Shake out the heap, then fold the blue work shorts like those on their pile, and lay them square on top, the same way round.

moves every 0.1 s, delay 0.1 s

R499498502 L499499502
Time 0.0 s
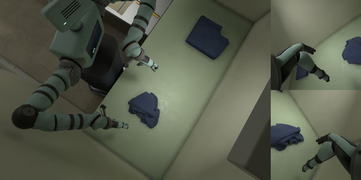C580 R473745246500600500596500471081t513490603i518589604m503590605e393654255 L512718325500600500404500529081t513510603i518411604m503410605e512666403

L503501507
L508504514500498500500
L515508524500497500500
L521512533500496500500
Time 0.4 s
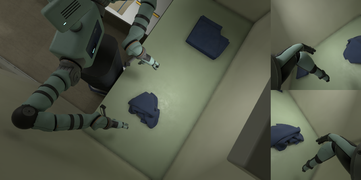C580 R473745246500600500596500471081t513490603i518589604m503590605e393654255 L514720328500600500404500527081t513510603i518411604m503410605e513666406

L524514538500496500500
L525515539500495500500
L525515539500495500500e507517536
L525515539500495500500e505519537
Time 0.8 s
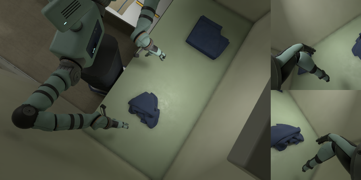C580 R473745247500600500596500471081t513490603i518589604m503590605e393654255 L525726344500600499402500521081t513510603i518411604m503410605e516671421

R499499500 L525515538501495500500
L524515538501496500500
L525514538500496500500
R499498502 L525515539500495500500
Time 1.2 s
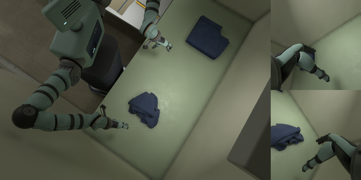C580 R473745246500600500596500471081t513490603i518589604m503590605e394654255 L536734361500600500401500514081t513510603i518411604m503410605e517678437

L525515539500495500500
L525515538500495499500
L525515538500495499500
L524514538500495500500
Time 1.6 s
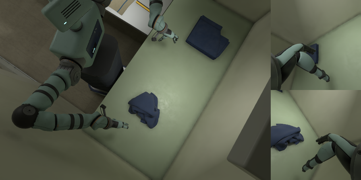C580 R473745247500600500596500471081t513490603i518589604m503590605e394654255 L548741377500600499400500507081t513510603i518411604m503410605e514685451

L525514538501496500500
L525515538501496500500
L524515538500495500500
L524515538500495499500
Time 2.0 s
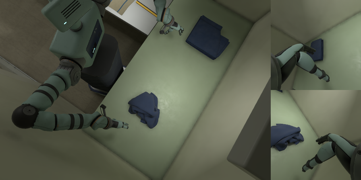C580 R473745247500600500596500471081t513490603i518589604m503590605e394654255 L559748394499600500400499500081t513510603i518411604m503410605e509689462

L525515538500495499500
L525515538500495499500
L524516537500495499500
L524517537500495500500
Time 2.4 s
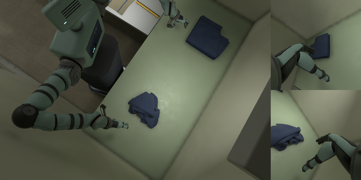C580 R473745247500600500596500471081t513490603i518589604m503590605e394654255 L570755411500600500400500492081t513510603i518411604m503410605e505693468

L523519536500496500500
L522521536500496499500
L521523535500497499500
L520525534500497499500e502510498
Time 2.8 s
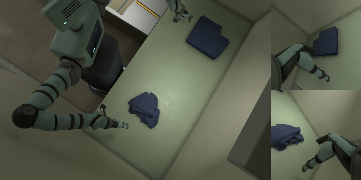C580 R473745247500600500596500471081t513490603i518589604m503590605e394654255 L581765427499600500401499486081t513510603i518411604m503410605e504698471

L520526532500496499500e504512495
L520526532500496499500
L520527532500497499500
L520527532500497499500
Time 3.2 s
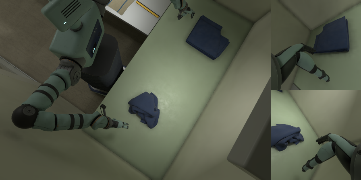C580 R473745247500600500596500471081t513490603i518589604m503590605e393654255 L590777442499600500402499481081t513510603i518411604m503410605e505703469

L519527533500496499500
L519527532500496499500
L517523527500497499500
L514517520500498499500
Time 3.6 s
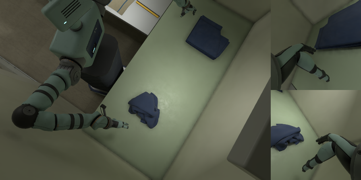C580 R473745247500600500596500471081t513490603i518589604m503590605e393654255 L599789456499600499403499476081t513510603i518411604m503410605e509714463

L508510512
L502503504501499499500
hold
hold
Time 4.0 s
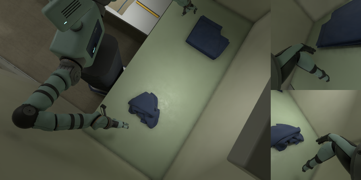C580 R473745247500600500596500471081t513490603i518589604m503590605e393654255 L602793461500600500403500475081t513510603i518411604m503410605e511721457

hold
hold
L499498499
L498497499
L498497499
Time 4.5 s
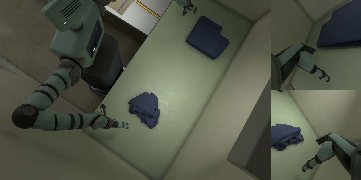C580 R473745247500600500596500471081t513490603i518589604m503590605e393654255 L602793460500600500403500475081t513510603i518411604m503410605e511721457

hold
hold
L501494493
L503488485500501500500
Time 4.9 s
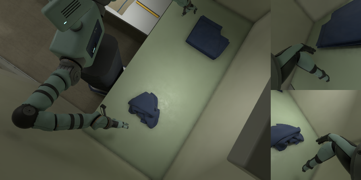C580 R473745247500600500596500471081t513490603i518589604m503590605e393654255 L601793460500600500403500475081t513510603i518411604m503410605e511721457

L505482478500502500500
L506478472500502500500
L506477468500502500500
L507477468500502500500
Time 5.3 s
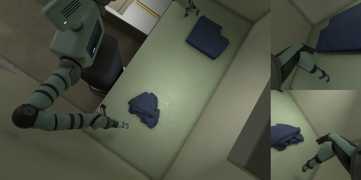C580 R473745247500600500596500471081t513490603i518589604m503590605e393654255 L604786451500600500403500477081t513510603i518411604m503410605e512717455

L507477468500502500500
L507477468500502500500
L507476469500502500500e509488482
L507476468500502500500
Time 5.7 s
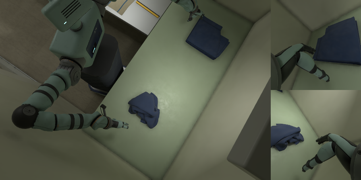C580 R473745247500600500596500471081t513490603i518589604m503590605e393654255 L608777437500600500402500479081t513510603i518411604m503410605e516713450

L507476468500502500500
L507477469499502500500
L505481476
L503487484500501500500
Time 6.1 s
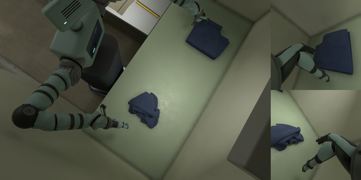C580 R473745247500600500596500471081t513490603i518589604m503590605e393654255 L612767423500600500402500482081t513510603i518411604m503410605e519708441

L501492492
hold
hold
L499499501
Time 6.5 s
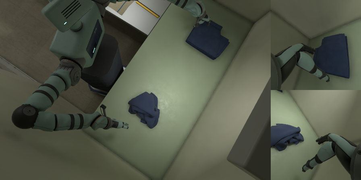C580 R473745247500600500596500471081t513490603i518589604m503590605e393654255 L613764418500600500401500483081t513510603i518411604m503410605e520707437

hold
hold
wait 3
L498498502
hold
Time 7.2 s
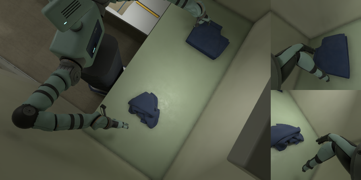C580 R473745247500600500596500471081t513490603i518589604m503590605e393654255 L613764418500600500401500483081t513510603i518411604m503410605e520707437

hold
hold
R501498500 L492496493500502500500
R504497499500499500500 L484493485500503500500
R506496498t500505501i500497501m500498500 L475490477500505500500t500495501i500503501m500502500
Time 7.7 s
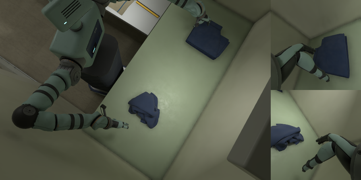C580 R473745247500600500596500471081t513490603i518589604m503590605e394654255 L612764417500600500401500484081t513510603i518411604m503410605e520707439

R507495497500498499500t500502501i500498501e503505495 L468489470500507500500t500498501i500502501
R508494497500498499500t500504501i500497501e502507494 L465488467500508500500t500496501i500503501
R508494496500498500500t500501500m500498500 L465487466499508501500t500499500m500502500e497485509
R509495496500498500500m500498500 L466488465499508501500m500502500
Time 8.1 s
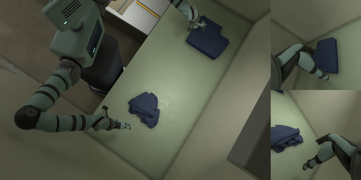C580 R477743245500600500597500474081t513493604i518587605m503588605e395655254 L600760405501600500400501494081t513507604i518413605m503412605e517701448

R510495496500498500500i500499500m500497500 L466488466500507501500i500501500m500503500
R509495496499498500500 L466488466500507501500
R509494497499498499500t500501500m500497500 L466488466500508501500t500499500m500502500
R509494497500498499500t500504501i500503499m500499500 L466487466500508501500t500496501i500497499
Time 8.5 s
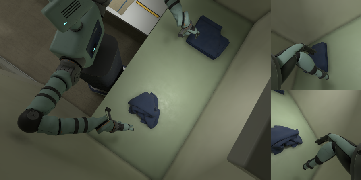C580 R481742243499600500597501477078t513494604i518583606m503585605e396659251 L585755389501600500400501505078t513506604i518417606m503415605e517696449

R508495497500498500500t500509502i500501500m500498500e503509493 L466487466500508501500t500491502i500499500m500502501
R508495497500498500500t500501500i500501499e503509493 L466488466499508501500t500499500i500499499m500502500
R509495497t500505500i500502499m500498500e502512491 L466489466499508501500t500495501i500498500m500502500
R509494497500498499500t500498499i500504499m500498500 L466488466500507500500t500502499i500496499
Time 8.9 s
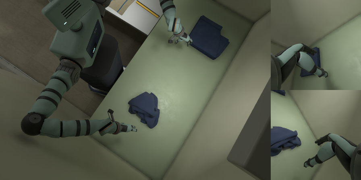C580 R486740242499600500598501480070t513499605i518582607m503583605e397663248 L571750374500600500401500517071t513501605i518418607m503417606e518692446

R508494497t500500499i500502498m500497500 L466488466500507500500t500500499i500498499m500502500
R508496495500498499500i500502499m500498500 L466487464500508501500i500500499
R508496494500498500500t500501500i500499499m500498500 L466487464500508501500t500499500i500502500m500503500e503488479
R507496492500498500500t500503500i500499500 L465487463500508500500i500503499e503490476
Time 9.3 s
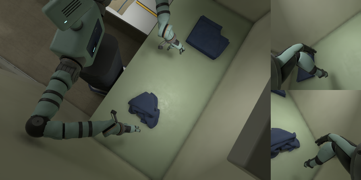C580 R490738241500600500598500483070t513499604i517582606m503581605e398668244 L557746360500600500404500528071t513501604i518417606m504419605e519689438

R508496494500498499500t500508501i500497501m500497500e509498500 L465488463500508500500t500495501i500501501m500501500e502492474
R509494497500498499500t500501500i500499500m500498500 L467488467500507500500t500487500i500506501m500503500
R509494499t500502500m500499500 L467489469500507501500t499498500i500503500
R509494499500498500500t500507500i500496500m500498500 L467488468500508501500i500501499m500502500
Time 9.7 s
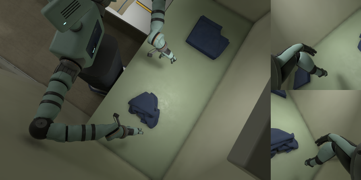C580 R494737238500600500599500486063t513504605i517580606m504578605e403667244 L542741343501600500408500539064t513497605i517419606m504421605e520684427

R509494498t499500500i500498500 L467487467500508500500i500499499m500502500
R509494497500498499500t500499500i500497500m500498500 L466487467499508500500t500502499i500501499
R509494497499498499500t500497499i500498499m500498500 L466488467499508500500t500495500i500502500m500502500
R508494498499498499500i500498499m500498500 L466488467500507500500t500500499i500500499
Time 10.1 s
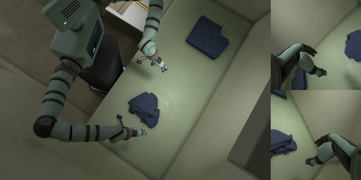C580 R499735237500600500599500488060t513505605i517578606m504577605e407665245 L528736328500600500413500549062t512497605i517422606m504424605e519681413

R509494499500498500500t500501500i500497500m500497500 L467487468500507500500t500499500i500501500
R509494498500498500500t500507500i500497500m500497500 L467488468499508500500t500494500i500505500m500503500
R509494498t500502500 L467488467499508500500t500498500i500503500m500502500
R509494498500498499500t500504500i500498500m500499500 L466488467499508501500t500497500i500503500m500501500
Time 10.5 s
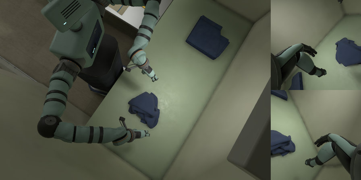C580 R503733235500600500600500491057t513505604i517574605m504574605e412665246 L514731313500600501419500559058t513495604i517424605m504425605e515677399

R508495498t500499500m500499500 L467488469499507500500t500493500i500505500m500503500
R506496499500499500500 L473490475499506500500t500501500i500501500m500501500
R504496500499499500500 L481492483499504500500m500501500
R503497501 L490495492499503500500i500499500
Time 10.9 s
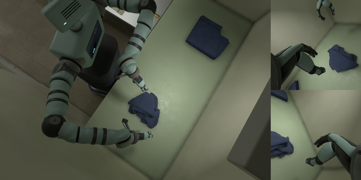C580 R507732233500600501600500494053t513507604i517572605m504573605e416665247 L500727299500600501426500567048t513489605i517429605m504428605e508675385

hold
hold
R499497502
hold
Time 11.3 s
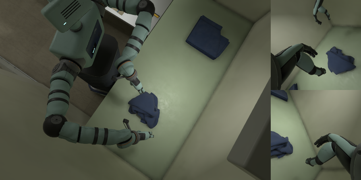C580 R508732233500600500600500494053t513507604i517572605m504572605e417665247 L498726296500600500428500569053t512493605i517428605m504428605e507675383

L498499501
R498498502
R497497502
hold
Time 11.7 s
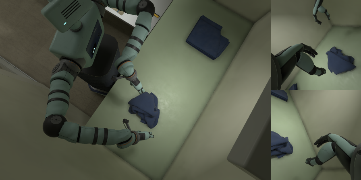C580 R508732233500600500600500494053t513507604i517572605m504572605e416665247 L498726296500600500428500569053t512493605i517428605m504428605e507675383

hold
hold
R499500502e500505499 L500501502e500503498
R499507502e500512498 L500507501e500507498
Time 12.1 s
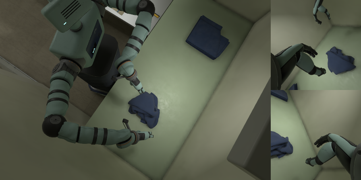C580 R508731233500600500600500494053t513507604i517572605m504572605e416665247 L498726296500600500428500569053t512493605i517428605m504428605e507675383

R499516501e501520497 L500515501e500513498
R500522501e501524497 L500522501e501518497
R500525501e502526497 L500526501e502521497
R500523502500500500500e501525497 L500524502e503520497
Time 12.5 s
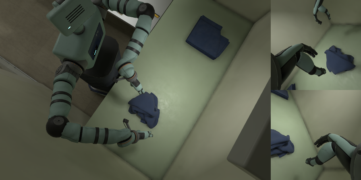C580 R508740233500600500600500494053t513507604i517572605m504572605e416672246 L498735296500600500427500569053t512493605i517428605m504428605e508681383

R499520502e500525496 L499520502500500501500e503519497
R498518502e500523496 L498518502e502517497
R498517502e500522497 L498517502e502516496
R498517502e500523497 L499517502e502516496
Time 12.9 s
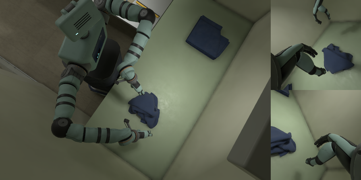C580 R508750233500600500600500494053t513507604i517572605m504572605e416682244 L498745296499600500427499569053t512493605i517428605m504428605e509689382

R499515502e499524496 L499515502500500499500e502516497
R499509502e497523496 L499509501e501511497
Le499504498
R498497502
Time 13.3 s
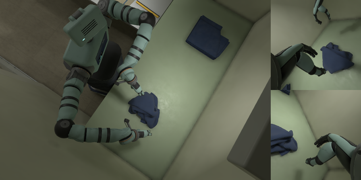C580 R508757233500600500600500494053t513507604i517572605m504572605e414693243 L498752296500600500427500569053t512493605i517428605m504428605e510695381

hold
hold
L499500502
L499501501
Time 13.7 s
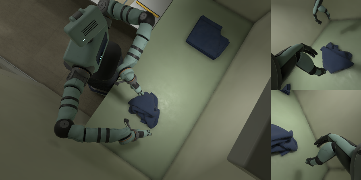C580 R507756234500600500600500494053t513507604i517572605m504572605e414694242 L498751296500600500427500569053t512493605i517428605m504428605e510694381

L499506497499501501500
L498514492498502502500
L496523488497503503500
L495529484496504504500
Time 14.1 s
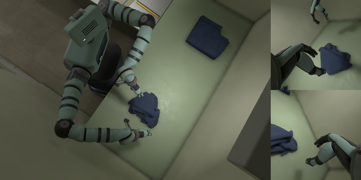C580 R508756233500600500600500494053t513507604i517572605m504572605e414694242 L497756294498600498429499570053t512493605i517428605m504428605e510697380

L494532483495504505500
L495532482495504505500
L495532482495504505500
L494533482495504505500
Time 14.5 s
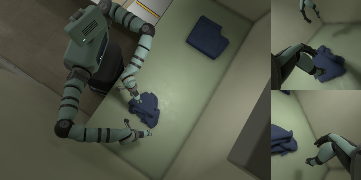C580 R508756233500600500600500494053t513507604i517572605m504572605e414694242 L495770285490599493433499575053t512493605i517428605m504428605e511710375

L494533482495505504500
L495533483495505504500
L495533485495503504500
L494535488496502503500
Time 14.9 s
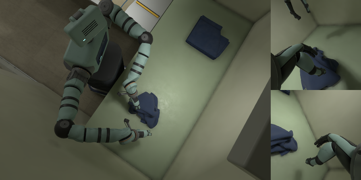C580 R508756233500600500600500494053t513507604i517572605m504572605e414694242 L493785277483598488439499579053t512493605i517428605m504428605e510725371

L493536492
L492535495e488523492
L493528497
L495520498
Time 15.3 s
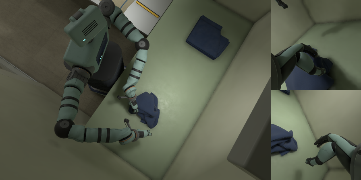C580 R508756233500600500600500494053t513507604i517572605m504572605e414694242 L490801273480597486440500580053t512493605i517428605m504428605e506737367

L497510500
hold
hold
hold
hold
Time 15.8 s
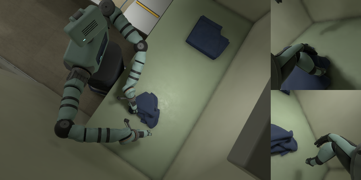C580 R508756233500600500600500494053t513507604i517572605m504572605e414693243 L489805272481597485440500580053t512493605i517428605m504428605e504740366

hold
L499502501
L498505500
L497508500
L497510500
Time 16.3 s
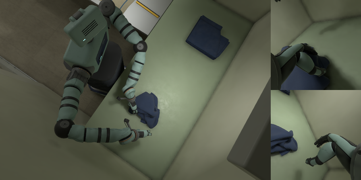C580 R508756233500600500600500494053t513507604i517572605m504572605e414694243 L489807272481597485440500580053t512493605i517428605m504428605e503741366

L497512500
L497512499
L497512499
L497511500
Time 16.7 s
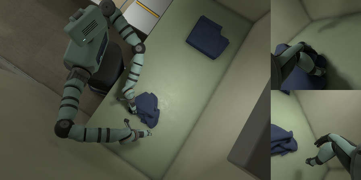C580 R508756233500600500600500494053t513507604i517572605m504572605e414694243 L488813271481597485440500580053t512493605i517428605m504428605e500745365

L497509500e493513500
L498507500e494514501
hold
hold
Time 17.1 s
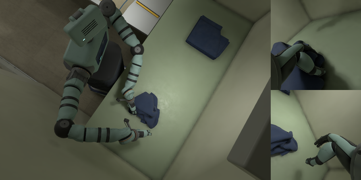C580 R507756234500600500600500494053t513507604i517572605m504572605e414693243 L487816270481597485440501580053t512493605i517428605m504428604e498750365

R499499500 L499504501m499500502
hold
Lt500497500i500503500m499502502
Lt500494500i500504500m500501501
Lt500498500i500502500m500502501
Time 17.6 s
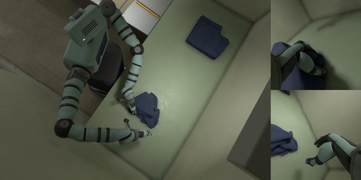C580 R507756234500600500600500494053t513507604i517572605m504572605e414694242 L487816270482597484440502580052t512493605i517428605m504429604e498750365

Lt500493500i500504500m500503501
L498503502t501486498i500509499m500506501
Lt500498500i500503500m500504502
Lt500499500i500502500m499500502
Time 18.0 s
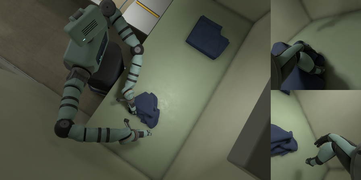C580 R507756233500600500600500494053t513507604i517572605m504572605e414694242 L487816270482597484440502580041t513486604i517433605m504431603e498750365

Lt500506500i500498500m499501502
Lt500501500i500502500m499498502
Lt501492499i500506499m500501501
Lt501481496i500512498m500505500
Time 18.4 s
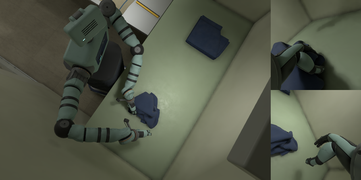C580 R507756234500600500600500494053t513507604i517572605m504572605e414694242 L487816270482597484440501580040t513486604i518434605m504432604e498750365

Lt500500501i500501500m500500501
Lt499505501m499503502
Lt500501501i500501500m499499502
Lt501488497i500508499m499502502
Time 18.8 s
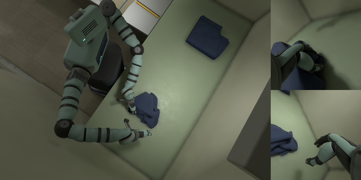C580 R507756233500600500600500494053t513507604i517572605m504572605e414694242 L487816270481597485440501580030t513480604i518439605m504435603e498750365

Lt502478494i500514497m500505501
Lt502474490i499517495m500508500
Lt502477490i499517494m500510499
Lt502483492i499513495m500510499
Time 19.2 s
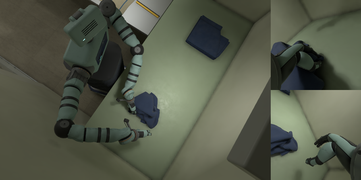C580 R507756233500600500600500494053t513507604i517572605m504572605e414694242 L487816270481597485440501580009t514465600i518449603m504437603e498750365

Lt502484492i500514495m500510499
Lt503483491i500515494m500510499
Lt503482491i499516494
Lt502481490m500510499
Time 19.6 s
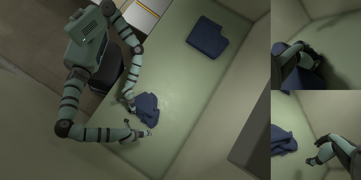C580 R507756233500600500600500494053t513507604i517572605m504572605e414694242 L487816270481597485440501580005t515463600i519450603m504441603e498750365

Li498517493
Lt503480489m500510498
Li501518492
Lt504479489m500510498
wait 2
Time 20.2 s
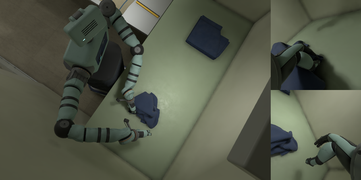C580 R507756233500600500600500494053t513507604i517572605m504572605e414694242 L487816270481597485440501580004t512463601i514450604m503443603e498750364

hold
L500496503i502519492
L500488504
L501478504t504478488m501509497
L502470504i496517492m501509497
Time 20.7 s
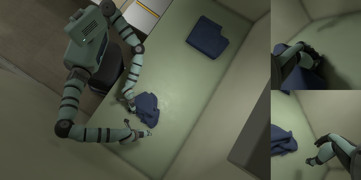C580 R508756233500600500600500494053t513507604i517572605m504572605e414694242 L487813270481597485440500580000t513461600i522454603m503446604e499749365

L503467505t504479488i494514493
L504467507i495515493e511478504
L507467509501501499500i497517492e511468503
L510469510502502497500t506479488m500510496e510466503
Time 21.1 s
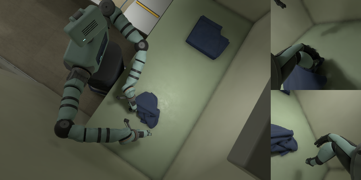C580 R507756233500600500600500494053t513507604i517572605m504572605e414694242 L489799272481597485440500580000t510460600i520454604m504446604e505741367

L512471512503502496500t507479488m500511496
L512471513503502496500i498518491
L512471513503501497500t507478487
L511472513503501497500
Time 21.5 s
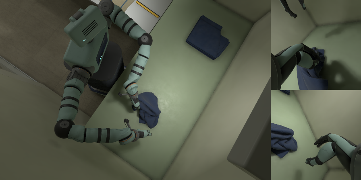C580 R508756233500600500600500494053t513507604i517572605m504572605e414694242 L495787277486598489442501582000t509460601i518454604m503446604e510728370

L511471513503502496500
L512471513503502496500
L512471512502502497500
L512471512502501497500
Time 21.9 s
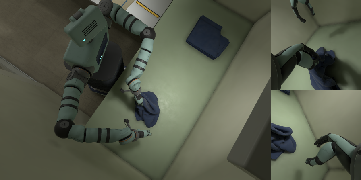C580 R508756233500600500600500494053t513507604i517572605m504572605e414694242 L500775283491599494444501583000t509460601i518454604m503446605e513719375

L512472513503501496500
L512472513503502496500
L512471513503502497500
L511472513503501497500
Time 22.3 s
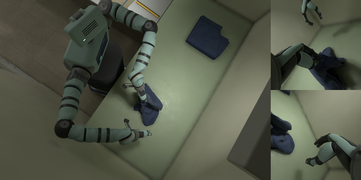C580 R508756233500600500600500494053t513507604i517572605m504572605e414694242 L506763288496600497446500584000t509460600i518454604m503446605e515711380

L509477511502501497500
L506483508501501498500
L503491505
L501496502
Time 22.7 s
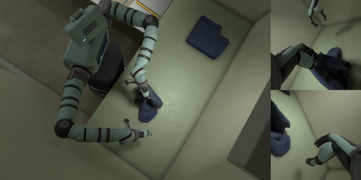C580 R508756233500600500600500494053t513507604i517572605m504572605e414694242 L510755291500600500447500585000t509460600i518454604m503446605e516705384

hold
L499498501500500499500
hold
hold
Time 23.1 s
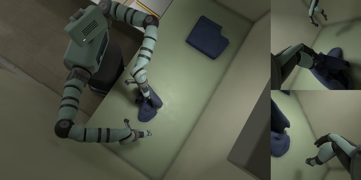C580 R508756233500600500600500494053t513507604i517572605m504572605e414694242 L510755291500600500447500585000t509460600i518454604m503446605e516705384

hold
hold
hold
hold
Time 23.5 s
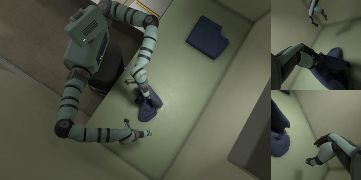C580 R508756233500600500600500494053t513507604i517572605m504572605e414694242 L510755291500600500447500585000t509460600i518454604m503446605e516705384

hold
hold
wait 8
L501489504499500499500
L503479506498500498500
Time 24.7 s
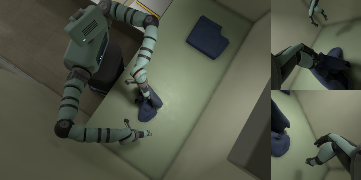C580 R508756233500600500600500494053t513507604i517572605m504572605e414694242 L510754291500600500447500585000t509460600i518454604m503446605e516705384

L504469508497500498500
L505461510496500498500
L506457511495500497500
L507457511495500497500
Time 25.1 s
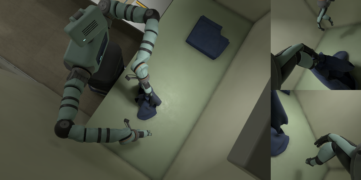C580 R508756233500600500600500494053t513507604i517572605m504572605e414694242 L513740294503600494447507585000t509460600i518454604m503446605e516699389

L507457510495500497500
L507457510495500497500
L507457510495500496500
L507458510495500496500
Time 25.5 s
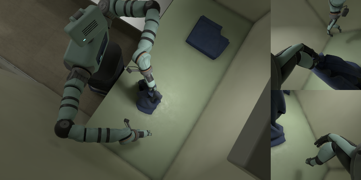C580 R508756233500600500600500494053t513507604i517572605m504572605e414694242 L517722298508599487448516584000t509460600i518454604m503446605e516692396

L506458511495500497500
L506457511495500497500
L507457511495500497500
L507458510496500497500m501511495
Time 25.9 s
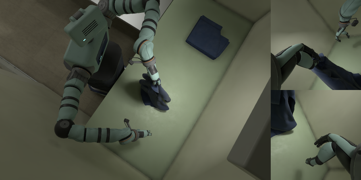C580 R508756233500600500600500494053t513507604i517572605m504572605e414694242 L520704302513597479449524582000t509460600i518454604m503446605e515686402

L507458510495500496500
L506457510495500496500
L507457511495500497500
L507458511495500497500
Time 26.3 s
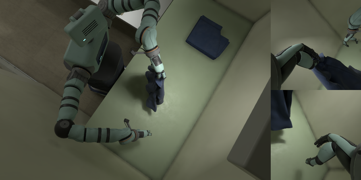C580 R508756233500600500600500494053t513507604i517572605m504572605e414694242 L524686305517595473450532581000t509460600i518454604m503446605e512681405

L506458511495500496500
L506459510495500496500
L505466508496499497500
L503475507497499498500
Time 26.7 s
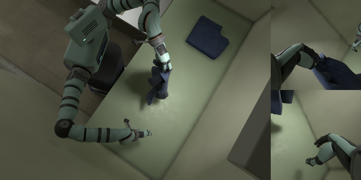C580 R508756233500600500600500494053t513507604i517572605m504572605e414694242 L527669309521592466452540578000t509460600i518454604m503446605e509677406

L501487505498500499500
L499495503
hold
hold
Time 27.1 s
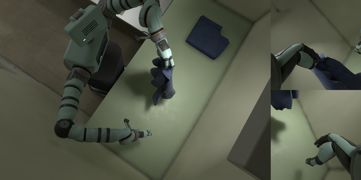C580 R508756233500600500600500494053t513507604i517572605m504572605e414694242 L528665310522591464452542577000t509460600i518454604m503446605e508675406

hold
hold
hold
hold
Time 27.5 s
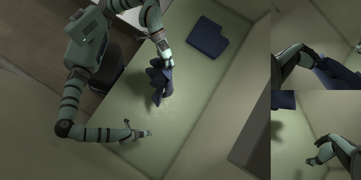C580 R508756233500600500600500494053t513507604i517572605m504572605e414694242 L528665310522591464452542577000t509460600i518454604m503446605e508675406

hold
R498493502e502493502 L498493503e501499498
R498485502500500499500e502484504 L497485503500500499500e500493497
R498477502e502475505 L496478503e498486496
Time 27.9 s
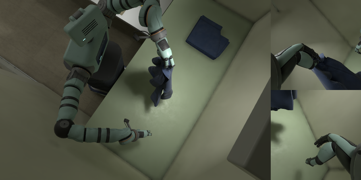C580 R508755233500600500600500494053t513507604i517572605m504572605e414693243 L528663310522591464452542577000t509460600i518454604m503446605e508675406

R497473502e503471506 L496473503e496482495
R497470502e503471506 L498470503e495480494
R498473502e503474505 L500474502e496482494
R500477502e504476504 L500477501e497483496
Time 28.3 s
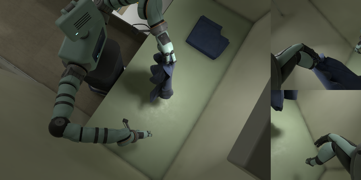C580 R507743233501600500600499494053t513507604i517572605m504572605e413682245 L527651311523591464452542577000t509460600i518454604m503446605e506667404

R500479501e504477503 L501478501e497483496
R500479501e503478503 L501478501e498483497
R499480502e504479502 L500480502e499484498
R499483502e505480502 L500484502e501487499
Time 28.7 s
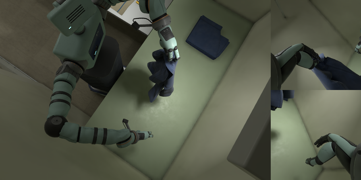C580 R507734233500600500600500494053t513507604i517572605m504572605e414671246 L528642310522591464452542577000t509460600i518454604m503446605e505659402

Re505487501 L500491502e503494498
hold
hold
hold
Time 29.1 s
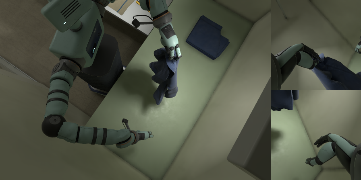C580 R507732234500600500600500494053t513507604i517572605m504572605e415665247 L528640310523591464452542577000t509460600i518454604m503446605e505656402

R499497501500500500500
hold
hold
B501507505
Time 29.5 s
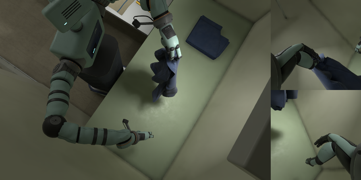C580 R508732233500600500600500494053t513507604i517572605m504572605e415665246 L528640310523591465452542577000t509460600i518454604m503446605e505656402

R499497502 B503521515
L502498507499500500500 B505535525
B506546532
B507550535
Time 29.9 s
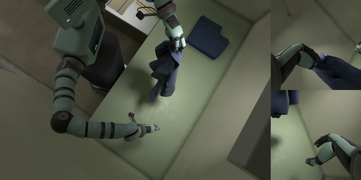C580 R519732246501600501600499500053t513507604i517572605m504572605e425665255 L534640323525591466448542575000t509460600i518454604m503446605e508656414

B506547534
B505538527
B503522516
hold
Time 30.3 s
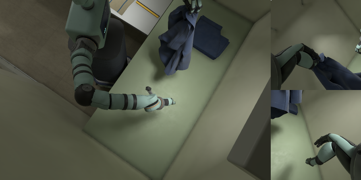C580 R539730278500600499600500509053t513507604i517572605m504572605e443665273 L548640358527590467441543569000t509460600i518454604m503446605e510656440

hold
hold
hold
hold
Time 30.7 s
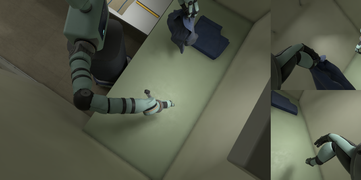C580 R537732273501600501600499509053t513507604i517572605m504572605e444666275 L545640351528591469442542569000t509460600i518454604m503446605e510656442

hold
hold
hold
hold
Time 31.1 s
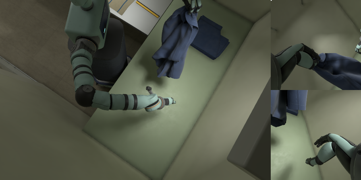C580 R538731277500600500600500509053t513507604i517572605m504572605e445665275 L547640357527590467441543569000t509460600i518454604m503446605e511656443

hold
hold
hold
hold
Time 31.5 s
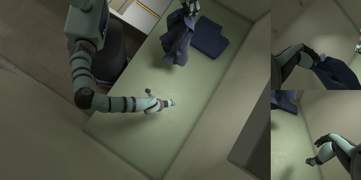C580 R537732275500600500600500509053t513507604i517572605m504572605e444665275 L546640354528591468441542569000t509460600i518454604m503446605e510656442

hold
hold
hold
hold
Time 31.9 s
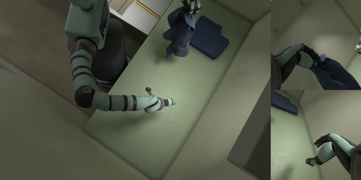C580 R538731276500600500600500509053t513507604i517572605m504572605e444665275 L547640355528591468441542569000t509460600i518454604m503446605e511656442

hold
hold
hold
hold
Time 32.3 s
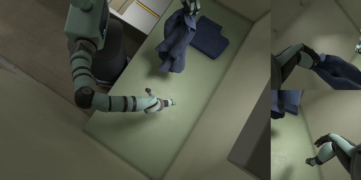C580 R538731276500600500600500509053t513507604i517572605m504572605e445665275 L546640354528591468441542569000t509460600i518454604m503446605e511656442

hold
hold
hold
hold
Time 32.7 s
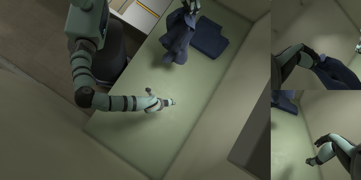C580 R538731276500600500600500509053t513507604i517572605m504572605e444665275 L546640355528591468441542569000t509460600i518454604m503446605e511656442

hold
hold
hold
hold
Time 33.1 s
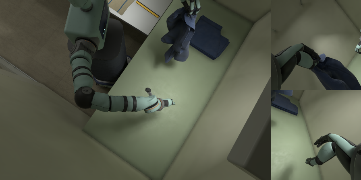C580 R538731276500600500600500509053t513507604i517572605m504572605e445665275 L547640355528591468441542569000t509460600i518454604m503446605e511656442

hold
hold
hold
hold
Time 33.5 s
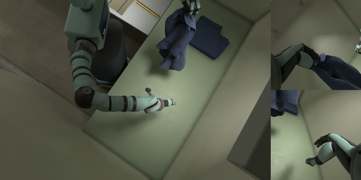C580 R538731276500600500600500509053t513507604i517572605m504572605e444665275 L546640354528591468441542569000t509460600i518454604m503446605e511656442

hold
hold
hold
hold
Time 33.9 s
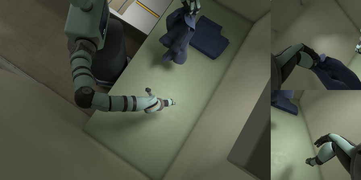C580 R538731276500600500600500509053t513507604i517572605m504572605e445665275 L547640355528591468441542569000t509460600i518454604m503446605e511656442

hold
hold
hold
hold
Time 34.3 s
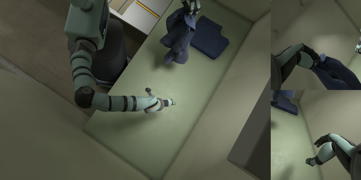C580 R538731276500600500600500509053t513507604i517572605m504572605e445665275 L546640355528591468441542569000t509460600i518454604m503446605e511656442

hold
hold
hold
hold
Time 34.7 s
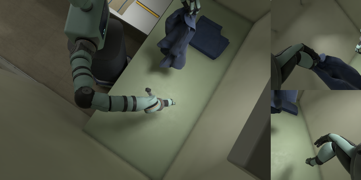C580 R538731276500600500600500509053t513507604i517572605m504572605e445665275 L546640355528591468441542569000t509460600i518454604m503446605e511656442

hold
hold
hold
hold
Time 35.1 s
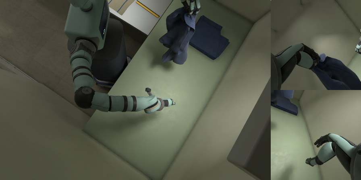C580 R538731276500600500600500509053t513507604i517572605m504572605e445665275 L547640355528591468441542569000t509460600i518454604m503446605e511656442

hold
hold
hold
hold
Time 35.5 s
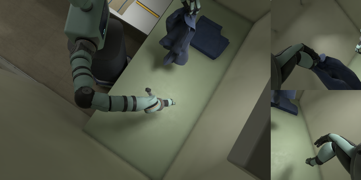C580 R538731276500600500600500509053t513507604i517572605m504572605e445665275 L546640355528591468441542569000t509460600i518454604m503446605e511656442

hold
hold
hold
hold
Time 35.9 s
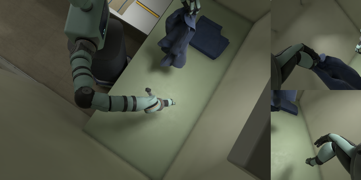C580 R538731276500600500600500509053t513507604i517572605m504572605e445665275 L546640355528591468441542569000t509460600i518454604m503446605e511656442

hold
hold
hold
hold
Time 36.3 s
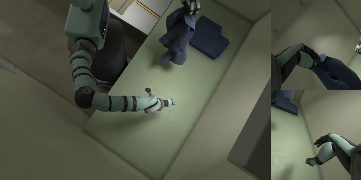C580 R538731276500600500600500509053t513507604i517572605m504572605e445665275 L547640355528591468441542569000t509460600i518454604m503446605e511656442

hold
hold
hold
hold
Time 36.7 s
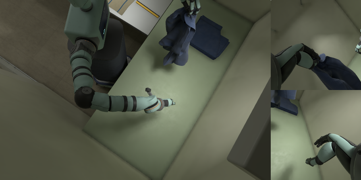C580 R538731276500600500600500509053t513507604i517572605m504572605e445665275 L546640355528591468441542569000t509460600i518454604m503446605e511656442

hold
hold
hold
hold
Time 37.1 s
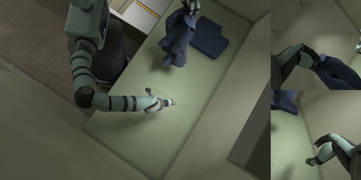C580 R538731276500600500600500509053t513507604i517572605m504572605e445665275 L546640355528591468441542569000t509460600i518454604m503446605e511656442

hold
hold
hold
hold
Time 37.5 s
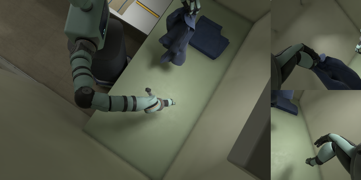C580 R538731276500600500600500509053t513507604i517572605m504572605e445665275 L546640355528591468441542569000t509460600i518454604m503446605e511656442

hold
hold
hold
hold
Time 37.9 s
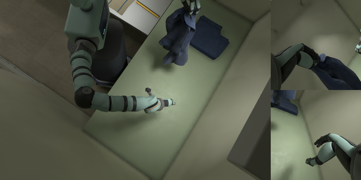C580 R538731276500600500600500509053t513507604i517572605m504572605e445665275 L546640355528591468441542569000t509460600i518454604m503446605e511656442

hold
hold
hold
hold
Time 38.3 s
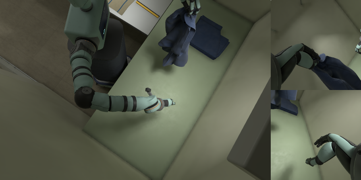C580 R538731276500600500600500509053t513507604i517572605m504572605e445665275 L546640355528591468441542569000t509460600i518454604m503446605e511656442

hold
hold
hold
hold
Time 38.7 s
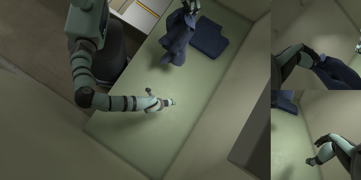C580 R538731276500600500600500509053t513507604i517572605m504572605e445665275 L546640355528591468441542569000t509460600i518454604m503446605e511656442

hold
hold
hold
hold
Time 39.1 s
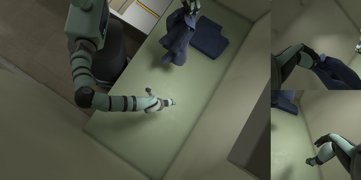C580 R538731276500600500600500509053t513507604i517572605m504572605e445665275 L546640355528591468441542569000t509460600i518454604m503446605e511656442

hold
hold
hold
hold
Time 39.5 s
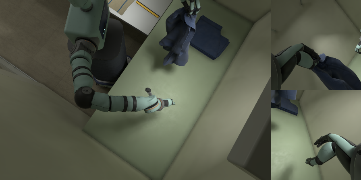C580 R538731276500600500600500509053t513507604i517572605m504572605e445665275 L546640355528591468441542569000t509460600i518454604m503446605e511656442

hold
hold
hold
hold
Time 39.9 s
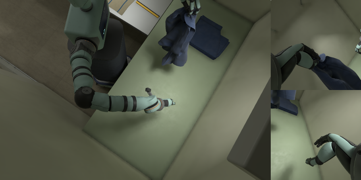C580 R538731276500600500600500509053t513507604i517572605m504572605e445665275 L546640355528591468441542569000t509460600i518454604m503446605e511656442

hold
hold
hold
hold
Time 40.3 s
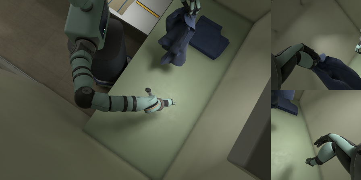C580 R538731276500600500600500509053t513507604i517572605m504572605e445665275 L546640355528591468441542569000t509460600i518454604m503446605e511656442

hold
hold
hold
hold
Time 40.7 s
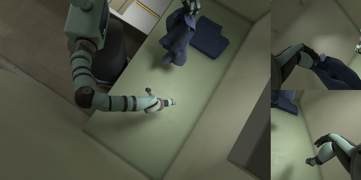C580 R538731276500600500600500509053t513507604i517572605m504572605e445665275 L546640355528591468441542569000t509460600i518454604m503446605e511656442

hold
hold
hold
hold
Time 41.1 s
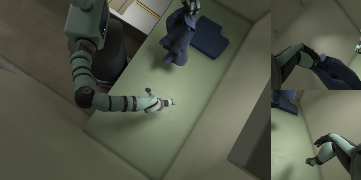C580 R538731276500600500600500509053t513507604i517572605m504572605e445665275 L546640355528591468441542569000t509460600i518454604m503446605e511656442

hold
hold
hold
hold
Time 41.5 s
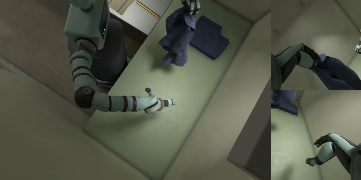C580 R538731276500600500600500509053t513507604i517572605m504572605e445665275 L546640355528591468441542569000t509460600i518454604m503446605e511656442

hold
hold
hold
hold
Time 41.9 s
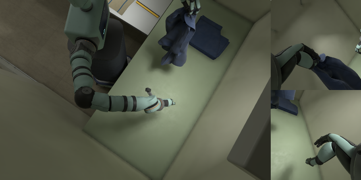C580 R538731276500600500600500509053t513507604i517572605m504572605e445665275 L546640355528591468441542569000t509460600i518454604m503446605e511656442

hold
hold
hold
hold
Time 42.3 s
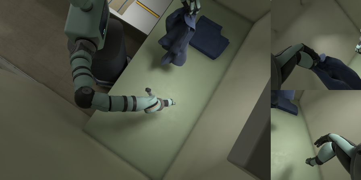C580 R538731276500600500600500509053t513507604i517572605m504572605e445665275 L546640355528591468441542569000t509460600i518454604m503446605e511656442

hold
hold
hold
hold
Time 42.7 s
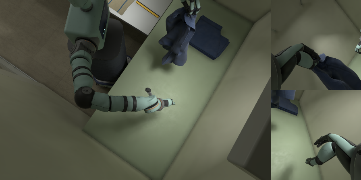C580 R538731276500600500600500509053t513507604i517572605m504572605e445665275 L546640355528591468441542569000t509460600i518454604m503446605e511656442

hold
hold
hold
hold
hold
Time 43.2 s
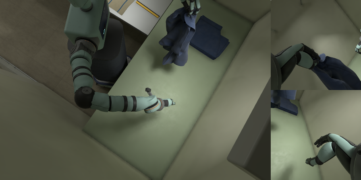C580 R538731276500600500600500509053t513507604i517572605m504572605e445665275 L546640355528591468441542569000t509460600i518454604m503446605e511656442

hold
hold
hold
hold
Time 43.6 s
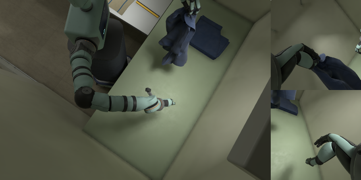C580 R538731276500600500600500509053t513507604i517572605m504572605e445665275 L546640355528591468441542569000t509460600i518454604m503446605e511656442

hold
hold
hold
hold
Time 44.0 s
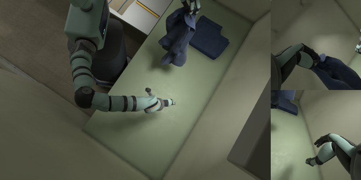C580 R538731276500600500600500509053t513507604i517572605m504572605e445665275 L546640355528591468441542569000t509460600i518454604m503446605e511656442

hold
L498499502500502500500
L498501502500505500500
L498504502500508500500
L497505502500510499500
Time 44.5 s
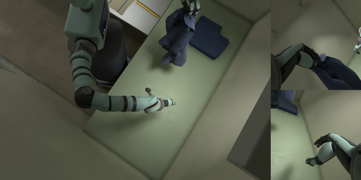C580 R538731276500600500600500509053t513507604i517572605m504572605e445665275 L546640354526591467444542571000t509460600i518454604m503446605e511657442

L497506502500511500500
L497506502500511500500
L497505501500511500500
L497505501500512500500
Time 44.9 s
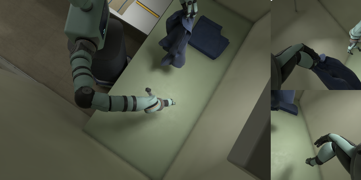C580 R538731276500600500600500509053t513507604i517572605m504572605e445665275 L546644354521591463456542579000t509460600i518454604m503446605e514662444

L497505502499512500500
L498506502499511500500
L498506502500511500500
L497506501500511500500
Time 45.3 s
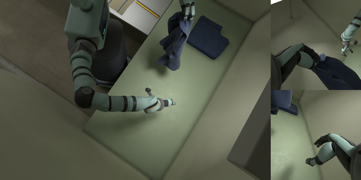C580 R538731276500600500600500509053t513507604i517572605m504572605e444665275 L545647354514590460470543585000t509460600i518455604m503446605e517667443

L497506501500511500500
L497505501500511500500
L497506501500511500500
L497506502500511500500
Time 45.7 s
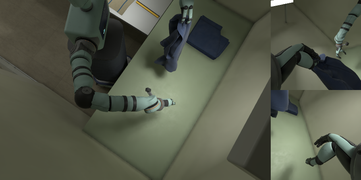C580 R538731276500600500600500509053t513507604i517572605m504572605e444665275 L544651354507591458485542589000t509460600i518455604m503447605e518671442

L497505502500511500500i498518491
L498505502500511500500
L498506501500511500500
L497506501500512500500t508477487
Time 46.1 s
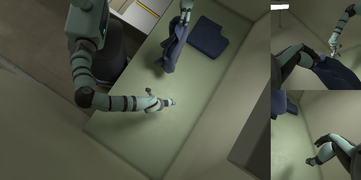C580 R538731276500600500600500509053t513507604i517572605m504572605e444665275 L544654354500591458500542591000t509460600i518455604m503447605e519674439

L497506501500511499500m501511495
L497505501500511499500
L497505502500511500500i498519490
L496506501500511500500t508477486
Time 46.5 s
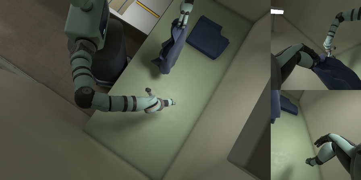C580 R538731276500600500600500509053t513507604i517572605m504572605e444665275 L543657353493591459516542589000t509460601i518455604m502447605e518675435

L497506501500511500500
L497505501500511500500
L497504502500509499500
L497502502500506499500
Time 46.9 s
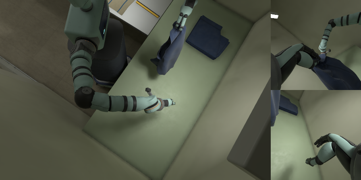C580 R538731276500600500600500509053t513507604i517572605m504572605e444665275 L542661353485591460531542585000t509460601i519455604m502447605e517675430

L498500502500503500500
hold
hold
hold
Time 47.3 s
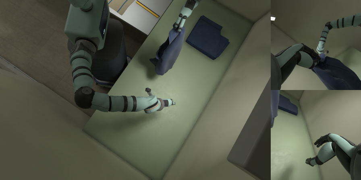C580 R538731276500600500600500509053t513507604i517572605m504572605e444665275 L542662353483591461536542583000t509460601i519455604m502447605e516674427

hold
hold
L498498503
hold
hold
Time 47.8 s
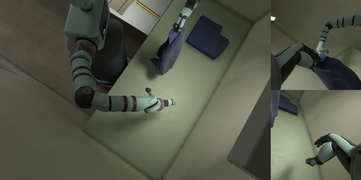C580 R538731276500600500600500509053t513507604i517572605m504572605e444665275 L542662353483591462536542584000t509460601i519455604m502447605e516674428

hold
hold
R498498501
R494498498502502499500
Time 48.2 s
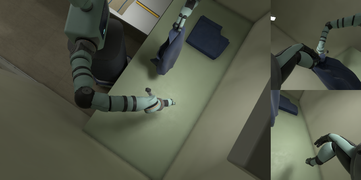C580 R538731276500600500600500509053t513507604i517572605m504572605e444665275 L542662353483591462535542584000t509460601i519455604m502447605e516674428

R488497493506506497500
R483497488510509496500
R477500486514512495500
R473503487518514493500
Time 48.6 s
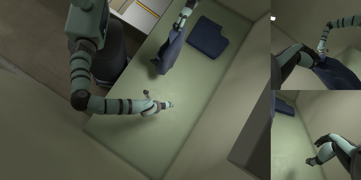C580 R534731272504600508600496501053t513507604i517572605m504572605e438668272 L542662353483591461535542584000t509460601i519455604m502447605e516674428

R472507492522515492500
R472511499526514492500
R475514507529513491500e460556490
R481514516531512491500e466564495
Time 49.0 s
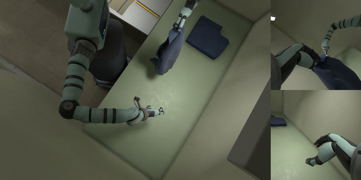C580 R523734269520591538596488476053t513507604i517572605m504572605e420685264 L542662353483591462536542584000t509460601i519455604m502447605e516674428

R487513526532510491500e473569502
R493510532532507490500e480572508 L499498503
R498505535531504490500e488569513
R500500536528503491500e495563517
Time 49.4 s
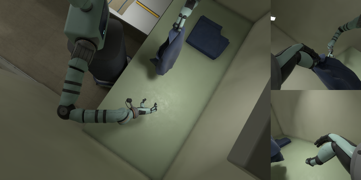C580 R518740279539560570590492457053t513507604i517572605m504572605e407714264 L542662353483591462536542584000t509460601i519455604m502447605e516674428

R502497533524501492500e500555519
R502494528520500493500e504544518
R502494522515499495500e504532514
R501496514509499497500e504520509
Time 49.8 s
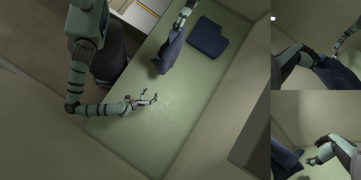C580 R519738294546525585588499453053t513507604i517572605m504572605e405737271 L542662353483591462536542584000t509460601i519455604m502447605e516674428

R499497507e502509505
hold
hold
hold
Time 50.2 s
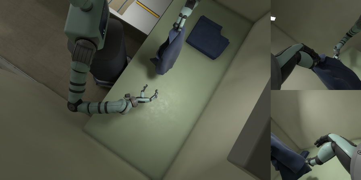C580 R520737297546517587588500453053t513507604i517572605m504572605e406742274 L542662353483591462536542584000t509460601i519455604m502447605e516674428

R499498501
hold
hold
R500498502
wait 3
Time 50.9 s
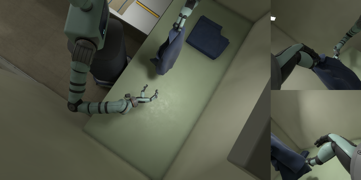C580 R520737297546517587588500453053t513507604i517572605m504572605e407742274 L542662353483591462536542584000t509460601i519455604m502447605e516674428

hold
hold
hold
hold
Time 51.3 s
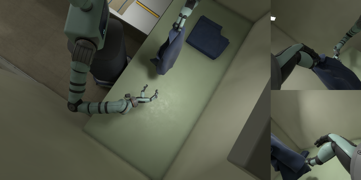C580 R520737297546517587588500453053t513507604i517572605m504572605e407742274 L542662353483591462536542584000t509460601i519455604m502447605e516674428

R499492506
R498485510501500499500t500499500i500501500m500501500
R497478515502500499500
R497473519502499499500t500498500
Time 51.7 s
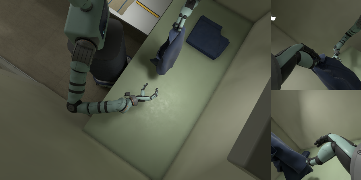C580 R520733300546516587588500453054t513506604i517573605m504573605e406740273 L542662353483591462536542584000t509460601i519455604m502447605e516674428

R497471521502499498500t500499500
R497471520502499498500t500498500i500501500m500501500
R497470520503499498500t500499500
R498470520i500501500m500501500
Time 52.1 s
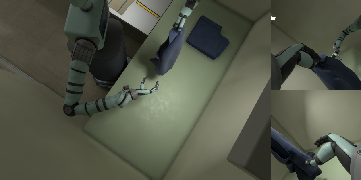C580 R519721308545513588589500454056t513505604i517573605m504574605e407729268 L542662353483591462536542584000t509460601i519455604m502447605e516674428

R500473522502499499500t500499500m500501500
R502477525502499499500
R507487530501499499500
R512497535501499499500
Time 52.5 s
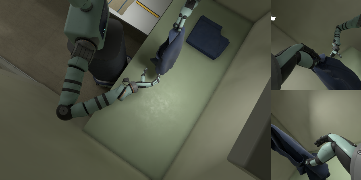C580 R519711317544510589590500456057t513504604i517574605m504574605e410701263 L542662353483591462536542584000t509460601i519455604m502447605e516674428

R511501527
R508501518
R503499509
hold
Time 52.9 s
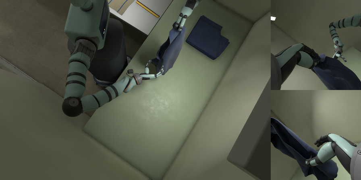C580 R525712328544509589590500456058t513504604i517574605m504575605e428677266 L542662353483591461535542584000t509460601i519455604m502447605e516674428

R497498501
hold
hold
R499498502
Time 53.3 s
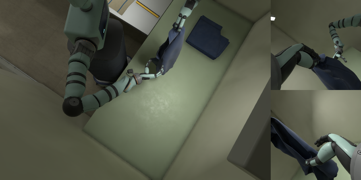C580 R524712327544508589590500456058t513504604i517574605m504575605e429676267 L542662353484591462536542584000t509460601i519455604m502447605e516674428

hold
hold
hold
hold
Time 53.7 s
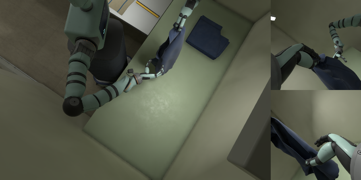C580 R524712327544509589590500456058t513504604i517574605m504575605e429676267 L542662353483591461535542584000t509460601i519455604m502447605e516674428

hold
hold
hold
hold
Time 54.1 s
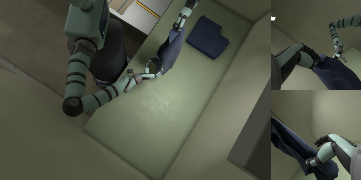C580 R524712327544509589590500456058t513504604i517574605m504575605e429676267 L542662353483591462536542584000t509460601i519455604m502447605e516674428

hold
hold
hold
hold
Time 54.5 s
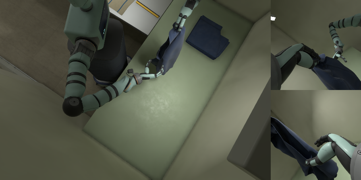C580 R524712327544509589590500456058t513504604i517574605m504575605e429676267 L542662353483591462535542584000t509460601i519455604m502447605e516674428

hold
hold
hold
hold
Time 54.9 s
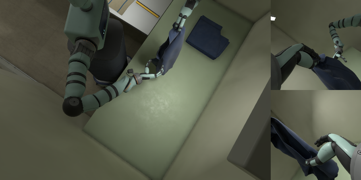C580 R524712327544509589590500456058t513504604i517574605m504575605e429676267 L542662353483591462536542584000t509460601i519455604m502447605e516674428

hold
hold
hold
hold
hold
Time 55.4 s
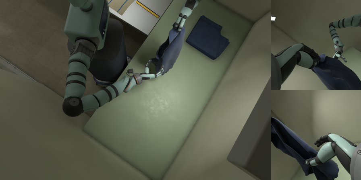C580 R524712327544509589590500456058t513504604i517574605m504575605e429676267 L542662353483591462536542584000t509460601i519455604m502447605e516674428

hold
hold
hold
hold
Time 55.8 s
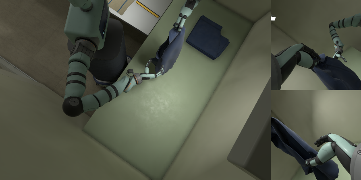C580 R524712327544509589590500456058t513504604i517574605m504575605e429676267 L542662353483591462536542584000t509460601i519455604m502447605e516674428

hold
hold
hold
hold
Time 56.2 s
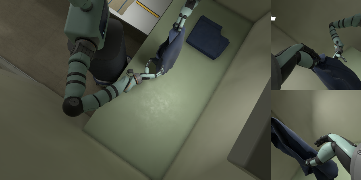C580 R524712327544509589590500456058t513504604i517574605m504575605e429676267 L542662353483591462536542584000t509460601i519455604m502447605e516674428

hold
hold
hold
hold
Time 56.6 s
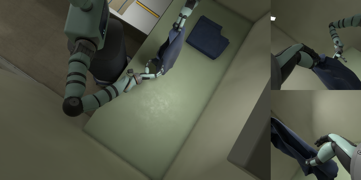C580 R524712327544509589590500456058t513504604i517574605m504575605e429676267 L542662353483591462536542584000t509460601i519455604m502447605e516674428

hold
hold
hold
hold
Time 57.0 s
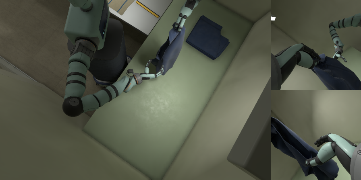C580 R524712327544509589590500456058t513504604i517574605m504575605e429676267 L542662353483591462536542584000t509460601i519455604m502447605e516674428

hold
hold
R498498504500501500500t500501500i500499500m500499500
R498498507t500507500i500497500m500498500
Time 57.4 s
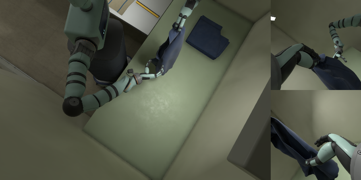C580 R524712327544509589590500456058t513504604i517574605m504575605e429676267 L542662353483591462536542584000t509460601i519455604m502447605e516674428

R498498511500501500500t500503500i500498500
R498498513500502500500t500505500i500495500m500495500
R499498513500502500500t500506500m500497500
R501499513t501516498i500490499m500495499
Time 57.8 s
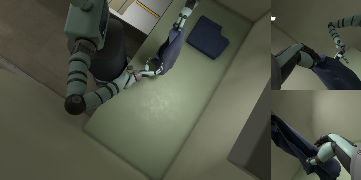C580 R524712332546508588588500453050t513509604i517570605m504571605e432672268 L542662353483591462536542584000t509460601i519455604m502447605e516674428

R503499513t500502500i500499500m500499500
R505499514t500497500m500499500
R505499514
R505500513
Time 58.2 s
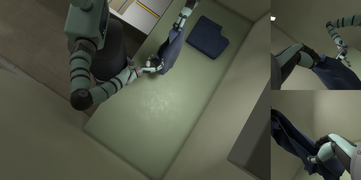C580 R526712337547508588588500453042t513513604i517568605m504569605e440667273 L542662353483591462536542584000t509460601i519455604m502447605e516674428

R504500510
R502499508
R500498505
hold
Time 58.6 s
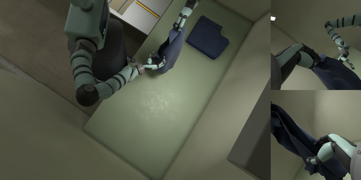C580 R528713341547508588588500453045t513511604i517568605m504569605e446664277 L542662353483591462535542584000t509460601i519455604m502447605e516674428

hold
hold
hold
hold
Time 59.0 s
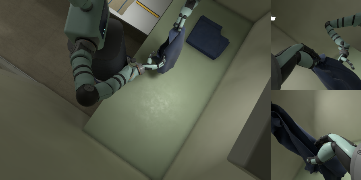C580 R528713340547508588588500453045t513511604i517568605m504569605e447663277 L542662353483591462536542584000t509460601i519455604m502447605e516674428

hold
hold
hold
hold
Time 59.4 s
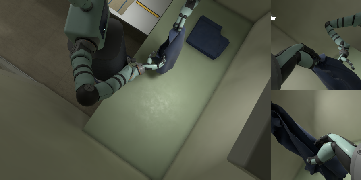C580 R528713341547508588588500453045t513511604i517568605m504569605e447663277 L542662353483591462535542584000t509460601i519455604m502447605e516674428

hold
hold
hold
hold
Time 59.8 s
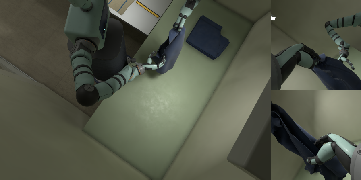C580 R528713340547508588588500453045t513511604i517568605m504569605e447663277 L542662353483591462536542584000t509460601i519455604m502447605e516674428

hold
hold
hold
hold
hold
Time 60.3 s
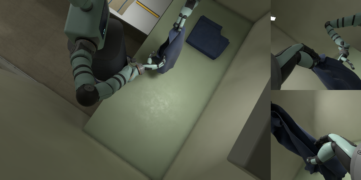C580 R528713340547508588588500453045t513511604i517568605m504569605e447663277 L542662353483591462536542584000t509460601i519455604m502447605e516674428

hold
hold
hold
hold
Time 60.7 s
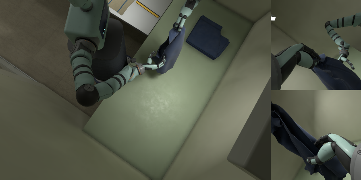C580 R528713340547508588588500453045t513511604i517568605m504569605e447663277 L542662353483591462536542584000t509460601i519455604m502447605e516674428

hold
R500498502t500501500i500499500m500499500
R501498503t500504500i500498500
R502498504t501515498i500491499m500495499
R502498504t500505500i500496500m500496500
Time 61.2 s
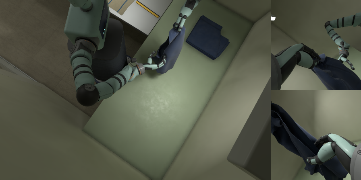C580 R529713341547508588588500453044t513511604i517568605m504568605e447663277 L542662353483591462536542584000t509460601i519455604m502447605e516674428

R502498504t500503500i500495500m500495500
R502498504t499501501i500496501m500496501
R501498503m500496500
R501499503i500495500m500496500
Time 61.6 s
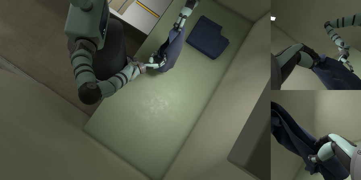C580 R530713342547508588588500453031t513518604i517561605m504563605e449662279 L542662353483591462535542584000t509460601i519455604m502447605e516674428

R502499502t500504500i500494499m500495500
R502498500t500504500i500493499
R501498500t500504500m500495500
R501498500t500504500i500496500m500495500
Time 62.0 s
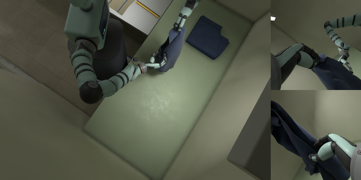C580 R531713342547508588588500453022t513522605i517555605m504558605e450662280 L542662353483591462536542584000t509460601i519455604m502447605e516674428

R501499500t500504500i500496500m500495500
R502499500t500504500m500495500
R502498500t500505500i500496500m500495500
R501498500499501500500t500505500i500496500m500495500
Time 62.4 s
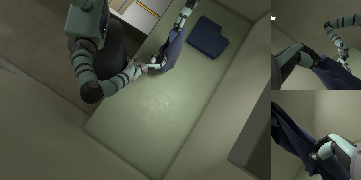C580 R533713341547508588588500453012t513526605i517550605m504552605e451662280 L542662353483591462536542584000t509460601i519455604m502447605e516674428

R500498501t500505500i500496500m500495500
Rt500505500i500495500m500495500
Rt500505500i500495500m500495500
Rt500506500i500495500m500495500
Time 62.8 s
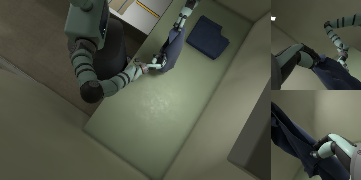C580 R533713341547509588588500452003t513531605i517546605m504547605e451662280 L542662353483591462536542584000t509460601i519455604m502447605e516674428

Rt500508499i500494498m500494499
Rt500507499i500493498m500494499
Rt501512497m500496498
Rt502527490i499486494m500492496
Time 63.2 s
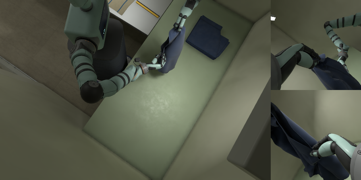C580 R533713341547509588588500452000t513530606i518543606m504543606e451662280 L542662353483591462536542584000t509460601i519455604m502447605e516674428

Rt504538481i497478489m501488493
Rt505541477i497475486m501487492
hold
hold
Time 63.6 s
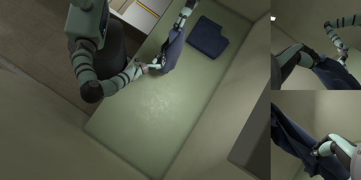C580 R533713341547509588588500452000t512532606i517542605m503541605e451662280 L542662353483591462536542584000t509460601i519455604m502447605e516674428

hold
Rt505540478
hold
hold
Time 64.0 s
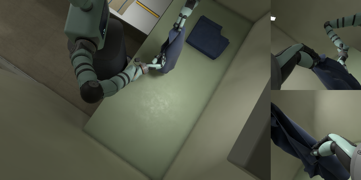C580 R533713341547509588588500452000t512532606i518542605m504541605e451662280 L542662353483591462536542584000t509460601i519455604m502447605e516674428

hold
hold
hold
hold
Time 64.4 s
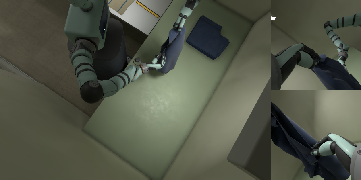C580 R533713341547509588588500452000t512533606i518542605m504541605e451662280 L542662353483591462536542584000t509460601i519455604m502447605e516674428

hold
hold
hold
hold
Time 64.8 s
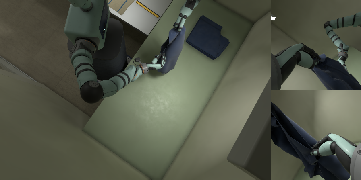C580 R533713341547509588588500452000t512533606i518542605m504541605e451662280 L542662353483591462536542584000t509460601i519455604m502447605e516674428

hold
hold
hold
Re499506496
Re495514489
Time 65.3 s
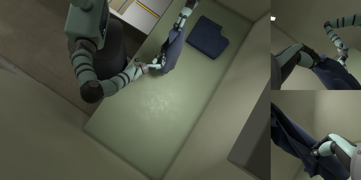C580 R533713341547509588588500452000t512533606i518542605m504541605e451662280 L542662353483591462536542584000t509460601i519455604m502447605e516674428

Re493519486
Re493520486
Re494518488
Re496513492
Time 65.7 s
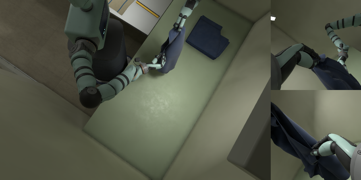C580 R533713341548509587588500452000t512533606i518542606m504541605e448669275 L542662353483591462536542584000t509460601i519455604m502447605e516674427

hold
hold
hold
hold
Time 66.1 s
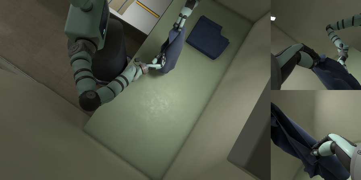C580 R533713341547509588588500452000t512533606i518542606m504541605e447672272 L542662353483591462536542584000t509460601i519455604m502447605e516674428

hold
hold
hold
hold
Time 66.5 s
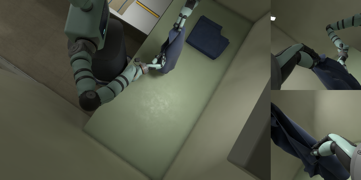C580 R533713341547509588588500452000t512533606i518542606m504541605e447672272 L542662353483591462536542584000t509460601i519455604m502447605e516674428

hold
hold
R499494499498500500500 L499501505500499499500
R499490497495500500500 L501505509501498499500
R498486495491500500500e488490501 L502509513502497499500
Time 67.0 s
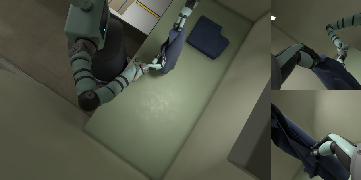C580 R533712340547511587588499452000t512533606i518542606m504541605e446672272 L542663354485591462535541584000t509460601i519455604m502447605e516675428

R498483494489500500500e485486502 L503512516502496499500
R499481493488500500500e484488502 L503514517502495499500
R499481493488499501500e484490502 L504514517503495499500
R498481493488499501500e484488503 L504513516503495499500
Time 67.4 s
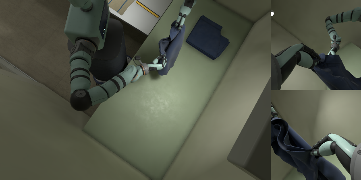C580 R533705337547525585588491454000t512533606i518542606m504541605e439667273 L544669360488593464529538588000t509460601i519455604m502447605e521682436

R498481493488500500500e488484507 L504514515503496499500
R499482494489500500500e491481511 L503515514503496500500
R500484494489500500500e492479514 L502515513502496500500
R501485495489500500500e493479516 L502517513502496499500
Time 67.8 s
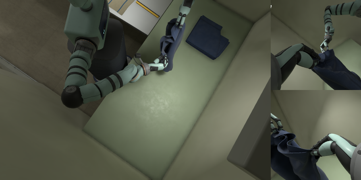C580 R533699333546540579589484456000t512533606i518542605m504541605e433661275 L547676366492594468523534591000t509460601i519455604m502447605e523688444

R501486495490500500500e494480516 L502517512503497499500
R501486494490500501500e495482516 L501517511503497500500
R500486494490500501500e495483515 L501517511503497499500
R500487495489500500500e496485515 L501518511503496499500
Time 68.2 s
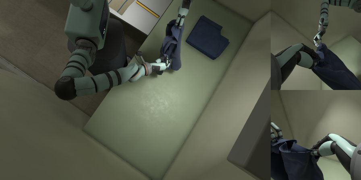C580 R534694329545552572589479460000t512533606i518542605m504541605e430652282 L548685370494595471519530594000t509460601i519455604m502447605e524694450

R500487495490500500500e497488514 L501516511502496500500
R500490496492500500500e498491510 L501513510502498500500
R500491498494500500500e499494507 L500509507502499499500m501512495e500509503
R499495499e501497504 L500504504
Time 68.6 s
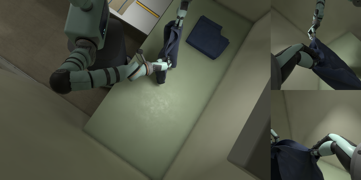C580 R535690327545561565589473463000t512533606i518542605m504541605e428647287 L549692374496596474514526595000t509460601i519455604m502446605e525700455

R499498500499500500500e501500501
Re502500499
L498498501
hold
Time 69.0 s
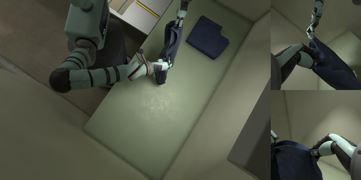C580 R535690326545562564589473463000t512533606i518542605m504541605e428646288 L549693374497597475514526596000t509460601i519455604m502447605e525701455

R498498501
hold
L499498502500499500500
hold
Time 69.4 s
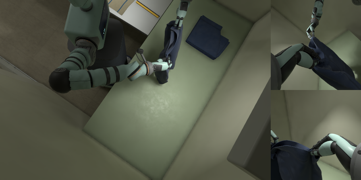C580 R535690326545562564589473463000t512533606i518542605m504541605e427646288 L549693375497597475514526596000t509460601i519455604m502446605e525701455

hold
hold
hold
hold
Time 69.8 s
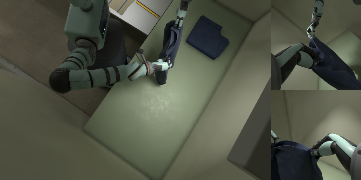C580 R535690326545562564589473463000t512533606i518542605m504541605e427646288 L549693375497597475513526596000t509460601i519455604m502446605e525701455

hold
hold
hold
hold
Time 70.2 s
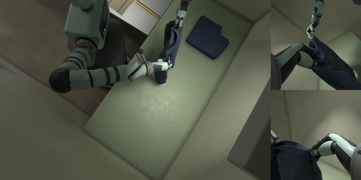C580 R535690326545562564589473463000t512533606i518542605m504541605e427646288 L549693375497597475513526596000t509460601i519455604m502446605e525701455

hold
hold
hold
hold
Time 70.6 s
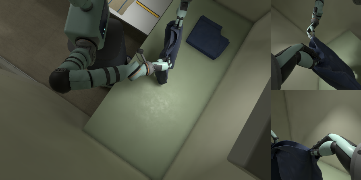C580 R535690326545562564589473463000t512533606i518542605m504541605e427646288 L549693375497597475513526596000t509460601i519455604m502446605e525701455

hold
hold
hold
hold
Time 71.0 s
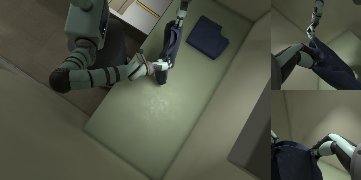C580 R535690326545562564589473463000t512533606i518542605m504541605e427646288 L549693375497597475513526596000t509460601i519455604m502446605e525701455

hold
hold
hold
hold
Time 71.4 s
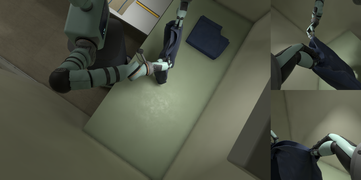C580 R535690326545562564589473463000t512533606i518542605m504541605e427646288 L549693375497597475513526596000t509460601i519455604m502446605e525701455

hold
hold
hold
hold
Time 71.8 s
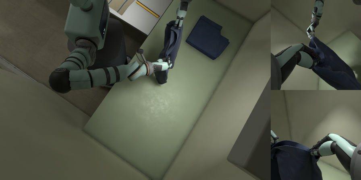C580 R535690326545562564589473463000t512533606i518542605m504541605e427646288 L549693375497597475513526596000t509460601i519455604m502446605e525701455

hold
hold
hold
hold
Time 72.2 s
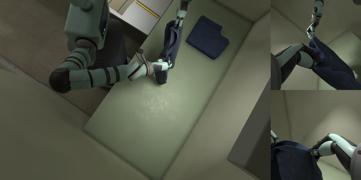C580 R535690326545562564589473463000t512533606i518542605m504541605e427646288 L549693375497597475513526596000t509460601i519455604m502446605e525701455

hold
hold
hold
hold
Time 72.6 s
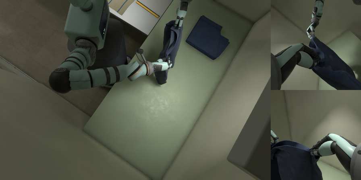C580 R535690326545562564589473463000t512533606i518542605m504541605e427646288 L549693375497597475513526596000t509460601i519455604m502446605e525701455

hold
hold
hold
hold
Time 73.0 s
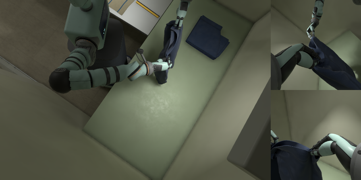C580 R535690326545562564589473463000t512533606i518542605m504541605e427646288 L549693375497597475513526596000t509460601i519455604m502446605e525701455

hold
hold
hold
L498499501
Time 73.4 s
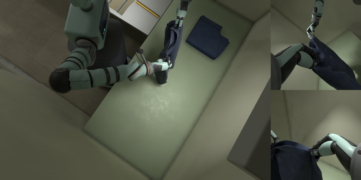C580 R535690326545562564589473463000t512533606i518542605m504541605e427646288 L549693375497597475513526596000t509460601i519455604m502446605e525701455

Lt506484492i498513493m502510496
Lt505500500i499503499m501506499
Lt504511503i499496501m501503500
Lt504513504i500495501
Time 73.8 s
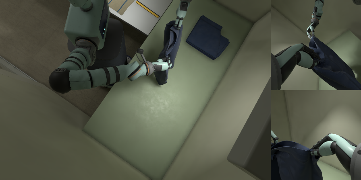C580 R535690326545562564589473463000t512533606i518542605m504541605e427646288 L549693374497597475513526596000t509461601i518454605m503446606e525701455

Lt505512503i500494501m501504499
Lt503510502i500494501m500502499
Lt501507500i500493500m500498499
Lt500503500i500496500m500496500
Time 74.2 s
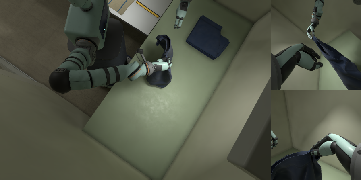C580 R535690326545562564589473463000t512533606i518542605m504541605e427646288 L549693375497597475513526596014t514475605i518448606m504450605e525701455

Lt499500499i500499499
Lt499500500i500499500m500497501
Lt499503500i500497500m500495500
hold
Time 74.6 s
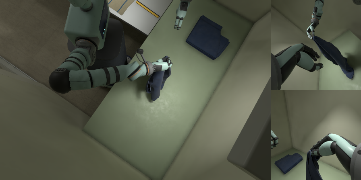C580 R535690326545562564589473463000t512533606i518542605m504541605e427646288 L549693374497597475513526596019t513477605i518445605m504445605e525701455

hold
Lm500499500
hold
Lt500502500i500498500m500498500
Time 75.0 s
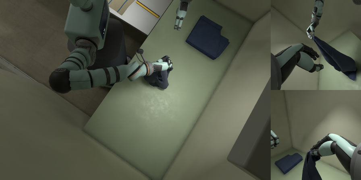C580 R535690326545562564589473463000t512533606i518542605m504541605e427646288 L549693375497597475513526596025t513480605i518442605m504442605e525701455

Lt500504500i500496500m500496500
hold
hold
hold
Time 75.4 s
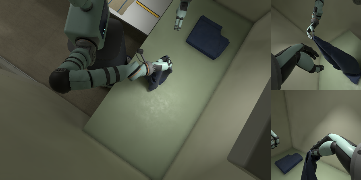C580 R535690326545562564589473463000t512533606i518542605m504541605e427646288 L549693374497597475513526596032t513483605i518439605m504438605e525701455

hold
L499498502t500502500i500498500m500498500
L501496504t500504500i500496500m500496500
L503494508t500502500i500498500m500499500
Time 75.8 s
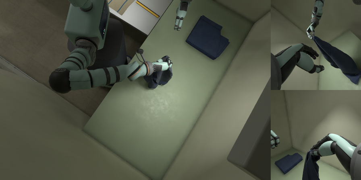C580 R535690326545562564589473463000t512533606i518542605m504541605e427646288 L549693375497597475513526596035t512484605i518437605m504437605e525701455

L508487516t500506500i500494500m500494500
L514482524t500502500i500498500m500499500
L516485524499499501500t500507500i500493500m500493500
L516492521498497503500
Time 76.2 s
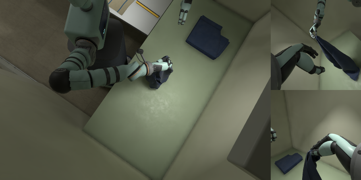C580 R535690326545562564589473463000t512533606i518542605m504541605e427646288 L554688382496597474513526596043t512488605i518433605m503433605e525697458

L512498514496494506500
L507503507495491509500
L505506504494489511500
L505506504494489511500
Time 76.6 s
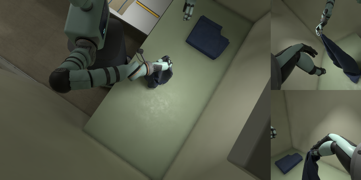C580 R535690326545562564589473463000t512533606i518542605m504541605e427646288 L559688386489594468500533595052t512493605i518428605m503428605e524698461

L506507504494489511500
L506508504493489511500
L506509504493489511500
L507509503494489511500
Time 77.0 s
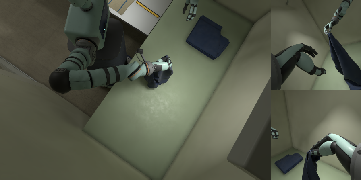C580 R535690326545562564589473463000t512533606i518542605m504541605e427646288 L562692387480587456478540589053t512493605i518428605m503428605e524705465

L507509503494489510500
L506510503494490510500
L505510503493490511500
L506510503493489511500
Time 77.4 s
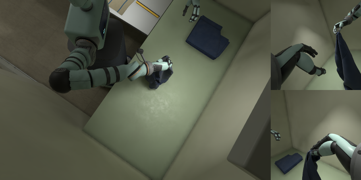C580 R535690326545562564589473463000t512533606i518542605m504541605e427646288 L565696388474579444457542580053t512493605i518428605m503428605e522712469

L506509504494489511500
L506509504494489511500
L506510503494489511500
L506510503494489511500
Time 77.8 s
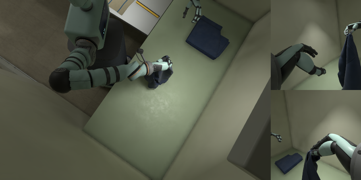C580 R535690326545562564589473463000t512533606i518542605m504541605e427646288 L569701389472568433438541567053t512493605i518428605m503428605e520719473

L506510503494489511500
L505509502493490510500
L505509503493490510500
L505509503494489511500
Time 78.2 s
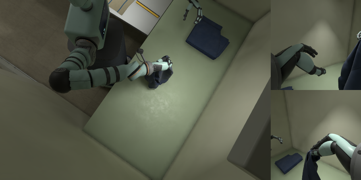C580 R535690326545562564589473463000t512533606i518542605m504541605e427646288 L572705389474557422422535552053t512493605i518428605m503428605e517725476

L505510503494489511500
L505510503494489511500
L505509502494489511500
L505510502494489511500
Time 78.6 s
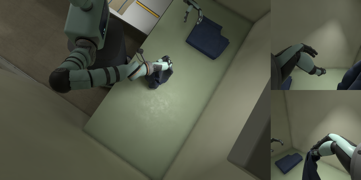C580 R535690326545562564589473463000t512533606i518542605m504541605e427646288 L575710390479545413409524535053t512493605i518428605m503428605e514730479

L505509502493489510500e495512501
L505510503494489510500
L505509502494490511500
L505509502494490511500
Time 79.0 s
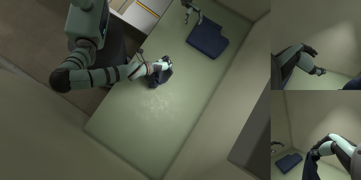C580 R535690326545562564589473463000t512533606i518542605m504541605e427647288 L578714390487533407402511517053t512493605i518428605m503428605e512734481

L504507502495491508500
L502505502496494506500
L500501501498497503500
hold
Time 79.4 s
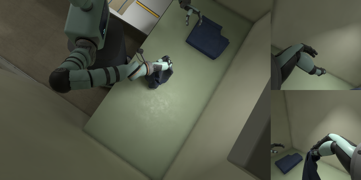C580 R535690326545562564589473463000t512533606i518542605m504541605e427647288 L580717391494525403400500506053t512493605i518428605m503428605e510737481

hold
hold
hold
L499499500
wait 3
R499490499499498499500
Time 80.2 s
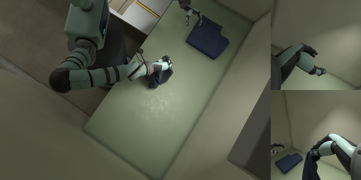C580 R535690326545562564589473463000t512533606i518542605m504541605e427647288 L580717390495526403400500506053t512493605i518428605m503428605e510737481

R500481497498496497500
R501473494496495496500
R501466491495493495500e500524476
R502462490495493494500e504530472
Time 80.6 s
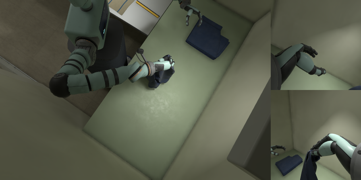C580 R536681324544563564590468471000t512533606i518542605m504541605e426650284 L580717390495526403400500506053t512493605i518428605m503428605e510737481

R502462488495493494500e507525479
R502463489495493494500
R501462492496492494500
R501462493496492494500e512506497
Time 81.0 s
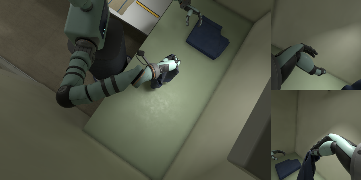C580 R538665319542565563589458483000t512533606i518541605m504541605e428660275 L580717390495526404400500506053t512493605i518428605m503428605e510737481

R501462492495493493500e514503499
R501462492495493493500e515500502 L499498501
R502461492495492494500e519499504
R502461492495492494500e524502504
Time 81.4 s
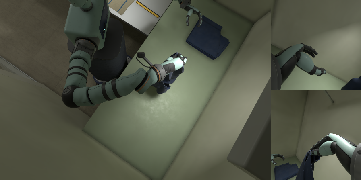C580 R539650315541566563586449497000t512533606i518541605m504541605e434661275 L580717390495526403400500506053t512493605i518428605m503428605e510737481

R502463492496493494500e526503504
R501470494497495495500e523503504
R500477497498496496500e518501505
R499486499499498497500e510499504
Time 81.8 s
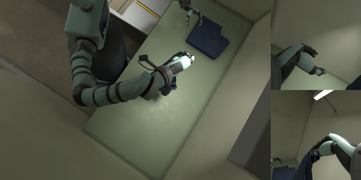C580 R541636311539567563582444508000t512533606i518541605m504541605e444662277 L581717390495526403400500506053t512493605i518428605m503428605e510737481

Re504500501
R497497502
hold
hold
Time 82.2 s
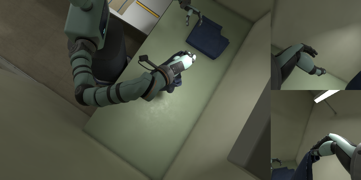C580 R541634310540567563581442509000t512533606i518541605m504541605e446662277 L580717390495526403400500506053t512493605i518428605m503428605e510737481

hold
hold
hold
R496497502499500500500
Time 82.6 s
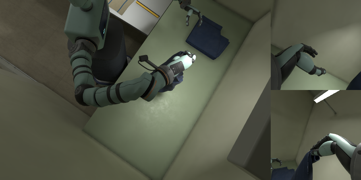C580 R541634310540566563581442509000t512533606i518541605m504541605e446662277 L580717390495526403400500506053t512493605i518428605m503428605e510737481

R490495502498501499500
R484493502498502499500
R478492501497503499500
R473492499495504498500e478499496
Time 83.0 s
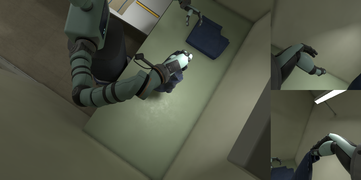C580 R537633310542568560581442509000t512533606i518541605m504541605e443662276 L580717390495526403400500506053t512493605i518428605m503428605e510737481

R470493496495506498500e474500495
R469494493494508498500e474503494
R468495491493509498500e476507493
R468498489493510498500e478511492
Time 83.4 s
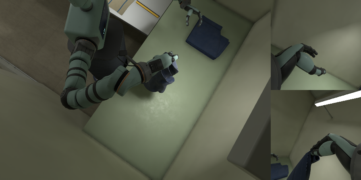C580 R524631307551571549579439505000t512533606i518541605m504541605e432663274 L580717390495526403400500506053t512493605i518428605m503428605e510737481

R469500486493511499500e481513492
R471501485492512499500e486514492
R474502486492512499500
R477503488492512500500
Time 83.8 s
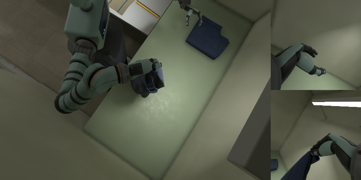C580 R512632300560573532578437498000t512533606i518541605m504541605e423670269 L580717390495526403400500506053t512493605i518428605m503428605e510737481

R480503489492511500500
R483502492492510500500e503510495
R487501495493509501500e506507496
R490500497493509501500e507504497
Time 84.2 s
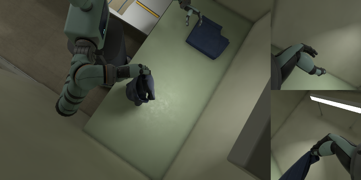C580 R505635294564576514577436493000t512533606i518541605m504541605e422676267 L580717390495526403400500506053t512493605i518428605m503428605e510737481

R492499500494507501500e504500499
R493498503495505501500e501498500
R494497503496504500500
hold
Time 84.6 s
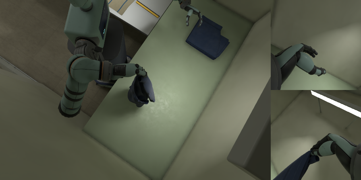C580 R502635293564577501577436490000t512533606i518541605m504541605e424677266 L580717390495526403400500506053t512493605i518428605m503428605e510737481

R498498502499501500500
hold
hold
hold
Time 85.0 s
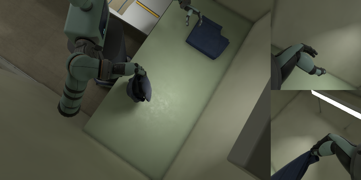C580 R502636293564577499576436490000t512533606i518541605m504541605e424676266 L580717390495526403400500506053t512493605i518428605m503428605e510737481

hold
hold
hold
R497498503
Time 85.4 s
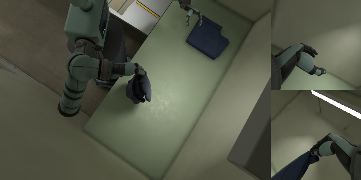C580 R502635293564577499576436490000t512533606i518541605m504541605e424676266 L580717390495526403400500506053t512493605i518428605m503428605e510737481

hold
hold
hold
hold
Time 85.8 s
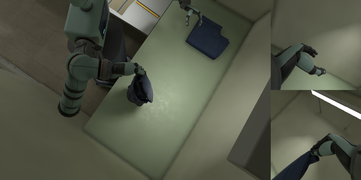C580 R502636293564577499576436490000t512533606i518541605m504541605e424676266 L580717390495526403400500506053t512493605i518428605m503428605e510737481

hold
hold
hold
hold
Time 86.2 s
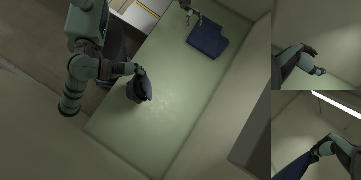C580 R502636293564577499576436490000t512533606i518541605m504541605e424676266 L580717390495526403400500506053t512493605i518428605m503428605e510737481

hold
hold
hold
hold
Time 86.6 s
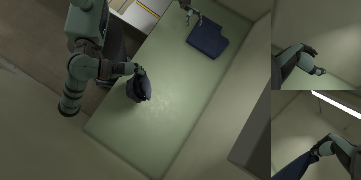C580 R502636293564577499576436490000t512533606i518541605m504541605e424676266 L580717390495526403400500506053t512493605i518428605m503428605e510737481

hold
hold
hold
hold
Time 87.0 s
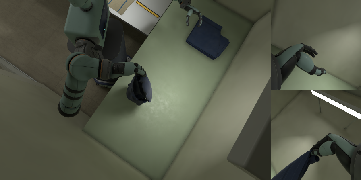C580 R502636293564577499576436490000t512533606i518541605m504541605e424676266 L580717390495526403400500506053t512493605i518428605m503428605e510737481

hold
hold
hold
hold
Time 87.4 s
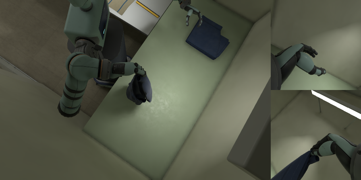C580 R502636293564577499576436490000t512533606i518541605m504541605e424676266 L580717390495526403400500506053t512493605i518428605m503428605e510737481

hold
hold
hold
hold
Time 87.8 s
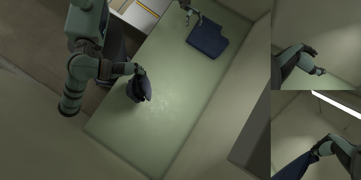C580 R502636293564577499576436490000t512533606i518541605m504541605e424676266 L580717390495526403400500506053t512493605i518428605m503428605e510737481

hold
hold
hold
hold
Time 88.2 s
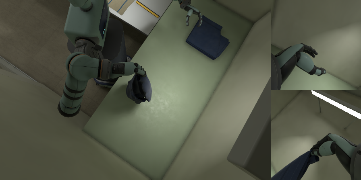C580 R502636293564577499576436490000t512533606i518541605m504541605e424676266 L580717390495526403400500506053t512493605i518428605m503428605e510737481

hold
hold
hold
hold
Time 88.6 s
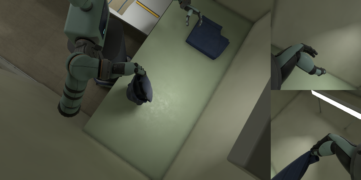C580 R502636293564577499576436490000t512533606i518541605m504541605e424676266 L580717390495526403400500506053t512493605i518428605m503428605e510737481

R498497501
R500497497
R503498492499501501500i496477487
R507499487499502502500e504499500
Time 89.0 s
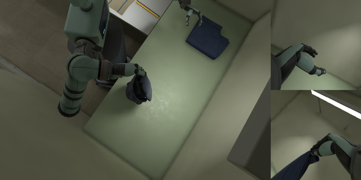C580 R502635292564577499577436490000t512533606i518541605m504541605e424676266 L580717390495526403400500506053t512493605i518428605m503428605e510737481

R510499484499502502500e505499500
R512499483499502502500e503497501
R512500484499502502500e502496501
R511500487499501502500e507499499
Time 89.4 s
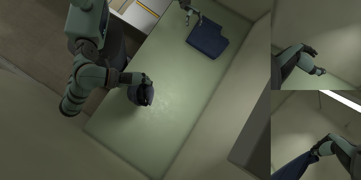C580 R508636284561579497579439488000t512533606i518541605m504541605e426675266 L580717390495526404400500506053t512493605i518428605m503428605e510737481

R515502486498501502500e526506496
R532506485498501504500e552513496
R555509497497497507500e568509503
R568505521496493507500e568495514
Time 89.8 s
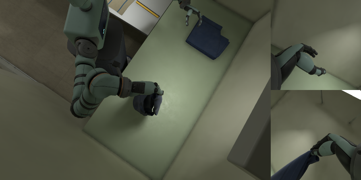C580 R519639277556583495582444489000t512533606i518541605m504541605e437678265 L580717390495526404400501505053t512493605i518428605m503428605e510737481

R567499545496491506500e558484522
R558496559496493505500e550478528
R548496564496496504500e540477530
R539497561497498503500e532476531
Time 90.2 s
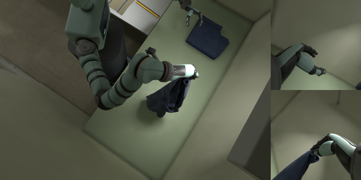C580 R547640296547588496588453502000t512533606i518541605m504541605e464672274 L581718390495526403400500506053t512493605i518428605m503428605e510737481

R529496552498500503500e525478530
R520496541499501502500e520481527
R513496529499501501500e512486520
R507497518e506492512
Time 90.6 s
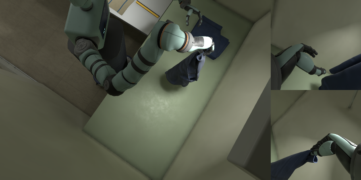C580 R559640316542590493591458503000t512533606i518541605m504541605e475661287 L580717391495526403400500506053t512493605i518428605m503428605e510737481

R501497508
hold
hold
hold
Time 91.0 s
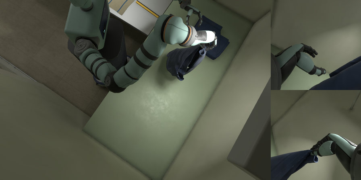C580 R561639320543590493591458503000t512533606i518541605m504541605e476659290 L580717390495526403400500506053t512493605i518428605m503428605e510737481

hold
hold
hold
R499498500
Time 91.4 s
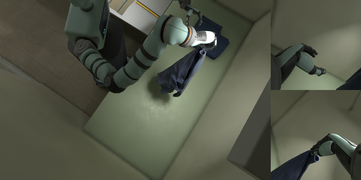C580 R561639319543590493590457503000t512533606i518541605m504541605e476659290 L580717390495526403400500506053t512493605i518428605m503428605e510737481

hold
hold
hold
hold
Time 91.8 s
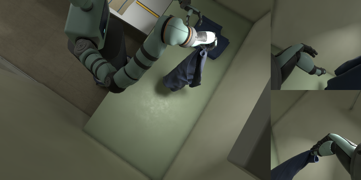C580 R561639319543590493590457503000t512533606i518541605m504541605e476659290 L580717390495526403400500506053t512493605i518428605m503428605e510737481

hold
hold
hold
hold
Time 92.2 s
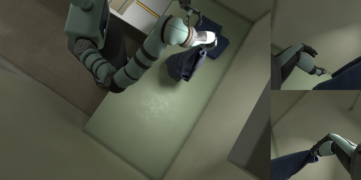C580 R561639319543590493590457503000t512533606i518541605m504541605e476659290 L580717390495526403400500506053t512493605i518428605m503428605e510737481

hold
hold
hold
hold
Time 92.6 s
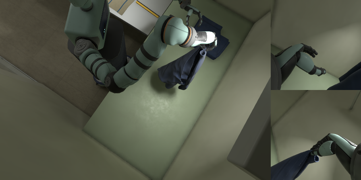C580 R561639319543590493590457503000t512533606i518541605m504541605e476659290 L580717390495526403400500506053t512493605i518428605m503428605e510737481

hold
hold
hold
hold
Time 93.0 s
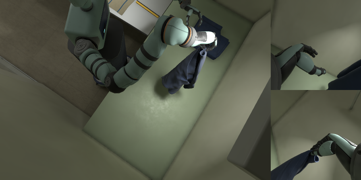C580 R561639319543590493590457503000t512533606i518541605m504541605e476659290 L580717390495526403400500506053t512493605i518428605m503428605e510737481

hold
hold
hold
hold
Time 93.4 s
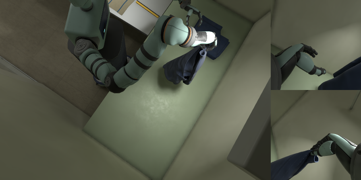C580 R561639319543590493590457503000t512533606i518541605m504541605e476659290 L580717390495526403400500506053t512493605i518428605m503428605e510737481

hold
hold
hold
hold
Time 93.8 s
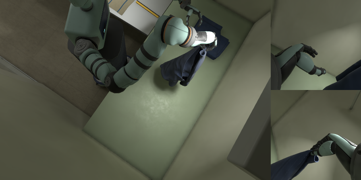C580 R561639319543590493590457503000t512533606i518541605m504541605e476659290 L580717390495526403400500506053t512493605i518428605m503428605e510737481

hold
hold
hold
hold
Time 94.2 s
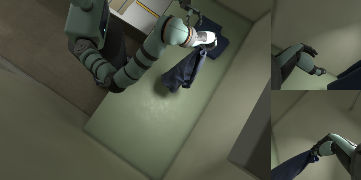C580 R561639319543590493590457503000t512533606i518541605m504541605e476659290 L580717390495526403400500506053t512493605i518428605m503428605e510737481

hold
hold
hold
hold
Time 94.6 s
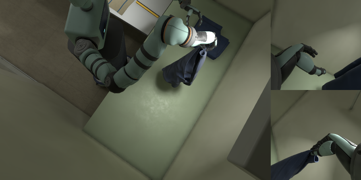C580 R561639319543590493590457503000t512533606i518541605m504541605e476659290 L580717390495526403400500506053t512493605i518428605m503428605e510737481

hold
hold
hold
hold
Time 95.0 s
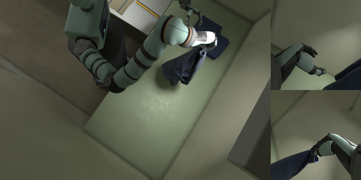C580 R561639319543590493590457503000t512533606i518541605m504541605e476659290 L580717390495526403400500506053t512493605i518428605m503428605e510737481

hold
hold
hold
hold
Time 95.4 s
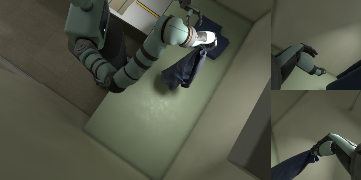C580 R561639319543590493590457503000t512533606i518541605m504541605e476659290 L580717390495526403400500506053t512493605i518428605m503428605e510737481

hold
hold
hold
hold
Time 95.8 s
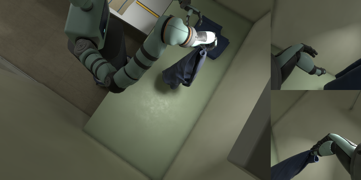C580 R561639319543590493590457503000t512533606i518541605m504541605e476659290 L580717390495526403400500506053t512493605i518428605m503428605e510737481

hold
hold
hold
hold
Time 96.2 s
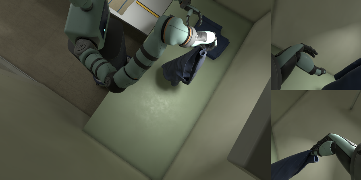C580 R561639319543590493590457503000t512533606i518541605m504541605e476659290 L580717390495526403400500506053t512493605i518428605m503428605e510737481

hold
hold
hold
hold
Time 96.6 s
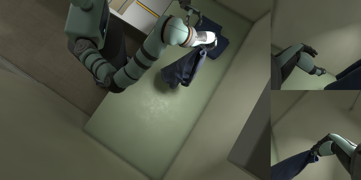C580 R561639319543590493590457503000t512533606i518541605m504541605e476659290 L580717390495526403400500506053t512493605i518428605m503428605e510737481

hold
hold
hold
hold
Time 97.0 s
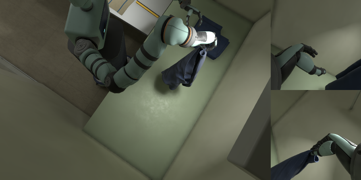C580 R561639319543590493590457503000t512533606i518541605m504541605e476659290 L580717390495526403400500506053t512493605i518428605m503428605e510737481

hold
hold
hold
hold
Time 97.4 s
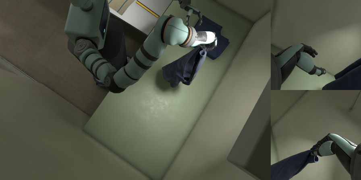C580 R561639319543590493590457503000t512533606i518541605m504541605e476659290 L580717390495526403400500506053t512493605i518428605m503428605e510737481

hold
hold
hold
hold
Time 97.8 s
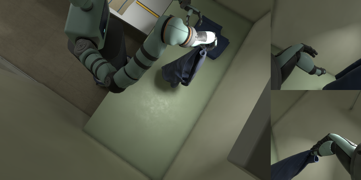C580 R561639319543590493590457503000t512533606i518541605m504541605e476659290 L580717390495526403400500506053t512493605i518428605m503428605e510737481

hold
hold
hold
hold
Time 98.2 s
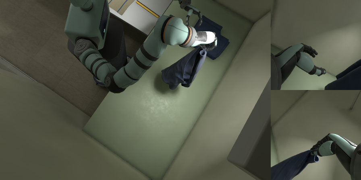C580 R561639319543590493590457503000t512533606i518541605m504541605e476659290 L580717390495526403400500506053t512493605i518428605m503428605e510737481

hold
hold
hold
hold
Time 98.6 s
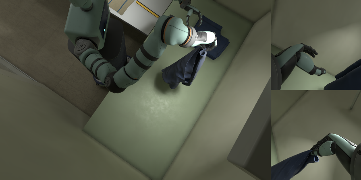C580 R561639319543590493590457503000t512533606i518541605m504541605e476659290 L580717390495526403400500506053t512493605i518428605m503428605e510737481

hold
hold
hold
hold
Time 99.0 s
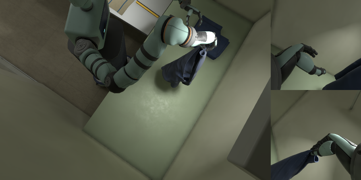C580 R561639319543590493590457503000t512533606i518541605m504541605e476659290 L580717390495526403400500506053t512493605i518428605m503428605e510737481

hold
hold
hold
hold
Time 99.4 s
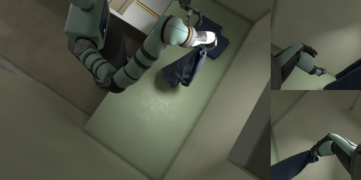C580 R561639319543590493590457503000t512533606i518541605m504541605e476659290 L580717390495526403400500506053t512493605i518428605m503428605e510737481

hold
hold
hold
hold
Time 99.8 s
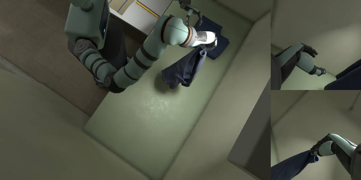C580 R561639319543590493590457503000t512533606i518541605m504541605e476659290 L580717390495526403400500506053t512493605i518428605m503428605e510737481

hold
hold
hold
hold
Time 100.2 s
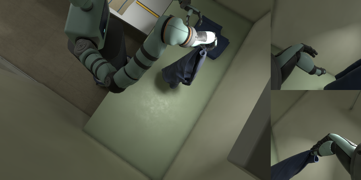C580 R561639319543590493590457503000t512533606i518541605m504541605e476659290 L580717390495526403400500506053t512493605i518428605m503428605e510737481

hold
hold
hold
hold
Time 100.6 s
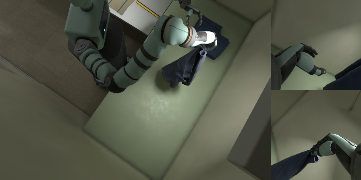C580 R561639319543590493590457503000t512533606i518541605m504541605e476659290 L580717390495526403400500506053t512493605i518428605m503428605e510737481

hold
hold
hold
hold
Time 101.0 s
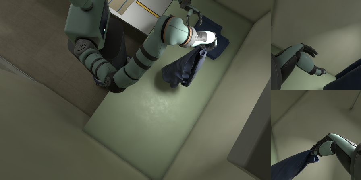C580 R561639319543590493590457503000t512533606i518541605m504541605e476659290 L580717390495526403400500506053t512493605i518428605m503428605e510737481

hold
hold
hold
hold
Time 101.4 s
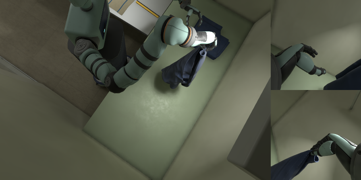C580 R561639319543590493590457503000t512533606i518541605m504541605e476659290 L580717390495526403400500506053t512493605i518428605m503428605e510737481

hold
hold
hold
hold
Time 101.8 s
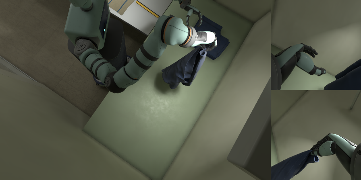C580 R561639319543590493590457503000t512533606i518541605m504541605e476659290 L580717390495526403400500506053t512493605i518428605m503428605e510737481

hold
hold
hold
hold
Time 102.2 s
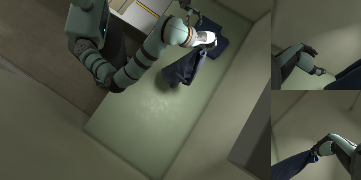C580 R561639319543590493590457503000t512533606i518541605m504541605e476659290 L580717390495526403400500506053t512493605i518428605m503428605e510737481

hold
hold
hold
hold
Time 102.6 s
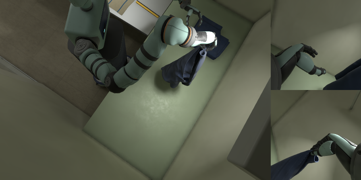C580 R561639319543590493590457503000t512533606i518541605m504541605e476659290 L580717390495526403400500506053t512493605i518428605m503428605e510737481

hold
hold
hold
hold
hold
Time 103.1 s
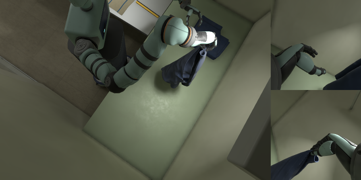C580 R561639319543590493590457503000t512533606i518541605m504541605e476659290 L580717390495526403400500506053t512493605i518428605m503428605e510737481

hold
hold
hold
hold
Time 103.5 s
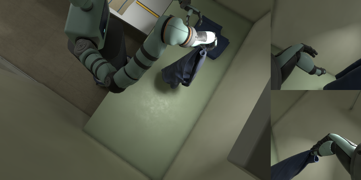C580 R561639319543590493590457503000t512533606i518541605m504541605e476659290 L580717390495526403400500506053t512493605i518428605m503428605e510737481

hold
hold
hold
hold
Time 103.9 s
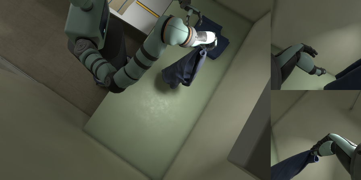C580 R561639319543590493590457503000t512533606i518541605m504541605e476659290 L580717390495526403400500506053t512493605i518428605m503428605e510737481

hold
hold
hold
hold
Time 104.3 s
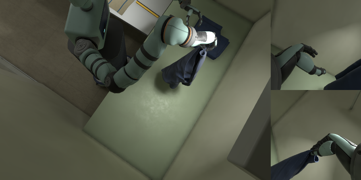C580 R561639319543590493590457503000t512533606i518541605m504541605e476659290 L580717390495526403400500506053t512493605i518428605m503428605e510737481

hold
hold
hold
hold
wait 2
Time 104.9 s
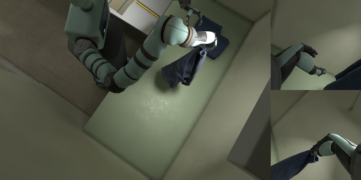C580 R561639319543590493590457503000t512533606i518541605m504541605e476659290 L580717390495526403400500506053t512493605i518428605m503428605e510737481

hold
hold
hold
hold
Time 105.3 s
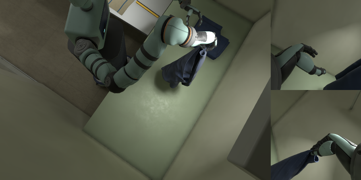C580 R561639319543590493590457503000t512533606i518541605m504541605e476659290 L580717390495526403400500506053t512493605i518428605m503428605e510737481

hold
hold
hold
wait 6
R497498501497501502500
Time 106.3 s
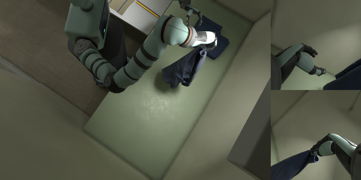C580 R561639319543590493590457503000t512533606i518541605m504541605e476659290 L580717390495526403400500506053t512493605i518428605m503428605e510737481

R496499500494503503500
R495499501491505504500
R495500501489506506500
R495499501488506507500
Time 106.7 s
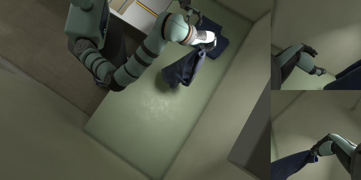C580 R560640318538591484592462503000t512533606i518541605m504541605e477657292 L580717390495526403400500506053t512493605i518428605m503428605e510737481

R494500500487506507500
R494500501487506507500
R495500500488506507500
R495501500488506507500
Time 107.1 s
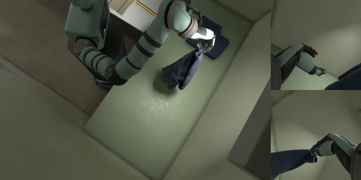C580 R558641318527589464596472500000t512533606i518541605m504541605e478653298 L580717390495526403400500506053t512493605i518428605m503428605e510737481

R495501500487506506500
R495501500487506506500
R494501500488506507500
R494501500488506507500
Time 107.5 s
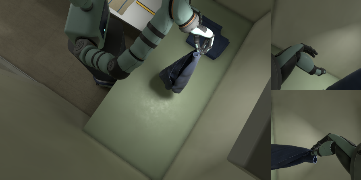C580 R556642317514583446598481496000t512534606i518541605m504541605e480651303 L580717390495526403400500506053t512493605i518428605m503428605e510737481

R495501499487506507500
R495501499487506506500
R495501500488506506500
R495502499488506507500
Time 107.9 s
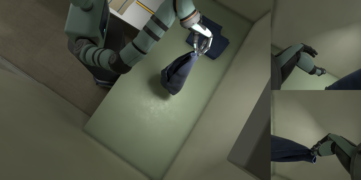C580 R554643316501572430599489490000t512534606i518541605m504541605e481649308 L580717390495526403400500506053t512493605i518428605m503428605e510737481

R494502499487506507500
R494502499487506507500
R495501499488505506500
R496501499491504505500
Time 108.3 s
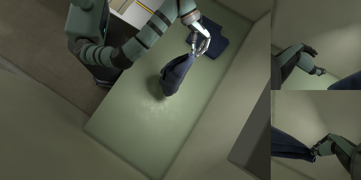C580 R552644315487557419598497482000t512534606i518541605m504541605e483648312 L580717391495526403400500506053t512493605i518428605m503428605e510737481

R496500499493504504500e500498507
hold
hold
hold
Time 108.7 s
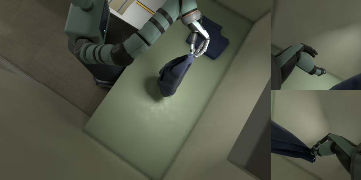C580 R551644314480547414597500477000t512534606i518541605m504541605e483647314 L581717391495526403400500506053t512493605i518428605m503428605e510737481

hold
R498499500
R497499500
R497499500
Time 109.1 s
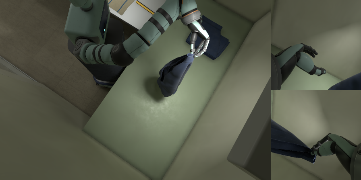C580 R551644314480547414597500477000t512534606i518541605m504541605e483647314 L580717391495526403400500506053t512493605i518428605m503428605e510737481

hold
hold
hold
hold
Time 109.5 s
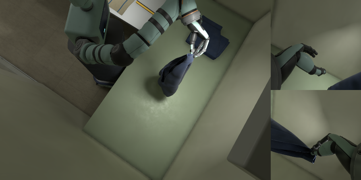C580 R551645314480547414597500477000t512534606i518541605m504541605e483647314 L580717391495526403400500506053t512493605i518428605m503428605e510737481

hold
hold
R498498500
hold
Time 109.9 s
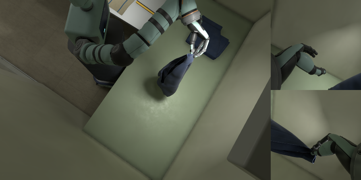C580 R551645314480547414597500477000t512534606i518541605m504541605e483647314 L580717391495526403400500506053t512493605i518428605m503428605e510737481

hold
hold
hold
hold
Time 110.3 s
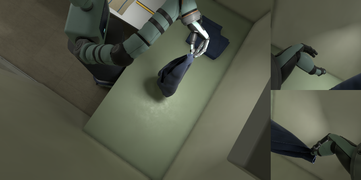C580 R551645314480547414597500477000t512534606i518541605m504541605e483647314 L580717391495526403400500506053t512493605i518428605m503428605e510737481

hold
hold
hold
hold
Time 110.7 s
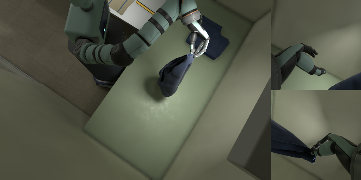C580 R551645314480547414597500477000t512534606i518541605m504541605e483647314 L580717391495526403400500506053t512493605i518428605m503428605e510737481

hold
hold
hold
hold
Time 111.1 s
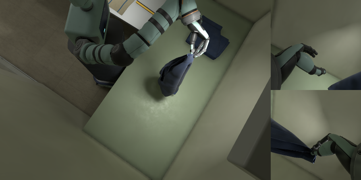C580 R551645314480547414597500477000t512534606i518541605m504541605e483647314 L580717391495526403400500506053t512493605i518428605m503428605e510737481

hold
hold
hold
hold
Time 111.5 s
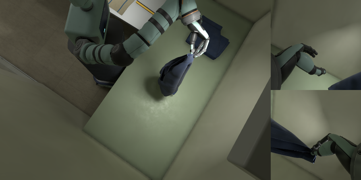C580 R551645314480547414597500477000t512534606i518541605m504541605e483647314 L580717391495526403400500506053t512493605i518428605m503428605e510737481

hold
hold
hold
hold
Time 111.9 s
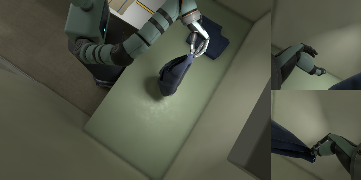C580 R551645314480547414597500477000t512534606i518541605m504541605e483647314 L580717391495526403400500506053t512493605i518428605m503428605e510737481

hold
hold
hold
hold
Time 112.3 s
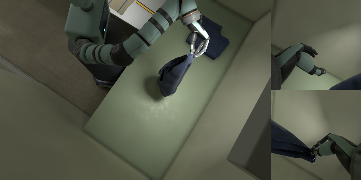C580 R551645314480547414597500477000t512534606i518541605m504541605e483647314 L580717391495526403400500506053t512493605i518428605m503428605e510737481

hold
hold
hold
hold
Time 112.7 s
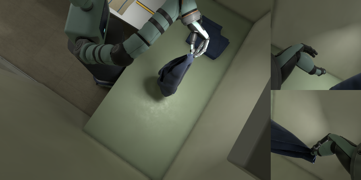C580 R551645314480547414597500477000t512534606i518541605m504541605e483647314 L580717391495526403400500506053t512493605i518428605m503428605e510737481

hold
hold
hold
hold
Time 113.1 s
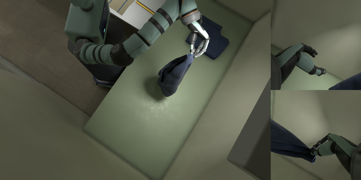C580 R551645314480547414597500477000t512534606i518541605m504541605e483647314 L580717391495526403400500506053t512493605i518428605m503428605e510737481

hold
hold
hold
hold
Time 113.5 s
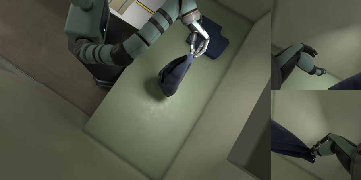C580 R551645314480547414597500477000t512534606i518541605m504541605e483647314 L580717391495526403400500506053t512493605i518428605m503428605e510737481

hold
hold
L497498499500499500500
L491498496500497500500
L483498491500495500500
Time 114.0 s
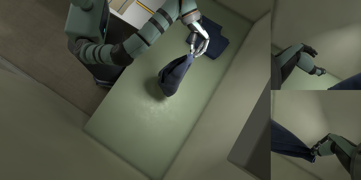C580 R551645314480547414597500477000t512534606i518541605m504541605e483647314 L580717390496526403400500504053t512493605i518428605m503428605e510737481

L473498486500493500500
L466497482500490500500
L464497480500489500500
L464497480499489500500
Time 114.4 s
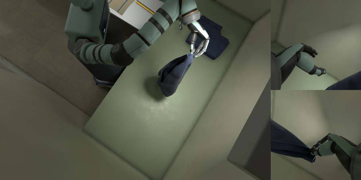C580 R551645314480547414597500477000t512534606i518541605m504541605e483647314 L569717384508526404400500492053t512493605i518428605m503428605e507744478

L464497479499488500500
L464497479500488500500
L466497477500489500500
L468498474500489500500
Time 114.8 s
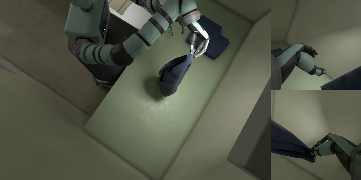C580 R551645314480547414597500477000t512534606i518541605m504541605e483647314 L554716375525524406404500474053t512493605i518428605m503428605e502755464

L469498472499488500500
L471498470499487499500
L472497469500488499500e487501455
L472497469500488500500e494493461
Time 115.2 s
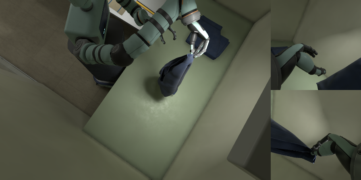C580 R551645314480547414597500477000t512534606i518541605m504541605e483647314 L543716363543523412410500456053t512493605i518428605m503428605e495761442

L473498470499488500500e497489464
L474498472499488499500e496487465
L478497478499490499500e497488471
L484497484499493500500e498490480
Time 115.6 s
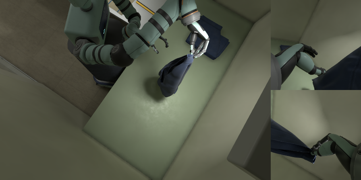C580 R551645313480547414597500477000t512534606i518541605m504541605e483647314 L532715350558521421420500441053t512493605i518428605m503428605e493757426

L491498492500497500500
hold
hold
hold
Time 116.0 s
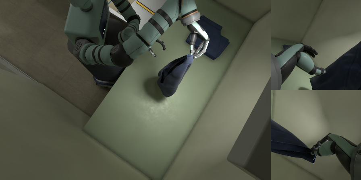C580 R551645313480547414597500477000t512534606i518541605m504541605e483647314 L529715347562521424422500437053t512493605i518428605m503428605e492755420

hold
R498498501
hold
hold
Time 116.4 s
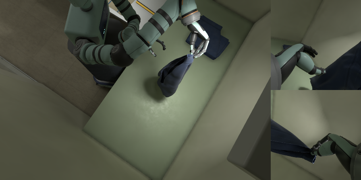C580 R551645313480547414597500477000t512534606i518541605m504541605e483647314 L529715347561521424422500437053t512493605i518428605m503428605e492755420

hold
hold
hold
hold
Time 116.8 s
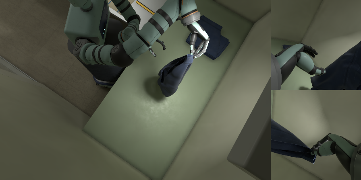C580 R551645313480547414597500477000t512534606i518541605m504541605e483647314 L529715347561521424422500437053t512493605i518428605m503428605e492755420

hold
hold
hold
hold
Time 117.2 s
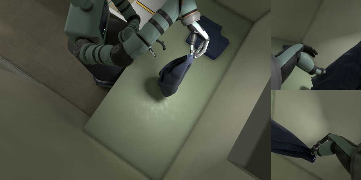C580 R551645313480547414597500477000t512534606i518541605m504541605e483647314 L529715347561521424422500437053t512493605i518428605m503428605e492755420

hold
hold
hold
hold
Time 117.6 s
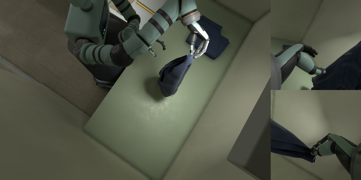C580 R551645313480547414597500477000t512534606i518541605m504541605e483647314 L529715347561521424422500437053t512493605i518428605m503428605e492755420

hold
hold
hold
hold
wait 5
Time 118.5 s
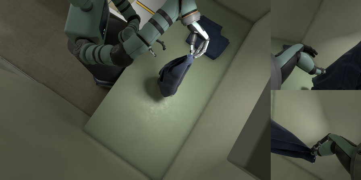C580 R551645313480547414597500477000t512534606i518541605m504541605e483647314 L529715347561521424422500437053t512493605i518428605m503428605e492755420

hold
hold
hold
hold
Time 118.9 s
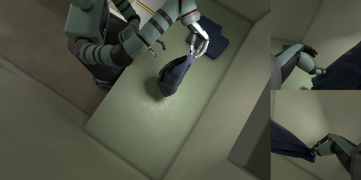C580 R551645313480547414597500477000t512534606i518541605m504541605e483647314 L529715347561521424422500437053t512493605i518428605m503428605e492755420

hold
hold
hold
hold
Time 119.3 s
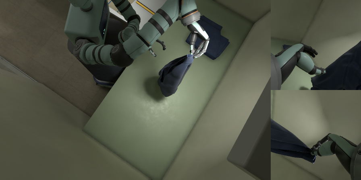C580 R551645313480547414597500477000t512534606i518541605m504541605e483647314 L529715347561521424422500437053t512493605i518428605m503428605e492755420

hold
hold
hold
hold
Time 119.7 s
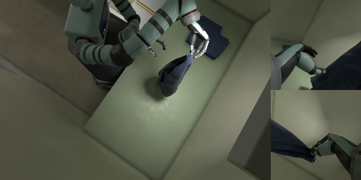C580 R551645313480547414597500477000t512534606i518541605m504541605e483647314 L529715347561521424422500437053t512493605i518428605m503428605e492755420

hold
hold
hold
hold
hold
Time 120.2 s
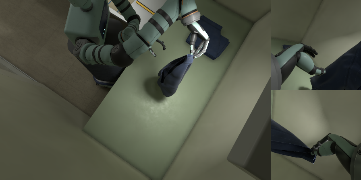C580 R551645313480547414597500477000t512534606i518541605m504541605e483647314 L529715347561521424422500437053t512493605i518428605m503428605e492755420

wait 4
R498498502500502499500 L498498502502501498500
R498499502501503497500 L498497502505503496500e513494509
R499499503503505495500 L498496503508505495500e522488514
R499499502504507494500 L498496504510507494500e525485517
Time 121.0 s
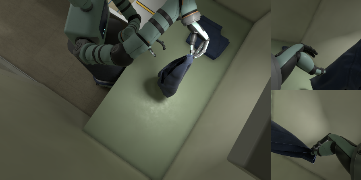C580 R551645313479548415597498475000t512534606i518541605m504541605e483647315 L529715347561522424421505439053t512493605i518428605m503428605e494754422

R499499502504507493500 L498496504511508493500
R499500502504507493500 L498496504511508493500
R498500502504507493500 L498496503511508493500e511495513
R498499502504507493500 L497496503511507492500e510495513
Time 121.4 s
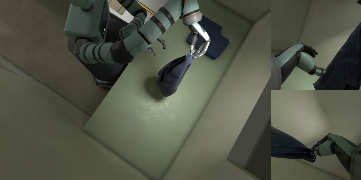C580 R551646314475556421593491464000t512534606i518541605m504541605e483646317 L529714348555529421416522450053t512493605i518428605m503428605e503748429

R498499501503507493500e498495509 L497495503511507492500
R498499501503507493500 L498495503511508493500
R499499502504507493500 L497496503511508493500
R499499502504507493500 L497496503512508492500
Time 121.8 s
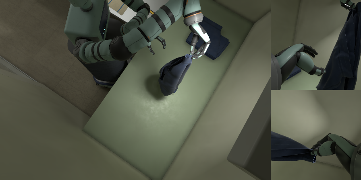C580 R551647314473563427587484454000t512534606i518541605m504541605e482644320 L528713348549537421415539465053t512493605i518428605m503428605e508745434

R499500502504507493500 L498496503511508492500
R498500501504507493500 L498496502511507493500e515480515
R498500501504507493500 L497496502511507493500e514478514
R498499501504507493500 L497495502511508493500e513478515
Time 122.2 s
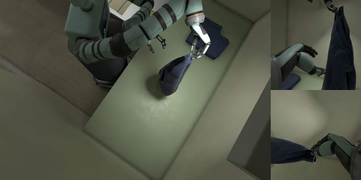C580 R552648314473571435580479444000t512534606i518541605m504541605e482643322 L527712349545545423417553482053t512493605i518428605m503428605e515737440

R498499501504507493500 L497495502511508493500e512477515
R498500501504507493500 L497496503511508493500e511477514
R498500501504507493500 L497496503512508493500e510477514
R498500501504507493500 L497496502512507493500e509476513
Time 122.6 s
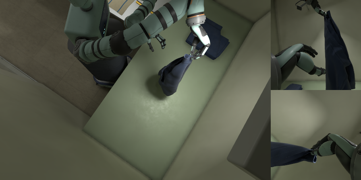C580 R552649314474577442571475434000t511534606i518541605m504541605e482643324 L526711350542553426423564502053t512493605i518428605m503428605e520728446

R498499501504507493500 L497495502511507493500
R498500501504507493500 L496496501511508493500
R498500501504507493500 L496496501511508493500
R498499501504507493500 L497496501511508492500
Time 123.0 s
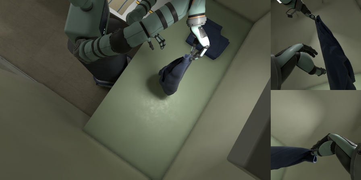C580 R552650314476583450560472425000t511534606i518541605m504542605e482642326 L526710351540561432431569522053t512493605i518428605m503428605e523718451

R498499501504507493500 L497496500511508492500
R498500501504507493500 L496496499511507493500e503473505
R497500501504507493500 L496496498511507493500
R497500500504507493500 L496496498511508493500
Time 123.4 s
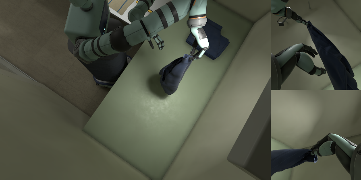C580 R552651315480589458549472417000t511534606i518541605m504542605e482642328 L525710350541567438443572541053t512493605i518428605m503428605e524707454

R497499500504507493500 L495496497512508493500
R498500500504508493500 L495497497512507493500
R498500501504508493500 L495497496511507493500
R498500501504507493500 L495497496511508493500
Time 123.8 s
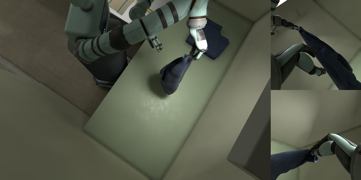C580 R552652315485593466536473411000t511534606i518541605m504542605e482642329 L523709349542573446457568559053t512493605i518428605m503428605e525697455

R497500501504507493500 L495497496511508493500
R497500501505507493500 L495497496511507493500
R497500500504507493500 L494497496511507493500e496475497
R498500500504507493500 L494497496511508493500
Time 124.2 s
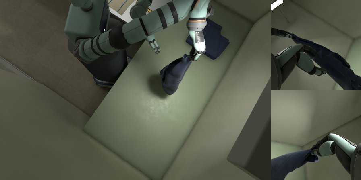C580 R552653315492596473524476406000t511534606i518541605m504542605e481641329 L522708347544577454472561574053t512493605i518428605m503428605e524688454

R498500501504507493500 L495497496512508493500
R497500501504507493500 L496497496512507493500
R497500501504507493500 L495497496511507492500
R497500501505507493500 L494497496511508492500
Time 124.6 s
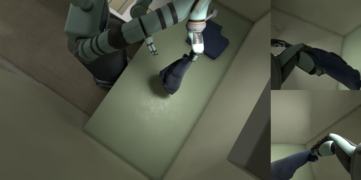C580 R552654315500598480511480403000t511534606i518541605m504542605e480640329 L521708345548579463487549586053t512493605i518428605m503428605e521677452

R498500501504507493500 L494498496511508493500
R498500500504507493500 L495498496511507493500
R497500501504507493500 L495497496511507493500
R497500501504507493500 L495497496511507493500
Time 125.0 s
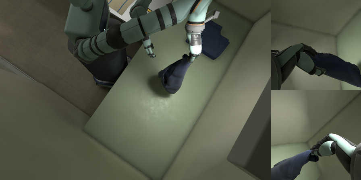C580 R552655315508599486499486401000t511534606i518541605m504542605e479639329 L519708344554579470502534594053t512493605i518428605m503428605e518669448

R497500501504507493500 L494497497511508493500
R497500501505507493500 L494498497511508492500
R498500501505508493500 L494498496511507492500
R498500501504507494500 L495498496511507493500
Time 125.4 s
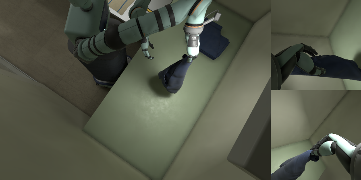C580 R552656315517598491487493401000t511534606i518541605m504542606e478638328 L517707342559577477516516597053t512493605i518428605m503428605e514662444

R498500501503505495500 L496498497509506495500
R498499501502504496500 L496498499507504496500
hold
R498498502500501499500
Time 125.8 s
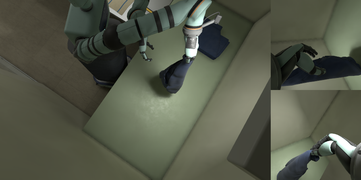C580 R552657315524597494478499402000t511534606i518541605m504542606e477637327 L516707340564575483525501597053t512493605i518428605m503428605e511657440

hold
hold
hold
hold
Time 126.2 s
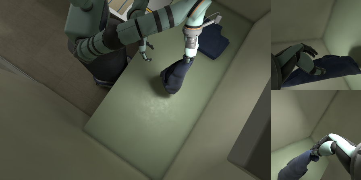C580 R552657315525597494477500403000t511534606i518541605m504542606e477637327 L516707340564575483526500597053t512493605i518428605m503428605e511657440

R497497502
hold
R498497502
hold
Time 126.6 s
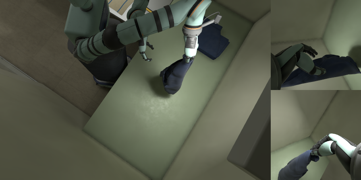C580 R552657315525597494477500403000t511534606i518541605m504542606e476637327 L516707340564575483526500597053t512493605i518428605m503428605e511657440

hold
hold
hold
hold
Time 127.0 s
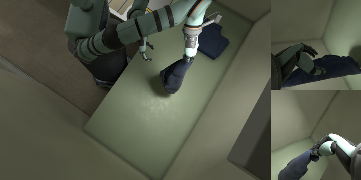C580 R552657315525597494477500403000t511534605i518541605m504542606e476637327 L516707340564575483526500597053t512493605i518428605m503428605e511657440

hold
hold
hold
hold
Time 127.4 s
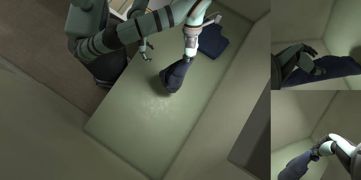C580 R552657315525597494477500403000t511534605i518541605m504542606e476637327 L516707340564575483526500597053t512493605i518428605m503428605e511657440

hold
hold
hold
hold
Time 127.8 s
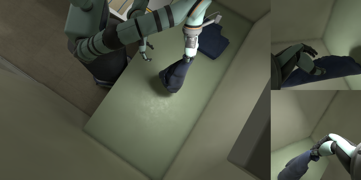C580 R552657315525597494477500403000t511534605i518541605m504542606e476637327 L516707340564575483526500597053t512493605i518428605m503428605e511657440

hold
hold
hold
hold
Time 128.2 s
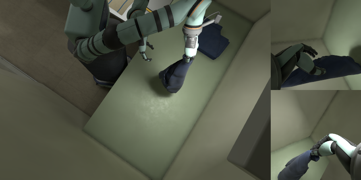C580 R552657315525597494477500403000t511534605i518541605m504542606e476637327 L516707340564575483526500597053t512493605i518428605m503428605e511657440

hold
hold
hold
hold
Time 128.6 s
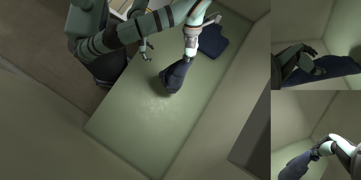C580 R552657315525597494477500403000t511534605i518541605m504542606e476637327 L516707340564575483526500597053t512493605i518428605m503428605e511657440

hold
hold
hold
hold
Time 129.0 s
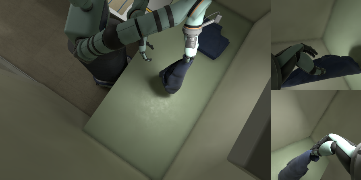C580 R552657315525597494477500403000t511534605i518541605m504542606e476637327 L516707340564575483526500597053t512493605i518428605m503428605e511657440

hold
hold
hold
hold
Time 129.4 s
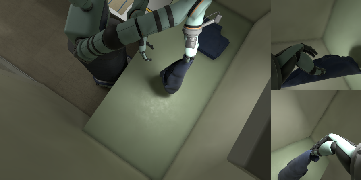C580 R552657315525597494477500403000t511534605i518541605m504542606e476637327 L516707340564575483526500597053t512493605i518428605m503428605e511657440

hold
hold
hold
hold
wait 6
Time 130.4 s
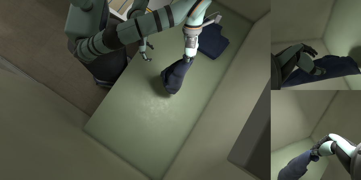C580 R552657315525597494477500403000t511534605i518541605m504542606e476637327 L516707340564575483526500597053t512493605i518428605m503428605e511657440

hold
hold
hold
hold
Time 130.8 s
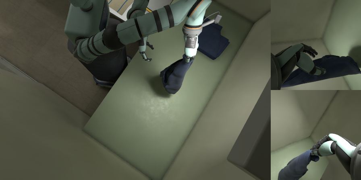C580 R552657315525597494477500403000t511534605i518541605m504542606e476637327 L516707340564575483526500597053t512493605i518428605m503428605e511657440

hold
hold
hold
hold
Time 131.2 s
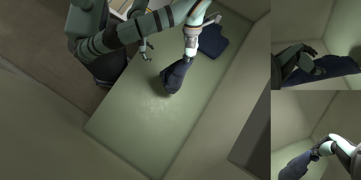C580 R552657315525597494477500403000t511534605i518541605m504542606e476637327 L516707340564575483526500597053t512493605i518428605m503428605e511657440

hold
hold
hold
hold
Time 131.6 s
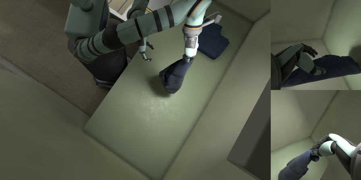C580 R552657315525597494477500403000t511534605i518541605m504542606e476637327 L516707340564575483526500597053t512493605i518428605m503428605e511657440

hold
hold
hold
hold
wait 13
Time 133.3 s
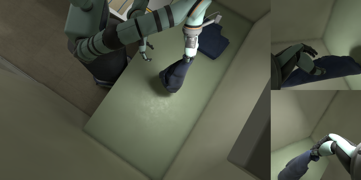C580 R552657315525597494477500403000t511534605i518541605m504542606e476637327 L516707340564575483526500597053t512493605i518428605m503428605e511657440

hold
hold
hold
hold
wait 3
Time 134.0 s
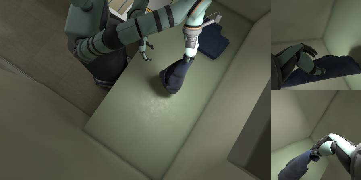C580 R552657315525597494477500403000t511534606i518541605m504542606e476637327 L516707340564575483526500597053t512493605i518428605m503428605e511657440

hold
hold
hold
hold
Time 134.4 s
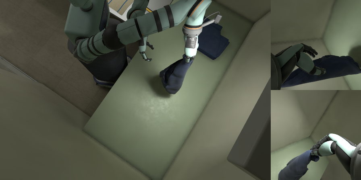C580 R552657315525597494477500403000t511534605i518541605m504542606e476637327 L516707340564575483526500597053t512493605i518428605m503428605e511657440

hold
hold
hold
hold
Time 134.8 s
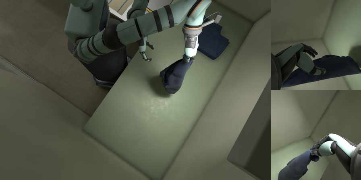C580 R552657315525597494477500403000t511534605i518541605m504542606e476637327 L516707340564575483526500597053t512493605i518428605m503428605e511657440

hold
hold
hold
hold
R498498504500499500500 L499499500500498500500
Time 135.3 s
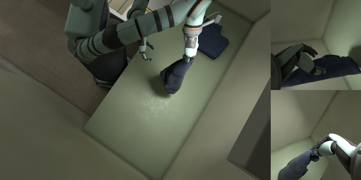C580 R552657315525597494477500403000t511534605i518541605m504542606e476637327 L516707340564575483526500597053t512493605i518428605m503428605e511657440

R498500507500497501500 L499500499500495501500
R499501510501495503500 L499501499500492503500
R499502511501493503500 L499502498499490503500
R499502512500493503500e504503498 L499502498499488503500
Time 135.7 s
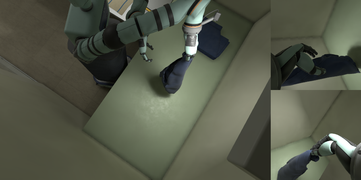C580 R552658318522598496483500401000t511534606i518541605m504542606e477637328 L516708340563577489517501599053t512493605i518428605m503428605e510656437

R499502512500493504500 L498502498499488504500
R499503512500493504500 L499502497499489504500
R499503513501493504500 L499502497500489503500
R499502513501493504500 L499502498500488503500
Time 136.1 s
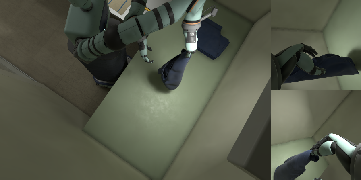C580 R552660323516599498494499400000t511534605i518541605m504542606e477638327 L517710338560580499499502600053t512493605i518428605m503428605e507655432

R499502513500493504500 L499502498499489503500
R499503513500492504500 L500503498499489504500
R499502512501493503500 L501504498499488504500
R499502512501495502500 L503504496499489503500t501495500i500503500m500502500
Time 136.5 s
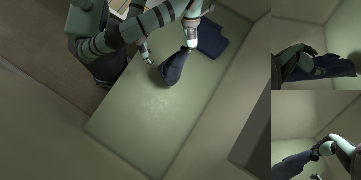C580 R553662328510599500505499400000t511534605i518541605m504543606e478638328 L517712337555583508481503598053t512493605i518428605m503428605e504653426

R499502511500497502500 L505505495500491502500t500498500i500502500
R499502510500498501500 L506506495500492502500t501496500i500503500
R499501509500498501500 L506506495499492502500t501491499i500506499m500504499
R498500509500498501500 L506506495499493502500t500498500i500501500m500501500
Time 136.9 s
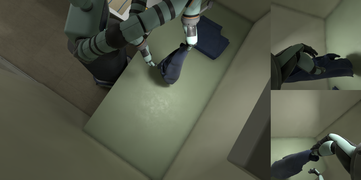C580 R553664332508600500510500400000t511534605i518541605m504543606e479639329 L519715335549586515467502594048t513490605i518430605m503430605e502654421

R498501509500498501500 L507506496500493502500t500494500i500504500m500503500
R498501510500498501500 L507506496499492503500t499503500i500499500m500501500
R499501509 L506506495499493502500m500501500
R499499506500499500500 L504503498500496501500t500504500e503509494
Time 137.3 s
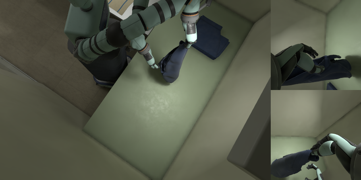C580 R553665336506600500513500401000t511534605i518541605m504543606e479639331 L523718332544588520456501590041t513486605i518434605m504432605e501657416

Le509513500
R498498503 L500499501499499500500t501500500m500501500e511515501
R498500506500499501500 L503502498499496501500t500499500i500501500
R499500508 L505504497499494502500t500498500m500500501
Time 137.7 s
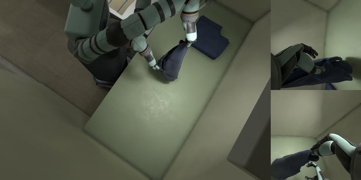C580 R553666337506600501514500401000t511535605i518541605m504543606e479639331 L524719331542588522453501588044t513489605i518433605m504433605e503662415

R499500506500499500500 L504505497500495501500t500494499i500504500m500501500
R498499505500499500500 L503503498500497501500t500499500i500501500
Lt500501500
hold
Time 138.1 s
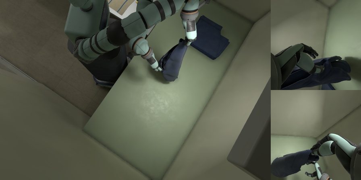C580 R553667339505600501515500401000t511535605i518541605m504543606e480639332 L526722330538589524447499585039t513486604i518435605m504434605e503665412

hold
hold
L499498501
L499498501
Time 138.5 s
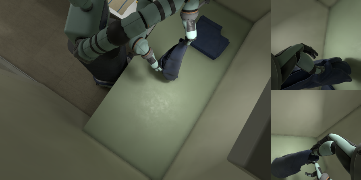C580 R553667339505600501515500401000t511535605i518541605m504543606e480639333 L526722330538589524447500585041t513488604i518434605m504434605e503665412

L499498502
hold
hold
hold
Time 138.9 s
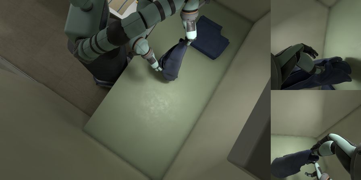C580 R553667339505600501515500401000t511535605i518541605m504543606e480639332 L526722330538589524447500585041t513488604i518434605m504434605e503665412

hold
hold
hold
hold
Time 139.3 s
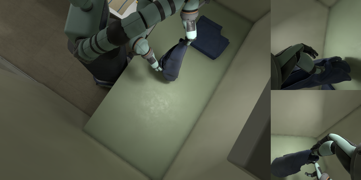C580 R553667339505600501515500401000t511535605i518541605m504543606e480639332 L526722330538589524447500585041t513488604i518434605m504434605e503665412

hold
R499499504 L500500502499497500500
R500499506 L501502502498495501500
R500500508 L503503503498493502500
R501500509e507506502 L504505504497491502500
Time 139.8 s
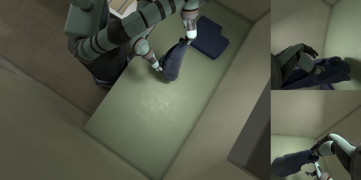C580 R553667340505600501515500401000t511535605i518541605m504543606e480639333 L527723330536590524443500582041t513488604i518434605m504434605e503665411

R501500510e509508501 L504506504496490502500e504510498
R501500510e508508503 L505506503496490502500t500499500e507515499
R501501510e508508504 L505507503497490503500
R501500510e508507504 L504506503497491503500
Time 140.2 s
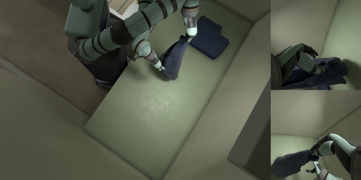C580 R554668344505600500515500401000t511535605i518541605m504543606e483642334 L529726331529593525431502573041t513487604i518434605m504434605e504669411

R501500510e508508504 L504506504496491502500
R500500509e508508504 L504506504496490502500
R500500508e507508503 L504506503497490503500
R500500507e507507502 L504506503497490503500
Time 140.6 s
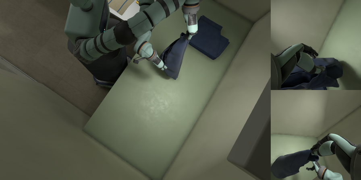C580 R555669348505600501515500401000t511535605i518541605m504543606e486644336 L532730332521595523421502562040t513487604i518434605m504434605e505671410

R500499506e505506503 L505506503496490502500
R500499505e502504504 L505506504496490502500e503511499
R499499505 L504506504497491503500e507516500
R499498505 L504506504497491503500
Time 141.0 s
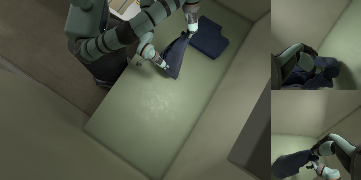C580 R556670349505600501515500401000t511535605i518541605m504543606e487646337 L534733333514597521413502549040t513487604i518434605m504434605e505673409

R499499506e506507501 L505506504496490502500
R499500505e508510499 L504506504497490502500
R500500504e505508501 L503505503498493502500
Re503505502 L502503502498495501500
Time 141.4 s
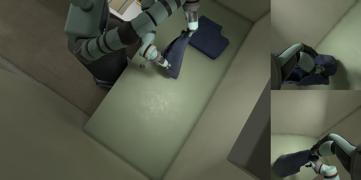C580 R556671351505600501515500401000t511535605i518541605m504543606e489648337 L536736334507598518407500536040t513487604i518434605m504434605e506677408

hold
L499499502499499500500
hold
hold
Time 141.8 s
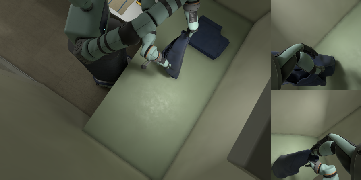C580 R557671351505600501515500401000t511535605i518541605m504543606e489648337 L537737334505599516405500532040t513487604i518434605m504434605e506678408

hold
L499498501
hold
hold
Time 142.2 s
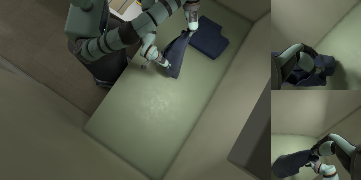C580 R557671351505600501515500401000t511535605i518541605m504543606e489648338 L537737334505599516405500532040t513487604i518434605m504434605e506678408

hold
hold
hold
hold
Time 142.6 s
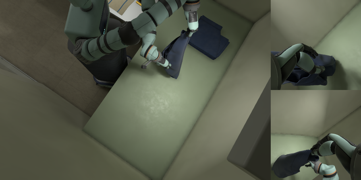C580 R557671351505600501515500401000t511535605i518541605m504543606e489648338 L537737334506599516405500532040t513487604i518434605m504434605e506678408

hold
hold
hold
hold
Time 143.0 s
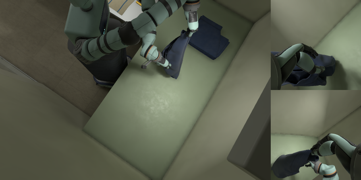C580 R557671351505600501515500401000t511534605i518541605m504543606e489648338 L537737334506599516405500532040t513487604i518434605m504434605e506678408

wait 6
L498499503
L498500506
L498502509
L499503511
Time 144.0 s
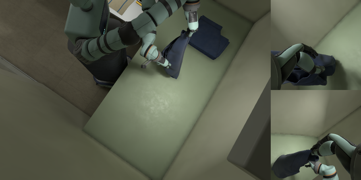C580 R557671351505600501515500401000t511535605i518541605m504543606e489648338 L536738335506599516405500532040t513487604i518434605m504434605e507677409

L499503511
L498503511
L498503511
L499503511
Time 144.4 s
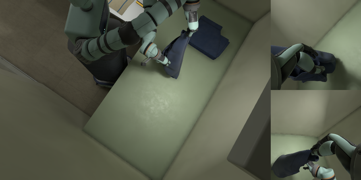C580 R557671351505600501515500401000t511535605i518541605m504543606e489648338 L536740339506599516405500533040t513487604i518434605m504434605e509676412

L499503511
L500502512
L500502512
L500502511
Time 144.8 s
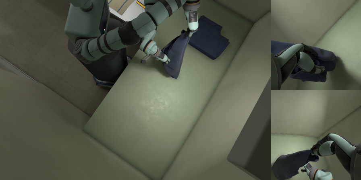C580 R557671351505600501515500401000t511535605i518541605m504543606e489648338 L537742344506599516405500533040t513487604i518434605m504434605e511676416

L499501509
L499500507
hold
hold
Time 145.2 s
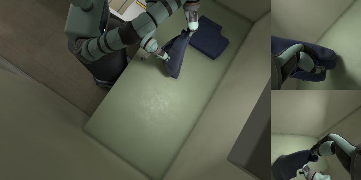C580 R557671351505600501515500401000t511535605i518541605m504543606e489648338 L537743347506599516405500532040t513487604i518434605m504434605e513675419

L499499501
hold
hold
hold
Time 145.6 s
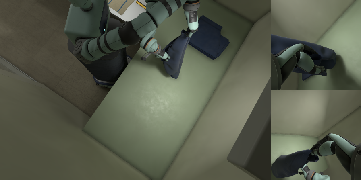C580 R557671351505600501515500401000t511535605i518541605m504543606e489648338 L537743348506599516405500532040t513487604i518434605m504434605e513675419

hold
hold
hold
hold
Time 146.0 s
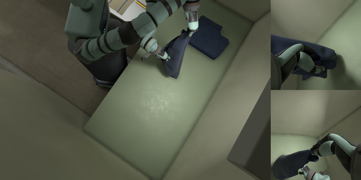C580 R557671351505600501515500401000t511535605i518541605m504543606e489648338 L537743348505599516405500532040t513487604i518434605m504434605e513675419

hold
hold
hold
hold
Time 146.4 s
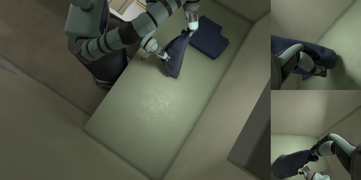C580 R557671351505600501515500401000t511535605i518541605m504543606e489648338 L537743348506599516405500532040t513487604i518434605m504434605e513675419

hold
hold
hold
hold
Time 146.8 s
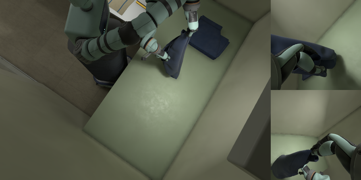C580 R557671351505600501515500401000t511535605i518541605m504543606e489648338 L537743348506599516405500532040t513487604i518434605m504434605e513675419

hold
hold
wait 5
L499498501t500499500
L500498502t500492499i500505500m500502500
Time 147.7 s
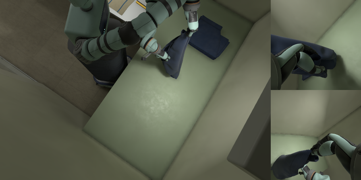C580 R557671351505600501515500401000t511535605i518541605m504543606e489648338 L537743348506599516405500532040t513487604i518434605m504434605e513675419

L500498502t500498500i500502500
L500498502t500496500i500505500m500505500
L500498502t500497500i500504500m500505500
L500498502i500504500m500507500
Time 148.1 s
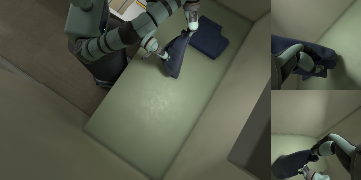C580 R557671351505600501515500401000t511535605i518541605m504543606e489648338 L537743348506599516405500532033t513483604i518438605m504437605e513675420

L500498502t500496500i500504500
L500498502t500494500i500504500m500505500
L501498501t500497500i500504500m500505500
L502498500t500495500i500506500m500505500
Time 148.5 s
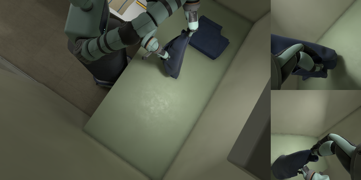C580 R557671351505600501515500401000t511535605i518541605m504543606e489648338 L538743348506599516405500532022t513478604i518443605m504443605e513675420

L502499500i500504500m500505500
L501499500i500504500m500505500
L501498500t499497500i500504500m500505500
L501498500t499496500i500504500m500505500
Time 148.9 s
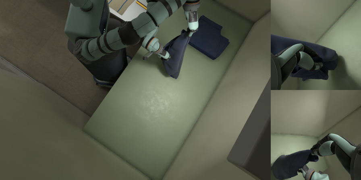C580 R557671351505600501515500401000t511535605i518541605m504543606e489648338 L539743348506598516405500533013t513474604i518448605m504449605e513676420

Li500504500m500505500
Lt500496500i500505500m500505500
L499499501t500496500i500505500m500505500
Lt500496500i500505500m500505500
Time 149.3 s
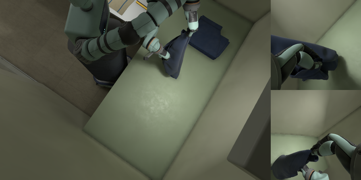C580 R557671351505600501515500401000t511535605i518541605m504543606e489648338 L540743348506599516405500532004t512470604i518453605m504455605e513676420

Lt500495500i500505500m500505500
Lt500494500i500506499m500506499
Lt500493499i500506498m500505499
Lt501491497i499506498m500504498
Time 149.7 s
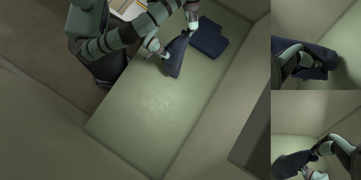C580 R557671351505600501515500401000t511535605i518541605m504543606e489648338 L540743348506599516405500532000t512470606i518457606m503458607e513676420

Lt503477491i498513494m501509495
L499498501t505466482i497520489m501513492
Lt506463479i497523487m501514491
hold
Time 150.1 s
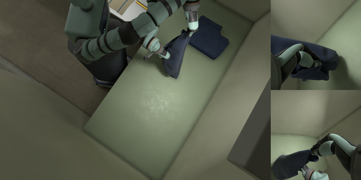C580 R557671351505600501515500401000t511535605i518541605m504543606e489648338 L540743348506599516405500532000t512467605i517459605m504459606e513676420

hold
hold
hold
hold
hold
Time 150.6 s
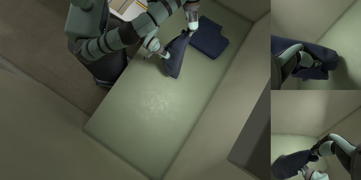C580 R557671351505600501515500401000t511535605i518541605m504543606e489648338 L540743348505599516405500532000t512467605i518460605m504459606e513676420

hold
hold
hold
hold
hold
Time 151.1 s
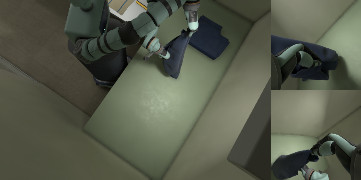C580 R557671351505600501515500401000t511535605i518541605m504543606e489648338 L540743348506599516405500532000t512467605i518460605m504459606e513676420

hold
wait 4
R499498499499496499500 L497497501500502500500
R501498497498492499500e501502491 L496496502500505500500
R504499494497488500500 L495495502500508500500
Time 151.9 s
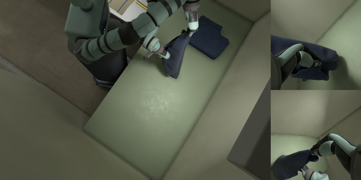C580 R557671351505600500517499402000t511535605i518541605m504543606e489649336 L540743348506599516406500534000t512467605i518460605m504459606e513676420

R506500491497486499500e502505481 L494495503500509500500
R507501490496484498500e501504477 L494494504500510500500
R506501490496483498500e501505477 L493494503500510500500
R506501490496484499500e501507479 L493494503500510500500
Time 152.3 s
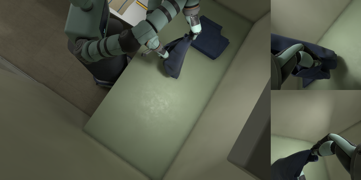C580 R560672347507600496537494407000t510535605i518541605m504543606e490650328 L538741349508598515411500546000t512467605i518460605m504459606e515675425

R506501490496484499500e502510479 L493494503500511500500
R506500491496483498500 L493494503500511500500
R507501491496483498500 L493494503500510500500
R507501490496484498500 L494494504500510500500
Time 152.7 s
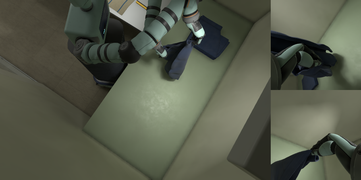C580 R564673342510599492559487420000t510535605i518540605m504543606e490653318 L535739350511598514420500560000t512467605i518460605m504459606e517675430

R507501490496484498500 L494494504500511500500
R507500491496484498500e504519481 L493491505500511500500
R507500492496484498500 L493488506500510501500
R508501492497484496500 L493484507499511502500
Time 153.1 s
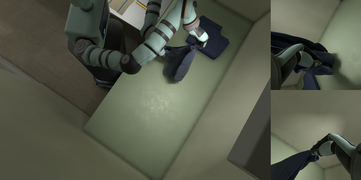C580 R568674338516598489576481438000t510535605i518540605m504544606e491660309 L533737351513598512430500572000t512467605i518460605m504459606e519675435

R509501493498484494500 L493481508499512502500
R509500494499484494500 L493478509499512502500
R509500493499484493500 L494477509499511502500
R510501493498484493500 L494476510499512502500
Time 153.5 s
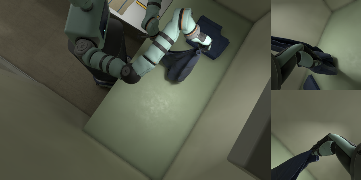C580 R573675334525596490587473459000t510535605i518540605m504544606e490667301 L531729354512599509444500583000t512467605i518460605m504459606e520674443

R510501493498485494500 L493476510499512502500
R510500493499485494500 L493476510499512502500
R510500494499484493500 L494476510499512502500
R510500494499484493500 L494476509500512502500
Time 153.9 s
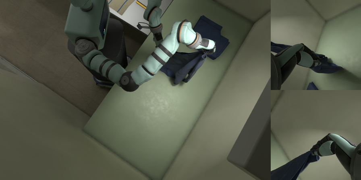C580 R578676331536593495591464481000t509535605i518539605m504544606e489674294 L528719357511599505460500592000t512467605i518460605m504459606e520672451

R510501494499484493500 L494475509500512502500
R509500494499484493500 L495474509499512502500
R507499495500484494500 L496472509498512502500
R506498497501485494500 L498470509498512502500
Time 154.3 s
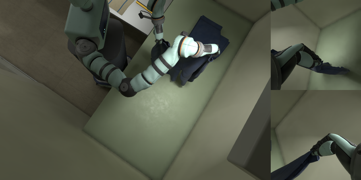C580 R584677328545589503589455504000t509535605i518539604m504544606e488681289 L526709361509600502477500597000t512467605i518460605m504459606e519672456

R504497499502485494500i497480488 L498469509498512503500
R503496499502485494500 L499468509498512503500
R504496499502485494500 L500468508498513503500
R504497500502486495500 L500468508498513502500
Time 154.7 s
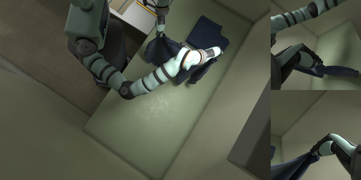C580 R587676327550585516582447523000t509535605i518539604m504544606e487687287 L526696364505600498496503600000t512467605i518460605m504459606e519671459

R504497499502486495500i497480488 L500468508498512502500
R503496499502485494500 L500468508498512503500
R503496499502486494500 L499469508498512502500
R503497500501489495500 L499474507498510501500
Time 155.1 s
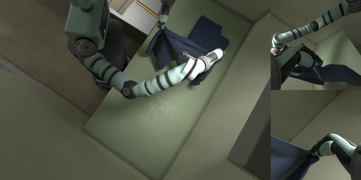C580 R589675326552580531570440538000t508535605i518538604m504545607e490692288 L526682367500600494515506599000t512467605i518460605m504459606e519670457

R501498501501492497500 L499481505498507501500
R500498501500495498500 L498490504499504501500
hold
L498498501
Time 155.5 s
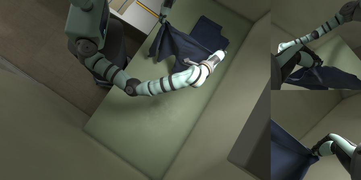C580 R590674326551577539561436546000t508535605i518538604m504544607e493693292 L526674368497600491526509596000t512467605i518460605m504459606e518668455

R498498501500501500500 L498498501
hold
hold
hold
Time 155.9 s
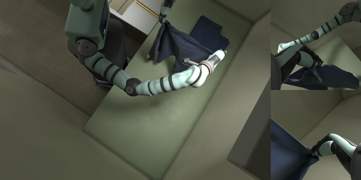C580 R590674326551576539561436546000t508535605i518538604m504545607e493693292 L526674368497600492526509596000t512467605i518460605m504459606e518668455

hold
hold
hold
hold
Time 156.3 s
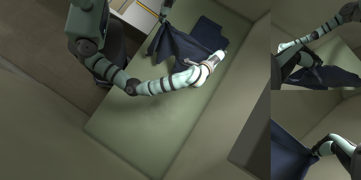C580 R590674326551576539561436546000t508535605i518538604m504545607e493693292 L526674368497600492526509596000t512467605i518460605m504459606e518668455

hold
hold
hold
hold
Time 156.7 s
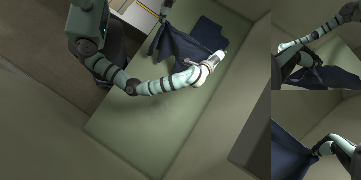C580 R590674326551576539561436546000t508535605i518538604m504545607e493693292 L526674368497600492526509596000t512467605i518460605m504459606e518668455

hold
hold
hold
hold
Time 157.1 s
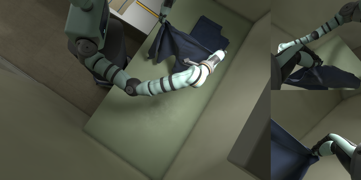C580 R590674326551576539561436546000t508535605i518538604m504545607e493693292 L526674368497600492526509596000t512467605i518460605m504459606e518668455

hold
hold
hold
hold
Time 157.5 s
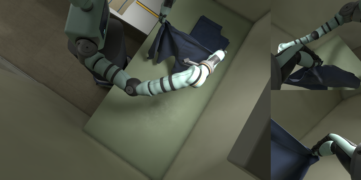C580 R590674326551576539561436546000t508535605i518538604m504545607e493693292 L526674368497600492526509596000t512467605i518460605m504459606e518668455

hold
hold
hold
hold
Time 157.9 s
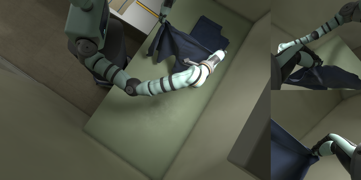C580 R590674326551576539561436546000t508535605i518538604m504544607e493693292 L526674368497600492526509596000t512467605i518460605m504459606e518668455

hold
hold
hold
hold
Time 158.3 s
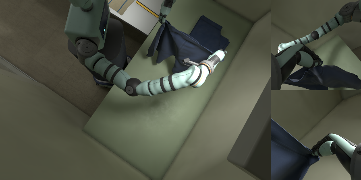C580 R590674326551576539561436546000t508535605i518538604m504545607e493693292 L526674368497600492526509596000t512467605i518460605m504459606e518668455

hold
hold
hold
hold
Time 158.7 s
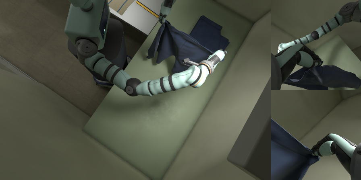C580 R590674326551576539561436546000t508535605i518538604m504545607e493693292 L526674368497600492526509596000t512467605i518460605m504459606e518668455

hold
hold
hold
hold
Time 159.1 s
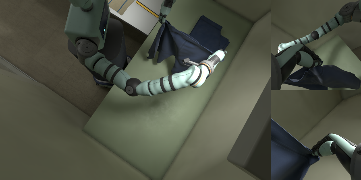C580 R590674326551576539561436546000t508535605i518538604m504545607e493693292 L526674368497600492526509596000t512467605i518460605m504459606e518668455

hold
hold
hold
hold
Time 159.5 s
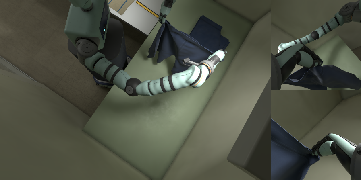C580 R590674326551576539561436546000t508535605i518538604m504545607e493693292 L526674368497600492526509596000t512467605i518460605m504459606e518668455

hold
hold
hold
hold
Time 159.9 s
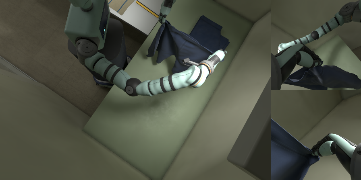C580 R590674326551576539561436546000t508535605i518538604m504545607e493693292 L526674368497600492526509596000t512467605i518460605m504459606e518668455

hold
hold
hold
hold
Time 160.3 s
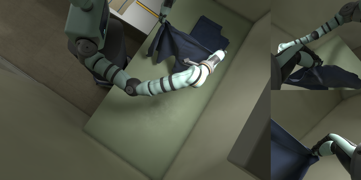C580 R590674326551576539561436546000t508535605i518538604m504545607e493693292 L526674368497600492526509596000t512467605i518460605m504459606e518668455

hold
hold
hold
hold
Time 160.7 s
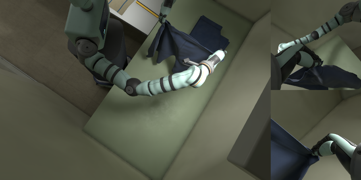C580 R590674326551576539561436546000t508535605i518538604m504545607e493693292 L526674368497600492526509596000t512467605i518460605m504459606e518668455

hold
hold
hold
hold
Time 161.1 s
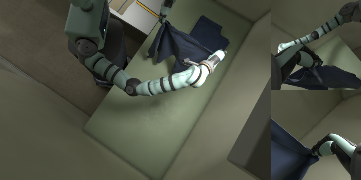C580 R590674326551576539561436546000t508535605i518538604m504545607e493693292 L526674368497600492526509596000t512467605i518460605m504459606e518668455

hold
hold
hold
hold
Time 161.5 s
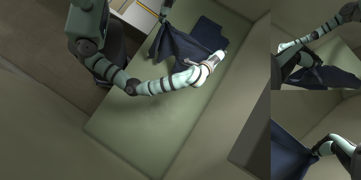C580 R590674326551576539561436546000t508535605i518538604m504545607e493693292 L526674368497600492526509596000t512467605i518460605m504459606e518668455

hold
hold
hold
hold
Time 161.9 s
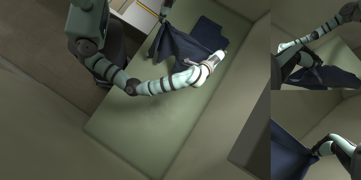C580 R590674326551576539561436546000t508535605i518538604m504545607e493693292 L526674368497600492526509596000t512467605i518460605m504459606e518668455

hold
hold
hold
hold
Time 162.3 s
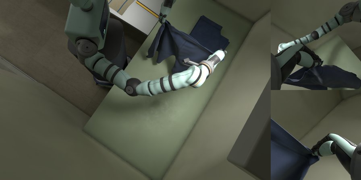C580 R590674326551576539561436546000t508535605i518538604m504545607e493693292 L526674368497600492526509596000t512467605i518460605m504459606e518668455

hold
hold
hold
hold
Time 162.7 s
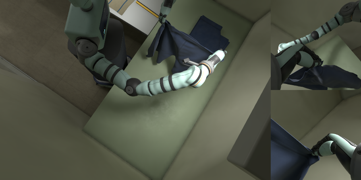C580 R590674326551576539561436546000t508535605i518538604m504545607e493693292 L526674368497600492526509596000t512467605i518460605m504459606e518668455

hold
hold
hold
hold
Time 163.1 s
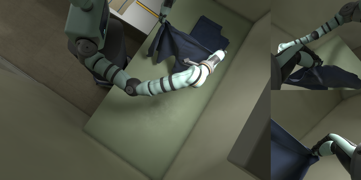C580 R590674326551576539561436546000t508535605i518538604m504545607e493693292 L526674368497600492526509596000t512467605i518460605m504459606e518668455

hold
hold
hold
hold
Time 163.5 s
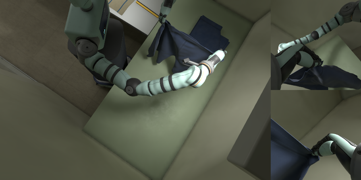C580 R590674326551576539561436546000t508535605i518538604m504545607e493693292 L526674368497600492526509596000t512467605i518460605m504459606e518668455

hold
R495489500 L498489498
R493479499 L499479495
R494472499 L498473497e495490483
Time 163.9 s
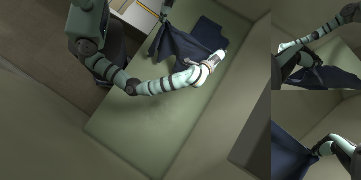C580 R590672326551577539561436546000t508535605i518538604m504545607e493693292 L527671368497600492526509596000t512467605i518460605m504459606e517667454

R498469503 L499470502e496493483
R508465516 L508466515e496494486
R514468525 L514469524e497497489
R502505509 L503507509e509519495
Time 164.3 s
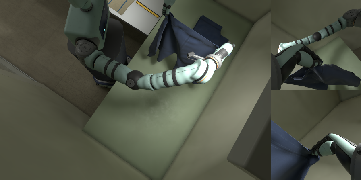C580 R591658329551577539561436546000t508535605i518538604m504545607e495682299 L529658370497600491526509596000t512467605i518460605m504459606e515663447

R485545484 L487547484
R477563466 L478562466
R477555466 L477553465
R492509491 L492508491
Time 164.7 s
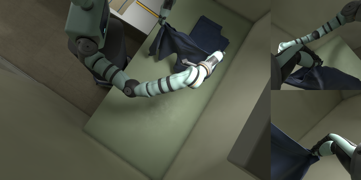C580 R587677322552577538562436546000t508535605i518538604m504545607e491694289 L525677363498600492526509596000t512467605i518460605m504459606e521676446

R510460521 L510459522500500500500
R519435540 L520435541
R518439540 L518440540
R501488511e503490508 L502488511
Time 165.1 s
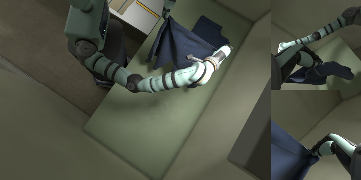C580 R592661329551577539561436546000t508535605i518538604m504545607e495686297 L529661370497600492526509596000t512467605i518460605m504459606e518669447

R484540478 L485540478
R477564458 L477562458
R479557460 L479554460
R494511490 L494508491
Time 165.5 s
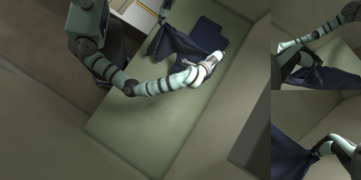C580 R587676322552577538562436545000t508535605i518538604m504545607e491694289 L524677363498600492525508596000t512467605i518460605m504459606e520675446

R510460524 L511459526
R518434544 L519435545
R517439541 L517440541
R501487510e504487509 L501488509
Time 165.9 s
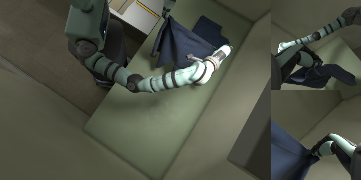C580 R592661330551577539561436546000t507535605i518538604m504545607e495686297 L529661371497600492526509596000t512467605i518461605m504459606e518669447

R484541475 L484540475
R477566455 L478562456
R479558458 L480554460
R494511491 L495509492
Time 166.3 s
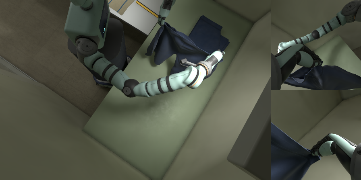C580 R586677322552577538562436545000t507535605i518538604m504545607e491694289 L524677363498600492526508596000t512467605i518461605m504459606e520675446

R510463525 L510463525
R513451537 L513452538
R507465528 L508465529
R499494504 L499493504
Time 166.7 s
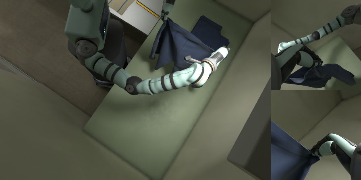C580 R590665328551577539561436546000t507535605i518538604m504545607e494688294 L528666370497600491526509596000t512467605i518461605m504459606e519671448

R493516485 L493515484
R494516482501500500500 L494515482
R497506490
hold
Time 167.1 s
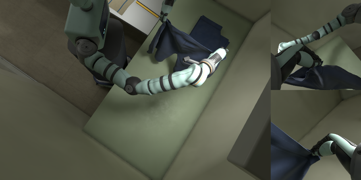C580 R589670325551577539562436546000t507535605i518538604m504545607e493690293 L527669366497600492526508596000t512467605i518461605m504459606e519672447

hold
R497496508
hold
hold
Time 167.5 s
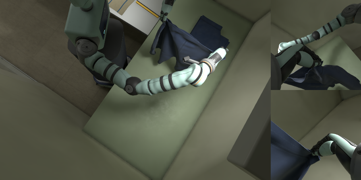C580 R589669326551577539562436546000t507535605i518538604m504545607e493690292 L527669368497600492525509596000t512467605i518461605m504459606e519672447

hold
L499499498
L498499498
L498499499
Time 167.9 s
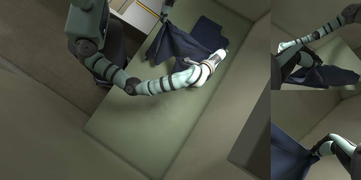C580 R589670325551577539562436546000t507535605i518538604m504545607e493690292 L527669366497600492526508596000t512467605i518461605m504459606e519672447

hold
hold
hold
hold
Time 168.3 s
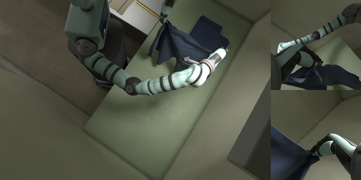C580 R589669326551577539562436546000t507535605i518538604m504545607e493690292 L527669366497600492526509596000t512467605i518461605m504459606e519672446

hold
hold
hold
hold
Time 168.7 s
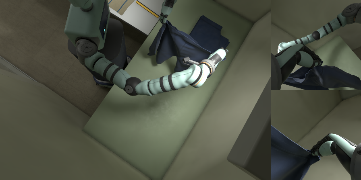C580 R589669325551577539562436546000t507535605i518538604m504545607e493690292 L527669365497600492526508596000t512467605i518461605m504459606e519672446

hold
hold
hold
hold
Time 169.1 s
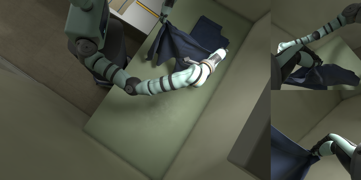C580 R589669325551577539562436546000t507535605i518538604m504545607e493690292 L527669365497600492526508596000t512467605i518461605m504459606e519672446

hold
L498498502
hold
hold
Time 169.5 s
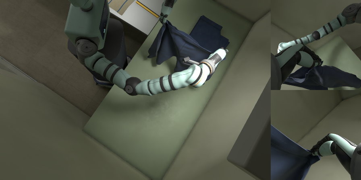C580 R589669325551577539562436546000t507535605i518538604m504545607e493690292 L526669365497600492526508596000t512467605i518461605m504459606e519672446

hold
hold
hold
hold
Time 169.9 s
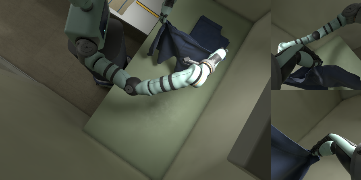C580 R589669325551577539562436546000t507535605i518538604m504545607e493690292 L526669365497600492526508596000t512467605i518461605m504459606e519672446

hold
hold
hold
hold
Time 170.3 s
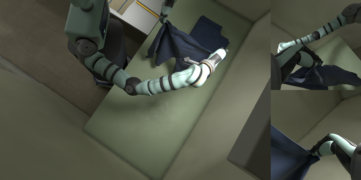C580 R589669325551577539562436546000t507535605i518538604m504545607e493690292 L526669365497600492526508596000t512467605i518461605m504459606e519672446

hold
hold
hold
hold
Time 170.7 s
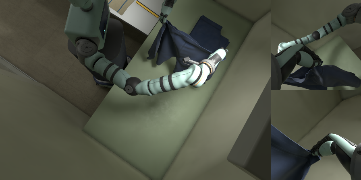C580 R589669325551577539562436546000t507535605i518538604m504545607e493690292 L526669365497600492526508596000t512467605i518461605m504459606e519672446

hold
hold
hold
hold
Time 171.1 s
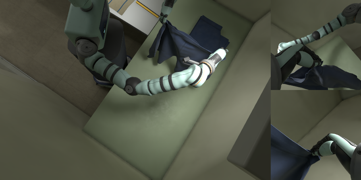C580 R589669325551577539562436546000t507535605i518538604m504545607e493690292 L526669365497600492526508596000t511467605i518461605m504459606e519672446

hold
hold
hold
hold
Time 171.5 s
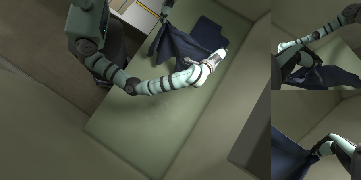C580 R589669325551577539562436546000t507535605i518538604m504545607e493690292 L526669365497600492526508596000t511467605i518461605m504459606e519672446

hold
hold
hold
hold
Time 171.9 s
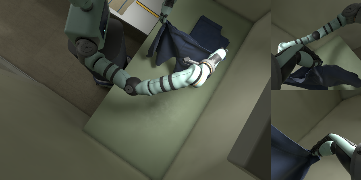C580 R589669325551577539562436546000t507535605i518538604m504545607e493690292 L526669365497600492526508596000t512467605i518461605m504459606e519672446

hold
hold
hold
hold
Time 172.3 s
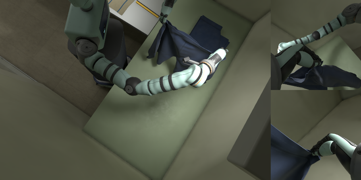C580 R589669325551577539562436546000t507535605i518538604m504545607e493690292 L526669365497600492526508596000t512467605i518461605m504459606e519672446

hold
hold
hold
hold
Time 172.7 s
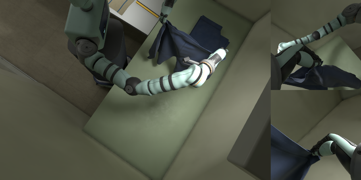C580 R589669325551577539562436546000t507535605i518538604m504545607e493690292 L526669365497600492526508596000t512467605i518461605m504459606e519672446

hold
hold
hold
hold
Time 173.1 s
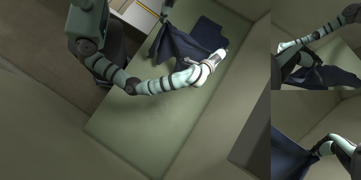C580 R589669325551577539562436546000t507535605i518538604m504545607e493690292 L526669365497600492526508596000t512467605i518461605m504459606e519672446

hold
hold
hold
hold
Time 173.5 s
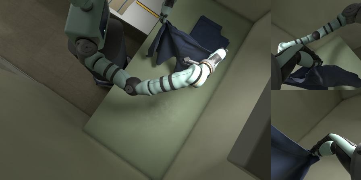C580 R589669325551577539562436546000t507535605i518538604m504545607e493690292 L526669365497600492526508596000t512467605i518461605m504459606e519672446

hold
hold
hold
hold
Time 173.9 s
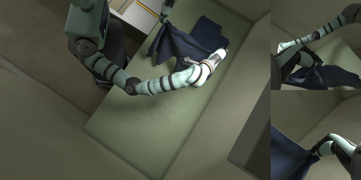C580 R589669325551577539562436546000t507535605i518538604m504545607e493690292 L526669365497600492526508596000t512467605i518461605m504459606e519672446

hold
hold
hold
hold
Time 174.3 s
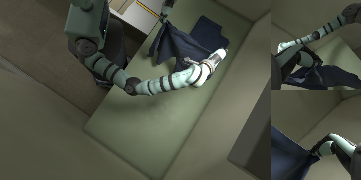C580 R589669325551577539562436546000t507535605i518538604m504545607e493690292 L526669365497600492526508596000t512467605i518461605m504459606e519672446

hold
hold
hold
hold
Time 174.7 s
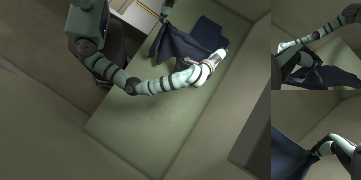C580 R589669325551577539562436546000t507535605i518538604m504545607e493690292 L526669365497600492526508596000t512467605i518461605m504459606e519672446

hold
hold
hold
hold
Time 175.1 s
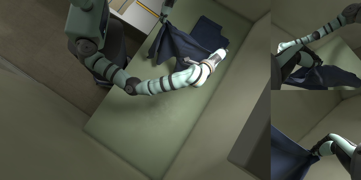C580 R589669325551577539562436546000t507535605i518538604m504545607e493690292 L526669365497600492526508596000t512467605i518461605m504459606e519672446

hold
hold
hold
hold
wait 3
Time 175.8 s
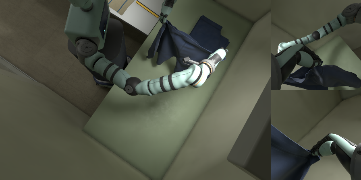C580 R589669325551577539562436546000t507535605i518538604m504545607e493690292 L526669365497600492526508596000t512467605i518461605m504459606e519672446

hold
hold
hold
hold
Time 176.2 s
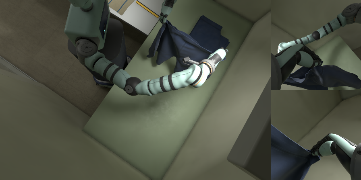C580 R589669325551577539562436546000t507535605i518538604m504545607e493690292 L526669365497600492526508596000t512467605i518461605m504459606e519672446

hold
hold
hold
hold
R502498507 L502498507
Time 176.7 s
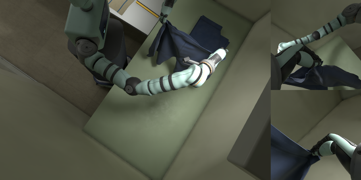C580 R589669325551577539562436546000t507535605i518538604m504545607e493690292 L526669365497600492526508596000t512467605i518461605m504459606e519672446

R506498513501500499500 L506498513
R510498521501500498500 L511498521
R513498526501500497500 L515498525
R514499528502501497500 L516498527
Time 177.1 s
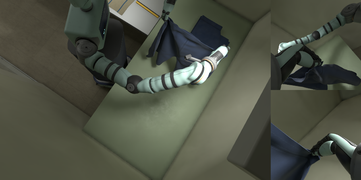C580 R592669330552576540561435545000t507535605i518538604m504545607e495690296 L529669370497600492526509596000t512467605i518461605m504459606e520673449

R514499527502501497500 L515499527
R514499526502500497500 L515500526
R514501526502500497500 L515501526
R514502526502500497500 L515502525
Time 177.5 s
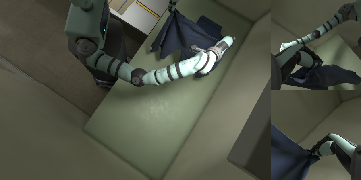C580 R599670342555573542558431543000t507535605i518538604m504545607e500690304 L537670381497600491525509596000t511467605i518461605m504459606e520674456

R514502525502500497500 L515502525
R513504525502501497500 L514503526
R511505523501501497500 L512505523
R503511510 L504511510
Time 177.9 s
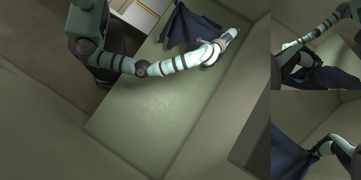C580 R606672353557569544556428541000t507535605i518538604m504545607e504690315 L544672392497600491526509596000t511467605i518461605m504459606e520676462

R494518496500500500500e498515487 L495517496
R488520485500500501500 L489520485
R485519480499500502500 L486520480
R484519479 L485519480
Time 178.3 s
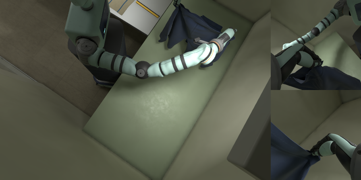C580 R606679353558569544555428541000t507535605i518538604m504545607e503695311 L545679393497600492525509596000t511467605i518461605m504459606e522682465

R485519481499500501500 L486518481e505518491
R485518483499500502500 L487518483
R486518483498500503500 L486518483500501500500
R486517482498501503500 L486518482501501499500
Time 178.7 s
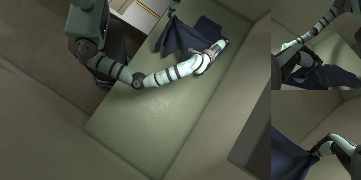C580 R601688344557571542557430542000t507535605i518538604m504545607e499703300 L539688384498600492525508596000t511467605i518461605m504459606e523689462

R485517482498501503500 L486519482
R485517481498501503500 L485518482
R485517481499502503500 L485517482501501500500
R486517482499502503500 L486518482
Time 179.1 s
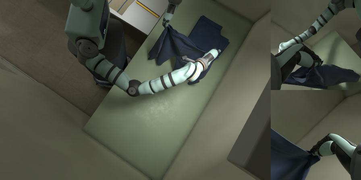C580 R595697336554575539561433543000t507535605i518538604m504545607e493708292 L534697376498600493526507596000t511467605i518461605m504459606e524694459

R486518483498501503500 L486518482
R486518484498501502500e486507486 L486518482501501499500
R486517483498501502500 L487518483
R486517482498501503500 L486518483
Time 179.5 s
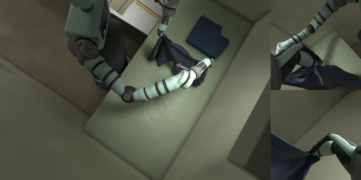C580 R590706328552577536564437543000t507536605i518538604m504545607e486712284 L528706367499600495528505596000t511467605i518461605m504459606e525699453

R486517483499502503500 L486517482500501500500
R486517483499502503500 L486517482501501500500
R487518483498501503500 L486518483
R487518483498501503500 L486518483500501499500
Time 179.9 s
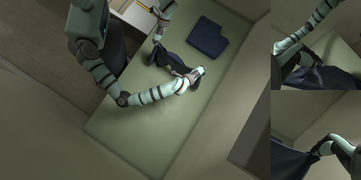C580 R584714319550580533568440542000t507536605i518538604m504545607e479715279 L523714359499600497529503596000t511467605i518461605m504459606e525703447

R486518483498501503500 L486518483501501499500
R486517483498502502500 L486518483e496513483
R487517483498502502500 L486518483e495515482
R486517483498501503500 L486517483500501499500
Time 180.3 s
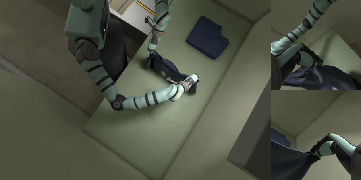C580 R579723311548583529571444542000t507536605i518538604m504545607e472718274 L517723350499600498529502596000t511467605i518461605m504459606e523708440

R486517483498501503500 L487517483
R487517483499502503500 L487518483501501499500
R487517484499502503500 L487517483
R489513487498501502500 L489514487
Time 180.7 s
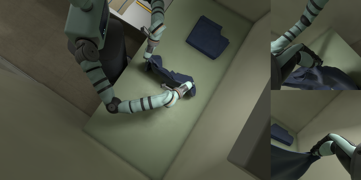C580 R573732302545585526574448542000t507536605i518537604m504546607e466720271 L512732342500600500531500595000t511467605i518461605m504459606e521713432

R492508491 L491509491500500500500
R495503497 L495504496
R498500501 L498500501
hold
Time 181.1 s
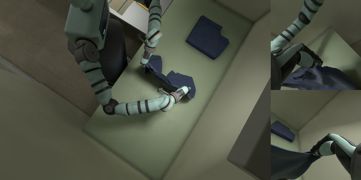C580 R570737297544586525576450542000t506536604i518537604m504546607e462722270 L508737337500600500531500595000t511467605i518461605m504459606e519715428

hold
R499498501500501501500
Ri498485490
Rt513532482i498488492m500481490 L499498502
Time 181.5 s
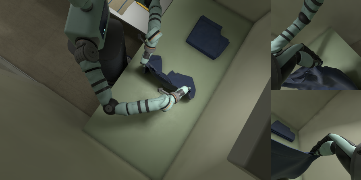C580 R570737297543587524576450542000t504540603i517532601m504548608e462722270 L508737337500600500531500595000t511467605i518461605m504459606e519715428

L499497504
Ri499491494 L499497505
hold
hold
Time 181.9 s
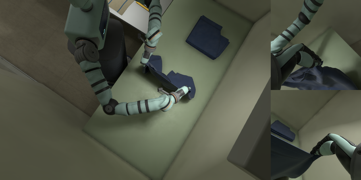C580 R570737297543587524577451541000t504540603i516529599m504549608e462721270 L509737338500600500531500595000t511467605i518461605m504459606e519715429

hold
hold
hold
hold
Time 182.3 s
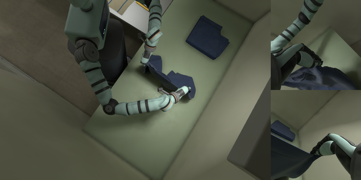C580 R570737297543587524577451541000t504540603i516529600m504549608e462721270 L509737338500600500531500595000t511467605i518461605m504459606e519715429

hold
hold
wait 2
R499497502
R500497504 L499498503 B500500499
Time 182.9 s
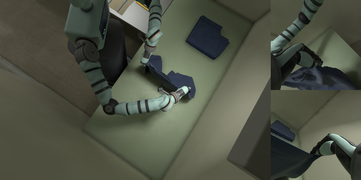C580 R570737297543587524577451541000t504540603i516529600m504549608e462721270 L509737338500600500531500595000t511467605i518461605m504459606e519715429

R501498506500499499500 L500498506 B500499497
R503498510500498499500 L501498508500499500500 B500498494
R505498512500498500500 L502499509500498500500 B500497492
R507498514500498500500 L503499510500498499500 B500496490
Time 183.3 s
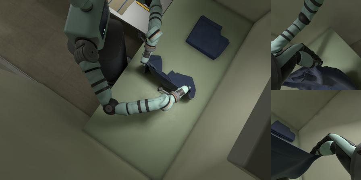C580 R570737298543587525576450542000t504540603i516529600m504549608e462722270 L509737339500600500531500595000t511467605i518461605m504459606e520715429

R508498518500497500500 L504498513500498500500 B500494488
R509498521499497500500 L504498515500497500500 B500494486
R510498523499497500500 L506498516500497500500 B500493484
R511497526500497500500 L507498519500497500500 B501492482
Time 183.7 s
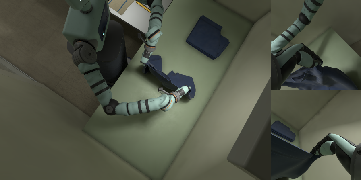C580 R570737298543587524576451542000t504540603i516529600m504549608e463722269 L509737338500600500530500595000t511467605i518461605m504459606e523716429

R512498528500496499500 L507498520500496500500 B501492480
R514498529500496499500 L508499521500496500500 B500492479
R515498530500496500500e520498513 L508499522500496500500 B500491479
R514497532500495500500 L507498523500496500500e503504520 B500490478
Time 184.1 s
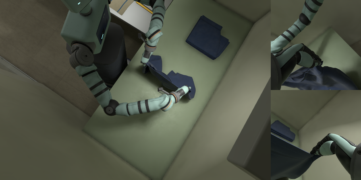C580 R570737298543587524576451542000t504540603i516529600m504549608e463723269 L509737338500600500531500595000t511467605i518461605m504459606e526716428

R514497532500495500500 L508498523501496500500e503504520 B500490477
R515498532500496499500 L509498523501496500500 B500490477
R515498533500496499500 L509498523500495500500 B500490477
R515498534500495500500 L509498524500495500500 B500490477
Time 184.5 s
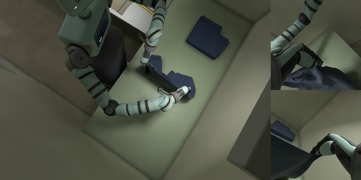C580 R570737297543587524576450541000t504540603i516529600m504549608e463723268 L509737338500600500531500595000t511467605i518461605m504459606e530718427

R515498533500495500500 L508498524500496500500 B500490477
R515497532500496499500 L508499523500496500500 B500491477
R514497530499496499500 L508498521500496499500 B500491478
R513498529499496500500 L508498520501496499500 B500491480
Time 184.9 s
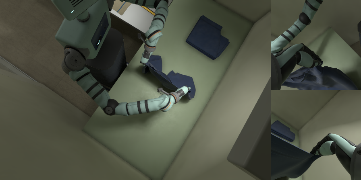C580 R570737297543587524576450541000t504540603i516529600m504549608e462723269 L508737338500600500531501595000t511467605i518461605m504459606e533718427

R512498526500496500500 L507499519501497500500 B500492482
R511498524500497500500 L506499517500497500500 B500493482
R510497523500497499500 L505498516500497500500 B500493484
R509498520500497499500 L505498515500497500500 B501494486
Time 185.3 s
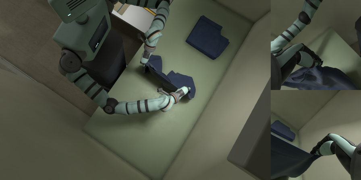C580 R569737297543587524577451541000t504540603i516529600m504549608e462722271 L508737338500600500531500595000t511467605i518461605m504459606e535717426

R507498517500498500500 L504498512500498500500e499503511 B501495488
R506498514500498500500 L504499510 B500496490
R504498511 L502499508500499500500 B500497492
R502498508 L500498506 B500498495
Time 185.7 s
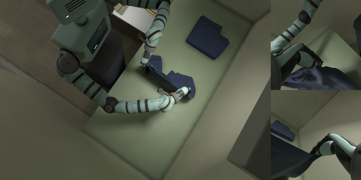C580 R569737297543587524576450541000t504540603i516529600m504549608e462721272 L508737337500600500532500595000t511467605i518461605m504459606e535718425

R501498505 L500498504 B500499497
hold
hold
hold
R498497501
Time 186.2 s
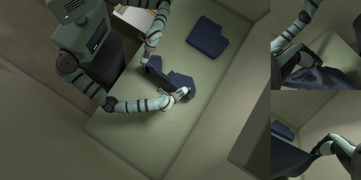C580 R569737297543587524577450541000t504540603i516529600m504549608e461721273 L508737338500600500532500595000t511467605i518461605m504459606e536718425

hold
R498497500e502502500 L498497501e501501499
Re503504499 Le503502498
Re503506498 Le504504497
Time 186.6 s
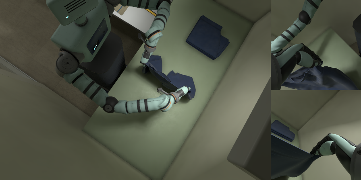C580 R569737297543587524577450541000t504540603i516529600m504549608e461721272 L508737338500600500532500595000t511467605i518461605m504459606e536718425

R499497501e503506497 Le504504496
Re503507496 Le505504496
R498496500e504509495 Le505504496
Re504510495 Le506504496
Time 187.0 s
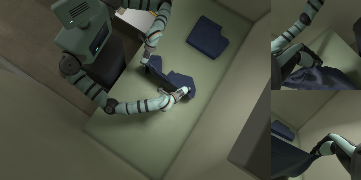C580 R569737297543587524577451541000t504540603i516529600m504549608e462724270 L509737338500600500532500595000t511467605i518461605m504459606e538720424

Re505510495 Le506505495
Re505510495 Le506506494
Re506510495 Le506506495
Re506510495 Le506505495
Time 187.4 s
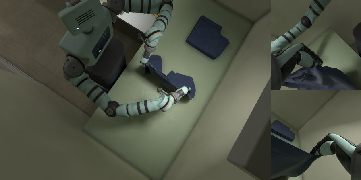C580 R569737297543587524577451541000t504540603i516529600m504549608e463729267 L508737338500600500532500595000t511467605i518461605m504459606e540722422

Re506510496 Le506506494
Re506510496 Le505506494
Re506509496 Le505506495
Re506509497 Le504506495
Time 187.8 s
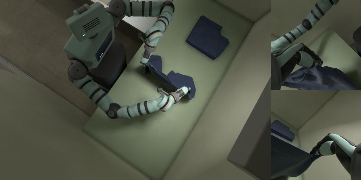C580 R569737297543587524577451541000t504540603i516529600m504549608e465733264 L508737338500600500532500595000t511467605i518461605m504459606e543724420

R499498501e505508498 Le503505496
Re505507499 L499499500e503505497
Re504506499 Le502505497
R498499501 L498500501
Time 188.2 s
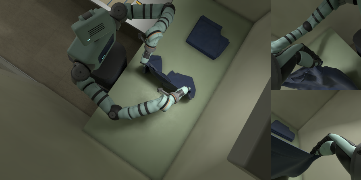C580 R569737297543587524577450541000t504540603i516529600m504549608e467737262 L509737338500600500532500595000t511467605i518461605m504459606e544725418

hold
hold
hold
hold
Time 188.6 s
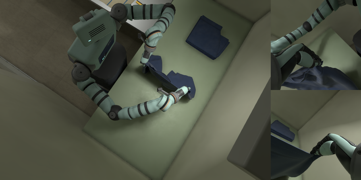C580 R569736297544587524577450541000t504540603i516529600m504549608e467737262 L508737338500600500532500595000t511467605i518461605m504459606e545726418

hold
hold
R499499500
hold
hold
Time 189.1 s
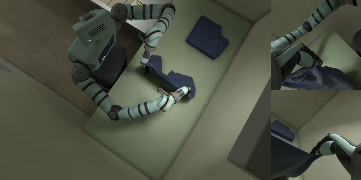C580 R569737297543587524577450541000t504540603i516529600m504549608e467737262 L508737338500600500532500595000t511467605i518461605m504459606e545726418

hold
R496502497500500501500 L496502496
R493507492 L493507492
R490512487499501501500 L490512487500501500500
R487516483499501502500 L488516483
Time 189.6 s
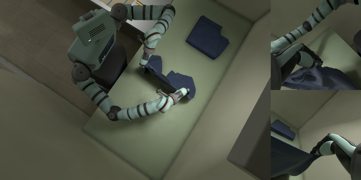C580 R568739294543587524577451541000t504540603i516529600m504549608e466738261 L507739335500600500532500595000t511467605i518461605m504459606e545727416

R486517482499501502500 L486517481
R486518482499501502500 L486517481500501499500
R486518482499501502500 L487518482
R486517483499500502500 L487518483499501500500
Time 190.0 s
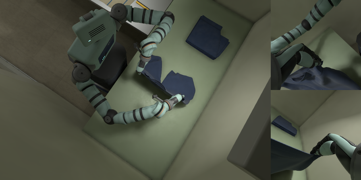C580 R562747286541589521579454540000t504541603i516529600m504549608e459743256 L502747327500600501533499594000t511467605i518461605m504459606e544731408

R487517483499500502500 L487517483e496518479
R487517483499501502500 L487517482500501500500
R487517483499501502500 L487517482
R486516483499501502500 L486517482499501500500
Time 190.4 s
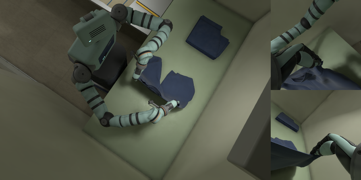C580 R557756278538590520581457540000t504541603i516529599m504549608e453748252 L496756318500600501535499594000t511467605i518461605m504459606e542737398

R486517484499501502500 L486517482
R487517483498501502500 L487518483499501499500
R487517483498501502500 L487518483
R487517483499501502500 L487517482499501500500
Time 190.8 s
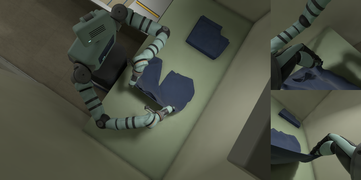C580 R551764270536592517583460539000t504541603i516528599m504549608e447751249 L491764310500600500536500593000t511467605i518461605m504459606e539742390

R487517483499501503500 L487517482
R487517483499501503500 L488518483e488518484
R487517483499501502500 L488518484499501500500
R487517484499501503500 L487517483498501500500
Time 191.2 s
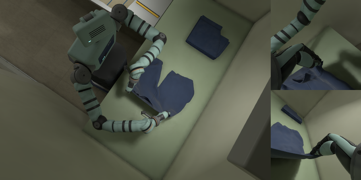C580 R545772261533593516585463538000t504541603i516528599m504549608e441754248 L486772302500600500537500593000t511467605i518461605m504459606e535748382

R487518484498501503500 L487518483
R488517484498501503500 L488518484498500501500
R488517483499501503500 L488517483498501501500
R487517483499501503500 L487517483498501500500
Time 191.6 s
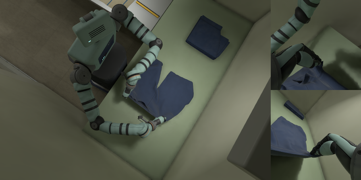C580 R540781254529595514587468538000t504541603i516528599m504549608e437757247 L480781294499600499538502593000t511467605i518461605m504459606e529754376

R487517484498501503500 L487518484497500500500
R487517484 L487518484
R488517484499501502500 L488518483498501500500
R488517483499501503500 L488517483498501500500
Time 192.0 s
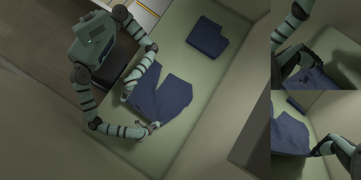C580 R535790245526596512588471537000t504541603i516528599m504549608e433760246 L475789286498600497538504592000t511467605i518461605m504459606e523760371

R488516483498501503500 L487517483498500501500
R487517484498501503500 L487518484498500501500e484507489
R487517484498501503500 L487518484497501500500e488498488
R488517484498501503500 L488518484497501500500e490490487
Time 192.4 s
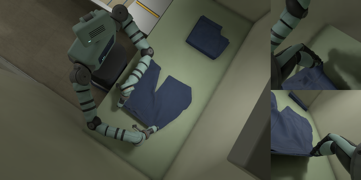C580 R529798237522597509590476536000t504541603i516528599m504549608e431762246 L469798277497600495539506592000t511467605i518461605m504459606e515764366

R488518484499501504500 L488518484497500501500e489489487
R488518484498500505500 L489518484497500501500e487491487
R489519485497500506500 L489519485495500502500e487494488
R490519487497500507500 L490520487494500502500e488496490
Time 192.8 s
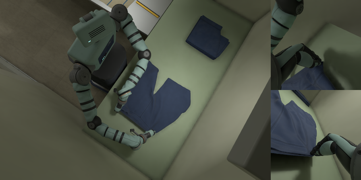C580 R524807229516598507591482536000t504541603i516528599m504549608e431764247 L464807270496600491540510591000t511467605i518461605m504459606e510759360

R492515490497500506500 L492516490495500502500e489497492
R495510493498500505500 L494510493496500502500e491498494
R497504497498500503500 L497504497e495499497
Le498500499
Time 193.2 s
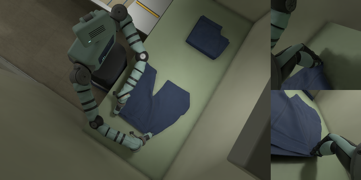C580 R521814225508600504593491537000t504542603i516528599m504549608e434764248 L461814265493599485540517590000t511467605i518461604m504459606e506758357

R499498502
hold
hold
R499499501 L499499501499500500500t506466480i497520488
R498499501t511522489i500497498m500483491 L499499500498500500500t505472486i498515492m501510494e499497499
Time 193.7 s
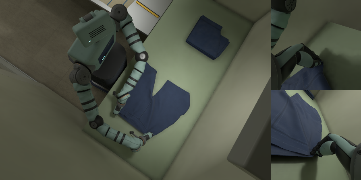C580 R521814225508600503593492537000t504542603i516528599m504549608e434764248 L461814265493599485539517590000t511467605i518461604m504459606e506757356

R496499500t509503498i501511504m499493495 L499498500497500501500t503491496i499500499m500498498e499497499
R495499500t508495502i502514506m500494497 L498498499497500501500t502498499i500496500m500497499e499502500
R495499500t508488502i501517505m502500497 L497498499497500502500t502505500i500489501m501491500e498504500
R494499500t512491503i502518506m501495497 L498498498496500502500t502502500i500494500m501496499e499505501
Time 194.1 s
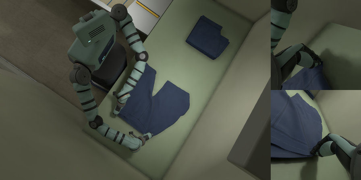C580 R520814224508600503593491537000t503540602i517532601m503550608e433764248 L461814264492598481539520590000t511466604i517458605m503456605e506757356

R494497499t514485501i501523504m501500496 L498496498496500501500t502507500i500490499m501491499
R494497499t512492500m500498497 L497496498496500501500t501504500i500497500m501497500
R494495499t506489499i500516499m500505498 L498495498496500502500t500508500i500494500m500493500
R493495500t498497500i500503500m500504500 L498495498496500502500t500504500i500498500m500497500e499500500
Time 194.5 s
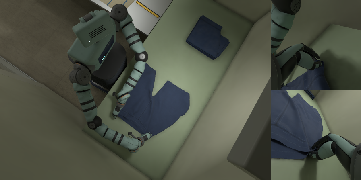C580 R518814223508600503593492537012t516527604i518554606m504549604e431764247 L460813262490597476539526588011t513472604i518448605m504449605e505759357

R494492500t495495500i500502499m500510501 L498492499495500502500t499508500i500493500m500492500e501498500
R495487500i500499500m500508502 L498487500495500502500t500502500i500497500m500498500
R495484500t497492500i500505500m500511501 L499485500496500502500t500507500i500493500m500493500e504493500
R495484500t499497500i500501500m500504500 L498484500496500502500t500502500i500498500m500498500e504489498
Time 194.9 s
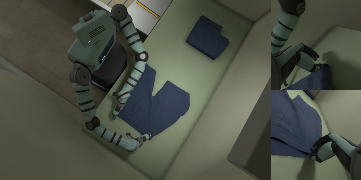C580 R515811222508600503593492537024t514521604i518559605m504557605e428763246 L459810260487594470538533587023t513479604i518443605m504443605e506759357

R495484500t500494500i500505500m500506500 L498484500496500501500t500507500i500493500m500493500
R496484500t500498500i500501500m500502500 L499484500497500501500t500502500i500498500m500498500
R497486500t500496500i500504500m500504500 L499487501497500502500t500505500i500495500m500495500e503494500
R497490501m500502500 L499491502e502495500
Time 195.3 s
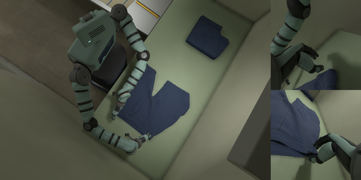C580 R513805222508600503593492537035t513516604i518563605m504564605e426760245 L459803259485592465537538585033t513483604i518438605m504437605e508756357

R498494502 L499494502
Lt500502500
hold
hold
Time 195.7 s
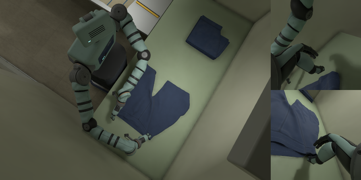C580 R513803222508600503593492537039t513514604i518566605m504565605e425759244 L459801259484592463536540584039t513486604i518435605m504435605e509755357

L499498502499500500500
hold
R500497501
hold
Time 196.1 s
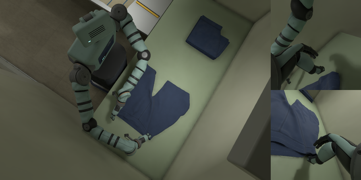C580 R513803222508600503593492537039t513514604i518566605m504565605e425759244 L459801259484591463536541584039t513487604i518435605m504435605e509755358

R499498501
hold
hold
R499496502500501500500 L507494508501498500500e508494503
R498493502500502500500 L515488514502495500500e517491509
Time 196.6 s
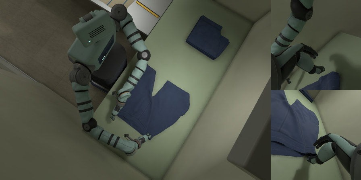C580 R513803221508600503593492537039t513514604i518566605m504565605e425759244 L459801259484591463536541584039t513487604i518435605m504435605e509755358

R497490502500503500500 L523482521503492499500e524491515
R496487502500504500500 L530477526504490499500e529490520
R496487503500504500500e493492497 L534476527505490499500e529487522
R496487503500503500500e494491497 L534476527505490499500e526484523
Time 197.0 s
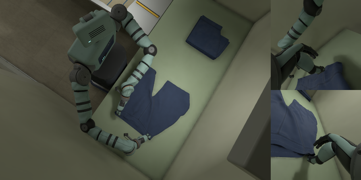C580 R512799222508600503594492532039t513514604i518566605m504565605e422757243 L471793268489593465525536590039t513487604i518435605m504435605e520752365

R496487502500503500500 L534475527505489499500e524486524
R496487503500504500500 L534475528505489500500e522486524
R495487503500504500500 L534476528505490500500
R496487502500503500500 L534476527505490499500
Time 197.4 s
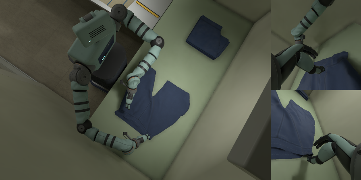C580 R510794222508600502596492527039t513514604i518566605m504565605e419753242 L486783280495595470510530595039t513487604i518435605m504435605e531746376

R496487502500503500500 L534476527505489499500
R496487502500503500500 L535477528505489499500
R495488503500504500500 L536481529505490499500
R495489503500504500500 L537484529505490500500
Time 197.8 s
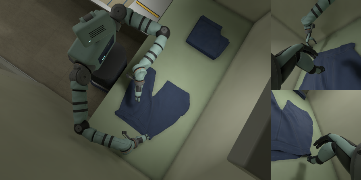C580 R509789222508600502597492522039t513514604i518566605m504565605e415750241 L502774292501597476495524597039t513487604i518435605m504435605e538737387

R495489503500504500500 L538487530505490501500
R495490504500504501500 L539490530504490501500
R494491503500504502500 L539494530504490501500
R494491503500503501500 L540496530504490501500
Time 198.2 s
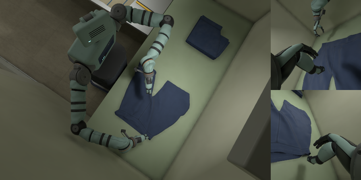C580 R506785223507600501599493515039t513514604i518566605m504565605e412747240 L519769305503598482480518596039t513487604i518435605m504435605e543730402

R494491504500503501500 L540497530503491501500
R494492504500504501500 L539497530503491501500
R494491503500504501500 L539497530504491501500
R494491503500504501500 L539497530504491501500
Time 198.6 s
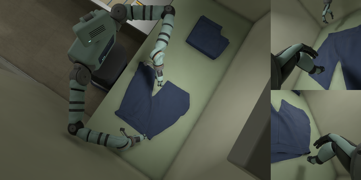C580 R504783224505600501599494510039t513514604i518566605m504565605e409743240 L536768318503599487466513593039t513487604i518435605m504435605e545727416

R494492503500504502500 L540497530503491501500
R494492504500504502500 L540497530503491501500
R494492504500504501500 L539498530503490501500
R494492504500504501500 L539497530503490501500
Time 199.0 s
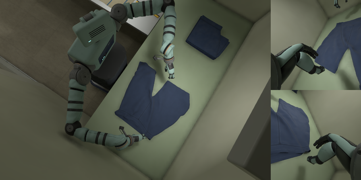C580 R501779225503600501600497504039t513514604i518566605m504565605e406740240 L554768331502600492454508588039t513487604i518435605m504435605e544726428

R494492503500504502500 L540497530503491501500e496494517
R494491503500503502500 L540497530503491501500
R494492503500503501500 L540497530503491501500
R494492503500504501500 L538498528503491500500
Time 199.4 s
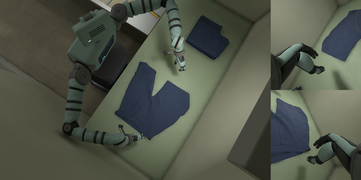C580 R499777226501600501600499498039t513514604i518566605m504565605e404737240 L571767344500600496442503581039t513487604i518435605m504435605e542723436

R496493503500503501500 L530498523503493500500
R497495503500502501500 L521498517502495500500
R497497502 L511498510501497500500
L503498504
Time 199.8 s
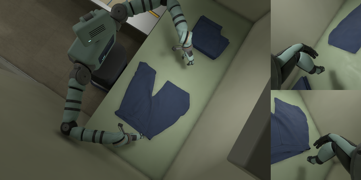C580 R498775227500600500600500494039t513514604i518566605m504565605e403734241 L584767353500600500434500575039t513487604i518435605m504435605e541723440

hold
hold
hold
R500498501
L499499500
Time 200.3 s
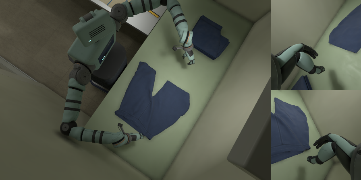C580 R497775227500600500600500494039t513514604i518566605m504565605e402734241 L584767353500600500434500575039t513487604i518435605m504435605e541723440

L499499499
hold
hold
hold
B499504497
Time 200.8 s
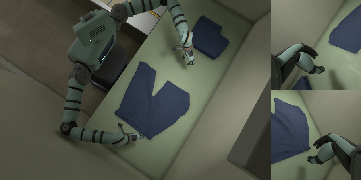C580 R498775227500600501600500494039t513514604i518566605m504565605e402734241 L584767352500600500434500575039t513487604i518435605m504435605e541723439

B495516490
B491531482
B488540476
B488542475
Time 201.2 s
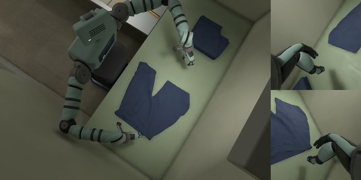C580 R494776230500600501600500491039t513514604i518566605m504565605e400734249 L584767353500600501436499577039t513487604i518435605m504435605e545723443

B490535479
B494521487
hold
hold
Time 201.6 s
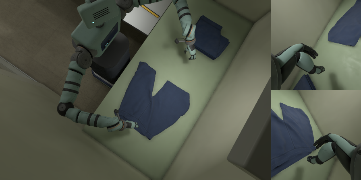C580 R490773245499600499599501485039t513514604i518566605m504565605e396734265 L587767363500600499441500581039t513487604i518435605m504435605e552724450

hold
hold
L500498508
hold
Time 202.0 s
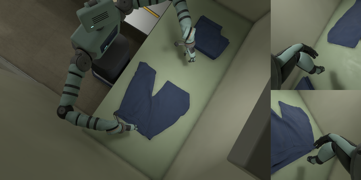C580 R489775241500600501599500485039t513514604i518566605m504565605e395734265 L586767358500600501441500581039t513487604i518435605m504435605e552723450

hold
hold
hold
hold
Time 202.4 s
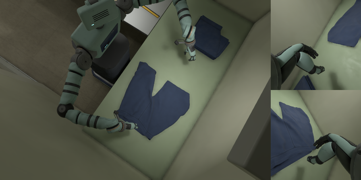C580 R489775243500600500599501485039t513514604i518566605m504565605e396734265 L586767360500600500441500581039t513487604i518435605m504435605e552723450

R499494502 L499495502
R499486503e502496501 L499487503e499499499
R499478502e502490502 L499478503e497495498
R498474502e503485502 L498473502499500499500e496488497
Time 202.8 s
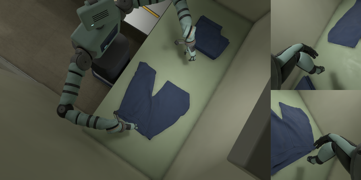C580 R489772243500600501599500485039t513514604i518566605m504565605e396733265 L586765360500600500441500581039t513487604i518435605m504435605e552723450

R498475502e504486502 L498475501e497489496
R500477500e504487502 L499478500500500500500e497491494
R501483500e504488502 L501484500e497491494
R501491500e504493502 L501492500e498496495
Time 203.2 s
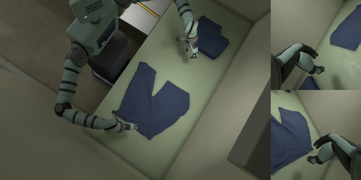C580 R488761243500600501599500485039t513514604i518566605m504565605e396726266 L586754360500600500441501581039t513487604i518435605m504435605e550718450

R500498501 L500499501500500500500e500503495
hold
L500498501500500500500
hold
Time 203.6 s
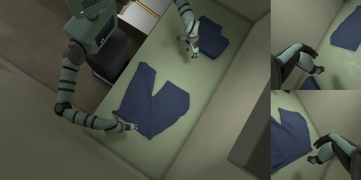C580 R489760243499600501599501485039t513514604i518566605m504565605e397724267 L586753360500600500441500581039t513487604i518435605m504435605e549717449

hold
L499498502 B495500500
B483500499
B468500498
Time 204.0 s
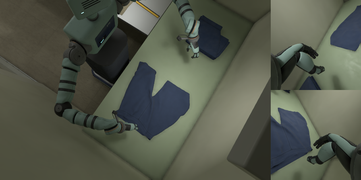C580 R489760243499600501599501485039t513514604i518566605m504565605e396724267 L586752360500600500441500581039t513487604i518435605m504435605e549717449

B459501498
B460501498
B470500498
B485500499
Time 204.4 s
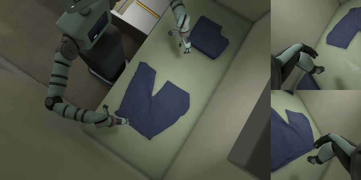C580 R473759252500600500599500484039t513514604i518566605m504565605e381723276 L571751369501600500442501581039t513487604i518435605m504435605e536717458

hold
hold
hold
hold
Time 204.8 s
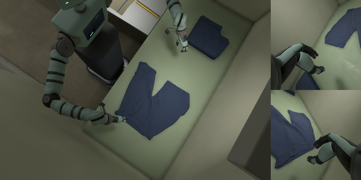C580 R472760253499600501599501484039t513514604i518566605m504565605e380725278 L570753369500600500442499581039t513487604i518435605m504435605e533718458

hold
hold
hold
hold
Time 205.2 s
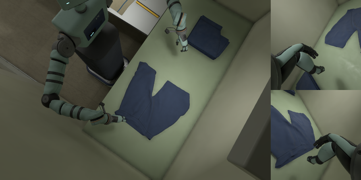C580 R470759254500600500599500484039t513514604i518566605m504565605e379724278 L569751370500600500442500581039t513487604i518435605m504435605e533717459

hold
R498503503500501500500 L492503501
R494506506500502500500 L481507502
R492511508500503499500 L472513502500499500500
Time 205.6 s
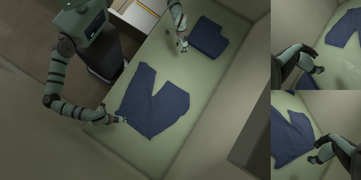C580 R472761253499600501599501484039t513514604i518566605m504565605e379724278 L569753369500600500442500581039t513487604i518435605m504435605e533717459

R492517509499504500500 L467518500500498500500
R493519509500505500500 L465521499
R494520508500505500500 L465522499500499501500
R493520508500505500500 L465521499500499501500
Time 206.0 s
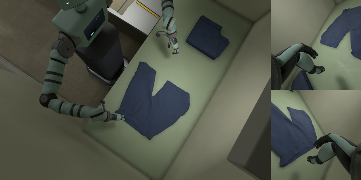C580 R468768257500600500597500478039t513513604i518566605m504565605e375725279 L555761369501600500440500580039t513487604i518435605m504435605e533720462

R493519509500505500500 L465520499500499500500
R492518509500505500500 L464521500500499500500
R492518509500504500500 L465522500500499501500
R492519509500504500500 L466523500
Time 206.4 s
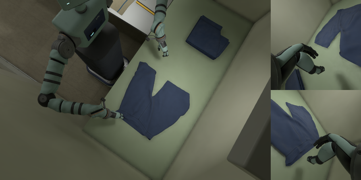C580 R465777260500600500595500470039t513513604i518566605m504565605e371727280 L540771368500600500439500579039t513487604i518435605m504435605e533724462

R493519508500504500500t500499500m500501500 L467524500500501500500
R493519508500504500500 L468524500500502500500
R493519507499504500500t500498500i500501500 L468525500500502500500
R492518507499503500500m500501500 L468525500500502500500
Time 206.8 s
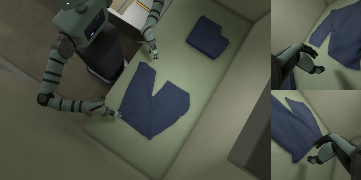C580 R462787263500600500593500464040t513513604i518566605m504566605e368730281 L525782368500600500440500580039t513487604i518435605m504435605e533732458

R492518508500503500500 L468525500500503500500
R492519508500504500500 L468526501
R493518507500504500500i500501500m500501500 L469524501500502501500
R494514506 L475519500
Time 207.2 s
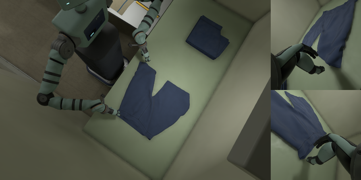C580 R459796266500600500591500459042t513512604i518567605m504567605e366733282 L511794367500600500442500581039t513487604i518435605m504435605e530742454

R496510505500502500500 L482514501500502500500
R498504504 L490507501
hold
hold
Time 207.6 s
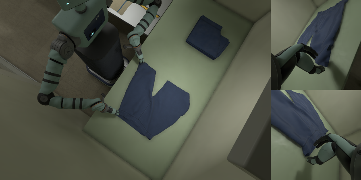C580 R457801267500600500590500456043t513512604i518567605m504568605e365736283 L503801367500600500444500583039t513487604i518435605m504435605e528749451

hold
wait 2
L501499502
hold
L500498502
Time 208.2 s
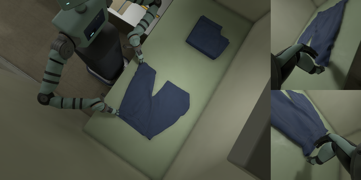C580 R457801267500600500590500456043t513512604i518567605m504568605e365736283 L503801367500600500444500583039t513487604i518435605m504435605e528749451

hold
hold
R500502501 L499502501499499500500i500499500
R500505502499500499500 L499506500t500501500m500499500
R501509503 L500509499499499499500
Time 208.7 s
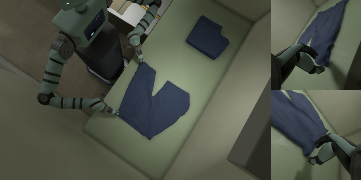C580 R457801267500600500590500456043t513512604i518567605m504568605e365737283 L503801367500600500444500583039t513487604i518435605m504435605e528750451

R502511503499500498500 L500512498498499498500t500502500i500499500m500498500
R501513503499500498500 L500513498498499499500t500501500m500499500
R501513503499500498500 L499513498498499499500t500501500i500498500m500499500
R501513503499500498500 L499513498498498499500t500501500e496508498
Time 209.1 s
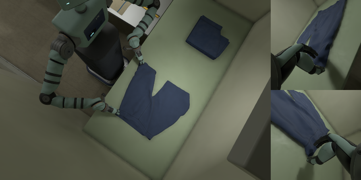C580 R458807268502600499590497456043t513512604i518567605m504568605e365741284 L503807366501600498443502582042t512488604i518434605m504433605e526754451

R501513503499500498500 L499513499
R500513502 L500514500499499499500
R500512501 L500513501
R500510501 L500510501
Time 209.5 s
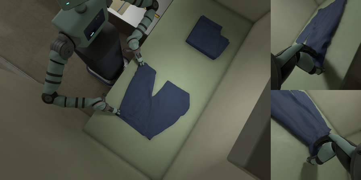C580 R459813269505600498590495457043t513512604i518567605m504568605e366747286 L503813365503600496441505580044t512489604i518432605m504433605e524758450

R500507502 L499507501
L499504501
R499501501
Ri499500500
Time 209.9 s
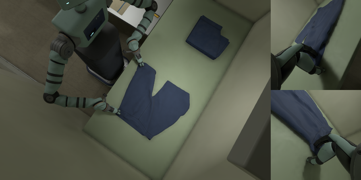C580 R459816269505600498590495457043t513512604i518567605m504568605e366749287 L503816364503600495441506580044t512489604i518432605m504433605e523760450

Rt500499500 L501501501i500500501m500499501
Rt500499501m500500501 Lt501501500
Rt500500501 Lt500499500
R501500500t501506500i500496500m500498500 L501501500t500494500i500504500m500502500
Rt501514498i500491499m500495499 Lt501486498i500509499m500504499
R502501500t502526494i500484497m500492498 L502501499t500497500i500503500m500503500
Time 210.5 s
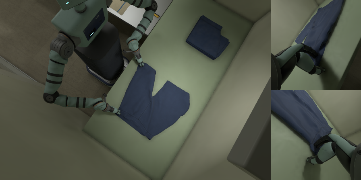C580 R459816269505600498590495457043t512512605i517567605m504567605e367749287 L503816364503600495441506580042t513488604i518433606m504433605e523760451

R502501499t502526493i500484497m500491498 L502501499t500495500i500504500m500502500
R502500500t502523492i500483496m500490498 L501500499t501487497i500510498m500506499
R501499501i500487497m500491499 L501500500t501481495i500513497m500507498
R501499500t500506499i500491498 L501501500t503472489i499520494m500511497
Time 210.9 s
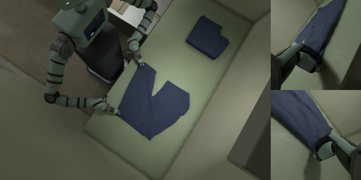C580 R460817268505600498590495457004t515538599i518552603m504557603e367750286 L504816364503600495441506580028t513479604i518439605m504438605e523760450

R502499500t500504499m500496500 L501500499t502482493i499514496m500508498
Rt499504500i499493498m500497500 L501499499t499512505i500495503m500498503
R501499500m500496500 L502499499t498516506i501492503m500499503
R502499500i499493498 Lt499505503i500499501m500498502
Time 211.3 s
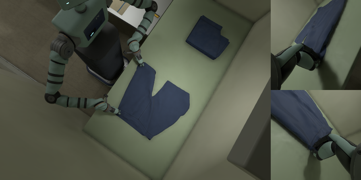C580 R460817268505600498590495457001t515538600i518550604m504553603e368750286 L504817363503600496441505580002t514463600i517450603m504447603e523760449

R502500500t500509496i500488496m500494498 L501500499t501485495i500509497m500506499
R502500500t501512494i500486495m500493497 L501500499t504470486i499518493m500510496
R502500499t502518491i499483493m501491497 L501500499t503477489i500514494m500508497
Rt502520489i499482492 L501499499t503478487i499516493m500507497
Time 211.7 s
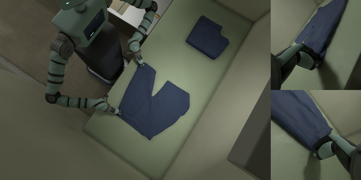C580 R461817268505600498590495457000t515537601i518550604m503551604e369750286 L505817362503600496441505580000t513464601i517452603m504450603e523759449

R501499500m501491497
R502499500t503521488i502480491m500491496 L501499499t504477488i500517493m500506498
R502499499m500491496 L501498499t505478488m500506498
Rt503522488 Lt505477487i503518492m501507497
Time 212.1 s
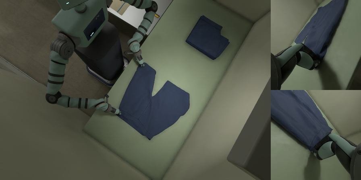C580 R462816267505600498590495457000t514538601i514550604m504550604e369750286 L506817362503600496441505580000t511463601i514451603m503452603e523759448

Rm501490496 Lt505476486i503519491m501508497
Ri500479491
L500498501t504476486i500520491
R499499501i500479490
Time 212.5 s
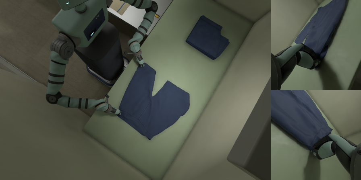C580 R463816267505600498590495457000t515538601i516550605m504549604e370750286 L506816361503600496441505580000t513462601i517451604m504453603e523759448

R499499501t502523487i501478490m500490495
Lt504475486m500507497
hold
R499498501 L500498501i500520490
R499496501t502524486i500478489 L499494502i500521490m500508496
R499492501 L498489502t504475485
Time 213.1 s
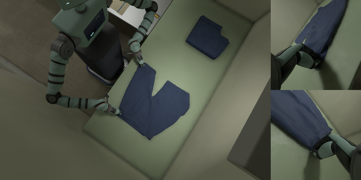C580 R462816267505600498590495457000t515538601i516550605m504548604e370750286 L506816361503600496441505580000t513462602i517451605m503454604e523759448

R499488501 L497483503e505491499
R499485501 L497479504t503475485
R498484502m500492496 L496479504
R497485502 L493480505
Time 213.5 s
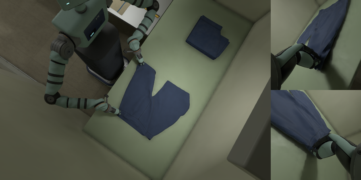C580 R462811267505600498590495457000t517538601i519550605m504546603e369747285 L505809362503600496441505580000t514462602i518451605m503455603e525756449

R497490503i498477489 L489486509i499522490
R496494503t500524486 L486492512
R495496503 L484495513
R495498503t501525486m501493497 L484499512t504474485i500522489m501507497
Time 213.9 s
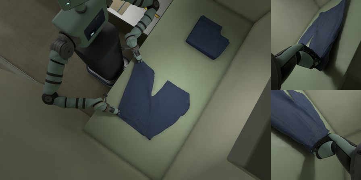C580 R461808268505600498590495457000t516538601i517550605m503544603e367744285 L500804366503600496441505580000t513462602i517451605m503455603e525755450

R496503503 L486507510i500522489e496507502
R497507503 L490514508e496508502
R497509502i499476488 L492518507
R498509502t501525485i499475488 L493518506t504473484i499523489
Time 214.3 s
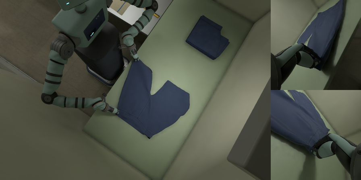C580 R459811268505600498590495457000t516539602i517550606m504545604e366745285 L494808369503600496441505580000t513462602i517451605m502456603e524758451

R499507502m500492496 L495513504m502508496
R499505502 L497509504
hold
L499500502i498523488
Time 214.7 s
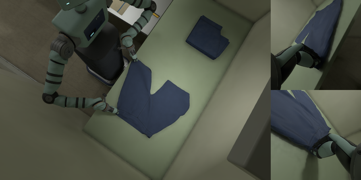C580 R459814268505600498590495457000t516538602i518550606m503544603e366747286 L493814371503600496441505580000t514461603i518451606m504455604e521763452

Rt501526485
hold
L500499501
R500497501i498474487m502493496 L500497501
R501493501t501526484 L501491501
R502489500 L501483500
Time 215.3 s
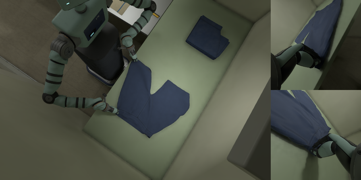C580 R459814268505600498590495457000t517539602i518550606m503543603e366747286 L492814371503600496441505580000t514461603i519452605m504455604e521763452

R503484499500501500500m500492496 L501475499499500499500e507488496
R504481498 L502470499
R504480498500501500500 L503468499
R504480498500501500500 L504468498499500500500
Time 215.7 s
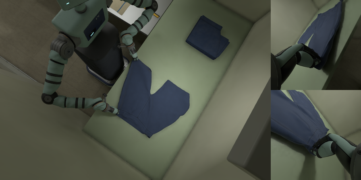C580 R460808267505600498590495456000t517539602i518550606m503543604e366744285 L493804370504600495441507580000t515461602i519451606m504455604e524758451

R505481497500502500500 L507469496
R507482497 L509470495499500499500
R508482496 L509470494e510478493
R508482495500501500500 L510470493499500499500
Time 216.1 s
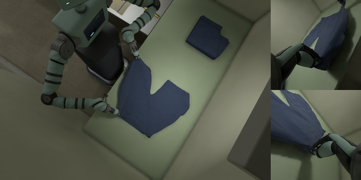C580 R462801266505600498589495454000t517539602i518550606m503543603e368740283 L496791368504600494441508580000t515461602i519451606m504455604e527752449

R508483495 L512471492
R509483495499501500500 L513472492
R509484494499501500500 L514473492499500499500
R509484494500501500500 L515473491
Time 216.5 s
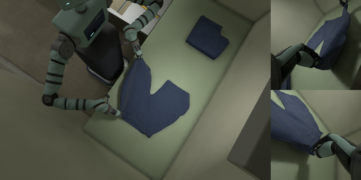C580 R466794263504600498588495453000t517539602i518550606m503543603e371738282 L502779364505600493441509580000t515461602i519451606m504455604e530742446

R510485494500501500500 L516474490499500499500
R511486494500502500500 L517476489
R512487493 L518477488499500499500
R512488493 L519478488
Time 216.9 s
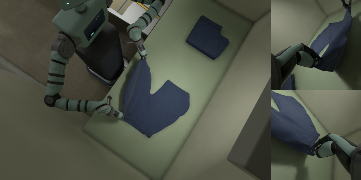C580 R471788260504600498587495451000t517539602i518550606m503543603e375737280 L509768359506599492441510580000t515461602i519451606m504455604e532735445

R512488493499501499500 L520480488498500499500
R512488493 L520481487
R513489492499501500500 L521482486
R513491492 L522484486
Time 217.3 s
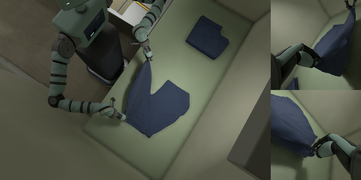C580 R477784256505600498586495450000t517539602i518550606m503543603e381737280 L518760353507599490441512580000t515461602i519451606m504455604e533730443

R513492492500501500500 L523486486498500499500
R513492492500502500500 L524486485
R513493492 L524488485
R513494492499501499500 L524490485499500499500
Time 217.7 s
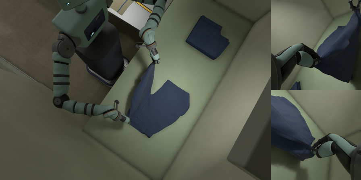C580 R483781252504600498585495448000t517539602i518550606m503543603e388738279 L528754345508599489441513580000t515461602i519451605m504456604e533727439

R514495492499501499500 L524492484498500499500
R514496491 L524494484
R513497491500501500500 L524495484499500499500
R514497492500502500500 L525496484499500498500
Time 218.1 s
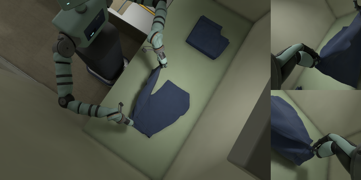C580 R489780247505600497585495447000t517539602i518550606m503542603e395739279 L539751338508599488441514580000t514460602i519451606m504456604e532727434

R514498492 L525498484498500498500
R513499492499501500500 L524501484
R513500492499501500500 L525502484
R513500492 L523502485
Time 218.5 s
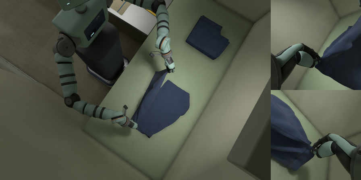C580 R495780243504600498584495446000t517539602i518550606m503542603e403739280 L551751330509599487442515580000t514460602i519451606m504456604e530727427

R510500494499501499500 L518501489498500499500
R506499497 L512500493
R502498500 L505499498
hold
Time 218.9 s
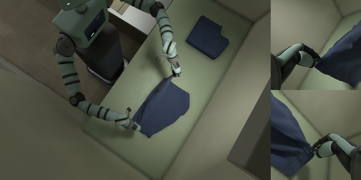C580 R500781240505600497583495445000t517539602i518550606m503542603e410740282 L559752324509599486442516580000t514460602i519451606m504456604e528727421

hold
hold
hold
hold
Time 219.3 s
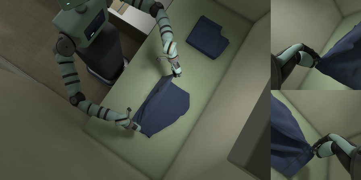C580 R500781240505600497583494445000t517539602i518550606m503542603e410740282 L559752324510599486442517580000t514460602i519451606m504456604e528727421

hold
hold
R499498502500500501500
hold
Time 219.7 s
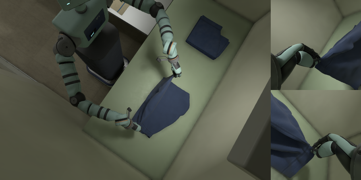C580 R500781240505600497583494445000t517539602i518550606m503542603e410740282 L559752324510599486442517580000t514460602i519451606m504456604e528727421

hold
hold
hold
hold
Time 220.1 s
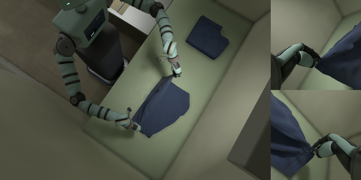C580 R500781240504600497583495445000t517539602i518550606m503542603e410740282 L559752324510599486442517580000t514460602i519451606m504456604e528727421

hold
hold
hold
hold
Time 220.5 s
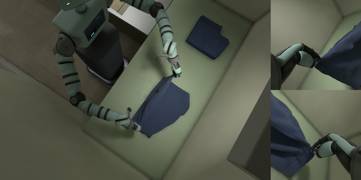C580 R500781240504600497583495445000t517539602i518550606m503542603e410740282 L559752324510599486442517580000t514460602i519451606m504456604e528727421

hold
hold
hold
hold
R499498503 L498498503 B501500500
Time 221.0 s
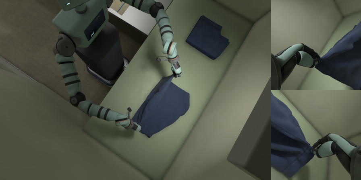C580 R500781240504600497583495445000t517539602i518550606m503542603e410740282 L559752324510599486442517580000t514460602i519451606m504456604e528727421

R497498504 L497498504 B503499500
R496498505 L496499505 B505499500
R495498506 L495499506 B506499500
R494498507 L494499507 B508498500
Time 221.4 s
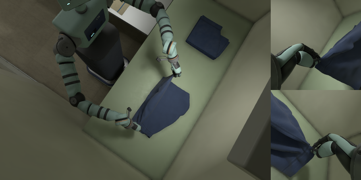C580 R500781240504600497583495445000t517539602i518550606m503542603e410740281 L559752324510598486442517580000t514460602i519451606m504456604e529727421

R493498509 L492498509500500500500 B510498500
R491498509 L492498510 B511498500
R491498510 L491498510 B512497500
R490498511 L490498511 B513497501
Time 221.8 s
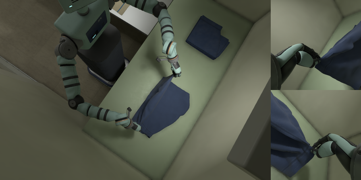C580 R500781240504600497583495445000t517539602i518550606m503542603e408740277 L559752324510598486442517580000t514460602i519451606m504456604e533728422

R489499511 L490498512 B514497501
R489498512 L489498512 B514497500
R489498513 L489499512 B515497500
R488497513 L488499513 B516497500
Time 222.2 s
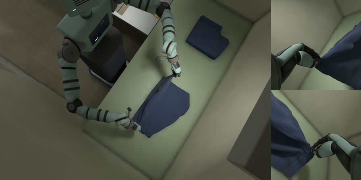C580 R500781240504600497583495445000t517539602i518550606m503542603e406740271 L559752324510598486442518579000t514460602i519451606m504456604e539729422

R488498513 L489498514 B516496500
R488498513 L488498513 B516496500
R488499513 L488498512 B516497500
R488498512 L488498512 B515497500
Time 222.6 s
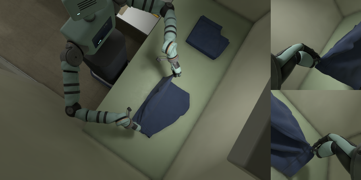C580 R500781240504600497583495445000t517539602i518550606m503542603e405739266 L559752324510598486442518579000t514460602i519451606m504456604e545729422

R489498512 L490499513 B515497500
R490497512 L489498513 B514497501
R491498511 L490498512 B513497501
R490498511 L491498511 B513497500
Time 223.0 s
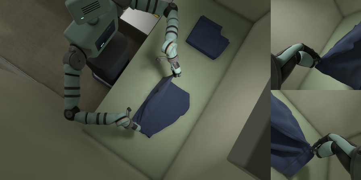C580 R500781240504600497583495445000t517539602i518550606m503542603e404738261 L559752324510598486442518579000t514460602i519451606m504456604e550729422

R491498510 L491498509 B512498500
R492498508 L493499508 B510498500
R494498508 L494499508 B508498500
R494498507 L494498508 B507498500
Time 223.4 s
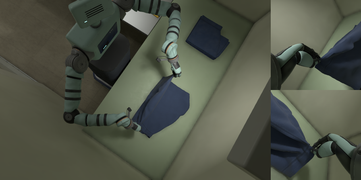C580 R500781240504600497583495445000t517539602i518550606m503542603e404737257 L559752324510598486442517579000t514460602i519451606m504456604e554729421

R495498506 L495497506 B506499500
R496498504 L496498504 B504499500
hold
L499498503
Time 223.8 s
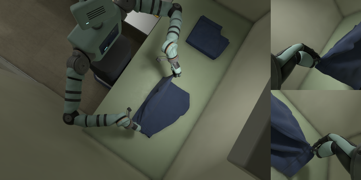C580 R500781240504600497583495445000t517539602i518550606m503542603e404736255 L559752324510598486442517579000t514460602i519451606m504456604e556729421

hold
hold
hold
hold
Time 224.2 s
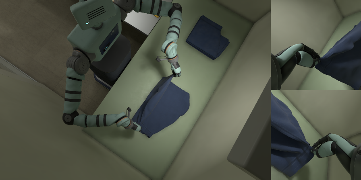C580 R500781240504600497583495445000t517539602i518550606m503542603e404736255 L559752324510598486442517579000t514460602i519451606m504456604e556729421

hold
hold
R499497502e501502499 L499497502e501501499
Re501503498 Le502503498
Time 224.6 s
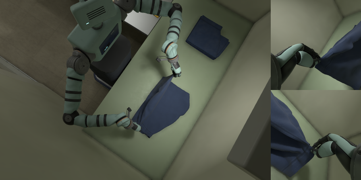C580 R500781240504600497583495445000t517539602i518550606m503542603e404736255 L559752324510599486442517579000t514460602i519451606m504456604e556729421

R500497501e501505497 Le503505497
Re501505497 L500497501e504505497
Re501506496 Le505506496
Re501507496 Le505507496
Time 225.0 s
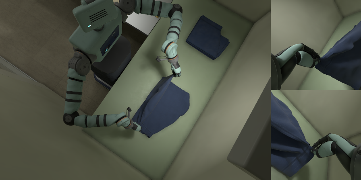C580 R500781240504600497583495445000t517539602i518550606m503542603e404737254 L559752324510599486442517579000t514460602i519451606m504456604e557730420

R499496501e501508496 Le506508496
Re501508496 L499496502e506508495
R499497502e502509496 Le506509495
Re502508496 Le506508495
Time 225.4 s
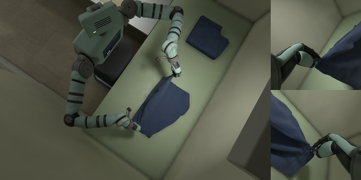C580 R500780240504600497583495445000t517539602i518550606m503542603e404741253 L559752324510599486442517579000t514460602i519451606m504456604e560734418

Re502509496 Le506508495
R500498501e503509496 Le506509494
R500498501e503508497 L499498501e505508495
R499499501e502507498 Le504507496
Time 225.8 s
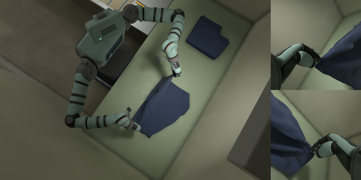C580 R500780240504600497583495445000t517539602i518550606m503542603e404744251 L559752324510599486442517579000t514460602i519451606m504456604e562737416

Re502506498 L499498502e503505497
R499499502 L499500502e503506498
hold
hold
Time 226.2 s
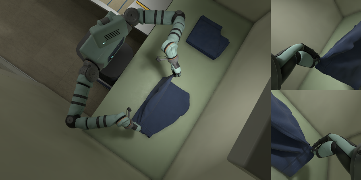C580 R500781240504600497583495445000t517539602i518550606m503542603e404746250 L559752324510598486442517579000t514460602i519451606m504456604e564739415

hold
hold
hold
hold
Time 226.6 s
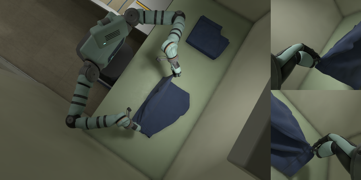C580 R500780240504600497583495445000t517539602i518550606m503542603e404746250 L559752324510598486442517579000t514460602i519451606m504456604e564739415

hold
hold
hold
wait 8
R502499499 L504501498
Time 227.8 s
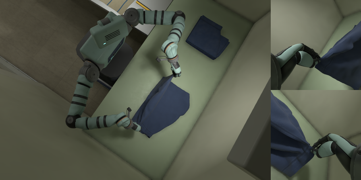C580 R500781240504600497583495445000t517539602i518550606m503542603e404746250 L559752324510598486442517579000t514460602i519451606m504456604e564739415

R505501497499500499500 L510503494499500499500
R508503495 L517507489498500498500
R511505494499500499500 L521509486
R512505493499501498500 L522510485498500498500
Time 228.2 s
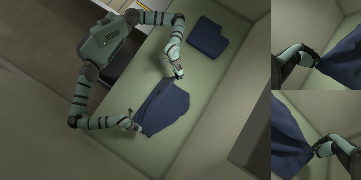C580 R503782238505600496583494445000t517539602i518550606m503542603e406748250 L565755320511598485442519579000t514460602i519451606m504456604e564742413

R511505492499501498500 L522510485497500498500
R511506493499500498500 L522512485497500498500
R510507494498500498500 L521514486497500498500
R510507494 L520516487497500498500
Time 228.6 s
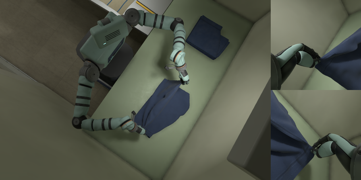C580 R508786234507600495583491445000t517539602i518550606m503542603e411753249 L574760313513597482443522579000t514460602i519451606m504456604e564748409

R510508494499500498500 L520516487497500498500
R510508494499500498500 L520517488497500498500
R510509494498500498500 L519518488497500498500
R509510495 L518520489497500498500
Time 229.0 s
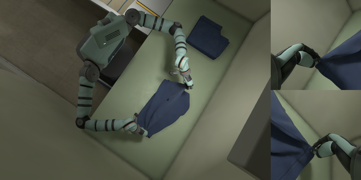C580 R513790230510599494583489445000t517539602i518550606m503542603e415757249 L584768306515596479443526578000t514460602i519451606m504456604e563754405

R508510495499500498500 L517521490497500497500i497524488
R508511496499500498500 L516522490
R507511496 L515523490497500498500
R507511496498500499500 L514524491497500498500
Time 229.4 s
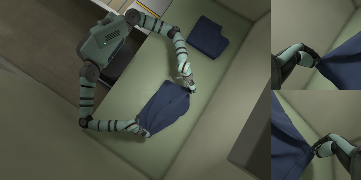C580 R517795228512599492582486445000t517539602i518550606m503542603e418762249 L591778301518595476444530577000t515460602i519451606m504456604e561760402

R507512496498500498500 L513524492497499498500
R506512496 L512524492
R505511497499500499500 L511525493498500498500
R504509498499500499500 L508520495
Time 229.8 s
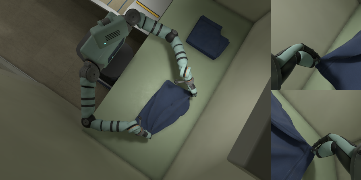C580 R520801225513599491582484445000t517539602i518550606m503542603e420766250 L597789296520594473444533576000t515460602i519451606m504456604e559766398

R503506500 L505513497498500499500
R501502501 L503506500
hold
R499498501
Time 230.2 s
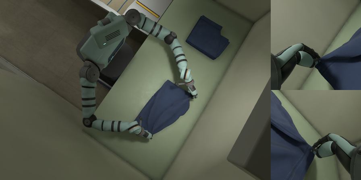C580 R521804225514599490582483445000t517539602i518550606m503542603e422769250 L600795295521593471445536575000t515460602i519451606m504456604e557769396

hold
hold
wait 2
R500500501499500499500 L501503500
R501503501 L503508499499500499500
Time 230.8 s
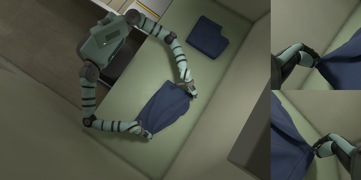C580 R521804224514598490582483445000t517539602i518550606m503542603e422769250 L600795295521593471445536575000t515460602i519451606m504456604e557769396

R501507500499500499500 L507514497498500498500
R502509500499500498500 L509517496497500498500
R502510500499500498500 L509519495497500498500
R501510499499500498500 L508520496497500498500
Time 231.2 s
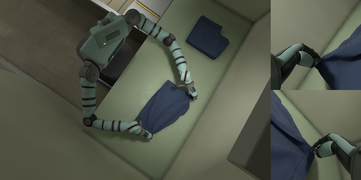C580 R522808224517598489582480446000t517539602i518550606m503542603e422771251 L603802292523592468446539574000t515460602i519451606m504456604e555772394

R501509500498500498500 L506521497497500498500
R502508501498500498500 L506521498498500498500
R501506501499500498500 L504517499
R500504500 L502511499499500499500
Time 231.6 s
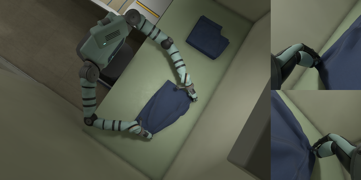C580 R523813223519597487581477446000t517539602i518550606m503542603e422774252 L607812290525591466447542573000t514460602i519451606m504456604e552775390

L501504501
R500499501
hold
hold
hold
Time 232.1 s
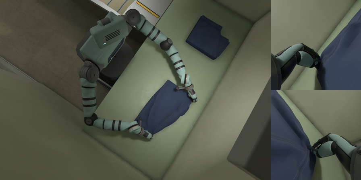C580 R523814223520597487581476446000t517539602i518550606m503542603e422775253 L607815290526590465447543573000t514460602i519451606m504456604e551776388

hold
L498498501
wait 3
R501498501t500523487i498476489m501495497 L500498501t502477486i497522489m500507496
R502498500t498511495i499484494m501499499 L500497500t500489494i498514494m499502498
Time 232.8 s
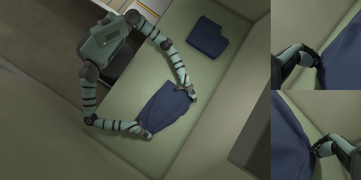C580 R523814223520597487581476446000t517539602i518550606m503542603e422775252 L607814290526590465447543573000t514460602i519451606m504456604e551776388

R502498500t497494501i499496498m501506501 L500496499t499506501i498503498m499495501
R502497500t496491502i499498499m500506502 L501496500t498510502i499501499
R502496500t495484502i498503499m500512502 L501496500t498516502i499495499m500490502
R502496500t496489502i499500499m500508502 L500496500t499512502i499497500m500495501
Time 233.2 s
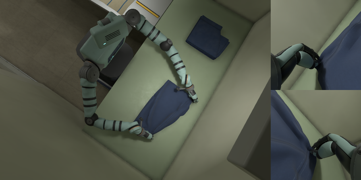C580 R524814222520597487581476446002t515534603i518550606m504547604e423775252 L608814289526590465447543573002t513466603i518452605m503452604e550775386

R501497500t497485501i500507499m500512501 L500496500t500511501i500492501m500493501
R501497500t499495500i500503500m500505500 L499496500t500503500i500497500m500498500
R502496500t500494500i500507501m500505500 L499496500t500505500i500494500m500494500
R502495500t501499500i500503501m500500499 L500495500t500501500i500499500m500499500
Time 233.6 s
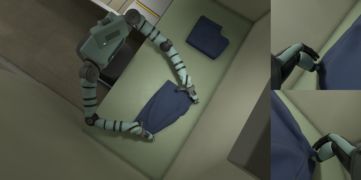C580 R525813222520597487581476446023t512521605i517555605m503558606e424775252 L609813288526590465447543573019t512477605i518445605m503445605e550773385

R500490499t501496500i500505500m500503500 L500490502t500505500i500494500m500494500
R498485499t501500500i500502500m500501500 L500485504t500502500i500498500m500498500
R498482499t500496500i500505500m500505500 L500482505t500506500i500494500m500494500
R497482499t500499500i500502500m500502500 L499482506t500502500i500498500m500499500
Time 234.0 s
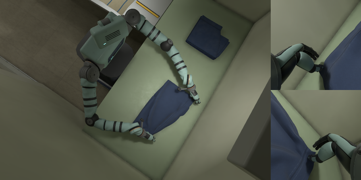C580 R525809221520597487581476446028t513519605i517559606m503560605e424773252 L610809288526590465447543573027t512481605i518441605m503441605e551772385

R495481503500498501500t500495500i500505500m500505500 L493481508501502501500t500506500i500494500m500494500
R493480507500495501500t500499500i500501500m500501500 L487479509502504502500t500502500i500498500m500498500
R491479508501493502500t500494500i500506500m500506500 L484478510503504503500t500506500i500494500m500494500e511490515
R491480508501493502500t500498500i500501500m500501500 L483479511504504503500t500502500i500499500m500499500
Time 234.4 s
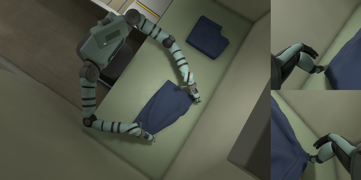C580 R523801222519597488584477450035t512516605i517563606m503563605e422769250 L606801290523591466449541576036t512485605i518436605m503436606e554770390

R492480508501493502500t500493500i500506500m500506500 L482479511504505503500t500506500i500494500m500494500
R492479509502493502500t500499500i500501500m500501500 L483479510504505503500t501502500i500499500m500499500
R491479509501493502500t500494500i500506500m500506500 L483479510504505503500t501506500i500494500m500494500
R492481508501493502500 L484480509504505503500
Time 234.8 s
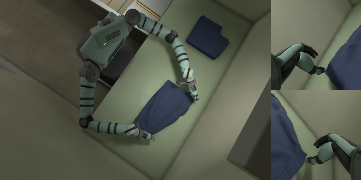C580 R519793225517598492589481459044t512511605i517567606m503568605e418763249 L599792294517594471453534581045t512489605i518432605m503432606e558766397

R495488505 L490486506
R498495502 Lt500502500
L500499502
hold
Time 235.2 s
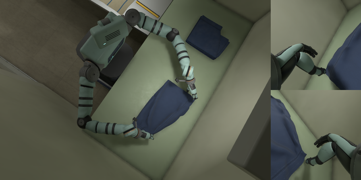C580 R517790227516598493591482463052t512507605i517571606m503572605e416759249 L596788296515595473455531584053t513493605i518428605m503428606e560763399

hold
hold
hold
L500498502
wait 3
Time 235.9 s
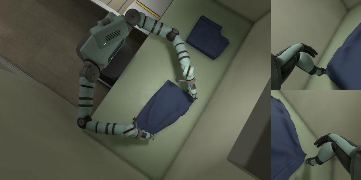C580 R518790226516598493591482463052t512507605i517571606m503572605e416759249 L596788296514595473455531584053t513494605i518428605m503428606e560763399

R505500508500500501500 L495501501502499501500t500499500i500501500m500501500
R511503515501500502500t500502500i500498500m500498500 L490505500504498502500t500498500i500502500m500502500
R517507522501501503500t501505500 L486510499505498503500t500495500i500503500
R521510527502501504500t500502500i500499500m500498500 L482514499506497504500t500498500i500502500m500502500
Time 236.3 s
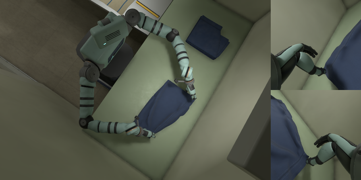C580 R521791231514599494592485463051t512508605i517571606m503571605e419760249 L593790296513596477453527584051t513493605i518429605m503429606e560763398

R523511530502501504500t500504500i500498500m500498500 L480514499507496505500t500496500i500503500m500502500
R524511531501501504500t501511499i500493499m500495499 L480514499508496505500t500489499i500508499m500505499
R524510531501501504500t500500499i500500499m500499500 L479515498508496504500t500499500i500501500m500501500
R523510530502501504500t500508499i500495499m500496499 L480514498507496504500t500492499i500505500m500504499
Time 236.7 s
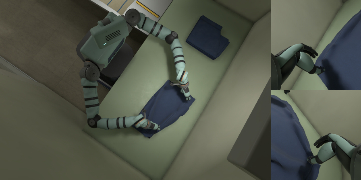C580 R531797243508600496592492461039t513515605i517566605m503567605e431764250 L585798295507599488446514583039t513486604i518435605m503433605e558764394

R523512529502500504500t500497500i500499500m500498500 L480515499507496505500t500502500i500499500m500501500
R522515528501500504500m500498500 L481516499507496504500m500502500
R519520526501501502500i500500501 L484518499504498502500i500499500
R517523523 L487519499
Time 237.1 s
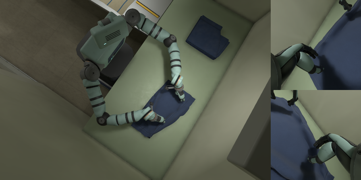C580 R541804255501600499592498460038t513514604i517565605m503565605e444768253 L576805294502600498441502581038t513485604i518435605m503434605e555765389

R512521518 L491516500
R508515512 L494512500
R504510506 L496509501
R500507503 L498506501
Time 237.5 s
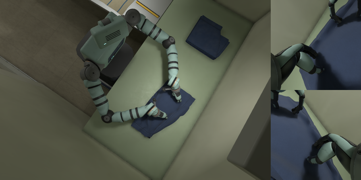C580 R546813262501600499591499459039t513513604i517565606m503565605e450774257 L573813293501600499441502581039t513486604i518435605m503435605e554769388

R499506501 L499505501
R499504501 L500504501
R501501500 L501502501
R503499499 L503500500
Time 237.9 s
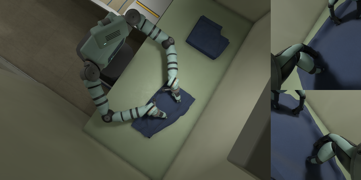C580 R546816262502600499591498459039t513513604i517565606m503565605e450776258 L573815293501600499441502581039t513486604i518435605m503435605e553771388

R505499497 L505499498
R506499496 L506498496
R508499495t499500500 L508499495t499500500m500499500
R508498495 L508499495
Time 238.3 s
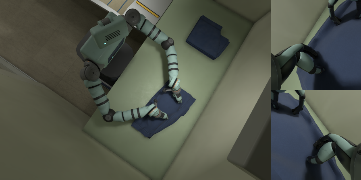C580 R548816260501600500591498459040t513513604i517565606m503565605e452775259 L576815292501600499441502581039t513487604i518435605m503435605e552770386

R505498498 L505498498
Rt499501500
hold
hold
hold
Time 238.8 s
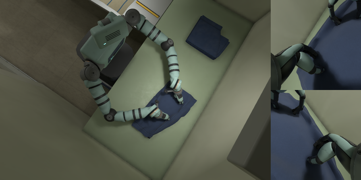C580 R550816259502600499591498459040t512513604i517565606m503565605e454775260 L577815291501600499441502581040t513487604i518435605m503434605e551770384

hold
R500499500 L500499501
Rt500501500 L500500500
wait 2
R500493501500497500500t501501501 L498491502500501500500
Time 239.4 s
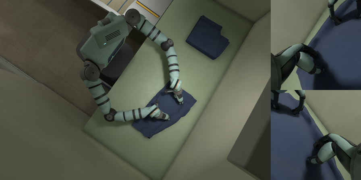C580 R550816259502600499591498459039t512513604i517565606m503565605e454775260 L578816290501600499441502581040t512487604i518435605m503435605e551770384

R499488501500495500500 L496483503500503500500
R498487499499492500500 L490482504500508500500
R496489498500490500500t500500499 L484484504500513500500
R494492497500489500500 L480487505500515500500
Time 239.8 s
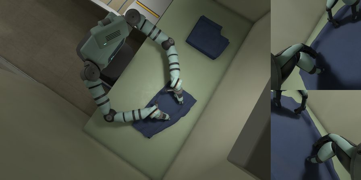C580 R550812258502600499594498466039t513514605i517565606m503565605e454773259 L576811291501600499446502584040t512487604i518435605m503434605e553768385

R494495496500488500500t500499499 L477490505500516501500e504497507
R494496495500488500500 L477491505500517501500
R495495496500488500500 L477491504500517500500
R495496497500488500500 L477491504500517501500
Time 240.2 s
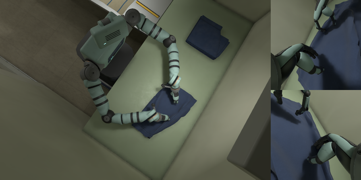C580 R548810256502600499599498483039t513513604i517565606m503565605e451772257 L566807292501600498468502595040t512487604i518435605m503434605e555767389

R494496497500488500500 L476492504500517501500
R494497497500489500500 L474495502500517500500
R495497498500491500500 L472498499501517500500
R495499500500492501500 L469500496501517501500
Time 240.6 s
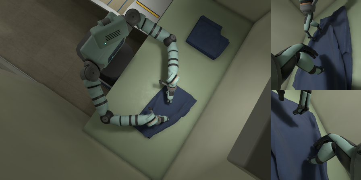C580 R546809254502600500600498501039t513513604i517565606m503565605e449772256 L556804293501600498493502600040t512487604i518435605m503434605e555767391

R495500501500493501500 L467502494501517501500
R495500501500494501500 L467503494500516500500
R496500501500494500500 L467504494500516500500
R496501501500494500500 L470506495501515501500
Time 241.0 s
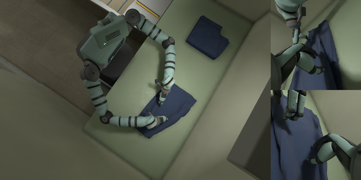C580 R544810254500600500599500512039t513513604i517565606m503565605e448772256 L542805290501600499519501598040t512487604i518435605m503434605e553769386

R496503501500495501500 L475509496501514501500
R498504501 L484513498500510500500
R499505502 L492515500499506500500
R500506502 L496512501
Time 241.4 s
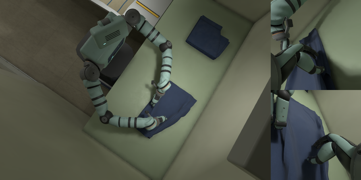C580 R543812254500600500598500519039t513513604i517565606m503565605e448773256 L532810288500600500538500593040t512487604i518435605m503434605e548772381

R500506501 L499508502500501500500
R499505501 L500506502
R499504501 L499505501
R500502501
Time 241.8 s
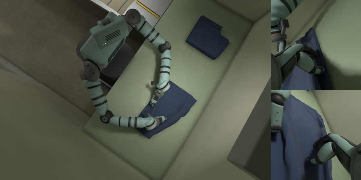C580 R543815254500600500598500519039t513513604i517565606m503565605e448774257 L531815288500600500541500591040t512487604i518435605m503434605e547775381

R501500500 L500500502
R503499499 Lt501499500
R505499498
R507499497i500501499 Lm500501500
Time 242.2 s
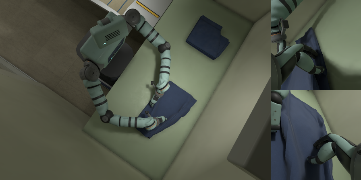C580 R543816253500600500598500519039t513513604i518565606m503565605e449775257 L531816288500600500541500591040t512487604i518435605m503434605e547775381

R507499496t499500501
R507499496m500501501
R507499496t499501501
R506499496 Li501499501
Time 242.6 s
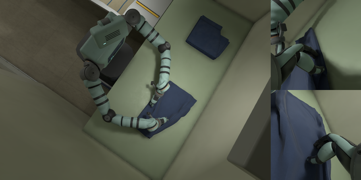C580 R547816251500600500598500519040t513512605i518565605m504565605e453774259 L531816288500600500541500591040t513487604i518435605m503435605e547775381

R505499497t499502500
R503499499m500502500 Lt501500501
Rt499502499 Lm500500501
Ri500500501
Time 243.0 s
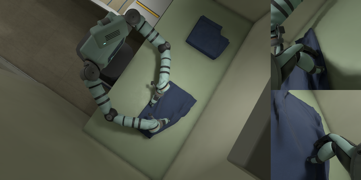C580 R549816250500600500598500519040t513513605i518565605m504564605e455774260 L531816288500600500541500591040t513487604i518434606m503435605e547775381

R500499501
Rm500502501
R500495501 L500496501i500500499
R500486501 L500487501t500500499
R493478499500499499500t500498500i500502500m499504500 L500480500500499500500t500502499i500498499m500498499
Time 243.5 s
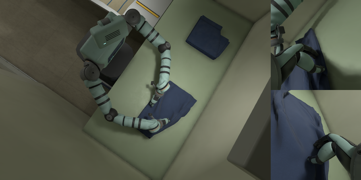C580 R549815250500600500598500519039t512514604i518565606m504566606e456773260 L531815288500600500541500591040t513487605i518435606m503435606e547775381

R479476496500497498500m500501499 L502476498499498501500
R468477493500496498500t501496500i500503500m500502499 L503476495498498501500t499504500i500497500m500496499
R462479491501495498500 L504478494498497500500
R460482492501495497500t500496500i500503500m500502500 L505482492498497500500t500504500i500496500m500496500
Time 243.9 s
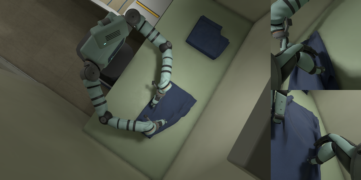C580 R539805247503600500597498523044t513512604i518568606m503568605e447770255 L532805286499600499538502592044t513489604i518432605m503432605e548770380

R459486495501495497500 L506485489498496501500
R458490498502495498500t500497500i500503500m500502500 L506487487498496501500t500504500i500496500m500496500
R457494502502496498500e459494495 L507489485498495500500
R456496504502496498500m500502500 L508491483498495500500t500504500i499496500m500496500
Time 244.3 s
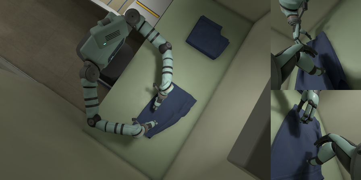C580 R522801244507600502595493530049t513508604i518570606m503570605e429769251 L535799280498600496533504594052t513493604i518428605m503428605e547766376

R456497504502496498500t500499500 L507491482498495500500
R460497504501496498500t500499500i500501500 L506492485498495500500t500504500i500496500m500497500
R469497504501497498500 L505493489499496500500
R480498503 L503495493499497500500t500502500
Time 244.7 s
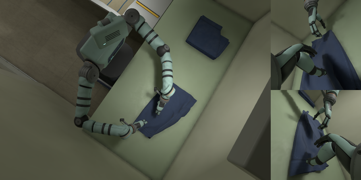C580 R504800246511599503593489535052t513507604i518571606m503572605e410765250 L538797272498600494526506596060t513497604i518424605m503425605e543763370

hold
hold
R500498501
hold
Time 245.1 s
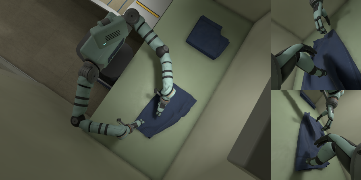C580 R501800246511599504593488535052t513507604i518572606m503572605e405764251 L539796271498600494524507597061t513498604i518423605m503424605e541762368

R500498502500499500500 L500498502
R502498503 L503498504 B500499498
R506498505500499500500 L506498507500499500500 B500498495
R510499507500498500500 L508498509500498500500 B499497492
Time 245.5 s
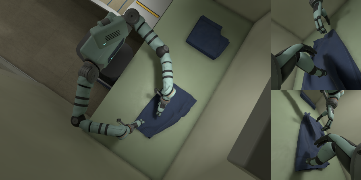C580 R501799246511599504593488536052t513507604i518572606m503572605e405764251 L539796271498600493524507597061t513498604i518423605m503424605e542762368

R513499509500498500500 L511498512500498500500 B498496489
R516498511500498500500 L513498515500497500500 B498496486
R519497512500497499500 L516498517500497500500 B499495484
R522498513500496499500 L519499519500497500500 B498494482
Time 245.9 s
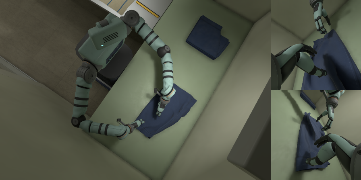C580 R501800246511599504593488536052t513507604i518572606m503572605e405766250 L539796271498600493524507597061t513498604i518423605m503424605e544763368

R524499514500496500500 L521499519500496500500 B498493481
R524498516499496500500 L521499521500496500500 B498493479
R526498516499496500500 L522498522500496500500 B498492478
R527498517500496500500 L523498523500495500500 B497492478
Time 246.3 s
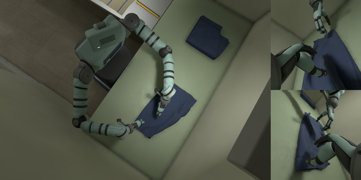C580 R501800246511599504593488536052t513507604i518572606m503572605e405769249 L539796271498600493524507597061t513498604i518423605m503424605e547765368

R527498517500496499500 L523498523500495500500 B497492477
R526497517500496499500 L523498523500496500500e513499520 B498492477
R526498516500496500500 L523498522500496500500 B498493478
R526498515500496500500 L522499520501496501500 B497493479
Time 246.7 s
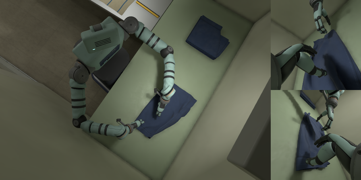C580 R501799246511599505593488535052t513507604i518572606m503572605e405771249 L539795270499600493524507597061t513498604i518423605m503424605e550765368

R524498515499496499500 L520499520501496501500 B497493480
R521497514499496499500 L518498519500497500500 B498494482
R519498512500497500500 L516499516500497499500 B499494484
R517498510500498500500 L515499514500497500500 B499495486
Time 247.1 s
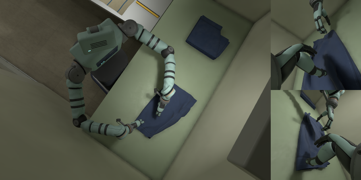C580 R500799246511599504593488536052t513507604i518572606m503572605e405772250 L538796271498600493524507597061t513498604i518423605m503424605e551765368

R514499508499498500500 L512499511500498500500 B499496488
R510499507499498500500 L509498509500499500500 B499497491
R506498505 L506497507500499500500 B499498494
R503498504 L502498505
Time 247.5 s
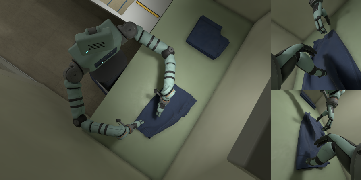C580 R500800245511599504593488536052t513507604i518572606m503572605e405772250 L538796270498600493525507597061t513498604i518423605m503424605e551765367

R504498504500499499500 L503499505500499500500 B500499499
R506498505 L505499506 B500499497
R507499505500499500500 L506499507500499500500 B501499495
R508499507500498500500 L506498510500498500500 B501498493
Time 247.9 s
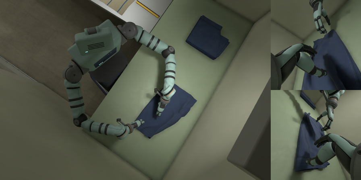C580 R501800246512599504593488536052t513507604i518572606m503572605e406772251 L539796271498600493524507597061t513498604i518423605m503424605e552765368

R510498510500498500500 L508498513500498500500 B501496490
R512498512500498500500 L511498515500497500500 B501496487
R515498513500497500500 L512498517500497500500 B502496485
R518498515500496500500 L514499519501497500500 B502495483
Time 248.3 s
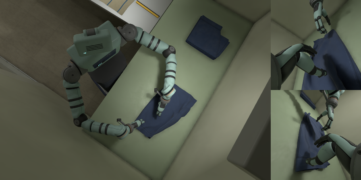C580 R501800246511599504593488536052t513507604i518572606m503572605e406772251 L539796271498600493523507597061t513498604i518423605m503424605e553765368

R520498517500496500500 L517499521501496500500 B502494481
R520499518500496500500 L517499523500496500500 B502493480
R521498518500496499500 L517498524500496500500 B503493479
R522498519500496499500 L518498525500496500500 B503493478
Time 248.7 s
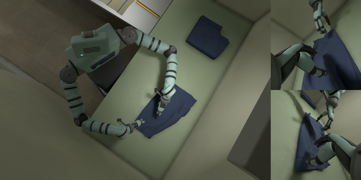C580 R501800246511599505592488536052t513507604i518572606m503572605e406772251 L539796271498600493524507597061t513498604i518423605m503424605e555765368

R523498519500496500500 L520499525500495500500 B502493477
R523499520499496500500 L520498526500495500500 B502493477
R523497520499496499500 L519498526501496500500 B503493477
R523498520500496499500 L519499525501496500500 B503493477
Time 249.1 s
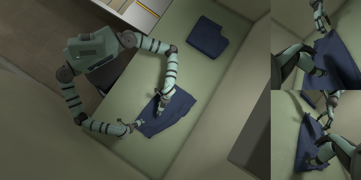C580 R501800246511599504593488536052t513507604i518572606m503572605e407771253 L539796271498600493523507597061t513498604i518423605m503424605e556763369

R522499518500495500500 L518499523500496500500 B502493478
R520499517500496500500 L517498523500496500500 B502493479
R518497517500497499500 L516497522500496500500 B502494481
R517498516500497499500 L514498520501496500500 B502494482
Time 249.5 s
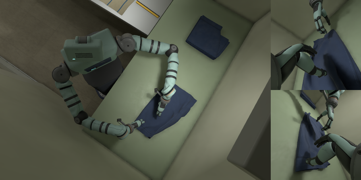C580 R501800246511599505593488536052t513507604i518572606m503572605e407770255 L539796271498600493524507597061t513498604i518423605m503424605e556761369

R516498514499497500500 L513499518501497500500 B502495484
R513498511499497500500 L511499515500498500500 B502496487
R511498510 L509498512500498500500 B502496489
R508498508500498499500 L507498510500498500500 B501497491
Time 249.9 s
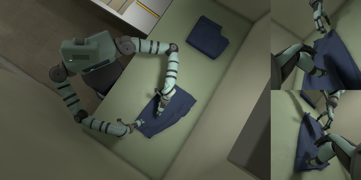C580 R501800246511599504593488536052t513507604i518572606m503572605e408769257 L539796271498600493524507597061t513498604i518423605m503424605e556758369

R504499505 L503498507 B500498493
R502498504 L501498505500499500500 B500499496
R500498503
hold
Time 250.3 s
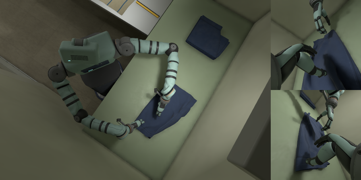C580 R501799246512599504593488536052t513507604i518572606m503572605e407769258 L539796271498600493524507597061t513498604i518423605m503424605e556756369

hold
hold
hold
R493502500500501500500
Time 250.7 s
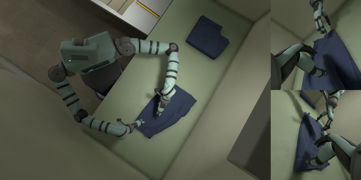C580 R501800246512599504593488536052t513507604i518572606m503572605e407769258 L539796271498600493524507597061t513498604i518423605m503424605e556756369

R488506498500503499500
R482510495500505499500
R478514494501506499500
R480519495501505499500
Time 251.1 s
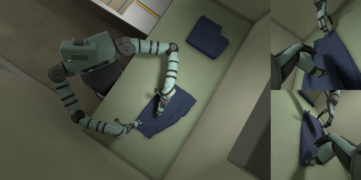C580 R496804244513599503594487530052t513507604i518572606m503572605e402772256 L539796271498600493524507597061t513498604i518423605m503424605e556756369

R485522496
R490519498500501500500
R493514499
R496510499
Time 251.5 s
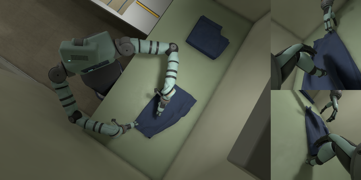C580 R490813243513599504595486527052t513507604i518572606m503572605e394779256 L539796271498600493524507597061t513498604i518423605m503424605e556756369

R498507500
R498504501
R498502501
hold
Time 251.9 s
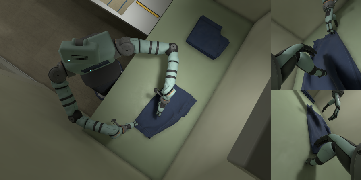C580 R490816242513599504595486527052t512507604i518572606m503572605e394781257 L539796271498600493524507597061t513498604i518423605m503424605e556756369

Rt500501500i500498500m500498500
R500501501500500499500t501504500i500499500m500499500
R501501501t501510500i500495500m500497500
R501501501501500498500t501521498i500488499m500494499
R502501502t501524497i500486499m500493499
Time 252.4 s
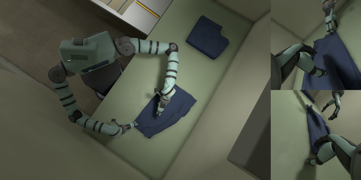C580 R490816242514599504595486526047t513510604i518570606m503570605e394781257 L539796271498600493524507597061t513498604i518423605m503424605e556756369

R502501502500500498500t502529492i500481496m500488498
R501499502500500498500t501517495i500487497m500489499
R500497502501500497500t499486503i500505501m500500501
R501497501t498480506i500510503m500502502
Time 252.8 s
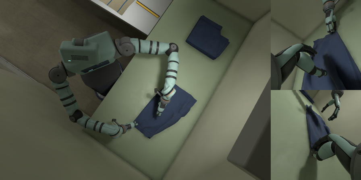C580 R491817243516599504595483526005t514537599i518553603m503558604e394782258 L539796271498600493524507597061t513498604i518423605m503424605e556756369

R501498501500500498500t499479505i500510503
R501498501500500498500t500493501i500500501m500498500
R500500501501500497500t500496501i500497500
R500500501501500497500t500501501i500495500m500497500
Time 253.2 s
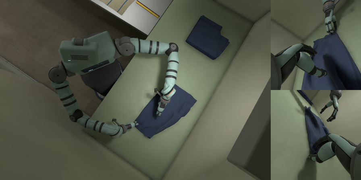C580 R493816243520598505594480526028t513520604i518561606m503560605e395782258 L539796271498600493524507597061t513498604i518423605m503424605e556756369

R500501501501500496500t500503500i500497499m500499500
R501501501501500495500t501511498i500493498m500498499
R501502501501500494500t502521494i500487496m500494498
R501501501502500493500t503529489i499482494m500490497
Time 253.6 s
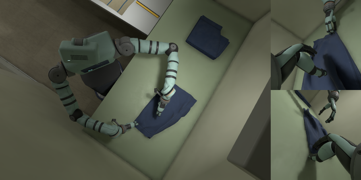C580 R493816243525596507593474526019t513525604i518555605m503558605e394784259 L539796271498600493524507597061t513498604i518423605m503424605e556756369

R500499501502500491500t503527487i499482493m500490497
R500498501502500491500i499486494m500492497
R499498501501500494500t502517492i500486495m500495499
Rt502514494i500487496
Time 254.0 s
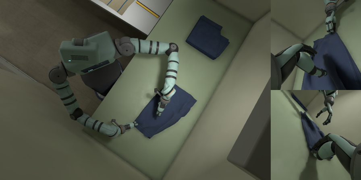C580 R494816244536593510589462525000t513537601i516549603m503550602e392789261 L539796271498600493524507597061t513498604i518423605m503424605e556756369

R499499501t502510496i500489497m500497500
Rt501507498i499491498
Rt500504499i500494498m500499500
Rt500501500i500496499m501500501
R497498501t500500501i500497499
Rt500499501i500498500m500500501
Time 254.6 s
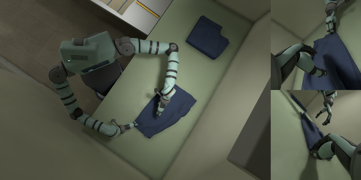C580 R494816244537592510589461525001t513536602i517548605m503549604e392790262 L539796271498600493524507597061t513498604i518423605m503424605e556756369

Rt500498501i500499500
hold
Rt500498501
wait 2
Rt500498500i500501500
Rt500501500
R499498501t500505499i500498500m500498500
Rt501509497i500495498m500497499
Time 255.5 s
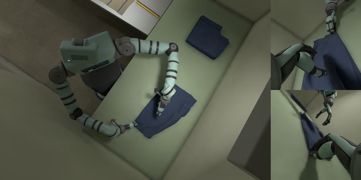C580 R494816244537592510589461525004t513532604i517548605m503550605e392790261 L539796271498600493524507597061t513498604i518423605m503424605e556756369

Rt501511496i500493497m500496498
R499498501t502518492i499488495m501494497
Rt504527485i499481491m501491495
Rt504528483i499480490m501490495
Rt504528483
hold
R499498501
Rt504528483
Ri500479489
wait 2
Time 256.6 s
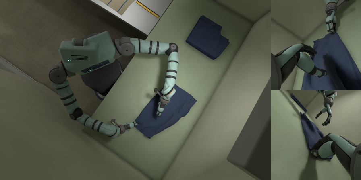C580 R494816244537592510589461525000t513536603i517547604m504547604e392790261 L539796271498600493524507597061t513498604i518423605m503424605e556756369

R498497500500496500500
R498495500499492499500
R499494500497489498500
R499493500496486497500
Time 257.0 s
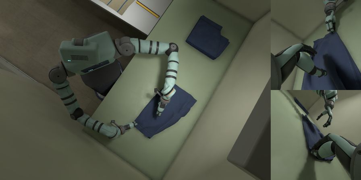C580 R494815244537592512586461533000t513536603i517547604m504547604e393789261 L539796271498600493524507597061t513498604i518423605m503424605e556756369

R499492501496484496500
R498492501496484497500
R498492501495484497500
R498492500495484497500
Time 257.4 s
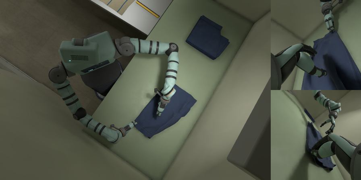C580 R494812244539591515574460554000t513536603i517547605m504547604e399785261 L539796271498600493524507597061t513498604i518423605m503424605e556756369

R499492500496484498500
R499492500496484498500
R498492501495484497500
R498492501495485497500
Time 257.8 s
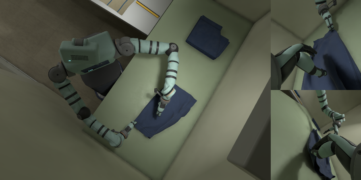C580 R494810243539590519556461573000t513536603i517547605m504547604e409777262 L539796271498600493524507597061t513498604i518423605m503424605e556756369

R498493502497488498500e539457513
R497495503e527469511
hold
R496498503499500501500
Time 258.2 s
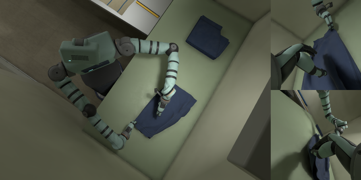C580 R495808243539590521544462581000t514536603i517548605m504547604e422763266 L539796271498600493524507597061t513498604i518423605m503424605e556756369

hold
hold
hold
R496498503
R496497502501501501500e496505499 L497498497500501500500t500501500m500499500
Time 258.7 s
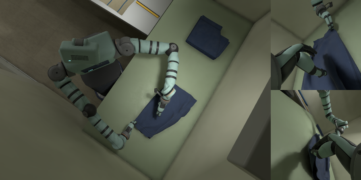C580 R495808243538590521544463582000t514536603i517548605m504547604e422762266 L539796271498600493524507597061t513498604i518423605m503424605e556756369

R496496502502504502500e488513494 L494498490501502499500
R497495502504508504500e482518492 L491498482502504499500t500502500i500498500m500498500
R496494502506510506500e482516492 L488497474502506499500
R497494502507512507500 L486498470502507499500t500503500i500497500m500497500
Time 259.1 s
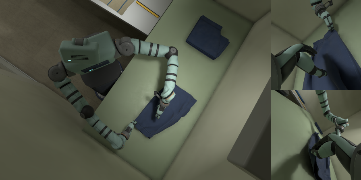C580 R494807243535591522553462576000t514536603i517548605m504547604e417767264 L537796265498600495528505596064t513499604i518423605m503423605e555758363

R498494502508512508500 L485498469502507499500t500502500
R498493502507512507500 L485498469502507498500t500502500i500498500m500497500
R498493502506512506500 L485498470502507498500
R498491502505511504500 L484499469503507498500t500501500
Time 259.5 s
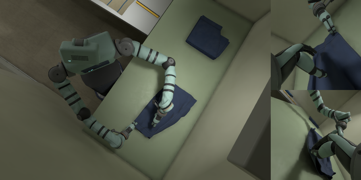C580 R494805244528592525570462560000t513536603i517548605m504547604e410773261 L531796251499600500539500592069t513501604i518420605m503420605e551761346

R498490501502509502500 L483502468503507498500
R497490501500508501500 L482504467503507497500
R497490501500508500500 L482504467504507497500
R498491501501508499500 L483503471503506497500
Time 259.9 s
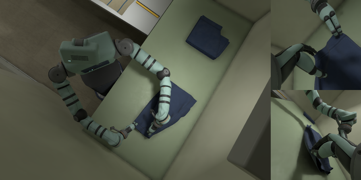C580 R494802244529593524579463549000t513536603i517548605m504547604e404776259 L524798236502600506549494587070t513502604i518420605m503419605e542762328

R498492502500506499500 L486503478502504497500
R498494502500503500500 L491501487501502498500
hold
hold
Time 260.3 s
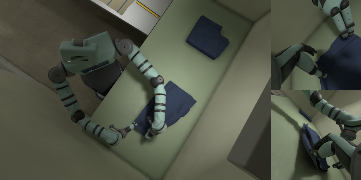C580 R494800244531593522583463542000t513536603i517548605m504547604e399777257 L520799228505599509553489584070t513502604i518420605m503419605e531760315

hold
R499496501500500498500 L497501499501500499500t500501500i500498500m500499500
R498494501500500496500 L493504497503500498500t500502500i500497500m500498500
R498491501500500494500 L490507495505499496500t500503500i500496500m500497500
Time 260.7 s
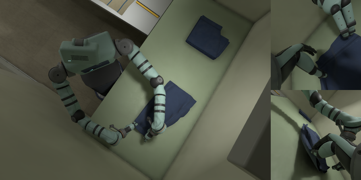C580 R494799244532592522582461542000t513536603i517548605m504547604e399777257 L519800227506599510553488584072t513503604i518419605m503419605e531760314

R498489501500500493500 L488510495506499495500t500502500i500498500
R498491501500500494500 L490513496506499496500t500502500i500498500m500497500
R499492502501499495500 L493515498505499497500
R499494502 L496516500503499497500t500501500
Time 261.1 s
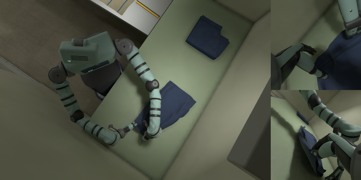C580 R494796244540589522578454543000t513536603i517548605m504547604e397779257 L516806225511597520551477583078t512506604i518415605m503415605e523760308

R499496502500499498500 L499515501502500498500
L499512502502500499500
R499497501 L499508502501500499500
L498504502
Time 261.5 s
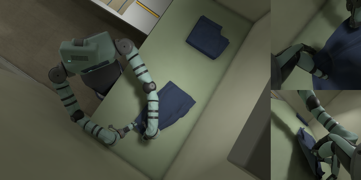C580 R494795244542588523576452543000t513536603i517548605m504547604e397780258 L515813225514596523550473582079t512506604i518415605m503415605e519761306

L499500502500500499500
hold
hold
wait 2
L498497503
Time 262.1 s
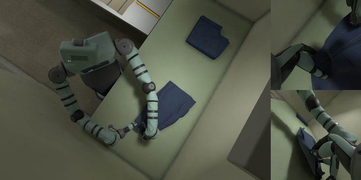C580 R494794244542588523576452543000t513536603i517548605m504547604e397780258 L515814225515596524550472582079t512506604i518415605m503415605e518762305

L497497503
hold
hold
L498498505501502500500
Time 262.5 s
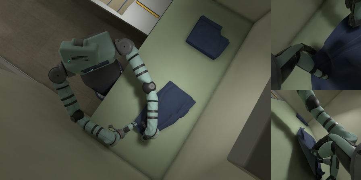C580 R494794244542588523576452543000t513536603i517548605m504547604e397780258 L515813225515596523550472582079t512506604i518415605m503415605e518762305

L497498508501503499500
L497498511501502499500
R498498502 L497498513t500499500i499502500m500501500
L500498513
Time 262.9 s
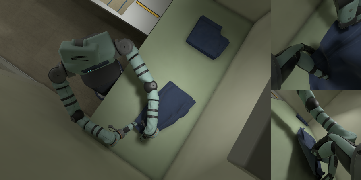C580 R494794244542588523576452543000t513536603i517548605m504547604e397780258 L514813228516596524552471580079t512506604i518415605m503415605e521763307

R498498502 L502499512t500497500i500503500m500503500
L503499510t500494501i500504501
L503499508t500498500i500503500m500503500
L503498507t500495501i500504501
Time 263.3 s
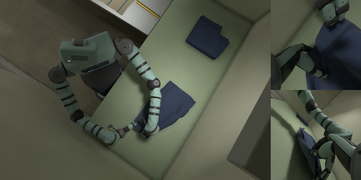C580 R494794244542588523576452543000t513536603i517548605m504547604e397780258 L515814232516596524552471580072t513502605i518419606m503417605e526764312

L504497505t501484501i500511501m500506501
L504497503t501470498i500520500m500511500
L503496502t502465496i499523499m500513500
L503495501t502471493i499519497m500513499
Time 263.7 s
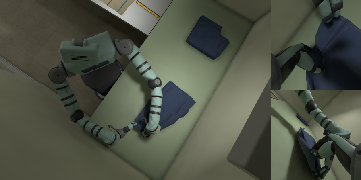C580 R494794244542588523576452543000t513536603i517548605m504547604e397780258 L517813233516596525552471580042t513483605i518433606m503425605e528764313

L503494500t502477490i500520494m500518497
L501494500t500494496i500508497m500511498
L500494500t499510502i501497500m500505500
L500495499t498525505i500485502m500491502
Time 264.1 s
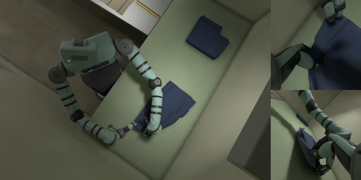C580 R494794244542588523576452543000t513536603i517548605m504547604e397780258 L519812233516596525552471580007t515464600i517448603m503442603e528763313

L499496499t498520505i500491502m500497502
L499496499t499517503i500490501m500495501
L499495499t500505500i500499500m500501500
L498495499t500501500
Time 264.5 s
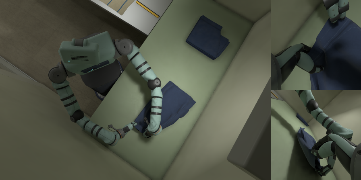C580 R494794244542588523576452543000t513536603i517548605m504547604e397780258 L519810232516596525552471580037t513485605i518436605m503436605e527763312

L498496499t500496500i500503500m500503500
L498497500t500494500i500502500m500501500
L497497500t501486498i500506499m500503499
Lt500498500i500501500m500501500
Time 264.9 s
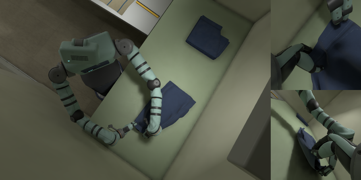C580 R494794244542588523576452543000t513536603i517548605m504547604e397780258 L518810231516596525552471580032t513482604i518438605m503438605e526762311

Lt500492498i500506499m500504499
L499498501t499506501i500499501m500501501
hold
Lt500506501
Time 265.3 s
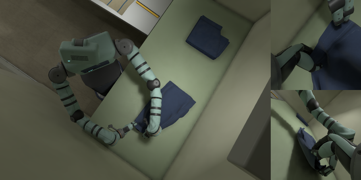C580 R494794244542588523576452543000t513536603i517548605m504547604e397780258 L518809231516596525552471580024t513477604i518441605m503440605e525762310

hold
Lt500498500i500502500m500501500
L499498501t500494499i500505499m500503499
L498498501t500496500i500505500m500504500
L498498500t501494499i500505499m500503499
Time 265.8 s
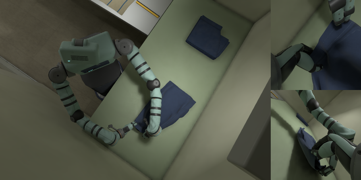C580 R494794244542588523576452543000t513536603i517548605m504547604e397780258 L518809230516596525552471580024t513478604i518442605m503441605e525762310

L498498500t500502500i501500500m500501500
L498498500t500497500i500503500m500505500
L498498500t500494499i500505499m500503499
L498497500t500502500i499500500m500501500
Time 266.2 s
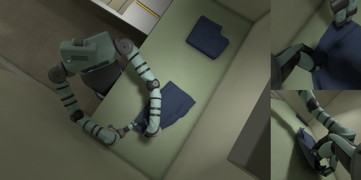C580 R494794244542588523576452543000t513536603i517548605m504547604e397780258 L518809230516596525552471580019t513476604i518445605m503444605e524762310

L498497500t500498501i500504500m500504500
L498498500t500499501
L498498500m500505500
L497498500t500495500i500505500m500505500
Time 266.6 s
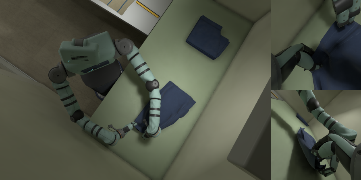C580 R494794244542588523576452543000t513536603i517548605m504547604e397780258 L517809229516596525552471580013t513474605i518449605m503448605e524761309

L497497500t500495500i500505500m500505500
Lt500495500i500505500m500505500
Lt500494500i500506500m500506500
Lt500493500i500506500m500506500
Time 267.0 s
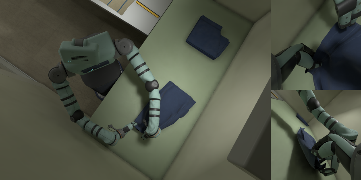C580 R494794244542588523576452543000t513536603i517548605m504547604e397780258 L517809228516596525552471580005t513471605i518453606m503453606e523761308

Lt500492499i500507499m500507499
Lt500496499i500508498m500508499
Lt501481493i499512495m501507496
Lt503467486i497519491m501511494
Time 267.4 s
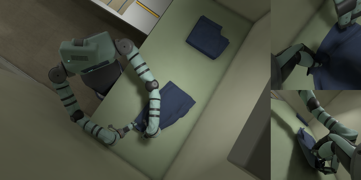C580 R494794244542588523576452543000t513536603i517548605m504547604e397780258 L517809228516596525552471580003t513472606i519456606m503457607e523761308

Lt505458477i496525486m502513491
L499497502
hold
hold
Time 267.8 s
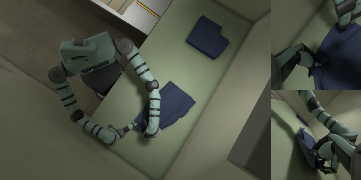C580 R494794244542588523576452543000t513536603i517548605m504547604e397780258 L517809229516596525552471580000t513469606i518457606m502459605e523761308

hold
R500495502500499500500 L501492503498500501500
R502492504500499501500 L504485505497500502500
R504489507499499502500 L507477508496499503500
R505485508498498503500 L509471509494498504500
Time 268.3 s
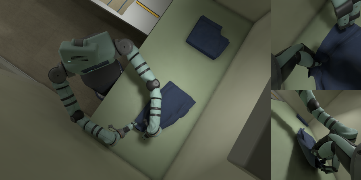C580 R494793245542588524576452544000t513536603i517548605m504547604e398779257 L518806229515596522553473581000t513469606i518457606m502459605e525760310

R506483510498498503500 L511470511493497504500e520491515
R508483512498498503500 L512472512494497504500
R510482514498497503500 L513473514494498504500
R511480516498497504500 L514474516493498505500
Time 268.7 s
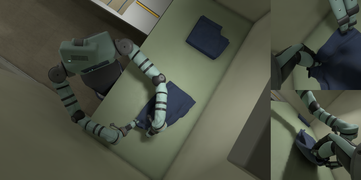C580 R498787249537590522577457547000t513536603i517548605m504547604e401774257 L522794233509599514551484585000t513469606i518457606m502459605e535757318

R512480517497498504500 L515475516493498505500
R512480517497498504500 L516476517493498504500
R513480519497497504500i500479490 L515476518494497504500
R514480520497497504500 L515478519494497504500
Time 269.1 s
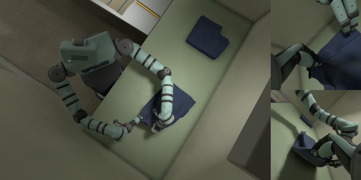C580 R503779255530593520577464552000t513536603i517547605m504547604e408766257 L529784239502600503549497587000t513469606i518456606m502459605e543756329

R515481521497498504500 L516480520494498504500
R515482522497498504500 L516481521494498503500
R515482523497498503500 L515482522494498503500
R515483523497498503500 L515483522495497503500
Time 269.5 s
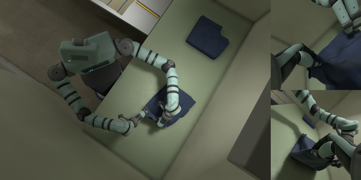C580 R510772264523596517577472557000t513536603i517547605m504547604e416757261 L537776248497600493545508589000t513469606i518456606m502459605e550754340

R516484523497498504500t504529483 L515485522495497503500
R516486524497498504500 L515486522495498503500
R517487525496498504500 L516487523495498503500
R516488524496498504500 L516488523495497502500
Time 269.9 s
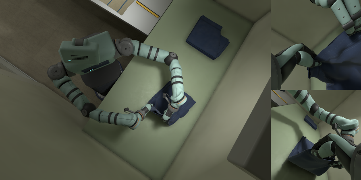C580 R518766274517598513577479560000t513536603i517547605m504547604e426748268 L544770257493599484541517590000t513469606i518456606m502459605e554753353

R512490520497499503500e519478523 L512490519496498502500
R507492514498499502500e513480518 L508492513498499501500
R502495506 L503495506499499500500
R499497502499500500500
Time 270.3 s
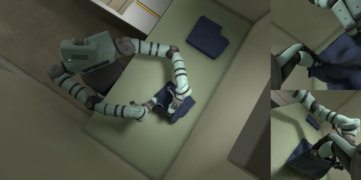C580 R524762282511599509576486563000t513536603i517547605m504547604e434739277 L550766265491597478537524590000t513468606i518456606m502459605e555752363

R498498501 L498498500500500500500
hold
hold
hold
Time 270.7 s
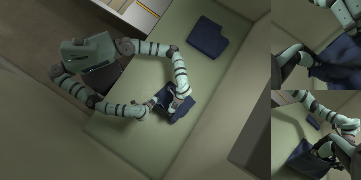C580 R524762283511599508576486563000t513536603i517547605m504547604e434738278 L550766265491597478537524590000t513468606i518456606m502459605e555752363

R496498501
hold
hold
hold
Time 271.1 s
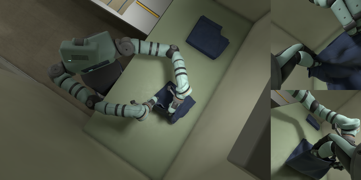C580 R524762283511599508576486563000t513536603i517547605m504547604e434738277 L550766265491597478537524590000t513468606i518456606m502459605e555752363

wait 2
R496498501 L498498499 B500500501
R495498500 L497498498 B500500503
R495499498500501500500 L495498497500501500500 B500499504
R495499497500502500500 L495498496 B501499506
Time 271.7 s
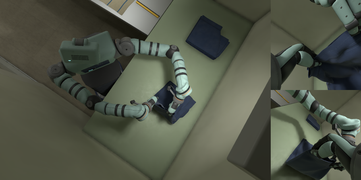C580 R524762283511599508576486563000t513536603i517547605m504547604e434739277 L550766265491597478537524590000t513468606i518456606m502459605e555752363

R493498496 L494498495500502500500 B501499507
R493498495500502500500 L493498494 B500499508
R492499495 L492498493500502500500 B500499510
R491498495500502500500 L491497492499502500500 B501499512
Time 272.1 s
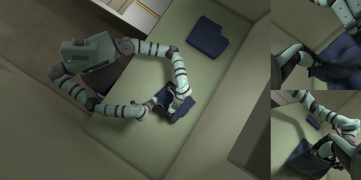C580 R524762282511599508577486563000t513536603i517547605m504547604e433740274 L550766265490597478537524590000t513468606i518456606m502459605e555753363

R491498494500503500500 L491497491499502500500 B501499513
R491498492500503500500 L490498489500503499500 B501498513
R490499491500502500500 L489498488500503499500 B501498514
R489498490501503500500 L487498487500503500500 B501498516
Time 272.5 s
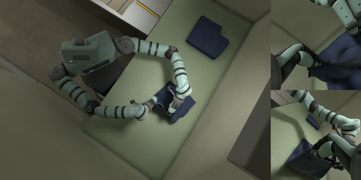C580 R524762283511599508577487563000t513536603i517547605m504547604e433741269 L550766265491597478537524590000t513468606i518456606m502459605e554754362

R489498491501504500500 L487498487500503500500 B501498517
R489498490500504500500 L487498487499504500500 B501498518
R488498489500503500500 L487498486499504500500 B501498520
R487498488500503500500 L486498485500504500500 B501498520
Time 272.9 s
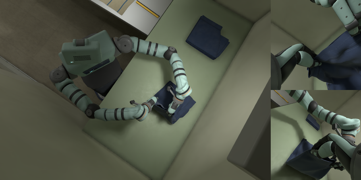C580 R524762282511599509577486563000t513536603i517547605m504547604e433742264 L550766265490597478537524590000t513468606i518456606m502459605e552755361

R487499487500504500500 L485497484500504500500 B502498521
R487499487500505500500 L484498483500504499500 B502497522
R487499487500505500500 L484498482499504499500 B501497522
R486498487500504500500 L483497482499504500500 B501497522
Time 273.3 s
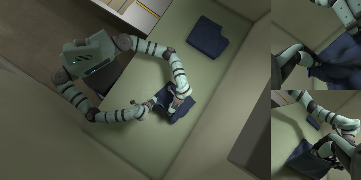C580 R524762283511599509577486563000t513536603i517547605m504547604e433744258 L550766265491597478537524590000t513468606i518456606m502459605e550755361

R485497487500504500500 L483497483500504500500 B502497523
R486498486500505501500 L483498482500505500500 B502497524
R486499485500505501500 L484499481500505500500 B501498524
R486499485500504500500 L483498481499505499500 B501498524
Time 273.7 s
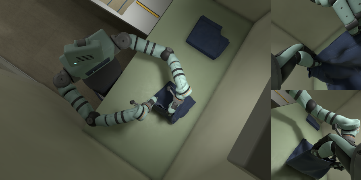C580 R524762283511599508577486563000t513536603i517547605m504547604e434745252 L550766265490597478537524590000t513468606i518456606m502459605e547755360

R486498486500504500500 L482497482499505499500 B502497524
R485498486500505500500 L482497481500504500500 B502497525
R485498484500505500500 L483498480500504500500 B501497525
R486499485500505500500e485499488 L483499481500505500500 B501497524
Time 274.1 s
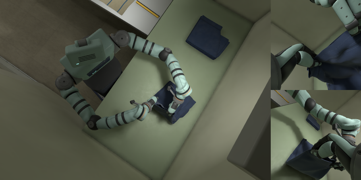C580 R524762283511599508576486563000t513536603i517547605m504547604e436745247 L550766265491597478537524590000t513468606i518456606m502459605e544755359

R486498486500505500500 L483498482499505499500 B502497524
R486498486501504501500 L483498482499504499500 B502497524
R486499486501504501500 L484498482500504500500 B501497524
R486498486500504500500 L484498482500505500500 B501498523
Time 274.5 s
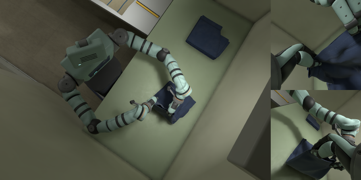C580 R524762283511599509576486563000t513536603i517547605m504547604e437745241 L550766265491597477537524590000t513468606i518456606m502459605e541754358

R486497487500505500500 L483497483499505500500 B502498522
R488498488500505500500 L484498484500504500500 B502497522
R489499487500504500500 L486498484500503500500 B501497521
R488499487500504500500 L486498484500504499500 B501498520
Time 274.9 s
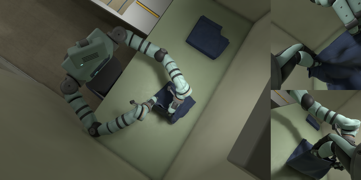C580 R524762283511599509577486563000t513536603i517547605m504547604e438745237 L550766265490597478537524590000t513468606i518456606m502459605e537753357

R488498489500504500500 L485498485499504499500 B501498520
R489498490500503501500 L486498487499503500500 B501498519
R490498490500503501500 L488498488500503500500 B501498518
R491498491499503500500 L489498488500503500500 B501498516
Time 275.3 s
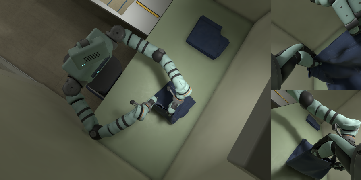C580 R523762283511599509576486563000t513536603i517547605m504547604e440745234 L549766265491597477537525590000t513468606i518456606m502459605e533751356

R491499491500503500500 L489498489500503500500 B501498515
R491499492500503500500 L489498489500503499500 B501498515
R492498492500503500500 L490498491500503499500 B501498514
R493498494500502500500 L491498492 B501499512
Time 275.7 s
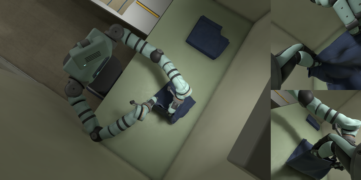C580 R524762283511599509576486563000t513536603i517547605m504547604e441745231 L550766265491597478537524590000t513468606i518456606m502459605e529749355

R494498495500502500500 L492498493499502500500 B501499510
R495499496 L493498495 B501499509
R495499496500501500500 L493498496500501500500 B500499508
R496498497 L495498497500501500500 B500499506
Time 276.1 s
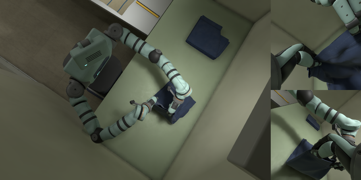C580 R524762283511599509576486563000t513536603i517547605m504547604e442745229 L550766265491597477537524590000t513468606i518456606m502459605e527748354

R496498499500501500500 L495498498500501500500 B501499505
R497498499 L496498499 B501500504
L498498500
hold
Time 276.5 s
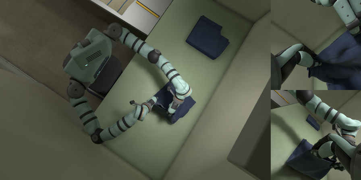C580 R524762283511599509576486563000t513536603i517547605m504547604e443745228 L550766264491597478537524590000t513468606i518456606m502459605e526747353

L498498502
hold
hold
hold
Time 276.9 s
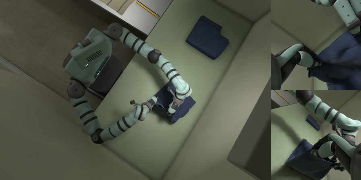C580 R524762283511599509576486563000t513536603i517547605m504547604e443745228 L550766264491597478536524590000t513468606i518456606m502459605e526747353

hold
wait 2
R499497501 L498497502
Re503503500 Le502503498
R499497501e505506498 L498497502e505508499
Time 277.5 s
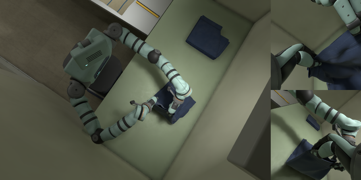C580 R524762283511599509576486563000t513536603i517547605m504547604e443745228 L550766264491597478536524590000t513468606i518456606m502459605e526747353

Re507509498 Le507511499
R499496502e507509498 L499496502e507510498
Re508510497 Le508512498
R498497502e508510497 Le509512497
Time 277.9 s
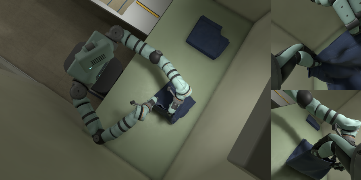C580 R524762283511599509576486563000t513536603i517547605m504547604e445748227 L550766264491597478536524590000t513468606i518456606m502459605e529752354

Re509511497 Le509513496
R499498501e509511498 Le507512496
Re508510499 L499498501e506510496
R499498501e507508499 Le504508496
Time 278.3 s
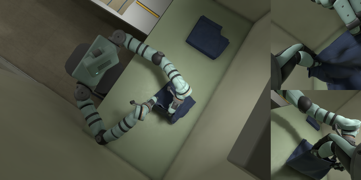C580 R524762283511599509576486563000t513536603i517547605m504547604e448752226 L550766265491597478536524590000t513468606i518456606m502459605e534758353

R499499501e506507500 L498499502
hold
hold
hold
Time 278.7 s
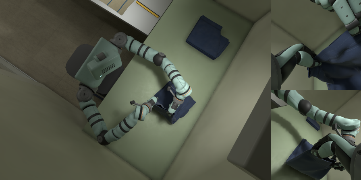C580 R524762282511599509576486563000t513536603i517547605m504547604e449754225 L550766264491597478536524590000t513468606i518456606m502459605e536760353

hold
hold
hold
hold
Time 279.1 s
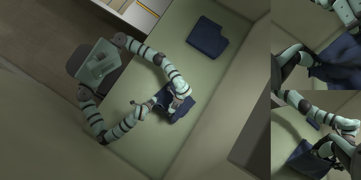C580 R524762282511599509576486563000t513536603i517547605m504547604e449754225 L550766264491597478536524590000t513468606i518456606m502459605e535760353

R503498508 L503498507
R508498514 L507498513499500500500
R514499521499500501500 L512499520498500501500
R518499527 L516499525497500501500
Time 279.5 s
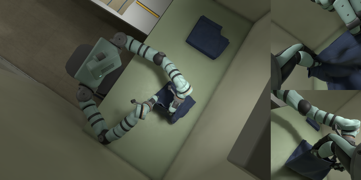C580 R526761285511599509576486563000t513536603i517547605m504547604e452754227 L551766267491597477536525590000t513468606i518456606m502459605e536761355

R519499529 L517500526497500501500
R518501529499500500500 L517501526497500501500
R517505527499500501500 L516505525498500501500
R517509526499500501500 L515509524498500501500
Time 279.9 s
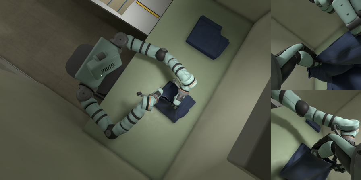C580 R534762297509599508576488564000t513536603i517547605m504547604e462751235 L559766277489596473536529589000t513468606i518456606m502459605e541765364

R517512526499501501500 L515511524498500501500
R517513526 L515511524498500501500
R516514525499501500500 L515512523498500501500
R515516524499501501500 L514514522498500501500
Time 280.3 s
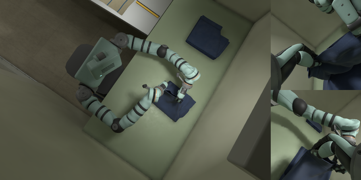C580 R542767308507600506577491563000t513536603i517547605m504547604e470752245 L566771288488595470535533588000t513468606i518456606m502459606e543770372

R515517523499501501500 L513516520498500501500
R514519522499501500500 L513517520
R513520522499501500500 L512518520499500500500
R513520521499501501500 L511518519498500500500
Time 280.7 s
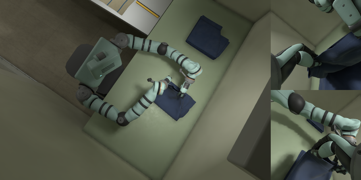C580 R549775318505600504578494563000t513536603i517547605m504547604e477755254 L573779297487593467535536587000t513468606i518456606m502459606e544776379

R513521520499501501500 L511518519
R512522520499501501500 L511519518499500501500
R512523519 L511520518
R512523518499501500500 L511521517
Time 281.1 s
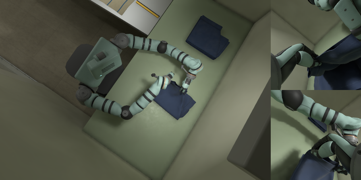C580 R555785327502600502579497562000t513536603i517547605m504547604e482758264 L579788305486592465534538586000t513468606i518456606m502459606e544782385

R511524518499501501500 L511521517
R511524518499501501500 L510521517499500500500
R510525517500502500500 L509523516
R509525515500502500500 L508522514
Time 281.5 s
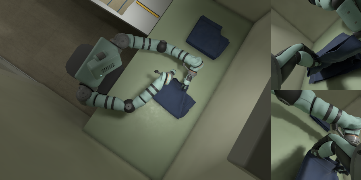C580 R561796335500600501579499561000t513536603i517547605m504547604e486763275 L584798313485592464534539585000t513468606i518456606m502459606e544786388

R507521511 L506518511
R504514508 L503512508
R501507504 L500506504
R499501501499500500500 L499500501
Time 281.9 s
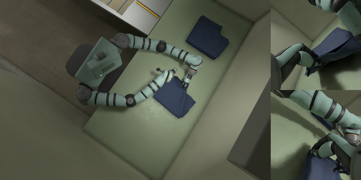C580 R565806341500600501580500559000t513536603i517547605m504547604e487768284 L588807318485592463534540585000t513468606i518456606m502459606e543789389

Lt505461478
hold
hold
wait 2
R498499500 L498498500
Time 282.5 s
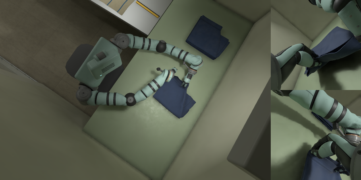C580 R565807341500600500580501559000t513536603i517547605m504547604e487768285 L588807318485592464534539585000t513468606i518456606m502459606e543789389

hold
R498498500
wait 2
R498500500 L499500501
R499503500 L500502501
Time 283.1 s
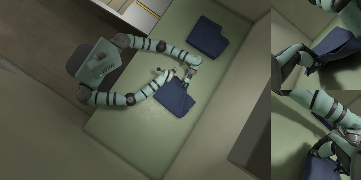C580 R565807341500600500580501559000t513536603i517547605m504547604e487768285 L588807318485592464534539585000t513468606i518456606m502459606e543789389

R499506501 L500505502499500500500
R499507502499500501500 L500507503
R499508503 L501507504499500500500
R499507503499500501500e501500510 L501507504498499500500
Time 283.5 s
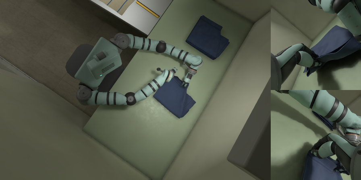C580 R566810342499600499580502559000t513536603i517547605m504547604e487770287 L589810319485592463534540585000t513468606i518456606m502459606e543790389

R499505501 L500506503
R498503501500501501500m500490496 L500504502500500500500
hold
R497499500500500500500i499479489 L497499500500500500500
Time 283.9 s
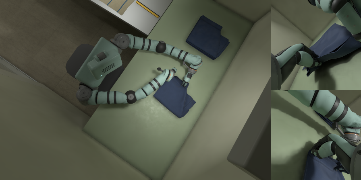C580 R566813343497600498581503559000t513536603i517547605m504547604e487770289 L590813321485591461534542584000t513468606i518456606m502458606e543792389

Ri499478489
hold
hold
R499498500501500498500t503527485i498480490m501492496 L499498501501500500500t504463480i497524487m502511493
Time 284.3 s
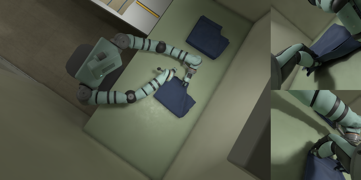C580 R566813343497600498581504559000t514536603i518547605m503545604e487770290 L590813321484591461534542584000t513468606i518456606m502458606e542792389

R499498501502500497500t501516493i498488495m501496498 L499498502502500499500t502474489i498516493m502506496
R499498501503500496500t499499499i499499499m500503500 L499498502503500498500t500495497i499500498m501496499
R499498501503500496500t499493501i500502500m500504501 L499498502504500498500t500497499i500500499m500498500
R499497500503500496500t499488501i501507500m500508501 L498498502504500498500t500503498i500494499m500493499
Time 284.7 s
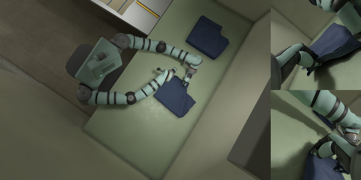C580 R567813343502600501581498559000t513535603i517548605m504547604e487771287 L590814322486592464534539586002t513469605i518455606m504455606e543791389

R500497501503500496500t500490501i501505500m500505501 L498498503504500498500t500499499i500498499m500497499
R500497500503500496500t500490500i500508500m500507500 L499498503504500498500t500505499i499492499m500492499
R499497500503500496500t500497500i500502500m500502500 L499497502504500498500t500503499i499495499m500495500
R499497500503500496500t500495500i500506500m500506500 L499497502504500499500t500509499i499490499m500491500
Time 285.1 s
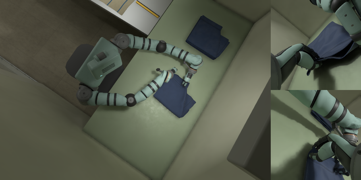C580 R568812344507600506580491559018t513524604i518554605m504554605e487772284 L591814323488595470535532588010t513472604i518449605m503449605e543790389

R500496501502500496500t500498500i500503500m500503500 L499497503503500499500t500505499i500497500m500498500
R500494501502500497500t500494500i500506500m500506500 L499498504502500499500t500508500i501494501m500494500
R500492502503500497500t500498500i500502500m500502500 L500498505502500499500t500504501
R500489502503500497500t500494500i500506500m500506500 L501498506502500499500t500508501i500493501m500492501
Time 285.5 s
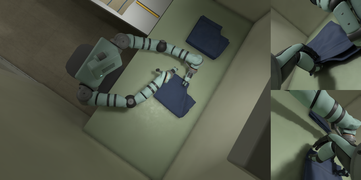C580 R569811345512599509580485558027t513520604i518559605m504559605e487773282 L591814324489596474536528589024t513479604i518442605m503443605e543788389

R500485502502500497500t500497500i500503500m500503500 L503497508502500499500t500503500i500497500m500497500
R500481501t500493500i500506500m500506500 L505497511502500499500t500507500i500493500m500493500
R499479500t500497500i500502500m500502500 L505496513502500499500t500501500i500499500m500499500
R497477497t500493500i500506500m500506500 L506495513503500499500t500506500i500494500m500494500
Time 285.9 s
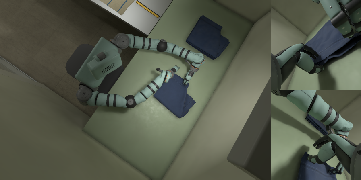C580 R570805346516598511579481558037t512515604i518564605m504564605e487771281 L594813329490597477536525590037t512485604i518436605m503436605e544786389

R495476493t500498500i500502500m500502500 L505493512503499499500t500502500i500498500m500498500
R490480481t500495500i500505500m500505500 L501487508502497499500t500505500i500495500m500495500
R485484469499501501500t500498500i500502500m500502500e494492469 L497481504501494499500t500502500i500499500m500499500
R483485464t500495500i500504500m500504500e491492465 L495478501501493499500t500504500i500496500m500496500
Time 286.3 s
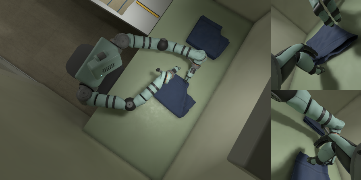C580 R567796340516598511579481558045t512510604i518568605m504568605e486766277 L597810333492598479534522592044t512489604i518432605m503432605e544783390

R485486463499501502500t500498500i500502500m500502500 L494478501501493499500t500502500i500498500m500498500
R492489460t500496500i500504500m500504500 L491481502501490500500t500504500i500496500m500496500e499499521
R500492456499501502500t500499500i500502500m500502500 L487482501500486500500t500502500i500498500m500498500
R504493455t501496500i500504500m500504500 L485483500499485500500t500505500i500496500m500496500
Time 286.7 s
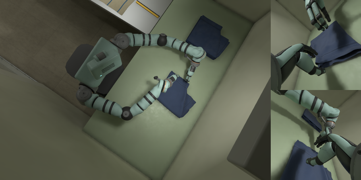C580 R563791323514599510581483557052t512507604i518572605m504572605e482763262 L594801334496598481520520596051t512492604i518429605m503429605e544783399

R504493455499501501500t501498500i500502500m500502500 L484483500499485501500t501502500i500498500m500498500
R503493455499501502500t500496500i500504500m500504500 L484483500499485501500t501505500i500496500m500496500
R503493458 L485484500500486500500m500497500
R501495474m500502500 L490489500500492500500t500503500
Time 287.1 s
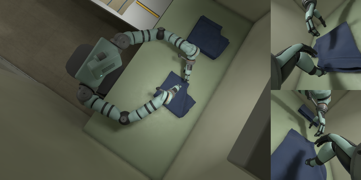C580 R566789303512599509582486556059t513504604i518575605m503575605e479764254 L588795333501598480497520598058t513496604i518425606m503426605e541783412

hold
hold
hold
L498498500
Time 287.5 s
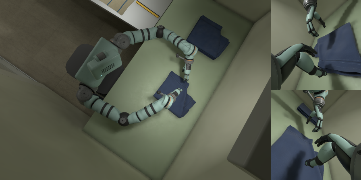C580 R567788299511599508582486556061t512502604i518577605m503576605e478764253 L587793334501598480493520598061t513498604i518424606m503424605e541782415

hold
R498499495t500499500m500501500 L495498498500498500500
R498499488500499499500 L489498495500495500500
R498500480501498498500t500498500i500502500m500502500 L482497491500491500500i500499500m500499500
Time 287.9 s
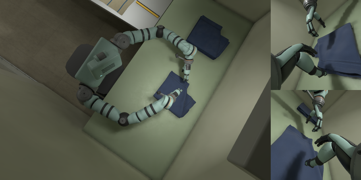C580 R566789298512599508582486556062t512502604i518577605m503577605e477764252 L585793333502598480491520597061t513498604i518424606m503424605e540782415

R498500471502498498500 L474496487501487500500
R497501466502497498500t500497500i500503500m500503500 L470496485501485500500t500501500
R497501465502497497500 L469496485500485500500
R498502467502497497500t500497500i500503500m500503500 L468497484500485501500i500499500m500499500
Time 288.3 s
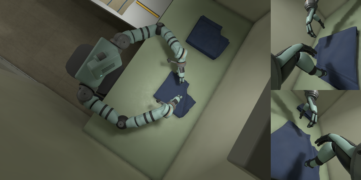C580 R566789285514598511579482559066t512500604i518579605m503579605e475767247 L575793327506598482472519594062t513498604i518423606m503423605e539780420

R497502470501498498500 L468498483500485501500
R496502475501498498500t500497500i500503500m500503500 L467498481501485501500t500501500
R496501479502498497500 L465499480501485501500
R496501480502499497500t500497500i500503500m500503500 L464500480501485501500i500499500m500499500
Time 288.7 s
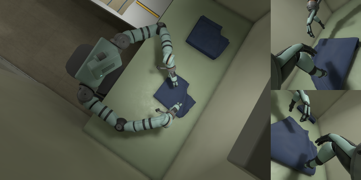C580 R566791273517597514576477561073t512497604i518582605m503582605e472771244 L561792320509598484451518585064t513499604i518423606m503422605e540776418

R495501481502499498500e496502496 L465501480501485501500
R495501484502499498500t500498500m500502500 L469500482500487500500
R496501488501499498500 L475499486500490500500
R497500493m500501500 L484498492500494500500
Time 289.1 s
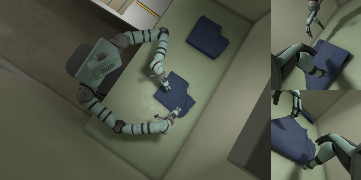C580 R565792265521596518574473562078t512494604i518585605m503584605e469772241 L548793311512598487434518573065t513499604i518422606m503422605e544773406

L493498497
hold
hold
hold
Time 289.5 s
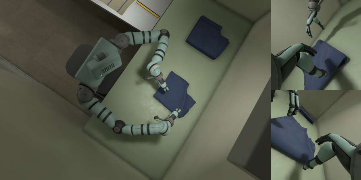C580 R565792264521596518573473562079t512493604i518585605m503585605e469773240 L545793310513598488432518571065t513500604i518422606m503422605e545771402

hold
R498498500
R498498499 L499499499 B500499501
R498498498500501500500 L499499498 B499499503
R497499496 L499498496500501500500 B499498506
R495498495500502500500 L499497496500502500500 B499497508
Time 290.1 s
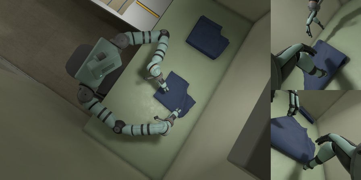C580 R565792264521596518574473562079t512493604i518585605m503585605e469773240 L545794310512598488431518571065t513500604i518422606m503422605e544772402

R495498492 L499498494500502500500 B498495510
R495499490500502500500 L499499492500502500500 B498494512
R494498489500503499500 L499498490500503500500 B497494514
R494498488500504499500 L500498490500503500500 B497494516
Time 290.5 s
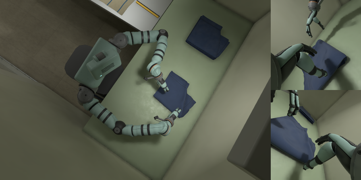C580 R565792264521596518573473562079t512493604i518585605m503585605e469773238 L545793310512598488431517571065t513500604i518422606m503422605e542772402

R493498488500504500500 L499498490500504500500 B497493518
R493498486500503500500 L500499488500504500500 B497492519
R493499484500504500500 L500499487500504500500 B496491520
R492498484500504500500 L499498486499504500500 B496490521
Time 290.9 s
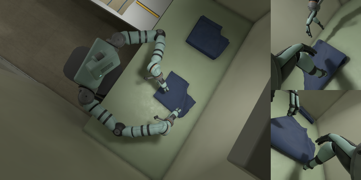C580 R565792264521596518573472562079t512493604i518585605m503585605e469774235 L545793310512599488431517571065t513500604i518422606m503422605e537773403

R491498484500504500500 L499498486499504499500 B496490522
R492499483500505500500 L500498486500505499500 B496490523
R493499483500505500500 L500499487500505500500 B496490524
R493498483500504500500 L500499486500504500500 B496490524
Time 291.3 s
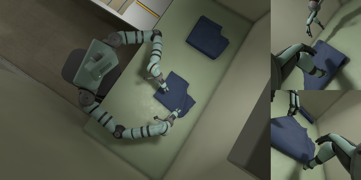C580 R565792264521596518574472562079t512493604i518585605m503585605e469774232 L545793310512599488432517571065t513500604i518422606m503422605e531775403

R492498483500504500500 L500498486499504500500 B496490523
R492498483500505500500 L500498486499505500500 B496490523
R492498484500505500500 L500498486500505500500 B496490522
R493498484500504500500 L500498487500504500500 B496491521
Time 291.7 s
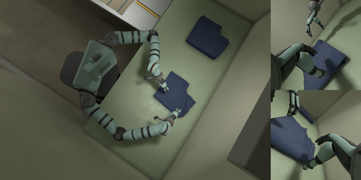C580 R565792264521596518573472562079t512493604i518585605m503585605e470775228 L545793310512599488431517571065t513500604i518422606m503422605e524776403

R493499485500504500500 L500499488500504499500 B496491521
R493499487500504500500e493497492 L500499489500504499500 B496491520
R493498487500503500500e494496493 L500498489499503500500 B497492518
R494498488500503500500e496500496 L500498490499503500500 B497493516
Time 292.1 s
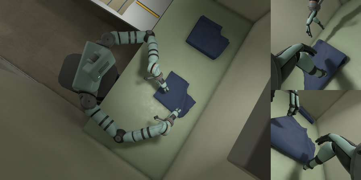C580 R565792264521596518573472562079t512493604i518585605m503585605e470774225 L545793310512599488431517571065t513500604i518422606m503422605e518777402

R496498491500503500500 L500499492500503500500 B497494515
R496498492500502500500 L499498494500503500500 B498495513
R496498493500502500500 L499498495 B498495511
R497499494 L500499495499501500500 B498496509
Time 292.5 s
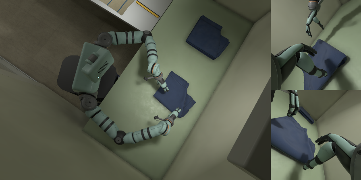C580 R565792264521596518573472562079t512493604i518585605m503585605e471774223 L545793310512599488431517571065t513500604i518422606m503422605e514777402

R497498496500501500500 L499498496500501499500 B499497507
R497498498 L499498499500501499500
B500499502
hold
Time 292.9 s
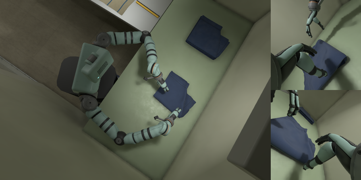C580 R565792264521596518573472563079t512493604i518585605m503585605e471774222 L545793310513598488431517570065t513500604i518422606m503422605e512777402

hold
hold
L494501497500497499500m500501500
L490505493499494499500t500498500i500502500m500502500
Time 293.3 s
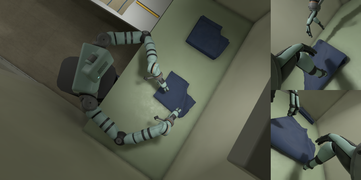C580 R565792264521596518573472563079t512493604i518585605m503585605e472774222 L545793310513598488431517570065t513500604i518422606m503422605e512777402

L485509488498491499500t500496500i500501500m500501500
L480512484498488498500t500489500i500506500m500503500
L479513483499486498500t500497500i500503500m500503500
L480514484499486498500t500492500i500505500m500504500
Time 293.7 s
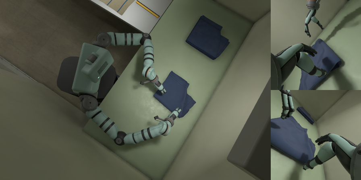C580 R565792264521596518573472563079t512493604i518585605m503585605e472774222 L539798305516598488423520560060t513496604i518424606m503423605e512779397

L485519488498488497500t500502500i500501500m500502500
L490523492498489497500t500497500i500502500
L494521496498491497500t500502500m500502500
L497516498499494498500
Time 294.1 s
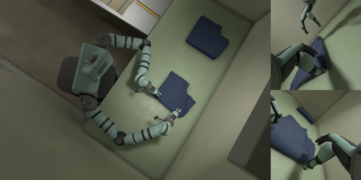C580 R565792264521596518573472563079t512493604i518585605m503585605e472774222 L533807299522597489413525544052t513492605i518428606m503426605e512783388

L498512500
L498510501500499499500
L499508501
L499506501t500499500i500502500m500502500
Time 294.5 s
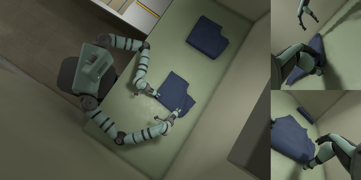C580 R565792264521596518573472563079t512493604i518585605m503585605e472774222 L533813298525596489412527538052t513493605i518428606m503428605e511788386

L500503501t500495500
L501501500499500499500t500498500
L502501500499500498500t500496500i500502500
L502501500499500498500t501487498i500509499m500506499
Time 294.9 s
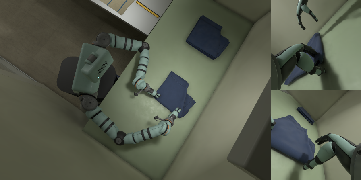C580 R565792264521596518573472563079t512493604i518585605m503585605e472774222 L533814298526596489412528538049t513490605i518429605m503428605e510789386

Lt502476496i499516498m500509499
L502501500499500499500t503466490i499523495m500513497
Lt502476492m500512498
Lt498518503i500494501m500499501
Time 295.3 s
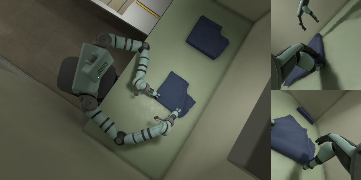C580 R565792264521596518573472563079t512493604i518585605m503585605e472774222 L534815297529595487413531538020t514471602i517440604m503436604e510790386

L499500502t498530506i501487503m500494503
Lt498533505i501486503m500492503
Lt500515501i501490501m500494502
Lt500508500
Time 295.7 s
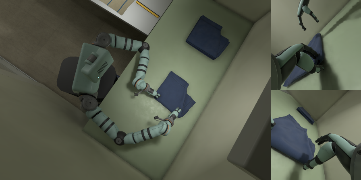C580 R565792264521596518573472563079t512493604i518585605m503585605e472774222 L534815298529595487413531538038t513485605i518435606m503435605e510790386

hold
Lt500505500
L500501501500501499500t500499500i500500499m500503499
L500501501500501498500t500497500i500502499m500504499
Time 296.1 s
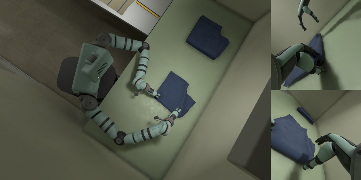C580 R565792264521596518573472563079t512493604i518585605m503585605e472774222 L534814298529595487413531538045t513488604i518429606m503432606e510790386

L501501502499502497500t500495500i500507499m500506499
L502502501498502496500i500505500
L502501501498502496500t500496500i500505500m500505500
L501501501498503495500t500497500i500505500m500504500
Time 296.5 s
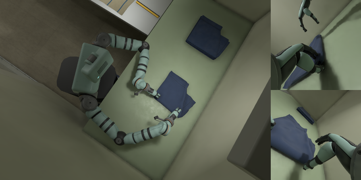C580 R565792264521596518573472563079t512493604i518585605m503585605e472774222 L535815297533593485415536539034t513483604i518435605m503438605e510790387

L501501501497503494500t500497500m500505500
L502501501497502494500t500497500i500504500
L502501501496502494500i500504500m500505500
L501501501496502492500t499498500i500504500
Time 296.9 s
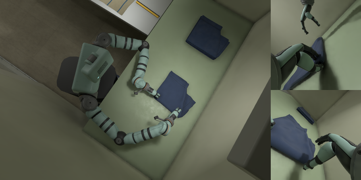C580 R565792264521596518573472563079t512493604i518585605m503585605e472774222 L536815297540590480420544541025t513479604i518439605m503443605e510792390

L501501500496502492500t499498500i500504500m500504500
L502500500i500504500m500503500
L502500500t500498500i500504500m500505500
L502499500i500504500
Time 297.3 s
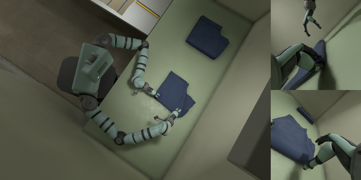C580 R565792264521596518573472563079t512493604i518585605m503585605e472774222 L537815297546585475425552540019t513476604i518443605m503447605e509794392

L502498500t500498500i500505500m500504500
L502498500t500497500i500505500m500503500
L502498500i500505500m500505500e502495500
L502497500t500496500i500505500
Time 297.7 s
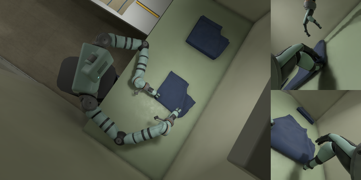C580 R565792264521596518573472563079t512493604i518585605m503585605e472774222 L538814296546585475425553541014t512475604i518448605m504451605e509793391

L501497500i500506500m500505500
Lt500496500i500506500m500505500
L500498501t500495500i500507500m500505500
Lt500494500i499507499m500506500
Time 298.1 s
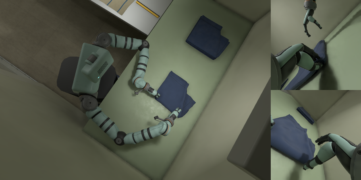C580 R565792264521596518573472563079t512493604i518585605m503585605e472774222 L538814296546585475425552541008t512474605i518453606m503455606e510792391

Lt501493500i499508498m500507499
Lt501494498i499506498m500503498
Lt502479493i498514494m501508496
Lt504467485i497522489m501512493
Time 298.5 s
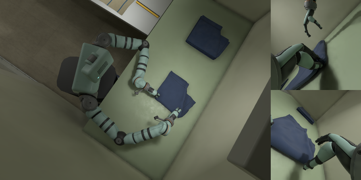C580 R565792264521596518573472563079t512493604i518585605m503585605e472774222 L538813296546585475425553541004t512474606i518456606m503457606e510792391

Lt505462480i498526485m501514492
Li500525486
hold
hold
R499501501501500499500 L500495501
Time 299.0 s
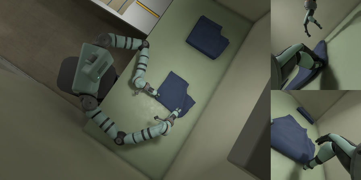C580 R565792264521596518573472563079t512493604i518585605m503585605e472774222 L538813296546585475425553541001t513472605i518458606m504459606e510792391

R499504501502499497500t501501500i500499500m500499500 L500489501501500501500
R500507502503499496500 L501483501502500503500
R500510502504499495500t500502500i500498500m500498500 L502478501502500504500
R500511503505498494500 L502475501502500504500e504481498
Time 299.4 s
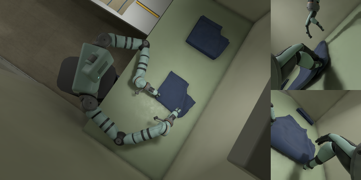C580 R565794264524595521571468562077t513494604i518584605m503584605e471777221 L539810296544587476424550541001t513472605i518458606m504459606e511789391

R501511503505498494500 L503475501502500504500e504480498
R502511502505498495500 L504476502502500505500e503481498
R502512502505498495500 L506476502502499506500
R503511502505499494500 L507476502503499505500
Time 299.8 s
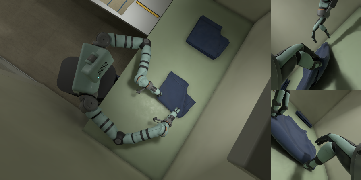C580 R567800265531590529566457562074t512496604i518582605m503583605e469784221 L540800297538590479421544543001t513472605i518458606m504459606e512781390

R503511502504499495500 L506477502503499505500
R502508501503499496500 L505481502502499504500
R501505502503499497500 L503485502501500503500
R500502502 L501491502501500502500
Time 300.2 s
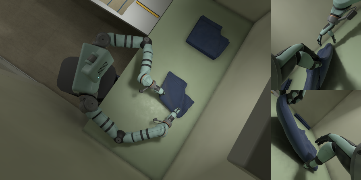C580 R568805266537586536562449560074t512496604i518582605m503583605e469791222 L544791297532593483417536543001t513472605i518458606m504459606e513774388

R499499502500500499500
R499498501
hold
hold
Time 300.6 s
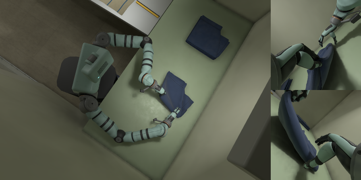C580 R569806266538585537561447559074t512496604i518582605m503583605e468792223 L544790297530594484417534543001t513472605i518458606m504459606e513772388

hold
R499498503 L499499502
R499497504 L499499503
hold
L499498502
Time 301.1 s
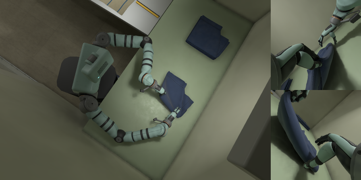C580 R569806267538585537561447559074t512496604i518582605m503583605e469792223 L544790298530594484417534543001t513472605i518458606m504459606e513773388

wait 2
L499498501
Re502489498
R499498502e502479494
Re502477494
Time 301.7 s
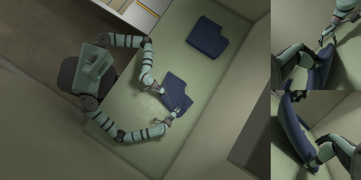C580 R569806267538585537561447559074t512496604i518582605m503583605e469790222 L544790298530594484417534543001t513472605i518458606m504459606e513773388

Re503479496
Re503479498
Re503482500
hold
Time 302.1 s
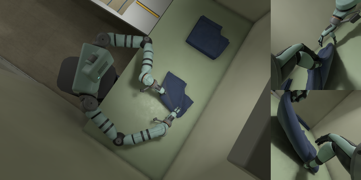C580 R569806267538585537561447559074t512496604i518582605m503583605e468780219 L544790298530594484417534543001t513472605i518458606m504459606e513773388

R498498501
hold
hold
hold
R497498502501500499500 L500495502
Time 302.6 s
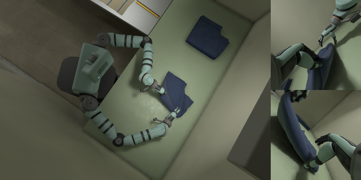C580 R569806267538585537561447559074t512496604i518582605m503583605e468777219 L544790298530594484417534543001t513472605i518458606m504459606e513773388

R495499504502500498500t500501500i500499500m500499500 L501491502501500502500
R494501505503501496500 L502488502502499503500
R492501505504502495500m500498500 L503485502502499503500
R491501506505501495500t500501500e493520498 L503484502502499504500
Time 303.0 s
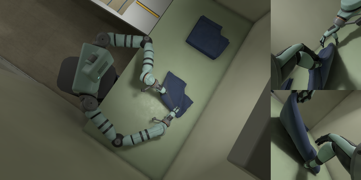C580 R567806268542582540559442557073t512497604i518582605m503582605e467780218 L545787298527595486415531543001t513472605i518458606m504459606e513770388

R492501506505501495500t500501500m500501500e493523500 L503484502502499504500
R493501505504501496500i500499500m500499500e495519501 L503486502501499503500
R495499504502501497500e497514502 L502489502501500502500
R497499503m500499500
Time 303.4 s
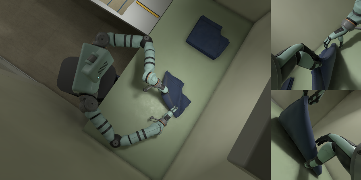C580 R565807270548576544556435552071t512498604i518581605m503582605e463786216 L547781299522597489413525543001t513472605i518458605m504459606e513766386

L499497502
hold
hold
hold
R500498505501501499500
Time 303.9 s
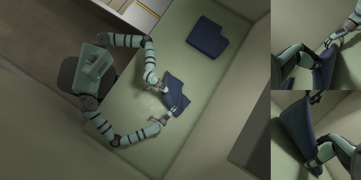C580 R565807270548576544556435551070t512498604i518580605m503581605e462788216 L547781299522597489413524544001t513472605i518458605m504459606e513765386

R501498509502502498500
R502498510502501497500
R503499509502500497500t500502500i500499500m500498500
R503500509502500498500t500505501i500497501m500499500
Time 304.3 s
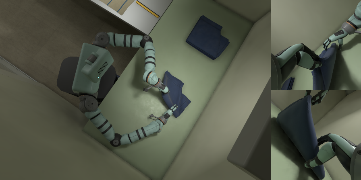C580 R566807273551573545554432549070t512498604i518580605m503581605e463790217 L547781299522597489413524544001t513472605i518458605m504459606e513765386

R503499509502500498500t500503500i500498500m500498500
R503499508502500498500t500504500i500498500
R502499507501501498500t501511500i499493500m500496500
R502499506t500502500i500498500m500496500
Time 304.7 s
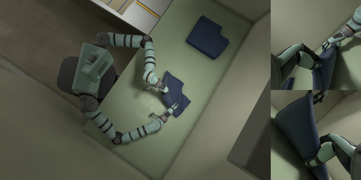C580 R568808276553570547553429546064t513502605i518578606m503579605e464794220 L547781299522597489413524544001t513472605i518458605m504459606e513765386

R501499505500500499500t500507500i500496500
Rt501516498i500490499m500493499
R499498502t500503500i500497500m500496500
R499498502501500499500i500497500m500495500
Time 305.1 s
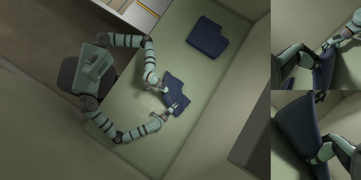C580 R568808277554569547552428546045t513514604i518569605m503573605e465795221 L547781299522597489413524544001t513472605i518458605m504459606e513765386

Rt500503500i500496500m500497500
Rt500511498i500492499m500496499
Rt500501500i500498500m500496500
Rt500496500
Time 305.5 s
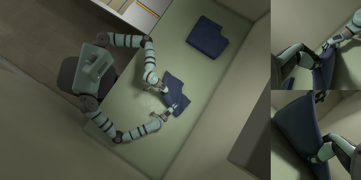C580 R569808278555569548551427545036t513518604i518564605m503569605e465796221 L547781299522597489413524544001t513472605i518458605m504459606e513765386

Rt500496501i500500501
Rt500501500i500499500m500501500
Rt500508499i500495499m500499500
Rt500502500i500498499
Rt500499500i500501500m500497500
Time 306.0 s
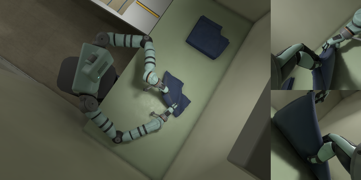C580 R569808278555569548551427546037t513516604i518564605m504567605e465796221 L547781299522597489413524544001t513472605i518458605m504459606e513765386

Ri500502500
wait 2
Rt500502500i500497500m500497500
R499497501t500506500m500499500
Rt500501500i500500501
Rt500503500i500499500m500499500
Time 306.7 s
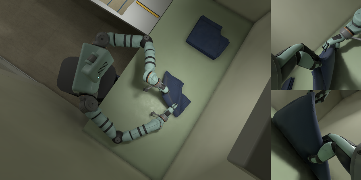C580 R569808278555569548551427546033t513517604i518562605m504563605e465796221 L547781299522597489413524544001t513472605i518458605m504459606e513765386

Rt501511498i500493499m500495499
Rt500503500i500496500m500497500
Rt500507499i500495500
Rt499497501i500501501m500501501
Rt500499500i500499500m500498500
R499497501501500499500t501510498i500493498m500496499
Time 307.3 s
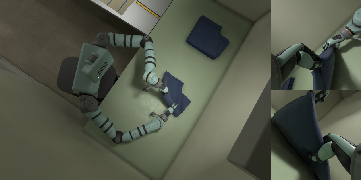C580 R569808278555569548551427546023t513523604i518557605m504560605e465796221 L547781299522597489413524544001t513472605i518458605m504459606e513765386

Rt502523492i499485495m500491497
R499497501501500499500t504532486i499479492m500489496
Rt503526487i499483493m500490497
Rt504522489i500484494
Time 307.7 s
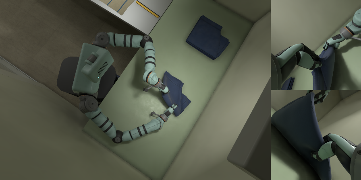C580 R569807278555567549550426545006t513533601i517550603m504553603e465797222 L547781299522597489413524544001t513472605i518458605m504459606e513765386

Rt504523488i500483493m500494498
R498497501t504524488i501482493m500493498
Rt504525487i500481492m500492497
R499497501
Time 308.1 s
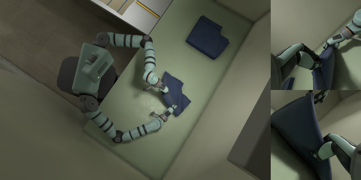C580 R569807278555567549550426544004t511533602i513549603m503550603e465797221 L547781299522597489413524544001t513472605i518458605m504459606e513765386

R499497501t506527486i503480492m501492497
R499497502i500480491
Rm501491497
Rt504528485i499480490
Rm500491496
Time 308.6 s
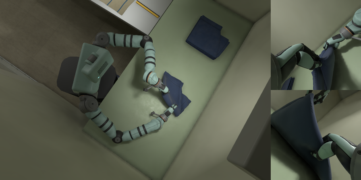C580 R569807278555567549550426544003t513533603i517548604m504549604e465797221 L547781299522597489413524544001t513472605i518458605m504459606e513765386

Ri499479490m500491496
Rt504529484
hold
Rm501491496
R499497501
R499494501m501490496 L498497502
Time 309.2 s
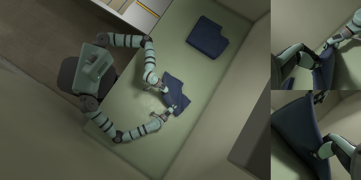C580 R569807278555567549550426544003t513532603i517548605m503549604e465797221 L547781299522597489413524544001t513472605i518458605m504459606e513765386

R500489502t504530484 L496496503499499499500
R501483504 L493496505499499498500
R502477506499500500500i499479489 L491496506499498498500
R502474506i499478489 L491495507499498498500
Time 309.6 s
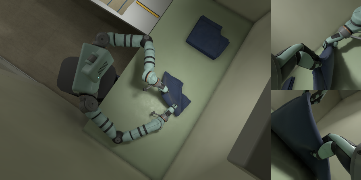C580 R569803278555567549550426544003t513532603i517548605m503548604e466794221 L546780300523597488413526543001t513472605i518458605m504459606e513765387

R502474505e509478500 L491494507499499497500
R503474506499500501500e509477502 L492492507499498497500
R504474507t504531483m501490495e510480504 L495490506499498497500
R504474508 L497488507499498497500
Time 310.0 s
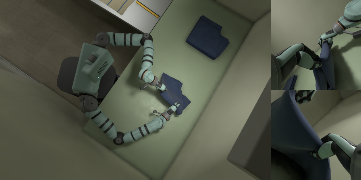C580 R571793280555568548551427545003t513532604i518548605m503548604e468784220 L543778302528595487413530540001t513472605i518458605m504459606e513764389

R505476509499501501500 L498487507498498497500
R505475509 L499486507498498497500
R504475509 L500486507499498497500
R504475510499501501500 L500485507499497497500
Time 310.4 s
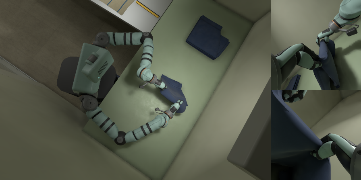C580 R574783284554569547552428546003t513532604i518547605m504549605e472775222 L543773305532594486414535536001t513472605i518458605m504459606e513761391

R505476509 L499486507499497497500
R504478508 L499488506499498497500
R502484507 L499490504
R501489504 L499493503500499499500
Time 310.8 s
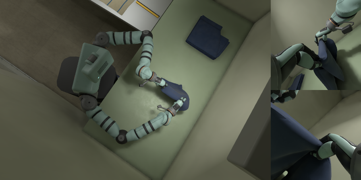C580 R576774287554570546553429546003t513532604i518547605m504549605e475767225 L543768307537592486414540533001t513472605i518458605m504459606e513759393

hold
hold
hold
hold
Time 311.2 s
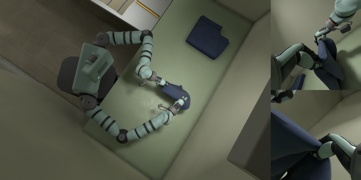C580 R577772288554570546553429546003t513532604i518547605m504549604e476766226 L543767307538591486414541532001t513472605i518458605m504459606e513758393

L498498501
hold
hold
L498498501
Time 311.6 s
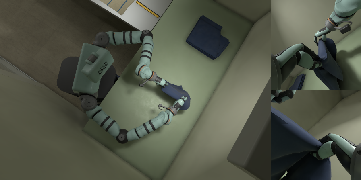C580 R577772288554570546553429546003t513532604i518547605m504549604e476766226 L543767307538591486414540532001t513472605i518458605m504459606e513758393

hold
hold
L498498501
R498497501499499501500
R498497501497498502500 L497499501
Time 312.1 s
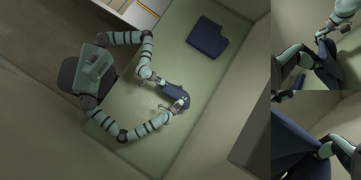C580 R577772288554570546553429546003t513532604i518547605m504549604e476766226 L543767307538591486414540532001t513472605i518458605m504459606e513758393

R497497501496496504500
R496498501494493505500 L496500502500501501500
R496497501493492506500 L495500502
R496496501493492506500 L496500502500500501500
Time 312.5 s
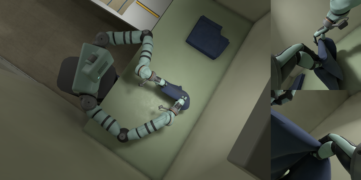C580 R576772288546577544553436556003t513532604i518547605m504548604e477765227 L542768307537592486414540533001t513472605i518458605m504459606e513758393

R496497501493491506500 L496500502501500501500
R496497501492491506500 L495500502
R496497502492492506500e514499521 L495500502500501501500
R496497501493492507500e514500523 L496501503
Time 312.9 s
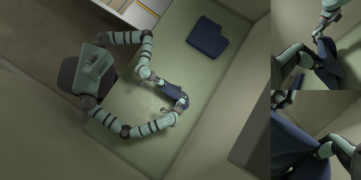C580 R574772288533585540550448569003t514532604i518547605m504548604e481762233 L541768308536592486414539533001t513472605i518458605m504459606e513758393

R496499501493492506500e514498524 L496501503500500501500
R497498501494494504500e511497521
R497497501496497503500 L497498501
hold
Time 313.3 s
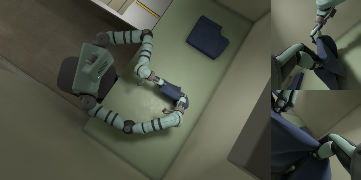C580 R573772288522591535546458578002t514532604i517547605m504547604e485761240 L540769308535593486414538534001t513472605i518458605m504459606e513758394

hold
hold
hold
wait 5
R500501499501501500500 L501501499501501501500
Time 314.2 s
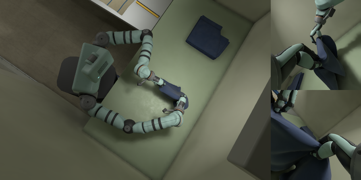C580 R573772288521591535547459579002t514532604i517547605m504547603e486761241 L540769308535593486414538534001t513472605i518458605m504459606e513758394

R503505498502503499500 L504505498501502501500
R505509497503506498500 L506509496500503501500
R504511495504508497500 L504512495500504502500
R495511495504507497500 L495511496501504502500
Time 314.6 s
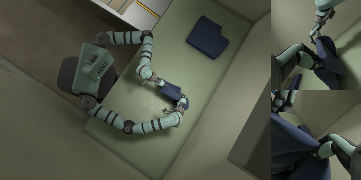C580 R576776287525590536551456574002t514532604i517547605m504547604e485763240 L542773307533593486414536537001t513472605i518458605m504459606e513761394

R484509497504505497500 L486508497502504502500
R479507499503503497500 L481505499501504503500
R478506501503502498500 L479504501501504503500
R478506503502502499500 L480504503502504503500
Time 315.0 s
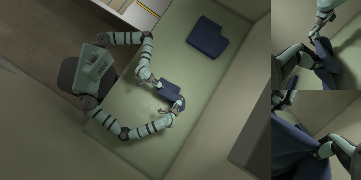C580 R570781285532587539554450568003t514532604i518547605m504547604e478769229 L537777305528595485415532543001t513472605i518458605m504459606e513763394

R479506503502502499500 L481504504502504503500
R479506503502502499500 L481503504501503503500
R479505504502502499500 L481503504501503503500
R482504503 L484502503502503502500
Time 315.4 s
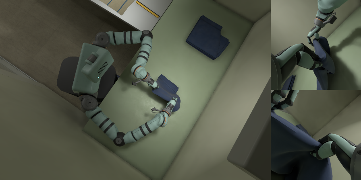C580 R561784286535585540555447564003t514532604i518547605m504547604e471771221 L529780307524596486417528548001t513472605i518458605m504459606e513763395

R487502502501500500500 L489501502501502501500
R493501502 L493500502
hold
R499498502500500500500 L499498501
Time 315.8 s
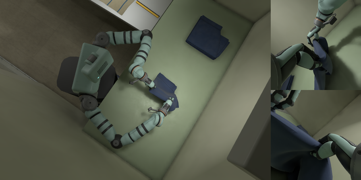C580 R557786287536584541555446563003t514532604i518547605m504547604e467771217 L525781307522597486418526550001t513472605i518458605m504459606e513763396

hold
hold
hold
R497502499 L497501500500501500500
R495507498501501499500 L495506499
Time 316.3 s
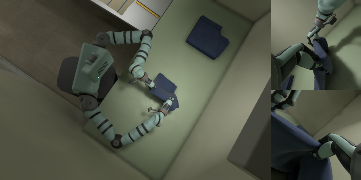C580 R557786287536584541555446563003t514532604i518547605m504547604e467771217 L525781307522597486418526550001t513472605i518458605m504459606e513762395

R493512496 L494511498500502500500
R491516494501501498500 L493513497
R490518494502501498500 L492514497500502500500
R491518495502501498500e491513495 L492515497
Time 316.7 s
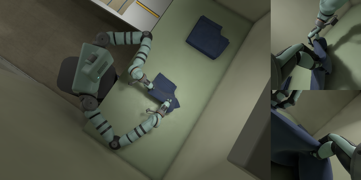C580 R554792284539582542555443561003t514532604i518547605m504547604e463775215 L522786305522597486419526552001t513472605i518458605m504459606e513766395

R492518495502501498500 L493515497
R492517495502501498500 L494514497499500499500
R493514496502501498500 L495511498
R495510498 L496508499
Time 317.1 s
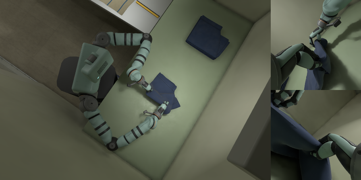C580 R551800281542580544554439558003t514532604i518547605m504548604e459780212 L520794304522596485420527553001t513472605i518458605m504459605e513771393

R497505499
hold
hold
hold
L499499501
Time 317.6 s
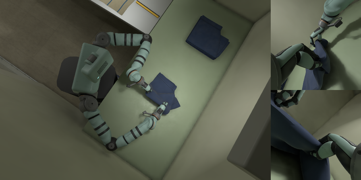C580 R550803281542579544554439558003t514532604i518547605m504548604e457783211 L519795303523596485420527553001t513472605i518458605m504459605e513772393

hold
R498500501501500499500
R498502501502500498500
R499502501502501498500t502524488i499483492m499493497
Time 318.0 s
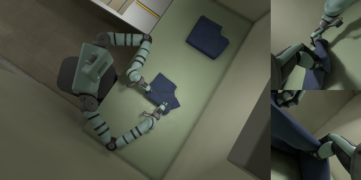C580 R550803281543578545554438557003t514532604i518547605m504548604e456784211 L519795303522596485420527553001t513472605i518458605m504459605e513772393

R500502502501502499500t500508497i500495498m499499500
R500502503501502498500t499497500i500503500m499503501
R500502503502501498500t499496501i500504500m500503501
R500502503502501498500t499493500i500506500m500506500
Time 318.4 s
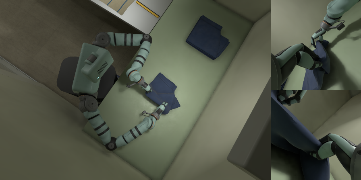C580 R550805281546576546553435554007t514530604i518549605m503550605e456786211 L519795303523596485420527553001t513472605i518458605m504459605e513772393

R501501503t499495500m500504500
R501500503501501499500t499492500i500506500m500506500
Ri500502500m500502500
R501499502500501500500t500492500i500505500m500505500
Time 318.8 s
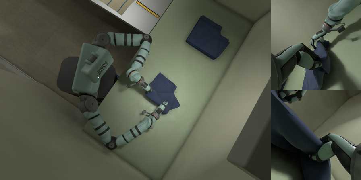C580 R551806282548574547553433552020t512522604i518555605m503555605e456789212 L519795303522596485420527553001t513472605i518458605m504459605e513772393

R501498502499502500500i500503500m500503500
R502498502t500492499i500505500m500505500
R503498502500501500500t500495499
R503499501500501500500t500493499i500505500m500505500
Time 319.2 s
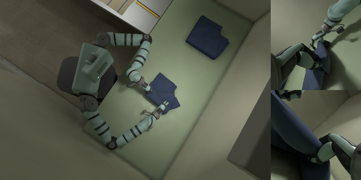C580 R552806282549574546554433551032t513515604i518560605m503559605e456787212 L519795303523596485420527553001t513472605i518458605m504459606e513772393

R503499500500502500500i500504500m500504500
R503498500t500494500i500506500m500506500
R503498500
R503498500t500495500i500505500m500505500
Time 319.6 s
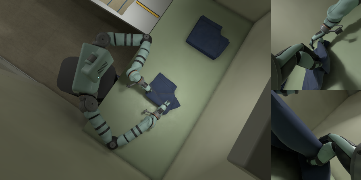C580 R554806281549574545555433550044t513508604i518565605m503565605e457787213 L519795303523596485420527553001t513472605i518458605m504459606e513772393

R504498500
R502498500t499498500
Rt499500501
Rt499502501
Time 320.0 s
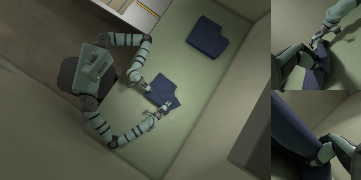C580 R556807281549574545555433550052t513504604i518569605m503569605e458788213 L520795303522596485420527553001t513472605i518458605m504459606e513772393

Rt499503501
Rt499504500
R500497500
R501497499t500502500i500499500m500499500
R502497497500500499500t500502500i500501500m500501500
R504497496
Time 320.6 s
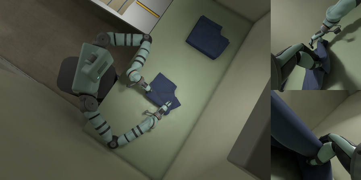C580 R556806280549574545555433550048t513508604i518569605m503569605e458789214 L519795303523596485420527553001t513472605i518458605m504459606e513772393

R505497494501500499500
R506496493
R506495492501500499500
R506496492
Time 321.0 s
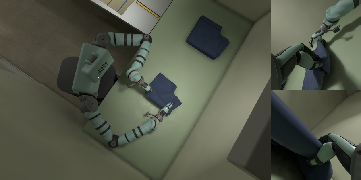C580 R559806277550573546554432550048t513509604i518570605m503570605e459792215 L520795303522596485420527553001t513472605i518458605m504459606e513772393

R505497493500500499500
R504496495500500499500
R503496497
R502497499
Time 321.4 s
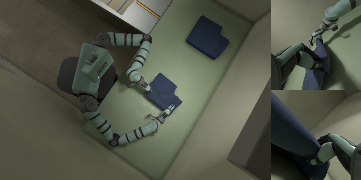C580 R561805274551572547553431549048t513509604i518570605m503570605e459795216 L520795303523596485420527553001t513472605i518458605m504459606e513772393

Rt499500500
hold
R499498501
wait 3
R497498503497495497500t499501500
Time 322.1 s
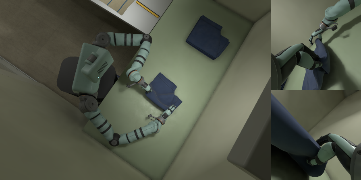C580 R562804273551572547553431549049t512508604i518570605m503570605e460795217 L519795303523596485420527553001t513472605i518458605m504459606e513772393

R495498504493491494500t500501500i500499500
R494499504492489493500m500499500
R494499504492489493500m501500500
R494499505492489494500t501505500i500497500m500498500e507501506
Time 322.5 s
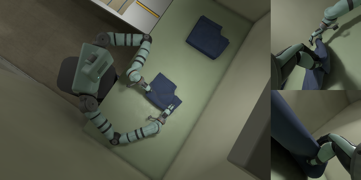C580 R561804274551572547542432560048t512509604i518569605m503570605e461797219 L520795303522596485420527553001t513472605i518458605m504459606e513772393

R495499505492490494500t500502500i500498500m500498500e508498505
R496499503495494496500t500505500i500497500
R497499500498498499500t501514498i500491499m500495499
R498500499t500504500i500496500m500496500
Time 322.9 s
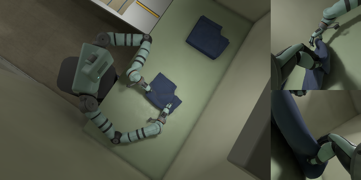C580 R559805275551573546528436571044t513511604i518567605m503568605e462798220 L520795303522596485420527553001t513472605i518458605m504459606e513772393

Rt501508499i500495500m500496500
R498499500t500499501i500500501m500499501
R498499500t500502500i500496500m500496500
R498499500t499502500m500495500
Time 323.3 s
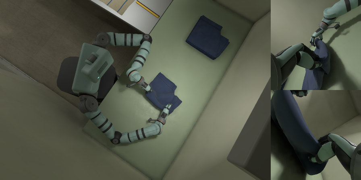C580 R559806274550573546528436572031t513519604i518561605m503564605e462798220 L520795303522596485420527553001t513472605i518458605m504459606e513772393

R498499500i500497500m500495500
R499499500t500506499i500496499m500499499
Rt500501500i500499500m500498500
Rt501504500i500497500
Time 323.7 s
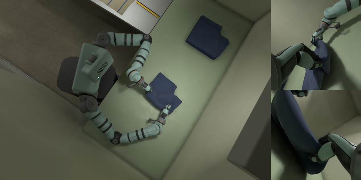C580 R558806274550573546528436572025t513520604i518558605m503559605e462798219 L519795303522596485420527553001t513472605i518458605m504459606e513772393

Rt501508498i500495499m500496499
Rt501512497i500492498m500495499
Rt500509498
Rt500502500i500499500m500498500
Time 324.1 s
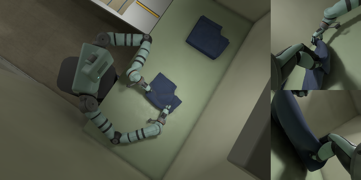C580 R559806274550573546528436572012t514529602i518551604m503555604e462798220 L519795303522596485420527553001t513472605i518458605m504459606e513772393

Rt500498501
Rt500497501m500500501
Rt499497501i500501501
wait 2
Rm500499500
hold
R498498501t500499500i500501500m500501500
R497498501m500500501
R497498501m500500501
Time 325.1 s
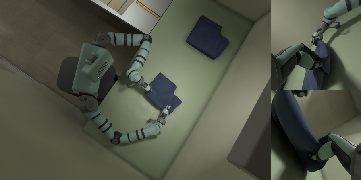C580 R558806274550573546528436572016t513525604i518553605m503554605e462798219 L520795303522596485420527553001t513472605i518458605m504459606e513772393

R497498501t500503500i500498500m500497500
R497498501t501508498i500495499m500497498
R497498501t502520494i499488496m500493497
Rt503527488i499483493m500491496
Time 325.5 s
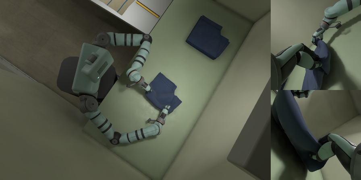C580 R557806274550573546528436572010t513528603i518550605m503552605e461798219 L519795303522596485420527553001t513472605i518458605m504459606e513772393

Rt502521490i499486494
Rt503524488i499484493m501492497
Rt504526486i499482492m501491496
Rt504527486m501490496
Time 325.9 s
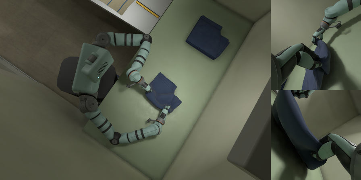C580 R557806274550573546528436572004t512532603i514548604m503549604e461798219 L519795303522596485420527553001t513472605i518458605m504459606e513772393

Rt505527485i502481491
Rt504528485m500489495
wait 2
Ri498481491m500489495
hold
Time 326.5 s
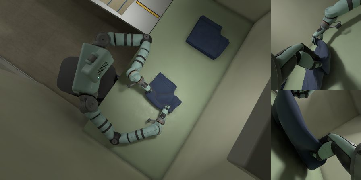C580 R557806274550573546528436572004t513532603i519547604m504549604e461798219 L519795303522596485420527553001t513472605i518458605m504459606e513772393

hold
Rt504529484i499480490m501489495
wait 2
Rm501488495
R500495502 L499496502500500499500
R502490503500501501500 L500492502
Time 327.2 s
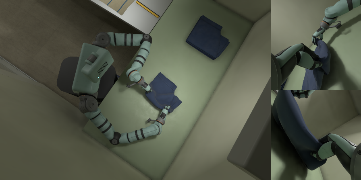C580 R557806274550573546528436572003t513532603i518547604m504549605e461798219 L520795303523596485420527553001t513472605i518458605m504459606e513772393

R504483504501502502500t504530484 L501487503499499499500
R505476506502502502500 L502482504499498499500
R507472507502502502500i498480490 L502479505499497499500
R508471508502503503500 L502478506499497498500
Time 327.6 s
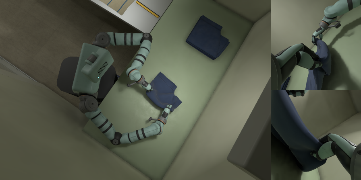C580 R560798275549574546531435569003t513532603i518547604m505549605e463794219 L521790304525596484419529551001t513472605i518458605m504459606e513769393

R509471509502503503500 L504478507499497498500
R509471510501503502500 L506477507499497498500
R510473511501503502500 L507477508499497497500
R510473511501503503500m499488494 L507477510498497497500
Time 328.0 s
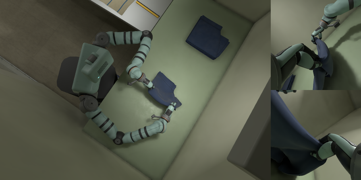C580 R564787279548575546537435566003t513532603i518547605m505549605e468787221 L523780307528595484418532547001t513472605i518458605m504459606e513763394

R510473512501502503500e515479511 L508477511498496497500
R510473513501502502500 L508476510499496497500
R510474512500503502500t505531483m501488494 L508477510499497497500
R510474511500503502500 L508477510498497497500
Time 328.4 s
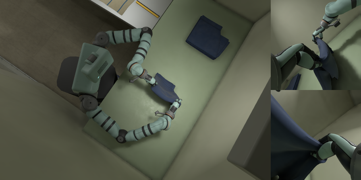C580 R569776284546576546542436564003t512532603i518547605m502548605e474778224 L528771311533593484417537542001t513472605i518458605m504459606e512758398

R511473512501503502500i499479489 L509476511498496496500
R510474513501502502500 L509476512499496496500
R510474513500502502500 L509476513499496496500
R510474513500503502500 L509476512498496496500
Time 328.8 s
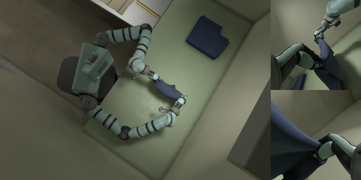C580 R575766289545577545547437562003t512532603i517547605m503548605e479770230 L532761315539591483417542536001t513472605i518458605m504459606e511753401

R509473513500503502500 L509476512498496497500
R509474513500503502500 L508475512499497496500
R509473513501504501500 L508474512499497496500
R508473513502504501500 L507475512498496496500
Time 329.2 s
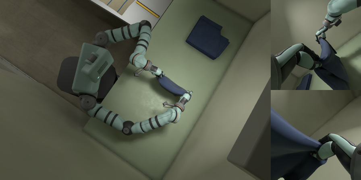C580 R580755294543579543552439560003t512532603i517546605m503548605e484761239 L537751321544588484418547531001t513472605i518458605m504459606e509749404

R506476512502504501500 L505477511498496495500
R504481509501503501500 L504481509499497496500
R502487506501502501500 L502487505
R500493502 L499493502500499499500
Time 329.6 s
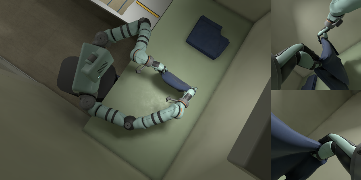C580 R583746299544579543556439556003t512531603i517546605m503548605e487754247 L540743325550585484419552526000t513472605i518458605m504459606e508746407

hold
L498498500500500499500
hold
hold
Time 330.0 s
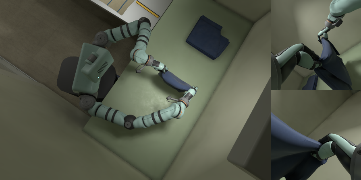C580 R583746299544579543556439556003t512531603i517546605m503548605e487753248 L540742325551585484419553526000t513472605i518458605m504459606e508745407

hold
hold
R497498499 L499498499
hold
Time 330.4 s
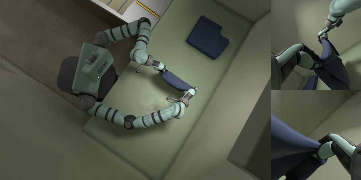C580 R583746299544579543556439556003t512531603i517546605m503548605e487753248 L540742325551585484419553526000t513472605i518458605m504459606e508745407

hold
hold
hold
hold
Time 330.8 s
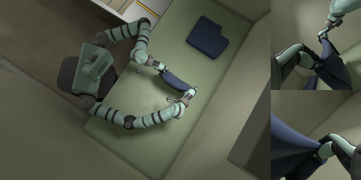C580 R583746299544579543556439556003t512531603i517546605m503548605e487753248 L540742325551585484419553526000t513472605i518458605m504459606e508745407

hold
hold
hold
hold
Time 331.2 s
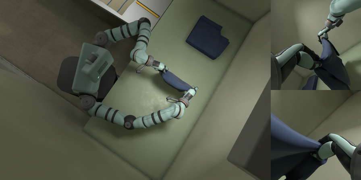C580 R583746299544579543556439556003t512531603i517546605m503548605e487753248 L540742325551585484419553526000t513472605i518458605m504459606e508745407

hold
hold
hold
hold
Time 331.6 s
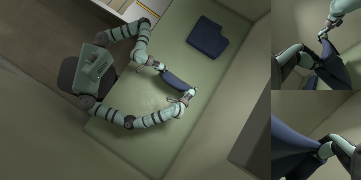C580 R583746299544579543556439556003t512531603i517546605m503548605e487753248 L540742325551585484419553526000t513472605i518458605m504459606e508745407

hold
hold
hold
hold
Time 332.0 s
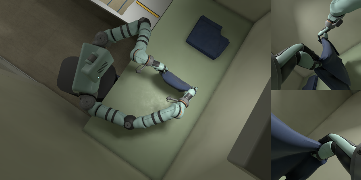C580 R583746299544579543556439556003t512531603i517546605m503548605e487753248 L540742325551585484419553526000t513472605i518458605m504459606e508745407

B502503501
B506511504
B512521508
B517531512
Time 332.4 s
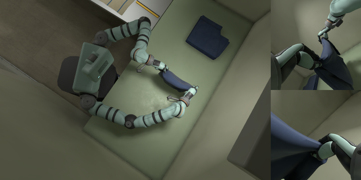C580 R585745302544579544555438556003t512531603i517546604m503548605e489753250 L542741327551585485419553525000t513472605i518458605m504459606e509745409

B522540516
B526547519
L498498502 B529552520
B530555521
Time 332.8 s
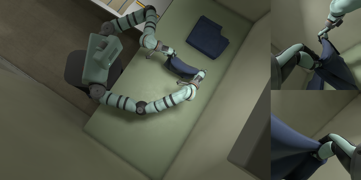C580 R600746329541579546553439559003t512531603i517546605m503548605e505753270 L556742353551585487418553521000t513472605i518458605m504459606e517746429

B531556522
B530555521
B528551520
B525546518
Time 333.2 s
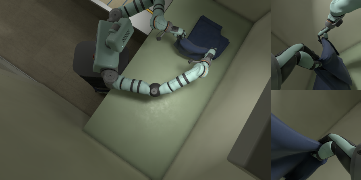C580 R618746365538579548549439562003t512531603i517546605m503548605e526753298 L572742385552585490417553515000t513472605i518458605m504459606e528745459

R495497497 B522539515
B517529512
B511519508
B505509503
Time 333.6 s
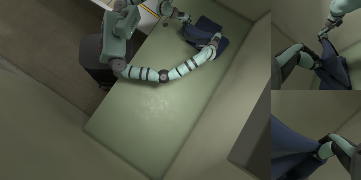C580 R627746389536579549546439564003t512531603i517546605m503548605e540753319 L581742407552585492416553512000t513472605i518458605m504459606e534745480

hold
hold
hold
hold
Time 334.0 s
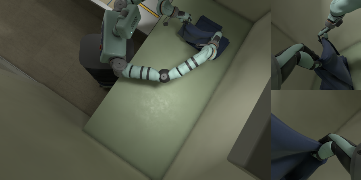C580 R627745389536579550546438564003t512531603i517546605m503548605e542753322 L580742407553585493416553512000t513472605i518458605m504459606e535745483

hold
hold
hold
R497498499
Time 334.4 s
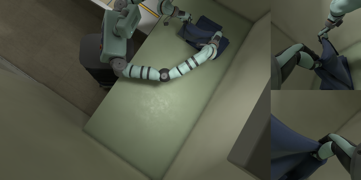C580 R628746389536579550546439564003t512531603i517546605m503548605e542754323 L581742408552585493416553512000t513472605i518458605m504459606e535745483

hold
hold
hold
hold
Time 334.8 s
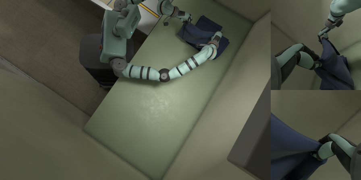C580 R628746389536579550546439564003t512531603i517546605m503548605e542754323 L581742408553585493416553512000t513472605i518458605m504459606e535745483

L498498500
hold
hold
hold
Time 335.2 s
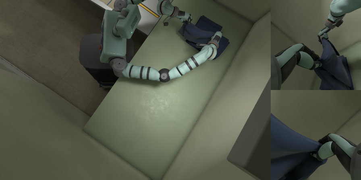C580 R627746389536579550546439564003t512531603i517546605m503548605e542754323 L581742408553585493416553512000t513472605i518458605m504459606e535745483

hold
hold
hold
hold
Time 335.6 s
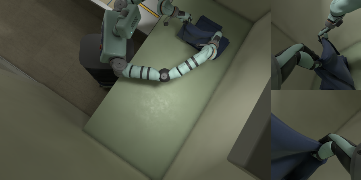C580 R628746389536579550546439564003t512531603i517546605m503548605e542754323 L581742408553585493416553512000t513472605i518458605m504459606e535745483

hold
hold
hold
hold
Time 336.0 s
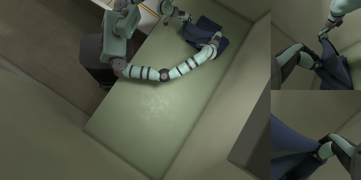C580 R628746389536579550546439564003t512531603i517546605m503548605e542754323 L581742408553585493416553512000t513472605i518458605m504459606e535745483

hold
hold
hold
hold
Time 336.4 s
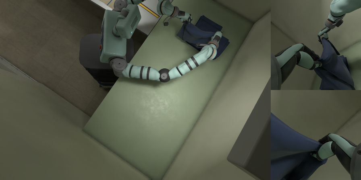C580 R628746389536579550546439564003t512531603i517546605m503548605e542754323 L581742408553585493416553512000t513472605i518458605m504459606e535745483

hold
hold
hold
hold
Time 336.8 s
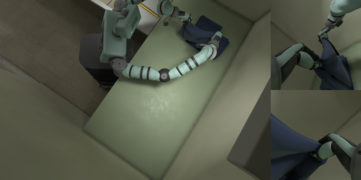C580 R628746389536579550546439564003t512531603i517546605m503548605e542754323 L581742408553585493416553512000t513472605i518458605m504459606e535745483

hold
hold
hold
hold
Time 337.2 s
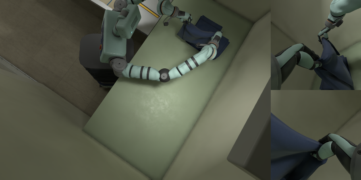C580 R628746389536579550546439564003t512531603i517546605m503548605e542754323 L581742408553585493416553512000t513472605i518458605m504459606e535745483

hold
hold
hold
hold
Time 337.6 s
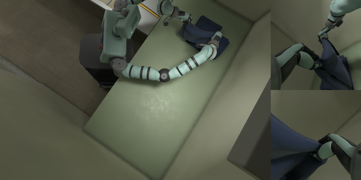C580 R628746389536579550546439564003t512531603i517546605m503548605e542754323 L581742408553585493416553512000t513472605i518458605m504459606e535745483

hold
hold
hold
R500498500501502499500 L502498501500500499500
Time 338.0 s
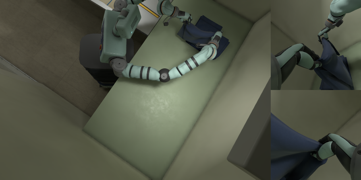C580 R628746389536579550546439564003t512531603i517546605m503548605e542754323 L581742408553585493416553512000t513472605i518458605m504459606e535745483

R503498500501503499500 L506498502500500498500
R507499499502505498500 L510499503500499497500
R509499499503507497500 L513499504499499496500
R510499499503508497500 L514499504499500496500
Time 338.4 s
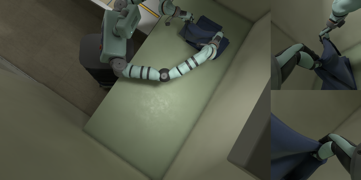C580 R631746389541577549548436560003t512531603i517546605m503548605e542754323 L585742409555583493418556511000t513472605i518458605m504459606e536747483

R510499499503508497500 L514499505500500496500
R510498499503508497500 L514499505500499496500
R510498499502508497500 L514498504499499496500
R510498499502508497500 L515499504499499496500
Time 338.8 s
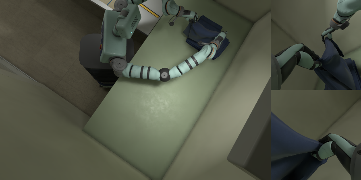C580 R637746389549573547552432551003t511532603i517546605m503548605e542755324 L592742411560580493421560510000t513472605i518458605m504459606e536751484

R510499499503508497500 L515499505499499496500
R510499499503507497500 L514499505500500495500
R509499499503507497500 L513498504500500495500
R507498499502506497500 L511498503499499497500
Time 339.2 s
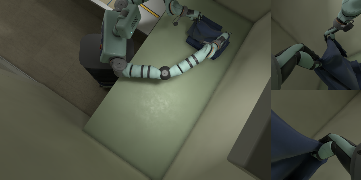C580 R643747388557569544555428542003t511532603i517546605m503549605e543754327 L600743413564576493425565509000t513472605i518458605m504459606e537754485

R504498499501505497500 L507499502499499498500
L502498501500500498500
hold
hold
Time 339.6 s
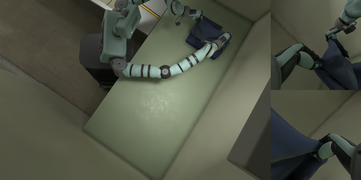C580 R645747388561567542555426538003t511532603i517546605m503549605e543754328 L603743414567574492426567509000t513471605i518458605m504459606e537756485

L498498500
hold
hold
hold
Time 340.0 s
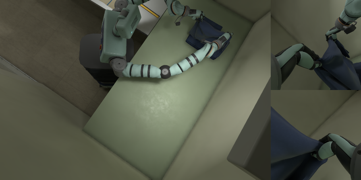C580 R645746388561567542555426538003t511532603i517546605m503549605e543754328 L603743414567574492426567509000t513471605i518458605m504459606e537756485

hold
hold
R496498500
R496498499 L499498498 B500500501
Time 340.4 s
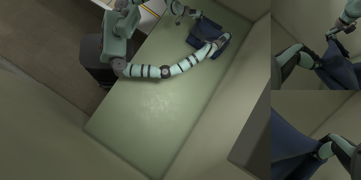C580 R645746388561567542555426538003t511532603i517546605m503549605e543754328 L603743414567574492426567509000t513471605i518458605m504459606e537756485

R495498496501501500500 L499498496 B500500503
R495498493 L498498494500501500500 B500500505
R496498489500501500500 L498498492 B500501506
R495498487500502500500 L499498490500502500500 B501501508
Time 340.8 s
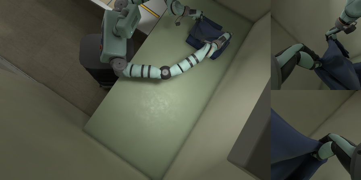C580 R645746388561567543555425538003t511532603i517546605m503549605e543754327 L603742413567574493426567508000t513471605i518458605m504459606e537756485

R495498485500503500500 L499498489500502500500 B501500510
R496499483 L499498486500503500500 B500500512
R495498479500502500500e496498486 L499498483500503500500 B500501514
R493497478500503500500e495496483 L498498482500503499500 B501501515
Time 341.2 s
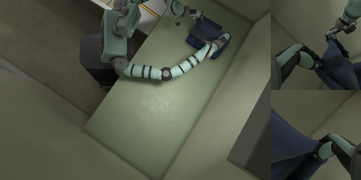C580 R645747388561567543555426538003t511532603i517546605m503549605e544754325 L603743413566575492426567509000t513471605i518458605m504459606e536756484

R493497477500504500500 L498498481500503499500 B501500517
R495499474500504500500 L500498479500504500500 B500500519
R494498471500504500500 L500498477500504500500 B501501519
R493498470500504500500 L499498476499504500500e505499484 B501501520
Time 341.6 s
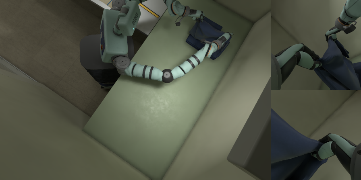C580 R645746387561567542555425537003t511532603i517546605m503549605e545752321 L603743413566574493426567509000t513471605i518458605m504459606e534756484

R494499470500504500500 L499498476499504499500e504496485 B501501522
R493498469500504500500 L499498475500504499500e505499483 B501501522
R493498468499505500500 L498497474500505500500 B501501522
R494499467499505500500 L499498473500505500500 B500501523
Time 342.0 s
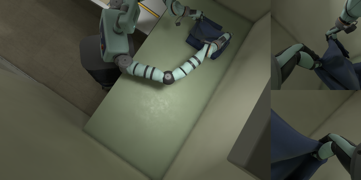C580 R645746387561567542555425538003t511532603i517546605m503549605e547751318 L603743413567574493426567508000t513471605i518458605m504459606e531754483

R494498466500505500500 L499498473500505500500 B501501524
R493497466500505500500 L499498473500505499500 B501501524
R494498467500504500500e490499481 L499498474500505499500 B501501524
R494498467500504500500e489499481 L499498474499505500500 B501501524
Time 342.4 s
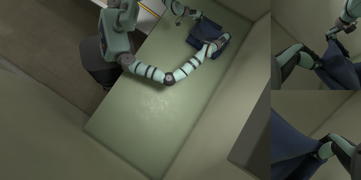C580 R645747387562567542555426538003t511532603i517546605m503549605e548751316 L603743413567574493426567509000t513471605i518458605m504459606e528754482

R493498468500505500500e488498481 L499497474499505500500 B501500524
R494499469500505500500e490500483 L499498474500504500500 B501500523
R494498468500504500500 L499497474500504499500 B501501522
R495498470500504500500 L499498476500504499500 B500501521
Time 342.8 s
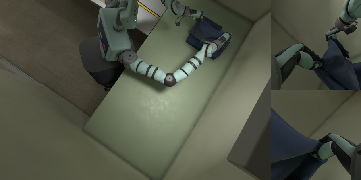C580 R645747387562566542555425537003t511532603i517546605m503549605e549750315 L603743413566575493426567508000t513471605i518458605m504459606e524753480

R495497473500504500500 L498497478500505500500 B500501521
R493497473500504500500 L497498479500504500500e502497485 B501501520
R494498475500504500500 L498498480499504499500e502497486 B501501518
R496498477500503500500 L500498481 B501501517
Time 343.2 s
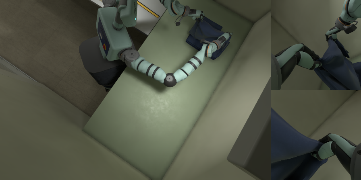C580 R645746388562566543555425537003t511532603i517546605m503549605e550750314 L603742414566574493426567508000t513471605i518458605m504459606e520752479

R497498478500503500500 L499498483500503500500 B501500515
R496498481499503500500 L499498485500503500500 B500500514
R496498484499502500500 L499498486500503500500 B500501512
R496497486500502500500 L497497490 B500501510
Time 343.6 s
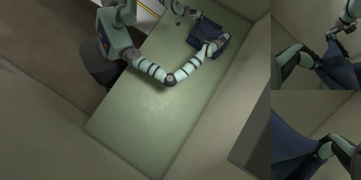C580 R645747388561567542555426538003t511532603i517546605m503549605e550750314 L603743414566574493426567508000t513471605i518458605m504459606e517751478

R496498490500502500500 L497497492500502499500 B500500509
R497498491 L499498493 B500500507
R498498493500501500500 L499498495 B501500504
L498498497 B501500503
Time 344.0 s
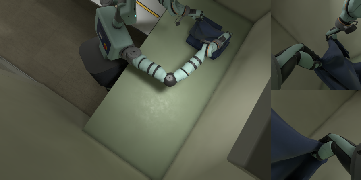C580 R645747388561567542555426538003t511532603i517546605m503549605e550749314 L603743414567574493426567508000t513471605i518458605m504459606e516751477

R497498500
hold
R497497500
hold
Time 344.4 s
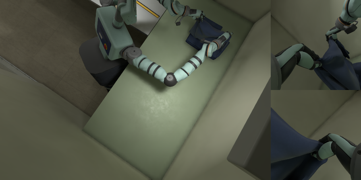C580 R645747389561567542555426538003t511532603i517546605m503549605e550749315 L603742414567574493426567508000t513471605i518458605m504459606e516751477

hold
hold
hold
hold
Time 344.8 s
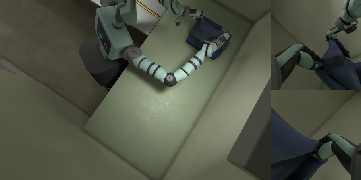C580 R645747388561567542555426538003t511532603i517546605m503549605e550749315 L603743414567574493426567508000t513471605i518458605m504459606e516751477

hold
hold
hold
hold
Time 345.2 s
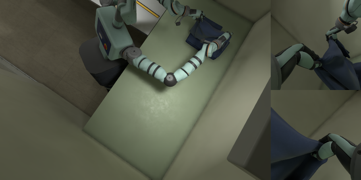C580 R645747388561567542555426538003t511532603i517546605m503549605e550749315 L603743414567574493426567508000t513471605i518458605m504459606e516751477

hold
hold
hold
hold
hold
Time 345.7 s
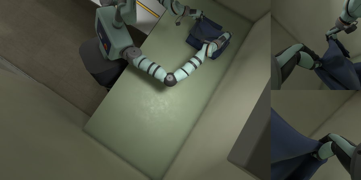C580 R645747388561567542555426538003t511532603i517546605m503549605e550749315 L603743414567574493426567508000t513471605i518458605m504459606e516751477

hold
hold
hold
hold
hold
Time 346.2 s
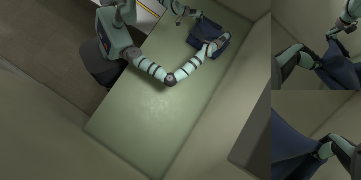C580 R645747388561567542555426538003t511532603i517546605m503549605e550749315 L603743414567574493426567508000t513471605i518458605m504459606e516751477

hold
R500498503 L500498503
R503498507501501499500 L503498507500500499500
R507498513501501498500 L507498513500499498500
R511499519501502497500 L512498518
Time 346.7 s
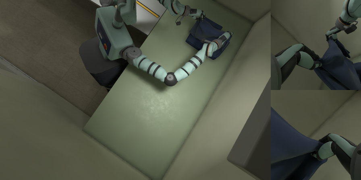C580 R646747389562566542555425537003t511532603i517546605m503549605e551750316 L604743415567574493427567508000t513471605i518458605m504459606e515751477

R516499523502503496500 L516499523499499498500
R520499526502503496500 L519499527499499497500
R522498530503503496500 L522499531500499496500
R524498532503504495500 L523498532500499496500
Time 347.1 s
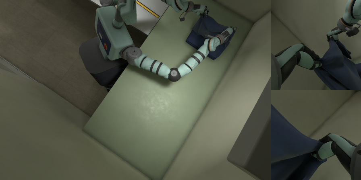C580 R654747399566563542553422534003t511532603i517546604m503549605e558753325 L612743425569572494429570507000t513471605i518458605m504459606e515753480

R525499533503504494500 L523498533499498496500
R524499533503504494500 L523499533499498496500
R522499531503504495500 L522499531500498496500
R520498528503503495500 L520498527500499496500
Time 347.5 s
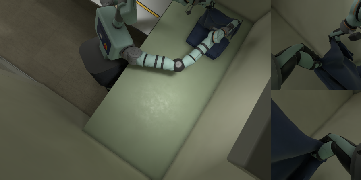C580 R666748413572556541549417528003t511532603i517546604m503549606e566760344 L623743439573568495432573505000t513471605i518458605m504459606e515754480

R517498524502503496500 L516498523500499497500
R513499520501503497500 L512498519500499497500
R507499514501502498500 L507498513
R502496507501502497500 L502498508
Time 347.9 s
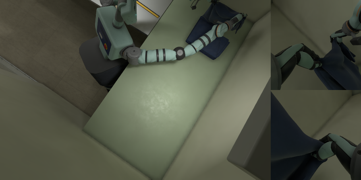C580 R675749424575552540546415524003t511532603i517546604m503549606e568759365 L633743449576565496435576504000t513471605i518458605m504459606e516752475

R498494502 L498498503500499499500
R496496500
Rm502487493
hold
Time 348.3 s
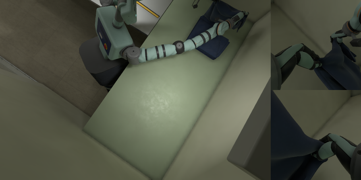C580 R677748426577550539545413523003t511532603i517546604m503549606e567757372 L634743452576564496436577504000t513471605i518458605m504459606e516752473

hold
hold
hold
hold
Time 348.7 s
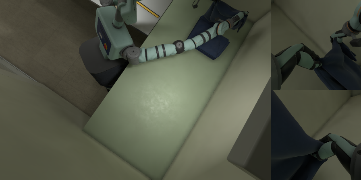C580 R677748426577550539545413523003t511532603i517546604m507549606e567757373 L634743452576564496436577504000t513471605i518458605m504459606e516752473

hold
hold
hold
hold
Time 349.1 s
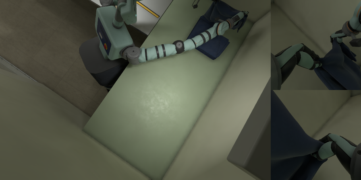C580 R677748426577550539545413523003t511532603i517546604m507549606e567757373 L634743452576564496436577504000t513471605i518458605m504459606e516752473

hold
hold
hold
hold
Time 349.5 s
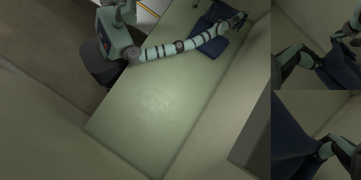C580 R677748426577550539545413523003t511532603i517546604m507549606e567757373 L634743452576564496436577504000t513471605i518458605m504459606e516752473

hold
hold
hold
hold
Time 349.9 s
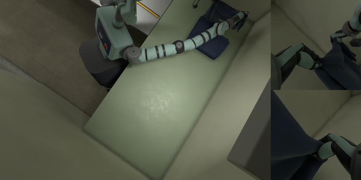C580 R677748426577550539545413523003t511532603i517546604m507549606e567757373 L634743452576564496436577504000t513471605i518458605m504459606e516752473

R490503495500499501500 L491498494
R485500487499499502500 L487498487500500501500e499501507
R483495480e504519465 L485498483e499501508
R483495480499500501500i499480490e501516471 L484498483e500502506
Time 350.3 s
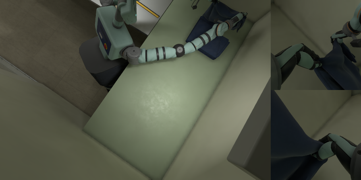C580 R675749424576552539546414523003t511532603i517546604m507549606e568760365 L633743449576565496435576503000t513471605i518458605m504459606e516752475

R483497481e499510472 L484498483499500501500
R478497474499500502500 L479497474499500502500
R476497470499500503500 L477497470500500502500
R491497492499499503500 L492497492
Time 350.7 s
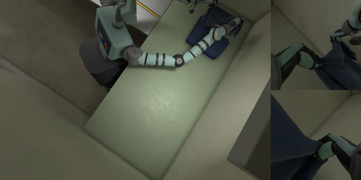C580 R668748414575554538548416524003t511531603i518545605m507549606e567766349 L626743440575566496434575503000t513471605i518458605m504459606e516753478

R511498522 L511498522
R520500537 L520500537
R519502538499500500500 L520501537
R512509525t506532483 L513510525
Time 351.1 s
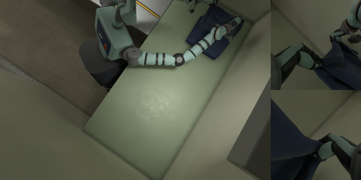C580 R671748418573556538550417526003t511531603i518545605m507549606e568762356 L629743444574567496433574503000t513471605i518458605m504459606e516752476

R503522509 L504525512
R499533502 L499535504
R498535502500501499500 L498534503
R496523503 L498523503
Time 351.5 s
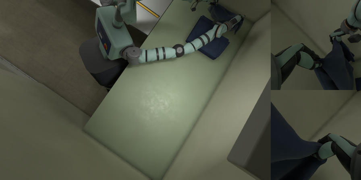C580 R676758425573556538550417526003t511531604i518545605m507549606e568763368 L634753451574567496433574503000t512471605i518458605m504459606e517757477

R495509501
R493499500 L495499500
hold
hold
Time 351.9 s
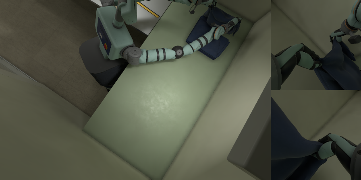C580 R677764426574556537550417526003t511531604i518545605m507549606e568769369 L634760452574567496433575503000t513471605i518458605m504459606e517761478

hold
hold
L496498501
R493497502 L494498502
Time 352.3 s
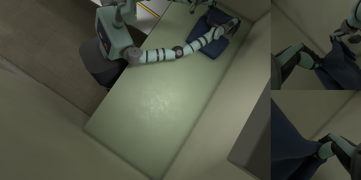C580 R677764426574556537550417526003t511531604i518545605m507549606e568769369 L634760452574567496433574503000t513471605i518458605m504459606e517761478

hold
R494498501
hold
hold
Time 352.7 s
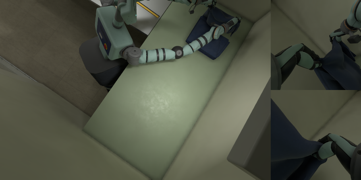C580 R676764426574556537550417526003t511531604i518545605m507549606e568770369 L634760452574567496433574503000t513471605i518458605m504459606e517762479

hold
hold
hold
hold
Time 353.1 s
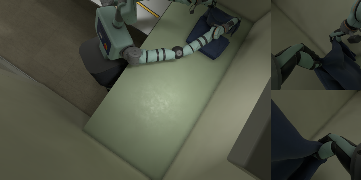C580 R676764426574556537550417526003t511531604i518545605m507549606e568770368 L634760452574567496433574503000t513471605i518458605m504459606e517762479

hold
hold
hold
hold
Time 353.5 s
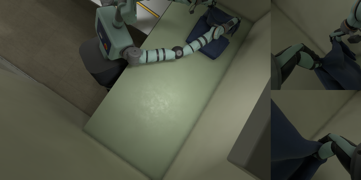C580 R676764426574556537550417526003t511531604i518545605m507549606e568770368 L634760452574567496433574503000t513471605i518458605m504459606e517762479

hold
hold
hold
hold
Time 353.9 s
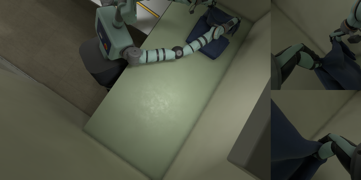C580 R676764426574556537550417526003t511531604i518545605m507549606e568770368 L634760452574567496433574503000t513471605i518458605m504459606e517762479

hold
hold
hold
hold
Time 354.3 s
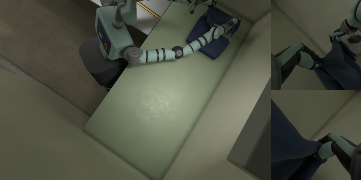C580 R676764426574556537550417526003t511531604i518545605m507549606e568770368 L634760452574567496433574503000t513471605i518458605m504459606e517762479

hold
R496499497 L497499497500501499500
R498499493 L499500493
R500500490500501500500 L500501489500501498500
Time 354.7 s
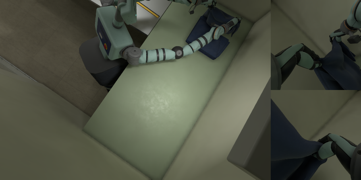C580 R676764425574556537550417526003t511531604i518545605m507549606e568770368 L634760451575566496434575504000t513471605i518458605m504459606e517762479

R501502487500502500500 L501503486500501497500
R500507487500502500500 L500507487500501497500
R499510490500502500500 L499511488500500498500
R497513494 L497514492
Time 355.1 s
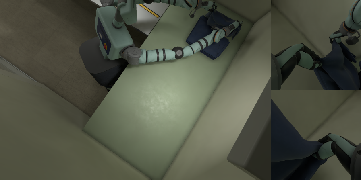C580 R679767420575556536551417524003t511531604i518545605m507549606e568769367 L636763445577564495437577505000t513471605i518458605m504459606e518763473

R495514496 L495514496
R494512498499500501500 L495512498500500501500
R494508499 L495508499
L495503499
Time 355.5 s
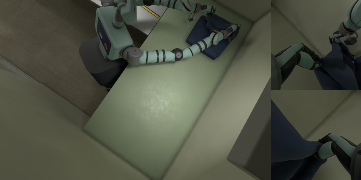C580 R679773418574557535552418525003t511531604i518545605m507549606e568774366 L636769443576564495436577505000t513471605i518458605m504459606e518768472

hold
R495499500
R495499500 L497498501
hold
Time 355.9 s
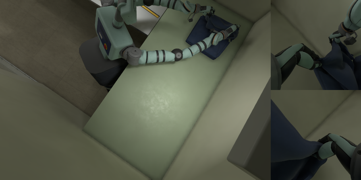C580 R679774418574557535552418525003t511531604i518545605m507549606e568774366 L636770443576564495436577505000t513471605i518458605m504459606e518769473

hold
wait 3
R494500498500499500500 L496501498
R494503496500497501500 L495504495500501501500e500499496
R494507492499496501500 L494507492500501502500e500499495
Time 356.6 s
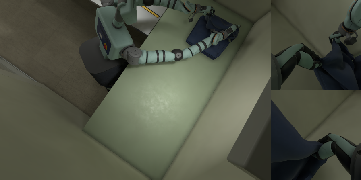C580 R679774418574557535552418525003t511531604i518545605m507549606e568774365 L636770443576564495436577505000t513471605i518458605m504459606e518769472

R493508489499495502500 L493508490500501502500e501502495
R492509488499494503500 L492509489500501503500
R491509488498494503500 L491508491500501504500
R488506490497493502500 L489507492500501504500
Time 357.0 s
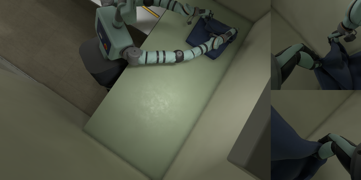C580 R679779414569560540552420529003t511531604i518545605m507549606e568768361 L634775438574567494433574506000t513471605i518458605m504459606e518770472

R486506491497493503500 L487507492501501504500
R485505492498493504500 L486505492501502504500
R484503493498493504500 L486504493500502505500
R483503494497493503500 L486503494500502505500
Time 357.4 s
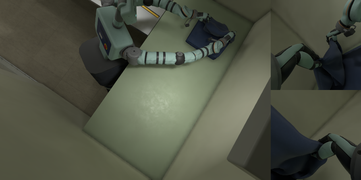C580 R675782410563564545552423537003t511531604i518545605m507549606e568763354 L630778434570571493429570508000t513471605i518458605m504459606e518772475

R484502495497493503500 L485502495500502504500
R487501496497494503500 L487502496500502503500
R489499497498496502500 L490500497501502503500
L494499499
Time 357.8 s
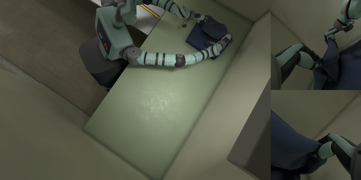C580 R670784407555568548551427545003t512531604i518545605m507549605e567758349 L625781432565575491425566510000t513471605i518458605m504459606e517773479

hold
hold
hold
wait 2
R497498500
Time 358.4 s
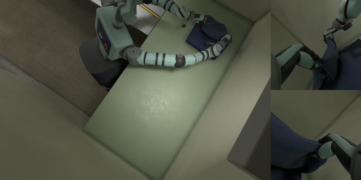C580 R669784407554569548551428546003t512531604i518545605m507549605e567757348 L624781431564577491424564511000t513471605i518458605m504459606e517772479

R498498500 L498497500
hold
hold
hold
R494499499500499501500 L495499499
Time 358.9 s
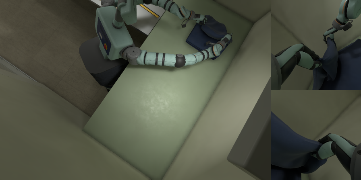C580 R669784407554569548551428546003t512531604i518545605m507549605e567757349 L624781431564577491424564511000t513471605i518458605m504459606e517772479

R491500497499499501500 L492500497500501501500
R487501494498498501500 L488502495500502502500
R485502493498497502500 L485503493500502502500
R484503493499497502500 L484504492500502503500
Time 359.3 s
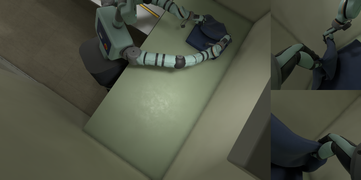C580 R666785405552571548552429548003t512531604i518545605m507549605e566756345 L622782430562578490423563512000t513471605i518458605m504459606e517773480

R484503493499497502500 L485504493500503503500
R485504493498498502500 L486505493500503502500
R487505493498498501500 L487506492500502502500
R488505492498497501500 L488507492501502502500
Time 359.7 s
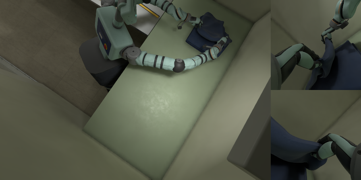C580 R661788402548573548552432552003t512531604i518545605m507548605e564754338 L616785426559580488422560515000t513471605i518458605m504459606e516776483

R488505492499497502500 L488507492501502502500e500501500
R490504494499498502500 L490505494500502502500
R493502496 L492503495
R495500499 L495501498500501501500
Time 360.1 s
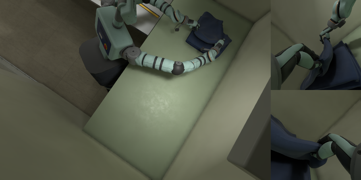C580 R657791399545575548552434555003t512531604i518545605m507548605e562753334 L612788423557581487421558518000t513471605i518458605m504459605e515777484

L497499499
L498498500
hold
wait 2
R498498500
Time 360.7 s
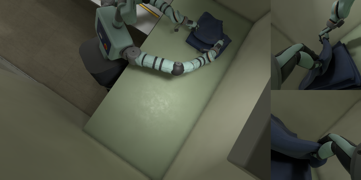C580 R656791398545575548552434555003t512531604i518545605m507548605e562753334 L611789422556582487420557519000t513471605i518458605m504459605e515777484

R499498500
hold
hold
hold
R497500498 L497501498
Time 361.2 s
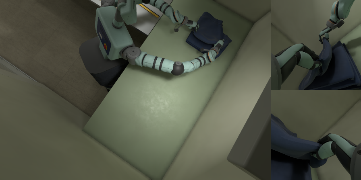C580 R656791398545575548552434555003t512531604i518545605m507548605e562753334 L611789422556582487420557519000t513471605i518458605m504459605e515777484

R496503496 L495504496500500501500
R495506494500500499500 L494507494
R494508492501500499500 L494509492501501502500
R494510492 L494510491501501502500
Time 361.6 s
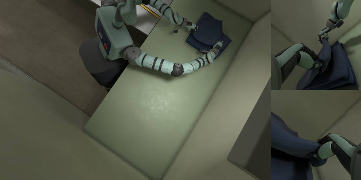C580 R656794396545575548551434555003t512531604i518545605m507548605e561754332 L610792420555583487419556519000t513471605i518458605m504459605e515779483

R494511492501500499500 L494511492500501502500
R495511493 L495512493500501502500
R496511494501499499500 L497512494501501502500
R496509496 L497510495501501502500
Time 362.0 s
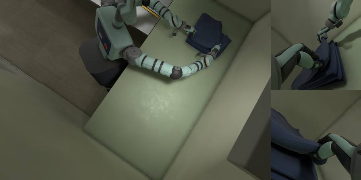C580 R654800393546574549550432554003t512531604i518545605m507548605e561758329 L609798416552585487418553521000t513471605i518458605m504459605e515781481

R497506497 L497507496500501502500
R497502498
L498500499
hold
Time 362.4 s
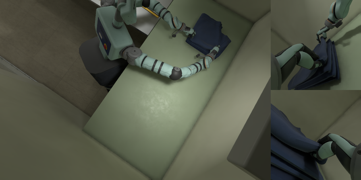C580 R654802392546573550550432554003t512531604i518545605m507548605e561761328 L608801415550586487417552522000t513471605i518458605m504459605e515782480

hold
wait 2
R498498498 L499499499
R498499496 L499499497
R498499496 L499500496
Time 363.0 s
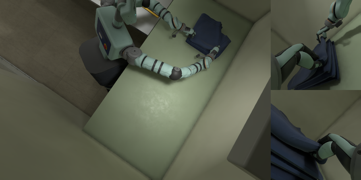C580 R654802391546573550550432554003t512531604i518545605m507548605e560761328 L608801415550586487417551522000t513471605i518458605m504459605e515783479

R498499496 L499500496
L499499497
hold
hold
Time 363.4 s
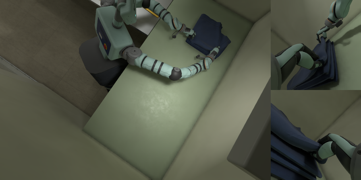C580 R654803390546573550550432554003t512531604i518545605m507548605e560761327 L609802413550586487417551522000t513471605i518458605m504460605e516783478

hold
R499498500t505530485i498482491m498488495 L499499500t504467483i497521488m500511494
R499497500t503518493i499491496m498493497 L500499499t502477491i498512494m500504496
R499497501t501501499i499503499m498502499 L501498499t501496498i499495499m499492499
R499497501t501498500i499505500m498502500 L501498499t500496500i500496500m499494500
R499496501t501492500i500510500m498508500 L501498500t500502499i499490499m499489500
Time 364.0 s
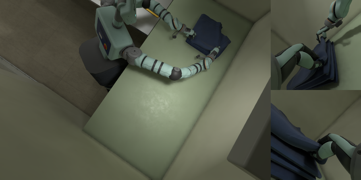C580 R654802390546573550550432554005t512530604i518547605m505549605e560761327 L609802413550586487417551522002t513471605i518457606m504457605e516782477

R499496501t501495501i500506501m498504501 L500497500t500501500i499494500m500494501
R499496501t501490500i500510501m498509500 L500497500t500507499i499489499m500490500
R499496502500501500500t500496500i500503500m500502500 L500497500t501504500i500497500m500498500
Rt500494500i500505500m500505500 L500497500t501510499i500494500m500494500
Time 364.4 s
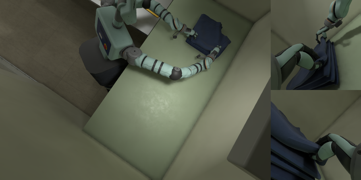C580 R654802390546573550550432554019t513524605i518556605m503555606e560760328 L610801413550586487417551522013t512473604i517447605m503448605e516782476

R499497501t500499500i500501500m501501500 L500497500t501507500i501498501m500498501
R499497501t500495500i500505500m500505500 L500497500t501512499i500493500m500492500
R499497502t500499500i500501500m500502500 L500497500t500504500i500497500m500496500
R499497502t500494500i500506500m500506500 L500497500t500505501i500493500m500492500
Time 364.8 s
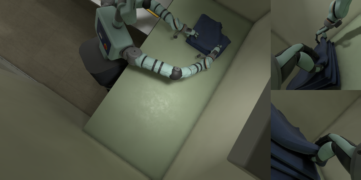C580 R655801390546573550550432553028t513519605i518560605m503559605e561760328 L611801412550586487417551522027t513482604i518442605m503443605e516781476

R499496501t500498500i500502500m500502500 Lt500500501i500497500m500496500
R498496499t500493500i500506500m500506500 Lt500504500i500493500m500492500
R497496498t500498500i500501500m500501500 L497497501t500501500i500497500m500497500
R495496497t500494500i500506500m500506500 L495497501t500505500i500493500m500493500
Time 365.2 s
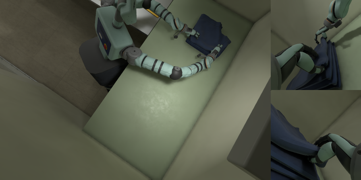C580 R655801391546573550550432554037t513515605i518564605m503564606e561760328 L611800412550586487417551522038t513486605i518436605m503436605e516781475

R494496495t500498500i500502500m500502500 L493497502t500502500i500498500m500498500
R493496493t500493500i500507500m500507500 L492496503t500506500i500494500m500494500
R492496492t500499500i500501500m500502500 L490496503t500502500i500498500m500498500e499498508
R491496491t500494500i500506500m500506500e497495496 L489496504t500506500i500494500m500494500
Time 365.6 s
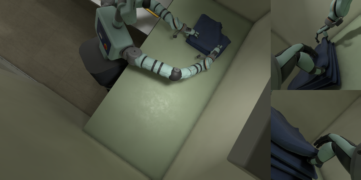C580 R654800388546573550550432553046t513510605i518569605m503569606e559759326 L609800413550586487417552522047t513490604i518431605m503431605e516781477

R490495490t500498500i500502500m500502500 L488495504t500502500i500498500m500498500
R490495490t500493500i500507500m500507500 L488494504t500507500i500494500m500494500
R491495491t500497500i500502500m500502500 L489494503t500502500i500498500m500498500
R493496493t500493500i500507500m500507500 L491495503t500507500i500493500m500494500
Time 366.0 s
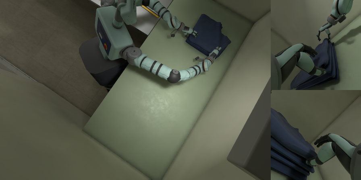C580 R650799384547573550550432553056t512505605i518573606m503574606e556757321 L605798414550586487417552522056t513495604i518426605m503426605e515781482

R495496495 L494495502m500495500
R497497498 Lt500504500i500496500
hold
R498498500
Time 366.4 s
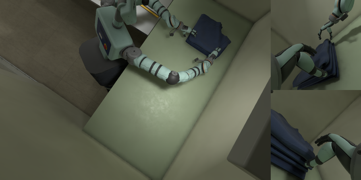C580 R649798381546573550550432553069t512499605i518580606m503580606e555756319 L603797415550586487417551522069t512501604i518420605m503420605e515781484

hold
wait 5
R499491500498500501500t500499500i500501500m500501500 L497492503500499501500t500501500i500499500m500499500
R499482499496501504500t500496500i500504500m500504500 L496484506501497502500t500503500i500497500m500497500
R500472499494502506500 L494474510501496504500t500504500i500496500m500496500
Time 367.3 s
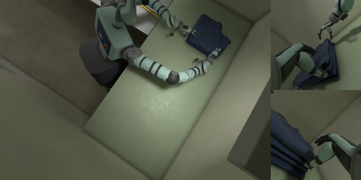C580 R649797381546574549551433554070t512498605i518580606m503580606e555754319 L603796415549586487417551521070t512502604i518420605m503420605e515781484

R501466498492502508500 L492469513501494506500t500502500i500498500m500498500
R502466499491502509500t500498500i500502500m500503500 L493470517501493507500t500503500i500497500m500496500
R504469500490503509500t500497499i500503499m500504499e504470528 L496472521501492507500t500503500
R507470501490503510500e506476533 L498475525501491507500t500503499i500497499m500496500
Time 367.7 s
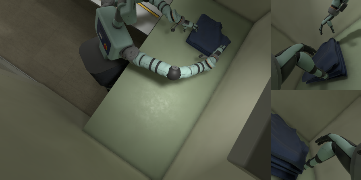C580 R650785380538584539559445559078t512494605i518585606m503584606e554741325 L600785421543590492411544515077t512505604i518416605m503416605e515773485

R508471502490503510500t500497499i500502499m501503500e508482536 L499476527501491508500
R507471504490503510500e510491535 L499476528501491508500t500503499i500498499m500497500
R507473504491504510500e511500535 L498477527501491508500t500502500m500499500
R505478502492503508500i500505499m500501500 L498481522501492506500t501502500i500495499m500498500
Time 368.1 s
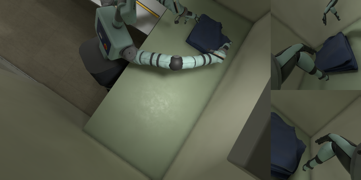C580 R653773380526593525568464564081t512491604i518584606m504589605e556732338 L600775433533594498406533503081t512508604i518416606m503412605e515764487

R503484502494502505500 L499486516500495504500
R500491502 L499491508500497502500
hold
R497498500500500500500
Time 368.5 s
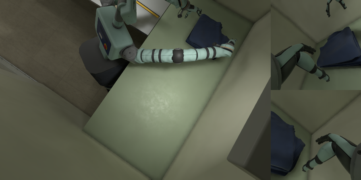C580 R655767380518597516573476564081t512490603i518588604m504589605e559733348 L600769440526597501404526495081t513510603i518412604m503410605e515759487

hold
hold
hold
hold
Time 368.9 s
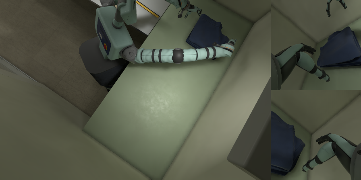C580 R655767380518597516573476564081t512490603i518589604m504589605e559733348 L600769440526597501404526495081t513510603i518411604m503410605e515759487

hold
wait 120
R496499501e505509496
Re506513492
R497498499e505514493
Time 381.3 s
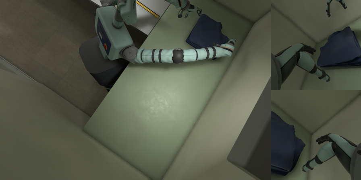C580 R655767381518597516573476564081t512490603i518589604m504589605e559734346 L600769440526597501404526495081t513510603i518411604m503410605e515759487

Re506516494
Re507516496
Re506516497
Re506516498
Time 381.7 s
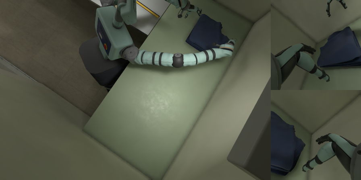C580 R655767380518597516573476564081t512490603i518589604m504589605e560739342 L600769440526597501404526495081t513510603i518411604m503410605e515759487

Re506516500
Re507517503 Le500499498
Re507517504
Re506516504
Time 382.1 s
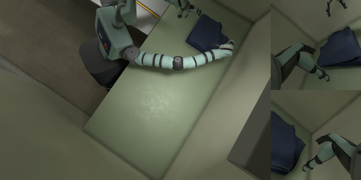C580 R655767380518597516573476564081t512490603i518589604m504589605e562745340 L600770440526597501404526495081t513510603i518411604m503410605e515759487

Re508518506
Re506516507
Re507515509
Re506515510
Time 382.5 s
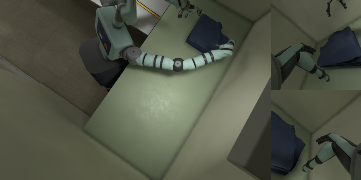C580 R655767380518597516573476564081t512490603i518589604m504589605e564752340 L600769440526597501404526495081t513510603i518411604m503410605e515759487

R497498501e506514512
Re505512513
Re505512514
R493497499500501499500 L495497500
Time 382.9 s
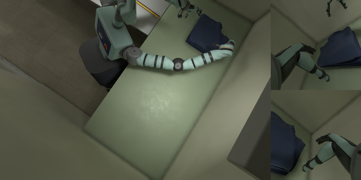C580 R655767380518597516573476564081t512490603i518589604m504589605e565758342 L600769440526597501404526495081t513510603i518411604m503410605e514758487

R486496496501501498500 L490496498500500499500
R477494492502502497500e493519472 L485493495500499498500
R470493489503502497500e489522467 L481491494501499497500
R466492488504502496500e485518463 L478490494501499497500
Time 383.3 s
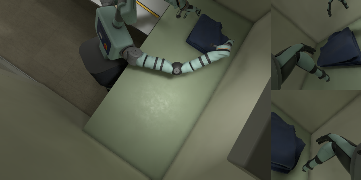C580 R650766378521596517574473562081t512490603i518589604m504589605e564765335 L597768439528596501404528494081t513510603i518411604m503410605e514758488

R466493488504502496500 L478491493500499497500
R466493488503502496500 L478490493500499497500
R466493489504502497500 L478491493500499497500
R466493489504502497500e481511475 L478491494500499497500
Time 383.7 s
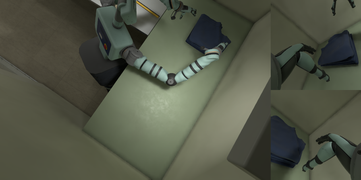C580 R637764373529594521574465557081t512490603i518589604m504589605e555771318 L588765435533594503406533493081t513510603i518411604m503410605e513757492

R466493489503502496500e481511478 L479491494500499498500
R471494490503502497500 L482492494500500498500
R478495492502501498500 L486493496500500498500
R487497496 L492496498
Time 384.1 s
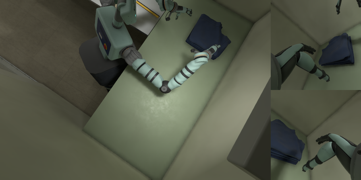C580 R624761368536590524574457552081t512490603i518589604m504589605e546775307 L580761432537593503407537492081t513510603i518411604m503410605e512754493

L497498500
hold
R498498501501500500500
hold
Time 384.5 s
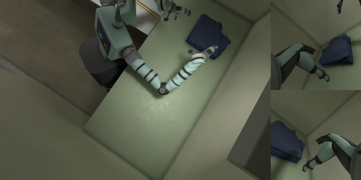C580 R621761367536590525573456552081t512490603i518589604m504589605e544775305 L578761432537593503408538492081t513510603i518411604m503410605e511754494

R498498500500500500500
hold
L498498501
hold
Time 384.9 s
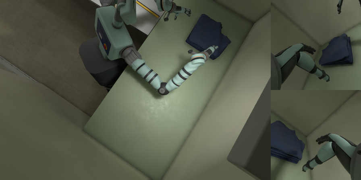C580 R621761367536590525574456552081t512490603i518589604m504589605e544776305 L578761432537593503408537492081t513510603i518411604m503410605e511754493

hold
R499498500
hold
hold
hold
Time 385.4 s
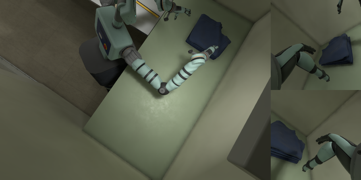C580 R621761367536590525574456552081t512490603i518589604m504589605e544776305 L578761432537593503408537492081t513510603i518411604m503410605e511754494

hold
hold
hold
hold
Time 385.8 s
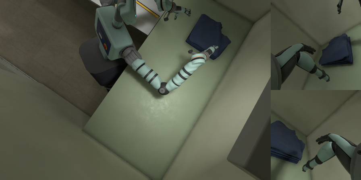C580 R621761367536590525574456552081t512490603i518589604m504589605e544776305 L578761432537593503408537492081t513510603i518411604m503410605e511754494

hold
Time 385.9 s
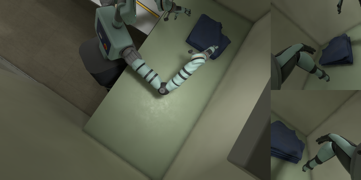C580 R621761367536590525574456552081t512490603i518589604m504589605e544776305 L578761432537593503408537492081t513510603i518411604m503410605e511754494

hold
hold
hold
hold
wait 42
done
